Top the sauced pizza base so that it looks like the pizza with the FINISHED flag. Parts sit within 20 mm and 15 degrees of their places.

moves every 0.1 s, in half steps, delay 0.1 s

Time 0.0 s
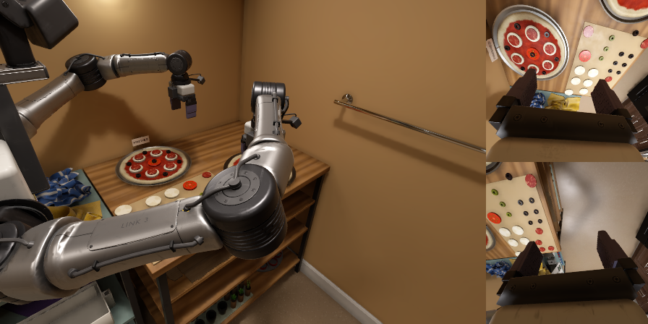C532 R515596396500600500568500426094e502563316 L447598486500600500568500426094e366564485

hold
R488500490 L500500484
R469500472 L501500459
R446500449 L500500425
R426500433 L499500398
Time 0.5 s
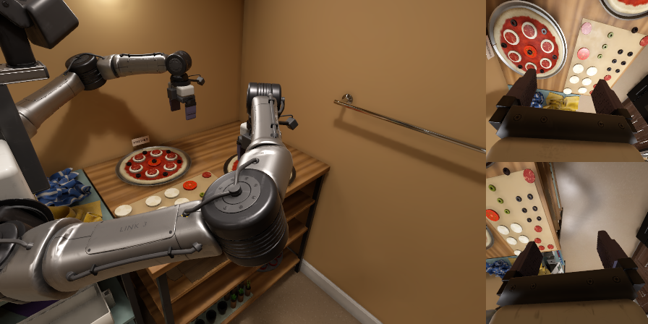C532 R510596391500600500568500426094e502563310 L448598478500600500568500426094e367563485

R415500424e490500421 L501500383
R412500421 L502500379
R421500432 L503500393e525480479
R437500445 L501500415e524482481
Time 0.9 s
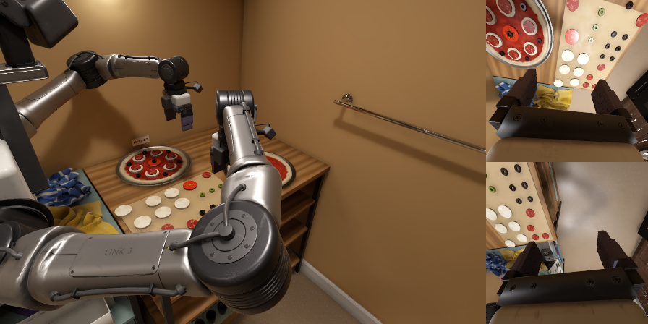C532 R491596374501600500568500426094e500564295 L448598453500600500568500426094e371560482

R459500465 L500500448
R482498485 L501500477
hold
hold
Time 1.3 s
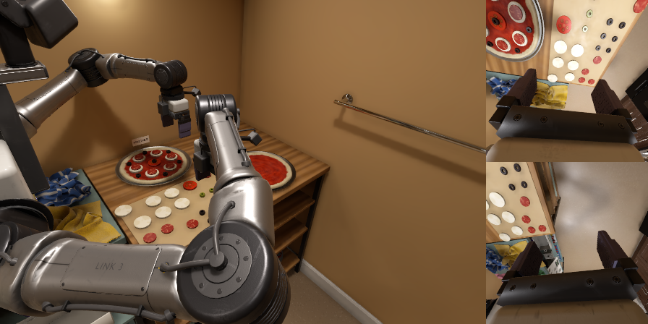C532 R488596371500600500568500426094e499564291 L448598448500600500568500426094e374559480

hold
L499498502
R500502500 L499496502
L500492500
Re501492498 L500490500e500488500
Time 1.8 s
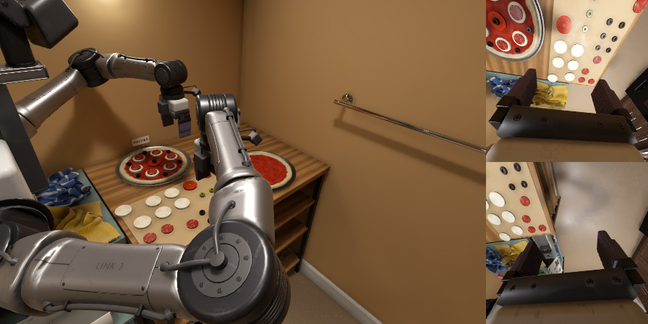C532 R488596371500600500568500426094e499565291 L448598448500600500568500426094e373558480

L500486500e500482500
Re501486498 L500482500e500478500
Re501488498 L500480500e500480500
Re503484497 L500476500e500476500
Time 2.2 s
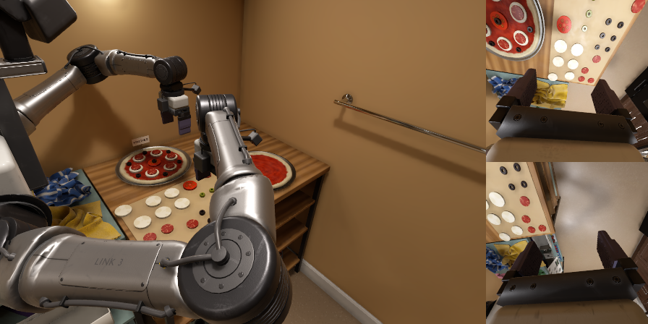C532 R488596371500600500568500426094e500562291 L448595448500600500568500426094e373554480

Re503484497 L500474500e500474500
Re504482498 L500472500e500470500
R500502500e504480498 L500468500e500466500
Re504478498 L500464500e500464500
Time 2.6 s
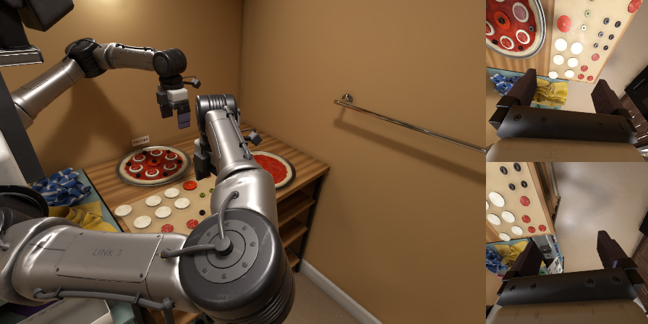C532 R488596371500600500568500426094e500558290 L448589448500600500567500426094e373548480

Re504478498 L500462500e500462500
Re504476498 L500460500e500460500
Re504474498 L500458500e500458500
Re503474500 L500458500e500458500
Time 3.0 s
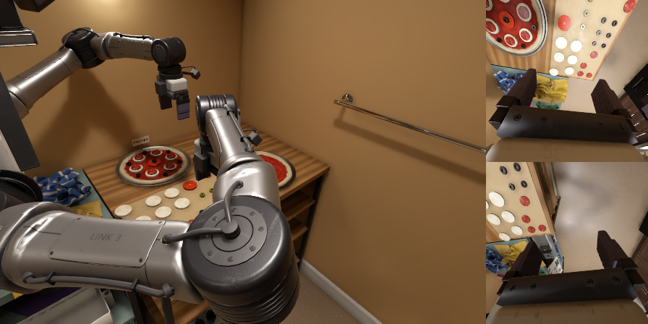C532 R488596371500600500568500426094e501553290 L448581448500600500568500426094e373540480

Re503474500 L500456500e500458500
Re504474501 L500454500e500456500
Re504472501 L500452500e500454500
Re504472501 L500452500e500452500
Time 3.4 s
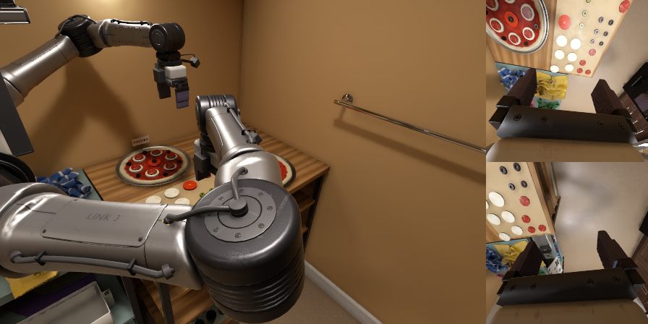C532 R488596371500600500568500426094e502548290 L448571448500600500568500426094e373531480

Re504472501 L500450500e500452500
Re503470503 L500450500e500452500
Re503470503 L500452500e500452500
Re505472504 L500452500e500452500
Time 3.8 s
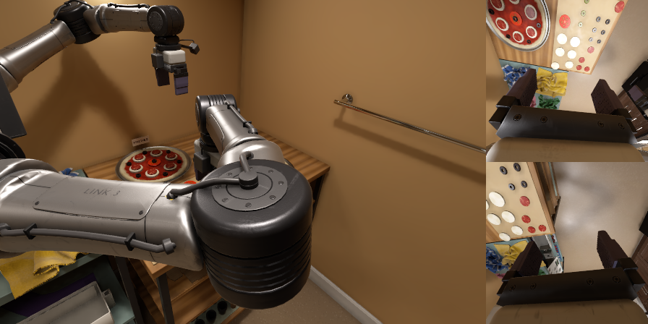C532 R488596371500600500568500426094e503542291 L448561448500600500568500426094e373521480

Re505472504 L500452500e500452500
Re503470505 L500452500e500452500
Re503470505 L500454500e500454500
Re503472505 L500456500e500454500
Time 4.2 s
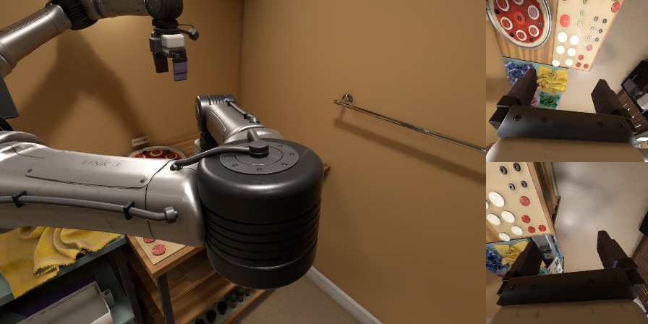C532 R488596371500600500568500426094e504536292 L448550448500600500568500426094e373511480

Re503472505 L500458500e500456500
Re503472505 L500458500e500456500
Re503474505 L500460500e500458500
Re502474507 L500462500e500460500
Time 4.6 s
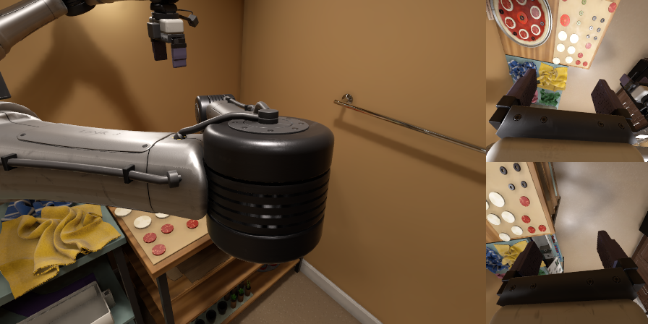C532 R488596371500600500568500426094e504530293 L448543448500600500568500426094e373502480

R500498500e502476507 L500466500e502464501
Re503478505 L500470500e502466501
Re502482504 L500472500e500470500
Re502484504 L500474500e500474500
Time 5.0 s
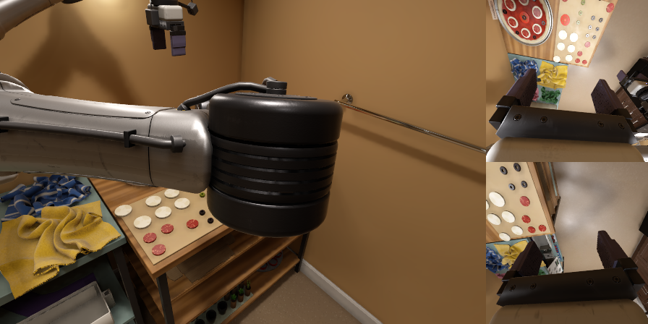C532 R488596371500600500568500426094e505526294 L448536448500600500568500426094e373495480

Re502486504 L500476500e500478500
Re502488504 L500478500e500480500
L500484500e500484500
L500486500e500488500
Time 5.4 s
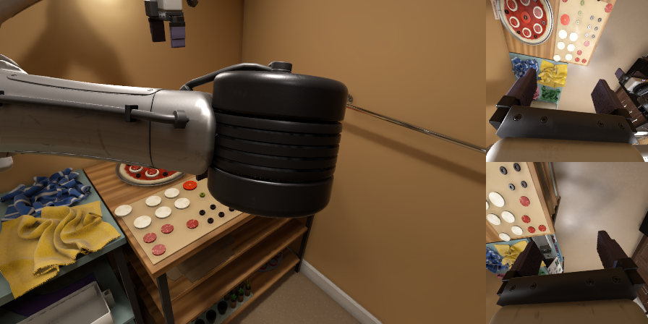C532 R488596371500600500568500426094e505523295 L448531448500600500568500426094e373491480

R500498500 L500490500e500490500
hold
hold
hold
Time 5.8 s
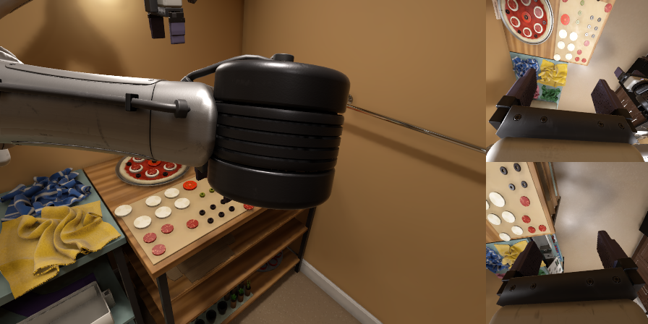C532 R488596371500600500568500426094e505523296 L448530448500600500568500426094e373490480

B501500500
B506500500
B514500500
B524499500
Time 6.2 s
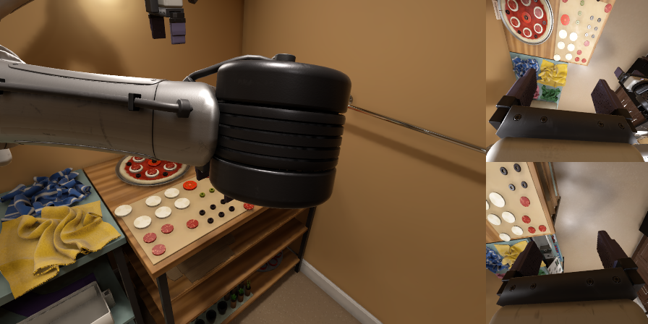C532 R489596372500600500568500426094e507523297 L450530450500600500568500426094e375490482

B533499500
B541499499
B548499499
B555499499
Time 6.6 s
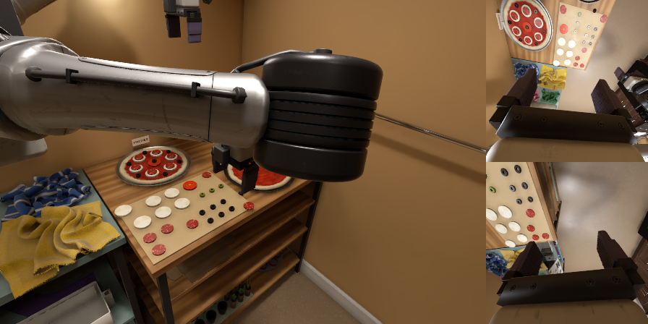C532 R501596382500600500567500426094e519523307 L462530460500600500567500426094e387490492

B561499500
B565499499
B569498499
B572498499
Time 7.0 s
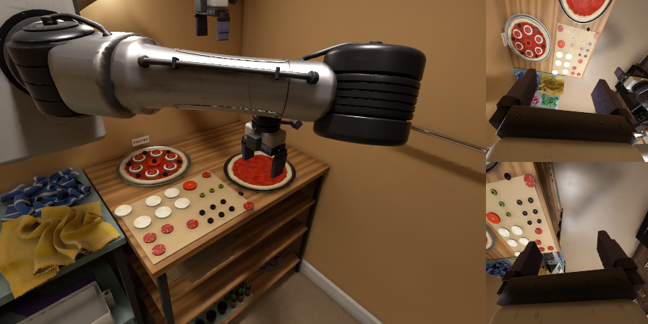C532 R521596399500600500567500426094e538523324 L482530477500600500567500426094e407490509

B574499500
B574499499
B574498499
B573499499
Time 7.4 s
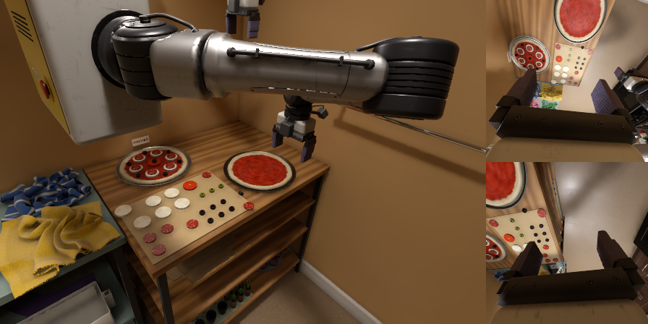C532 R544596419500600500567500426094e561523344 L505530497500600500567500426094e431490529

B570499499
B567499499
B562499499
B556499500
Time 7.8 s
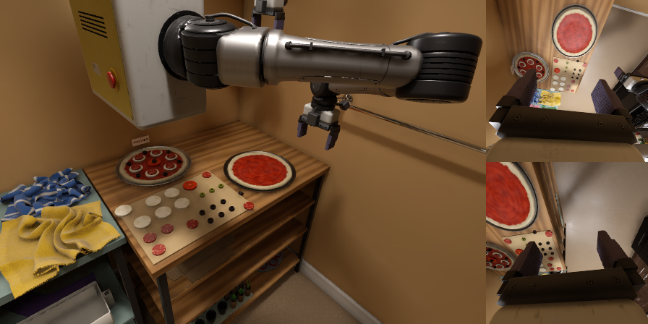C532 R565596437500600500567500426094e582523362 L527530515500600500567500426094e452490548

B549499500
B541500500
B534500499
B526499500
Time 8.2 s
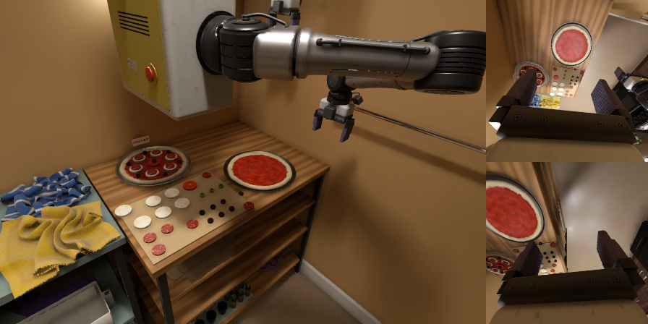C532 R580596450500600500567500426094e595522374 L541530528500600500567500426094e465490560

B517499500
B508500500
hold
hold
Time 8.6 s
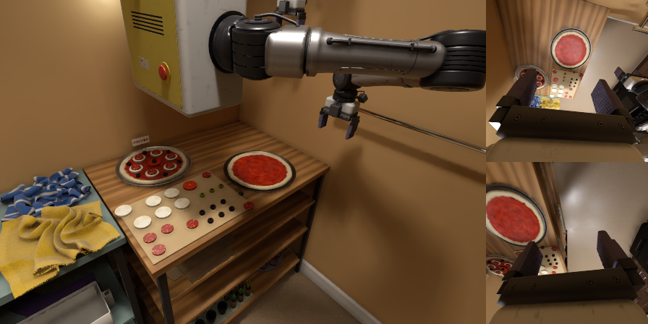C532 R582596452500600500567500426094e599522377 L543530530500600500567500426094e469490562

hold
hold
R488508498500500500460
R474518494500500500460
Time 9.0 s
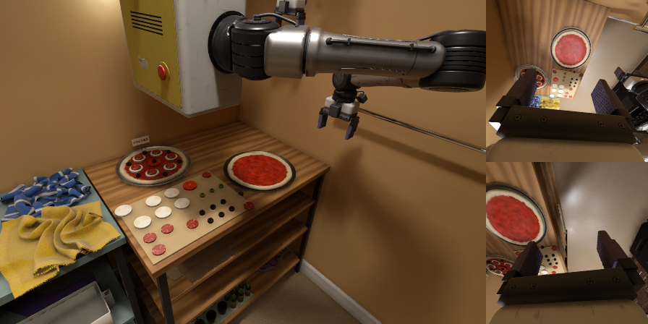C532 R581597451500600500567500426094e599523377 L543530530500600500567500426094e469490562

R452536489500500500460
R434548482
R421558479500500500460
R414560478500500500460
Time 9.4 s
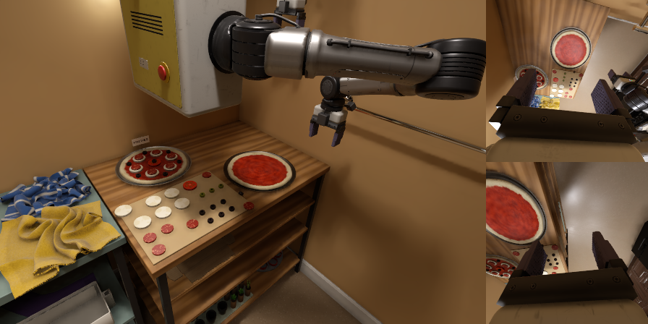C532 R569605448500600500567500426070e599528379 L543530530500600500567500426094e469490562

R411562478500500500464e503546534
R411564478e502550538
R413564477
R413564477
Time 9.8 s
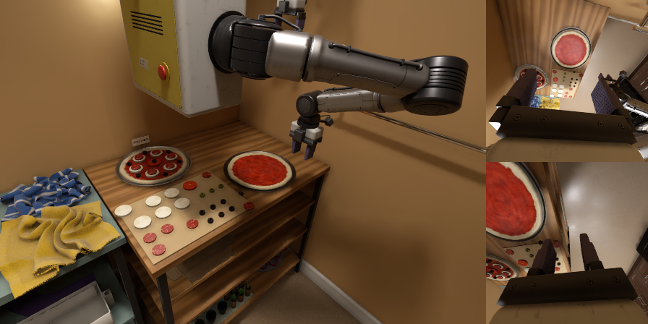C532 R551618443501600500567500426034e599539386 L544530530500600500567500426094e469490562

R413564477
R411564478
R413562479e477584543
R414562478e473584542
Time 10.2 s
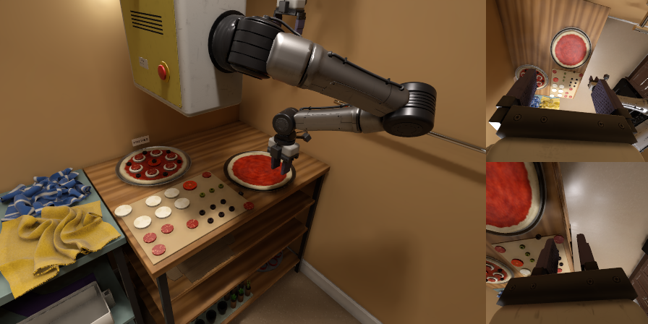C532 R533632439500600500567500426034e595556394 L543530530500600500567500426094e469490562

R413562477e464588537
R411564475e455590532
R411562478e449588530
R414564478e444588521
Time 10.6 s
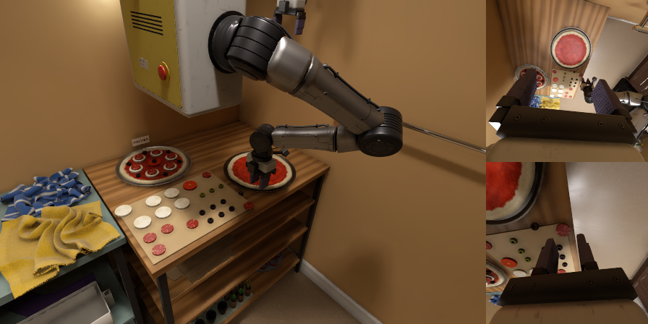C532 R516645434501600500567500426034e587574402 L543530530500600500567500426094e469490562

R417560480e434588495
R423554480e436578486
R443540484
R464526490
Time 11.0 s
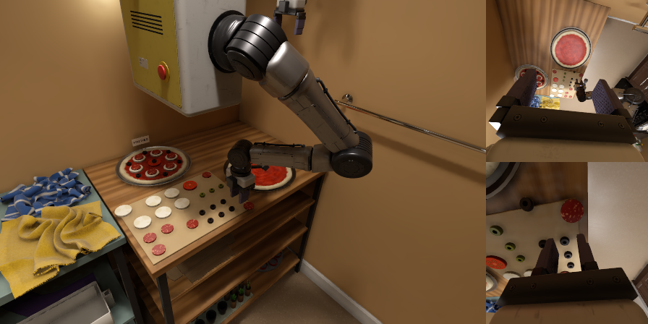C532 R500656429500600500567500425034e574590401 L543530530500600500567500426094e469490562

R484512497
hold
hold
hold
R500522500
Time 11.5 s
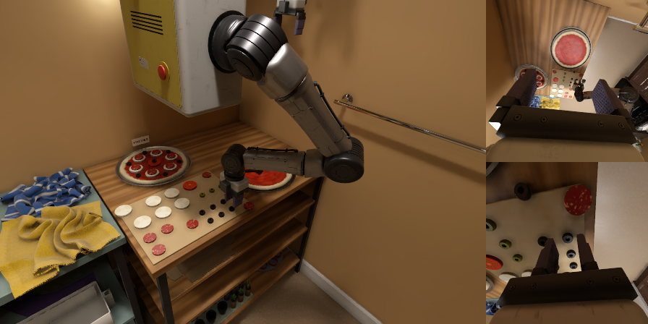C532 R498657429500600500567500426034e572592401 L543530530500600500567500426094e469490562

R498542499
R498542499
R500526500
R502512501e501502506
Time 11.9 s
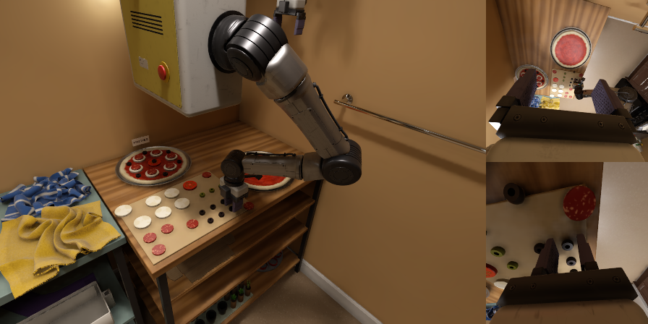C532 R498664429500600500567500426034e570594400 L543530530500600500567500426094e469490562

R500504500
hold
R498498499500500500486
R500500500
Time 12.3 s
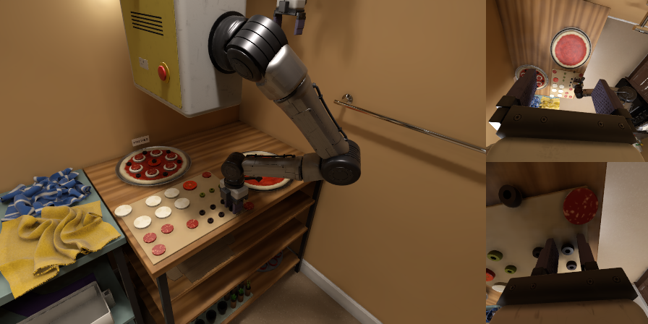C532 R498665429500600500567500426034e570594401 L543530530500600500567500426094e469490562

hold
hold
hold
hold
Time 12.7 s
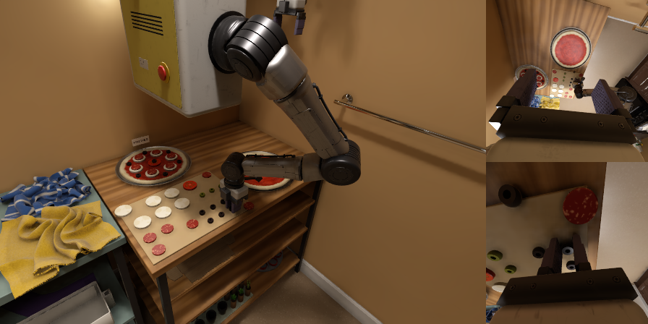C532 R498665429500600500567500426021e570594401 L543530530500600500567500426094e469490562

R500498500
R500490500
R500478500
R500470500
R500468500
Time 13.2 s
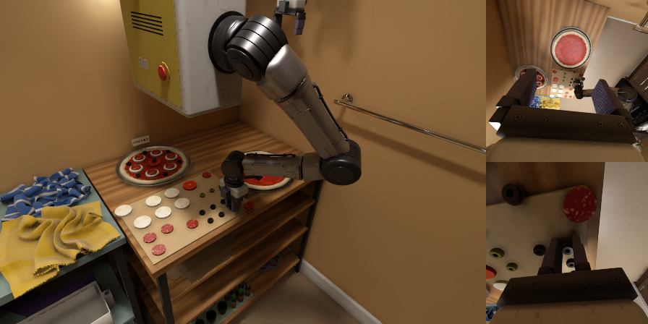C532 R498662429500600500567500426021e571593401 L543530530500600500567500426094e469490562

R500478500
hold
hold
hold
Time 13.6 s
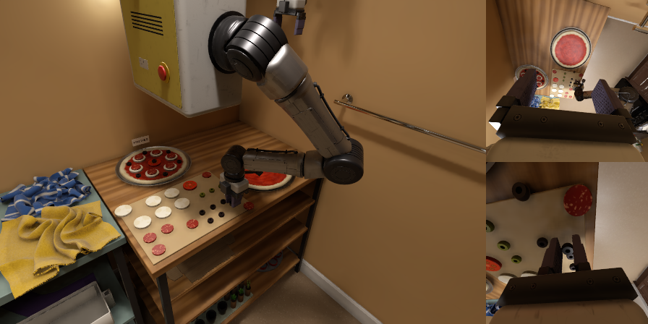C532 R498658429500600500567500425021e572593400 L543530530500600500567500426094e469490562

R505494509500490500500e507490519
R510488522500480500500e516482534
R523486548500476500500e521474549
R532490568499476502500e522470558
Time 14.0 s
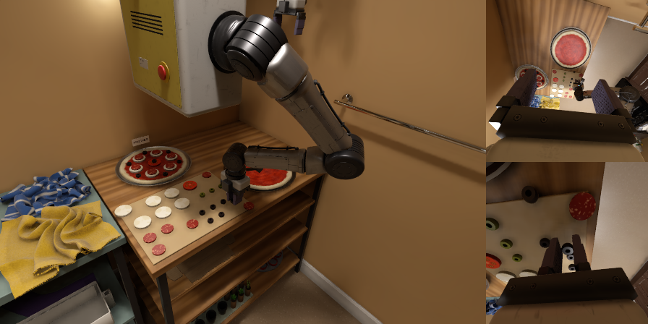C532 R501656435500600500576500435021e574590406 L543530530500600500567500426094e469490562

R540494586500478500500e523464563
R542496593500478500500e520462566
R545498595500476500500e516460565
R545500595500476500500e513460563
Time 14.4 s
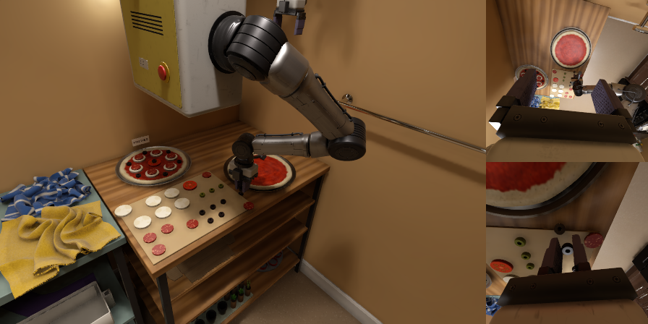C532 R508656452500600500584500446021e578582420 L543530530500600500567500426094e469490562

R545504595500476500500e508460562
R542510590500478500500e502466557
R532526568500480500500
R519540539500484500500
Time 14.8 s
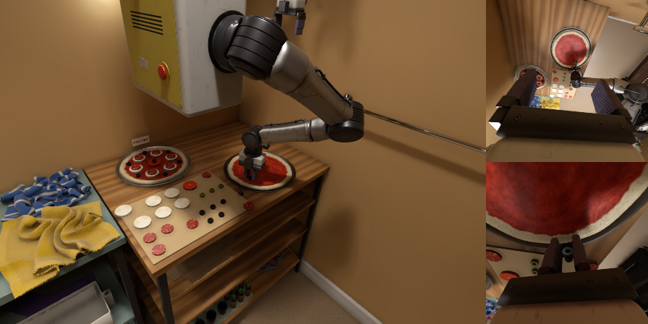C532 R516658470500600500592500461021e578576431 L544530530500600500567500426094e469490562

R507540514
R502526504502498501506
R500512500
hold
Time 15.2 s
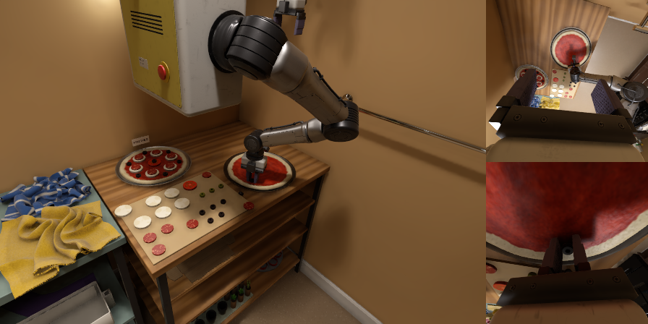C532 R517664472500600500593500464021e576578432 L543530530500600500567500426094e469490562

hold
hold
hold
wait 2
R500486500
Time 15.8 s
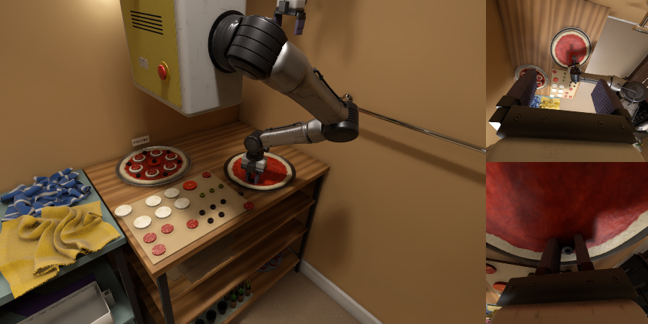C532 R517664472500600500593500464027e576578432 L543530530500600500567500426094e469490562

R497472497500502500500
R482460477500514500500e509494492
R462460455500526500507
R443474431500534500500
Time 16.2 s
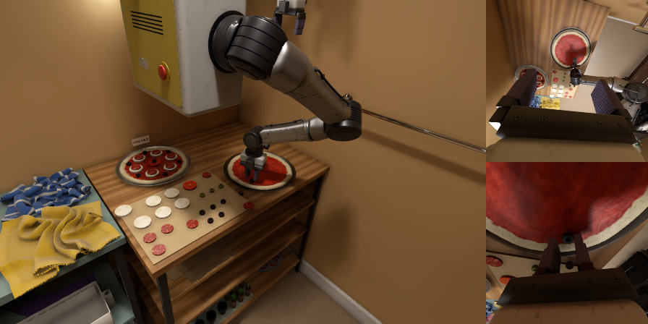C532 R514657467500600500590500456027e578577429 L544530530500600500567500426094e469490562

R433490421500536500500e478548458
R428500414498536499500e469556456
R429500417500534500500e463558454
R432502419500534500500e460558448
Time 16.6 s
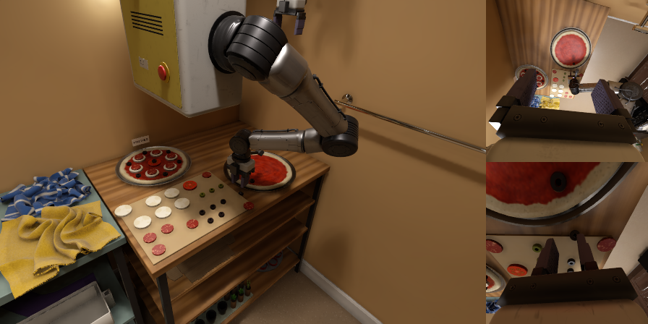C532 R500656451500600500576500435034e573588420 L543530530500600500567500426094e469490562

R438504427500536500500e458552447
R454504446500536500500e463542454
R470506467500532500500
R487504484500520500500
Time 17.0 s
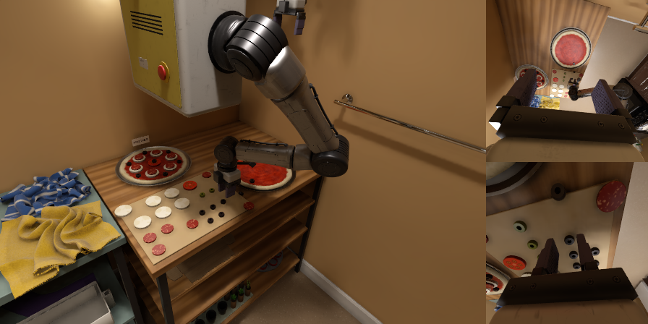C532 R490657439500600500557500418034e566597410 L543530530500600500567500426094e469490562

R497502495500508500500
hold
hold
R500524500
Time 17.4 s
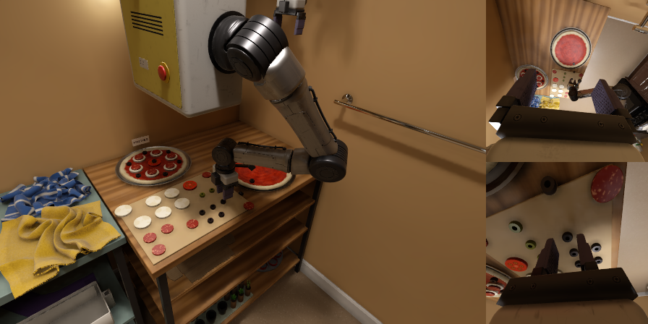C532 R490657438500600500554500416034e565598409 L543530530500600500567500426094e469490562

R500544500
R500544500
R500528500e495502503
R500514500
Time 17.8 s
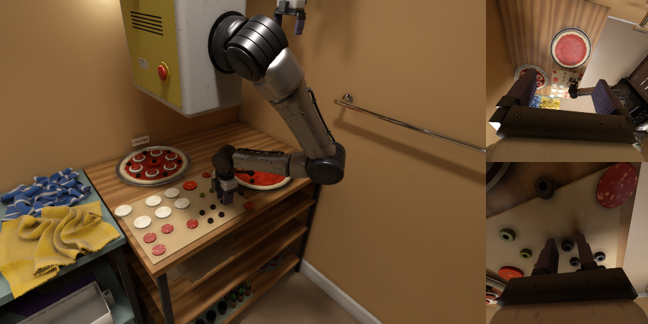C532 R490664438500600500554500416034e563599408 L543530530500600500567500426094e469490562

hold
hold
R500500500500500500486
R500500500
hold
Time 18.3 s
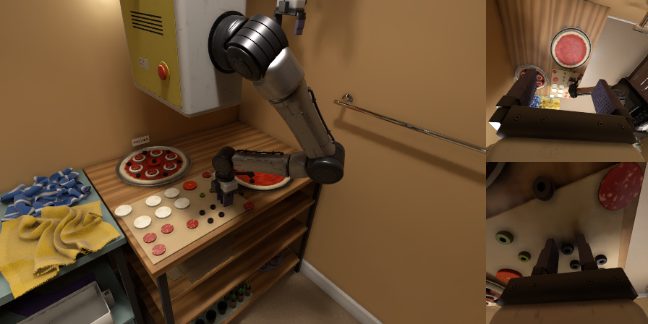C532 R490665438500600500554500416033e563599408 L543530530500600500567500426094e469490562

hold
R500498500
R500488500
R500478500
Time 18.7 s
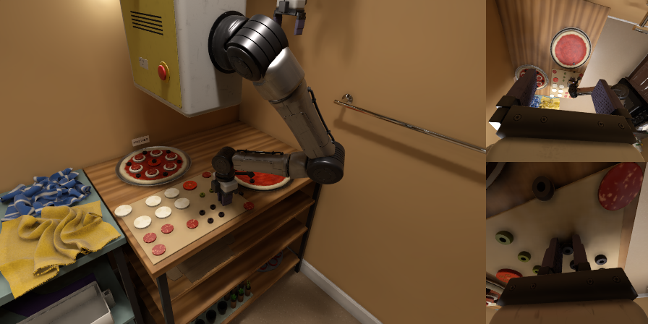C532 R490665438500600500555500416021e563599408 L543530530500600500567500426094e469490562

R500470500
R500468500
R500478500
hold
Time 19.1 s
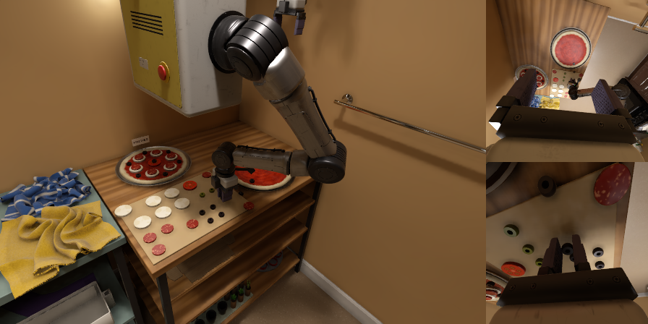C532 R490659438500600500554500416020e564598408 L543530530500600500567500426094e469490562

hold
hold
R503492513500508500500
R507486529500516500500e503496513
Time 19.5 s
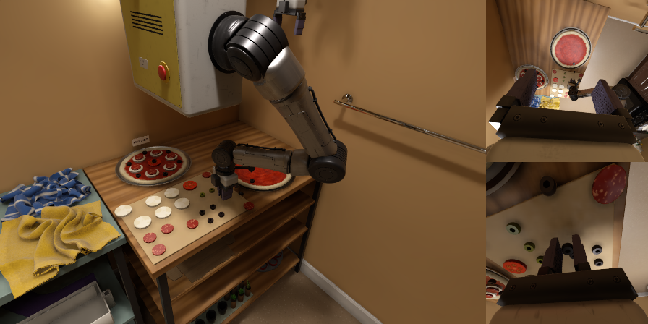C532 R490658439500600500553500415020e564598408 L543530530500600500567500426094e469490562

R514486561500520500500e503494528
R522490586500522500500e499494541
R525494604500522500500e497494550
R525498610500520500500e494492555
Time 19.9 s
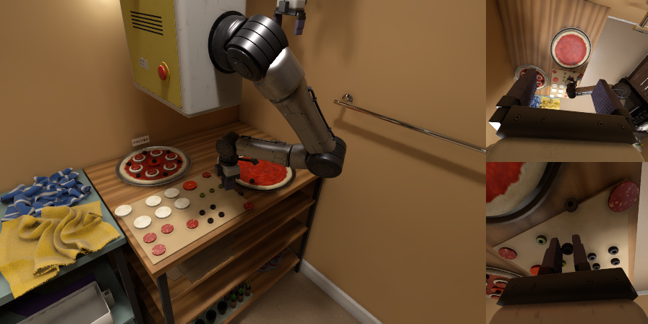C532 R493656454500600500540500408020e564597416 L543530530500600500567500426094e469490562

R527500614500520500500e489490556
R527500614500520500500e487490557
R526500613500520500500e484492557
R527504608502520501500e479494556
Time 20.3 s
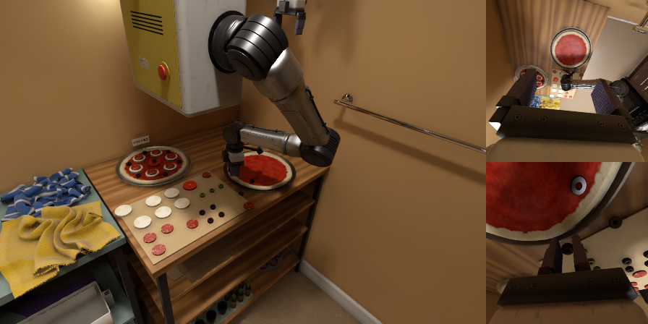C532 R498656478500600499526499403020e561595428 L543530530500600500567500426094e469490562

R520524585502518501500e477500540
R515542557500516500500
R507542526
R501530508501502498506
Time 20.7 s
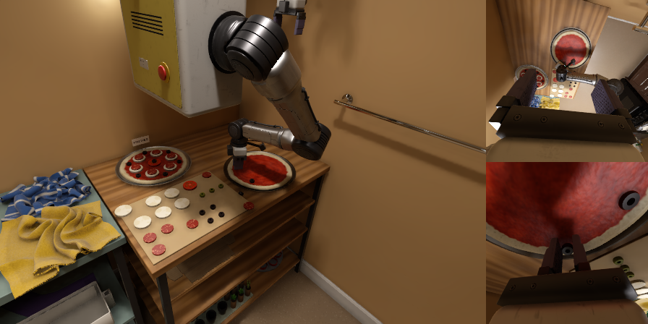C532 R501662491500600499515499401020e556596434 L543530530500600500567500426094e469490562

R500516500
hold
hold
hold
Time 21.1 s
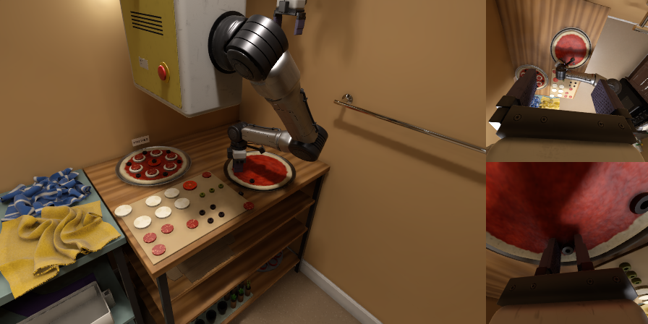C532 R501664491500600500516500401026e555597434 L543530530500600500567500426094e469490562

R501500498
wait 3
R500486500
R498470496
R491458474500498500500
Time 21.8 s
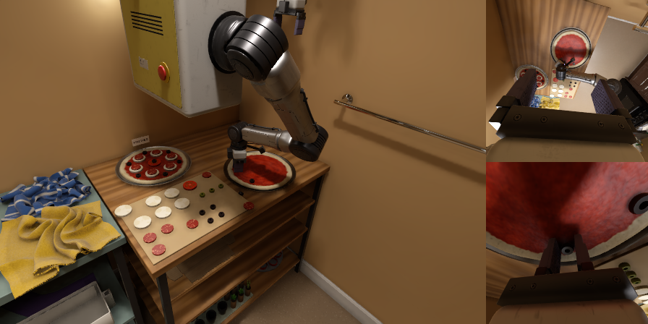C532 R501663491500600500516500401026e556596433 L543530530500600500567500426094e469490562

R478458445500496500508e521496475
R467474418500494500500e515504463
R463490404500494500500e509512452
R458500397499494502500e502520447
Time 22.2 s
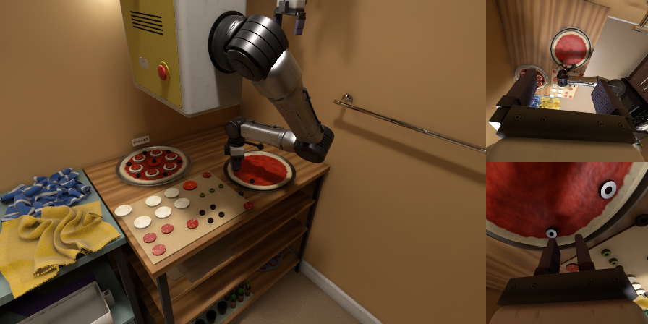C532 R496656476500600500519500402034e560597426 L543530530500600500567500426094e469490562

R457502396499494502500e498520446
R458502397500494500500e494520448
R459500396500494500500e491518448
R459500396498494499500e488518449
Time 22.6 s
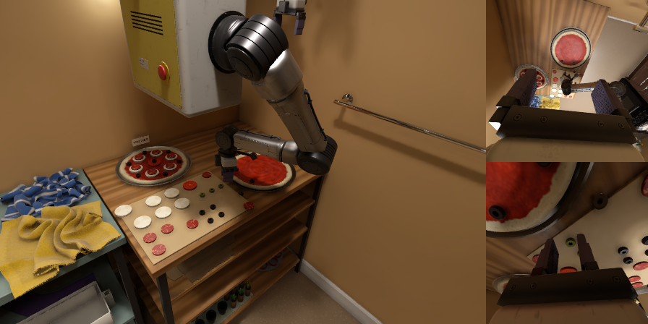C532 R489656457500600501523501403034e559601415 L543530530500600500567500426094e469490562

R460500399498494499500e485518449
R460502404500492500500e484518450
R465504414499494502500e488514456
R474504434499494502500e489510467
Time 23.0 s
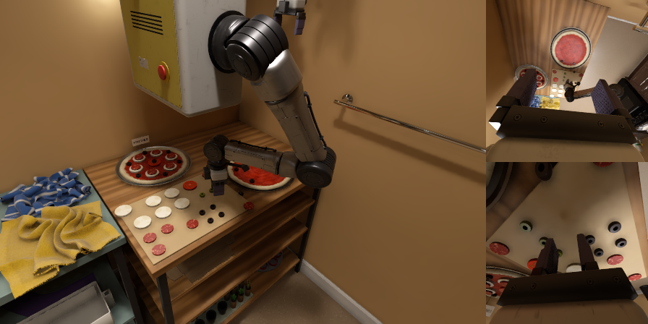C532 R481656437500600500528500404034e556604405 L543530530500600500567500426094e469490562

R483506457500494500500e493506481
R493504481
hold
hold
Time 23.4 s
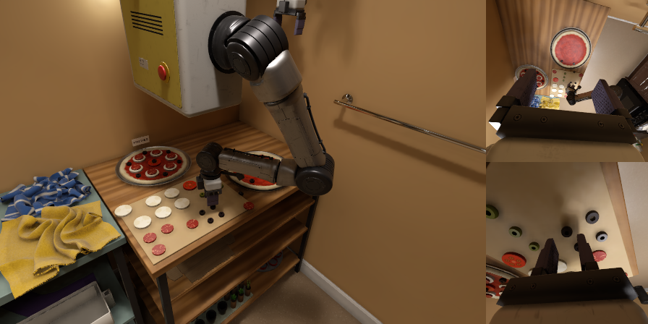C532 R478657429500600500531500405034e555605403 L543530530500600500567500426094e469490562

hold
R500524500e491506482
R500544500e483510467
R501544498e485510472
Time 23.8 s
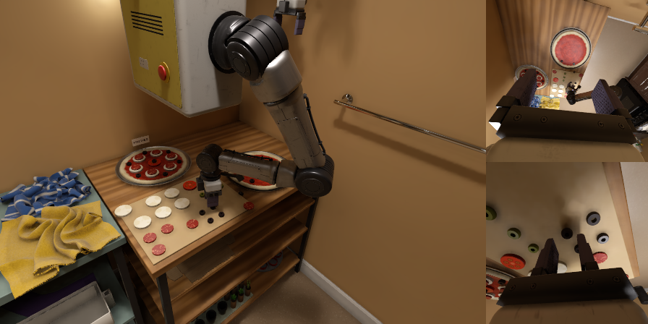C532 R478661429500600500531500405034e554606399 L544530530500600500567500426094e469490562

R500528500e492504488
R502514501
hold
hold
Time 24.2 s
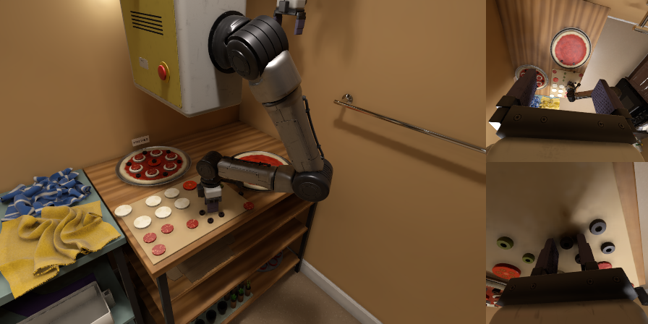C532 R478665429500600500531500405034e553606398 L543530530500600500567500426094e469490562

R500500500500500500485
hold
hold
hold
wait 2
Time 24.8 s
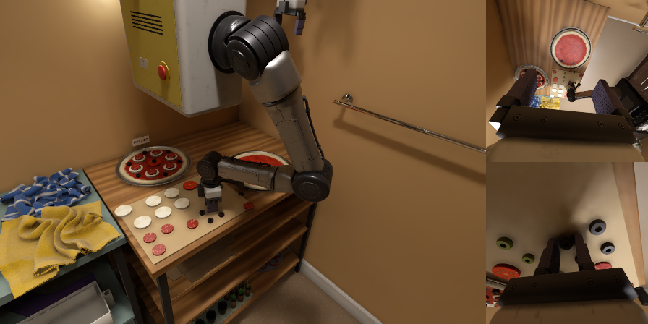C532 R478665429500600500531500405022e553606398 L543530530500600500567500426094e469490562

R500498500
R500490500
R500480500
R500470500
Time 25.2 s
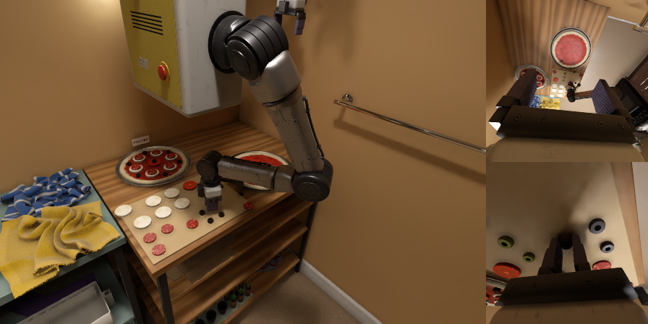C532 R478663429500600500531500405020e553606398 L543530530500600500567500426094e469490562

R500468500
R500478500
hold
hold
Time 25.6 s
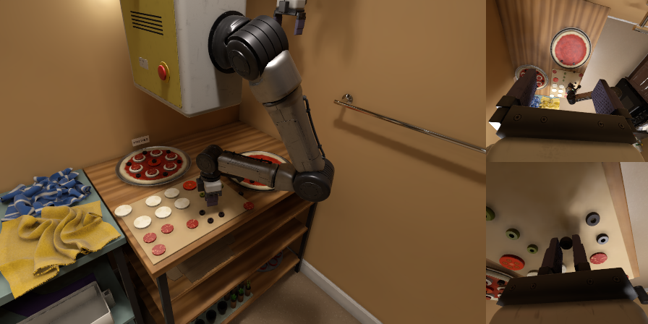C532 R478658429500600500531500405020e553606397 L543530530500600500567500426094e469490562

hold
R508492512500490500500
R518484528500480500500e522488539
R535484555500474500500e533476557
R550490578500474500500e541468563
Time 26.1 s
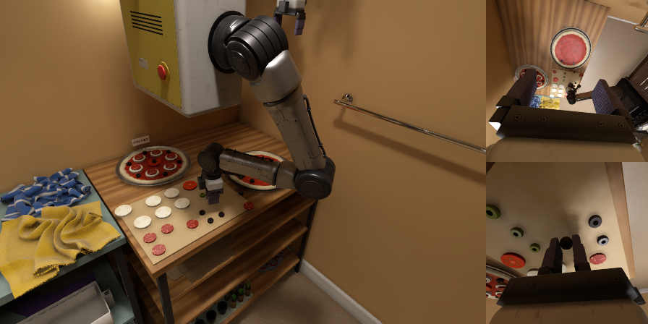C532 R480657433500600500539500408020e557604404 L543530530500600500567500426094e469490562

R561496593500474500500e544462563
R565500596500474500500e543458564
R566500599500474500500e540456562
R566500599500476500500e535454561
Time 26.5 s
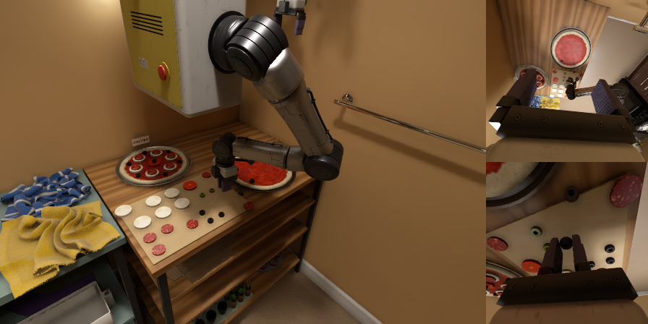C532 R492656451500600500556500417020e566595417 L543530530500600500567500426094e469490562

R566500602500476500500e529454558
R566498599500474500500e525454557
R566498599500474500500e519456555
R566500599500474500500e515458554
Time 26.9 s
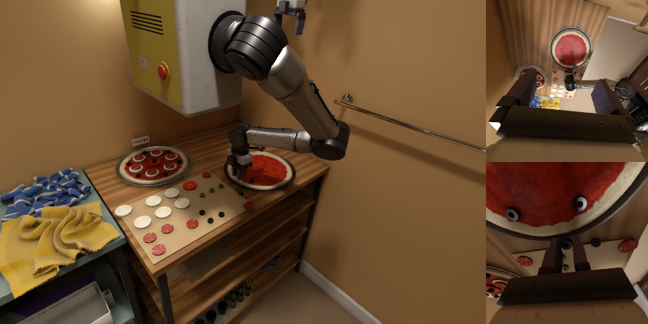C532 R506656472500600500570500428020e571586429 L543530530500600500567500426094e469490562

R564500601500476500500e509460552
R567500600500476500500e503462552
R566500599500474500500e499466551
R566500599503474500500e493468552
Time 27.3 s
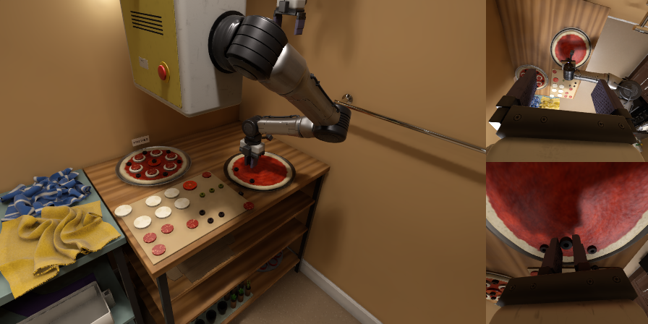C532 R519656493500600499581500442020e571578440 L543530530500600500567500426094e469490562

R566500599503474500500
R564502595500474500500
R551522576500476500500
R535540555500480500500
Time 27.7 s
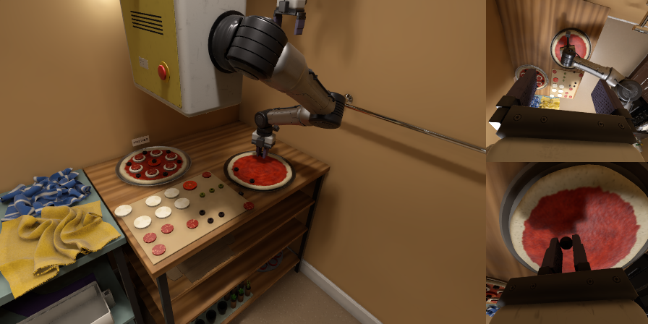C532 R532656513500600500591500458020e567574450 L544530530500600500567500426094e469490562

R517544527
R505532509501496498506
R501518498
hold
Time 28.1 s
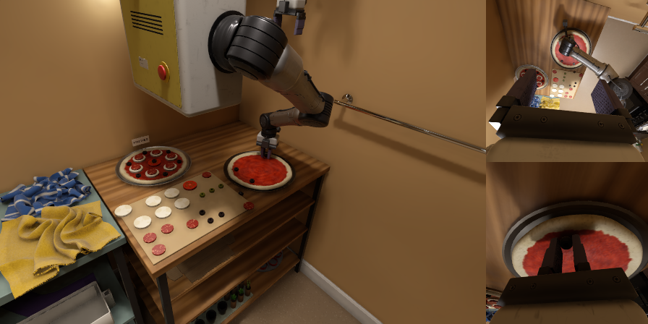C532 R535664519500600500593500464020e562577453 L543530530500600500567500426094e469490562

R500500500
hold
hold
R500484500500498500500
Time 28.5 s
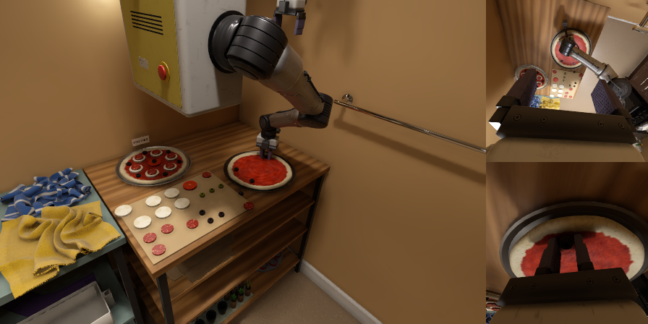C532 R535664519500600500593500464026e562578452 L543530530500600500567500426094e469490562

R497468495500496500500
R484458469500488500500e538474485
R469462437500482500508e548476470
R455476410500476500500e545486459
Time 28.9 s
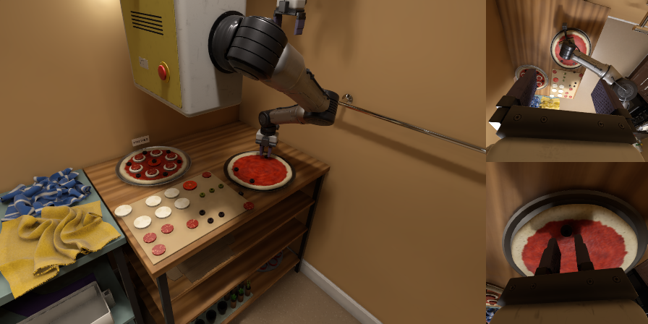C532 R531656510500600501596500473026e568573449 L544530530500600500567500426094e469490562

R448492400499476502500e533500454
R445500394499474502500e526506457
R445502394500476500500e521508460
R447500395500476500500
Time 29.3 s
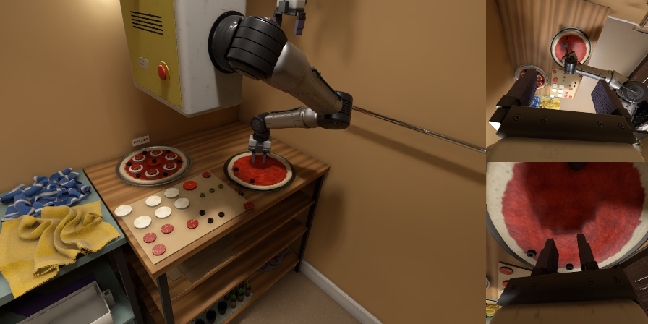C532 R522656491500600501599500488034e575574440 L543530530500600500567500426094e469490562

R447500395499476502500
R447502395497474500500
R445502397498474499500e502518473
R444500396500476500500e498520475
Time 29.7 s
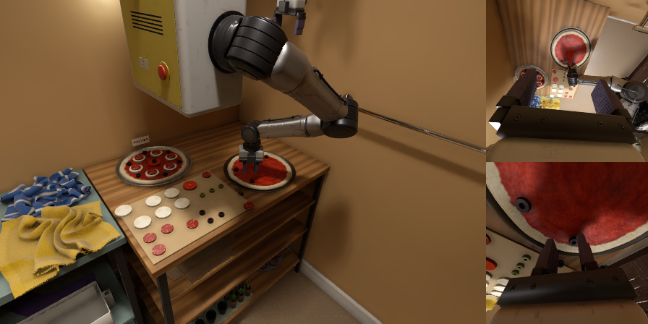C532 R510656467500600501600499509034e576577433 L543530530500600500567500426094e469490562

R445500394499476502500e495522475
R447500395499476502500e490530468
R447500395500476500500e482548443
R447500395500476500500e474562419
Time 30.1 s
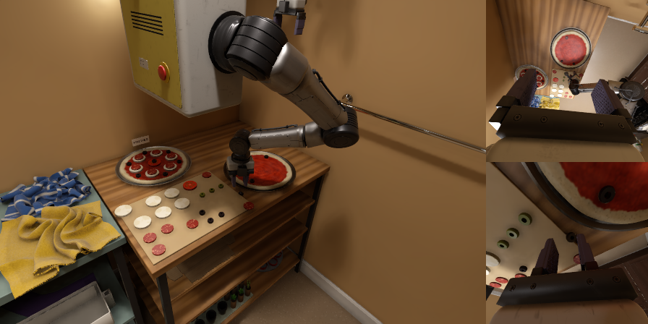C532 R500656448500600501597500523034e575584425 L544530530500600500567500426094e469490562

R447502395498474499500e468564408
R448502400498474499500e463560401
R452502411500476500500e460552399
R465504429500476500500e467538415
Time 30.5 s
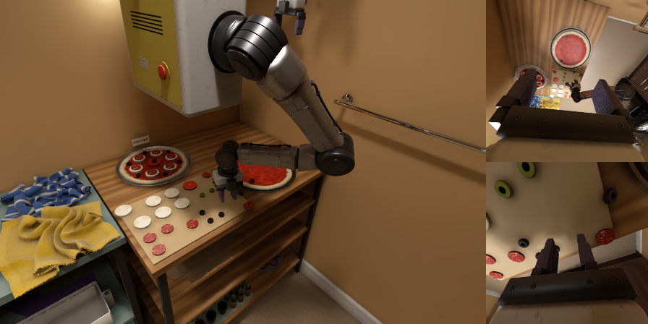C532 R490656428500600500592500540034e567596405 L543530530500600500567500426094e469490562

R477506452500478500500e477522444
R488506480500486500500e488510474
R497502495500494500500e495504491
hold
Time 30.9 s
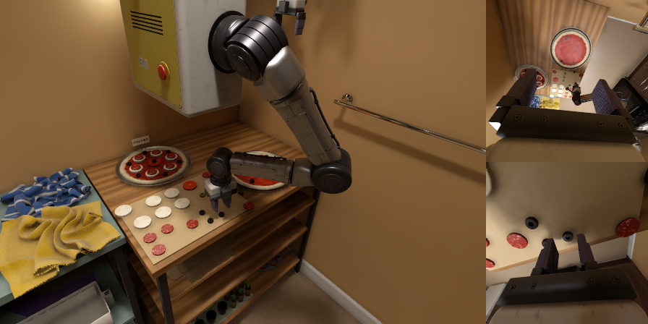C532 R487657421500600500587500550034e564599398 L543530530500600500567500426094e469490562

R500500500
R500504500
R500524500
R500542500
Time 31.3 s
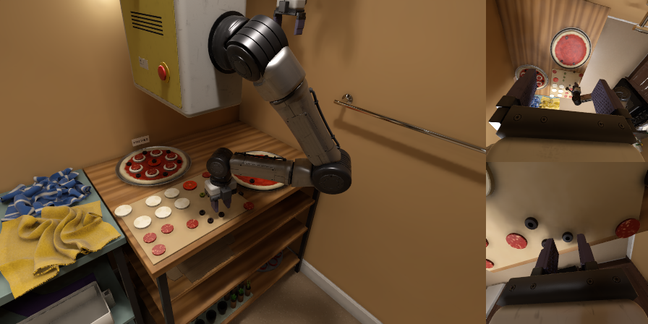C532 R487660421500600500587500550034e564599397 L544530530500600500567500426094e469490562

R500542500
R500528500
R502514501
hold
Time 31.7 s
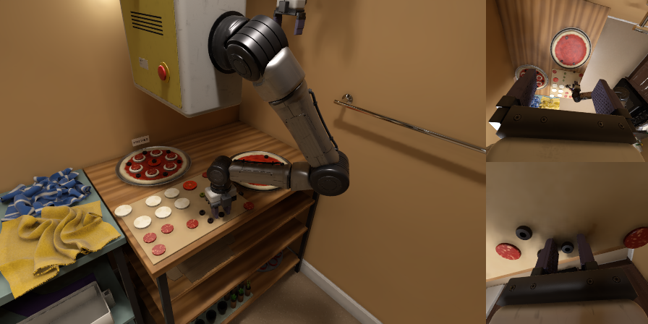C532 R487665421500600500587500550034e563600397 L543530530500600500567500426094e469490562

hold
R500500500500500500485
hold
hold
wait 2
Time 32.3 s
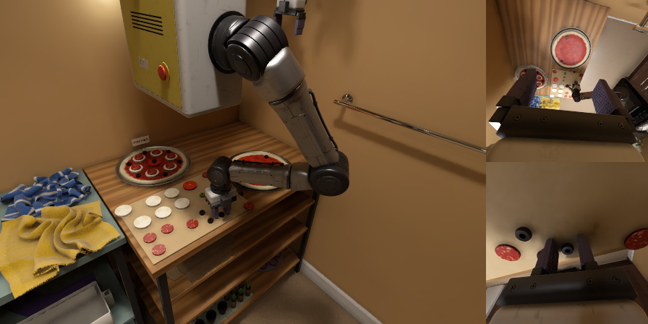C532 R487665421500600500587500550027e563600397 L543530530500600500567500426094e469490562

hold
R500498500
R500490500
R500478500e506494505
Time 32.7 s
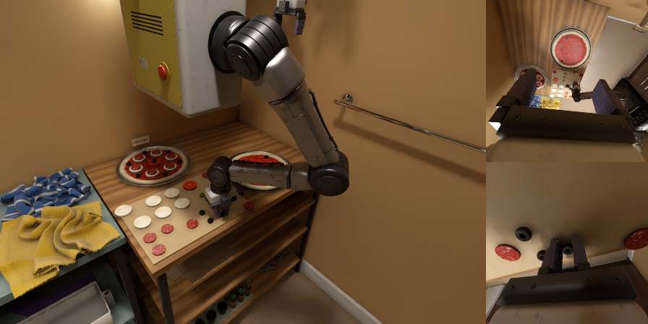C532 R487665421500600500587500550020e563600397 L543530530500600500567500426094e469490562

R500470500e508494506
R500468500
R500480500
R500492500
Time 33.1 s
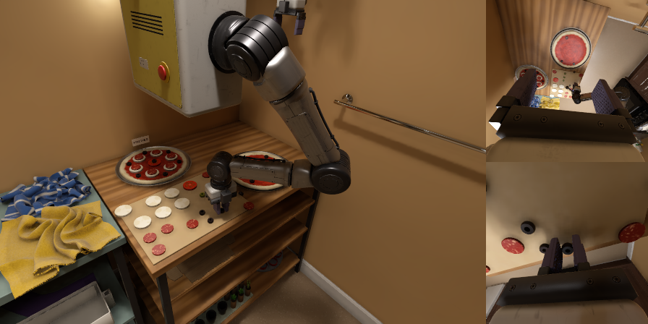C532 R487659421500600500587500550020e564599398 L543530530500600500567500426094e469490562

R500498500
hold
R502498501
R509494508500498500500
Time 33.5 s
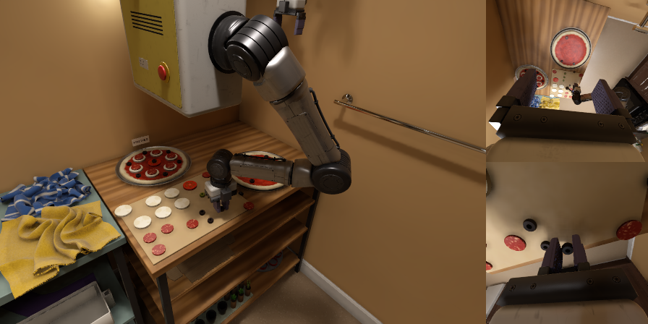C532 R487658421500600500587500550020e564599398 L543530530500600500567500426094e469490562

R520486519500496500500
R542486540500494500500
R562490560500494500500e545460530
R577496573500494500500e551450535
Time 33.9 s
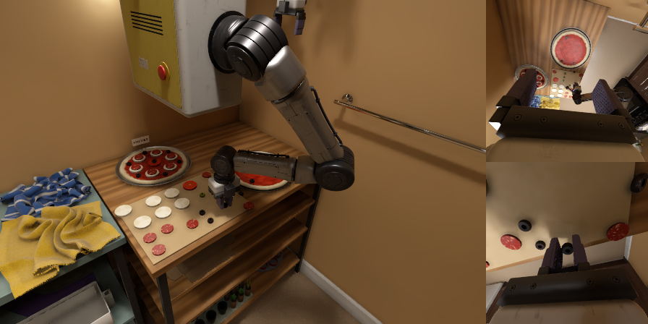C532 R493656427500600500585500553020e570594401 L543530530500600500567500426094e469490562

R582498579500494500500e550448534
R584500581500494500500e546448533
R582500579500494500500e540450531
R582500579500494500500e535452529
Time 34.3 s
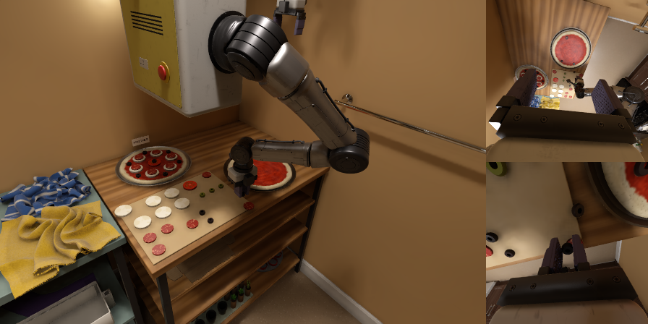C532 R509656443500600500583500556020e579583408 L543530530500600500567500426094e469490562

R584500578500496500500e531454528
R584500578500496500500e527456530
R582500579500494500500
R581500581500494500500
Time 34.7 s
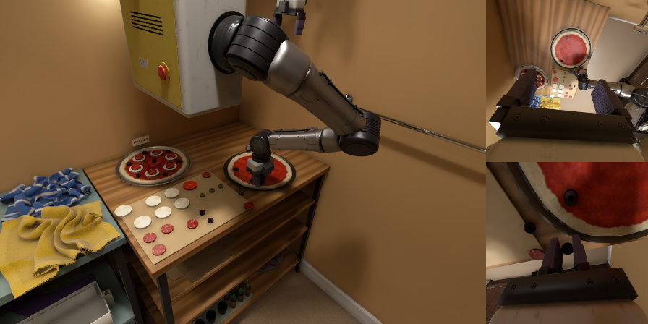C532 R528656462500600500580500560020e585574415 L543530530500600500567500426094e469490562

R579506577500494500500
R562522560
R543540539501496498500
R519542518
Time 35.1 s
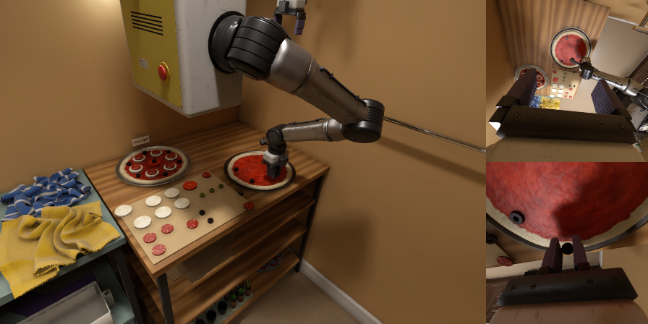C532 R541659474500600500579500562020e585572420 L544530530500600500567500426094e469490562

R506530505500498500506
R500516500
hold
hold
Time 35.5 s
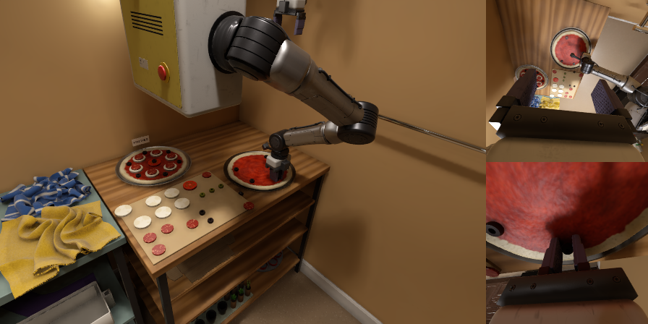C532 R542664476500600500578500563020e584574421 L544530530500600500567500426094e469490562

hold
hold
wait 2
R500486500e507486504
R497470497
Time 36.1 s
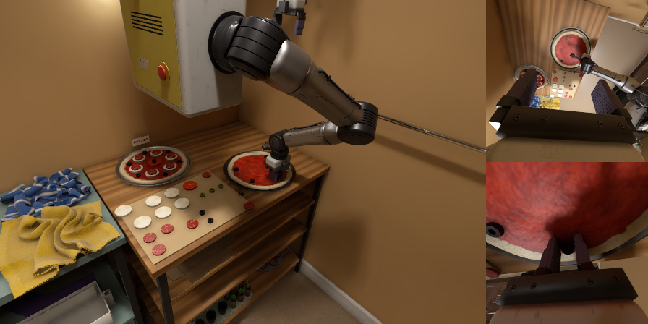C532 R542664475500600500578500563026e584573421 L543530530500600500567500426094e469490562

R479458482
R453460463500500500508
R428474445
R416490438
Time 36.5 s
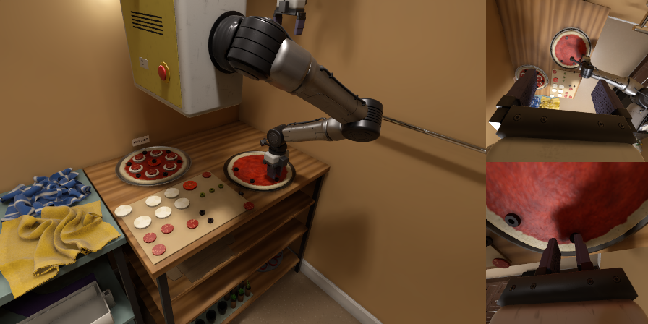C532 R536656471500600500578500563026e586572418 L543530530500600500567500426094e469490562

R412500434
R412502434e476538488
R410500433e474540491
R412500434e468544492
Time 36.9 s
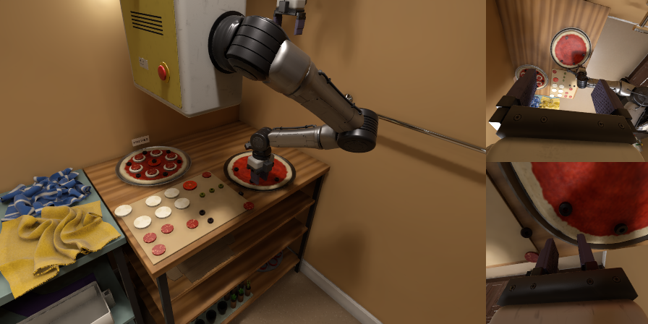C532 R518656457500600500578500563034e581580415 L543530530500600500567500426094e469490562

R411500431e462550489
R413500433e458552488
R412500434e452554489
R412500434e445554488
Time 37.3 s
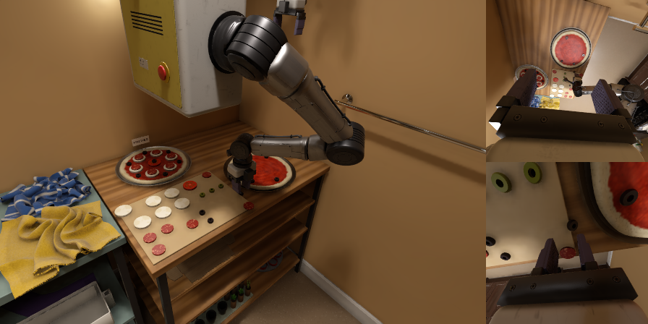C532 R500656443500600500578500563034e572590413 L543530530500600500567500426094e469490562

R412500434e441554487
R413502433e436554486
R415502437e435550485
R424502442
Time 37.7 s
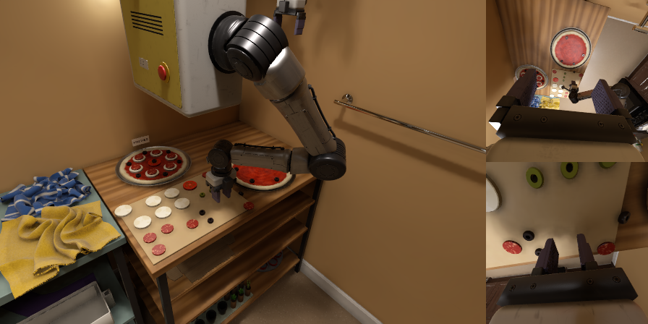C532 R482656429500600500578500563034e560601410 L543530530500600500567500426094e469490562

R442504457e448536469
R463506472e462528461
R485504487e480514471
hold
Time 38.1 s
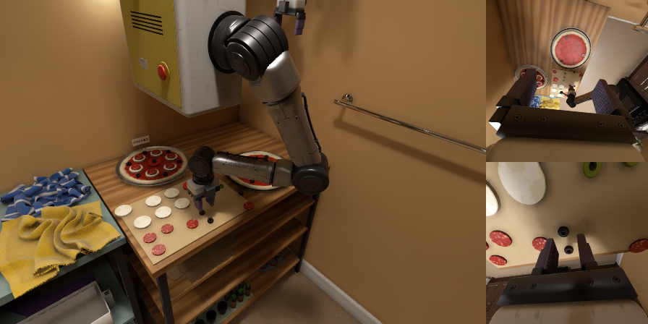C532 R472657421500600500578500563034e551607403 L543530530500600500567500426094e469490562

R502500501
hold
R498504499
R500524500
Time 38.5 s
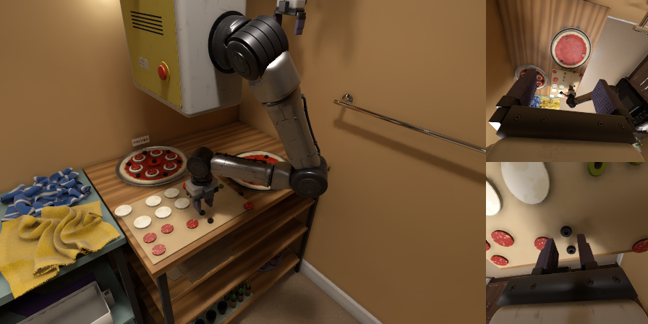C532 R472657420500600500578500563034e551607403 L543530530500600500567500426094e469490562

R500542500
R500542500
R500528500
R500514500
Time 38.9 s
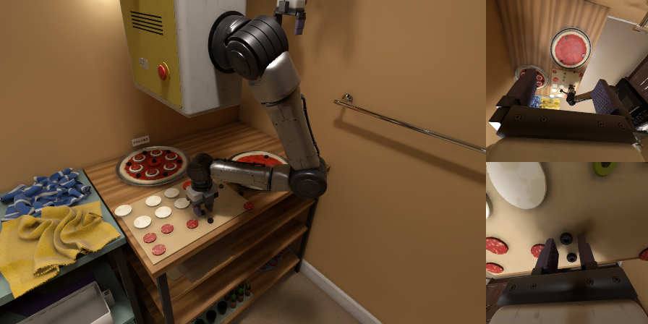C532 R472664420500600500578500563034e551608402 L543530530500600500567500426094e469490562

hold
hold
R500500500500500500485
hold
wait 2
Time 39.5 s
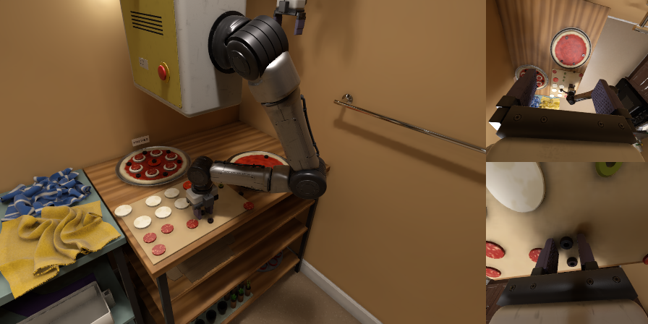C532 R472665420500600500578500563034e550608402 L543530530500600500567500426094e469490562

hold
hold
R500498500
R500490500
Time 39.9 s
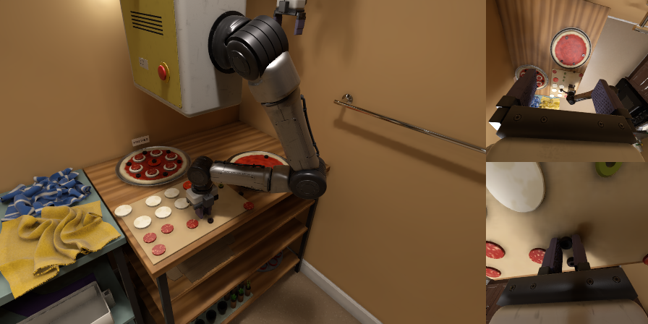C532 R472665420500600500578500563020e550608402 L543530530500600500567500426094e469490562

R500478500
R500470500
R500468500
R500478500
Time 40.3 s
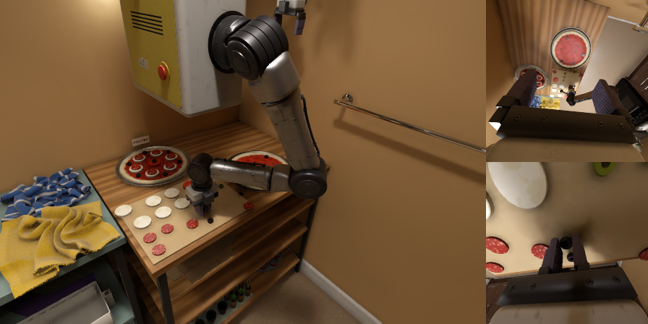C532 R472660420500600500578500563020e551607402 L543530530500600500567500426094e469490562

Re502498507
hold
hold
R505492512
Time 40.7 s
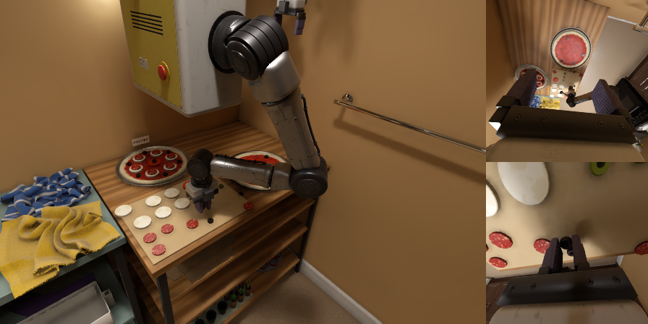C532 R472658420500600500578500563020e551607403 L543530530500600500567500426094e469490562

R513486529
R525486557
R533490579
R541496597e526478556
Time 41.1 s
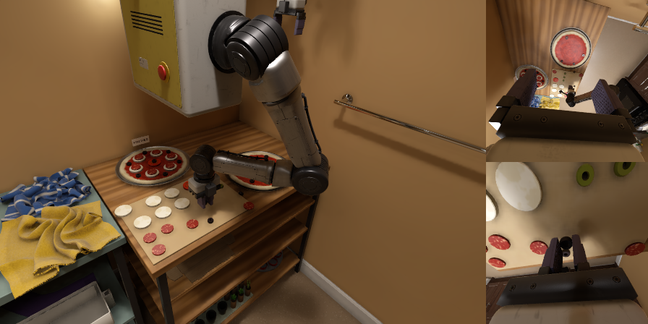C532 R475656428500600500578500563020e554605408 L543530530500600500567500426094e469490562

R545498605e528474560
R546500607e525472557
R546500607e520472554
R546500607e518472554
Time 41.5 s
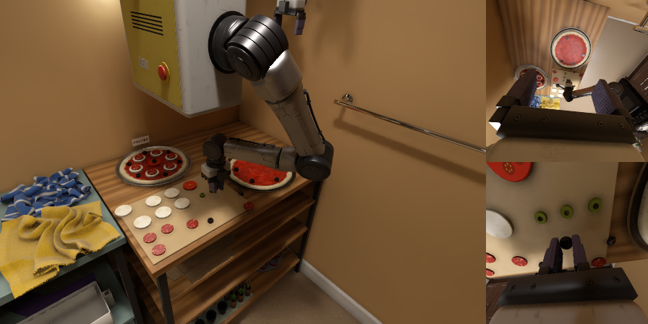C532 R484656450500600500578500563020e559599420 L543530530500600500567500426094e469490562

R545500605e515472551
R545500605e510472553
R545500605
R546498607
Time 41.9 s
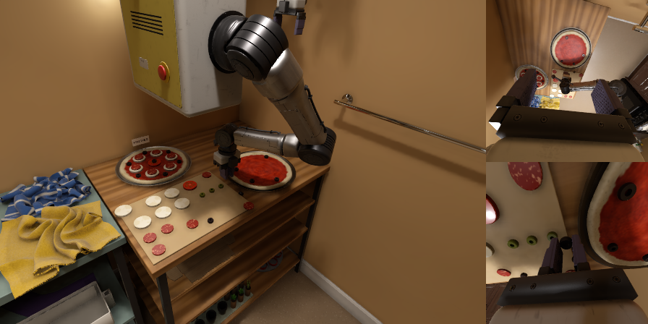C532 R493656471500600500578500563020e561594431 L543530530500600500567500426094e469490562

R546498607
R545500605
R545500605
R545500605
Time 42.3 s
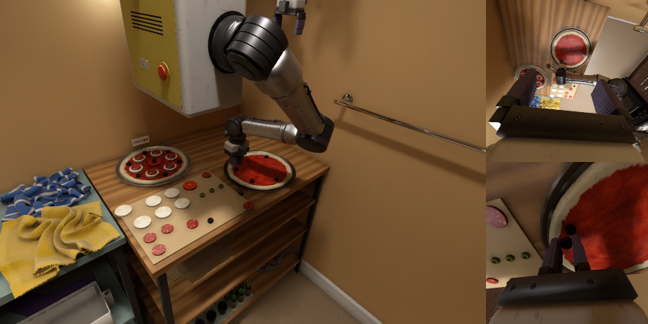C532 R502656494500600499578500563020e559589441 L543530530500600500567500426094e469490562

R543504601e481476554
R535524579e474486543
R525540555
R511542525
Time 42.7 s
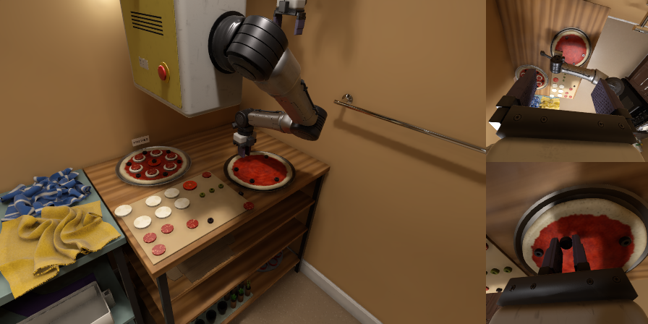C532 R510660513500600499578501563020e554586450 L544530530500600500567500426094e469490562

R502530507501500498507
R501518498
hold
hold
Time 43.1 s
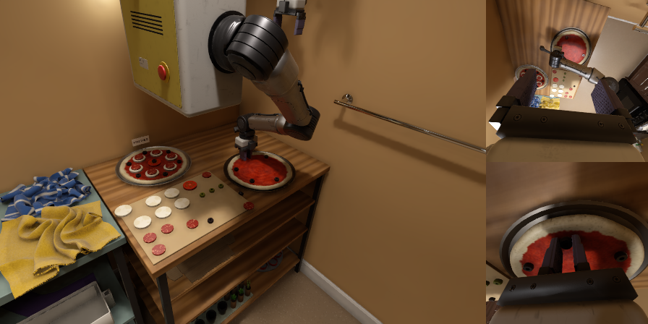C532 R510664514500600500578500563020e552588451 L543530530500600500567500426094e469490562

hold
hold
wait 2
R500486500
R500470497500504500500
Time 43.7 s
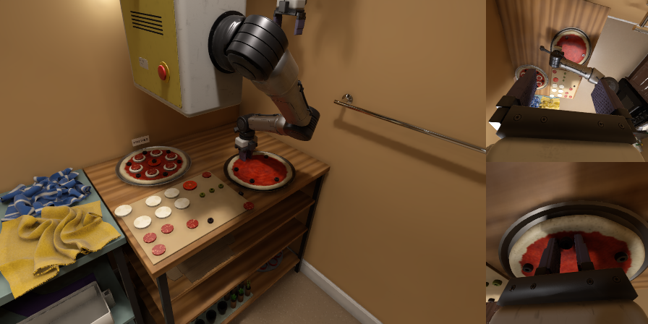C532 R510664514500600500578500563027e552587451 L543530530500600500567500426094e469490562

R499462489497516497500
R498466475491528495507
R496476458488534495500
R495484444487534494500
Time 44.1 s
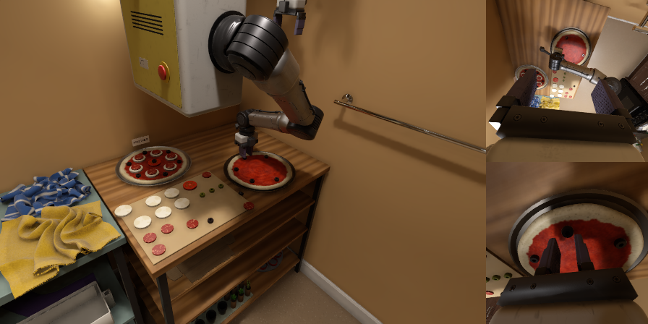C532 R510657511502600496585500552027e555587449 L543530530500600500567500426094e469490562

R496494436487534494500
R493498437488534495500e512514471
R494500435488536495500
R494500435487536497500
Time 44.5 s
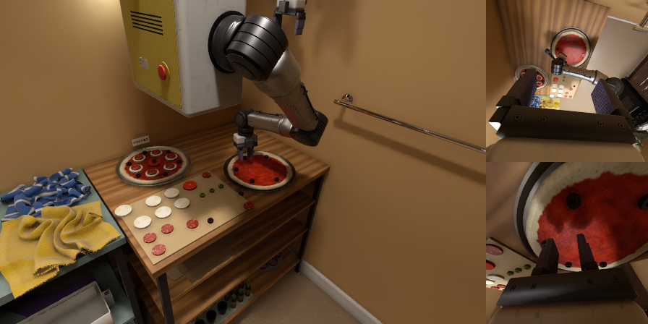C532 R509656498504599487596500530034e558590442 L543530530500600500567500426094e469490562

R493500434486536498500
R493500437486534498500
R491500435487534500500
R491500435486534501500
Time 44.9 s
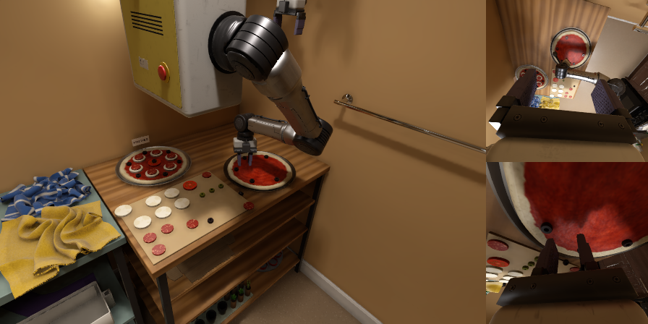C532 R508655485501597477600500505034e559594433 L543530530500600500567500426094e469490562

R493500434486534501500
R493500437486534501500
R493500437487536503500
R490500437487536503500
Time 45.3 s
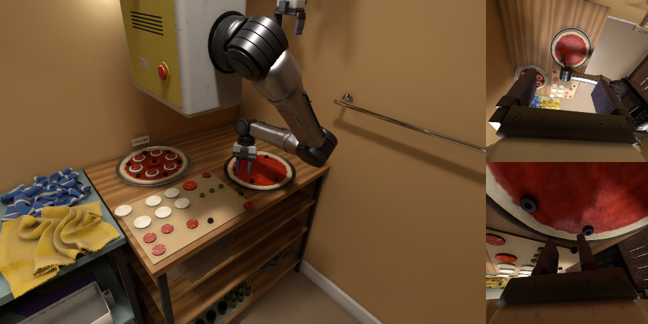C532 R507655472494595469598500480034e560598422 L543530530500600500567500426094e469490562

R490500437488534505500e508510441
R490500437488534505500
R492498441488534505500
R491498445488534505500
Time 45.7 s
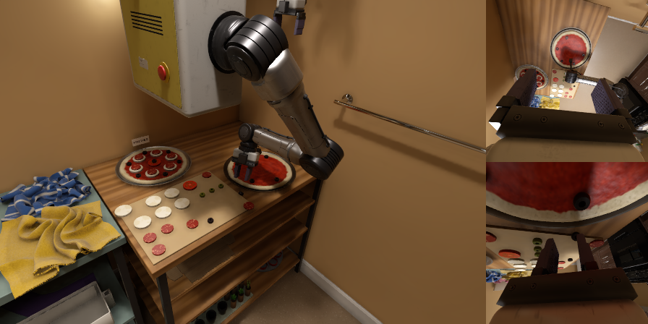C532 R505655457481591463588500453034e562600409 L544530530500600500567500426094e469490562

R492498457488536508500
R494500466489536509500
R494500476491534508500
R494500485491532508500
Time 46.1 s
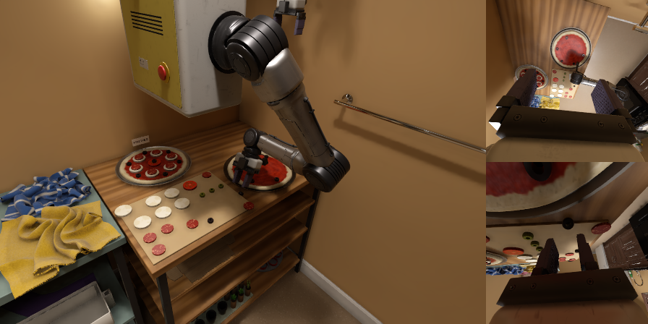C532 R504655450468587463576500435034e561601398 L543530530500600500567500426094e469490562

R497500495495522506500
hold
R500500500500500500500
hold
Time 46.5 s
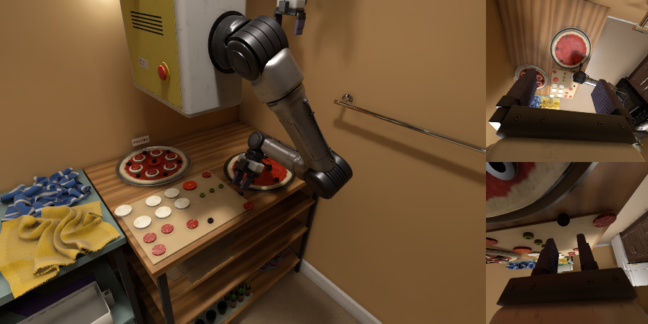C532 R503655449461585464567500426034e561601395 L543530530500600500567500426094e469490562

R500504500
R500522500
R500542500
R500542500
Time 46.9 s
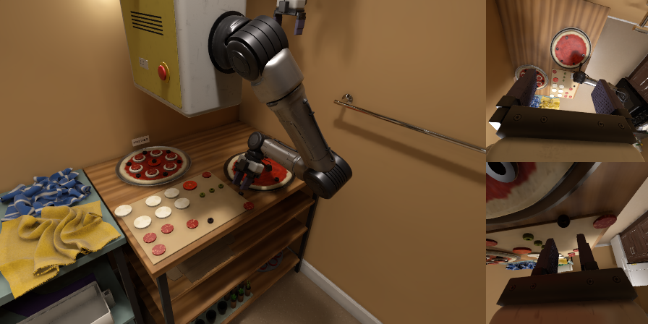C532 R503658449461585464568500426034e560602396 L544530530500600500567500426094e469490562

R500532500
R500518503
R499512502
R500506500
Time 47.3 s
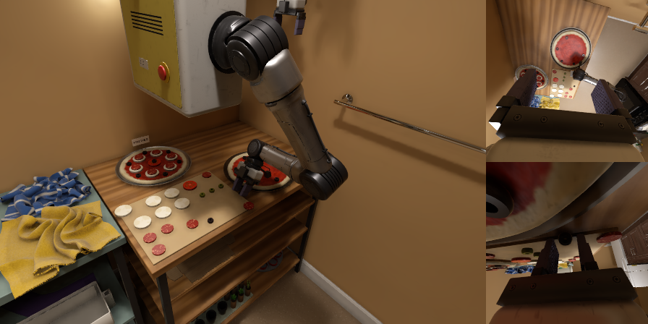C532 R503664449461585464568500426034e558603396 L543530530500600500567500426094e469490562

hold
hold
R500500500500500500486
hold
hold
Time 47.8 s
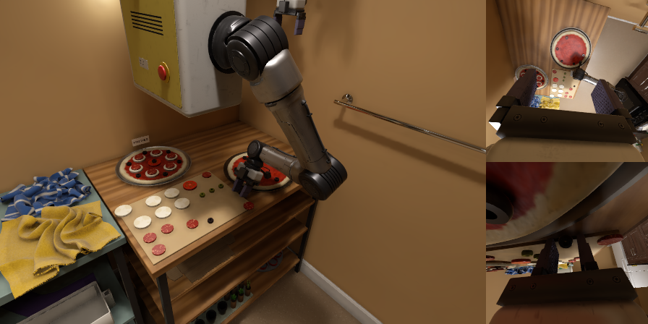C532 R503664449461585464568500426034e558603396 L543530530500600500567500426094e469490562

hold
hold
hold
R500498500
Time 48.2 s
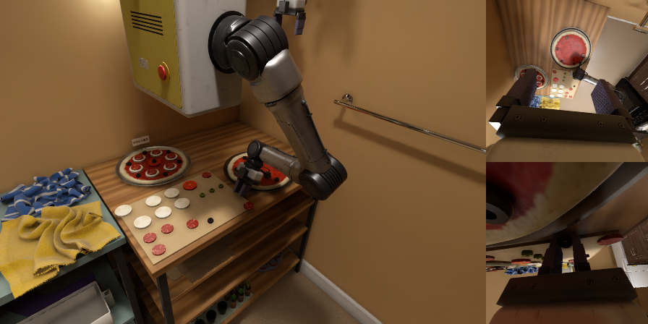C532 R503664449461585464568500426020e558603396 L543530530500600500567500426094e469490562

R500488500
R502478501
R502466501
R500462500
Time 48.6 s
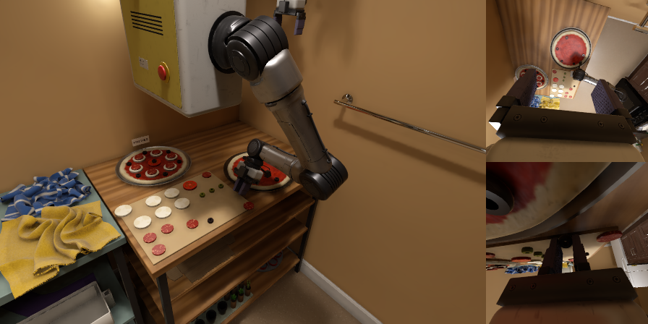C532 R503660449461585464568500426020e559603396 L543530530500600500567500426094e469490562

R498472499
hold
hold
hold
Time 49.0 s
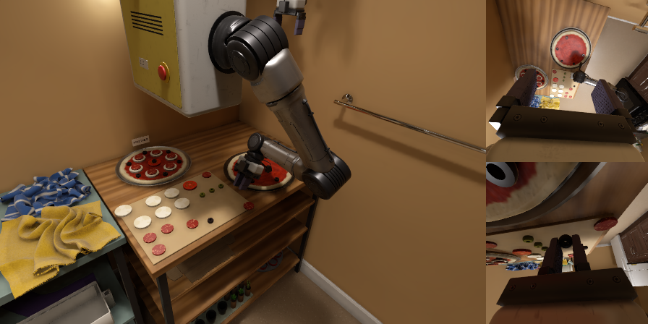C532 R503657449461585464568500426020e560602395 L543530530500600500567500426094e469490562

R511496512506506492500e510492503
R524490525512510486500
R547490547515514482500
R563496565515514482500
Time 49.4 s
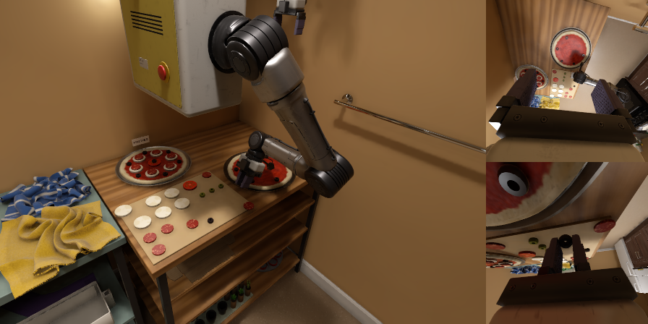C532 R509655455467591474562500421020e563600396 L543530530500600500567500426094e469490562

R574500580514514480500
R578500584514512480500
R583500585514512480500
R584500583514512480500
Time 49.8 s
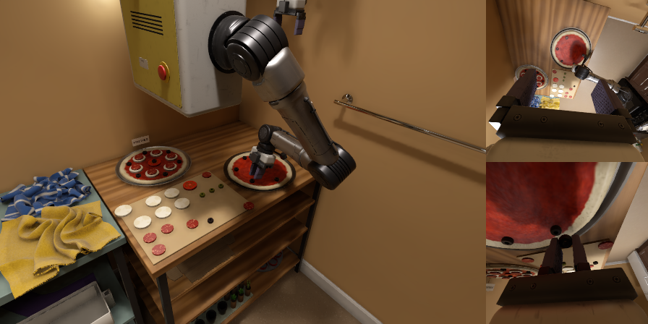C532 R523655471476596484556500417020e565598404 L543530530500600500567500426094e469490562

R584502583512514479500e514482548
R583502585512514479500e513482550
R583502585512514479500e508484553
R580506579511512481500e502488551
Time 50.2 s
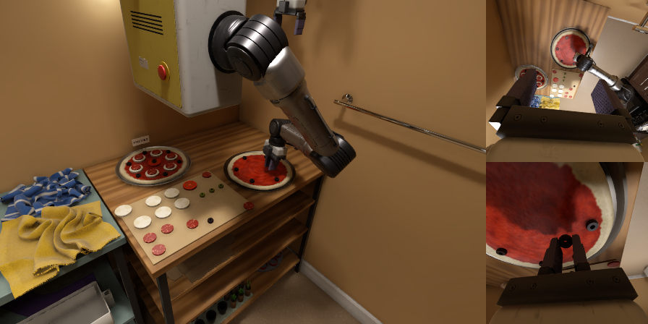C532 R540656488489599494547500412020e568594414 L544530530500600500567500426094e469490562

R562524563508512481500e495494543
R541540542508510484500
R519542518
R505530504501502496506
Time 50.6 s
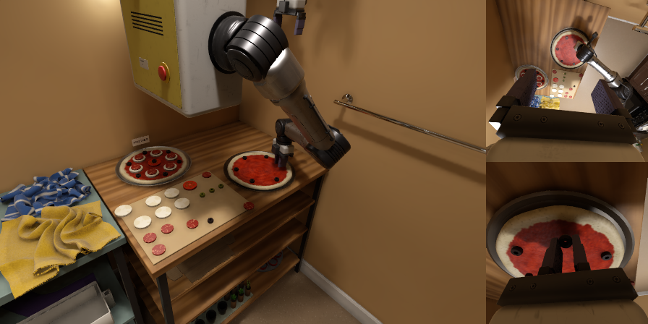C532 R550662498500600500541500409020e566594421 L543530530500600500567500426094e469490562

R500514500
hold
hold
hold
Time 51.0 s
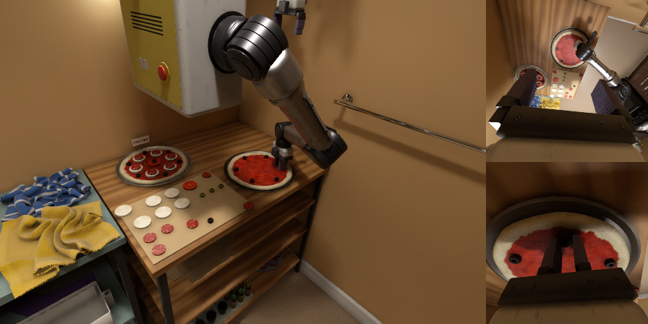C532 R550664498500600500541500409026e565595421 L543530530500600500567500426094e469490562

hold
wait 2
R500486500
R494472498
R471460488
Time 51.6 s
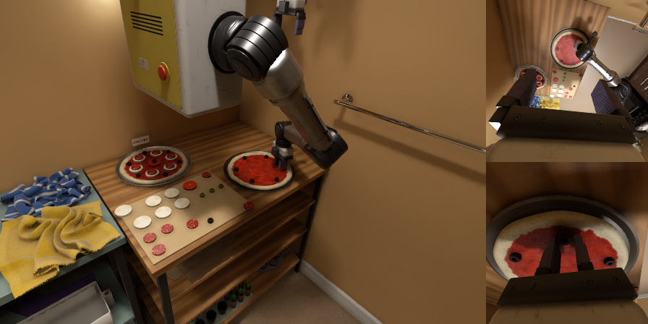C532 R549660498500600500541500409026e566594421 L544530530500600500567500426094e469490562

R441460477500500500540
R413474467500500500540
R401492462500500500540e479522482
R394500461499500502540e470526486
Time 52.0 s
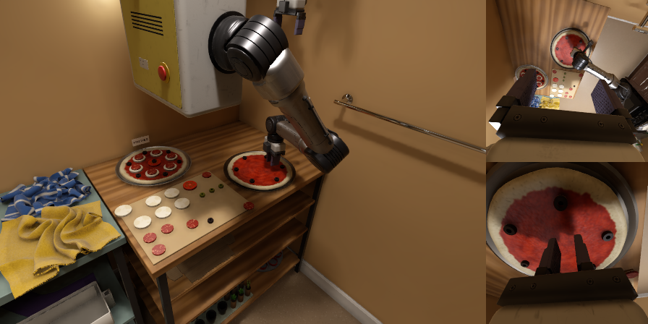C532 R534656492501600500541500409030e564597416 L543530530500600500567500426094e469490562

R394500461499500502538e465528489
R393500460e459530489
R393502460e455530491
R394500461e453530494
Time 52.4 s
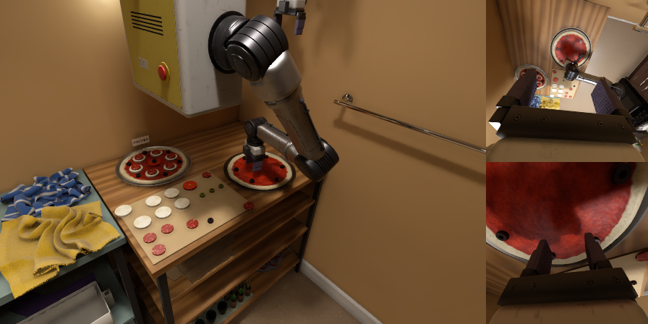C532 R512656483500600500541500409066e556603414 L543530530500600500567500426094e469490562

R394500461e450530495
R393500460e446528496
R394500461e443528497
R394500461e439526498
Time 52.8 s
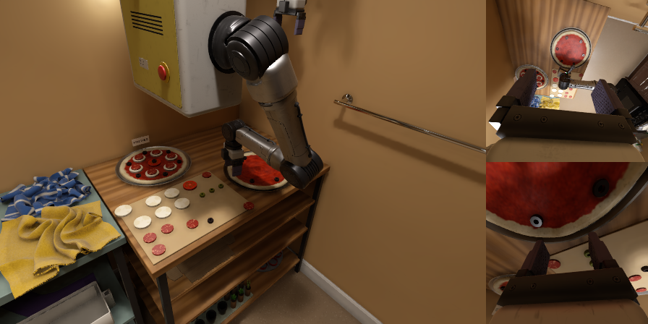C532 R491656475500600500541500409068e545609413 L543530530500600500567500426094e469490562

R396500460e436526496
R394500458e432524498
R396500460e429522498
R399502462e432518498
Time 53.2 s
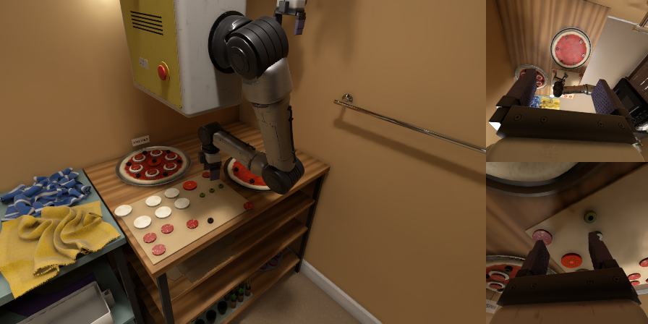C532 R467656465500600500541500409068e531614413 L543530530500600500567500426094e469490562

R409502466
R431504474
R456506484
R481504492
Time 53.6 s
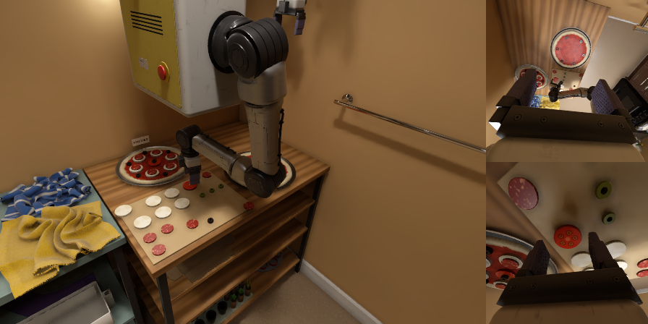C532 R454657460500600500541500409068e520616412 L543530530500600500567500426094e469490562

R494502498
hold
hold
R500524500
R500544500
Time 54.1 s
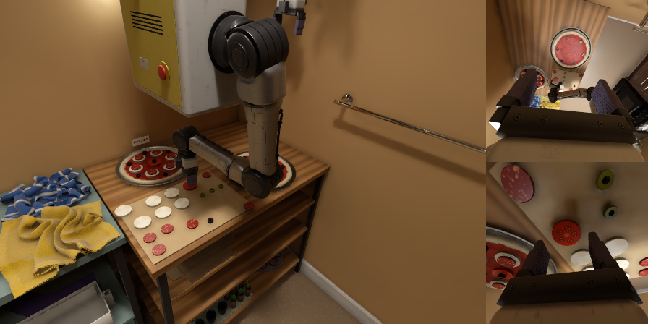C532 R454657460500600500541500409068e519616411 L543530530500600500567500426094e469490562

R501544498e503500500
R500528500
R502514501
hold
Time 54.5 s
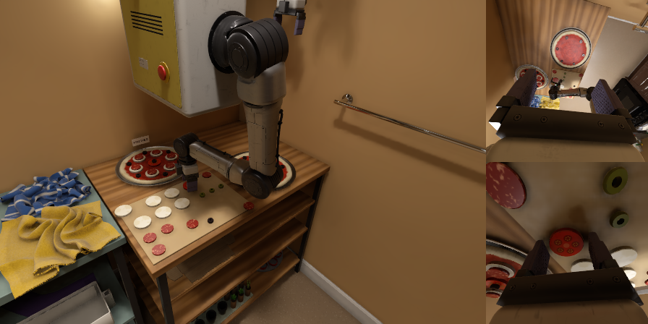C532 R454665460500600500541500409068e519616411 L544530530500600500567500426094e469490562

hold
R500500500500500500486
hold
hold
hold
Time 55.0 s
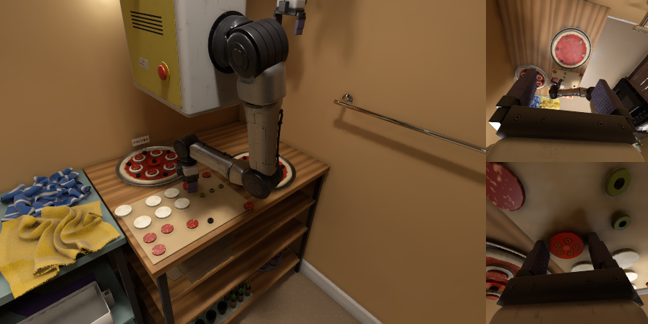C532 R454665460500600500541500409065e519617411 L543530530500600500567500426094e469490562

hold
hold
R499498502
R499488502
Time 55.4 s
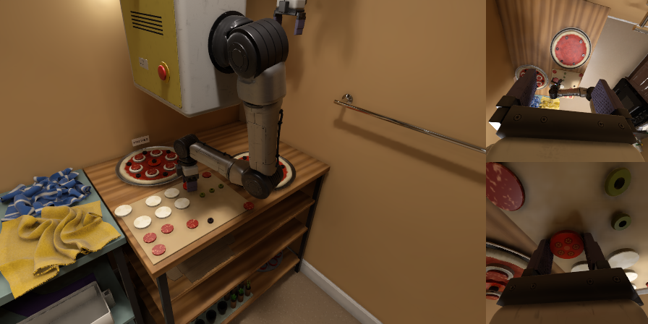C532 R454665460500600500541500409054e519617411 L543530530500600500567500426094e469490562

R500478500
R501470498
R501470498
R500478500
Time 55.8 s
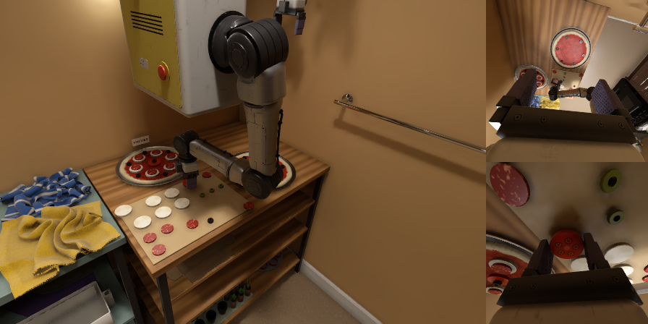C532 R454660460500600500541500409054e519616411 L543530530500600500567500426094e469490562

hold
hold
hold
R512492507
R528484513
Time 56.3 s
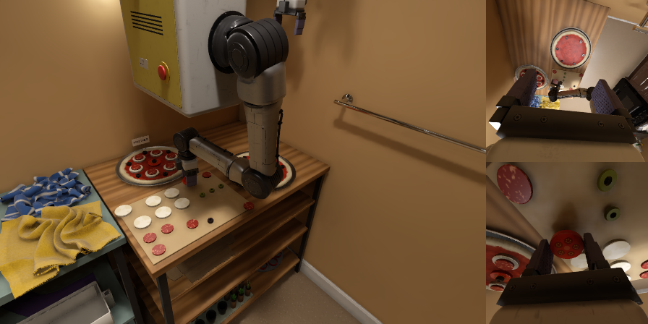C532 R454658460500600499541500409054e519616411 L543530530500600500567500426094e469490562

R558484527e545490512
R581490537e562486513
R601496548e571482512
R607498550e570480509
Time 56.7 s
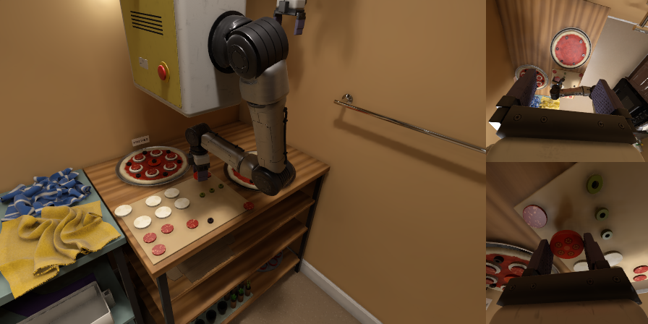C532 R469656467500600500541500409054e530614414 L544530530500600500567500426094e469490562

R607500550e569476511
R608500551e566474508
R607500550e562474510
R607500550e559472510
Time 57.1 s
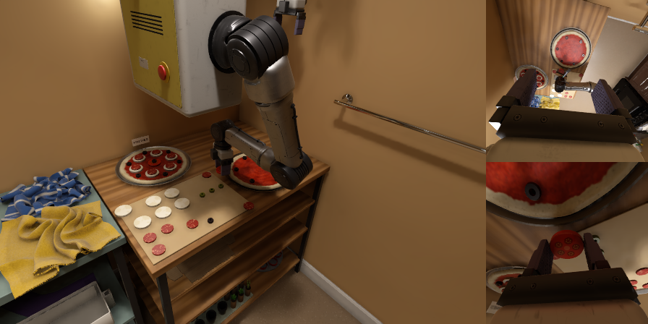C532 R491656478500600500541500409054e544609416 L543530530500600500567500426094e469490562

R607500550e555472512
R608500551e551470511
R607502550e547470513
R604506548e541470513
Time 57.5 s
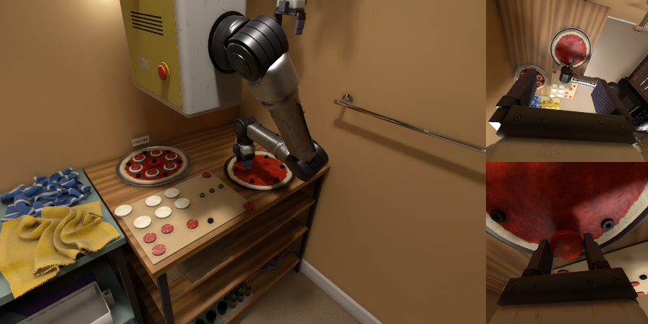C532 R513656489500600499541500409054e554603419 L543530530500600500567500426094e469490562

R583524538
R558540527
R527542512
R509530505501500498507
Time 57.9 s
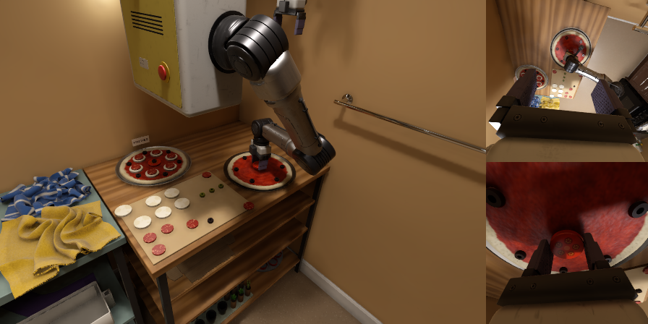C532 R526662495500600499541499409054e557600421 L543530530500600500567500426094e469490562

R500516500
hold
hold
hold
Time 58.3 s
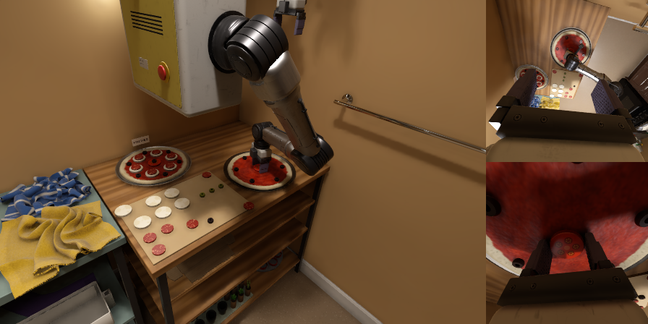C532 R526664495500600500541500409061e556601421 L543530530500600500567500426094e469490562

hold
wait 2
R500484500
R495468496
R472458477502506501500
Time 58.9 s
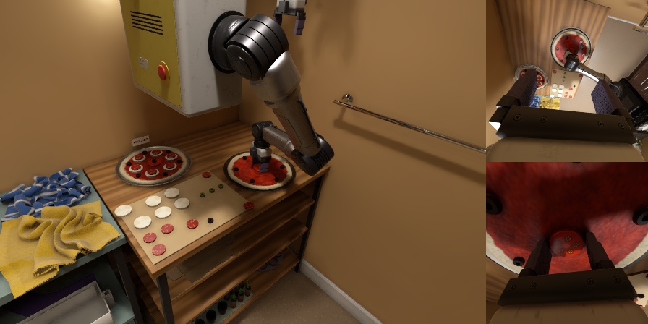C532 R526661495501600500541500409061e557600421 L543530530500600500567500426094e469490562

R443460455500512500507e496510471
R420476436500514500500e484520463
R411492428499514502500e469528459
R407500425499514502500e460532454
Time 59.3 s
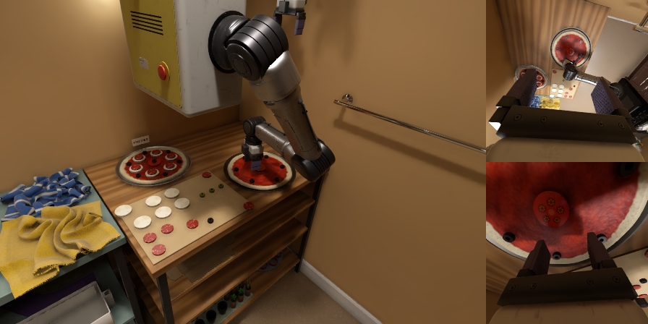C532 R512656483500600500533500406068e554604413 L544530530500600500567500426094e469490562

R407500425500516500500e455530457
R408502426500516500500e452530457
R408502426500514500500e448528456
R407500425500514500500e445526457
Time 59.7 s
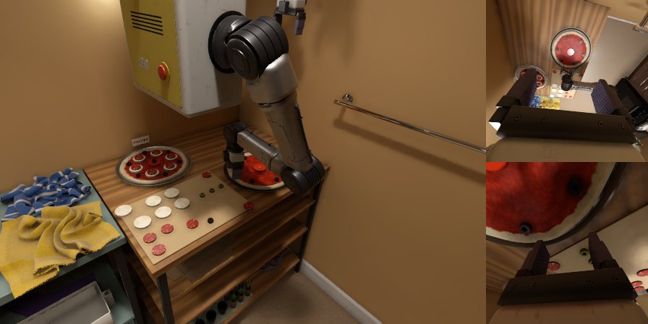C532 R493656468500600500522500403068e545610404 L543530530500600500567500426094e469490562

R407500425500514500500e442524457
R407500425499514502500e439522457
R408500426499514502500e437518457
R407500427500514500500e435516456
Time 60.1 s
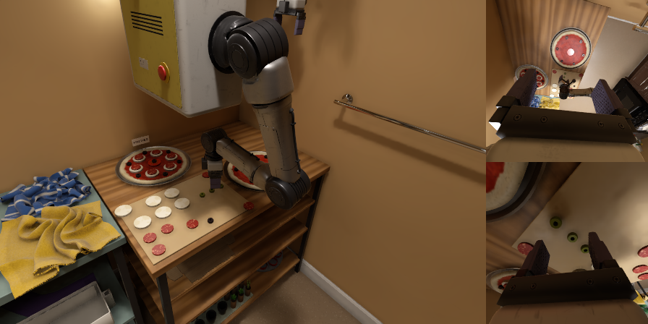C532 R474656452500600500512500401068e533615395 L543530530500600500567500426094e469490562

R408502426500514500500e432512456
R411500428500514500500e434510458
R419502435500514500500e438504459
R437504450500514500500e450502466
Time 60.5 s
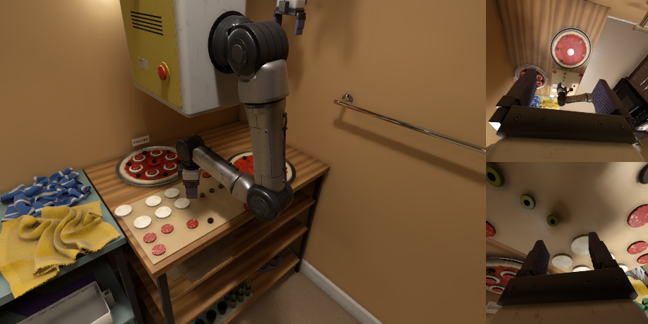C532 R457656437500600500502500400068e520617386 L543530530500600500567500426094e469490562

R459506465500514500500e465500476
R482504485
R494502495
hold
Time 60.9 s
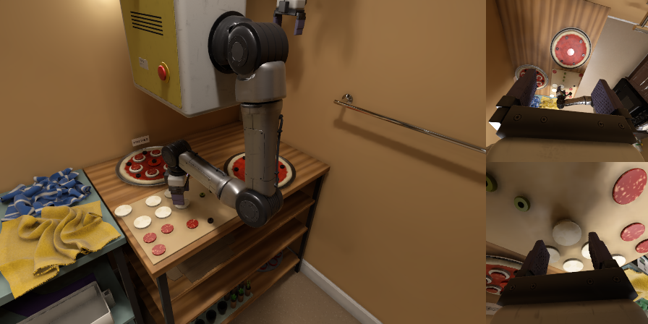C532 R451657433500600501496501400068e515617382 L543530530500600500567500426094e469490562

hold
R500524500
R500544500
R500544500
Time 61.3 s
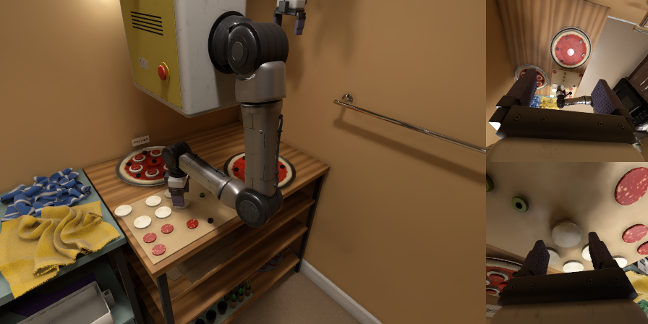C532 R451662433500600500496500400068e515617382 L543530530500600500567500426094e469490562

R500528500
R502514501
hold
hold
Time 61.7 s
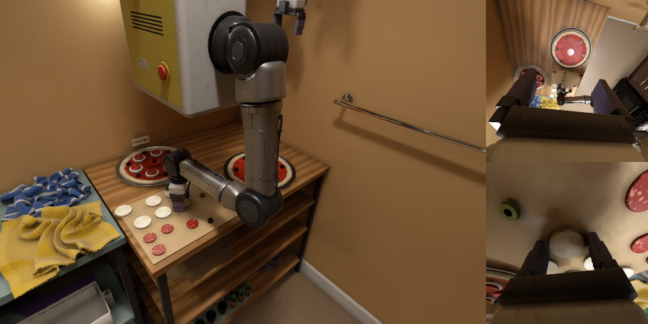C532 R451665433500600500496500400068e515617382 L543530530500600500567500426094e469490562

R500500500500500500486
hold
hold
hold
hold
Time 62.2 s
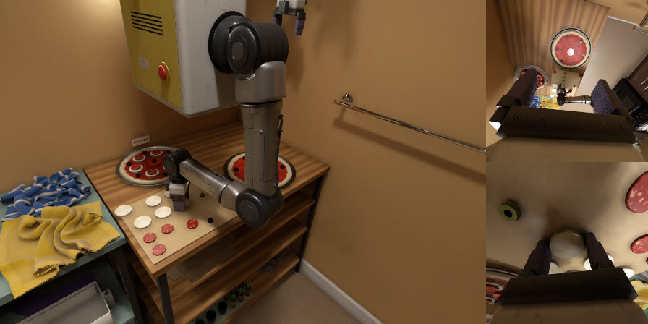C532 R451665433500600500496500400055e515617382 L543530530500600500567500426094e469490562

hold
R500498500
R500488500
R500478500e502500504
R500470500e502500504
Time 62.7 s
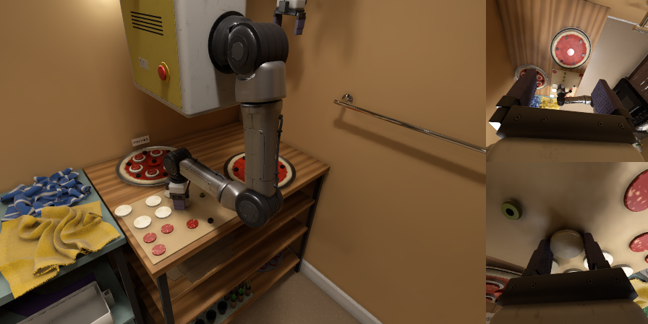C532 R451663433500600500496500400054e515617382 L543530530500600500567500426094e469490562

R499468502e500500503
R500478500
hold
hold
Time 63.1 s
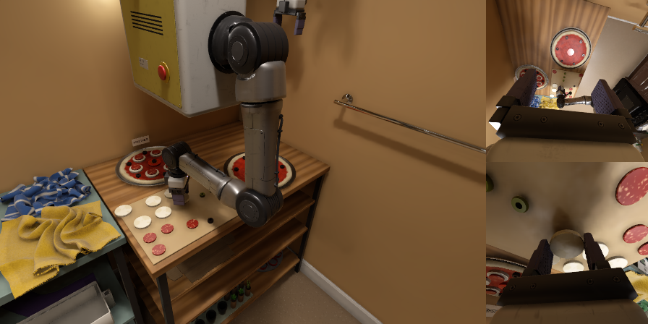C532 R451658433500600500496500400054e515617382 L543530530500600500567500426094e469490562

hold
R510492506500498500500
R525486513500496500500
R554486529500494500500
R576492540500492500500e559494520
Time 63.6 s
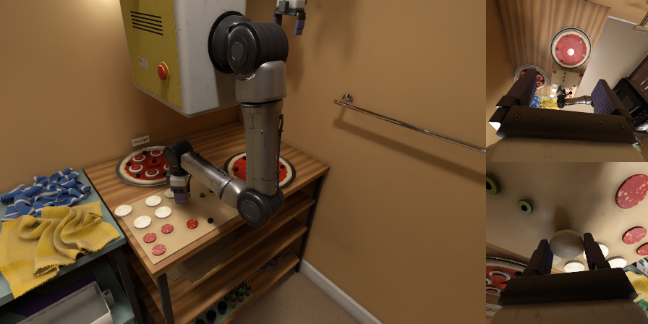C532 R456656435500600500498500400054e519616383 L543530530500600500567500426094e469490562

R595496548500492500500e572492526
R600498552500494500500e575488526
R601500553500494500500e572484523
R601500553500494500500e570480522
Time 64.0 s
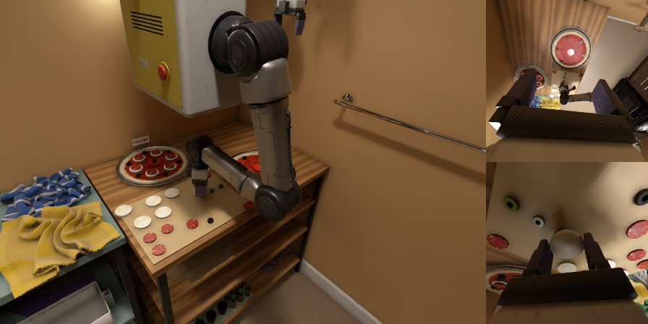C532 R473656445500600500503500400054e534614388 L543530530500600500567500426094e469490562

R604500553500494500500e569478521
R603500552500494500500e566476521
R601500553500492500500e562474523
R601500553500492500500e559474523
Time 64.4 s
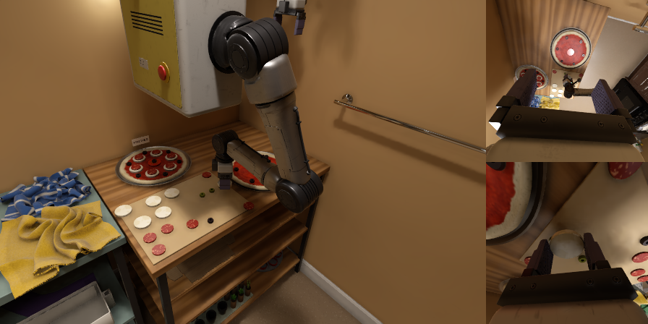C532 R494656456500600500507500400054e547609393 L543530530500600500567500426094e469490562

R601500553500494500500e556472523
R601500551500494500500e553470524
R603500552500494500500e549470523
R598504551501494498500e542472525
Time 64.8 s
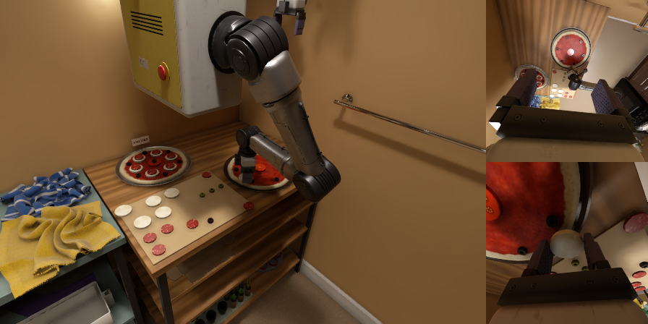C532 R515656467500600500512500401054e558603398 L543530530500600500567500426094e469490562

R578524541501494498500
R551542527500494500500
R522542511
R507528504500500500506
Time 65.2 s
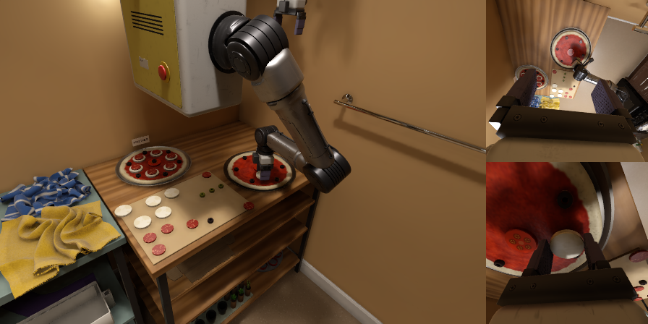C532 R529662475500600500517500401054e561601401 L543530530500600500567500426094e469490562

R500514500
hold
hold
hold
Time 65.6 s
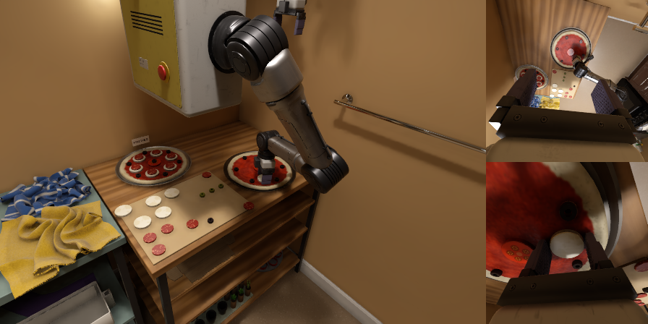C532 R529664475500600500516500401060e561601401 L543530530500600500567500426094e469490562

hold
hold
R500484500
R494468498
R468460492
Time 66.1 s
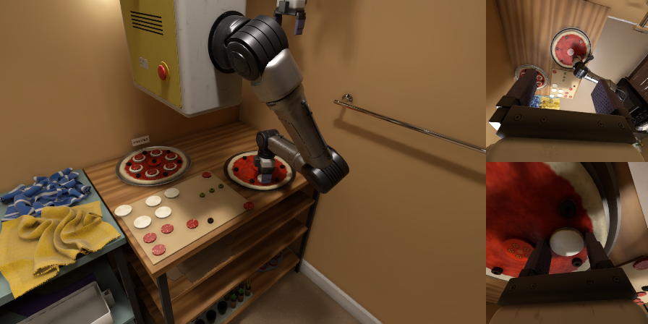C532 R529661475500600500516500401060e561601401 L543530530500600500567500426094e469490562

R436462480500500500508
R405476473e470520501
R394490468e459526502
R389498467e448530503
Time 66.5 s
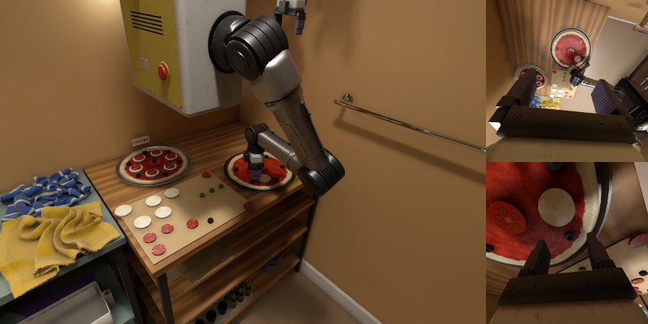C532 R512656470500600500516500401068e556605401 L543530530500600500567500426094e469490562

R389500467e441532502
R388502466e435532503
R388502469e432530503
R389500467e429528503
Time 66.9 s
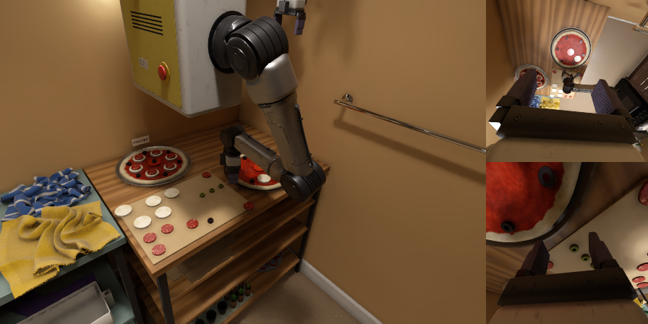C532 R490656463500600500516500401068e543611401 L543530530500600500567500426094e469490562

R389500467e427526504
R389500467e424524504
R389500467e421520504
R389500467e419516503
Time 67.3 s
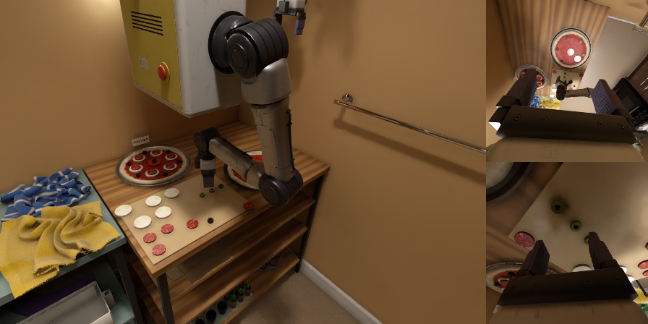C532 R467656456500600500516500401068e527616401 L543530530500600500567500426094e469490562

R389500467e418512502
R394500468e418510502
R401500472e423506501
R427504478
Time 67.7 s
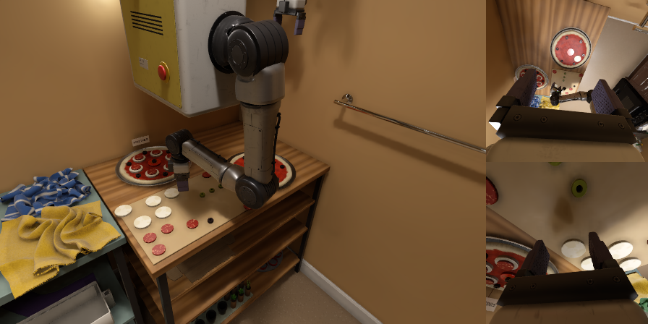C532 R445656449500600500516500401068e511618401 L543530530500600500567500426094e469490562

R455506486
R480506493
hold
hold
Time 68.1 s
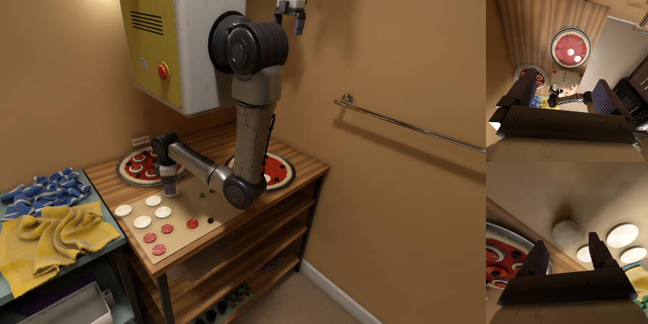C532 R439657447500600500516500401068e506618401 L543530530500600500567500426094e469490562

hold
R501524498
R500544500
R501544498
R500528500e503500505
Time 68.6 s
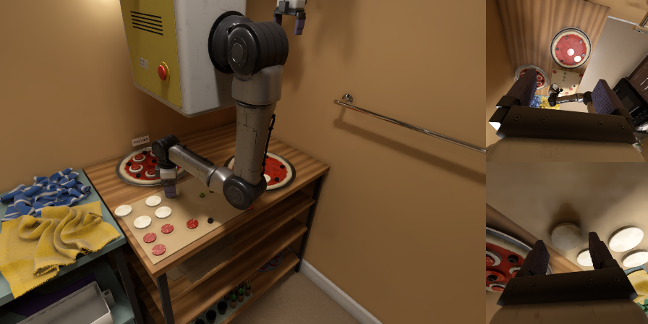C532 R439662447500600500516500401068e506618400 L543530530500600500567500426094e469490562

R500514500
hold
hold
R500500500500500500485
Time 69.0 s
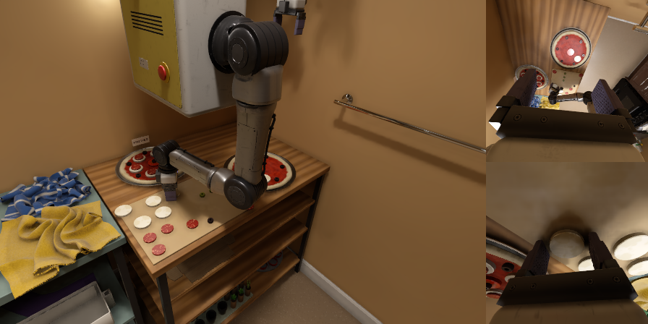C532 R439665447500600500516500401068e506618401 L543530530500600500567500426094e469490562

hold
hold
hold
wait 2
R500498500
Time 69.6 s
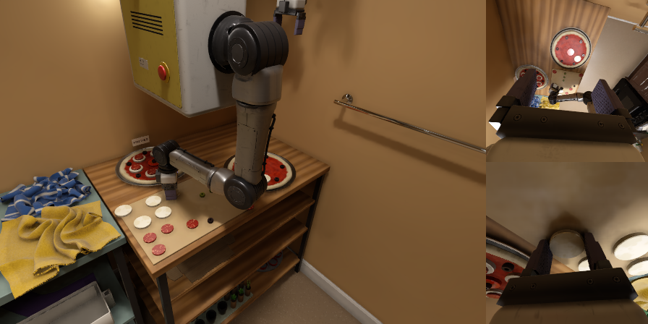C532 R439665447500600500516500401055e506618401 L543530530500600500567500426094e469490562

R500488500
R500478500
R500470500
R500468500
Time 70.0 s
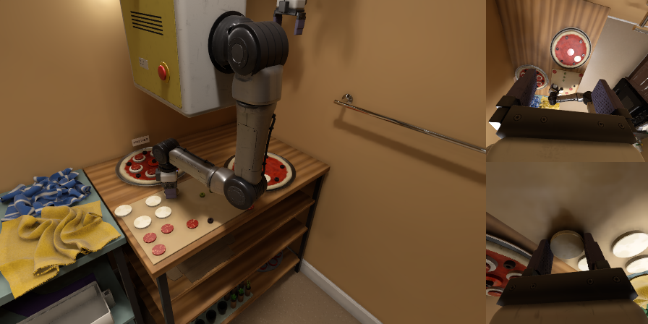C532 R439662447500600500516500401054e506618400 L543530530500600500567500426094e469490562

R500478500
hold
hold
hold
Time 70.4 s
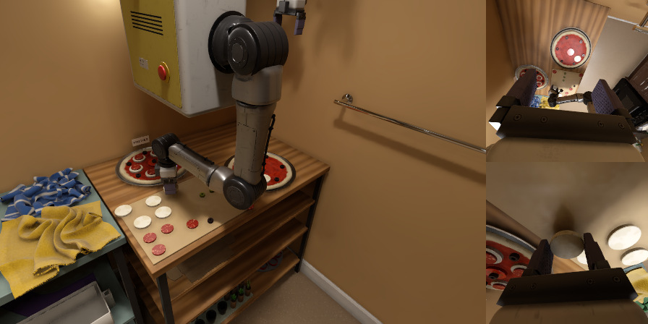C532 R439658447500600500516500401054e506618400 L543530530500600500567500426094e469490562

R509492508500486500500
R523486519500472500500
R549486538500466500500e551496545
R569490552500466500500e566492552
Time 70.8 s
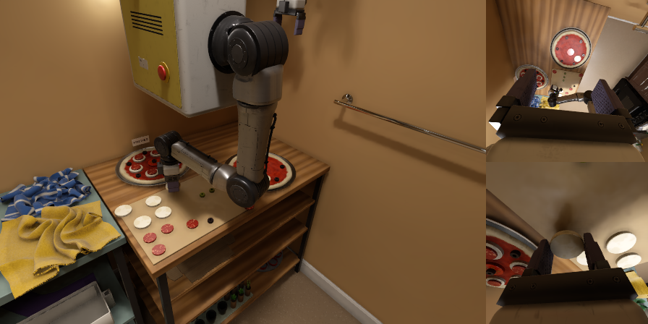C532 R443656450500600500531500405054e511618405 L543530530500600500567500426094e469490562

R584494565500466500500e574486554
R589498569500466500500e574482552
R589500572500468500500e575478550
R589500572500468500500e574474549
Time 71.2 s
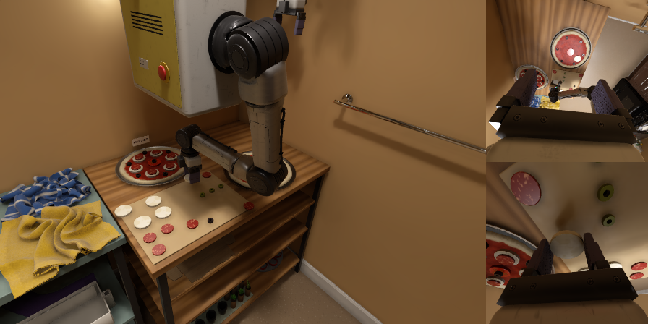C532 R461656465500600500553500415054e526614416 L543530530500600500567500426094e469490562

R590500570500466500500e571468546
R590500570500466500500e569464545
R590500570500468500500e565462544
R590500570500468500500
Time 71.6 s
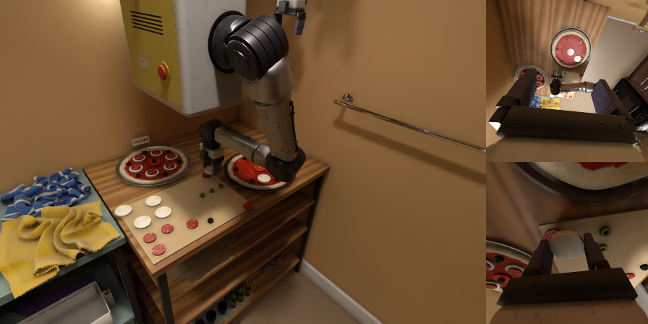C532 R481656481500600500573500432054e541607426 L543530530500600500567500426094e469490562

R590500570500466500500
R590500570501466498500
R589502569501466498500e548456540
R587506567500468500500
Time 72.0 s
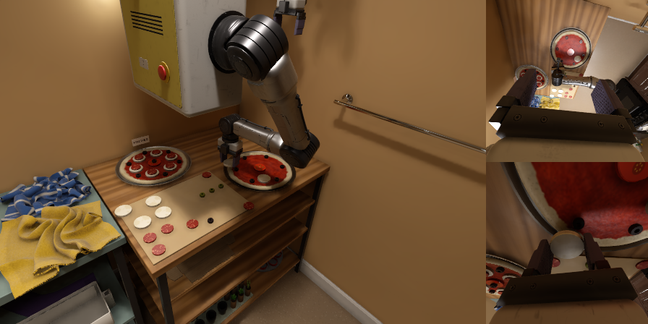C532 R497656494500600500586500449054e551599434 L543530530500600500567500426094e469490562

R570522553500470500500
R544540534500476500500
R518542515500486500500
R506530505500494500507
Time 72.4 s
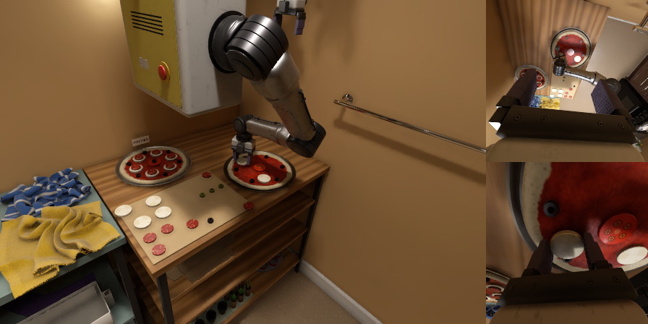C532 R508662502500600500593500464054e553595438 L543530530500600500567500426094e469490562

R500514500
hold
hold
hold
R500500500
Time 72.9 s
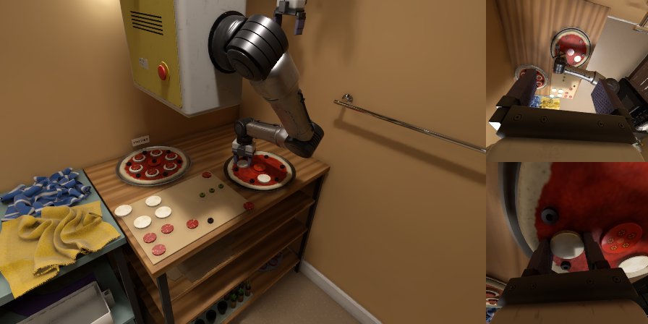C532 R508664502500600500594500465054e553596438 L543530530500600500567500426094e469490562

hold
hold
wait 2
R500484500
R495468496
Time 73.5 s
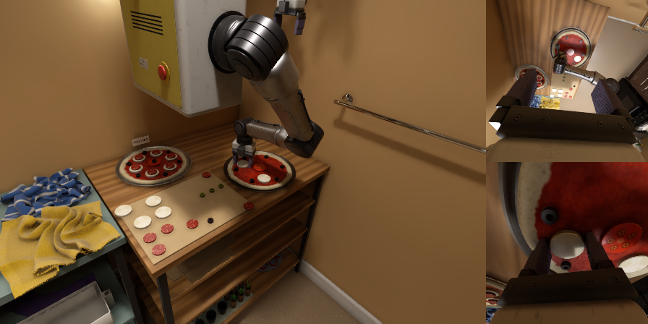C532 R507664502500600500594500465061e553596438 L543530530500600500567500426094e469490562

R476458475500496500500
R454462449500492500507e511502483
R434476424500492500500e503512474
R427492416500492500500e492522470
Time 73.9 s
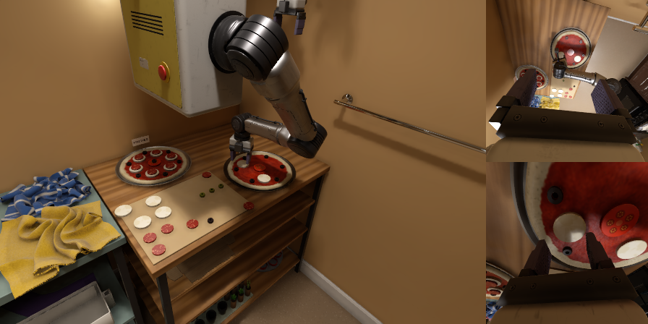C532 R501656495500600500595500468061e555596435 L543530530500600500567500426094e469490562

R421500413500492500500e480528468
R421502413500490500500e476528469
R423500412500490500500e472528471
R423500412499492502500e468528473
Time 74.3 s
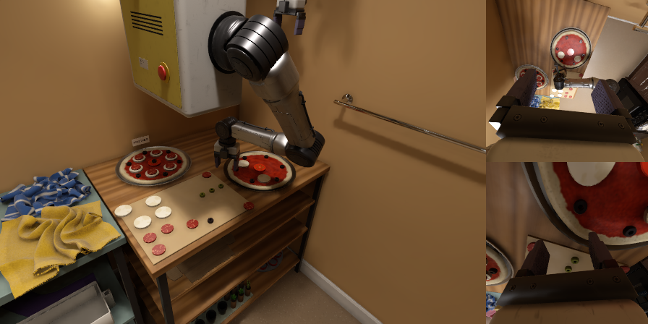C532 R486656477500600501597500474068e551602428 L543530530500600500567500426094e469490562

R423500412499492502500e462528474
R421500413500492500500e458528473
R423500412498492499500e454530474
R421500413500492500500e451528475
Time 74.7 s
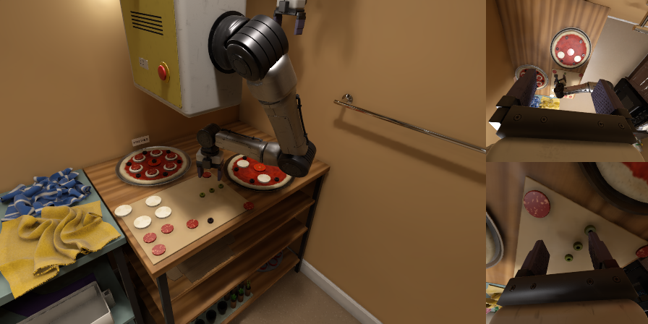C532 R468656457500600500598500481068e542608422 L543530530500600500567500426094e469490562

R421500413500490500500e447528474
R423500412500490500500e445526472
R423500412499492502500e441524471
R424500413499492502500e439522470
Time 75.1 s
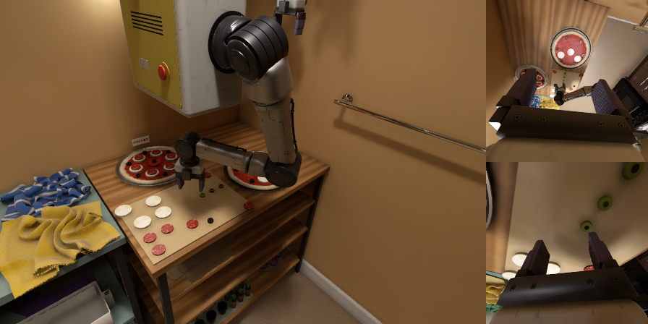C532 R454656441500600501599500486068e531613417 L543530530500600500567500426094e469490562

R426500417500490500500e438518471
R431502424500490500500e439516473
R448504441500492500500e454510480
R467506462498492499500
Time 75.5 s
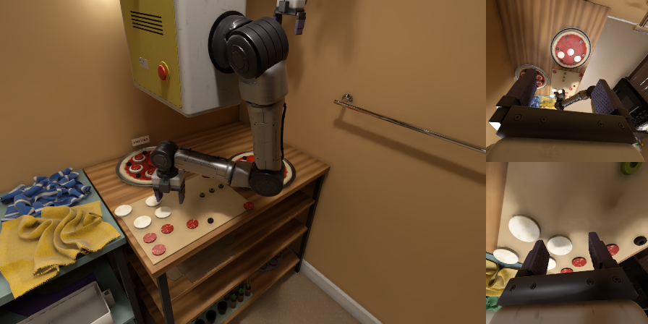C532 R440656424500600501600500493068e520616411 L543530530500600500567500426094e469490562

R484506482
R494502495499498502500
R500500500
hold
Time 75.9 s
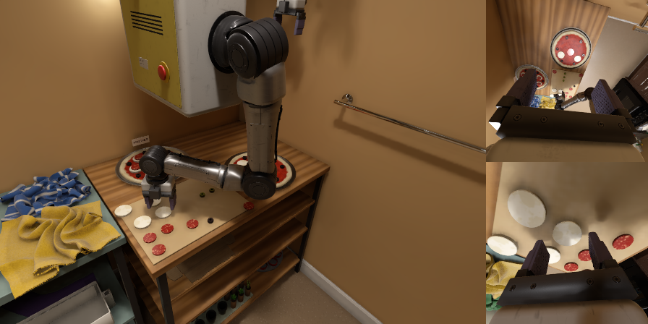C532 R437657420500600500600500496068e518617410 L543530530500600500567500426094e469490562

R500504500
R500524500
R501542498
R503542500
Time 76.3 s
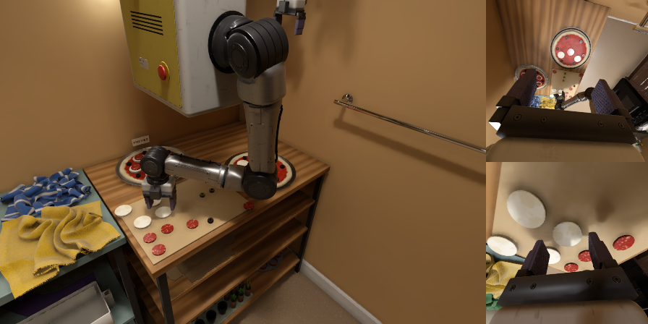C532 R437660420500600500600500496068e518617409 L543530530500600500567500426094e469490562

R500528500
R500514500
hold
hold
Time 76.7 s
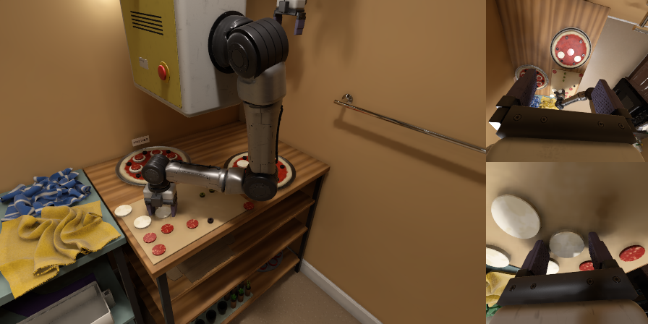C532 R437665420500600500600500495068e518617409 L543530530500600500567500426094e469490562

R500500500500500500486
hold
hold
hold
hold
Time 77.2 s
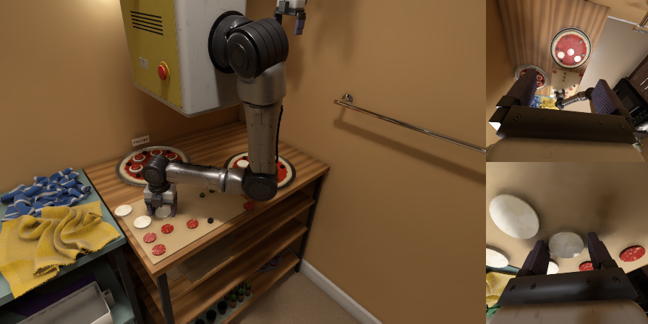C532 R437665420500600500600500495057e518617409 L543530530500600500567500426094e469490562

hold
R499498502
R499488502e501500508
R500478500e501500508
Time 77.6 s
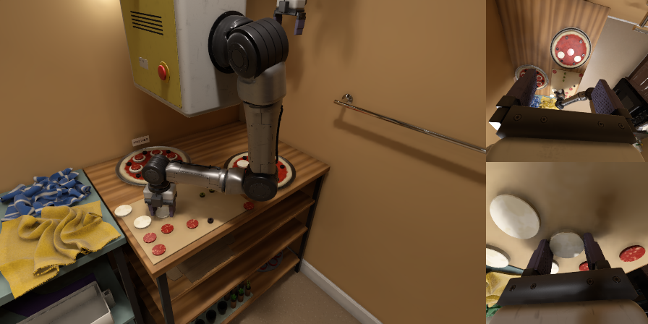C532 R437664420500600500600500495054e518617409 L543530530500600500567500426094e469490562

R500470500e501500506
R501468498e500498503
R500478500
hold
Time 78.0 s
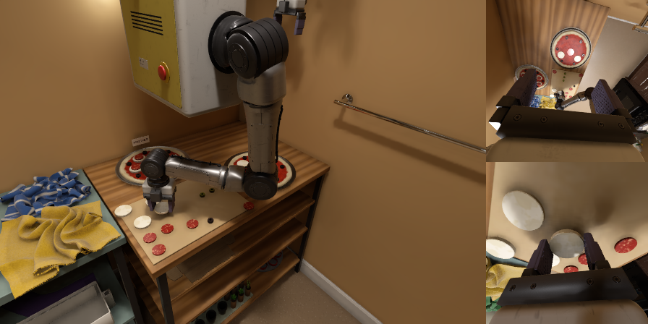C532 R437658420500600500600500495054e518617410 L543530530500600500567500426094e469490562

hold
R500500500
R502498501
R509492508
R521488518500498500500
R544488534
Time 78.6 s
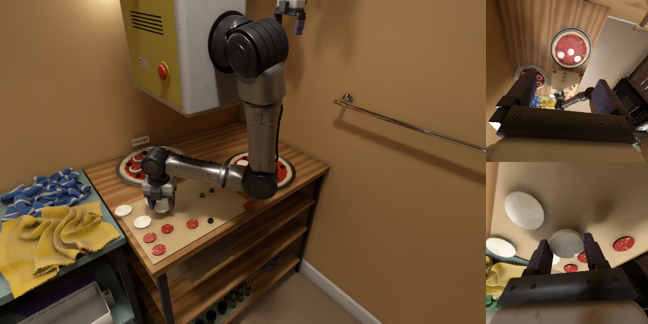C532 R439657422500600500600500496054e520616411 L543530530500600500567500426094e469490562

R564490551e558486525
R578494563e571480531
R583498569500498500500e574476530
R586500569e575472526
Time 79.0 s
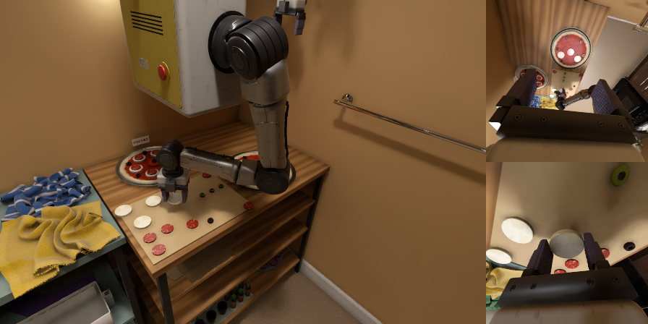C532 R451656432500600500600500497054e533613416 L543530530500600500567500426094e469490562

R586500569e573468525
R586500569501498498500e569464524
R584500571e566462521
R584500571500498500500e564462520
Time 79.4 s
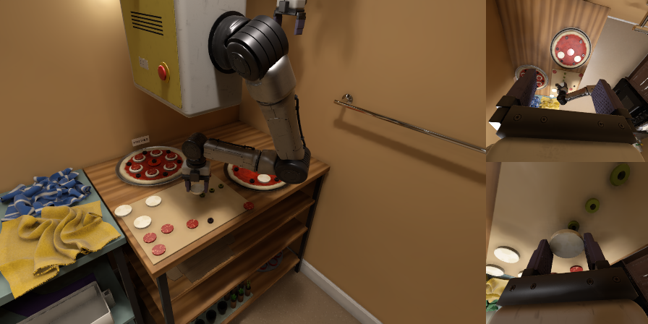C532 R469656447500600500600500498054e548605422 L543530530500600500567500426094e469490562

R586502569e561462517
R586502569e557460516
R586500569500498500500e552458515
R586500569e548460514
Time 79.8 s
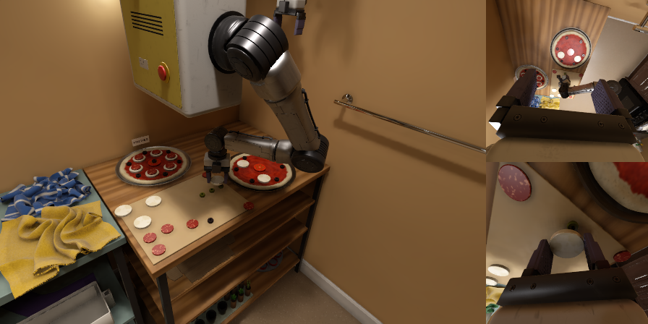C532 R488656463500600500600500499054e559597425 L543530530500600500567500426094e469490562

R586500569e542462515
R586502569e538462514
R581506568501498498500e531466516
R563524553e515480510
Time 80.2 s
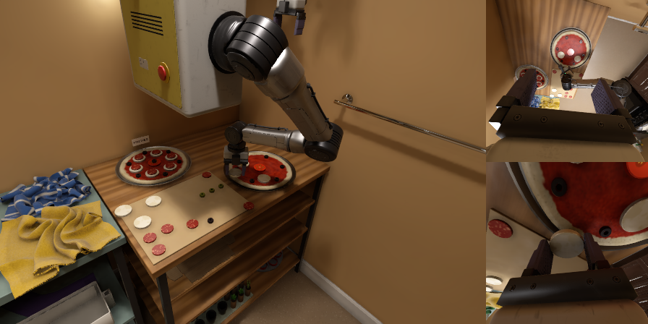C532 R505656478500600500600500500054e567590428 L544530530500600500567500426094e469490562

R540540531e501498506
R517540511
R505530504500500500506
hold
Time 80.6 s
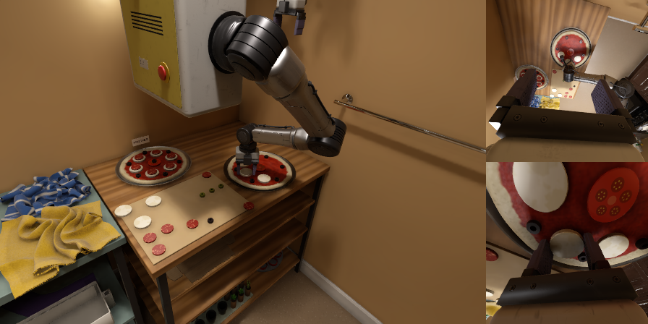C532 R511663482500600500600500500054e567590429 L543530530500600500567500426094e469490562

hold
R500500500
hold
hold
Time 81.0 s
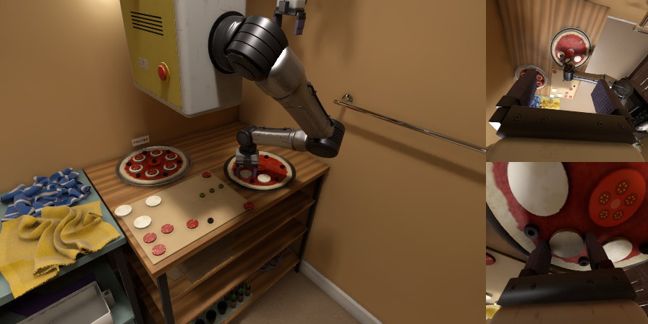C532 R511664482500600500600500501060e566590429 L543530530500600500567500426094e469490562

hold
R498484499
R493466496
R467458483500504500500
R437462466500508500508
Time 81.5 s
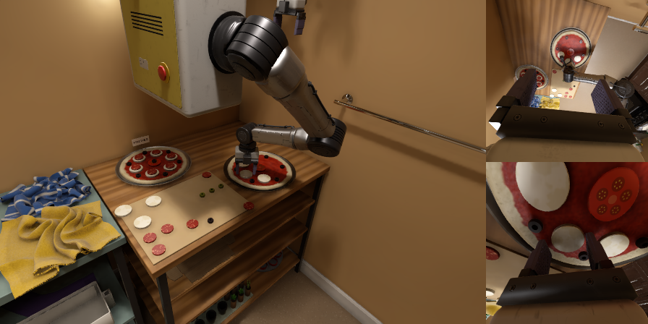C532 R507658480500600500600500499060e567590429 L544530530500600500567500426094e469490562

R408478451500510500500e466528500
R399492447500510500500
R396500447500510500500
R394500443500510500500
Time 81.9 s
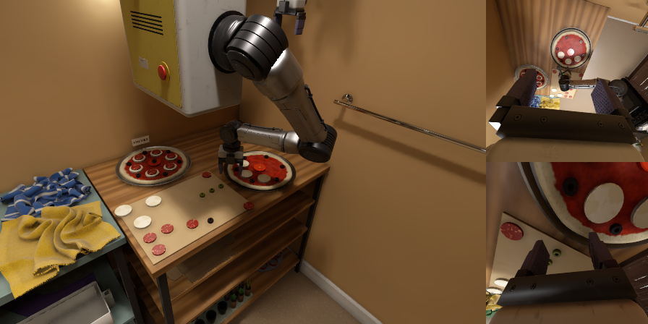C532 R489656470500600500600500492068e558597428 L544530530500600500567500426094e469490562

R394500443500510500500e430546496
R394500443499508502500e426542498
R396500447500508500500e421540494
R394500443500510500500e415540489
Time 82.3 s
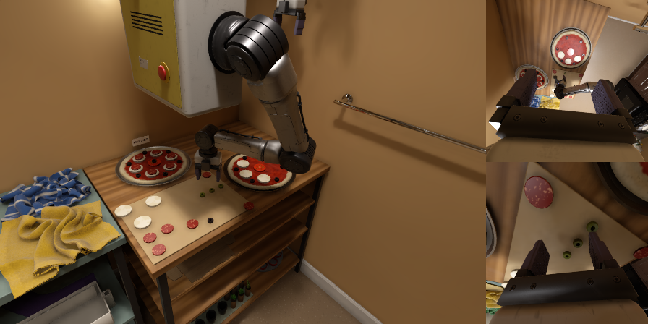C532 R468656458500600500599500486068e543606427 L544530530500600500567500426094e469490562

R393500441500510500500e411538485
R396500444500510500500e410532482
R396500447500508500500e407528480
R394500446499508502500e406524479
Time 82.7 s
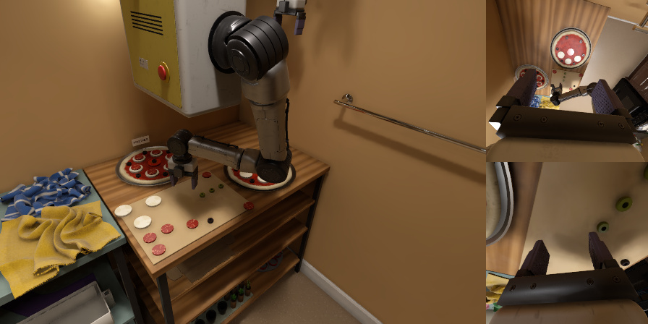C532 R443656445500600500598500478068e524613423 L544530530500600500567500426094e469490562

R397500445499510502500e407518477
R408500451500510500500e414512475
R430504462500510500500e433508478
R454506474500508500500
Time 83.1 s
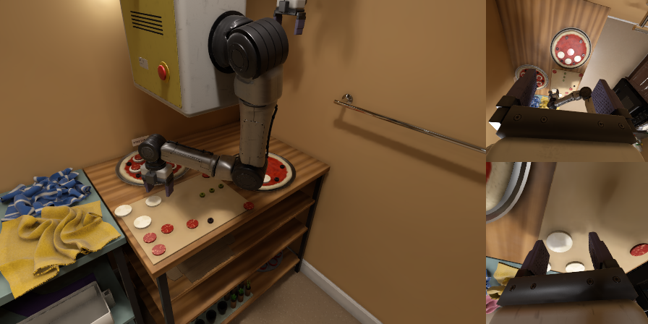C532 R426656435500600500596500471068e507616418 L543530530500600500567500426094e469490562

R479504488500506500500
hold
hold
hold
R500524500
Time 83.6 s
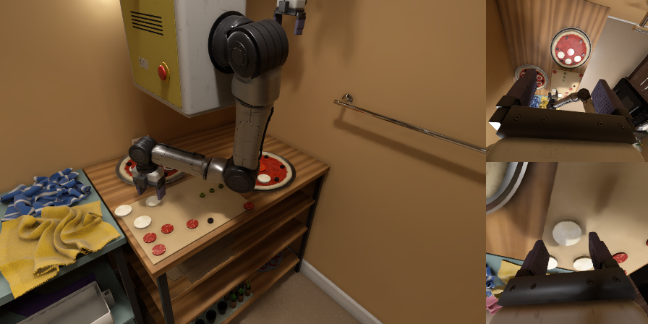C532 R425657434500600500595500470068e504616417 L543530530500600500567500426094e469490562

R500546500
R501546498
R501528498
R500512500
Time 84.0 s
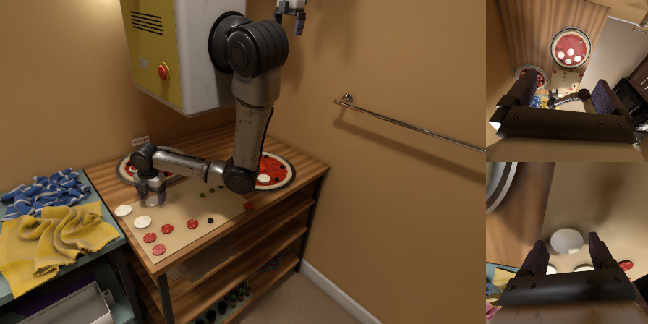C532 R425664434500600500595500470068e504617415 L543530530500600500567500426094e469490562

hold
hold
R500500500500500500485
hold
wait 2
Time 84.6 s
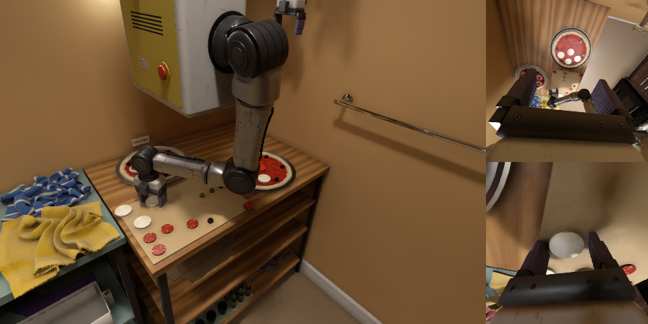C532 R425665434500600500595500470066e504617415 L543530530500600500567500426094e469490562

hold
hold
R500498500
R500488500
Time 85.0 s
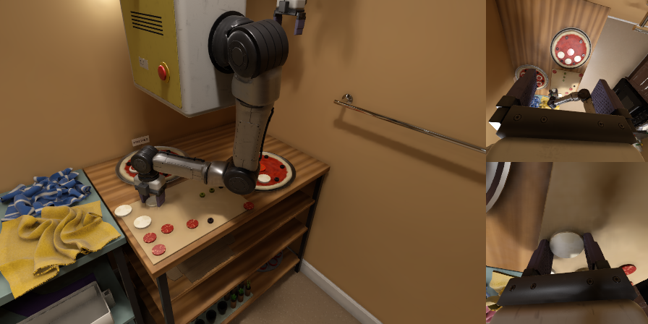C532 R425665434500600500595500470054e504617415 L543530530500600500567500426094e469490562

R500478500e504498508
R502470501
R500468503
R500478500
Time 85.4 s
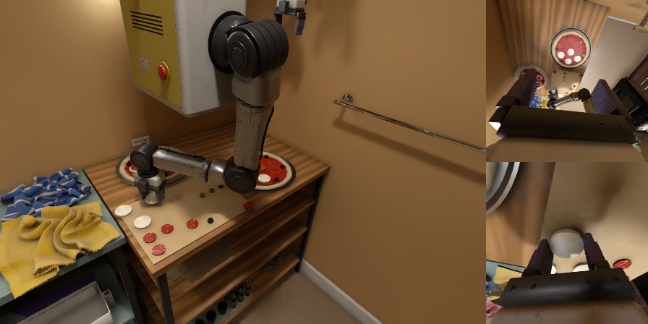C532 R425660435500600500595500470054e504616416 L543530530500600500567500426094e469490562

R498492499
hold
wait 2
R513492506
R531484513
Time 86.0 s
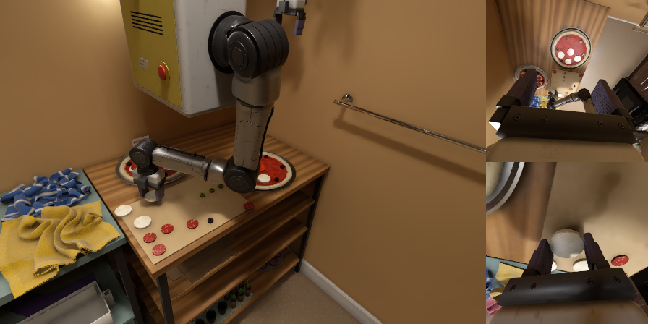C532 R425658435500600500595500470054e505616417 L543530530500600500567500426094e469490562

R562484526500502500500e556496511
R584492536e579492514
R603498545e593488513
R609500547e599484510
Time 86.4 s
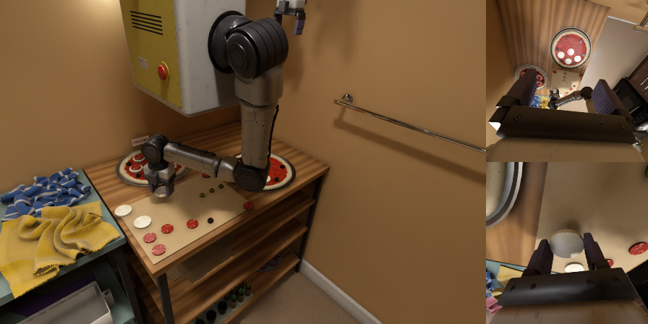C532 R438656440500600500595500469054e519615419 L543530530500600500567500426094e469490562

R611500545500502500500e599478507
R611500545e597474503
R611500545e594470500
R612500547e589466499
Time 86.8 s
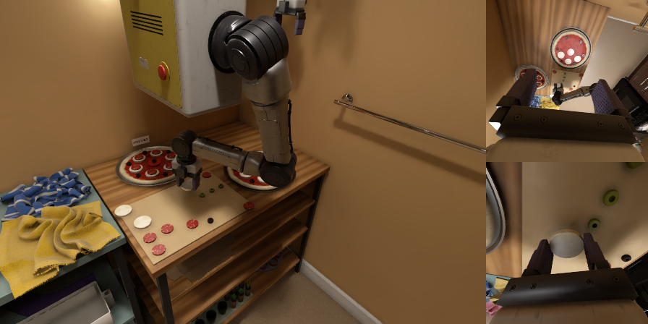C532 R461656450500600500595500468054e539610420 L543530530500600500567500426094e469490562

R609500547500502500500e583462497
R609500547e580460494
R609502547e575458495
R611502545e570456494
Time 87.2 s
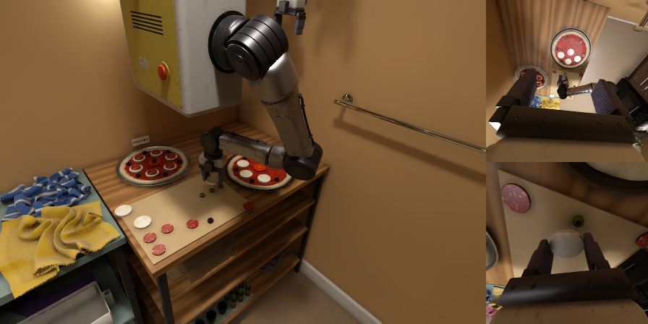C532 R483656460500600500595500467054e556602420 L543530530500600500567500426094e469490562

R611500545500502500500e566456493
R611500545e560456493
R609500547e553456492
R611500548501502498500e549456494
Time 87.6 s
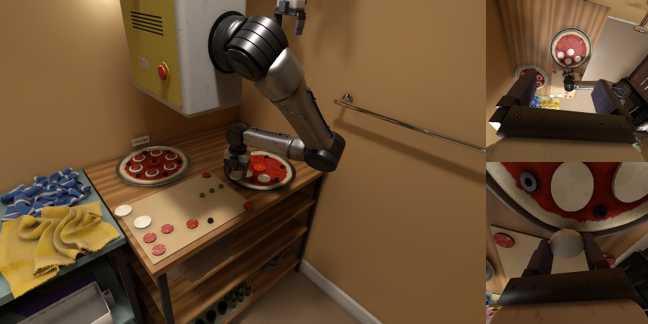C532 R506656470500600500594500467054e568592418 L543530530500600500567500426094e469490562

R609500547
R611500545
R611500545
R608504546500502500500
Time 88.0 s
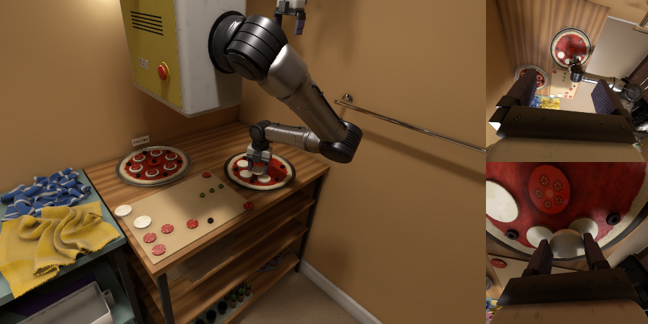C532 R528656480500600500594500466054e576585418 L543530530500600500567500426094e469490562

R587522536e512480510
R563540527e503494513
R531542513
R510530503500500500507
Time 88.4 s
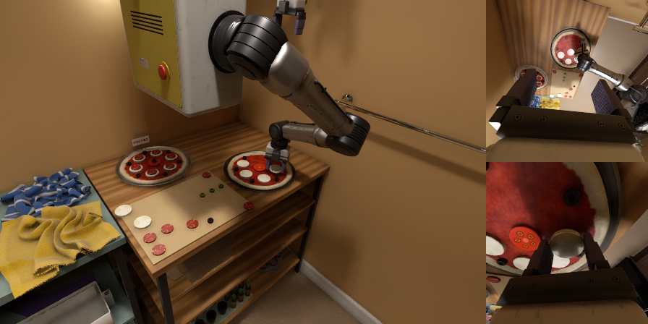C532 R545661487500600500594500465054e577583420 L544530530500600500567500426094e469490562

R500514500
R500506500
hold
hold
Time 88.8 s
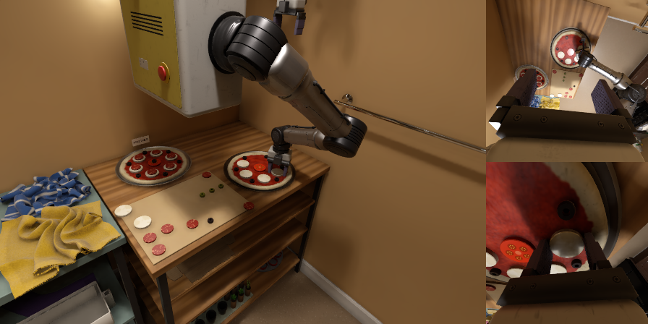C532 R545664487500600500594500465061e577584420 L543530530500600500567500426094e469490562

hold
hold
R500484500
R493468496
R469458482500504500500
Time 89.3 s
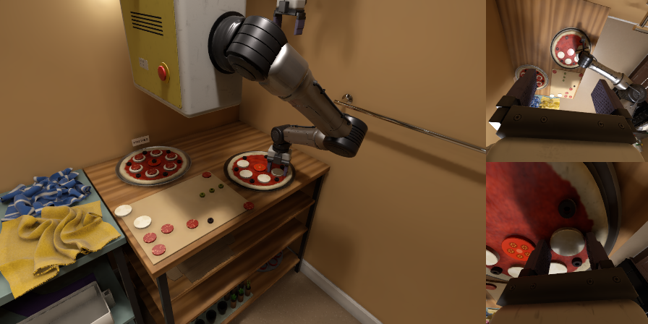C532 R545661487500600500594500465061e578583420 L543530530500600500567500426094e469490562

R440462463500506500507
R416476445500508500500
R405492439500508500500e482524477
R399500437500508500500e476530482
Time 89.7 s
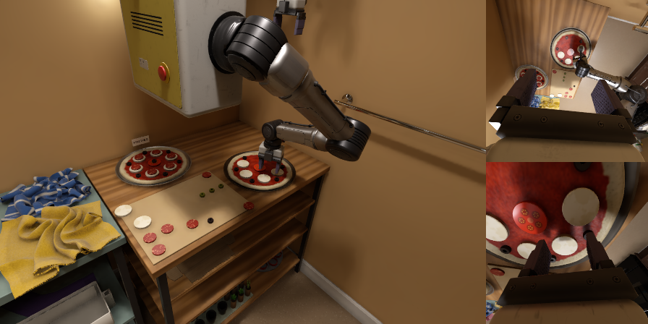C532 R530656477500600500592500460068e576586415 L543530530500600500567500426094e469490562

R399502439500508500500
R399502437500508500500
R399500437500508500500
R399500437500508500500e453542487
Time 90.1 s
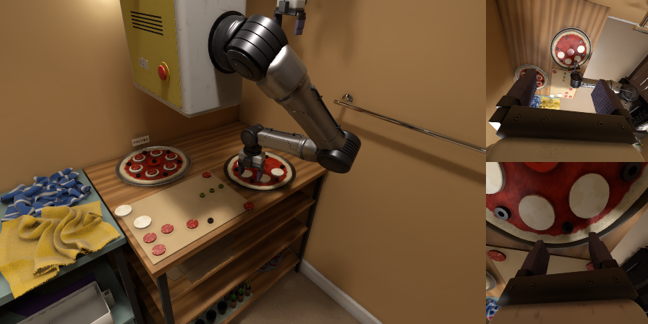C532 R507656462500600501589500454068e569594410 L543530530500600500567500426094e469490562

R401500438499508502500e451542490
R401500438499506502500e445544488
R399500437500508500500e438546484
R399500437500508500500e432544485
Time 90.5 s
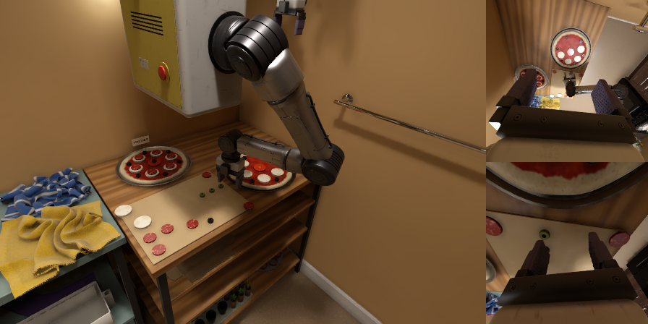C532 R486656449500600501586500449068e558603408 L543530530500600500567500426094e469490562

R399500439500508500500e429542482
R401500438500508500500e424540481
R399500437500508500500e421536479
R399500437499506502500e420534477
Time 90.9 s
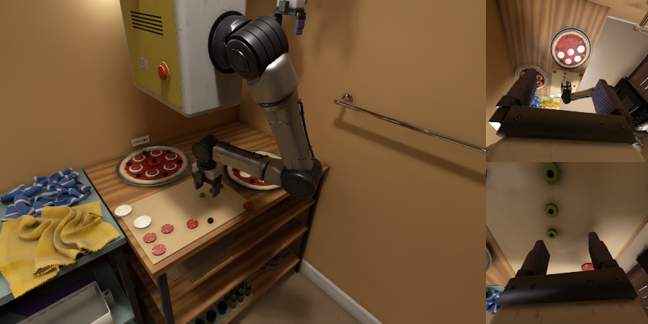C532 R468656438500600501583500445068e543611403 L543530530500600500567500426094e469490562

R401500438499506502500e416530476
R401500438500508500500e414526475
R401500438500508500500e411520472
R399500437500508500500e411516470
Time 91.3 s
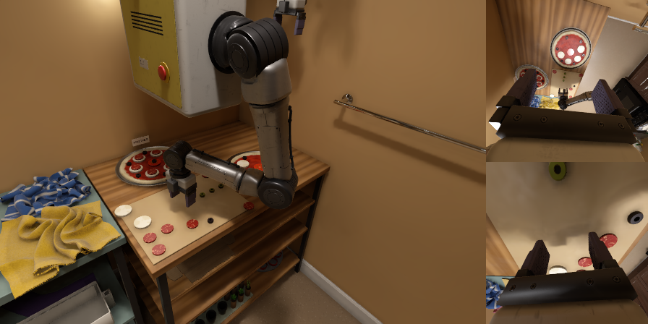C532 R448656425500600500581500441068e525617398 L543530530500600500567500426094e469490562

R402500436500508500500e411512470
R405500439500508500500e413506469
R411502444500508500500e419502472
R432504456499508502500e438498477
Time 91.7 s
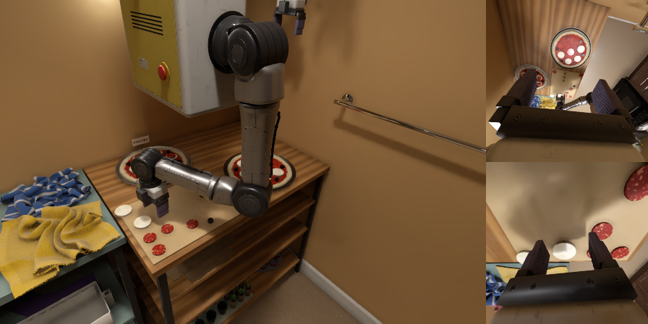C532 R429656412501600500577500436068e507618391 L543530530500600500567500426094e469490562

R455506473499506502500
R482504487500504500500
R493502496
hold
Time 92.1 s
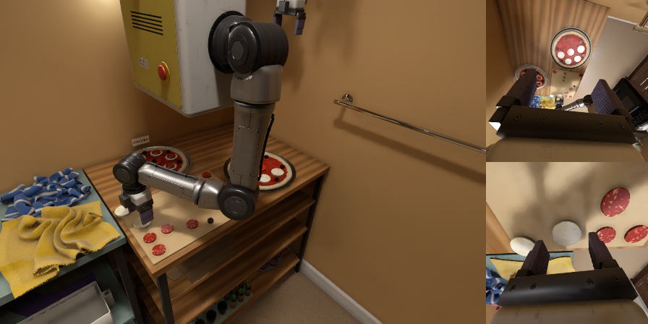C532 R423657408500600500575500434068e502618389 L543530530500600500567500426094e469490562

hold
R500522500
R500544500
R500544500
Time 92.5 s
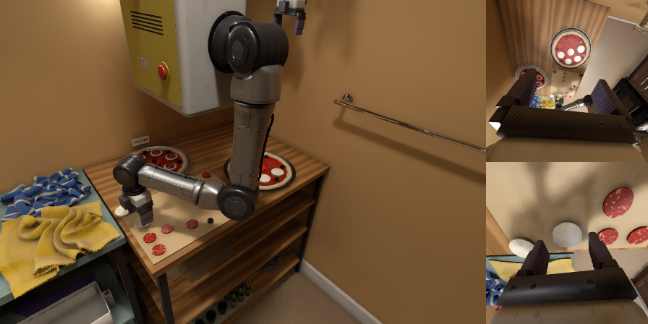C532 R423662408500600500575500434068e502618389 L543530530500600500567500426094e469490562

R500528500
R500512500
hold
R500500500
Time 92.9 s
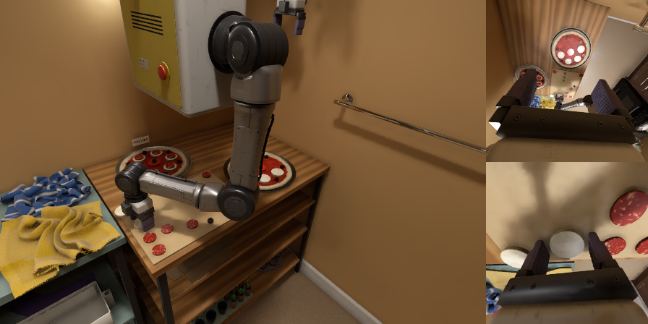C532 R423665408500600500575500434068e502618389 L543530530500600500567500426094e469490562

R500500500500500500486
hold
hold
hold
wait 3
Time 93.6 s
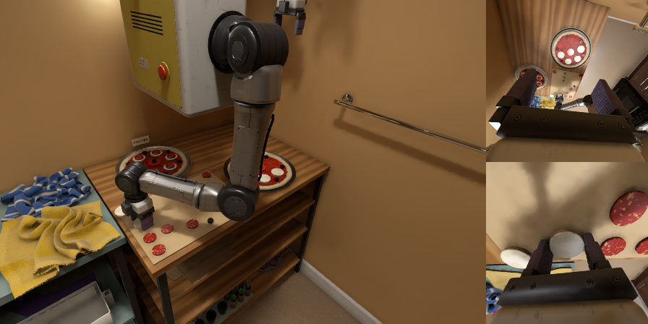C532 R423665408500600500575500434054e502618389 L543530530500600500567500426094e469490562

hold
R500494500e502500507
R500484500e502500507
R500474500
R500468500
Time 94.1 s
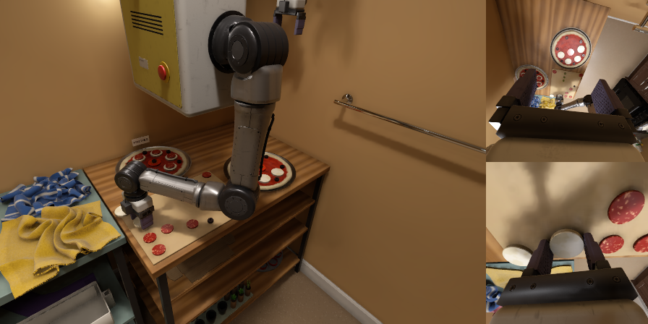C532 R423662408500600500575500434054e502618389 L543530530500600500567500426094e469490562

R500472500
hold
hold
hold
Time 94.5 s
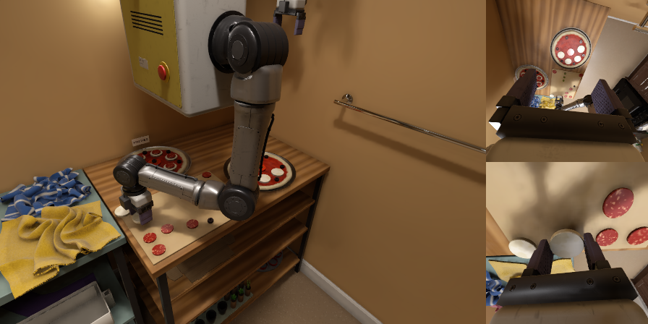C532 R423658408500600500575500434054e502618389 L543530530500600500567500426094e469490562

hold
R508492509
R520484522
R542484543e535504524
R561492561e550504534
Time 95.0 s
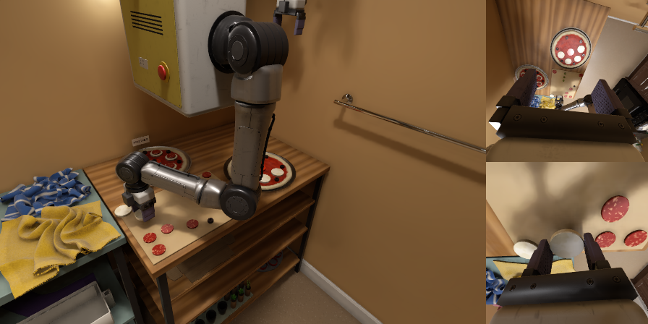C532 R427656412500600500575500434054e505618391 L543530530500600500567500426094e469490562

R573498574e560500537
R578500578e563496537
R578500581e563494540
R578500584e562492538
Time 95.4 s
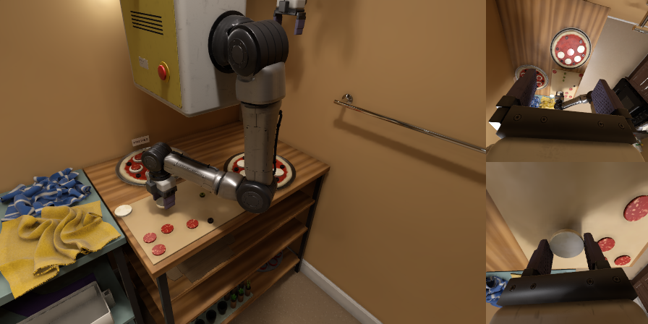C532 R444656431500600500575500434054e518618399 L543530530500600500567500426094e469490562

R580500582e560490537
R580500579e559488536
R580500582e557486537
R577500583e554482538
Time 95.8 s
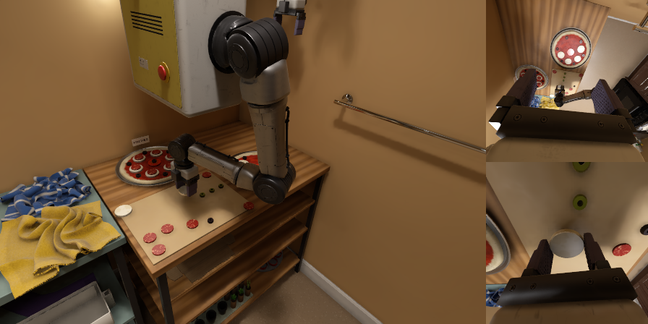C532 R460656448500600500575500434054e530615407 L543530530500600500567500426094e469490562

R578500581e553480536
R580500579e551478535
R580500579e549476535
R580500582e544476534
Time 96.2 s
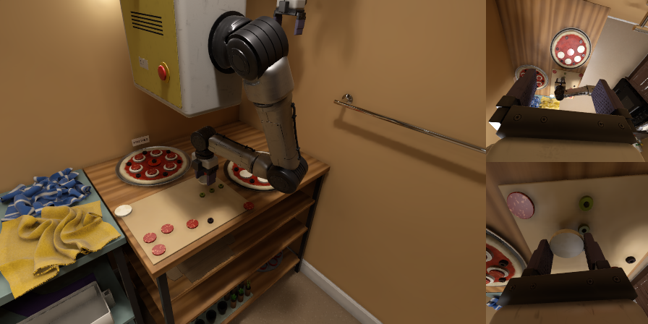C532 R474656462500600500575500434054e540611415 L543530530500600500567500426094e469490562

R578500584e540474536
R578500581e537474536
R578500581e536472538
R578500581
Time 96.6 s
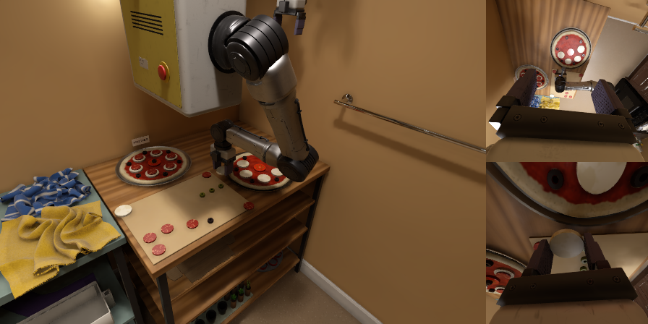C532 R490656479500600500575500434054e548605422 L543530530500600500567500426094e469490562

R578498581
R578498581
R578500581
R578500581e520468545
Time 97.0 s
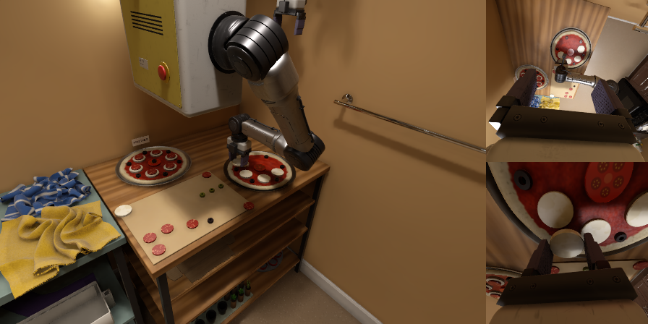C532 R506656496500600500575500434054e552600430 L543530530500600500567500426094e469490562

R578500581e517466548
R578504578e510470547
R558522562
R539540541
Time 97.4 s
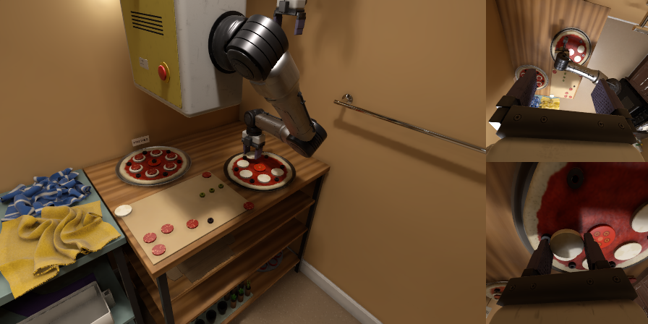C532 R521657512500600500575500434054e554594440 L544530530500600500567500426094e469490562

R519542518
R506532505500500500506
R500516500
hold
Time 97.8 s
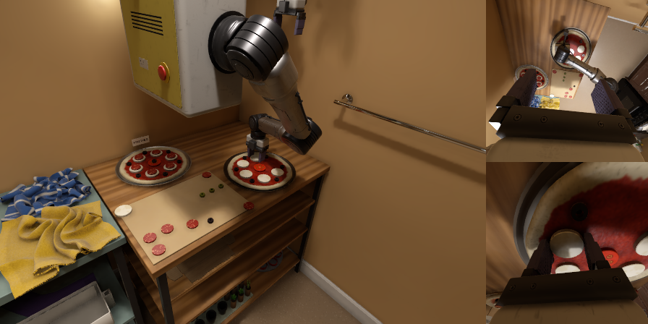C532 R523664515500600500575500434054e551595442 L543530530500600500567500426094e469490562

hold
hold
hold
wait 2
R500484500
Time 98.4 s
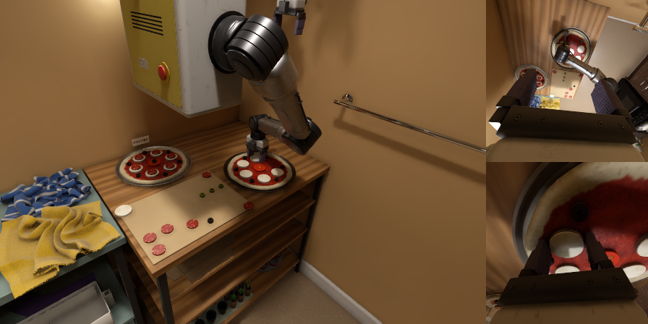C532 R523664515500600500575500434060e551595441 L543530530500600500567500426094e469490562

R495468496
R474460481
R447462461500500500508
R421476442e497516472
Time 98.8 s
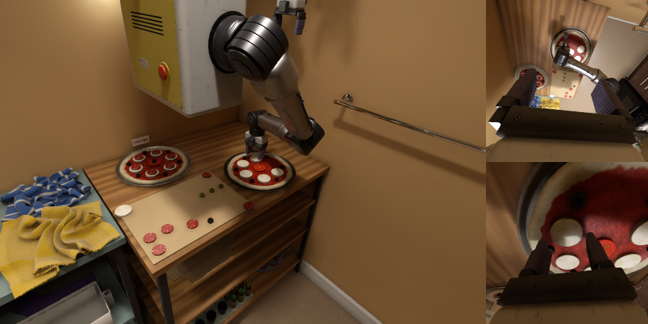C532 R518657511500600500575500434060e553595439 L544530530500600500567500426094e469490562

R412492434e489522470
R409500431e478528471
R407502430e472532471
R407500430e466530472
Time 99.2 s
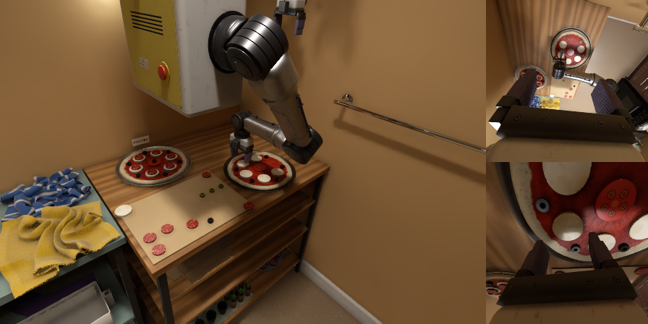C532 R497656495500600500575500434068e549601432 L543530530500600500567500426094e469490562

R409500431e462530474
R409500431e458528475
R407502430e457530477
R407500430e453528479
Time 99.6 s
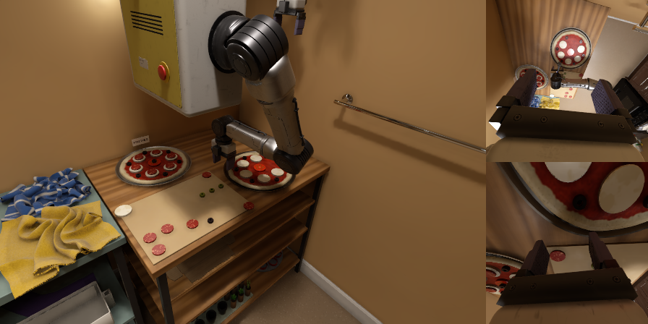C532 R481656482500600500575500434068e541607427 L543530530500600500567500426094e469490562

R409500431e448526478
R409500431e445524478
R409500431e443524478
R406500432e438524477
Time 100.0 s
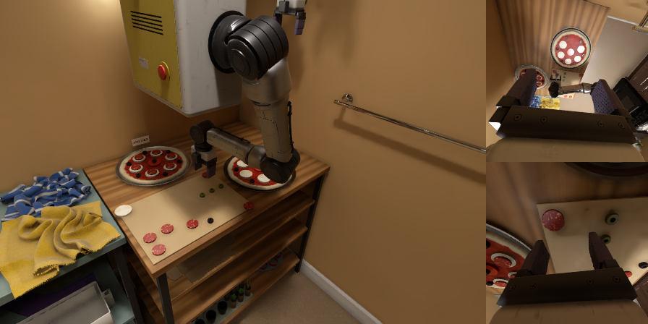C532 R460656466500600500575500434068e530612422 L543530530500600500567500426094e469490562

R409500431e437520476
R409500431e434518476
R409500431e432514475
R409500431e431512474
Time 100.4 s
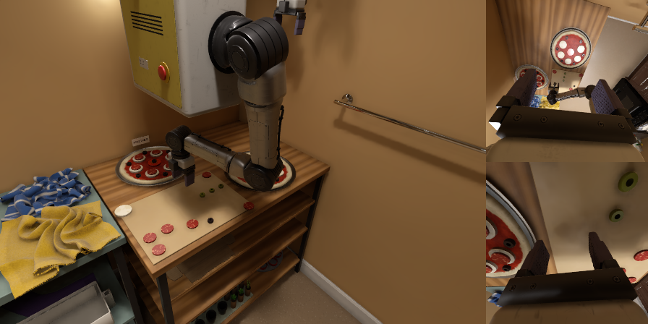C532 R444656453500600500575500434068e517616417 L543530530500600500567500426094e469490562

R409500431e428510474
R410500430e427506472
R409500431e425502471
R407500430e423498470
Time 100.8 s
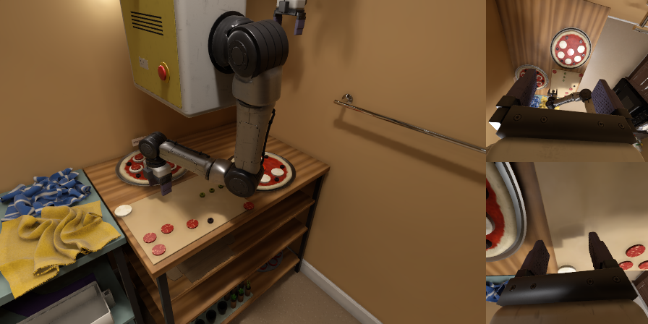C532 R425656439500600500575500434068e502617411 L543530530500600500567500426094e469490562

R409500431e423496470
R412500434e426492470
R422500440
R439504454e444490464
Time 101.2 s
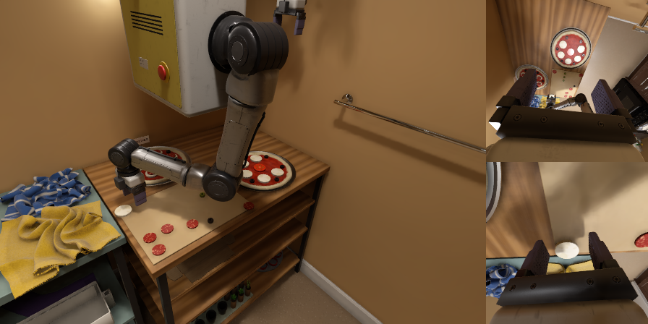C532 R408656425500600500575500434068e486616405 L543530530500600500567500426094e469490562

R460506469e460492461
R482506485e479496472
hold
hold
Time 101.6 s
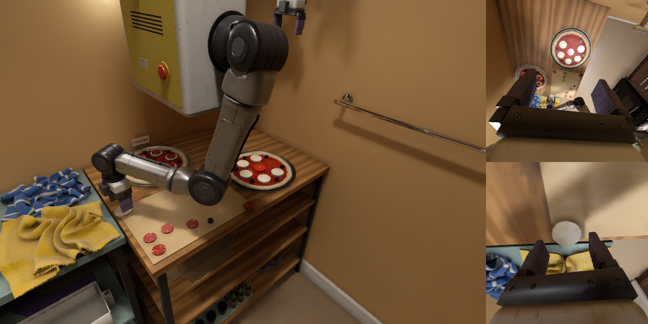C532 R402657421500600500575500434068e481614399 L543530530500600500567500426094e469490562

hold
R500522500
R500542500
R500544500
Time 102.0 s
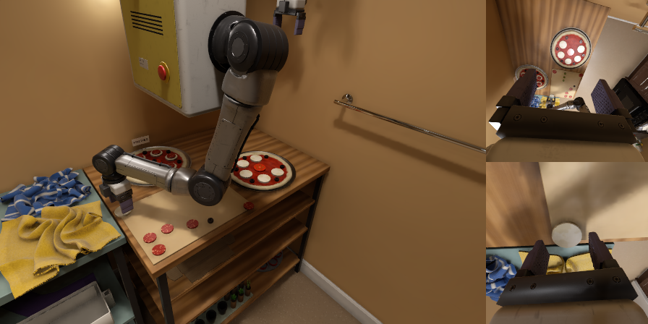C532 R402661421500600500575500434068e481615399 L543530530500600500567500426094e469490562

R500528500
R500514500
hold
hold
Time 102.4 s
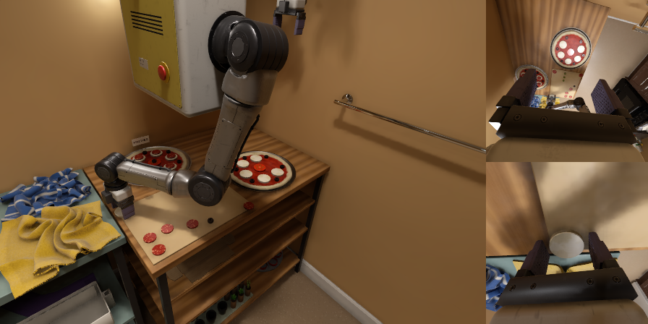C532 R402665421500600500575500434068e481614399 L543530530500600500567500426094e469490562

R500500500500500500485
hold
hold
hold
hold
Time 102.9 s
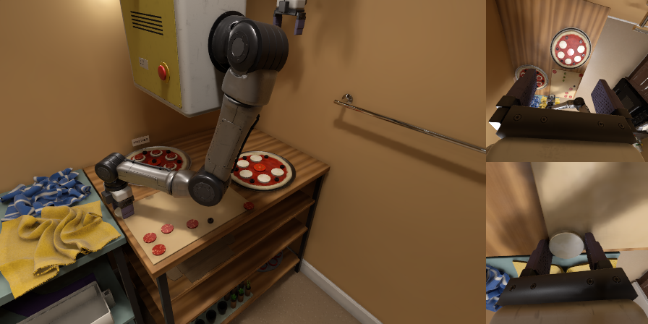C532 R402665421500600500575500434055e481614399 L543530530500600500567500426094e469490562

hold
R499496502
R499488502
R500478500
R500470497e502500504
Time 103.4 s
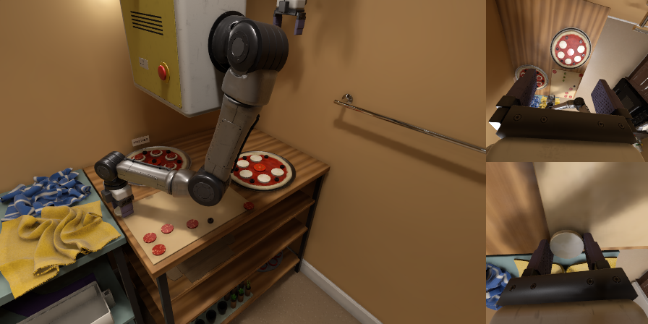C532 R402663421500600500575500434054e481614399 L543530530500600500567500426094e469490562

R498468499
R499478502
hold
hold
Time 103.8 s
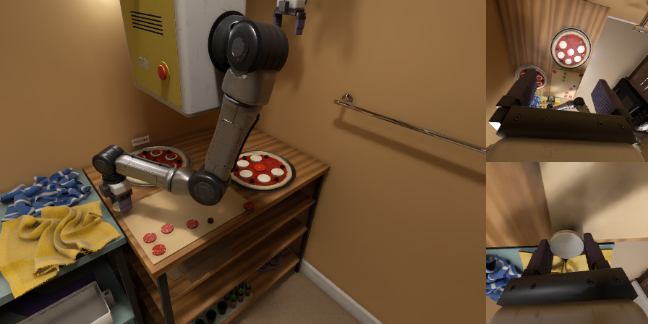C532 R402658421500600500575500434054e481614399 L543530530500600500567500426094e469490562

hold
R512492507500490500500
R528484516500478500500
R557486535500472500500
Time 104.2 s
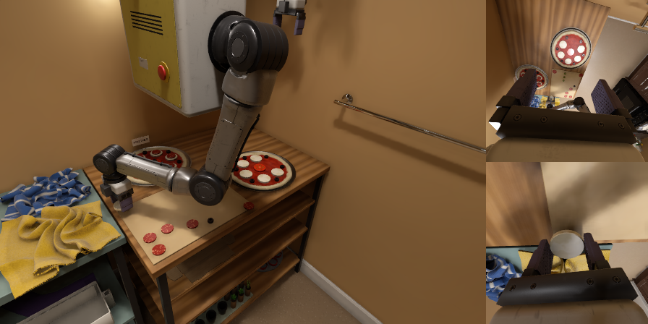C532 R405657422500600500579500439054e483615401 L543530530500600500567500426094e469490562

R578492547500474500500e575514542
R593498557500474500500e588512547
R599500559500474500500e594506547
R601500561500474500500e593498544
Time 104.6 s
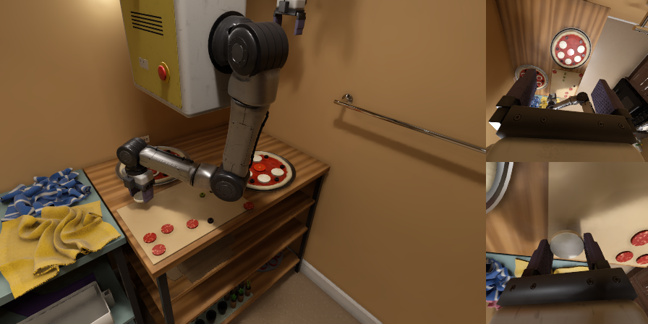C532 R422656433500600500589500455054e500617410 L543530530500600500567500426094e469490562

R601500561500472500500e595492543
R599500562501472498500e593488544
R601502561501474498500e593482541
R601502561500474500500e593478539
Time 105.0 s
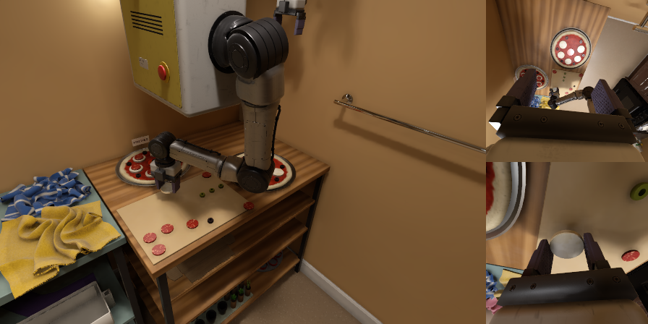C532 R442656446500600501596500473054e519615419 L543530530500600500567500426094e469490562

R602500559498474499500e593472536
R601500561498474499500e590466536
R598500561500474500500e585462532
R601502561500474500500e585458529
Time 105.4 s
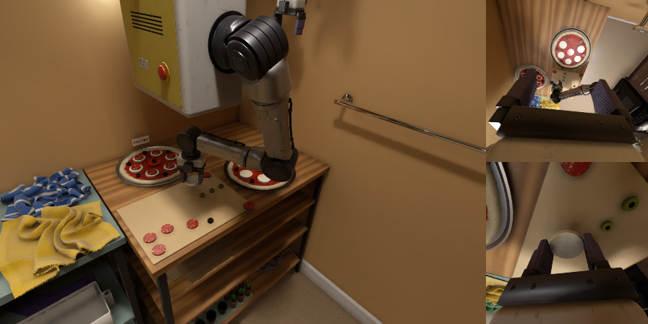C532 R463656459500600500600500492054e538608426 L543530530500600500567500426094e469490562

R601500561500474500500e580454525
R601500561500472500500e577450523
R601500561500472500500e571448521
R602500559500474500500e566450518
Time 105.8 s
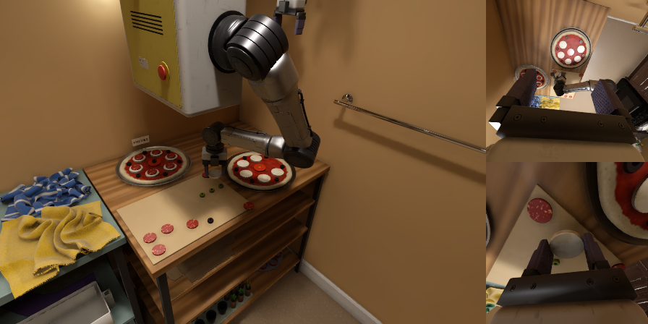C532 R483656472500600500599500512054e554598432 L543530530500600500567500426094e469490562

R599500559500474500500e561450517
R601500561501474498500e554450516
R601500561501474498500e550448515
R601500561500474500500
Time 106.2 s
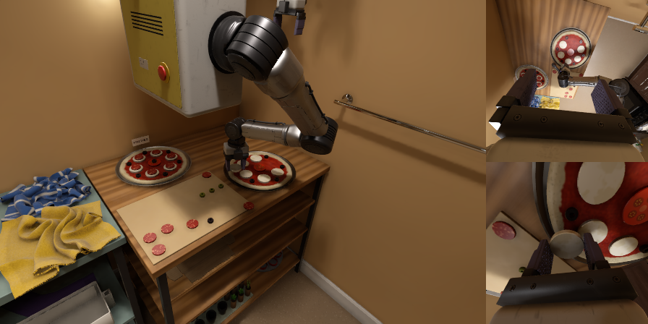C532 R504656484500600500595500530054e565588435 L543530530500600500567500426094e469490562

R601500561500474500500
R601500561500474500500
R601500561500472500500
R599500559500472500500
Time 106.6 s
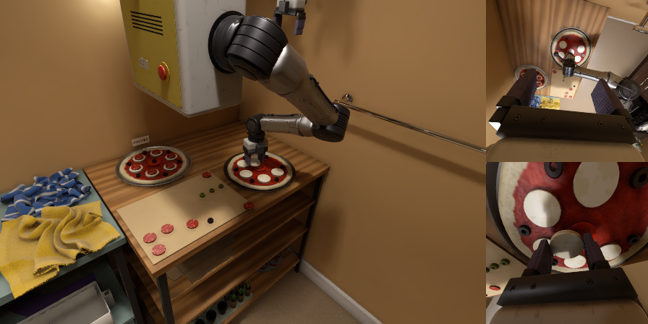C532 R524656497500600500588500547054e572579438 L543530530500600500567500426094e469490562

R595502558500474500500e513466522
R578520547501476498500e502480523
R557538535501478498500
R528544516
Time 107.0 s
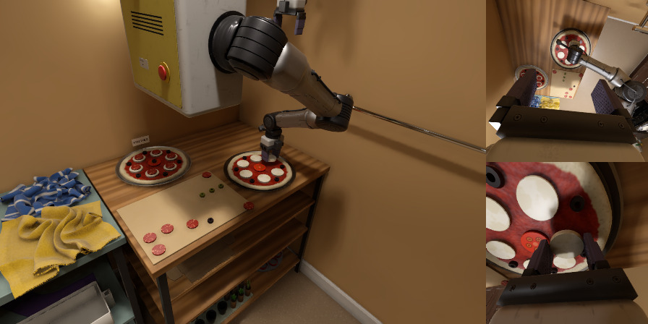C532 R541660507500600500579500562054e572575442 L544530530500600500567500426094e469490562

R509532505500496500507
R498516499
R498506499
hold
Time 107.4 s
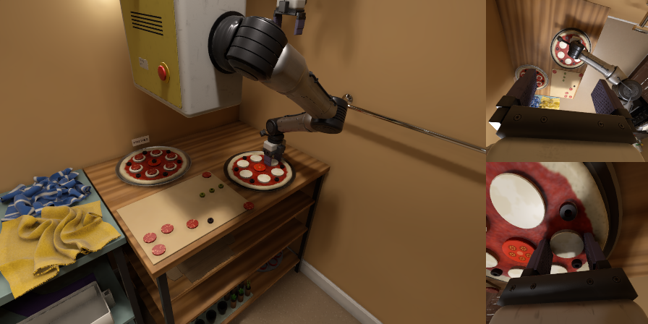C532 R542664508500600500577500563061e570577443 L543530530500600500567500426094e469490562

hold
hold
R500486500
R496472499
R472460490
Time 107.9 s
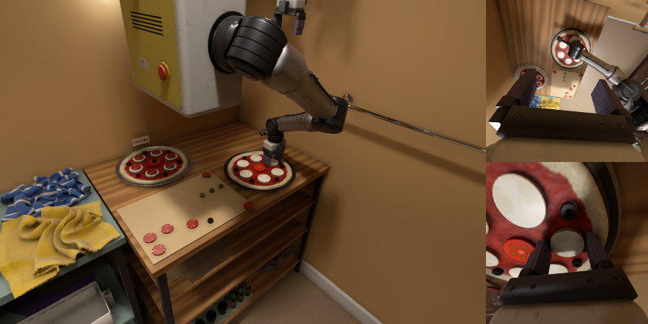C532 R541661508500600500577500563061e571576443 L543530530500600500567500426094e469490562

R443460478500500500491
R415472468
R402490465e485512506
R396500462e475520511
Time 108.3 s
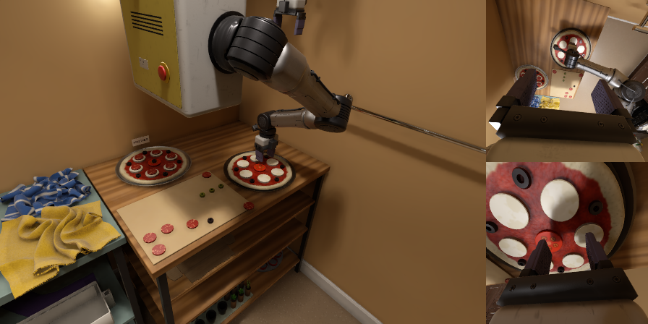C532 R527656502500600500577500563052e571576442 L544530530500600500567500426094e469490562

R393500463e470526511
R394500461e465532510
R394500461e460532514
R396502462e454532514
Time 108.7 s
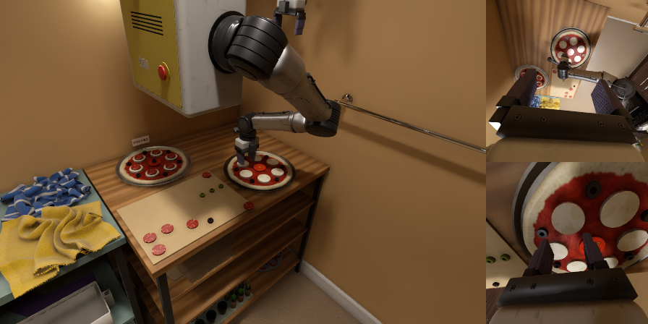C532 R505656494500600500577500563052e564582445 L543530530500600500567500426094e469490562

R396502462e449534515
R394500461e443536515
R396500462e440534515
R400500463
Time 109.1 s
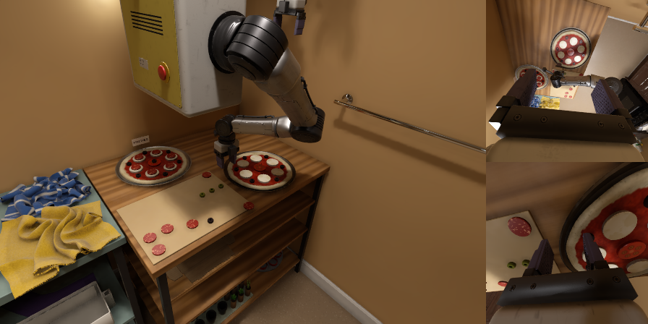C532 R484656486500600500577500563052e553589448 L543530530500600500567500426094e469490562

R410502467
R432504475
R456506484
R480504493
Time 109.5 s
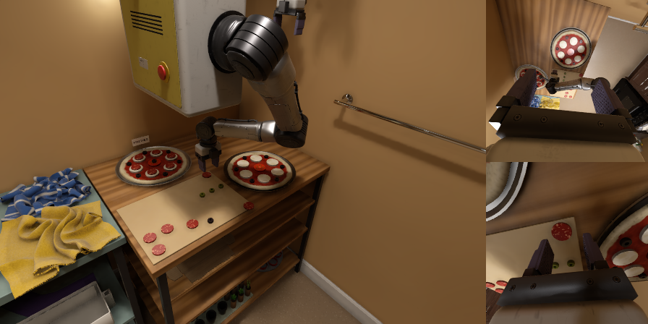C532 R469656480500600500577500563052e543594449 L543530530500600500567500426094e469490562

hold
hold
hold
R503526500
R503548500
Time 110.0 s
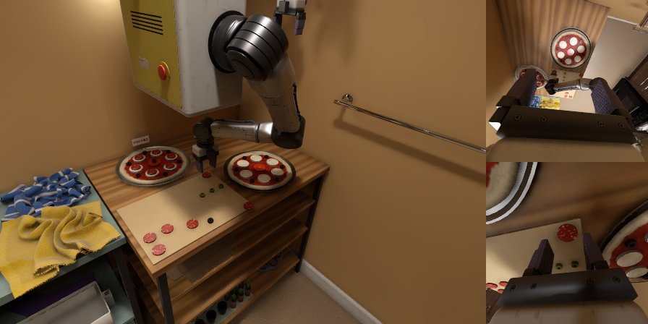C532 R468657480500600500577500563052e542595448 L543530530500600500567500426094e469490562

R501548498
R500530500
hold
R500504500
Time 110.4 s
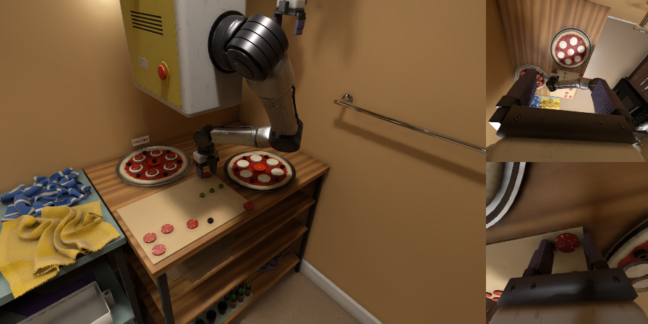C532 R469665480500600500577500563052e540597447 L543530530500600500567500426094e469490562

hold
R500500500500500500486
hold
hold
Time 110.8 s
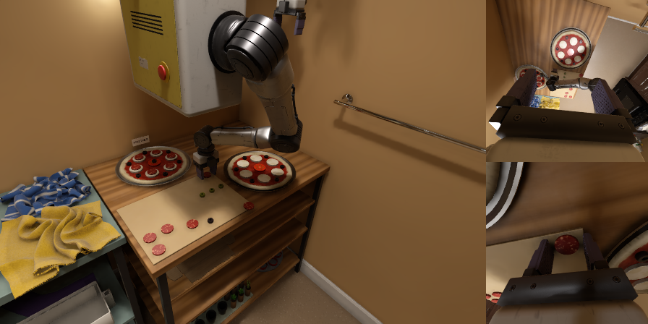C532 R469665480500600500577500563041e540597446 L543530530500600500567500426094e469490562

hold
hold
hold
R500494500
R500484500
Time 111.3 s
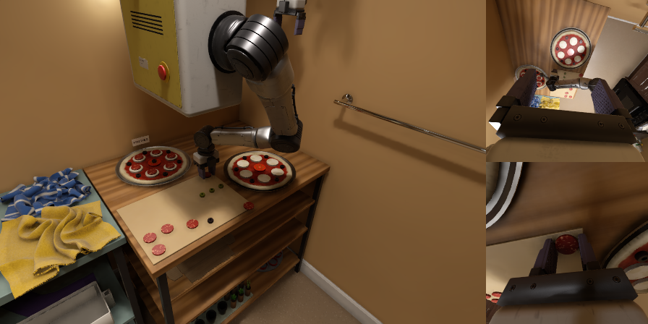C532 R469665480500600500577500563038e540597447 L543530530500600500567500426094e469490562

R500474500e509490511
R500468500
R500472500
hold
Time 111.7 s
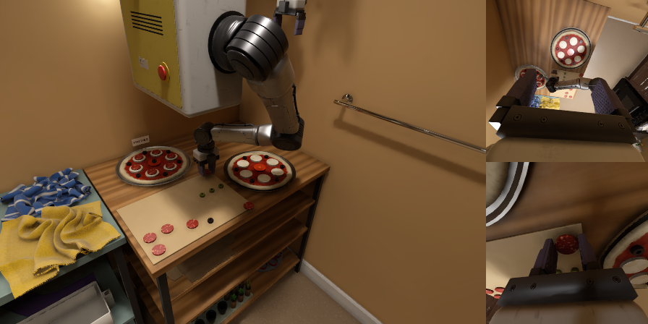C532 R469660480500600500577500563038e542595448 L543530530500600500567500426094e469490562

hold
hold
R512490502
R527484502
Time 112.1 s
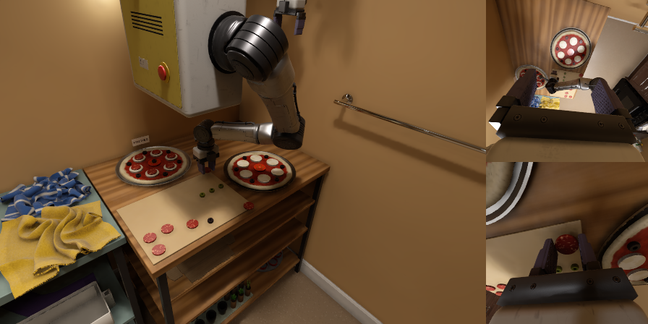C532 R469658480500600500577500563038e543595448 L543530530500600500567500426094e469490562

R560484503
R584488502
R604494503
R611498504e581460469
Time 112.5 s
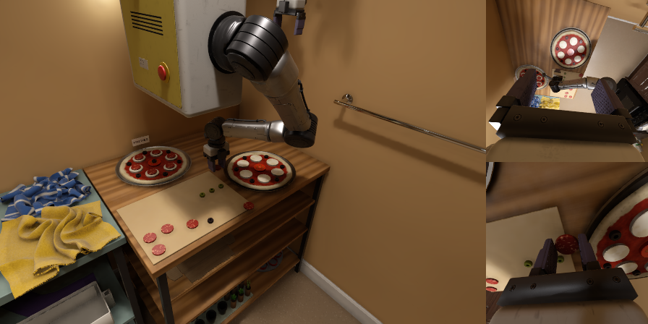C532 R485656480500600500577500563038e555590444 L543530530500600500567500426094e469490562

R613500506
R610502506
R588516503
R564532501
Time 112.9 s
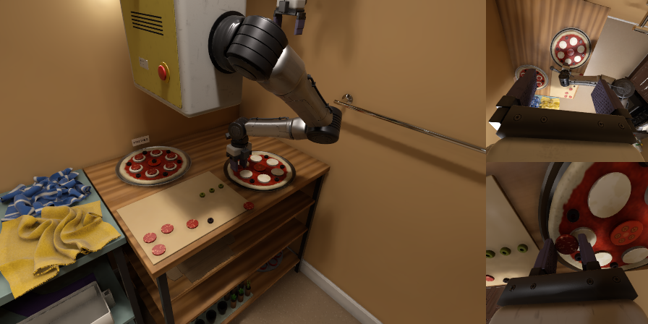C532 R506657482500600500577500563038e569583437 L544530530500600500567500426094e469490562

R533534501
R510526501500500500507
R500514500
hold
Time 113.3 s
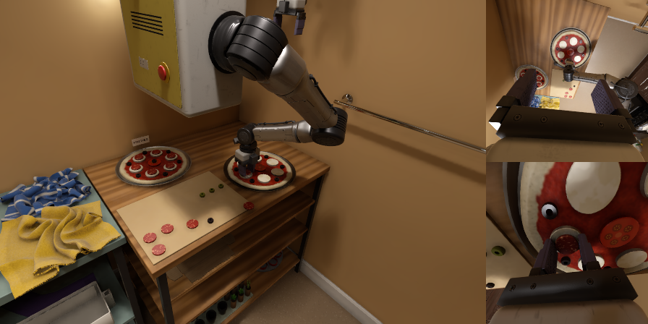C532 R511662482500600500577500563038e569584435 L543530530500600500567500426094e469490562

R500500500
hold
hold
hold
hold
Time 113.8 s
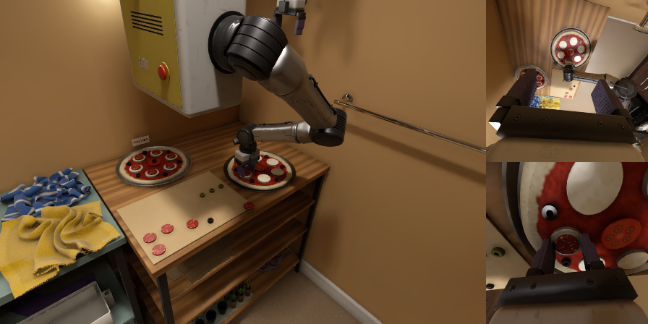C532 R511662482500600500577500563045e569584435 L543530530500600500567500426094e469490562

R500484500
R501470493
R501466462
R502474423500500500507e532488456
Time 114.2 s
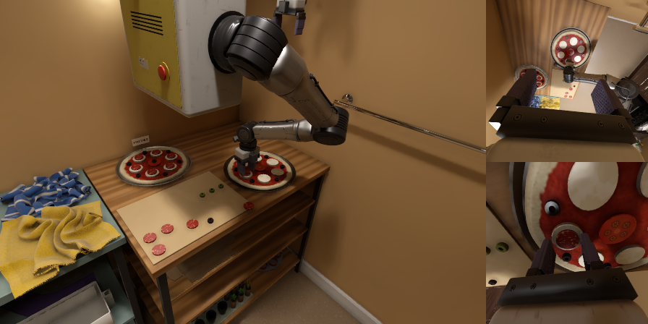C532 R511658480500600500577500563045e572582434 L543530530500600500567500426094e469490562

R502486395
R504496386
R502500382
R501500381
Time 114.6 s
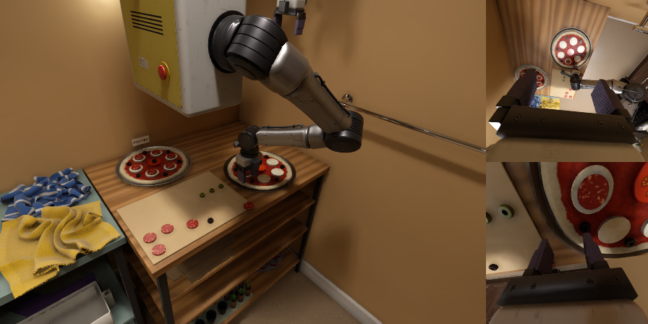C532 R511656457500600500577500563052e578582418 L543530530500600500567500426094e469490562

R503502388
R502502398e514496423
R501504420e509496445
R501506449
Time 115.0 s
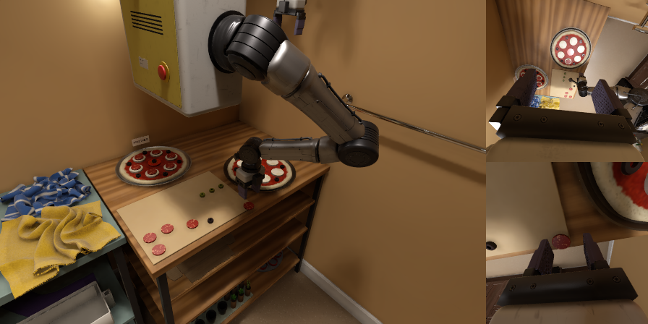C532 R512656436500600500577500563052e581582403 L543530530500600500567500426094e469490562

R499506476
hold
hold
hold
R502524501
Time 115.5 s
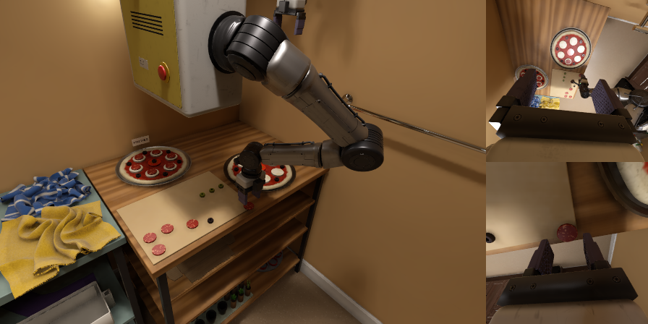C532 R512657433500600500577500563052e582582401 L543530530500600500567500426094e469490562

R502546501
R500548500
R498530499
R501514498
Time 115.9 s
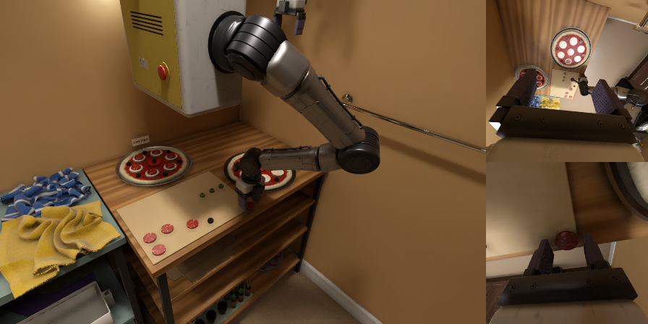C532 R512665433500600500577500563052e579585400 L543530530500600500567500426094e469490562

hold
hold
R500500500500500500486
hold
hold
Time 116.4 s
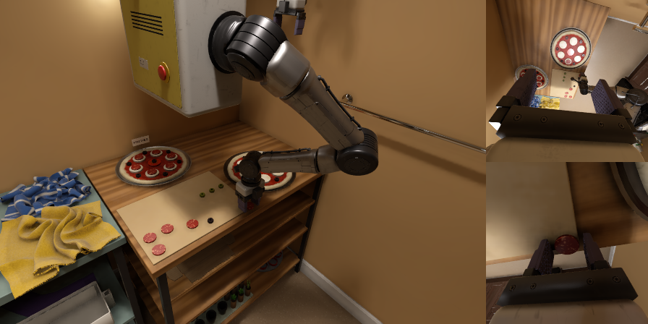C532 R512665433500600500577500563052e579585400 L543530530500600500567500426094e469490562

hold
hold
hold
R500498500
R500490500
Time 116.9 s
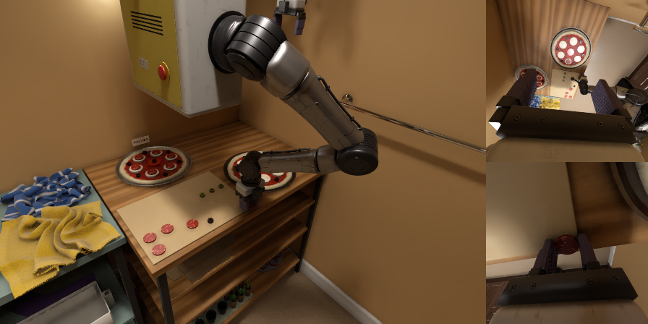C532 R512665433500600500577500563038e579585400 L543530530500600500567500426094e469490562

R500478500
R500470500
R500468500
R500478500
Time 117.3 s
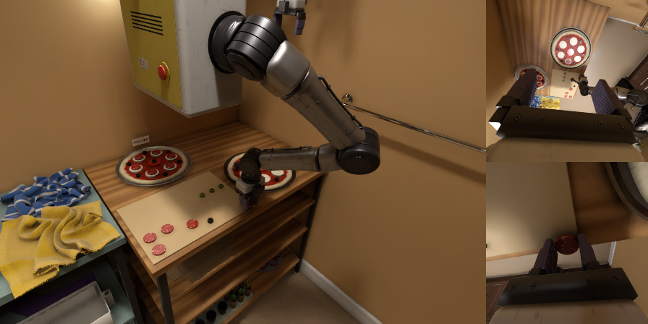C532 R512661433500600500577500563038e580583400 L543530530500600500567500426094e469490562

hold
hold
hold
R505492512e506492515
R513482529
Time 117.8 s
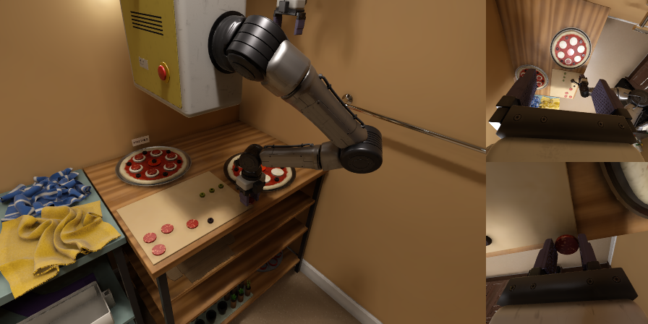C532 R513658433500600500577500563038e581582401 L543530530500600500567500426094e469490562

R525482560
R534490584
R543496601
R547498609e509472567
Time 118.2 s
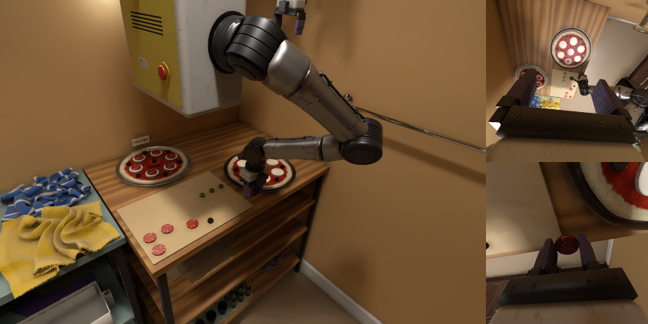C532 R518656446500600500577500563038e583578410 L543530530500600500567500426094e469490562

R548498611
R545500608
R536514588
R527530567
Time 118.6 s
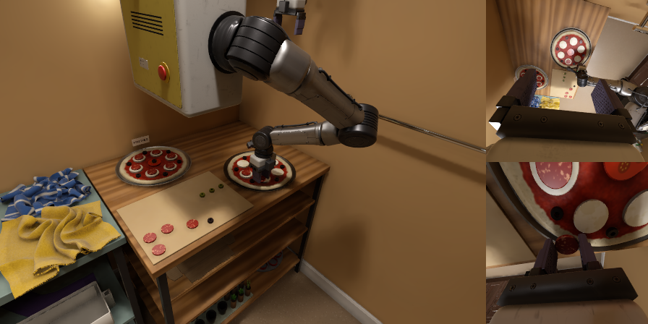C532 R527656469500600500577500563038e583574423 L544530530500600500567500426094e469490562

R515534536
R505526512500500500506
R501514498
hold
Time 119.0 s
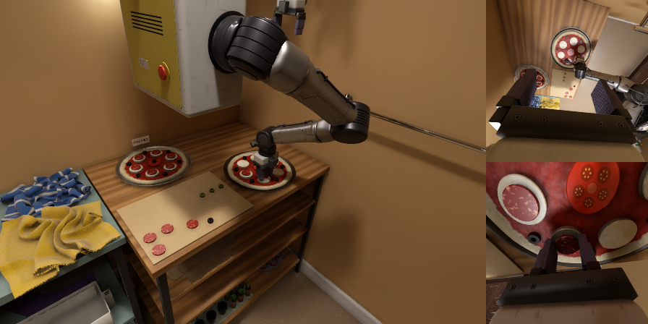C532 R529662475500600500577500563038e581576425 L543530530500600500567500426094e469490562

R500500500
hold
hold
hold
hold
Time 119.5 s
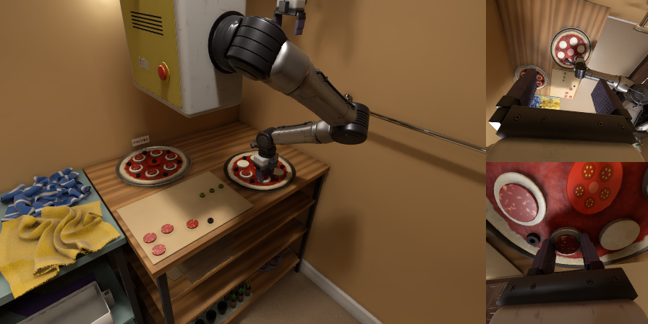C532 R529662475500600500577500563044e581576425 L543530530500600500567500426094e469490562

R500486500
R495472496
R475466477e509488495
R450472451500500500508
R430484428
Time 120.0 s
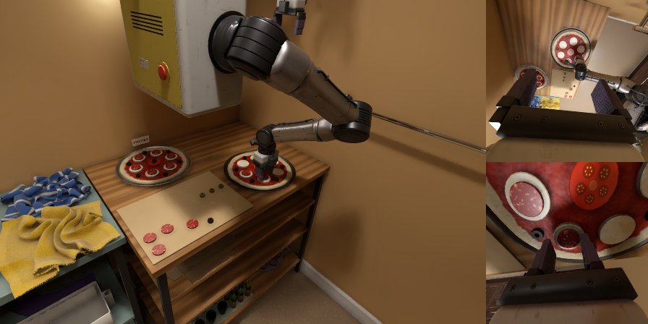C532 R526657472500600500577500563044e582575424 L544530530500600500567500426094e469490562

R420496421
R419502419
R418502421e471542481
R419500419e469544484
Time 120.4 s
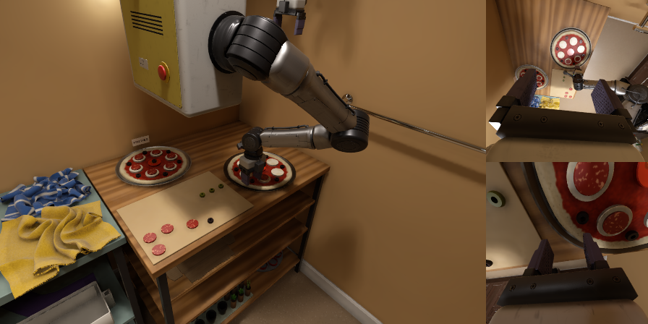C532 R511656456500600500577500563052e577583419 L543530530500600500567500426094e469490562

R419500422e463546482
R419500419e457552477
R419500419e452552476
R419500419e446554471
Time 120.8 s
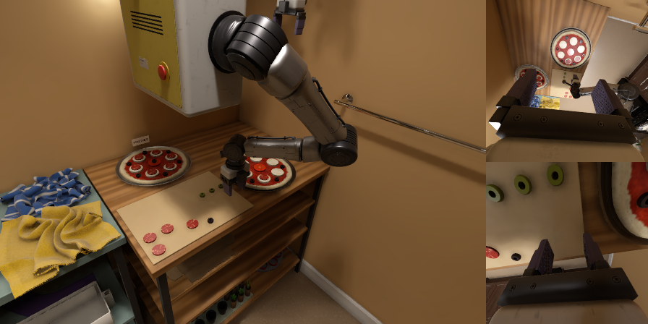C532 R494656439500600500577500563052e569593414 L543530530500600500567500426094e469490562

R418500421e436560446
R419500422e432558441
R420500418e429554433
R425500424e429546433
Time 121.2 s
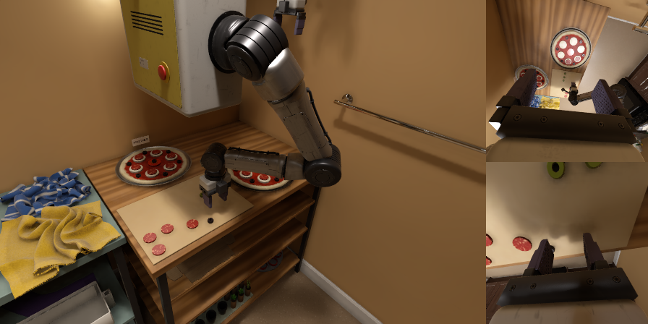C532 R478656422500600500577500563052e556605403 L543530530500600500567500426094e469490562

R430502431e430536428
R447504448e445524435
R466506466e463514456
R486506483
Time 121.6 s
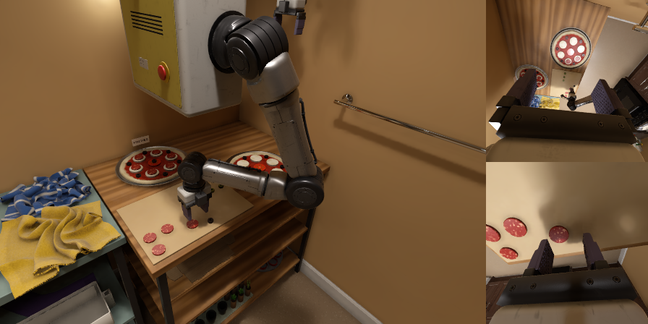C532 R465656409500600500577500563052e544610390 L543530530500600500567500426094e469490562

hold
hold
hold
R502524501
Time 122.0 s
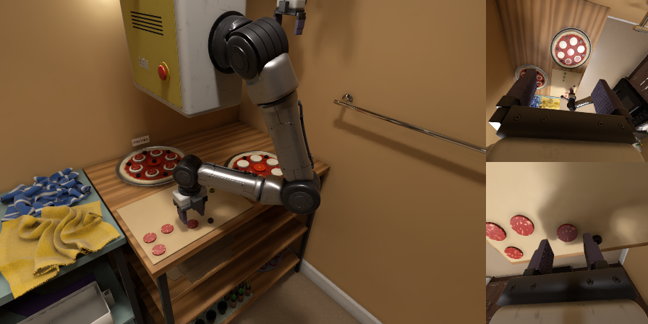C532 R464657408500600500577500563052e544611389 L543530530500600500567500426094e469490562

R502546501e496500486
R500548500e491500477
R498530499e491500477
R500514500e496500486
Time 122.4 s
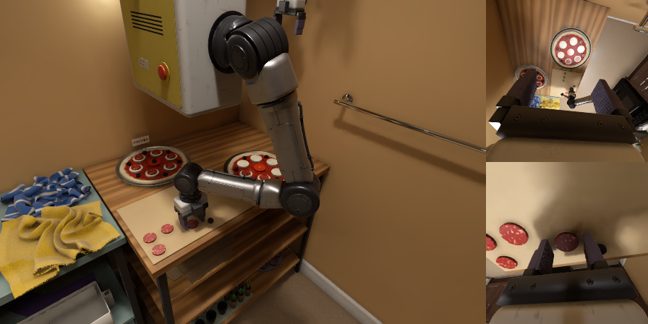C532 R464665408500600500577500563052e542611386 L543530530500600500567500426094e469490562

hold
hold
R498500499500500500486
hold
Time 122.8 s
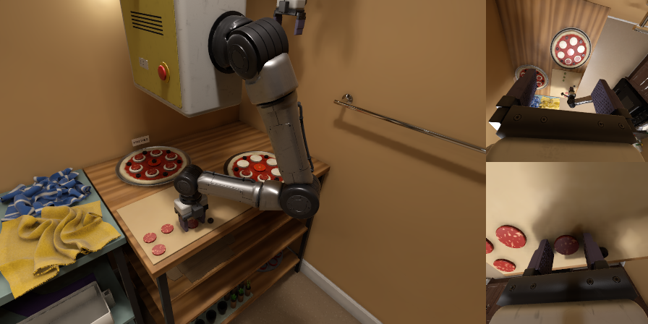C532 R464666408500600500577500563052e542611385 L543530530500600500567500426094e469490562

hold
hold
hold
hold
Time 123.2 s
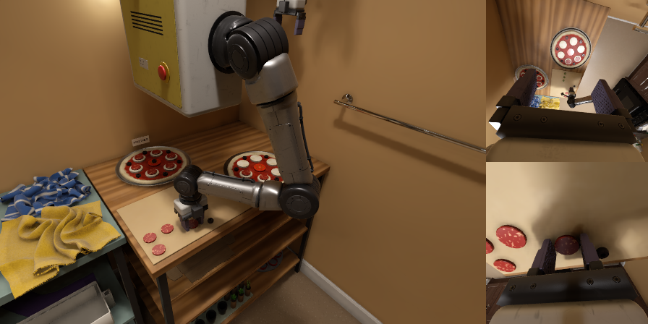C532 R464666408500600500577500563039e542611385 L543530530500600500567500426094e469490562

R500498500
R500488500
R500478500
R500470500
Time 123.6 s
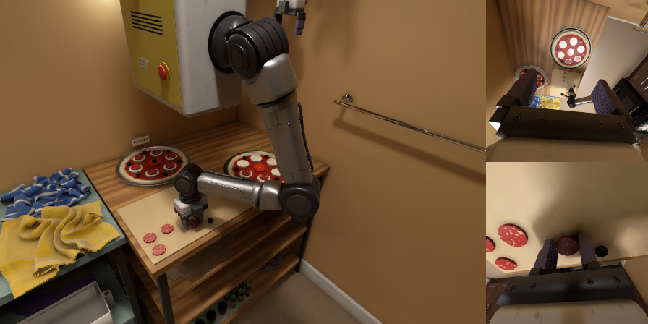C532 R464663408500600500577500563038e542611385 L543530530500600500567500426094e469490562

R500468500
R500478500
hold
hold
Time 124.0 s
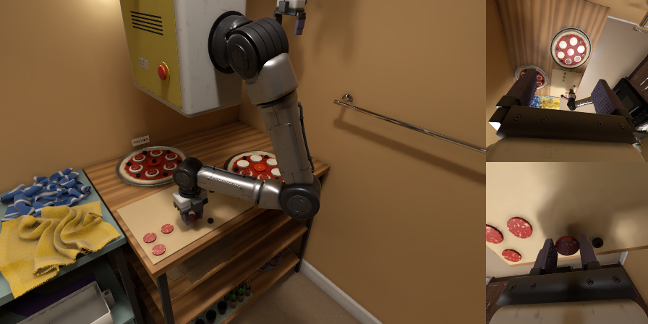C532 R464659408500600500577500563038e542610385 L543530530500600500567500426094e469490562

hold
R505492512
R514484527
R526482556
R538490579e526494550
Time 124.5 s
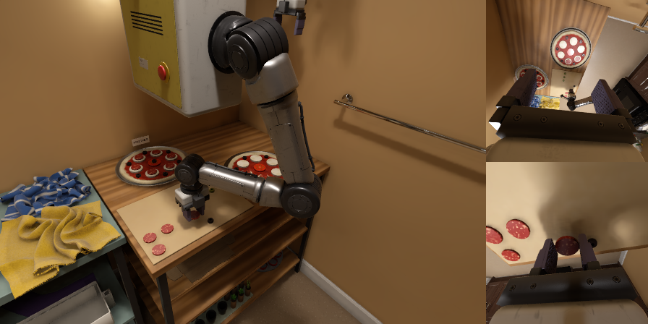C532 R468656416500600500577500563038e544610387 L543530530500600500567500426094e469490562

R544496597e531490563
R549498604e533488564
R551498605e531486560
R551500605e528484560
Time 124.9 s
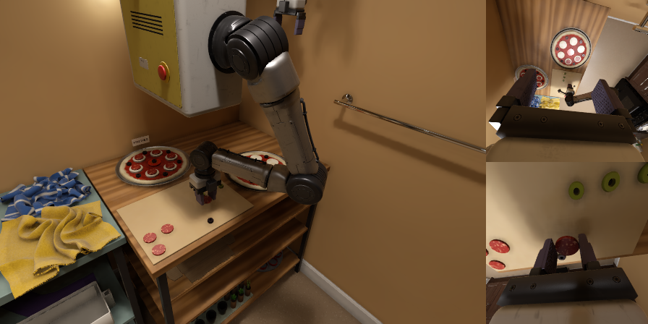C532 R476656434500600500577500563038e550608400 L543530530500600500567500426094e469490562

R549500606
R551500605
R551500605
R549500604
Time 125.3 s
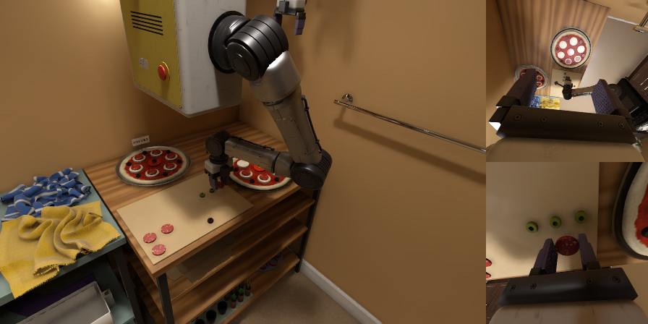C532 R486656456500600500577500563038e555604412 L543530530500600500567500426094e469490562

R549500604
R551500605e514474561
R551500605e513472563
R551498605
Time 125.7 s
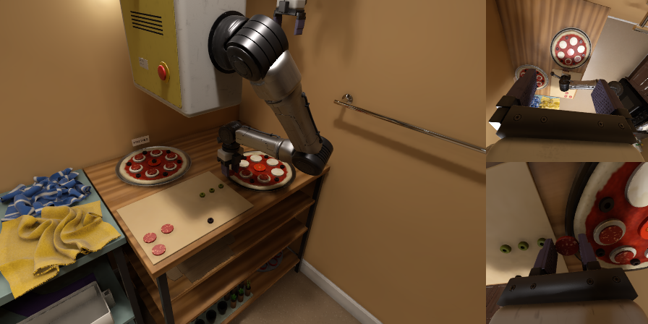C532 R496656478500600500577500563038e557599424 L544530530500600500567500426094e469490562

R549500604
R549502601
R540514586
R530528561
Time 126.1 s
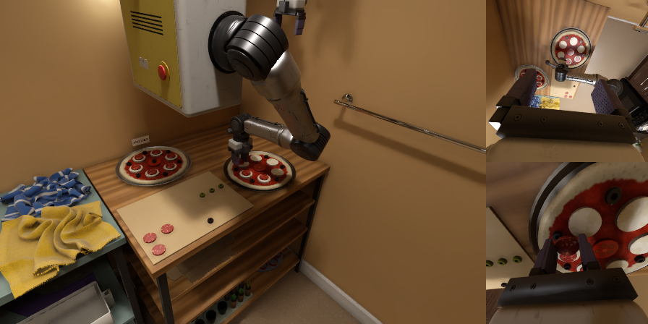C532 R505657498500600500577500563038e556595436 L544530530500600500567500426094e469490562

R514534530
R505528509501500498506
R500514500
hold
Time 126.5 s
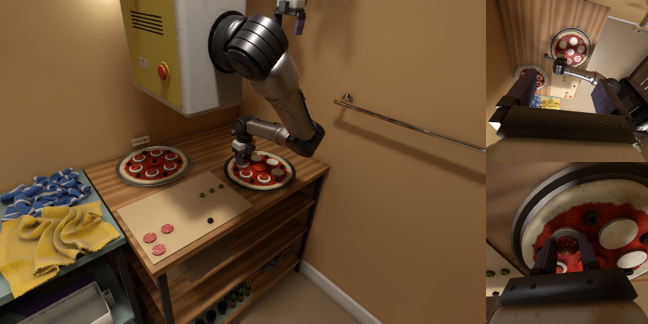C532 R507662502500600500577500563043e553595438 L543530530500600500567500426094e469490562

R500500500
hold
hold
R500486500
R497470495500502500500
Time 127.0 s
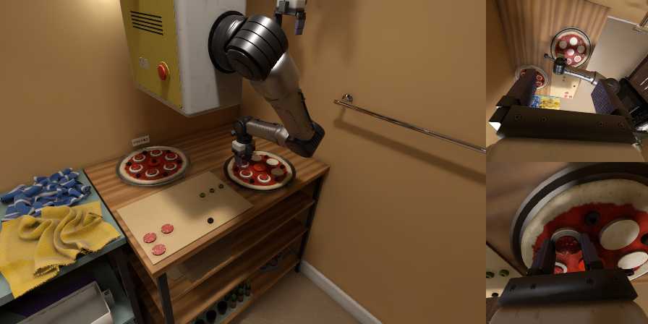C532 R507660502500600500577499563044e553595438 L543530530500600500567500426094e469490562

R480466471500510500500
R460474438499516502508
R444486414499520502500
R440494406500522500500e492530447
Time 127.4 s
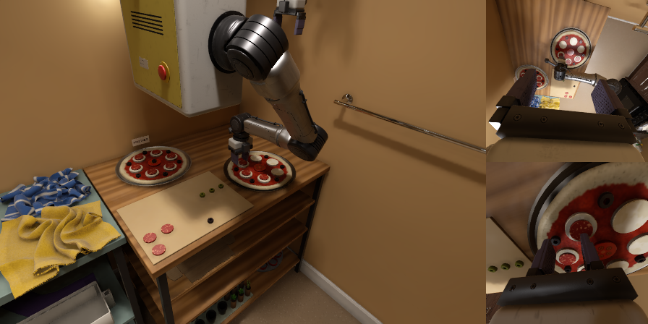C532 R501656492500600500583500556044e554598431 L543530530500600500567500426094e469490562

R437500403500522500500e487532444
R437502403500520500500e479532444
R437502403500520500500
R437500403500522500500
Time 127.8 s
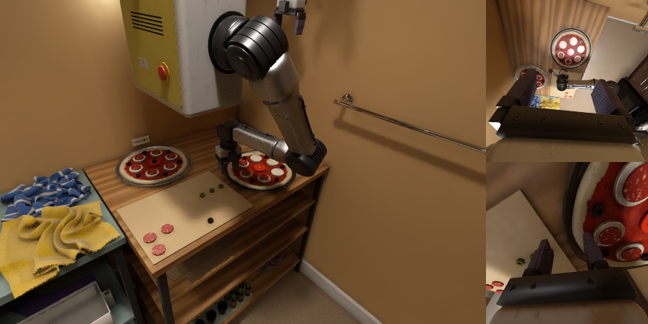C532 R488656472500600501591500542052e551605419 L543530530500600500567500426094e469490562

R437500403499522502500
R437500403499520502500
R437502403498520499500e462524440
R439500405498522499500e459522440
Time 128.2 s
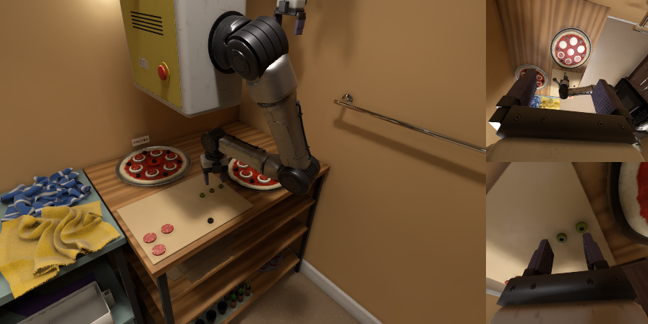C532 R474656449500600500596500526052e543611406 L543530530500600500567500426094e469490562

R436500405500522500500e457520436
R437500403500520500500e454516433
R437500403500520500500e453512432
R439500405500520500500e453508432
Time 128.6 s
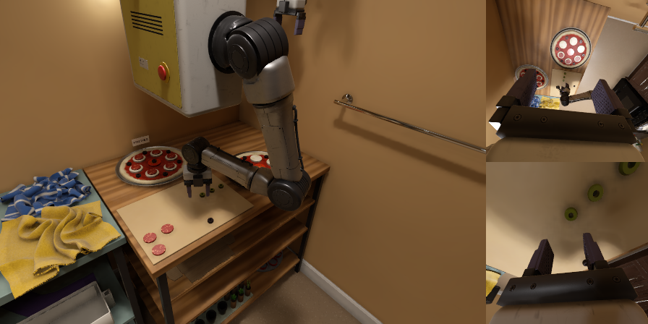C532 R463656432500600500599500513052e535614392 L543530530500600500567500426094e469490562

R437500403500522500500e451506431
R439502405500522500500e451502431
R441502409500520500500e454498433
R444502417499520502500e456494440
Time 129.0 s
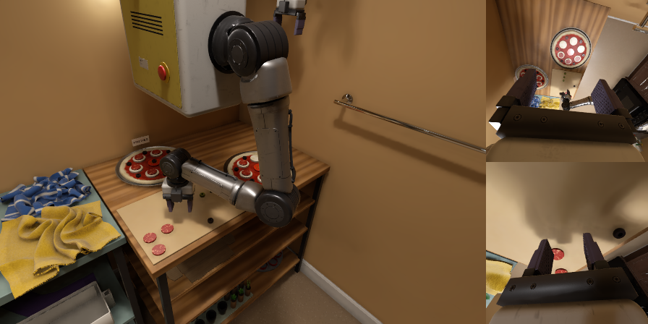C532 R451656412500600500600500498052e525615378 L543530530500600500567500426094e469490562

R459504437499520502500
R475506458500520500500
R488504480
R495502493500504500500
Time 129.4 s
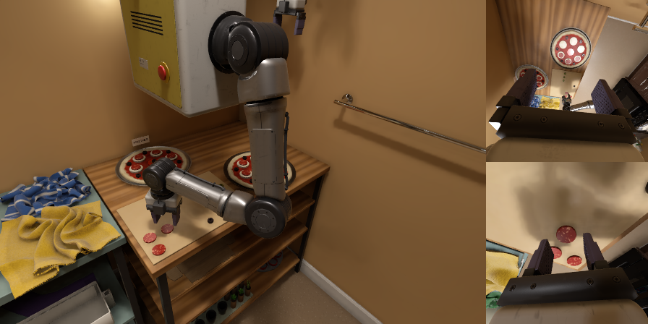C532 R445657402500600500599500486052e520613370 L543530530500600500567500426094e469490562

hold
hold
R502524501
R500546503
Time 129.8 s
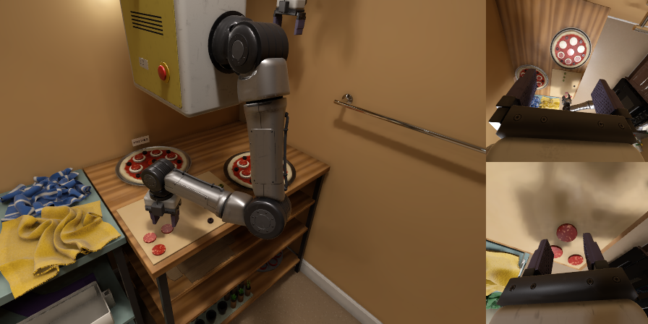C532 R445658402500600500599500485052e520613370 L543530530500600500567500426094e469490562

R502546501
R500530500e504502508
hold
R500506500
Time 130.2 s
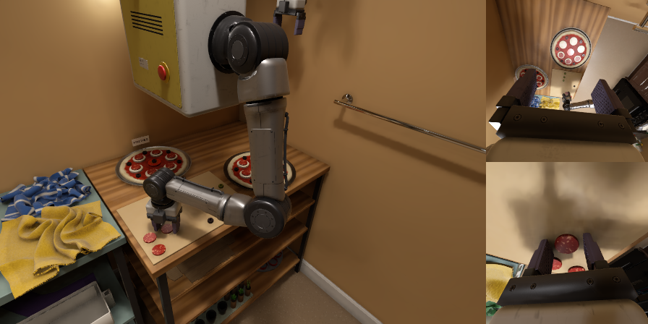C532 R445665402500600500599500485052e520613371 L543530530500600500567500426094e469490562

hold
R500500500500500500485
hold
hold
hold
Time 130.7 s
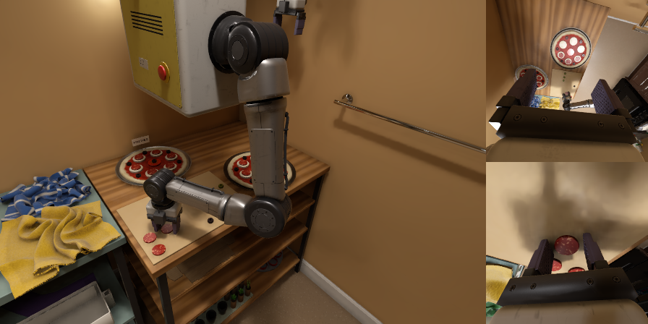C532 R445665402500600500599500485050e520613371 L543530530500600500567500426094e469490562

hold
hold
R500494500
R500484500
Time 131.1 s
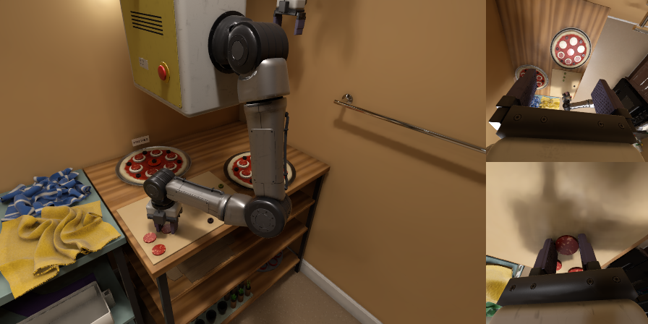C532 R445665402500600500599500485038e520613371 L543530530500600500567500426094e469490562

R498474499
R498468499
R500472500
hold
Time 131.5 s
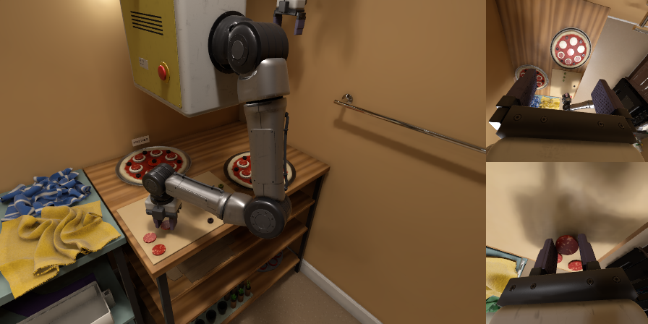C532 R445659402500600500599500485037e520613370 L543530530500600500567500426094e469490562

R500496500
R500500500
hold
hold
R511490509
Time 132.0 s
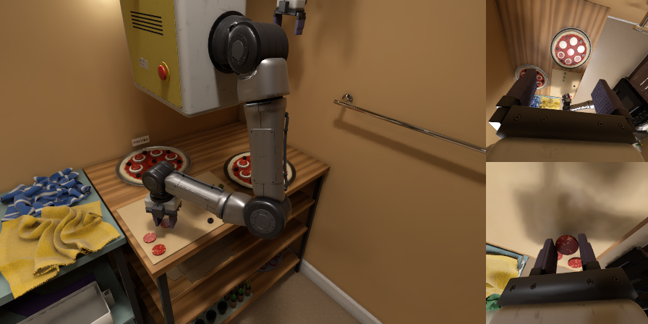C532 R445659402500600500599500485037e520613370 L543530530500600500567500426094e469490562

R525482521e519500511
R549484541e537500521
R571490559e553498526
R587496570e564494530
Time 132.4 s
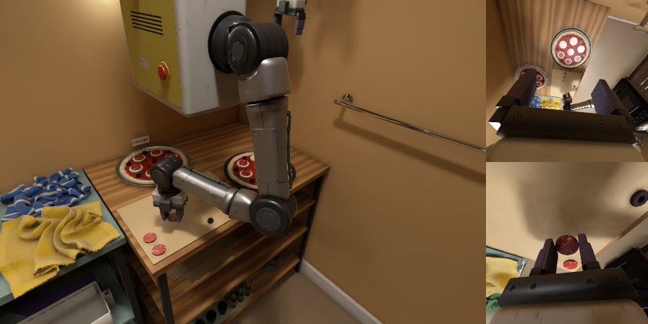C532 R454656410500600500599500485037e527613373 L543530530500600500567500426094e469490562

R592498574e567490532
R592500574e567488535
R592500577e564486535
R592500577e561484536
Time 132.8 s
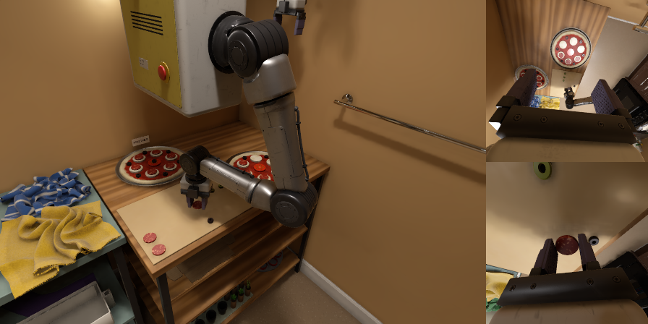C532 R472656426500600500599500485037e540611380 L543530530500600500567500426094e469490562

R591500576e560480534
R591500576e559478536
R593500575e556476536
R593500575e554476535
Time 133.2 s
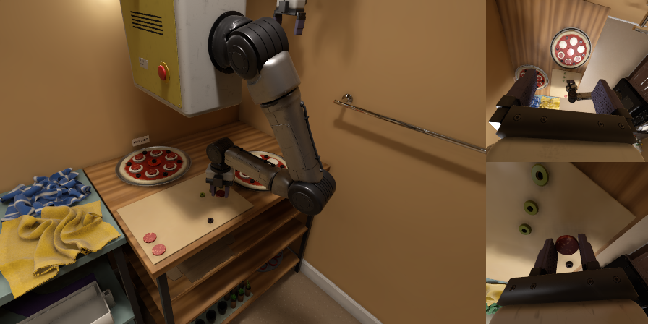C532 R491656441500600500599500486037e552606388 L543530530500600500567500426094e469490562

R593500575e549474535
R592500577e546474536
R592500577e542472537
R591500576e539474538
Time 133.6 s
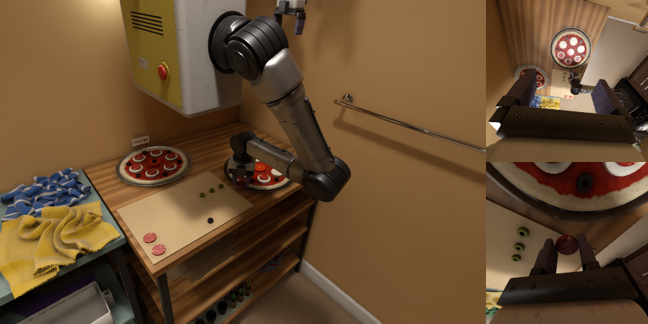C532 R510656457500600500599500485037e562601395 L543530530500600500567500426094e469490562

R591500576e535474539
R591500576e532474540
R592500577
R593500575
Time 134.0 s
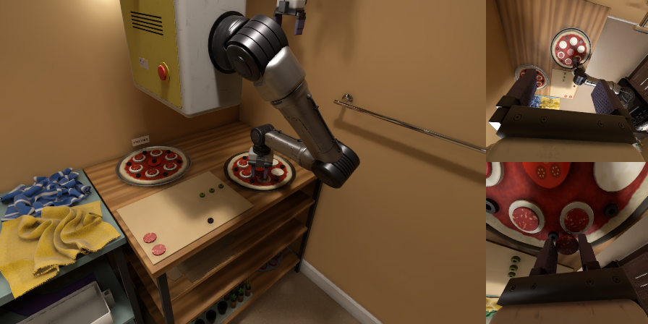C532 R528656473500600500599500486037e568595404 L543530530500600500567500426094e469490562

R590502573
R576514561
R557528547
R529532524
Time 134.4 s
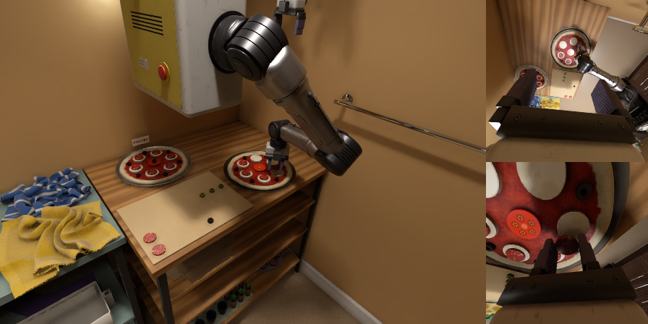C532 R544659486500600500599500486037e570593412 L544530530500600500567500426094e469490562

R511526509500500500507
R501516498
hold
hold
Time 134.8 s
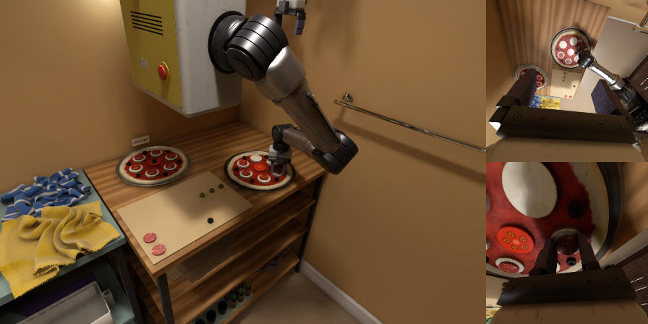C532 R545662488500600500599500486043e569593413 L543530530500600500567500426094e469490562

hold
R500500500
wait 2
R499484502
R493468496
R469466474e511494481
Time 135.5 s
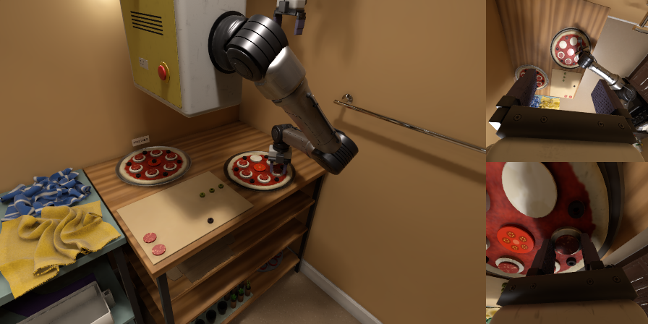C532 R545659487500600500599500485044e570593412 L543530530500600500567500426094e469490562

R441476448500498500508e504502467
R420488430500496500500
R410496427500496500500
R408500426
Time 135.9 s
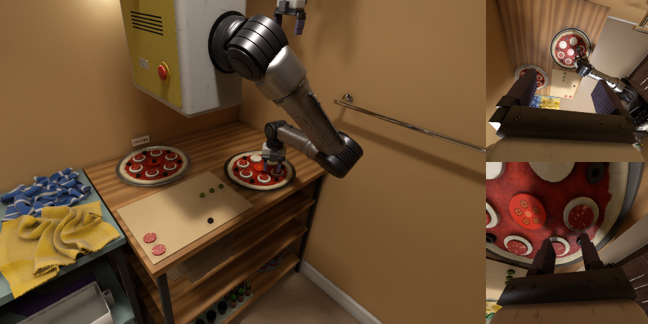C532 R533656477500600500599500487050e569595404 L543530530500600500567500426094e469490562

R407500425500496500500
R409500424
R409500424499496502500e470522467
R407502425499496502500e468522470
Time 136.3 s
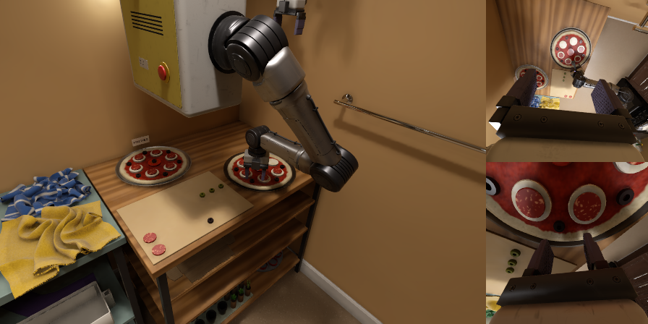C532 R514656461500600501599500489052e563600396 L543530530500600500567500426094e469490562

R408502426
R407500425500496500500
R409500424
R411500426500496500500e451526472
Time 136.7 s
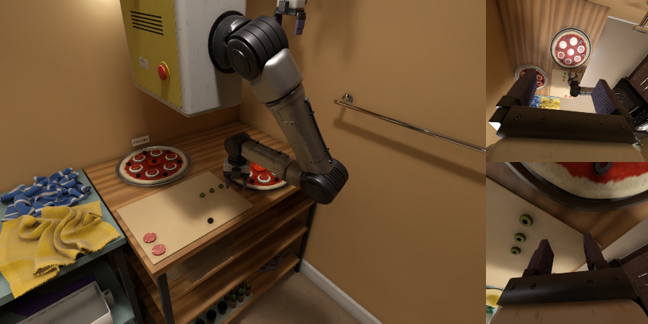C532 R493656444500600501600500492052e554605389 L543530530500600500567500426094e469490562

R409500424e449524473
R408500426498496499500e445522472
R408500426e439520470
R408500426499496502500e438520469
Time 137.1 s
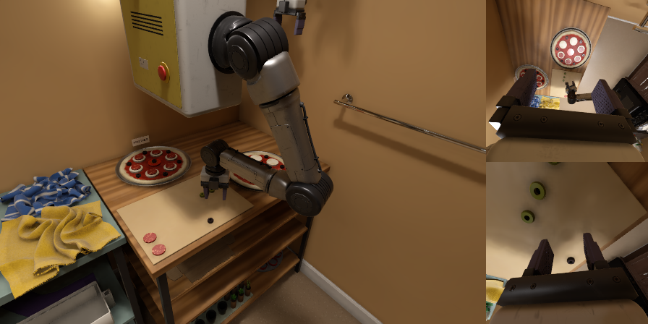C532 R477656430501600500600499494052e543610383 L544530530500600500567500426094e469490562

R409500424e438518469
R411500423500496500500e435516469
R408500423500496500500e433512470
R407500425500496500500e431508471
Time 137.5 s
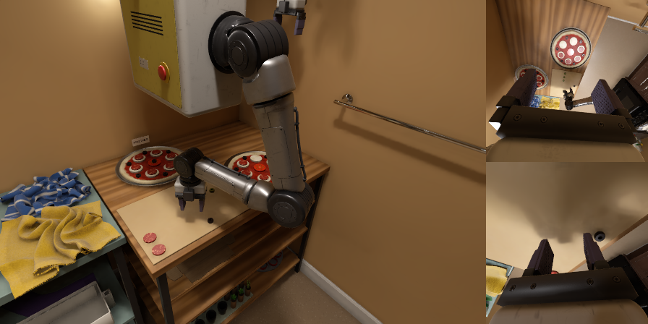C532 R459656414500600500600500497052e530613376 L543530530500600500567500426094e469490562

R409500424e431506471
R414500428500496500500e432504472
R420502433e437502476
R437504450499496502500
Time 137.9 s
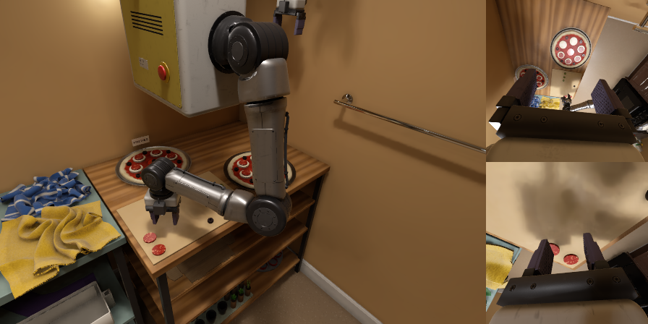C532 R439656397500600500600500499052e516614371 L543530530500600500567500426094e469490562

R459506465
R483504486500498500500
R494502495
hold
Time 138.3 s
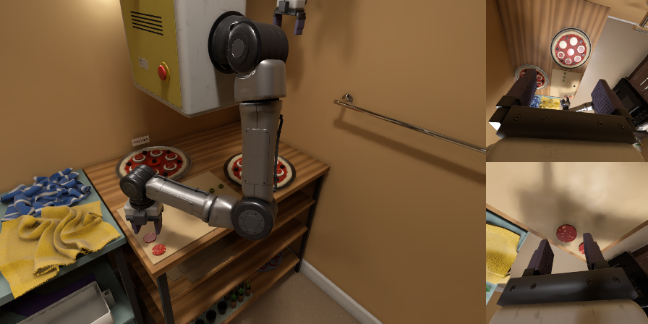C532 R433657392500600500600500501052e511614369 L543530530500600500567500426094e469490562

hold
R501524498
R501548498
R503548500
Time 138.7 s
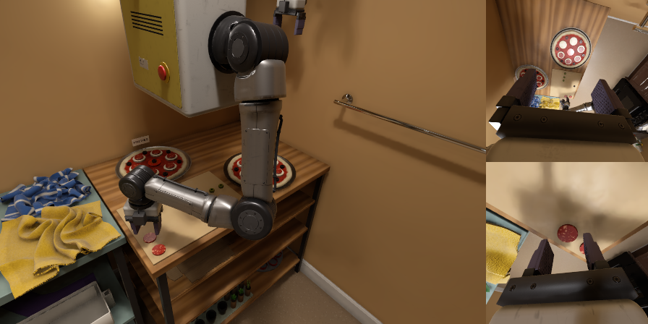C532 R433661392500600500600500501052e511614369 L543530530500600500567500426094e469490562

R502530501
R500514500
hold
hold
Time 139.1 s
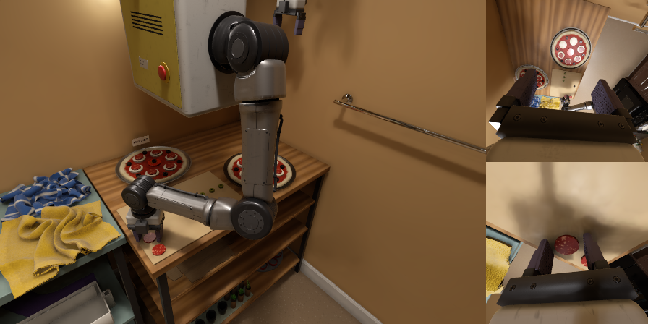C532 R433665392500600500600500501052e512614369 L543530530500600500567500426094e469490562

R500500500500500500485
hold
hold
hold
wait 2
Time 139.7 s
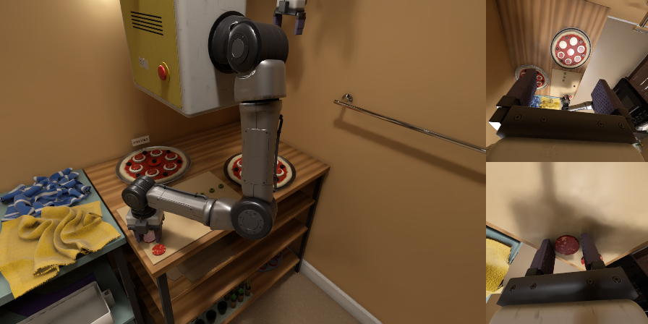C532 R433665392500600500600500501039e512614369 L543530530500600500567500426094e469490562

R500498500e502502507
R500488500
R500478500
R498470499
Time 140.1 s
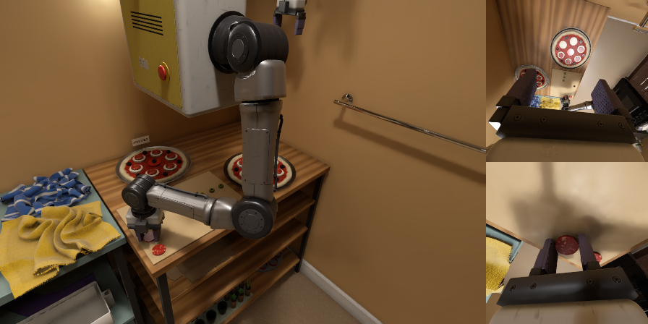C532 R433663392500600500600500501038e512614370 L543530530500600500567500426094e469490562

R498468499
R500478500
hold
hold
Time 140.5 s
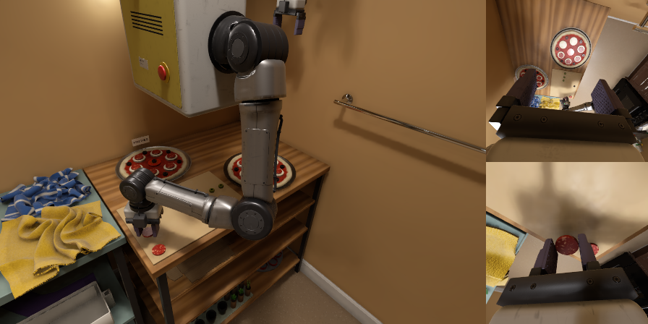C532 R433659392500600500600500501038e512614369 L543530530500600500567500426094e469490562

hold
R508490512
R518482525
R537484549e528506526
R553490570e540508539
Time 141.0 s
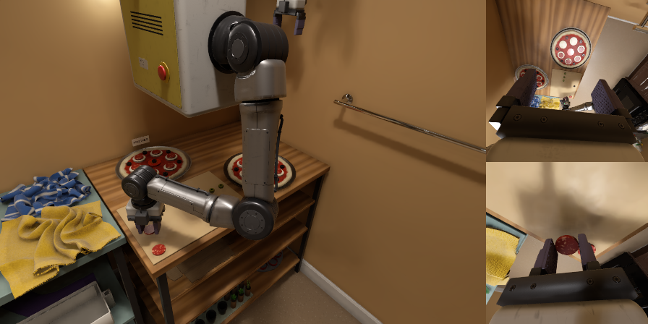C532 R436657395500600500600500501038e514614371 L543530530500600500567500426094e469490562

R566496589e548506545
R569498592e548504545
R569500592e548502548
R571500593e548500548
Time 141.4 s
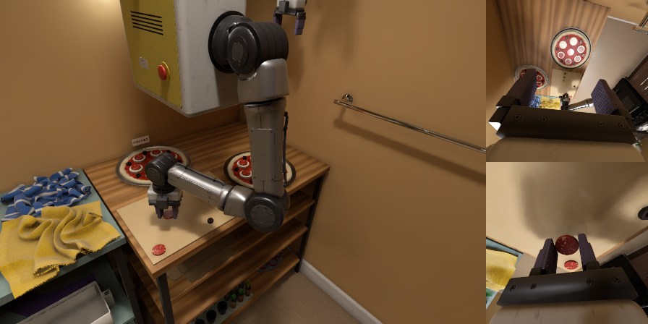C532 R449656413500600500600500501038e524615380 L543530530500600500567500426094e469490562

R571500593e546498548
R571500593e544496550
R569500592e543494552
R568500593e543490552
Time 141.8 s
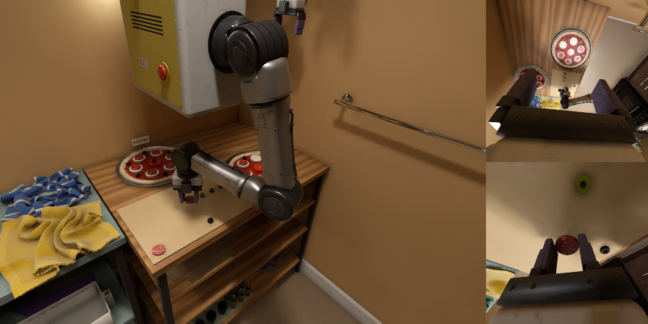C532 R463656433500600500600500501038e533614391 L543530530500600500567500426094e469490562

R569500592e540490552
R571500593e540488552
R571500593e537486552
R571500593e534482552
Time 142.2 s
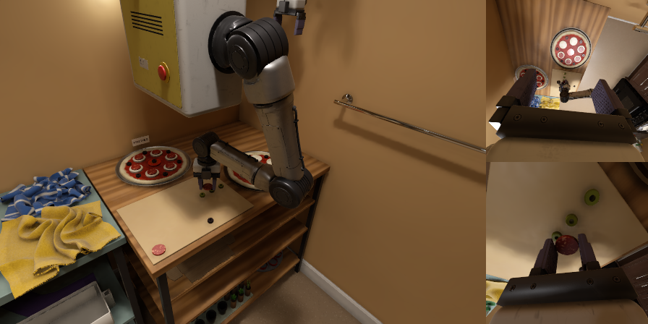C532 R477656452500600500600500501038e541612402 L543530530500600500567500426094e469490562

R571500593e532482553
R571500593e529482553
R568500593e528480554
R569500592
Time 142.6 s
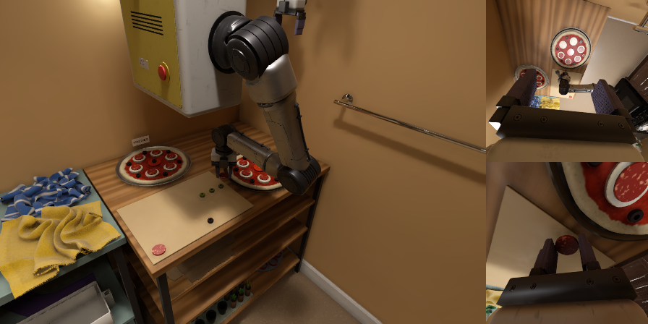C532 R493656474500600500600500501038e547608413 L543530530500600500567500426094e469490562

R571500593
R571500593
R571498593
R569498592
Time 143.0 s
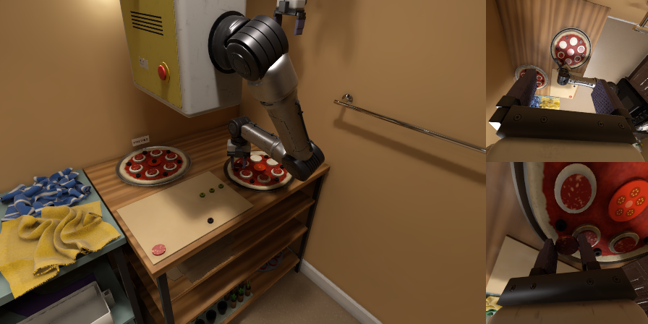C532 R507656493500600500600500501038e551603424 L543530530500600500567500426094e469490562

R569500592
R568502590e506468565
R556514576e501472555
R543528557
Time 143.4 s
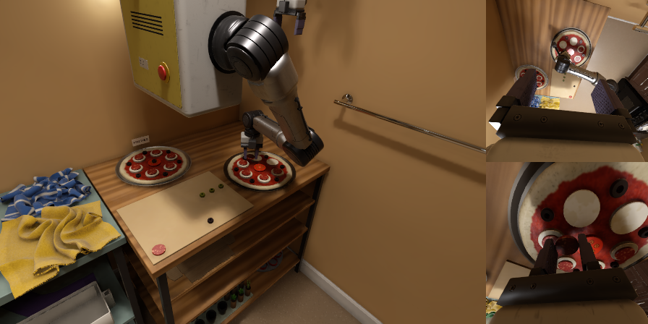C532 R520657511500600500600500501038e551597437 L544530530500600500567500426094e469490562

R521534528
R508528509500500500507
R501516498
hold
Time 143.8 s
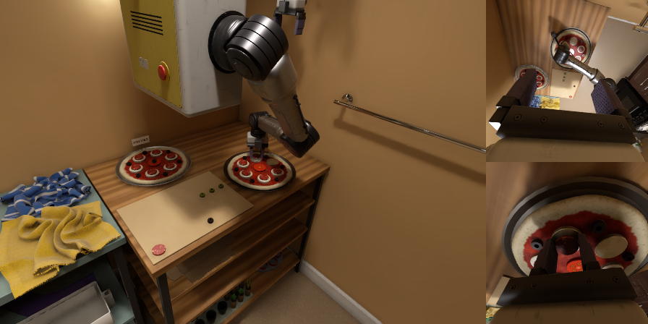C532 R523662515500600500600500501038e549597440 L543530530500600500567500426094e469490562

hold
hold
hold
R500484500
R495470493
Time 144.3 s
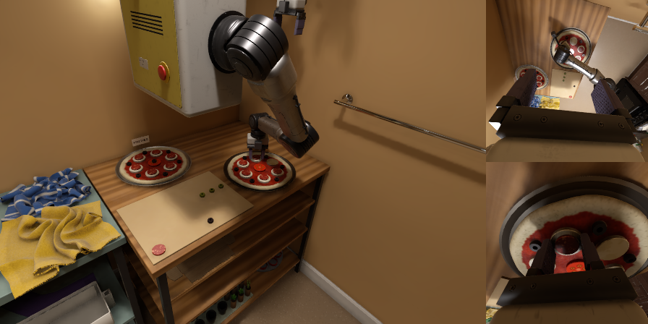C532 R523662515500600500600500501045e549597440 L543530530500600500567500426094e469490562

R480466468
R460474435500500500507
R445486413
R440496403
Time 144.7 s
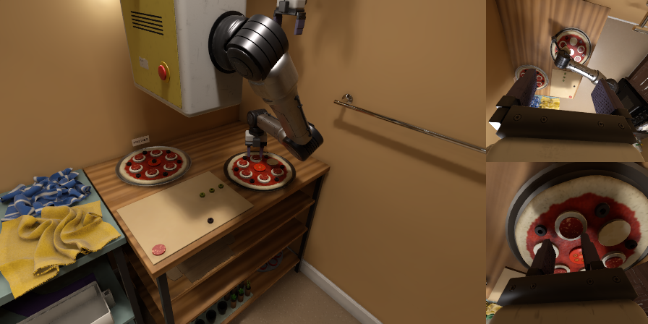C532 R518656506500600500600500501045e552600431 L543530530500600500567500426094e469490562

R437502401e501524433
R437502401
R437500401
R438500399
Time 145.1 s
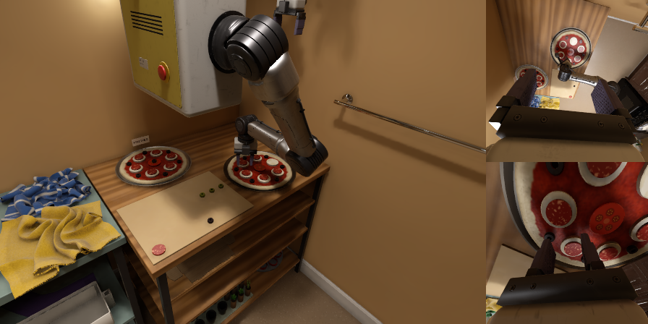C532 R506656486500600500600500501052e552605417 L543530530500600500567500426094e469490562

R440502400
R440502403
R439500402e483516442
R439500402e482512443
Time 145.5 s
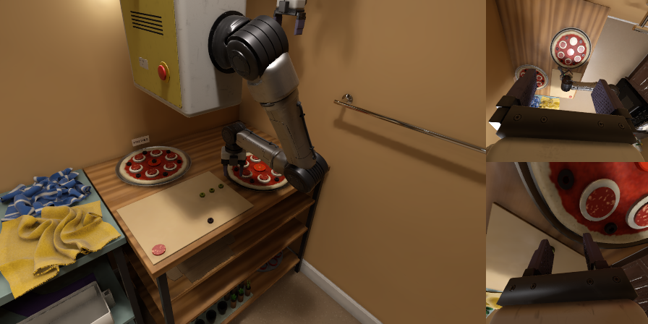C532 R494656465500600500600500501052e549608404 L543530530500600500567500426094e469490562

R439500402e478512442
R439500402
R440502400
R439502402
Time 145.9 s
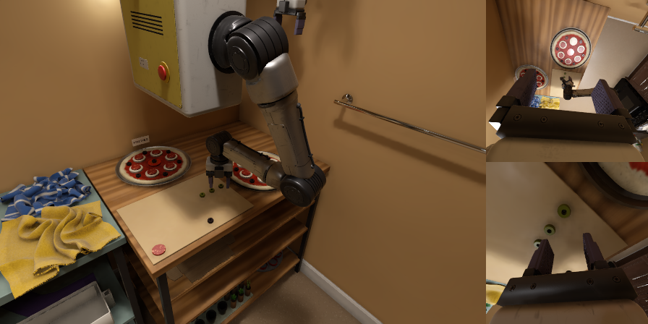C532 R481656445500600500600500501052e544611391 L543530530500600500567500426094e469490562

R439500402e469506443
R439500402e470502446
R441500402e468500445
R438500399e463498441
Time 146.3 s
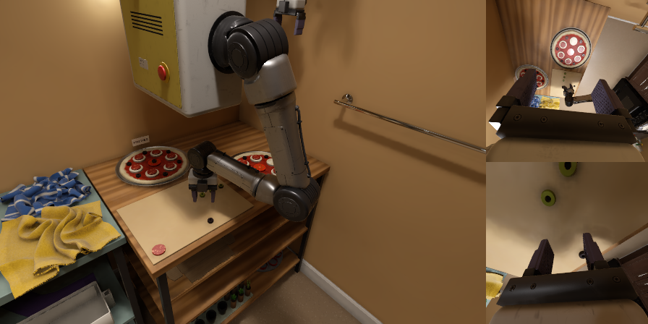C532 R469656424500600500600500501052e537611379 L543530530500600500567500426094e469490562

R439500402e464498444
R439500402e462496445
R440500403e463494448
R440500403e461490449
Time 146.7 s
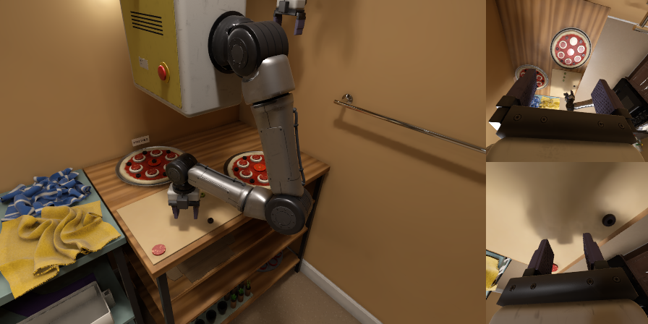C532 R457656404500600500600500501052e530611368 L543530530500600500567500426094e469490562

R443502406e462490452
R447502411e465490458
R457504433
R472504456
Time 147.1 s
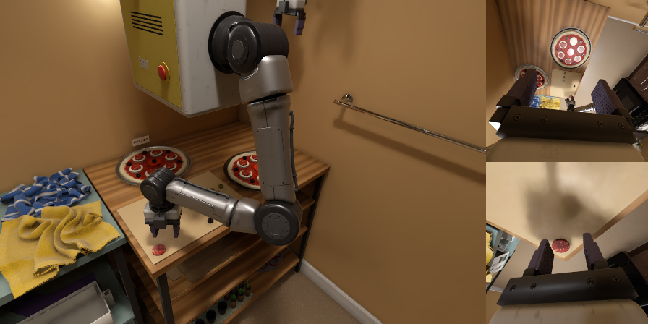C532 R445656383500600500600500501052e523609359 L543530530500600500567500426094e469490562

R489504483
R497502495
hold
hold
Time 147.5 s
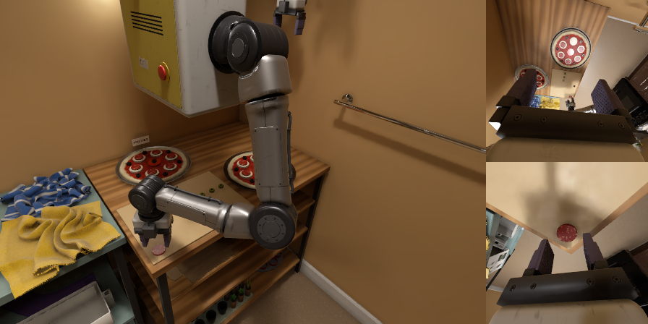C532 R443657381500600500600500501052e522608358 L543530530500600500567500426094e469490562

R500524500
R498546499
R500548500
R500530500e501504511
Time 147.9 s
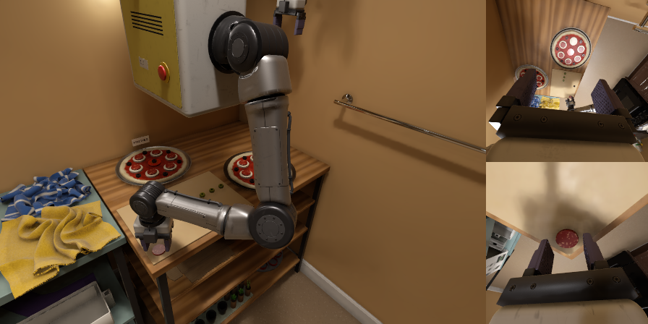C532 R443664381500600500600500501052e521609358 L543530530500600500567500426094e469490562

R500514500
hold
hold
R501498498500500500486
hold
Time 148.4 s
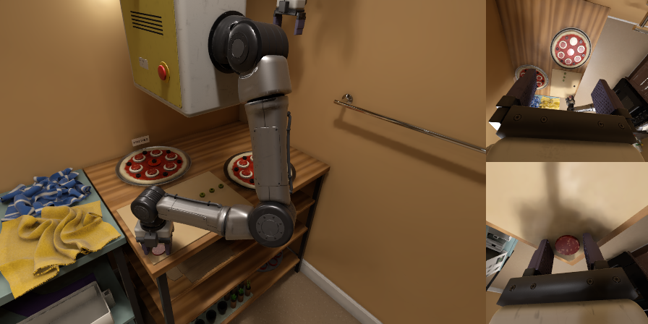C532 R443665381500600500600500501052e521609360 L543530530500600500567500426094e469490562

R500500500
hold
hold
R500490500
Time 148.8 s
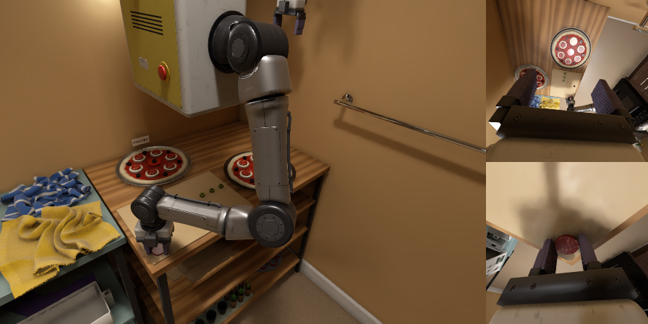C532 R443665381500600500600500501038e521609360 L543530530500600500567500426094e469490562

R500478500
R500470500
R500468500
R500478500
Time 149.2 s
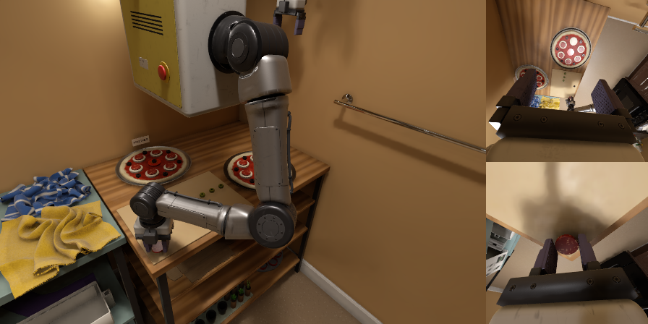C532 R443661381500600500600500501038e521608358 L543530530500600500567500426094e469490562

hold
hold
hold
hold
R508490509
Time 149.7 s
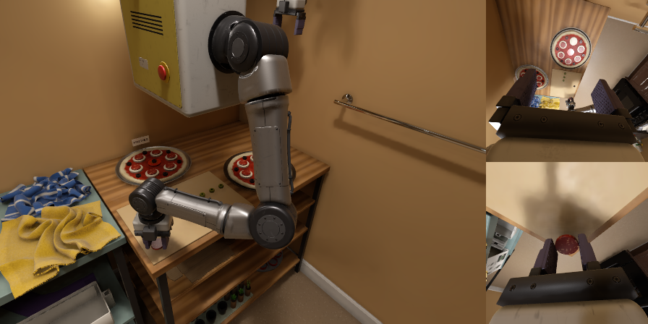C532 R443659381500600500600500501038e521608358 L543530530500600500567500426094e469490562

R519482524
R538484548
R554490566e541506529
R565496581e548506540
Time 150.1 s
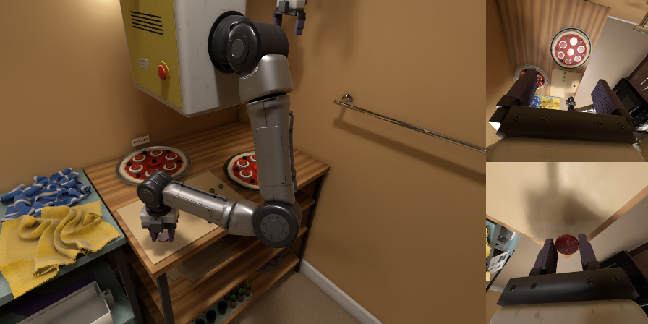C532 R450656389500600500600500501038e526609361 L543530530500600500567500426094e469490562

R572500589e551504542
R572500589e549502544
R572500589e550500547
R572500589e548498548
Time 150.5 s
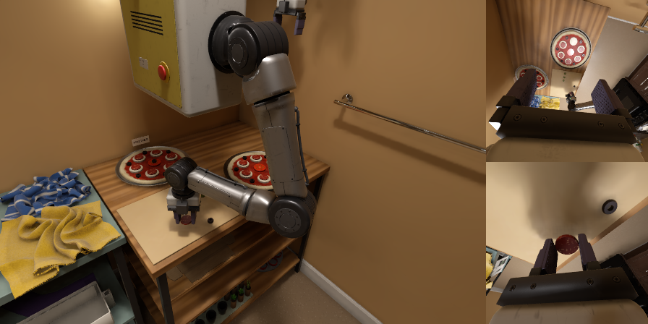C532 R464656408500600500600500501038e537609370 L543530530500600500567500426094e469490562

R571500590e547496547
R572500589e546496548
R572500589e544494550
R572500589e543492549
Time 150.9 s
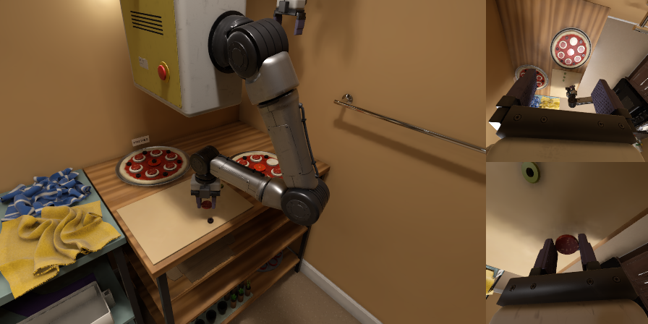C532 R479656426500600500600500501038e546608380 L543530530500600500567500426094e469490562

R571500590e541488550
R571500590e539486551
R572500589e537486552
R572500589e536484551
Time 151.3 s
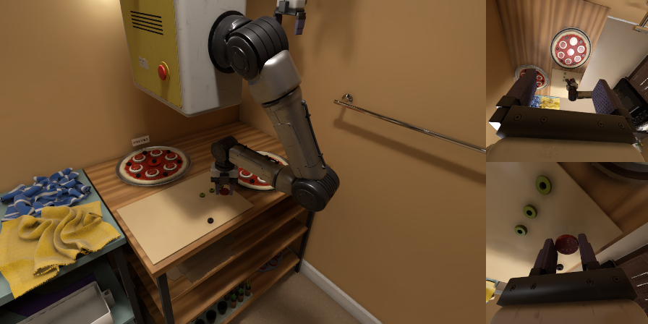C532 R493656445500600500600500501038e554606391 L543530530500600500567500426094e469490562

R572500589e533484551
R571500590e530482551
R572500589e527482552
R572500589e525480552
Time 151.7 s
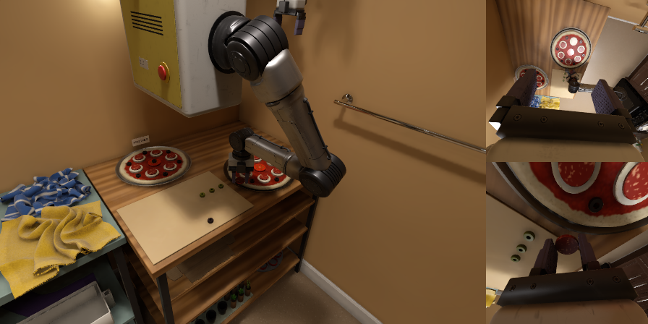C532 R509656466500600500600500501038e560602401 L543530530500600500567500426094e469490562

R572500589e522480555
R572500589
R572500589
R572500589
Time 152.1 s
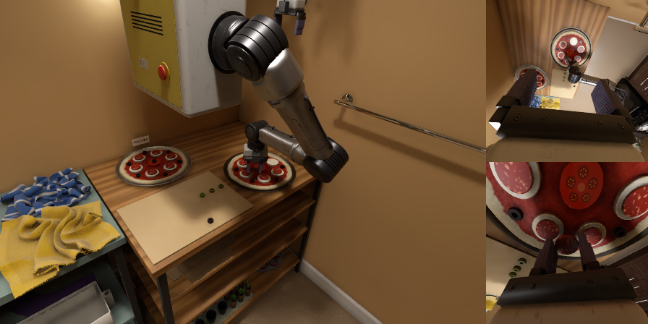C532 R522656482500600500600500501038e564598413 L543530530500600500567500426094e469490562

R572500589
R572498589
R569500586
R558514572
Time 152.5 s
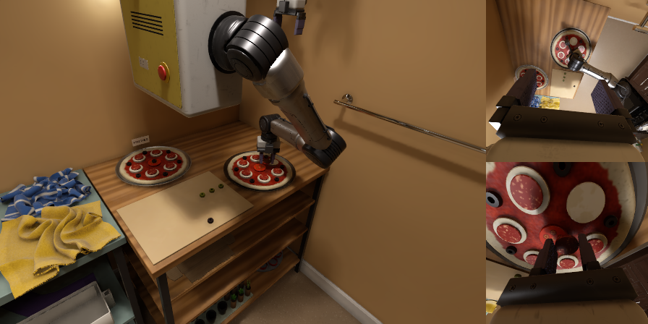C532 R536656501500600500600500501038e564594426 L543530530500600500567500426094e469490562

R542528553
R521534525
R506528508500500500507
R500516500
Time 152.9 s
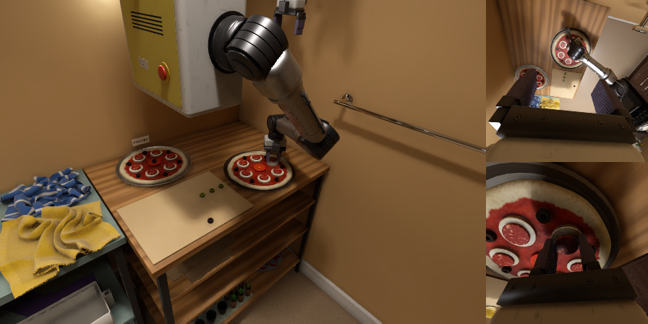C532 R542662508500600500600500501038e561593432 L543530530500600500567500426094e469490562

hold
R500500500
hold
hold
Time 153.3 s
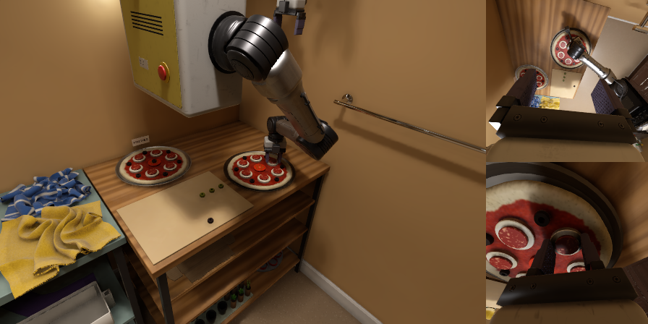C532 R542662508500600500600500501045e561593432 L543530530500600500567500426094e469490562

hold
R500486500e510490501
R497472495
R482466472
R462472442500500500489
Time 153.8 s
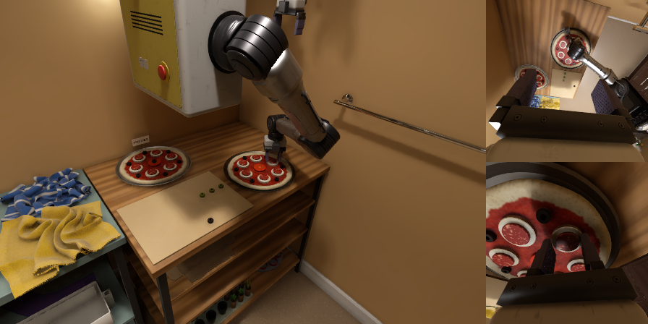C532 R542658507500600500600500501045e564592430 L544530530500600500567500426094e469490562

R445486420
R439496410
R436500408
R436500408
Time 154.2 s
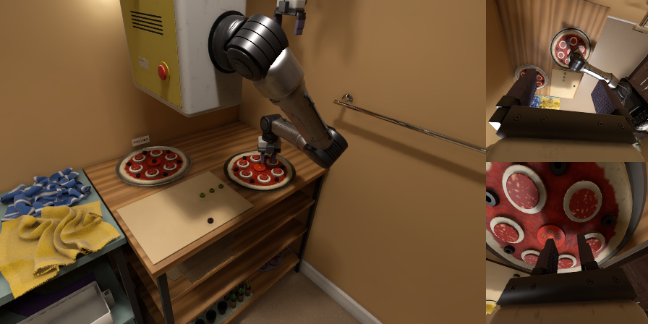C532 R531656491500600500600500501034e565596416 L543530530500600500567500426094e469490562

R435502406e496516439
R436502408e495514441
R438500409e489514441
R436500408e485514440
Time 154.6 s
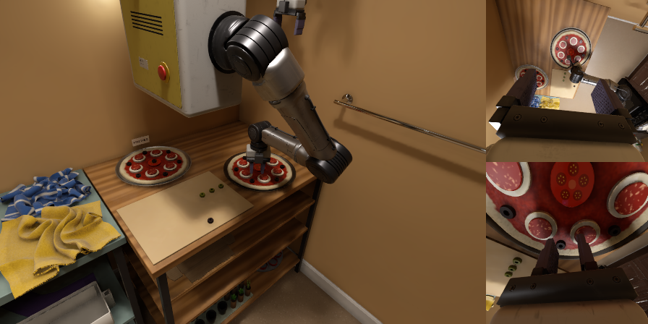C532 R518656472500600500600500501034e564599403 L543530530500600500567500426094e469490562

R436500408
R438502406
R436502408
R436500408
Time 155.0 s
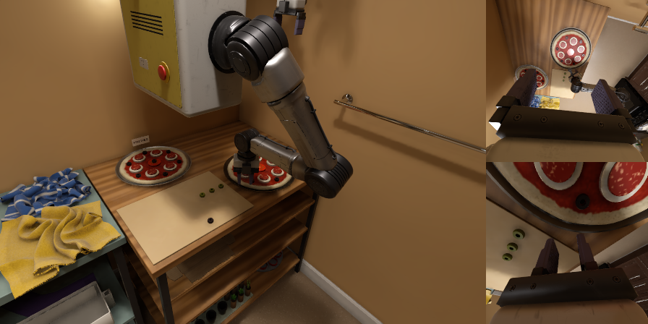C532 R505656452500600500600500501034e559602391 L543530530500600500567500426094e469490562

R438500409e475508445
R438500409e474506447
R438500409e470506446
R436500408e468506445
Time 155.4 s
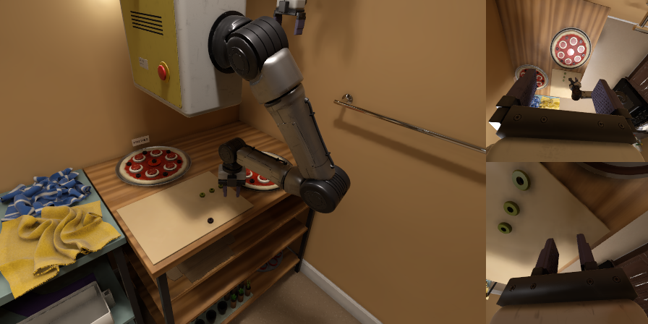C532 R493656433500600500600500501034e554604379 L544530530500600500567500426094e469490562

R441502412e468504447
R446502421e469502453
R461504441
R474506463
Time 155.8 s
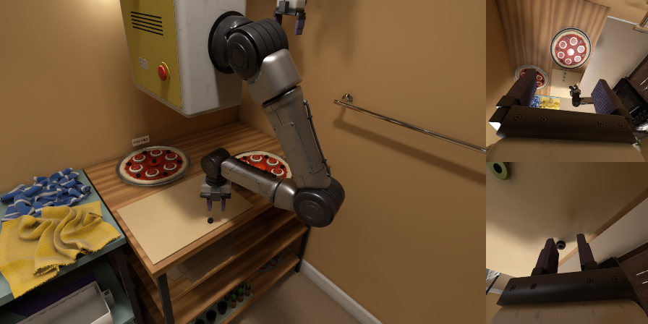C532 R481656416500600500600500501034e548604369 L543530530500600500567500426094e469490562

R489506483
hold
hold
hold
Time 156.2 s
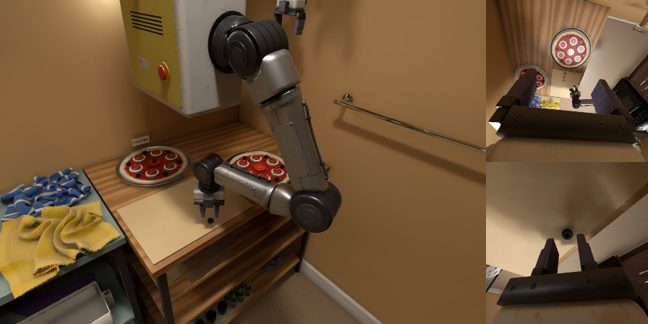C532 R479657412500600500600500501034e547604368 L543530530500600500567500426094e469490562

R500522500
R500544500
R500546500
R500530500
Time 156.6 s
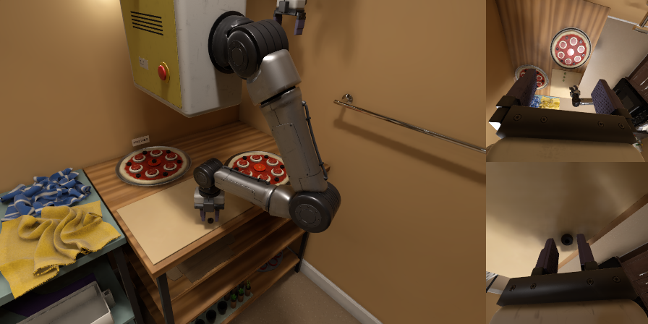C532 R479663412500600500600500501034e546604368 L543530530500600500567500426094e469490562

hold
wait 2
R500500500500500500486
hold
hold
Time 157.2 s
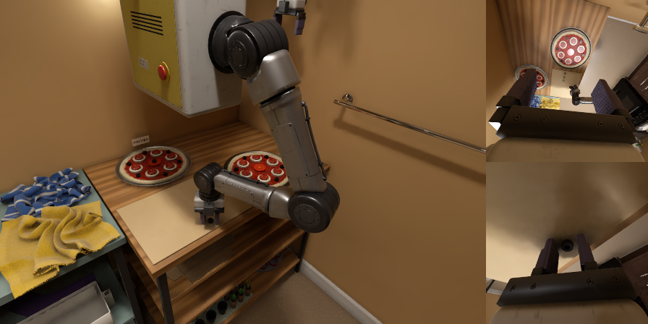C532 R479665412500600500600500501034e546605368 L543530530500600500567500426094e469490562

hold
hold
hold
R500496500
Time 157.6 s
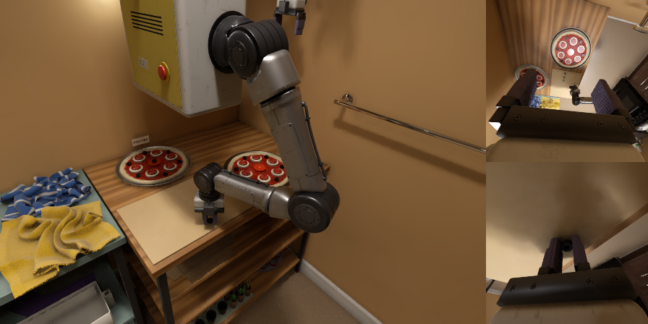C532 R479665412500600500600500501020e546605368 L543530530500600500567500426094e469490562

R500484500
R501474498e506496502
R500468500
R502472501
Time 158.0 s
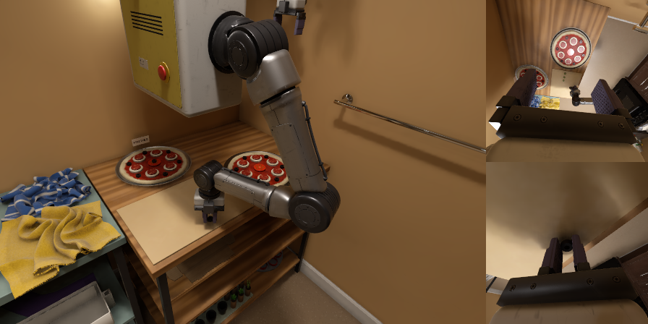C532 R479661412500600500600500501020e547604368 L543530530500600500567500426094e469490562

hold
hold
hold
hold
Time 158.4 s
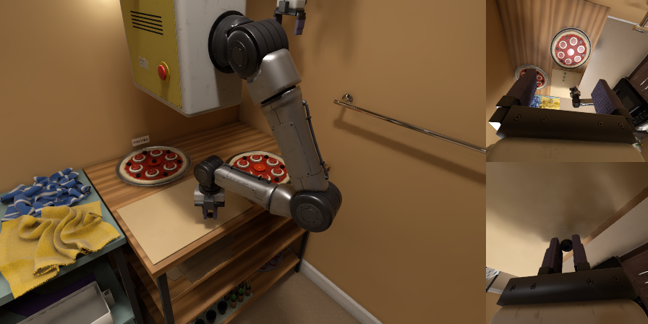C532 R479658412500600500600500501020e547604368 L543530530500600500567500426094e469490562

R507490511
R517482527
R533482557
R547490581e526504553
R557496597e531504565
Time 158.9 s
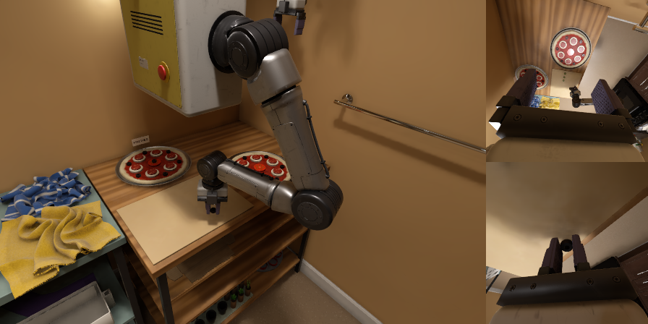C532 R483656420500600500600500501020e550604374 L543530530500600500567500426094e469490562

R560500603e532500568
R560500603e527496567
R560500603e526494569
R560500603
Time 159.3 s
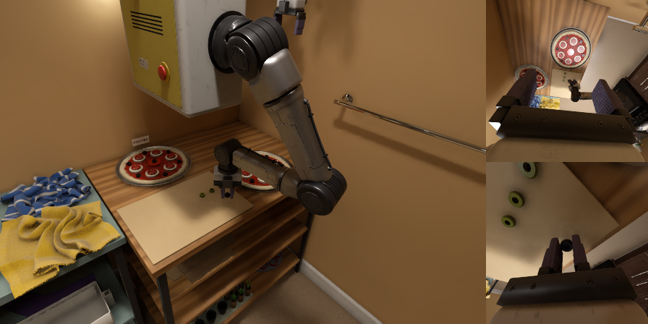C532 R495655441500600500600500501020e556604388 L543530530500600500567500426094e469490562

R562500604
R560500603
R562500604
R561498605
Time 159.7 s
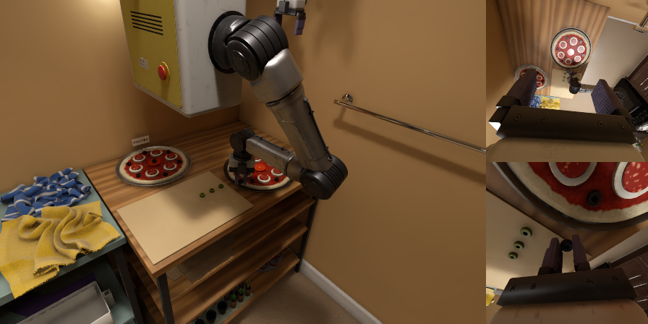C532 R507655462500600500600500501020e560602401 L543530530500600500567500426094e469490562

R560498603e515482572
R560500603e514480574
R559502598e508480572
R550514584
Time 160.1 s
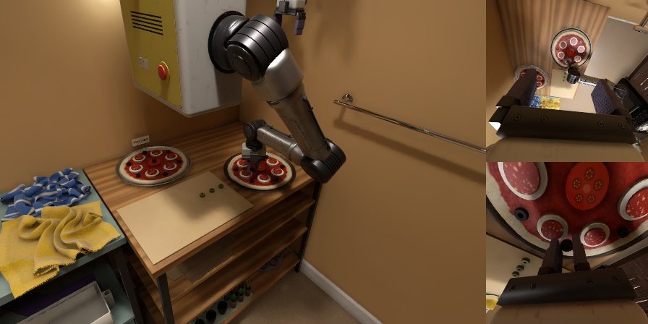C532 R520655484500600500600500501020e562598416 L544530530500600500567500426094e469490562

R538528563
R521534534
R505526512501500498506
R500516500
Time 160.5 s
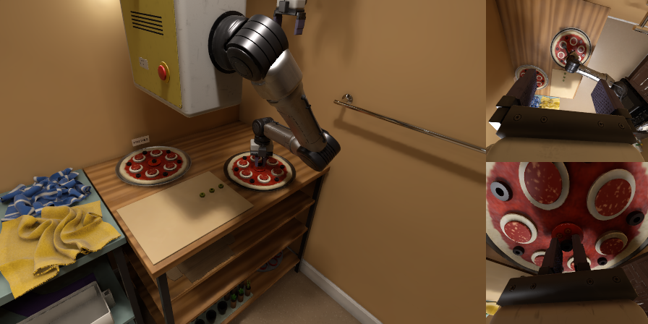C532 R526661495500600500600500501020e560598423 L543530530500600500567500426094e469490562

R500506497500500500500
hold
hold
hold
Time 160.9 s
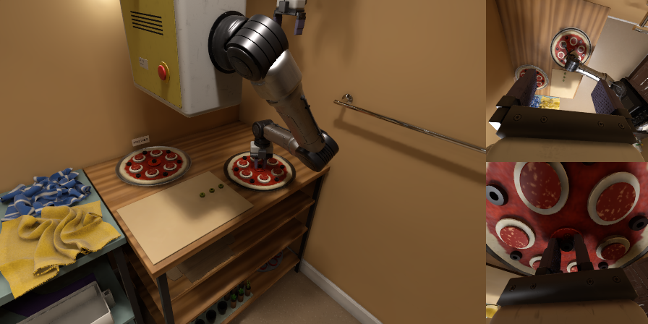C532 R526662495500600500600500501026e560598423 L543530530500600500567500426094e469490562

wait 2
R500486500
R498468499
R494440495
R487420487500500500540
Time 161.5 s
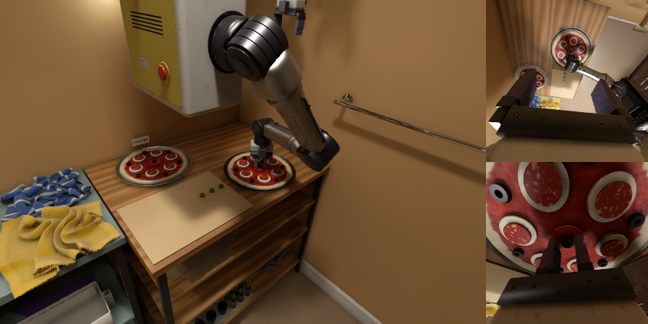C532 R526658495500600500600500501026e561597422 L543530530500600500567500426094e469490562

R470414470500500500540
R452420452500500500540
R436434436500500500540e503504481
R428448430499500502540e494510479
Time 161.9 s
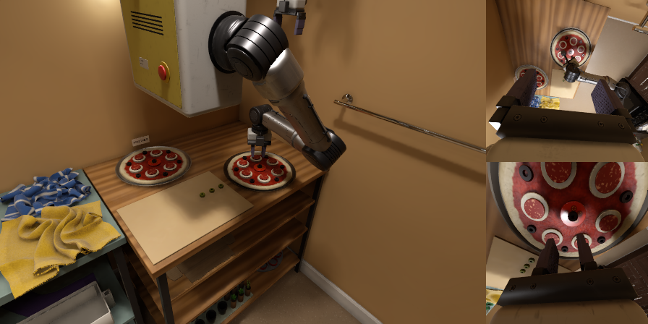C532 R519640488500600501600500501042e564596419 L543530530500600500567500426094e469490562

R424464426497500500540e482518477
R420476421497500500538e474524475
R419488419
R420496421500500500500
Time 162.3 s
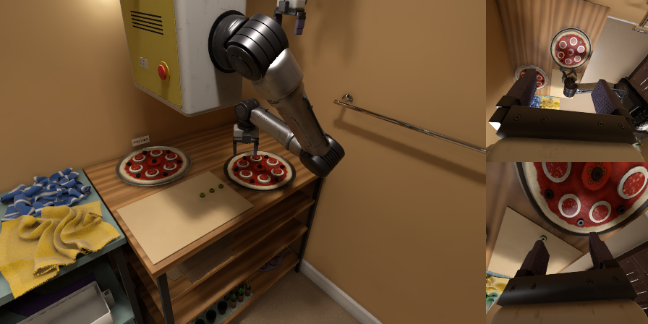C532 R504633472500600500600500501078e559601414 L543530530500600500567500426094e469490562

R424498426
R430500431
R449500449
R466500466
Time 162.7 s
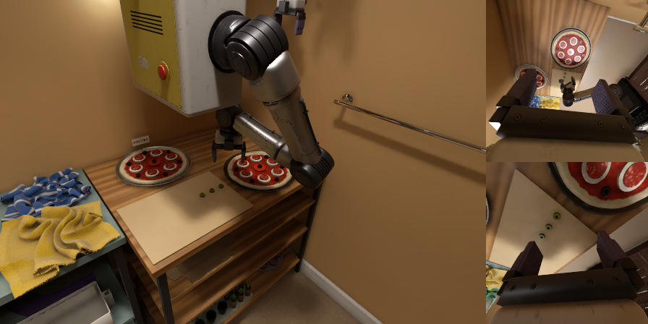C532 R489633457500600500600500501094e552606408 L543530530500600500567500426094e469490562

R484500484
hold
hold
hold
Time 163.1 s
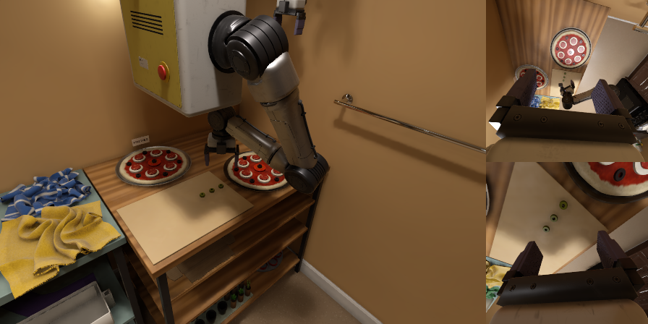C532 R486633454500600500600500501094e550607407 L543530530500600500567500426094e469490562

hold
hold
hold
hold
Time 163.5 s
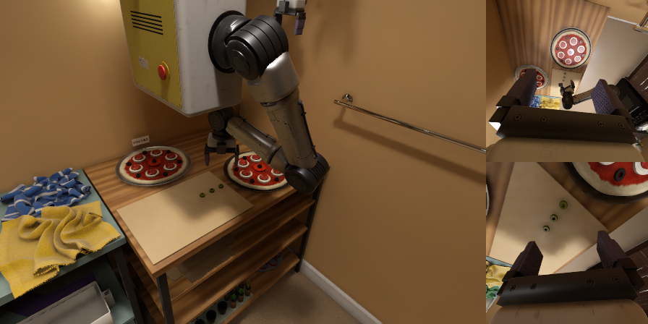C532 R486633454500600500600500501094e550607407 L543530530500600500567500426094e469490562

hold
hold
hold
hold
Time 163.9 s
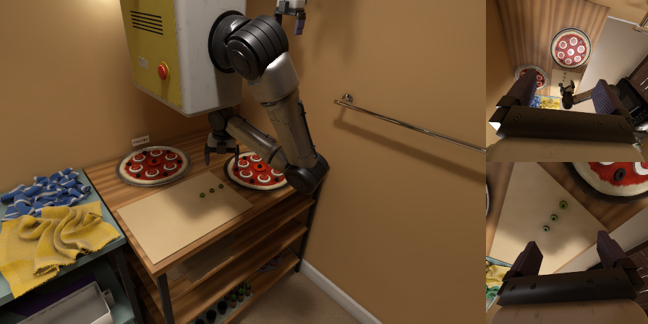C532 R486633454500600500600500501094e550607407 L543530530500600500567500426094e469490562

done
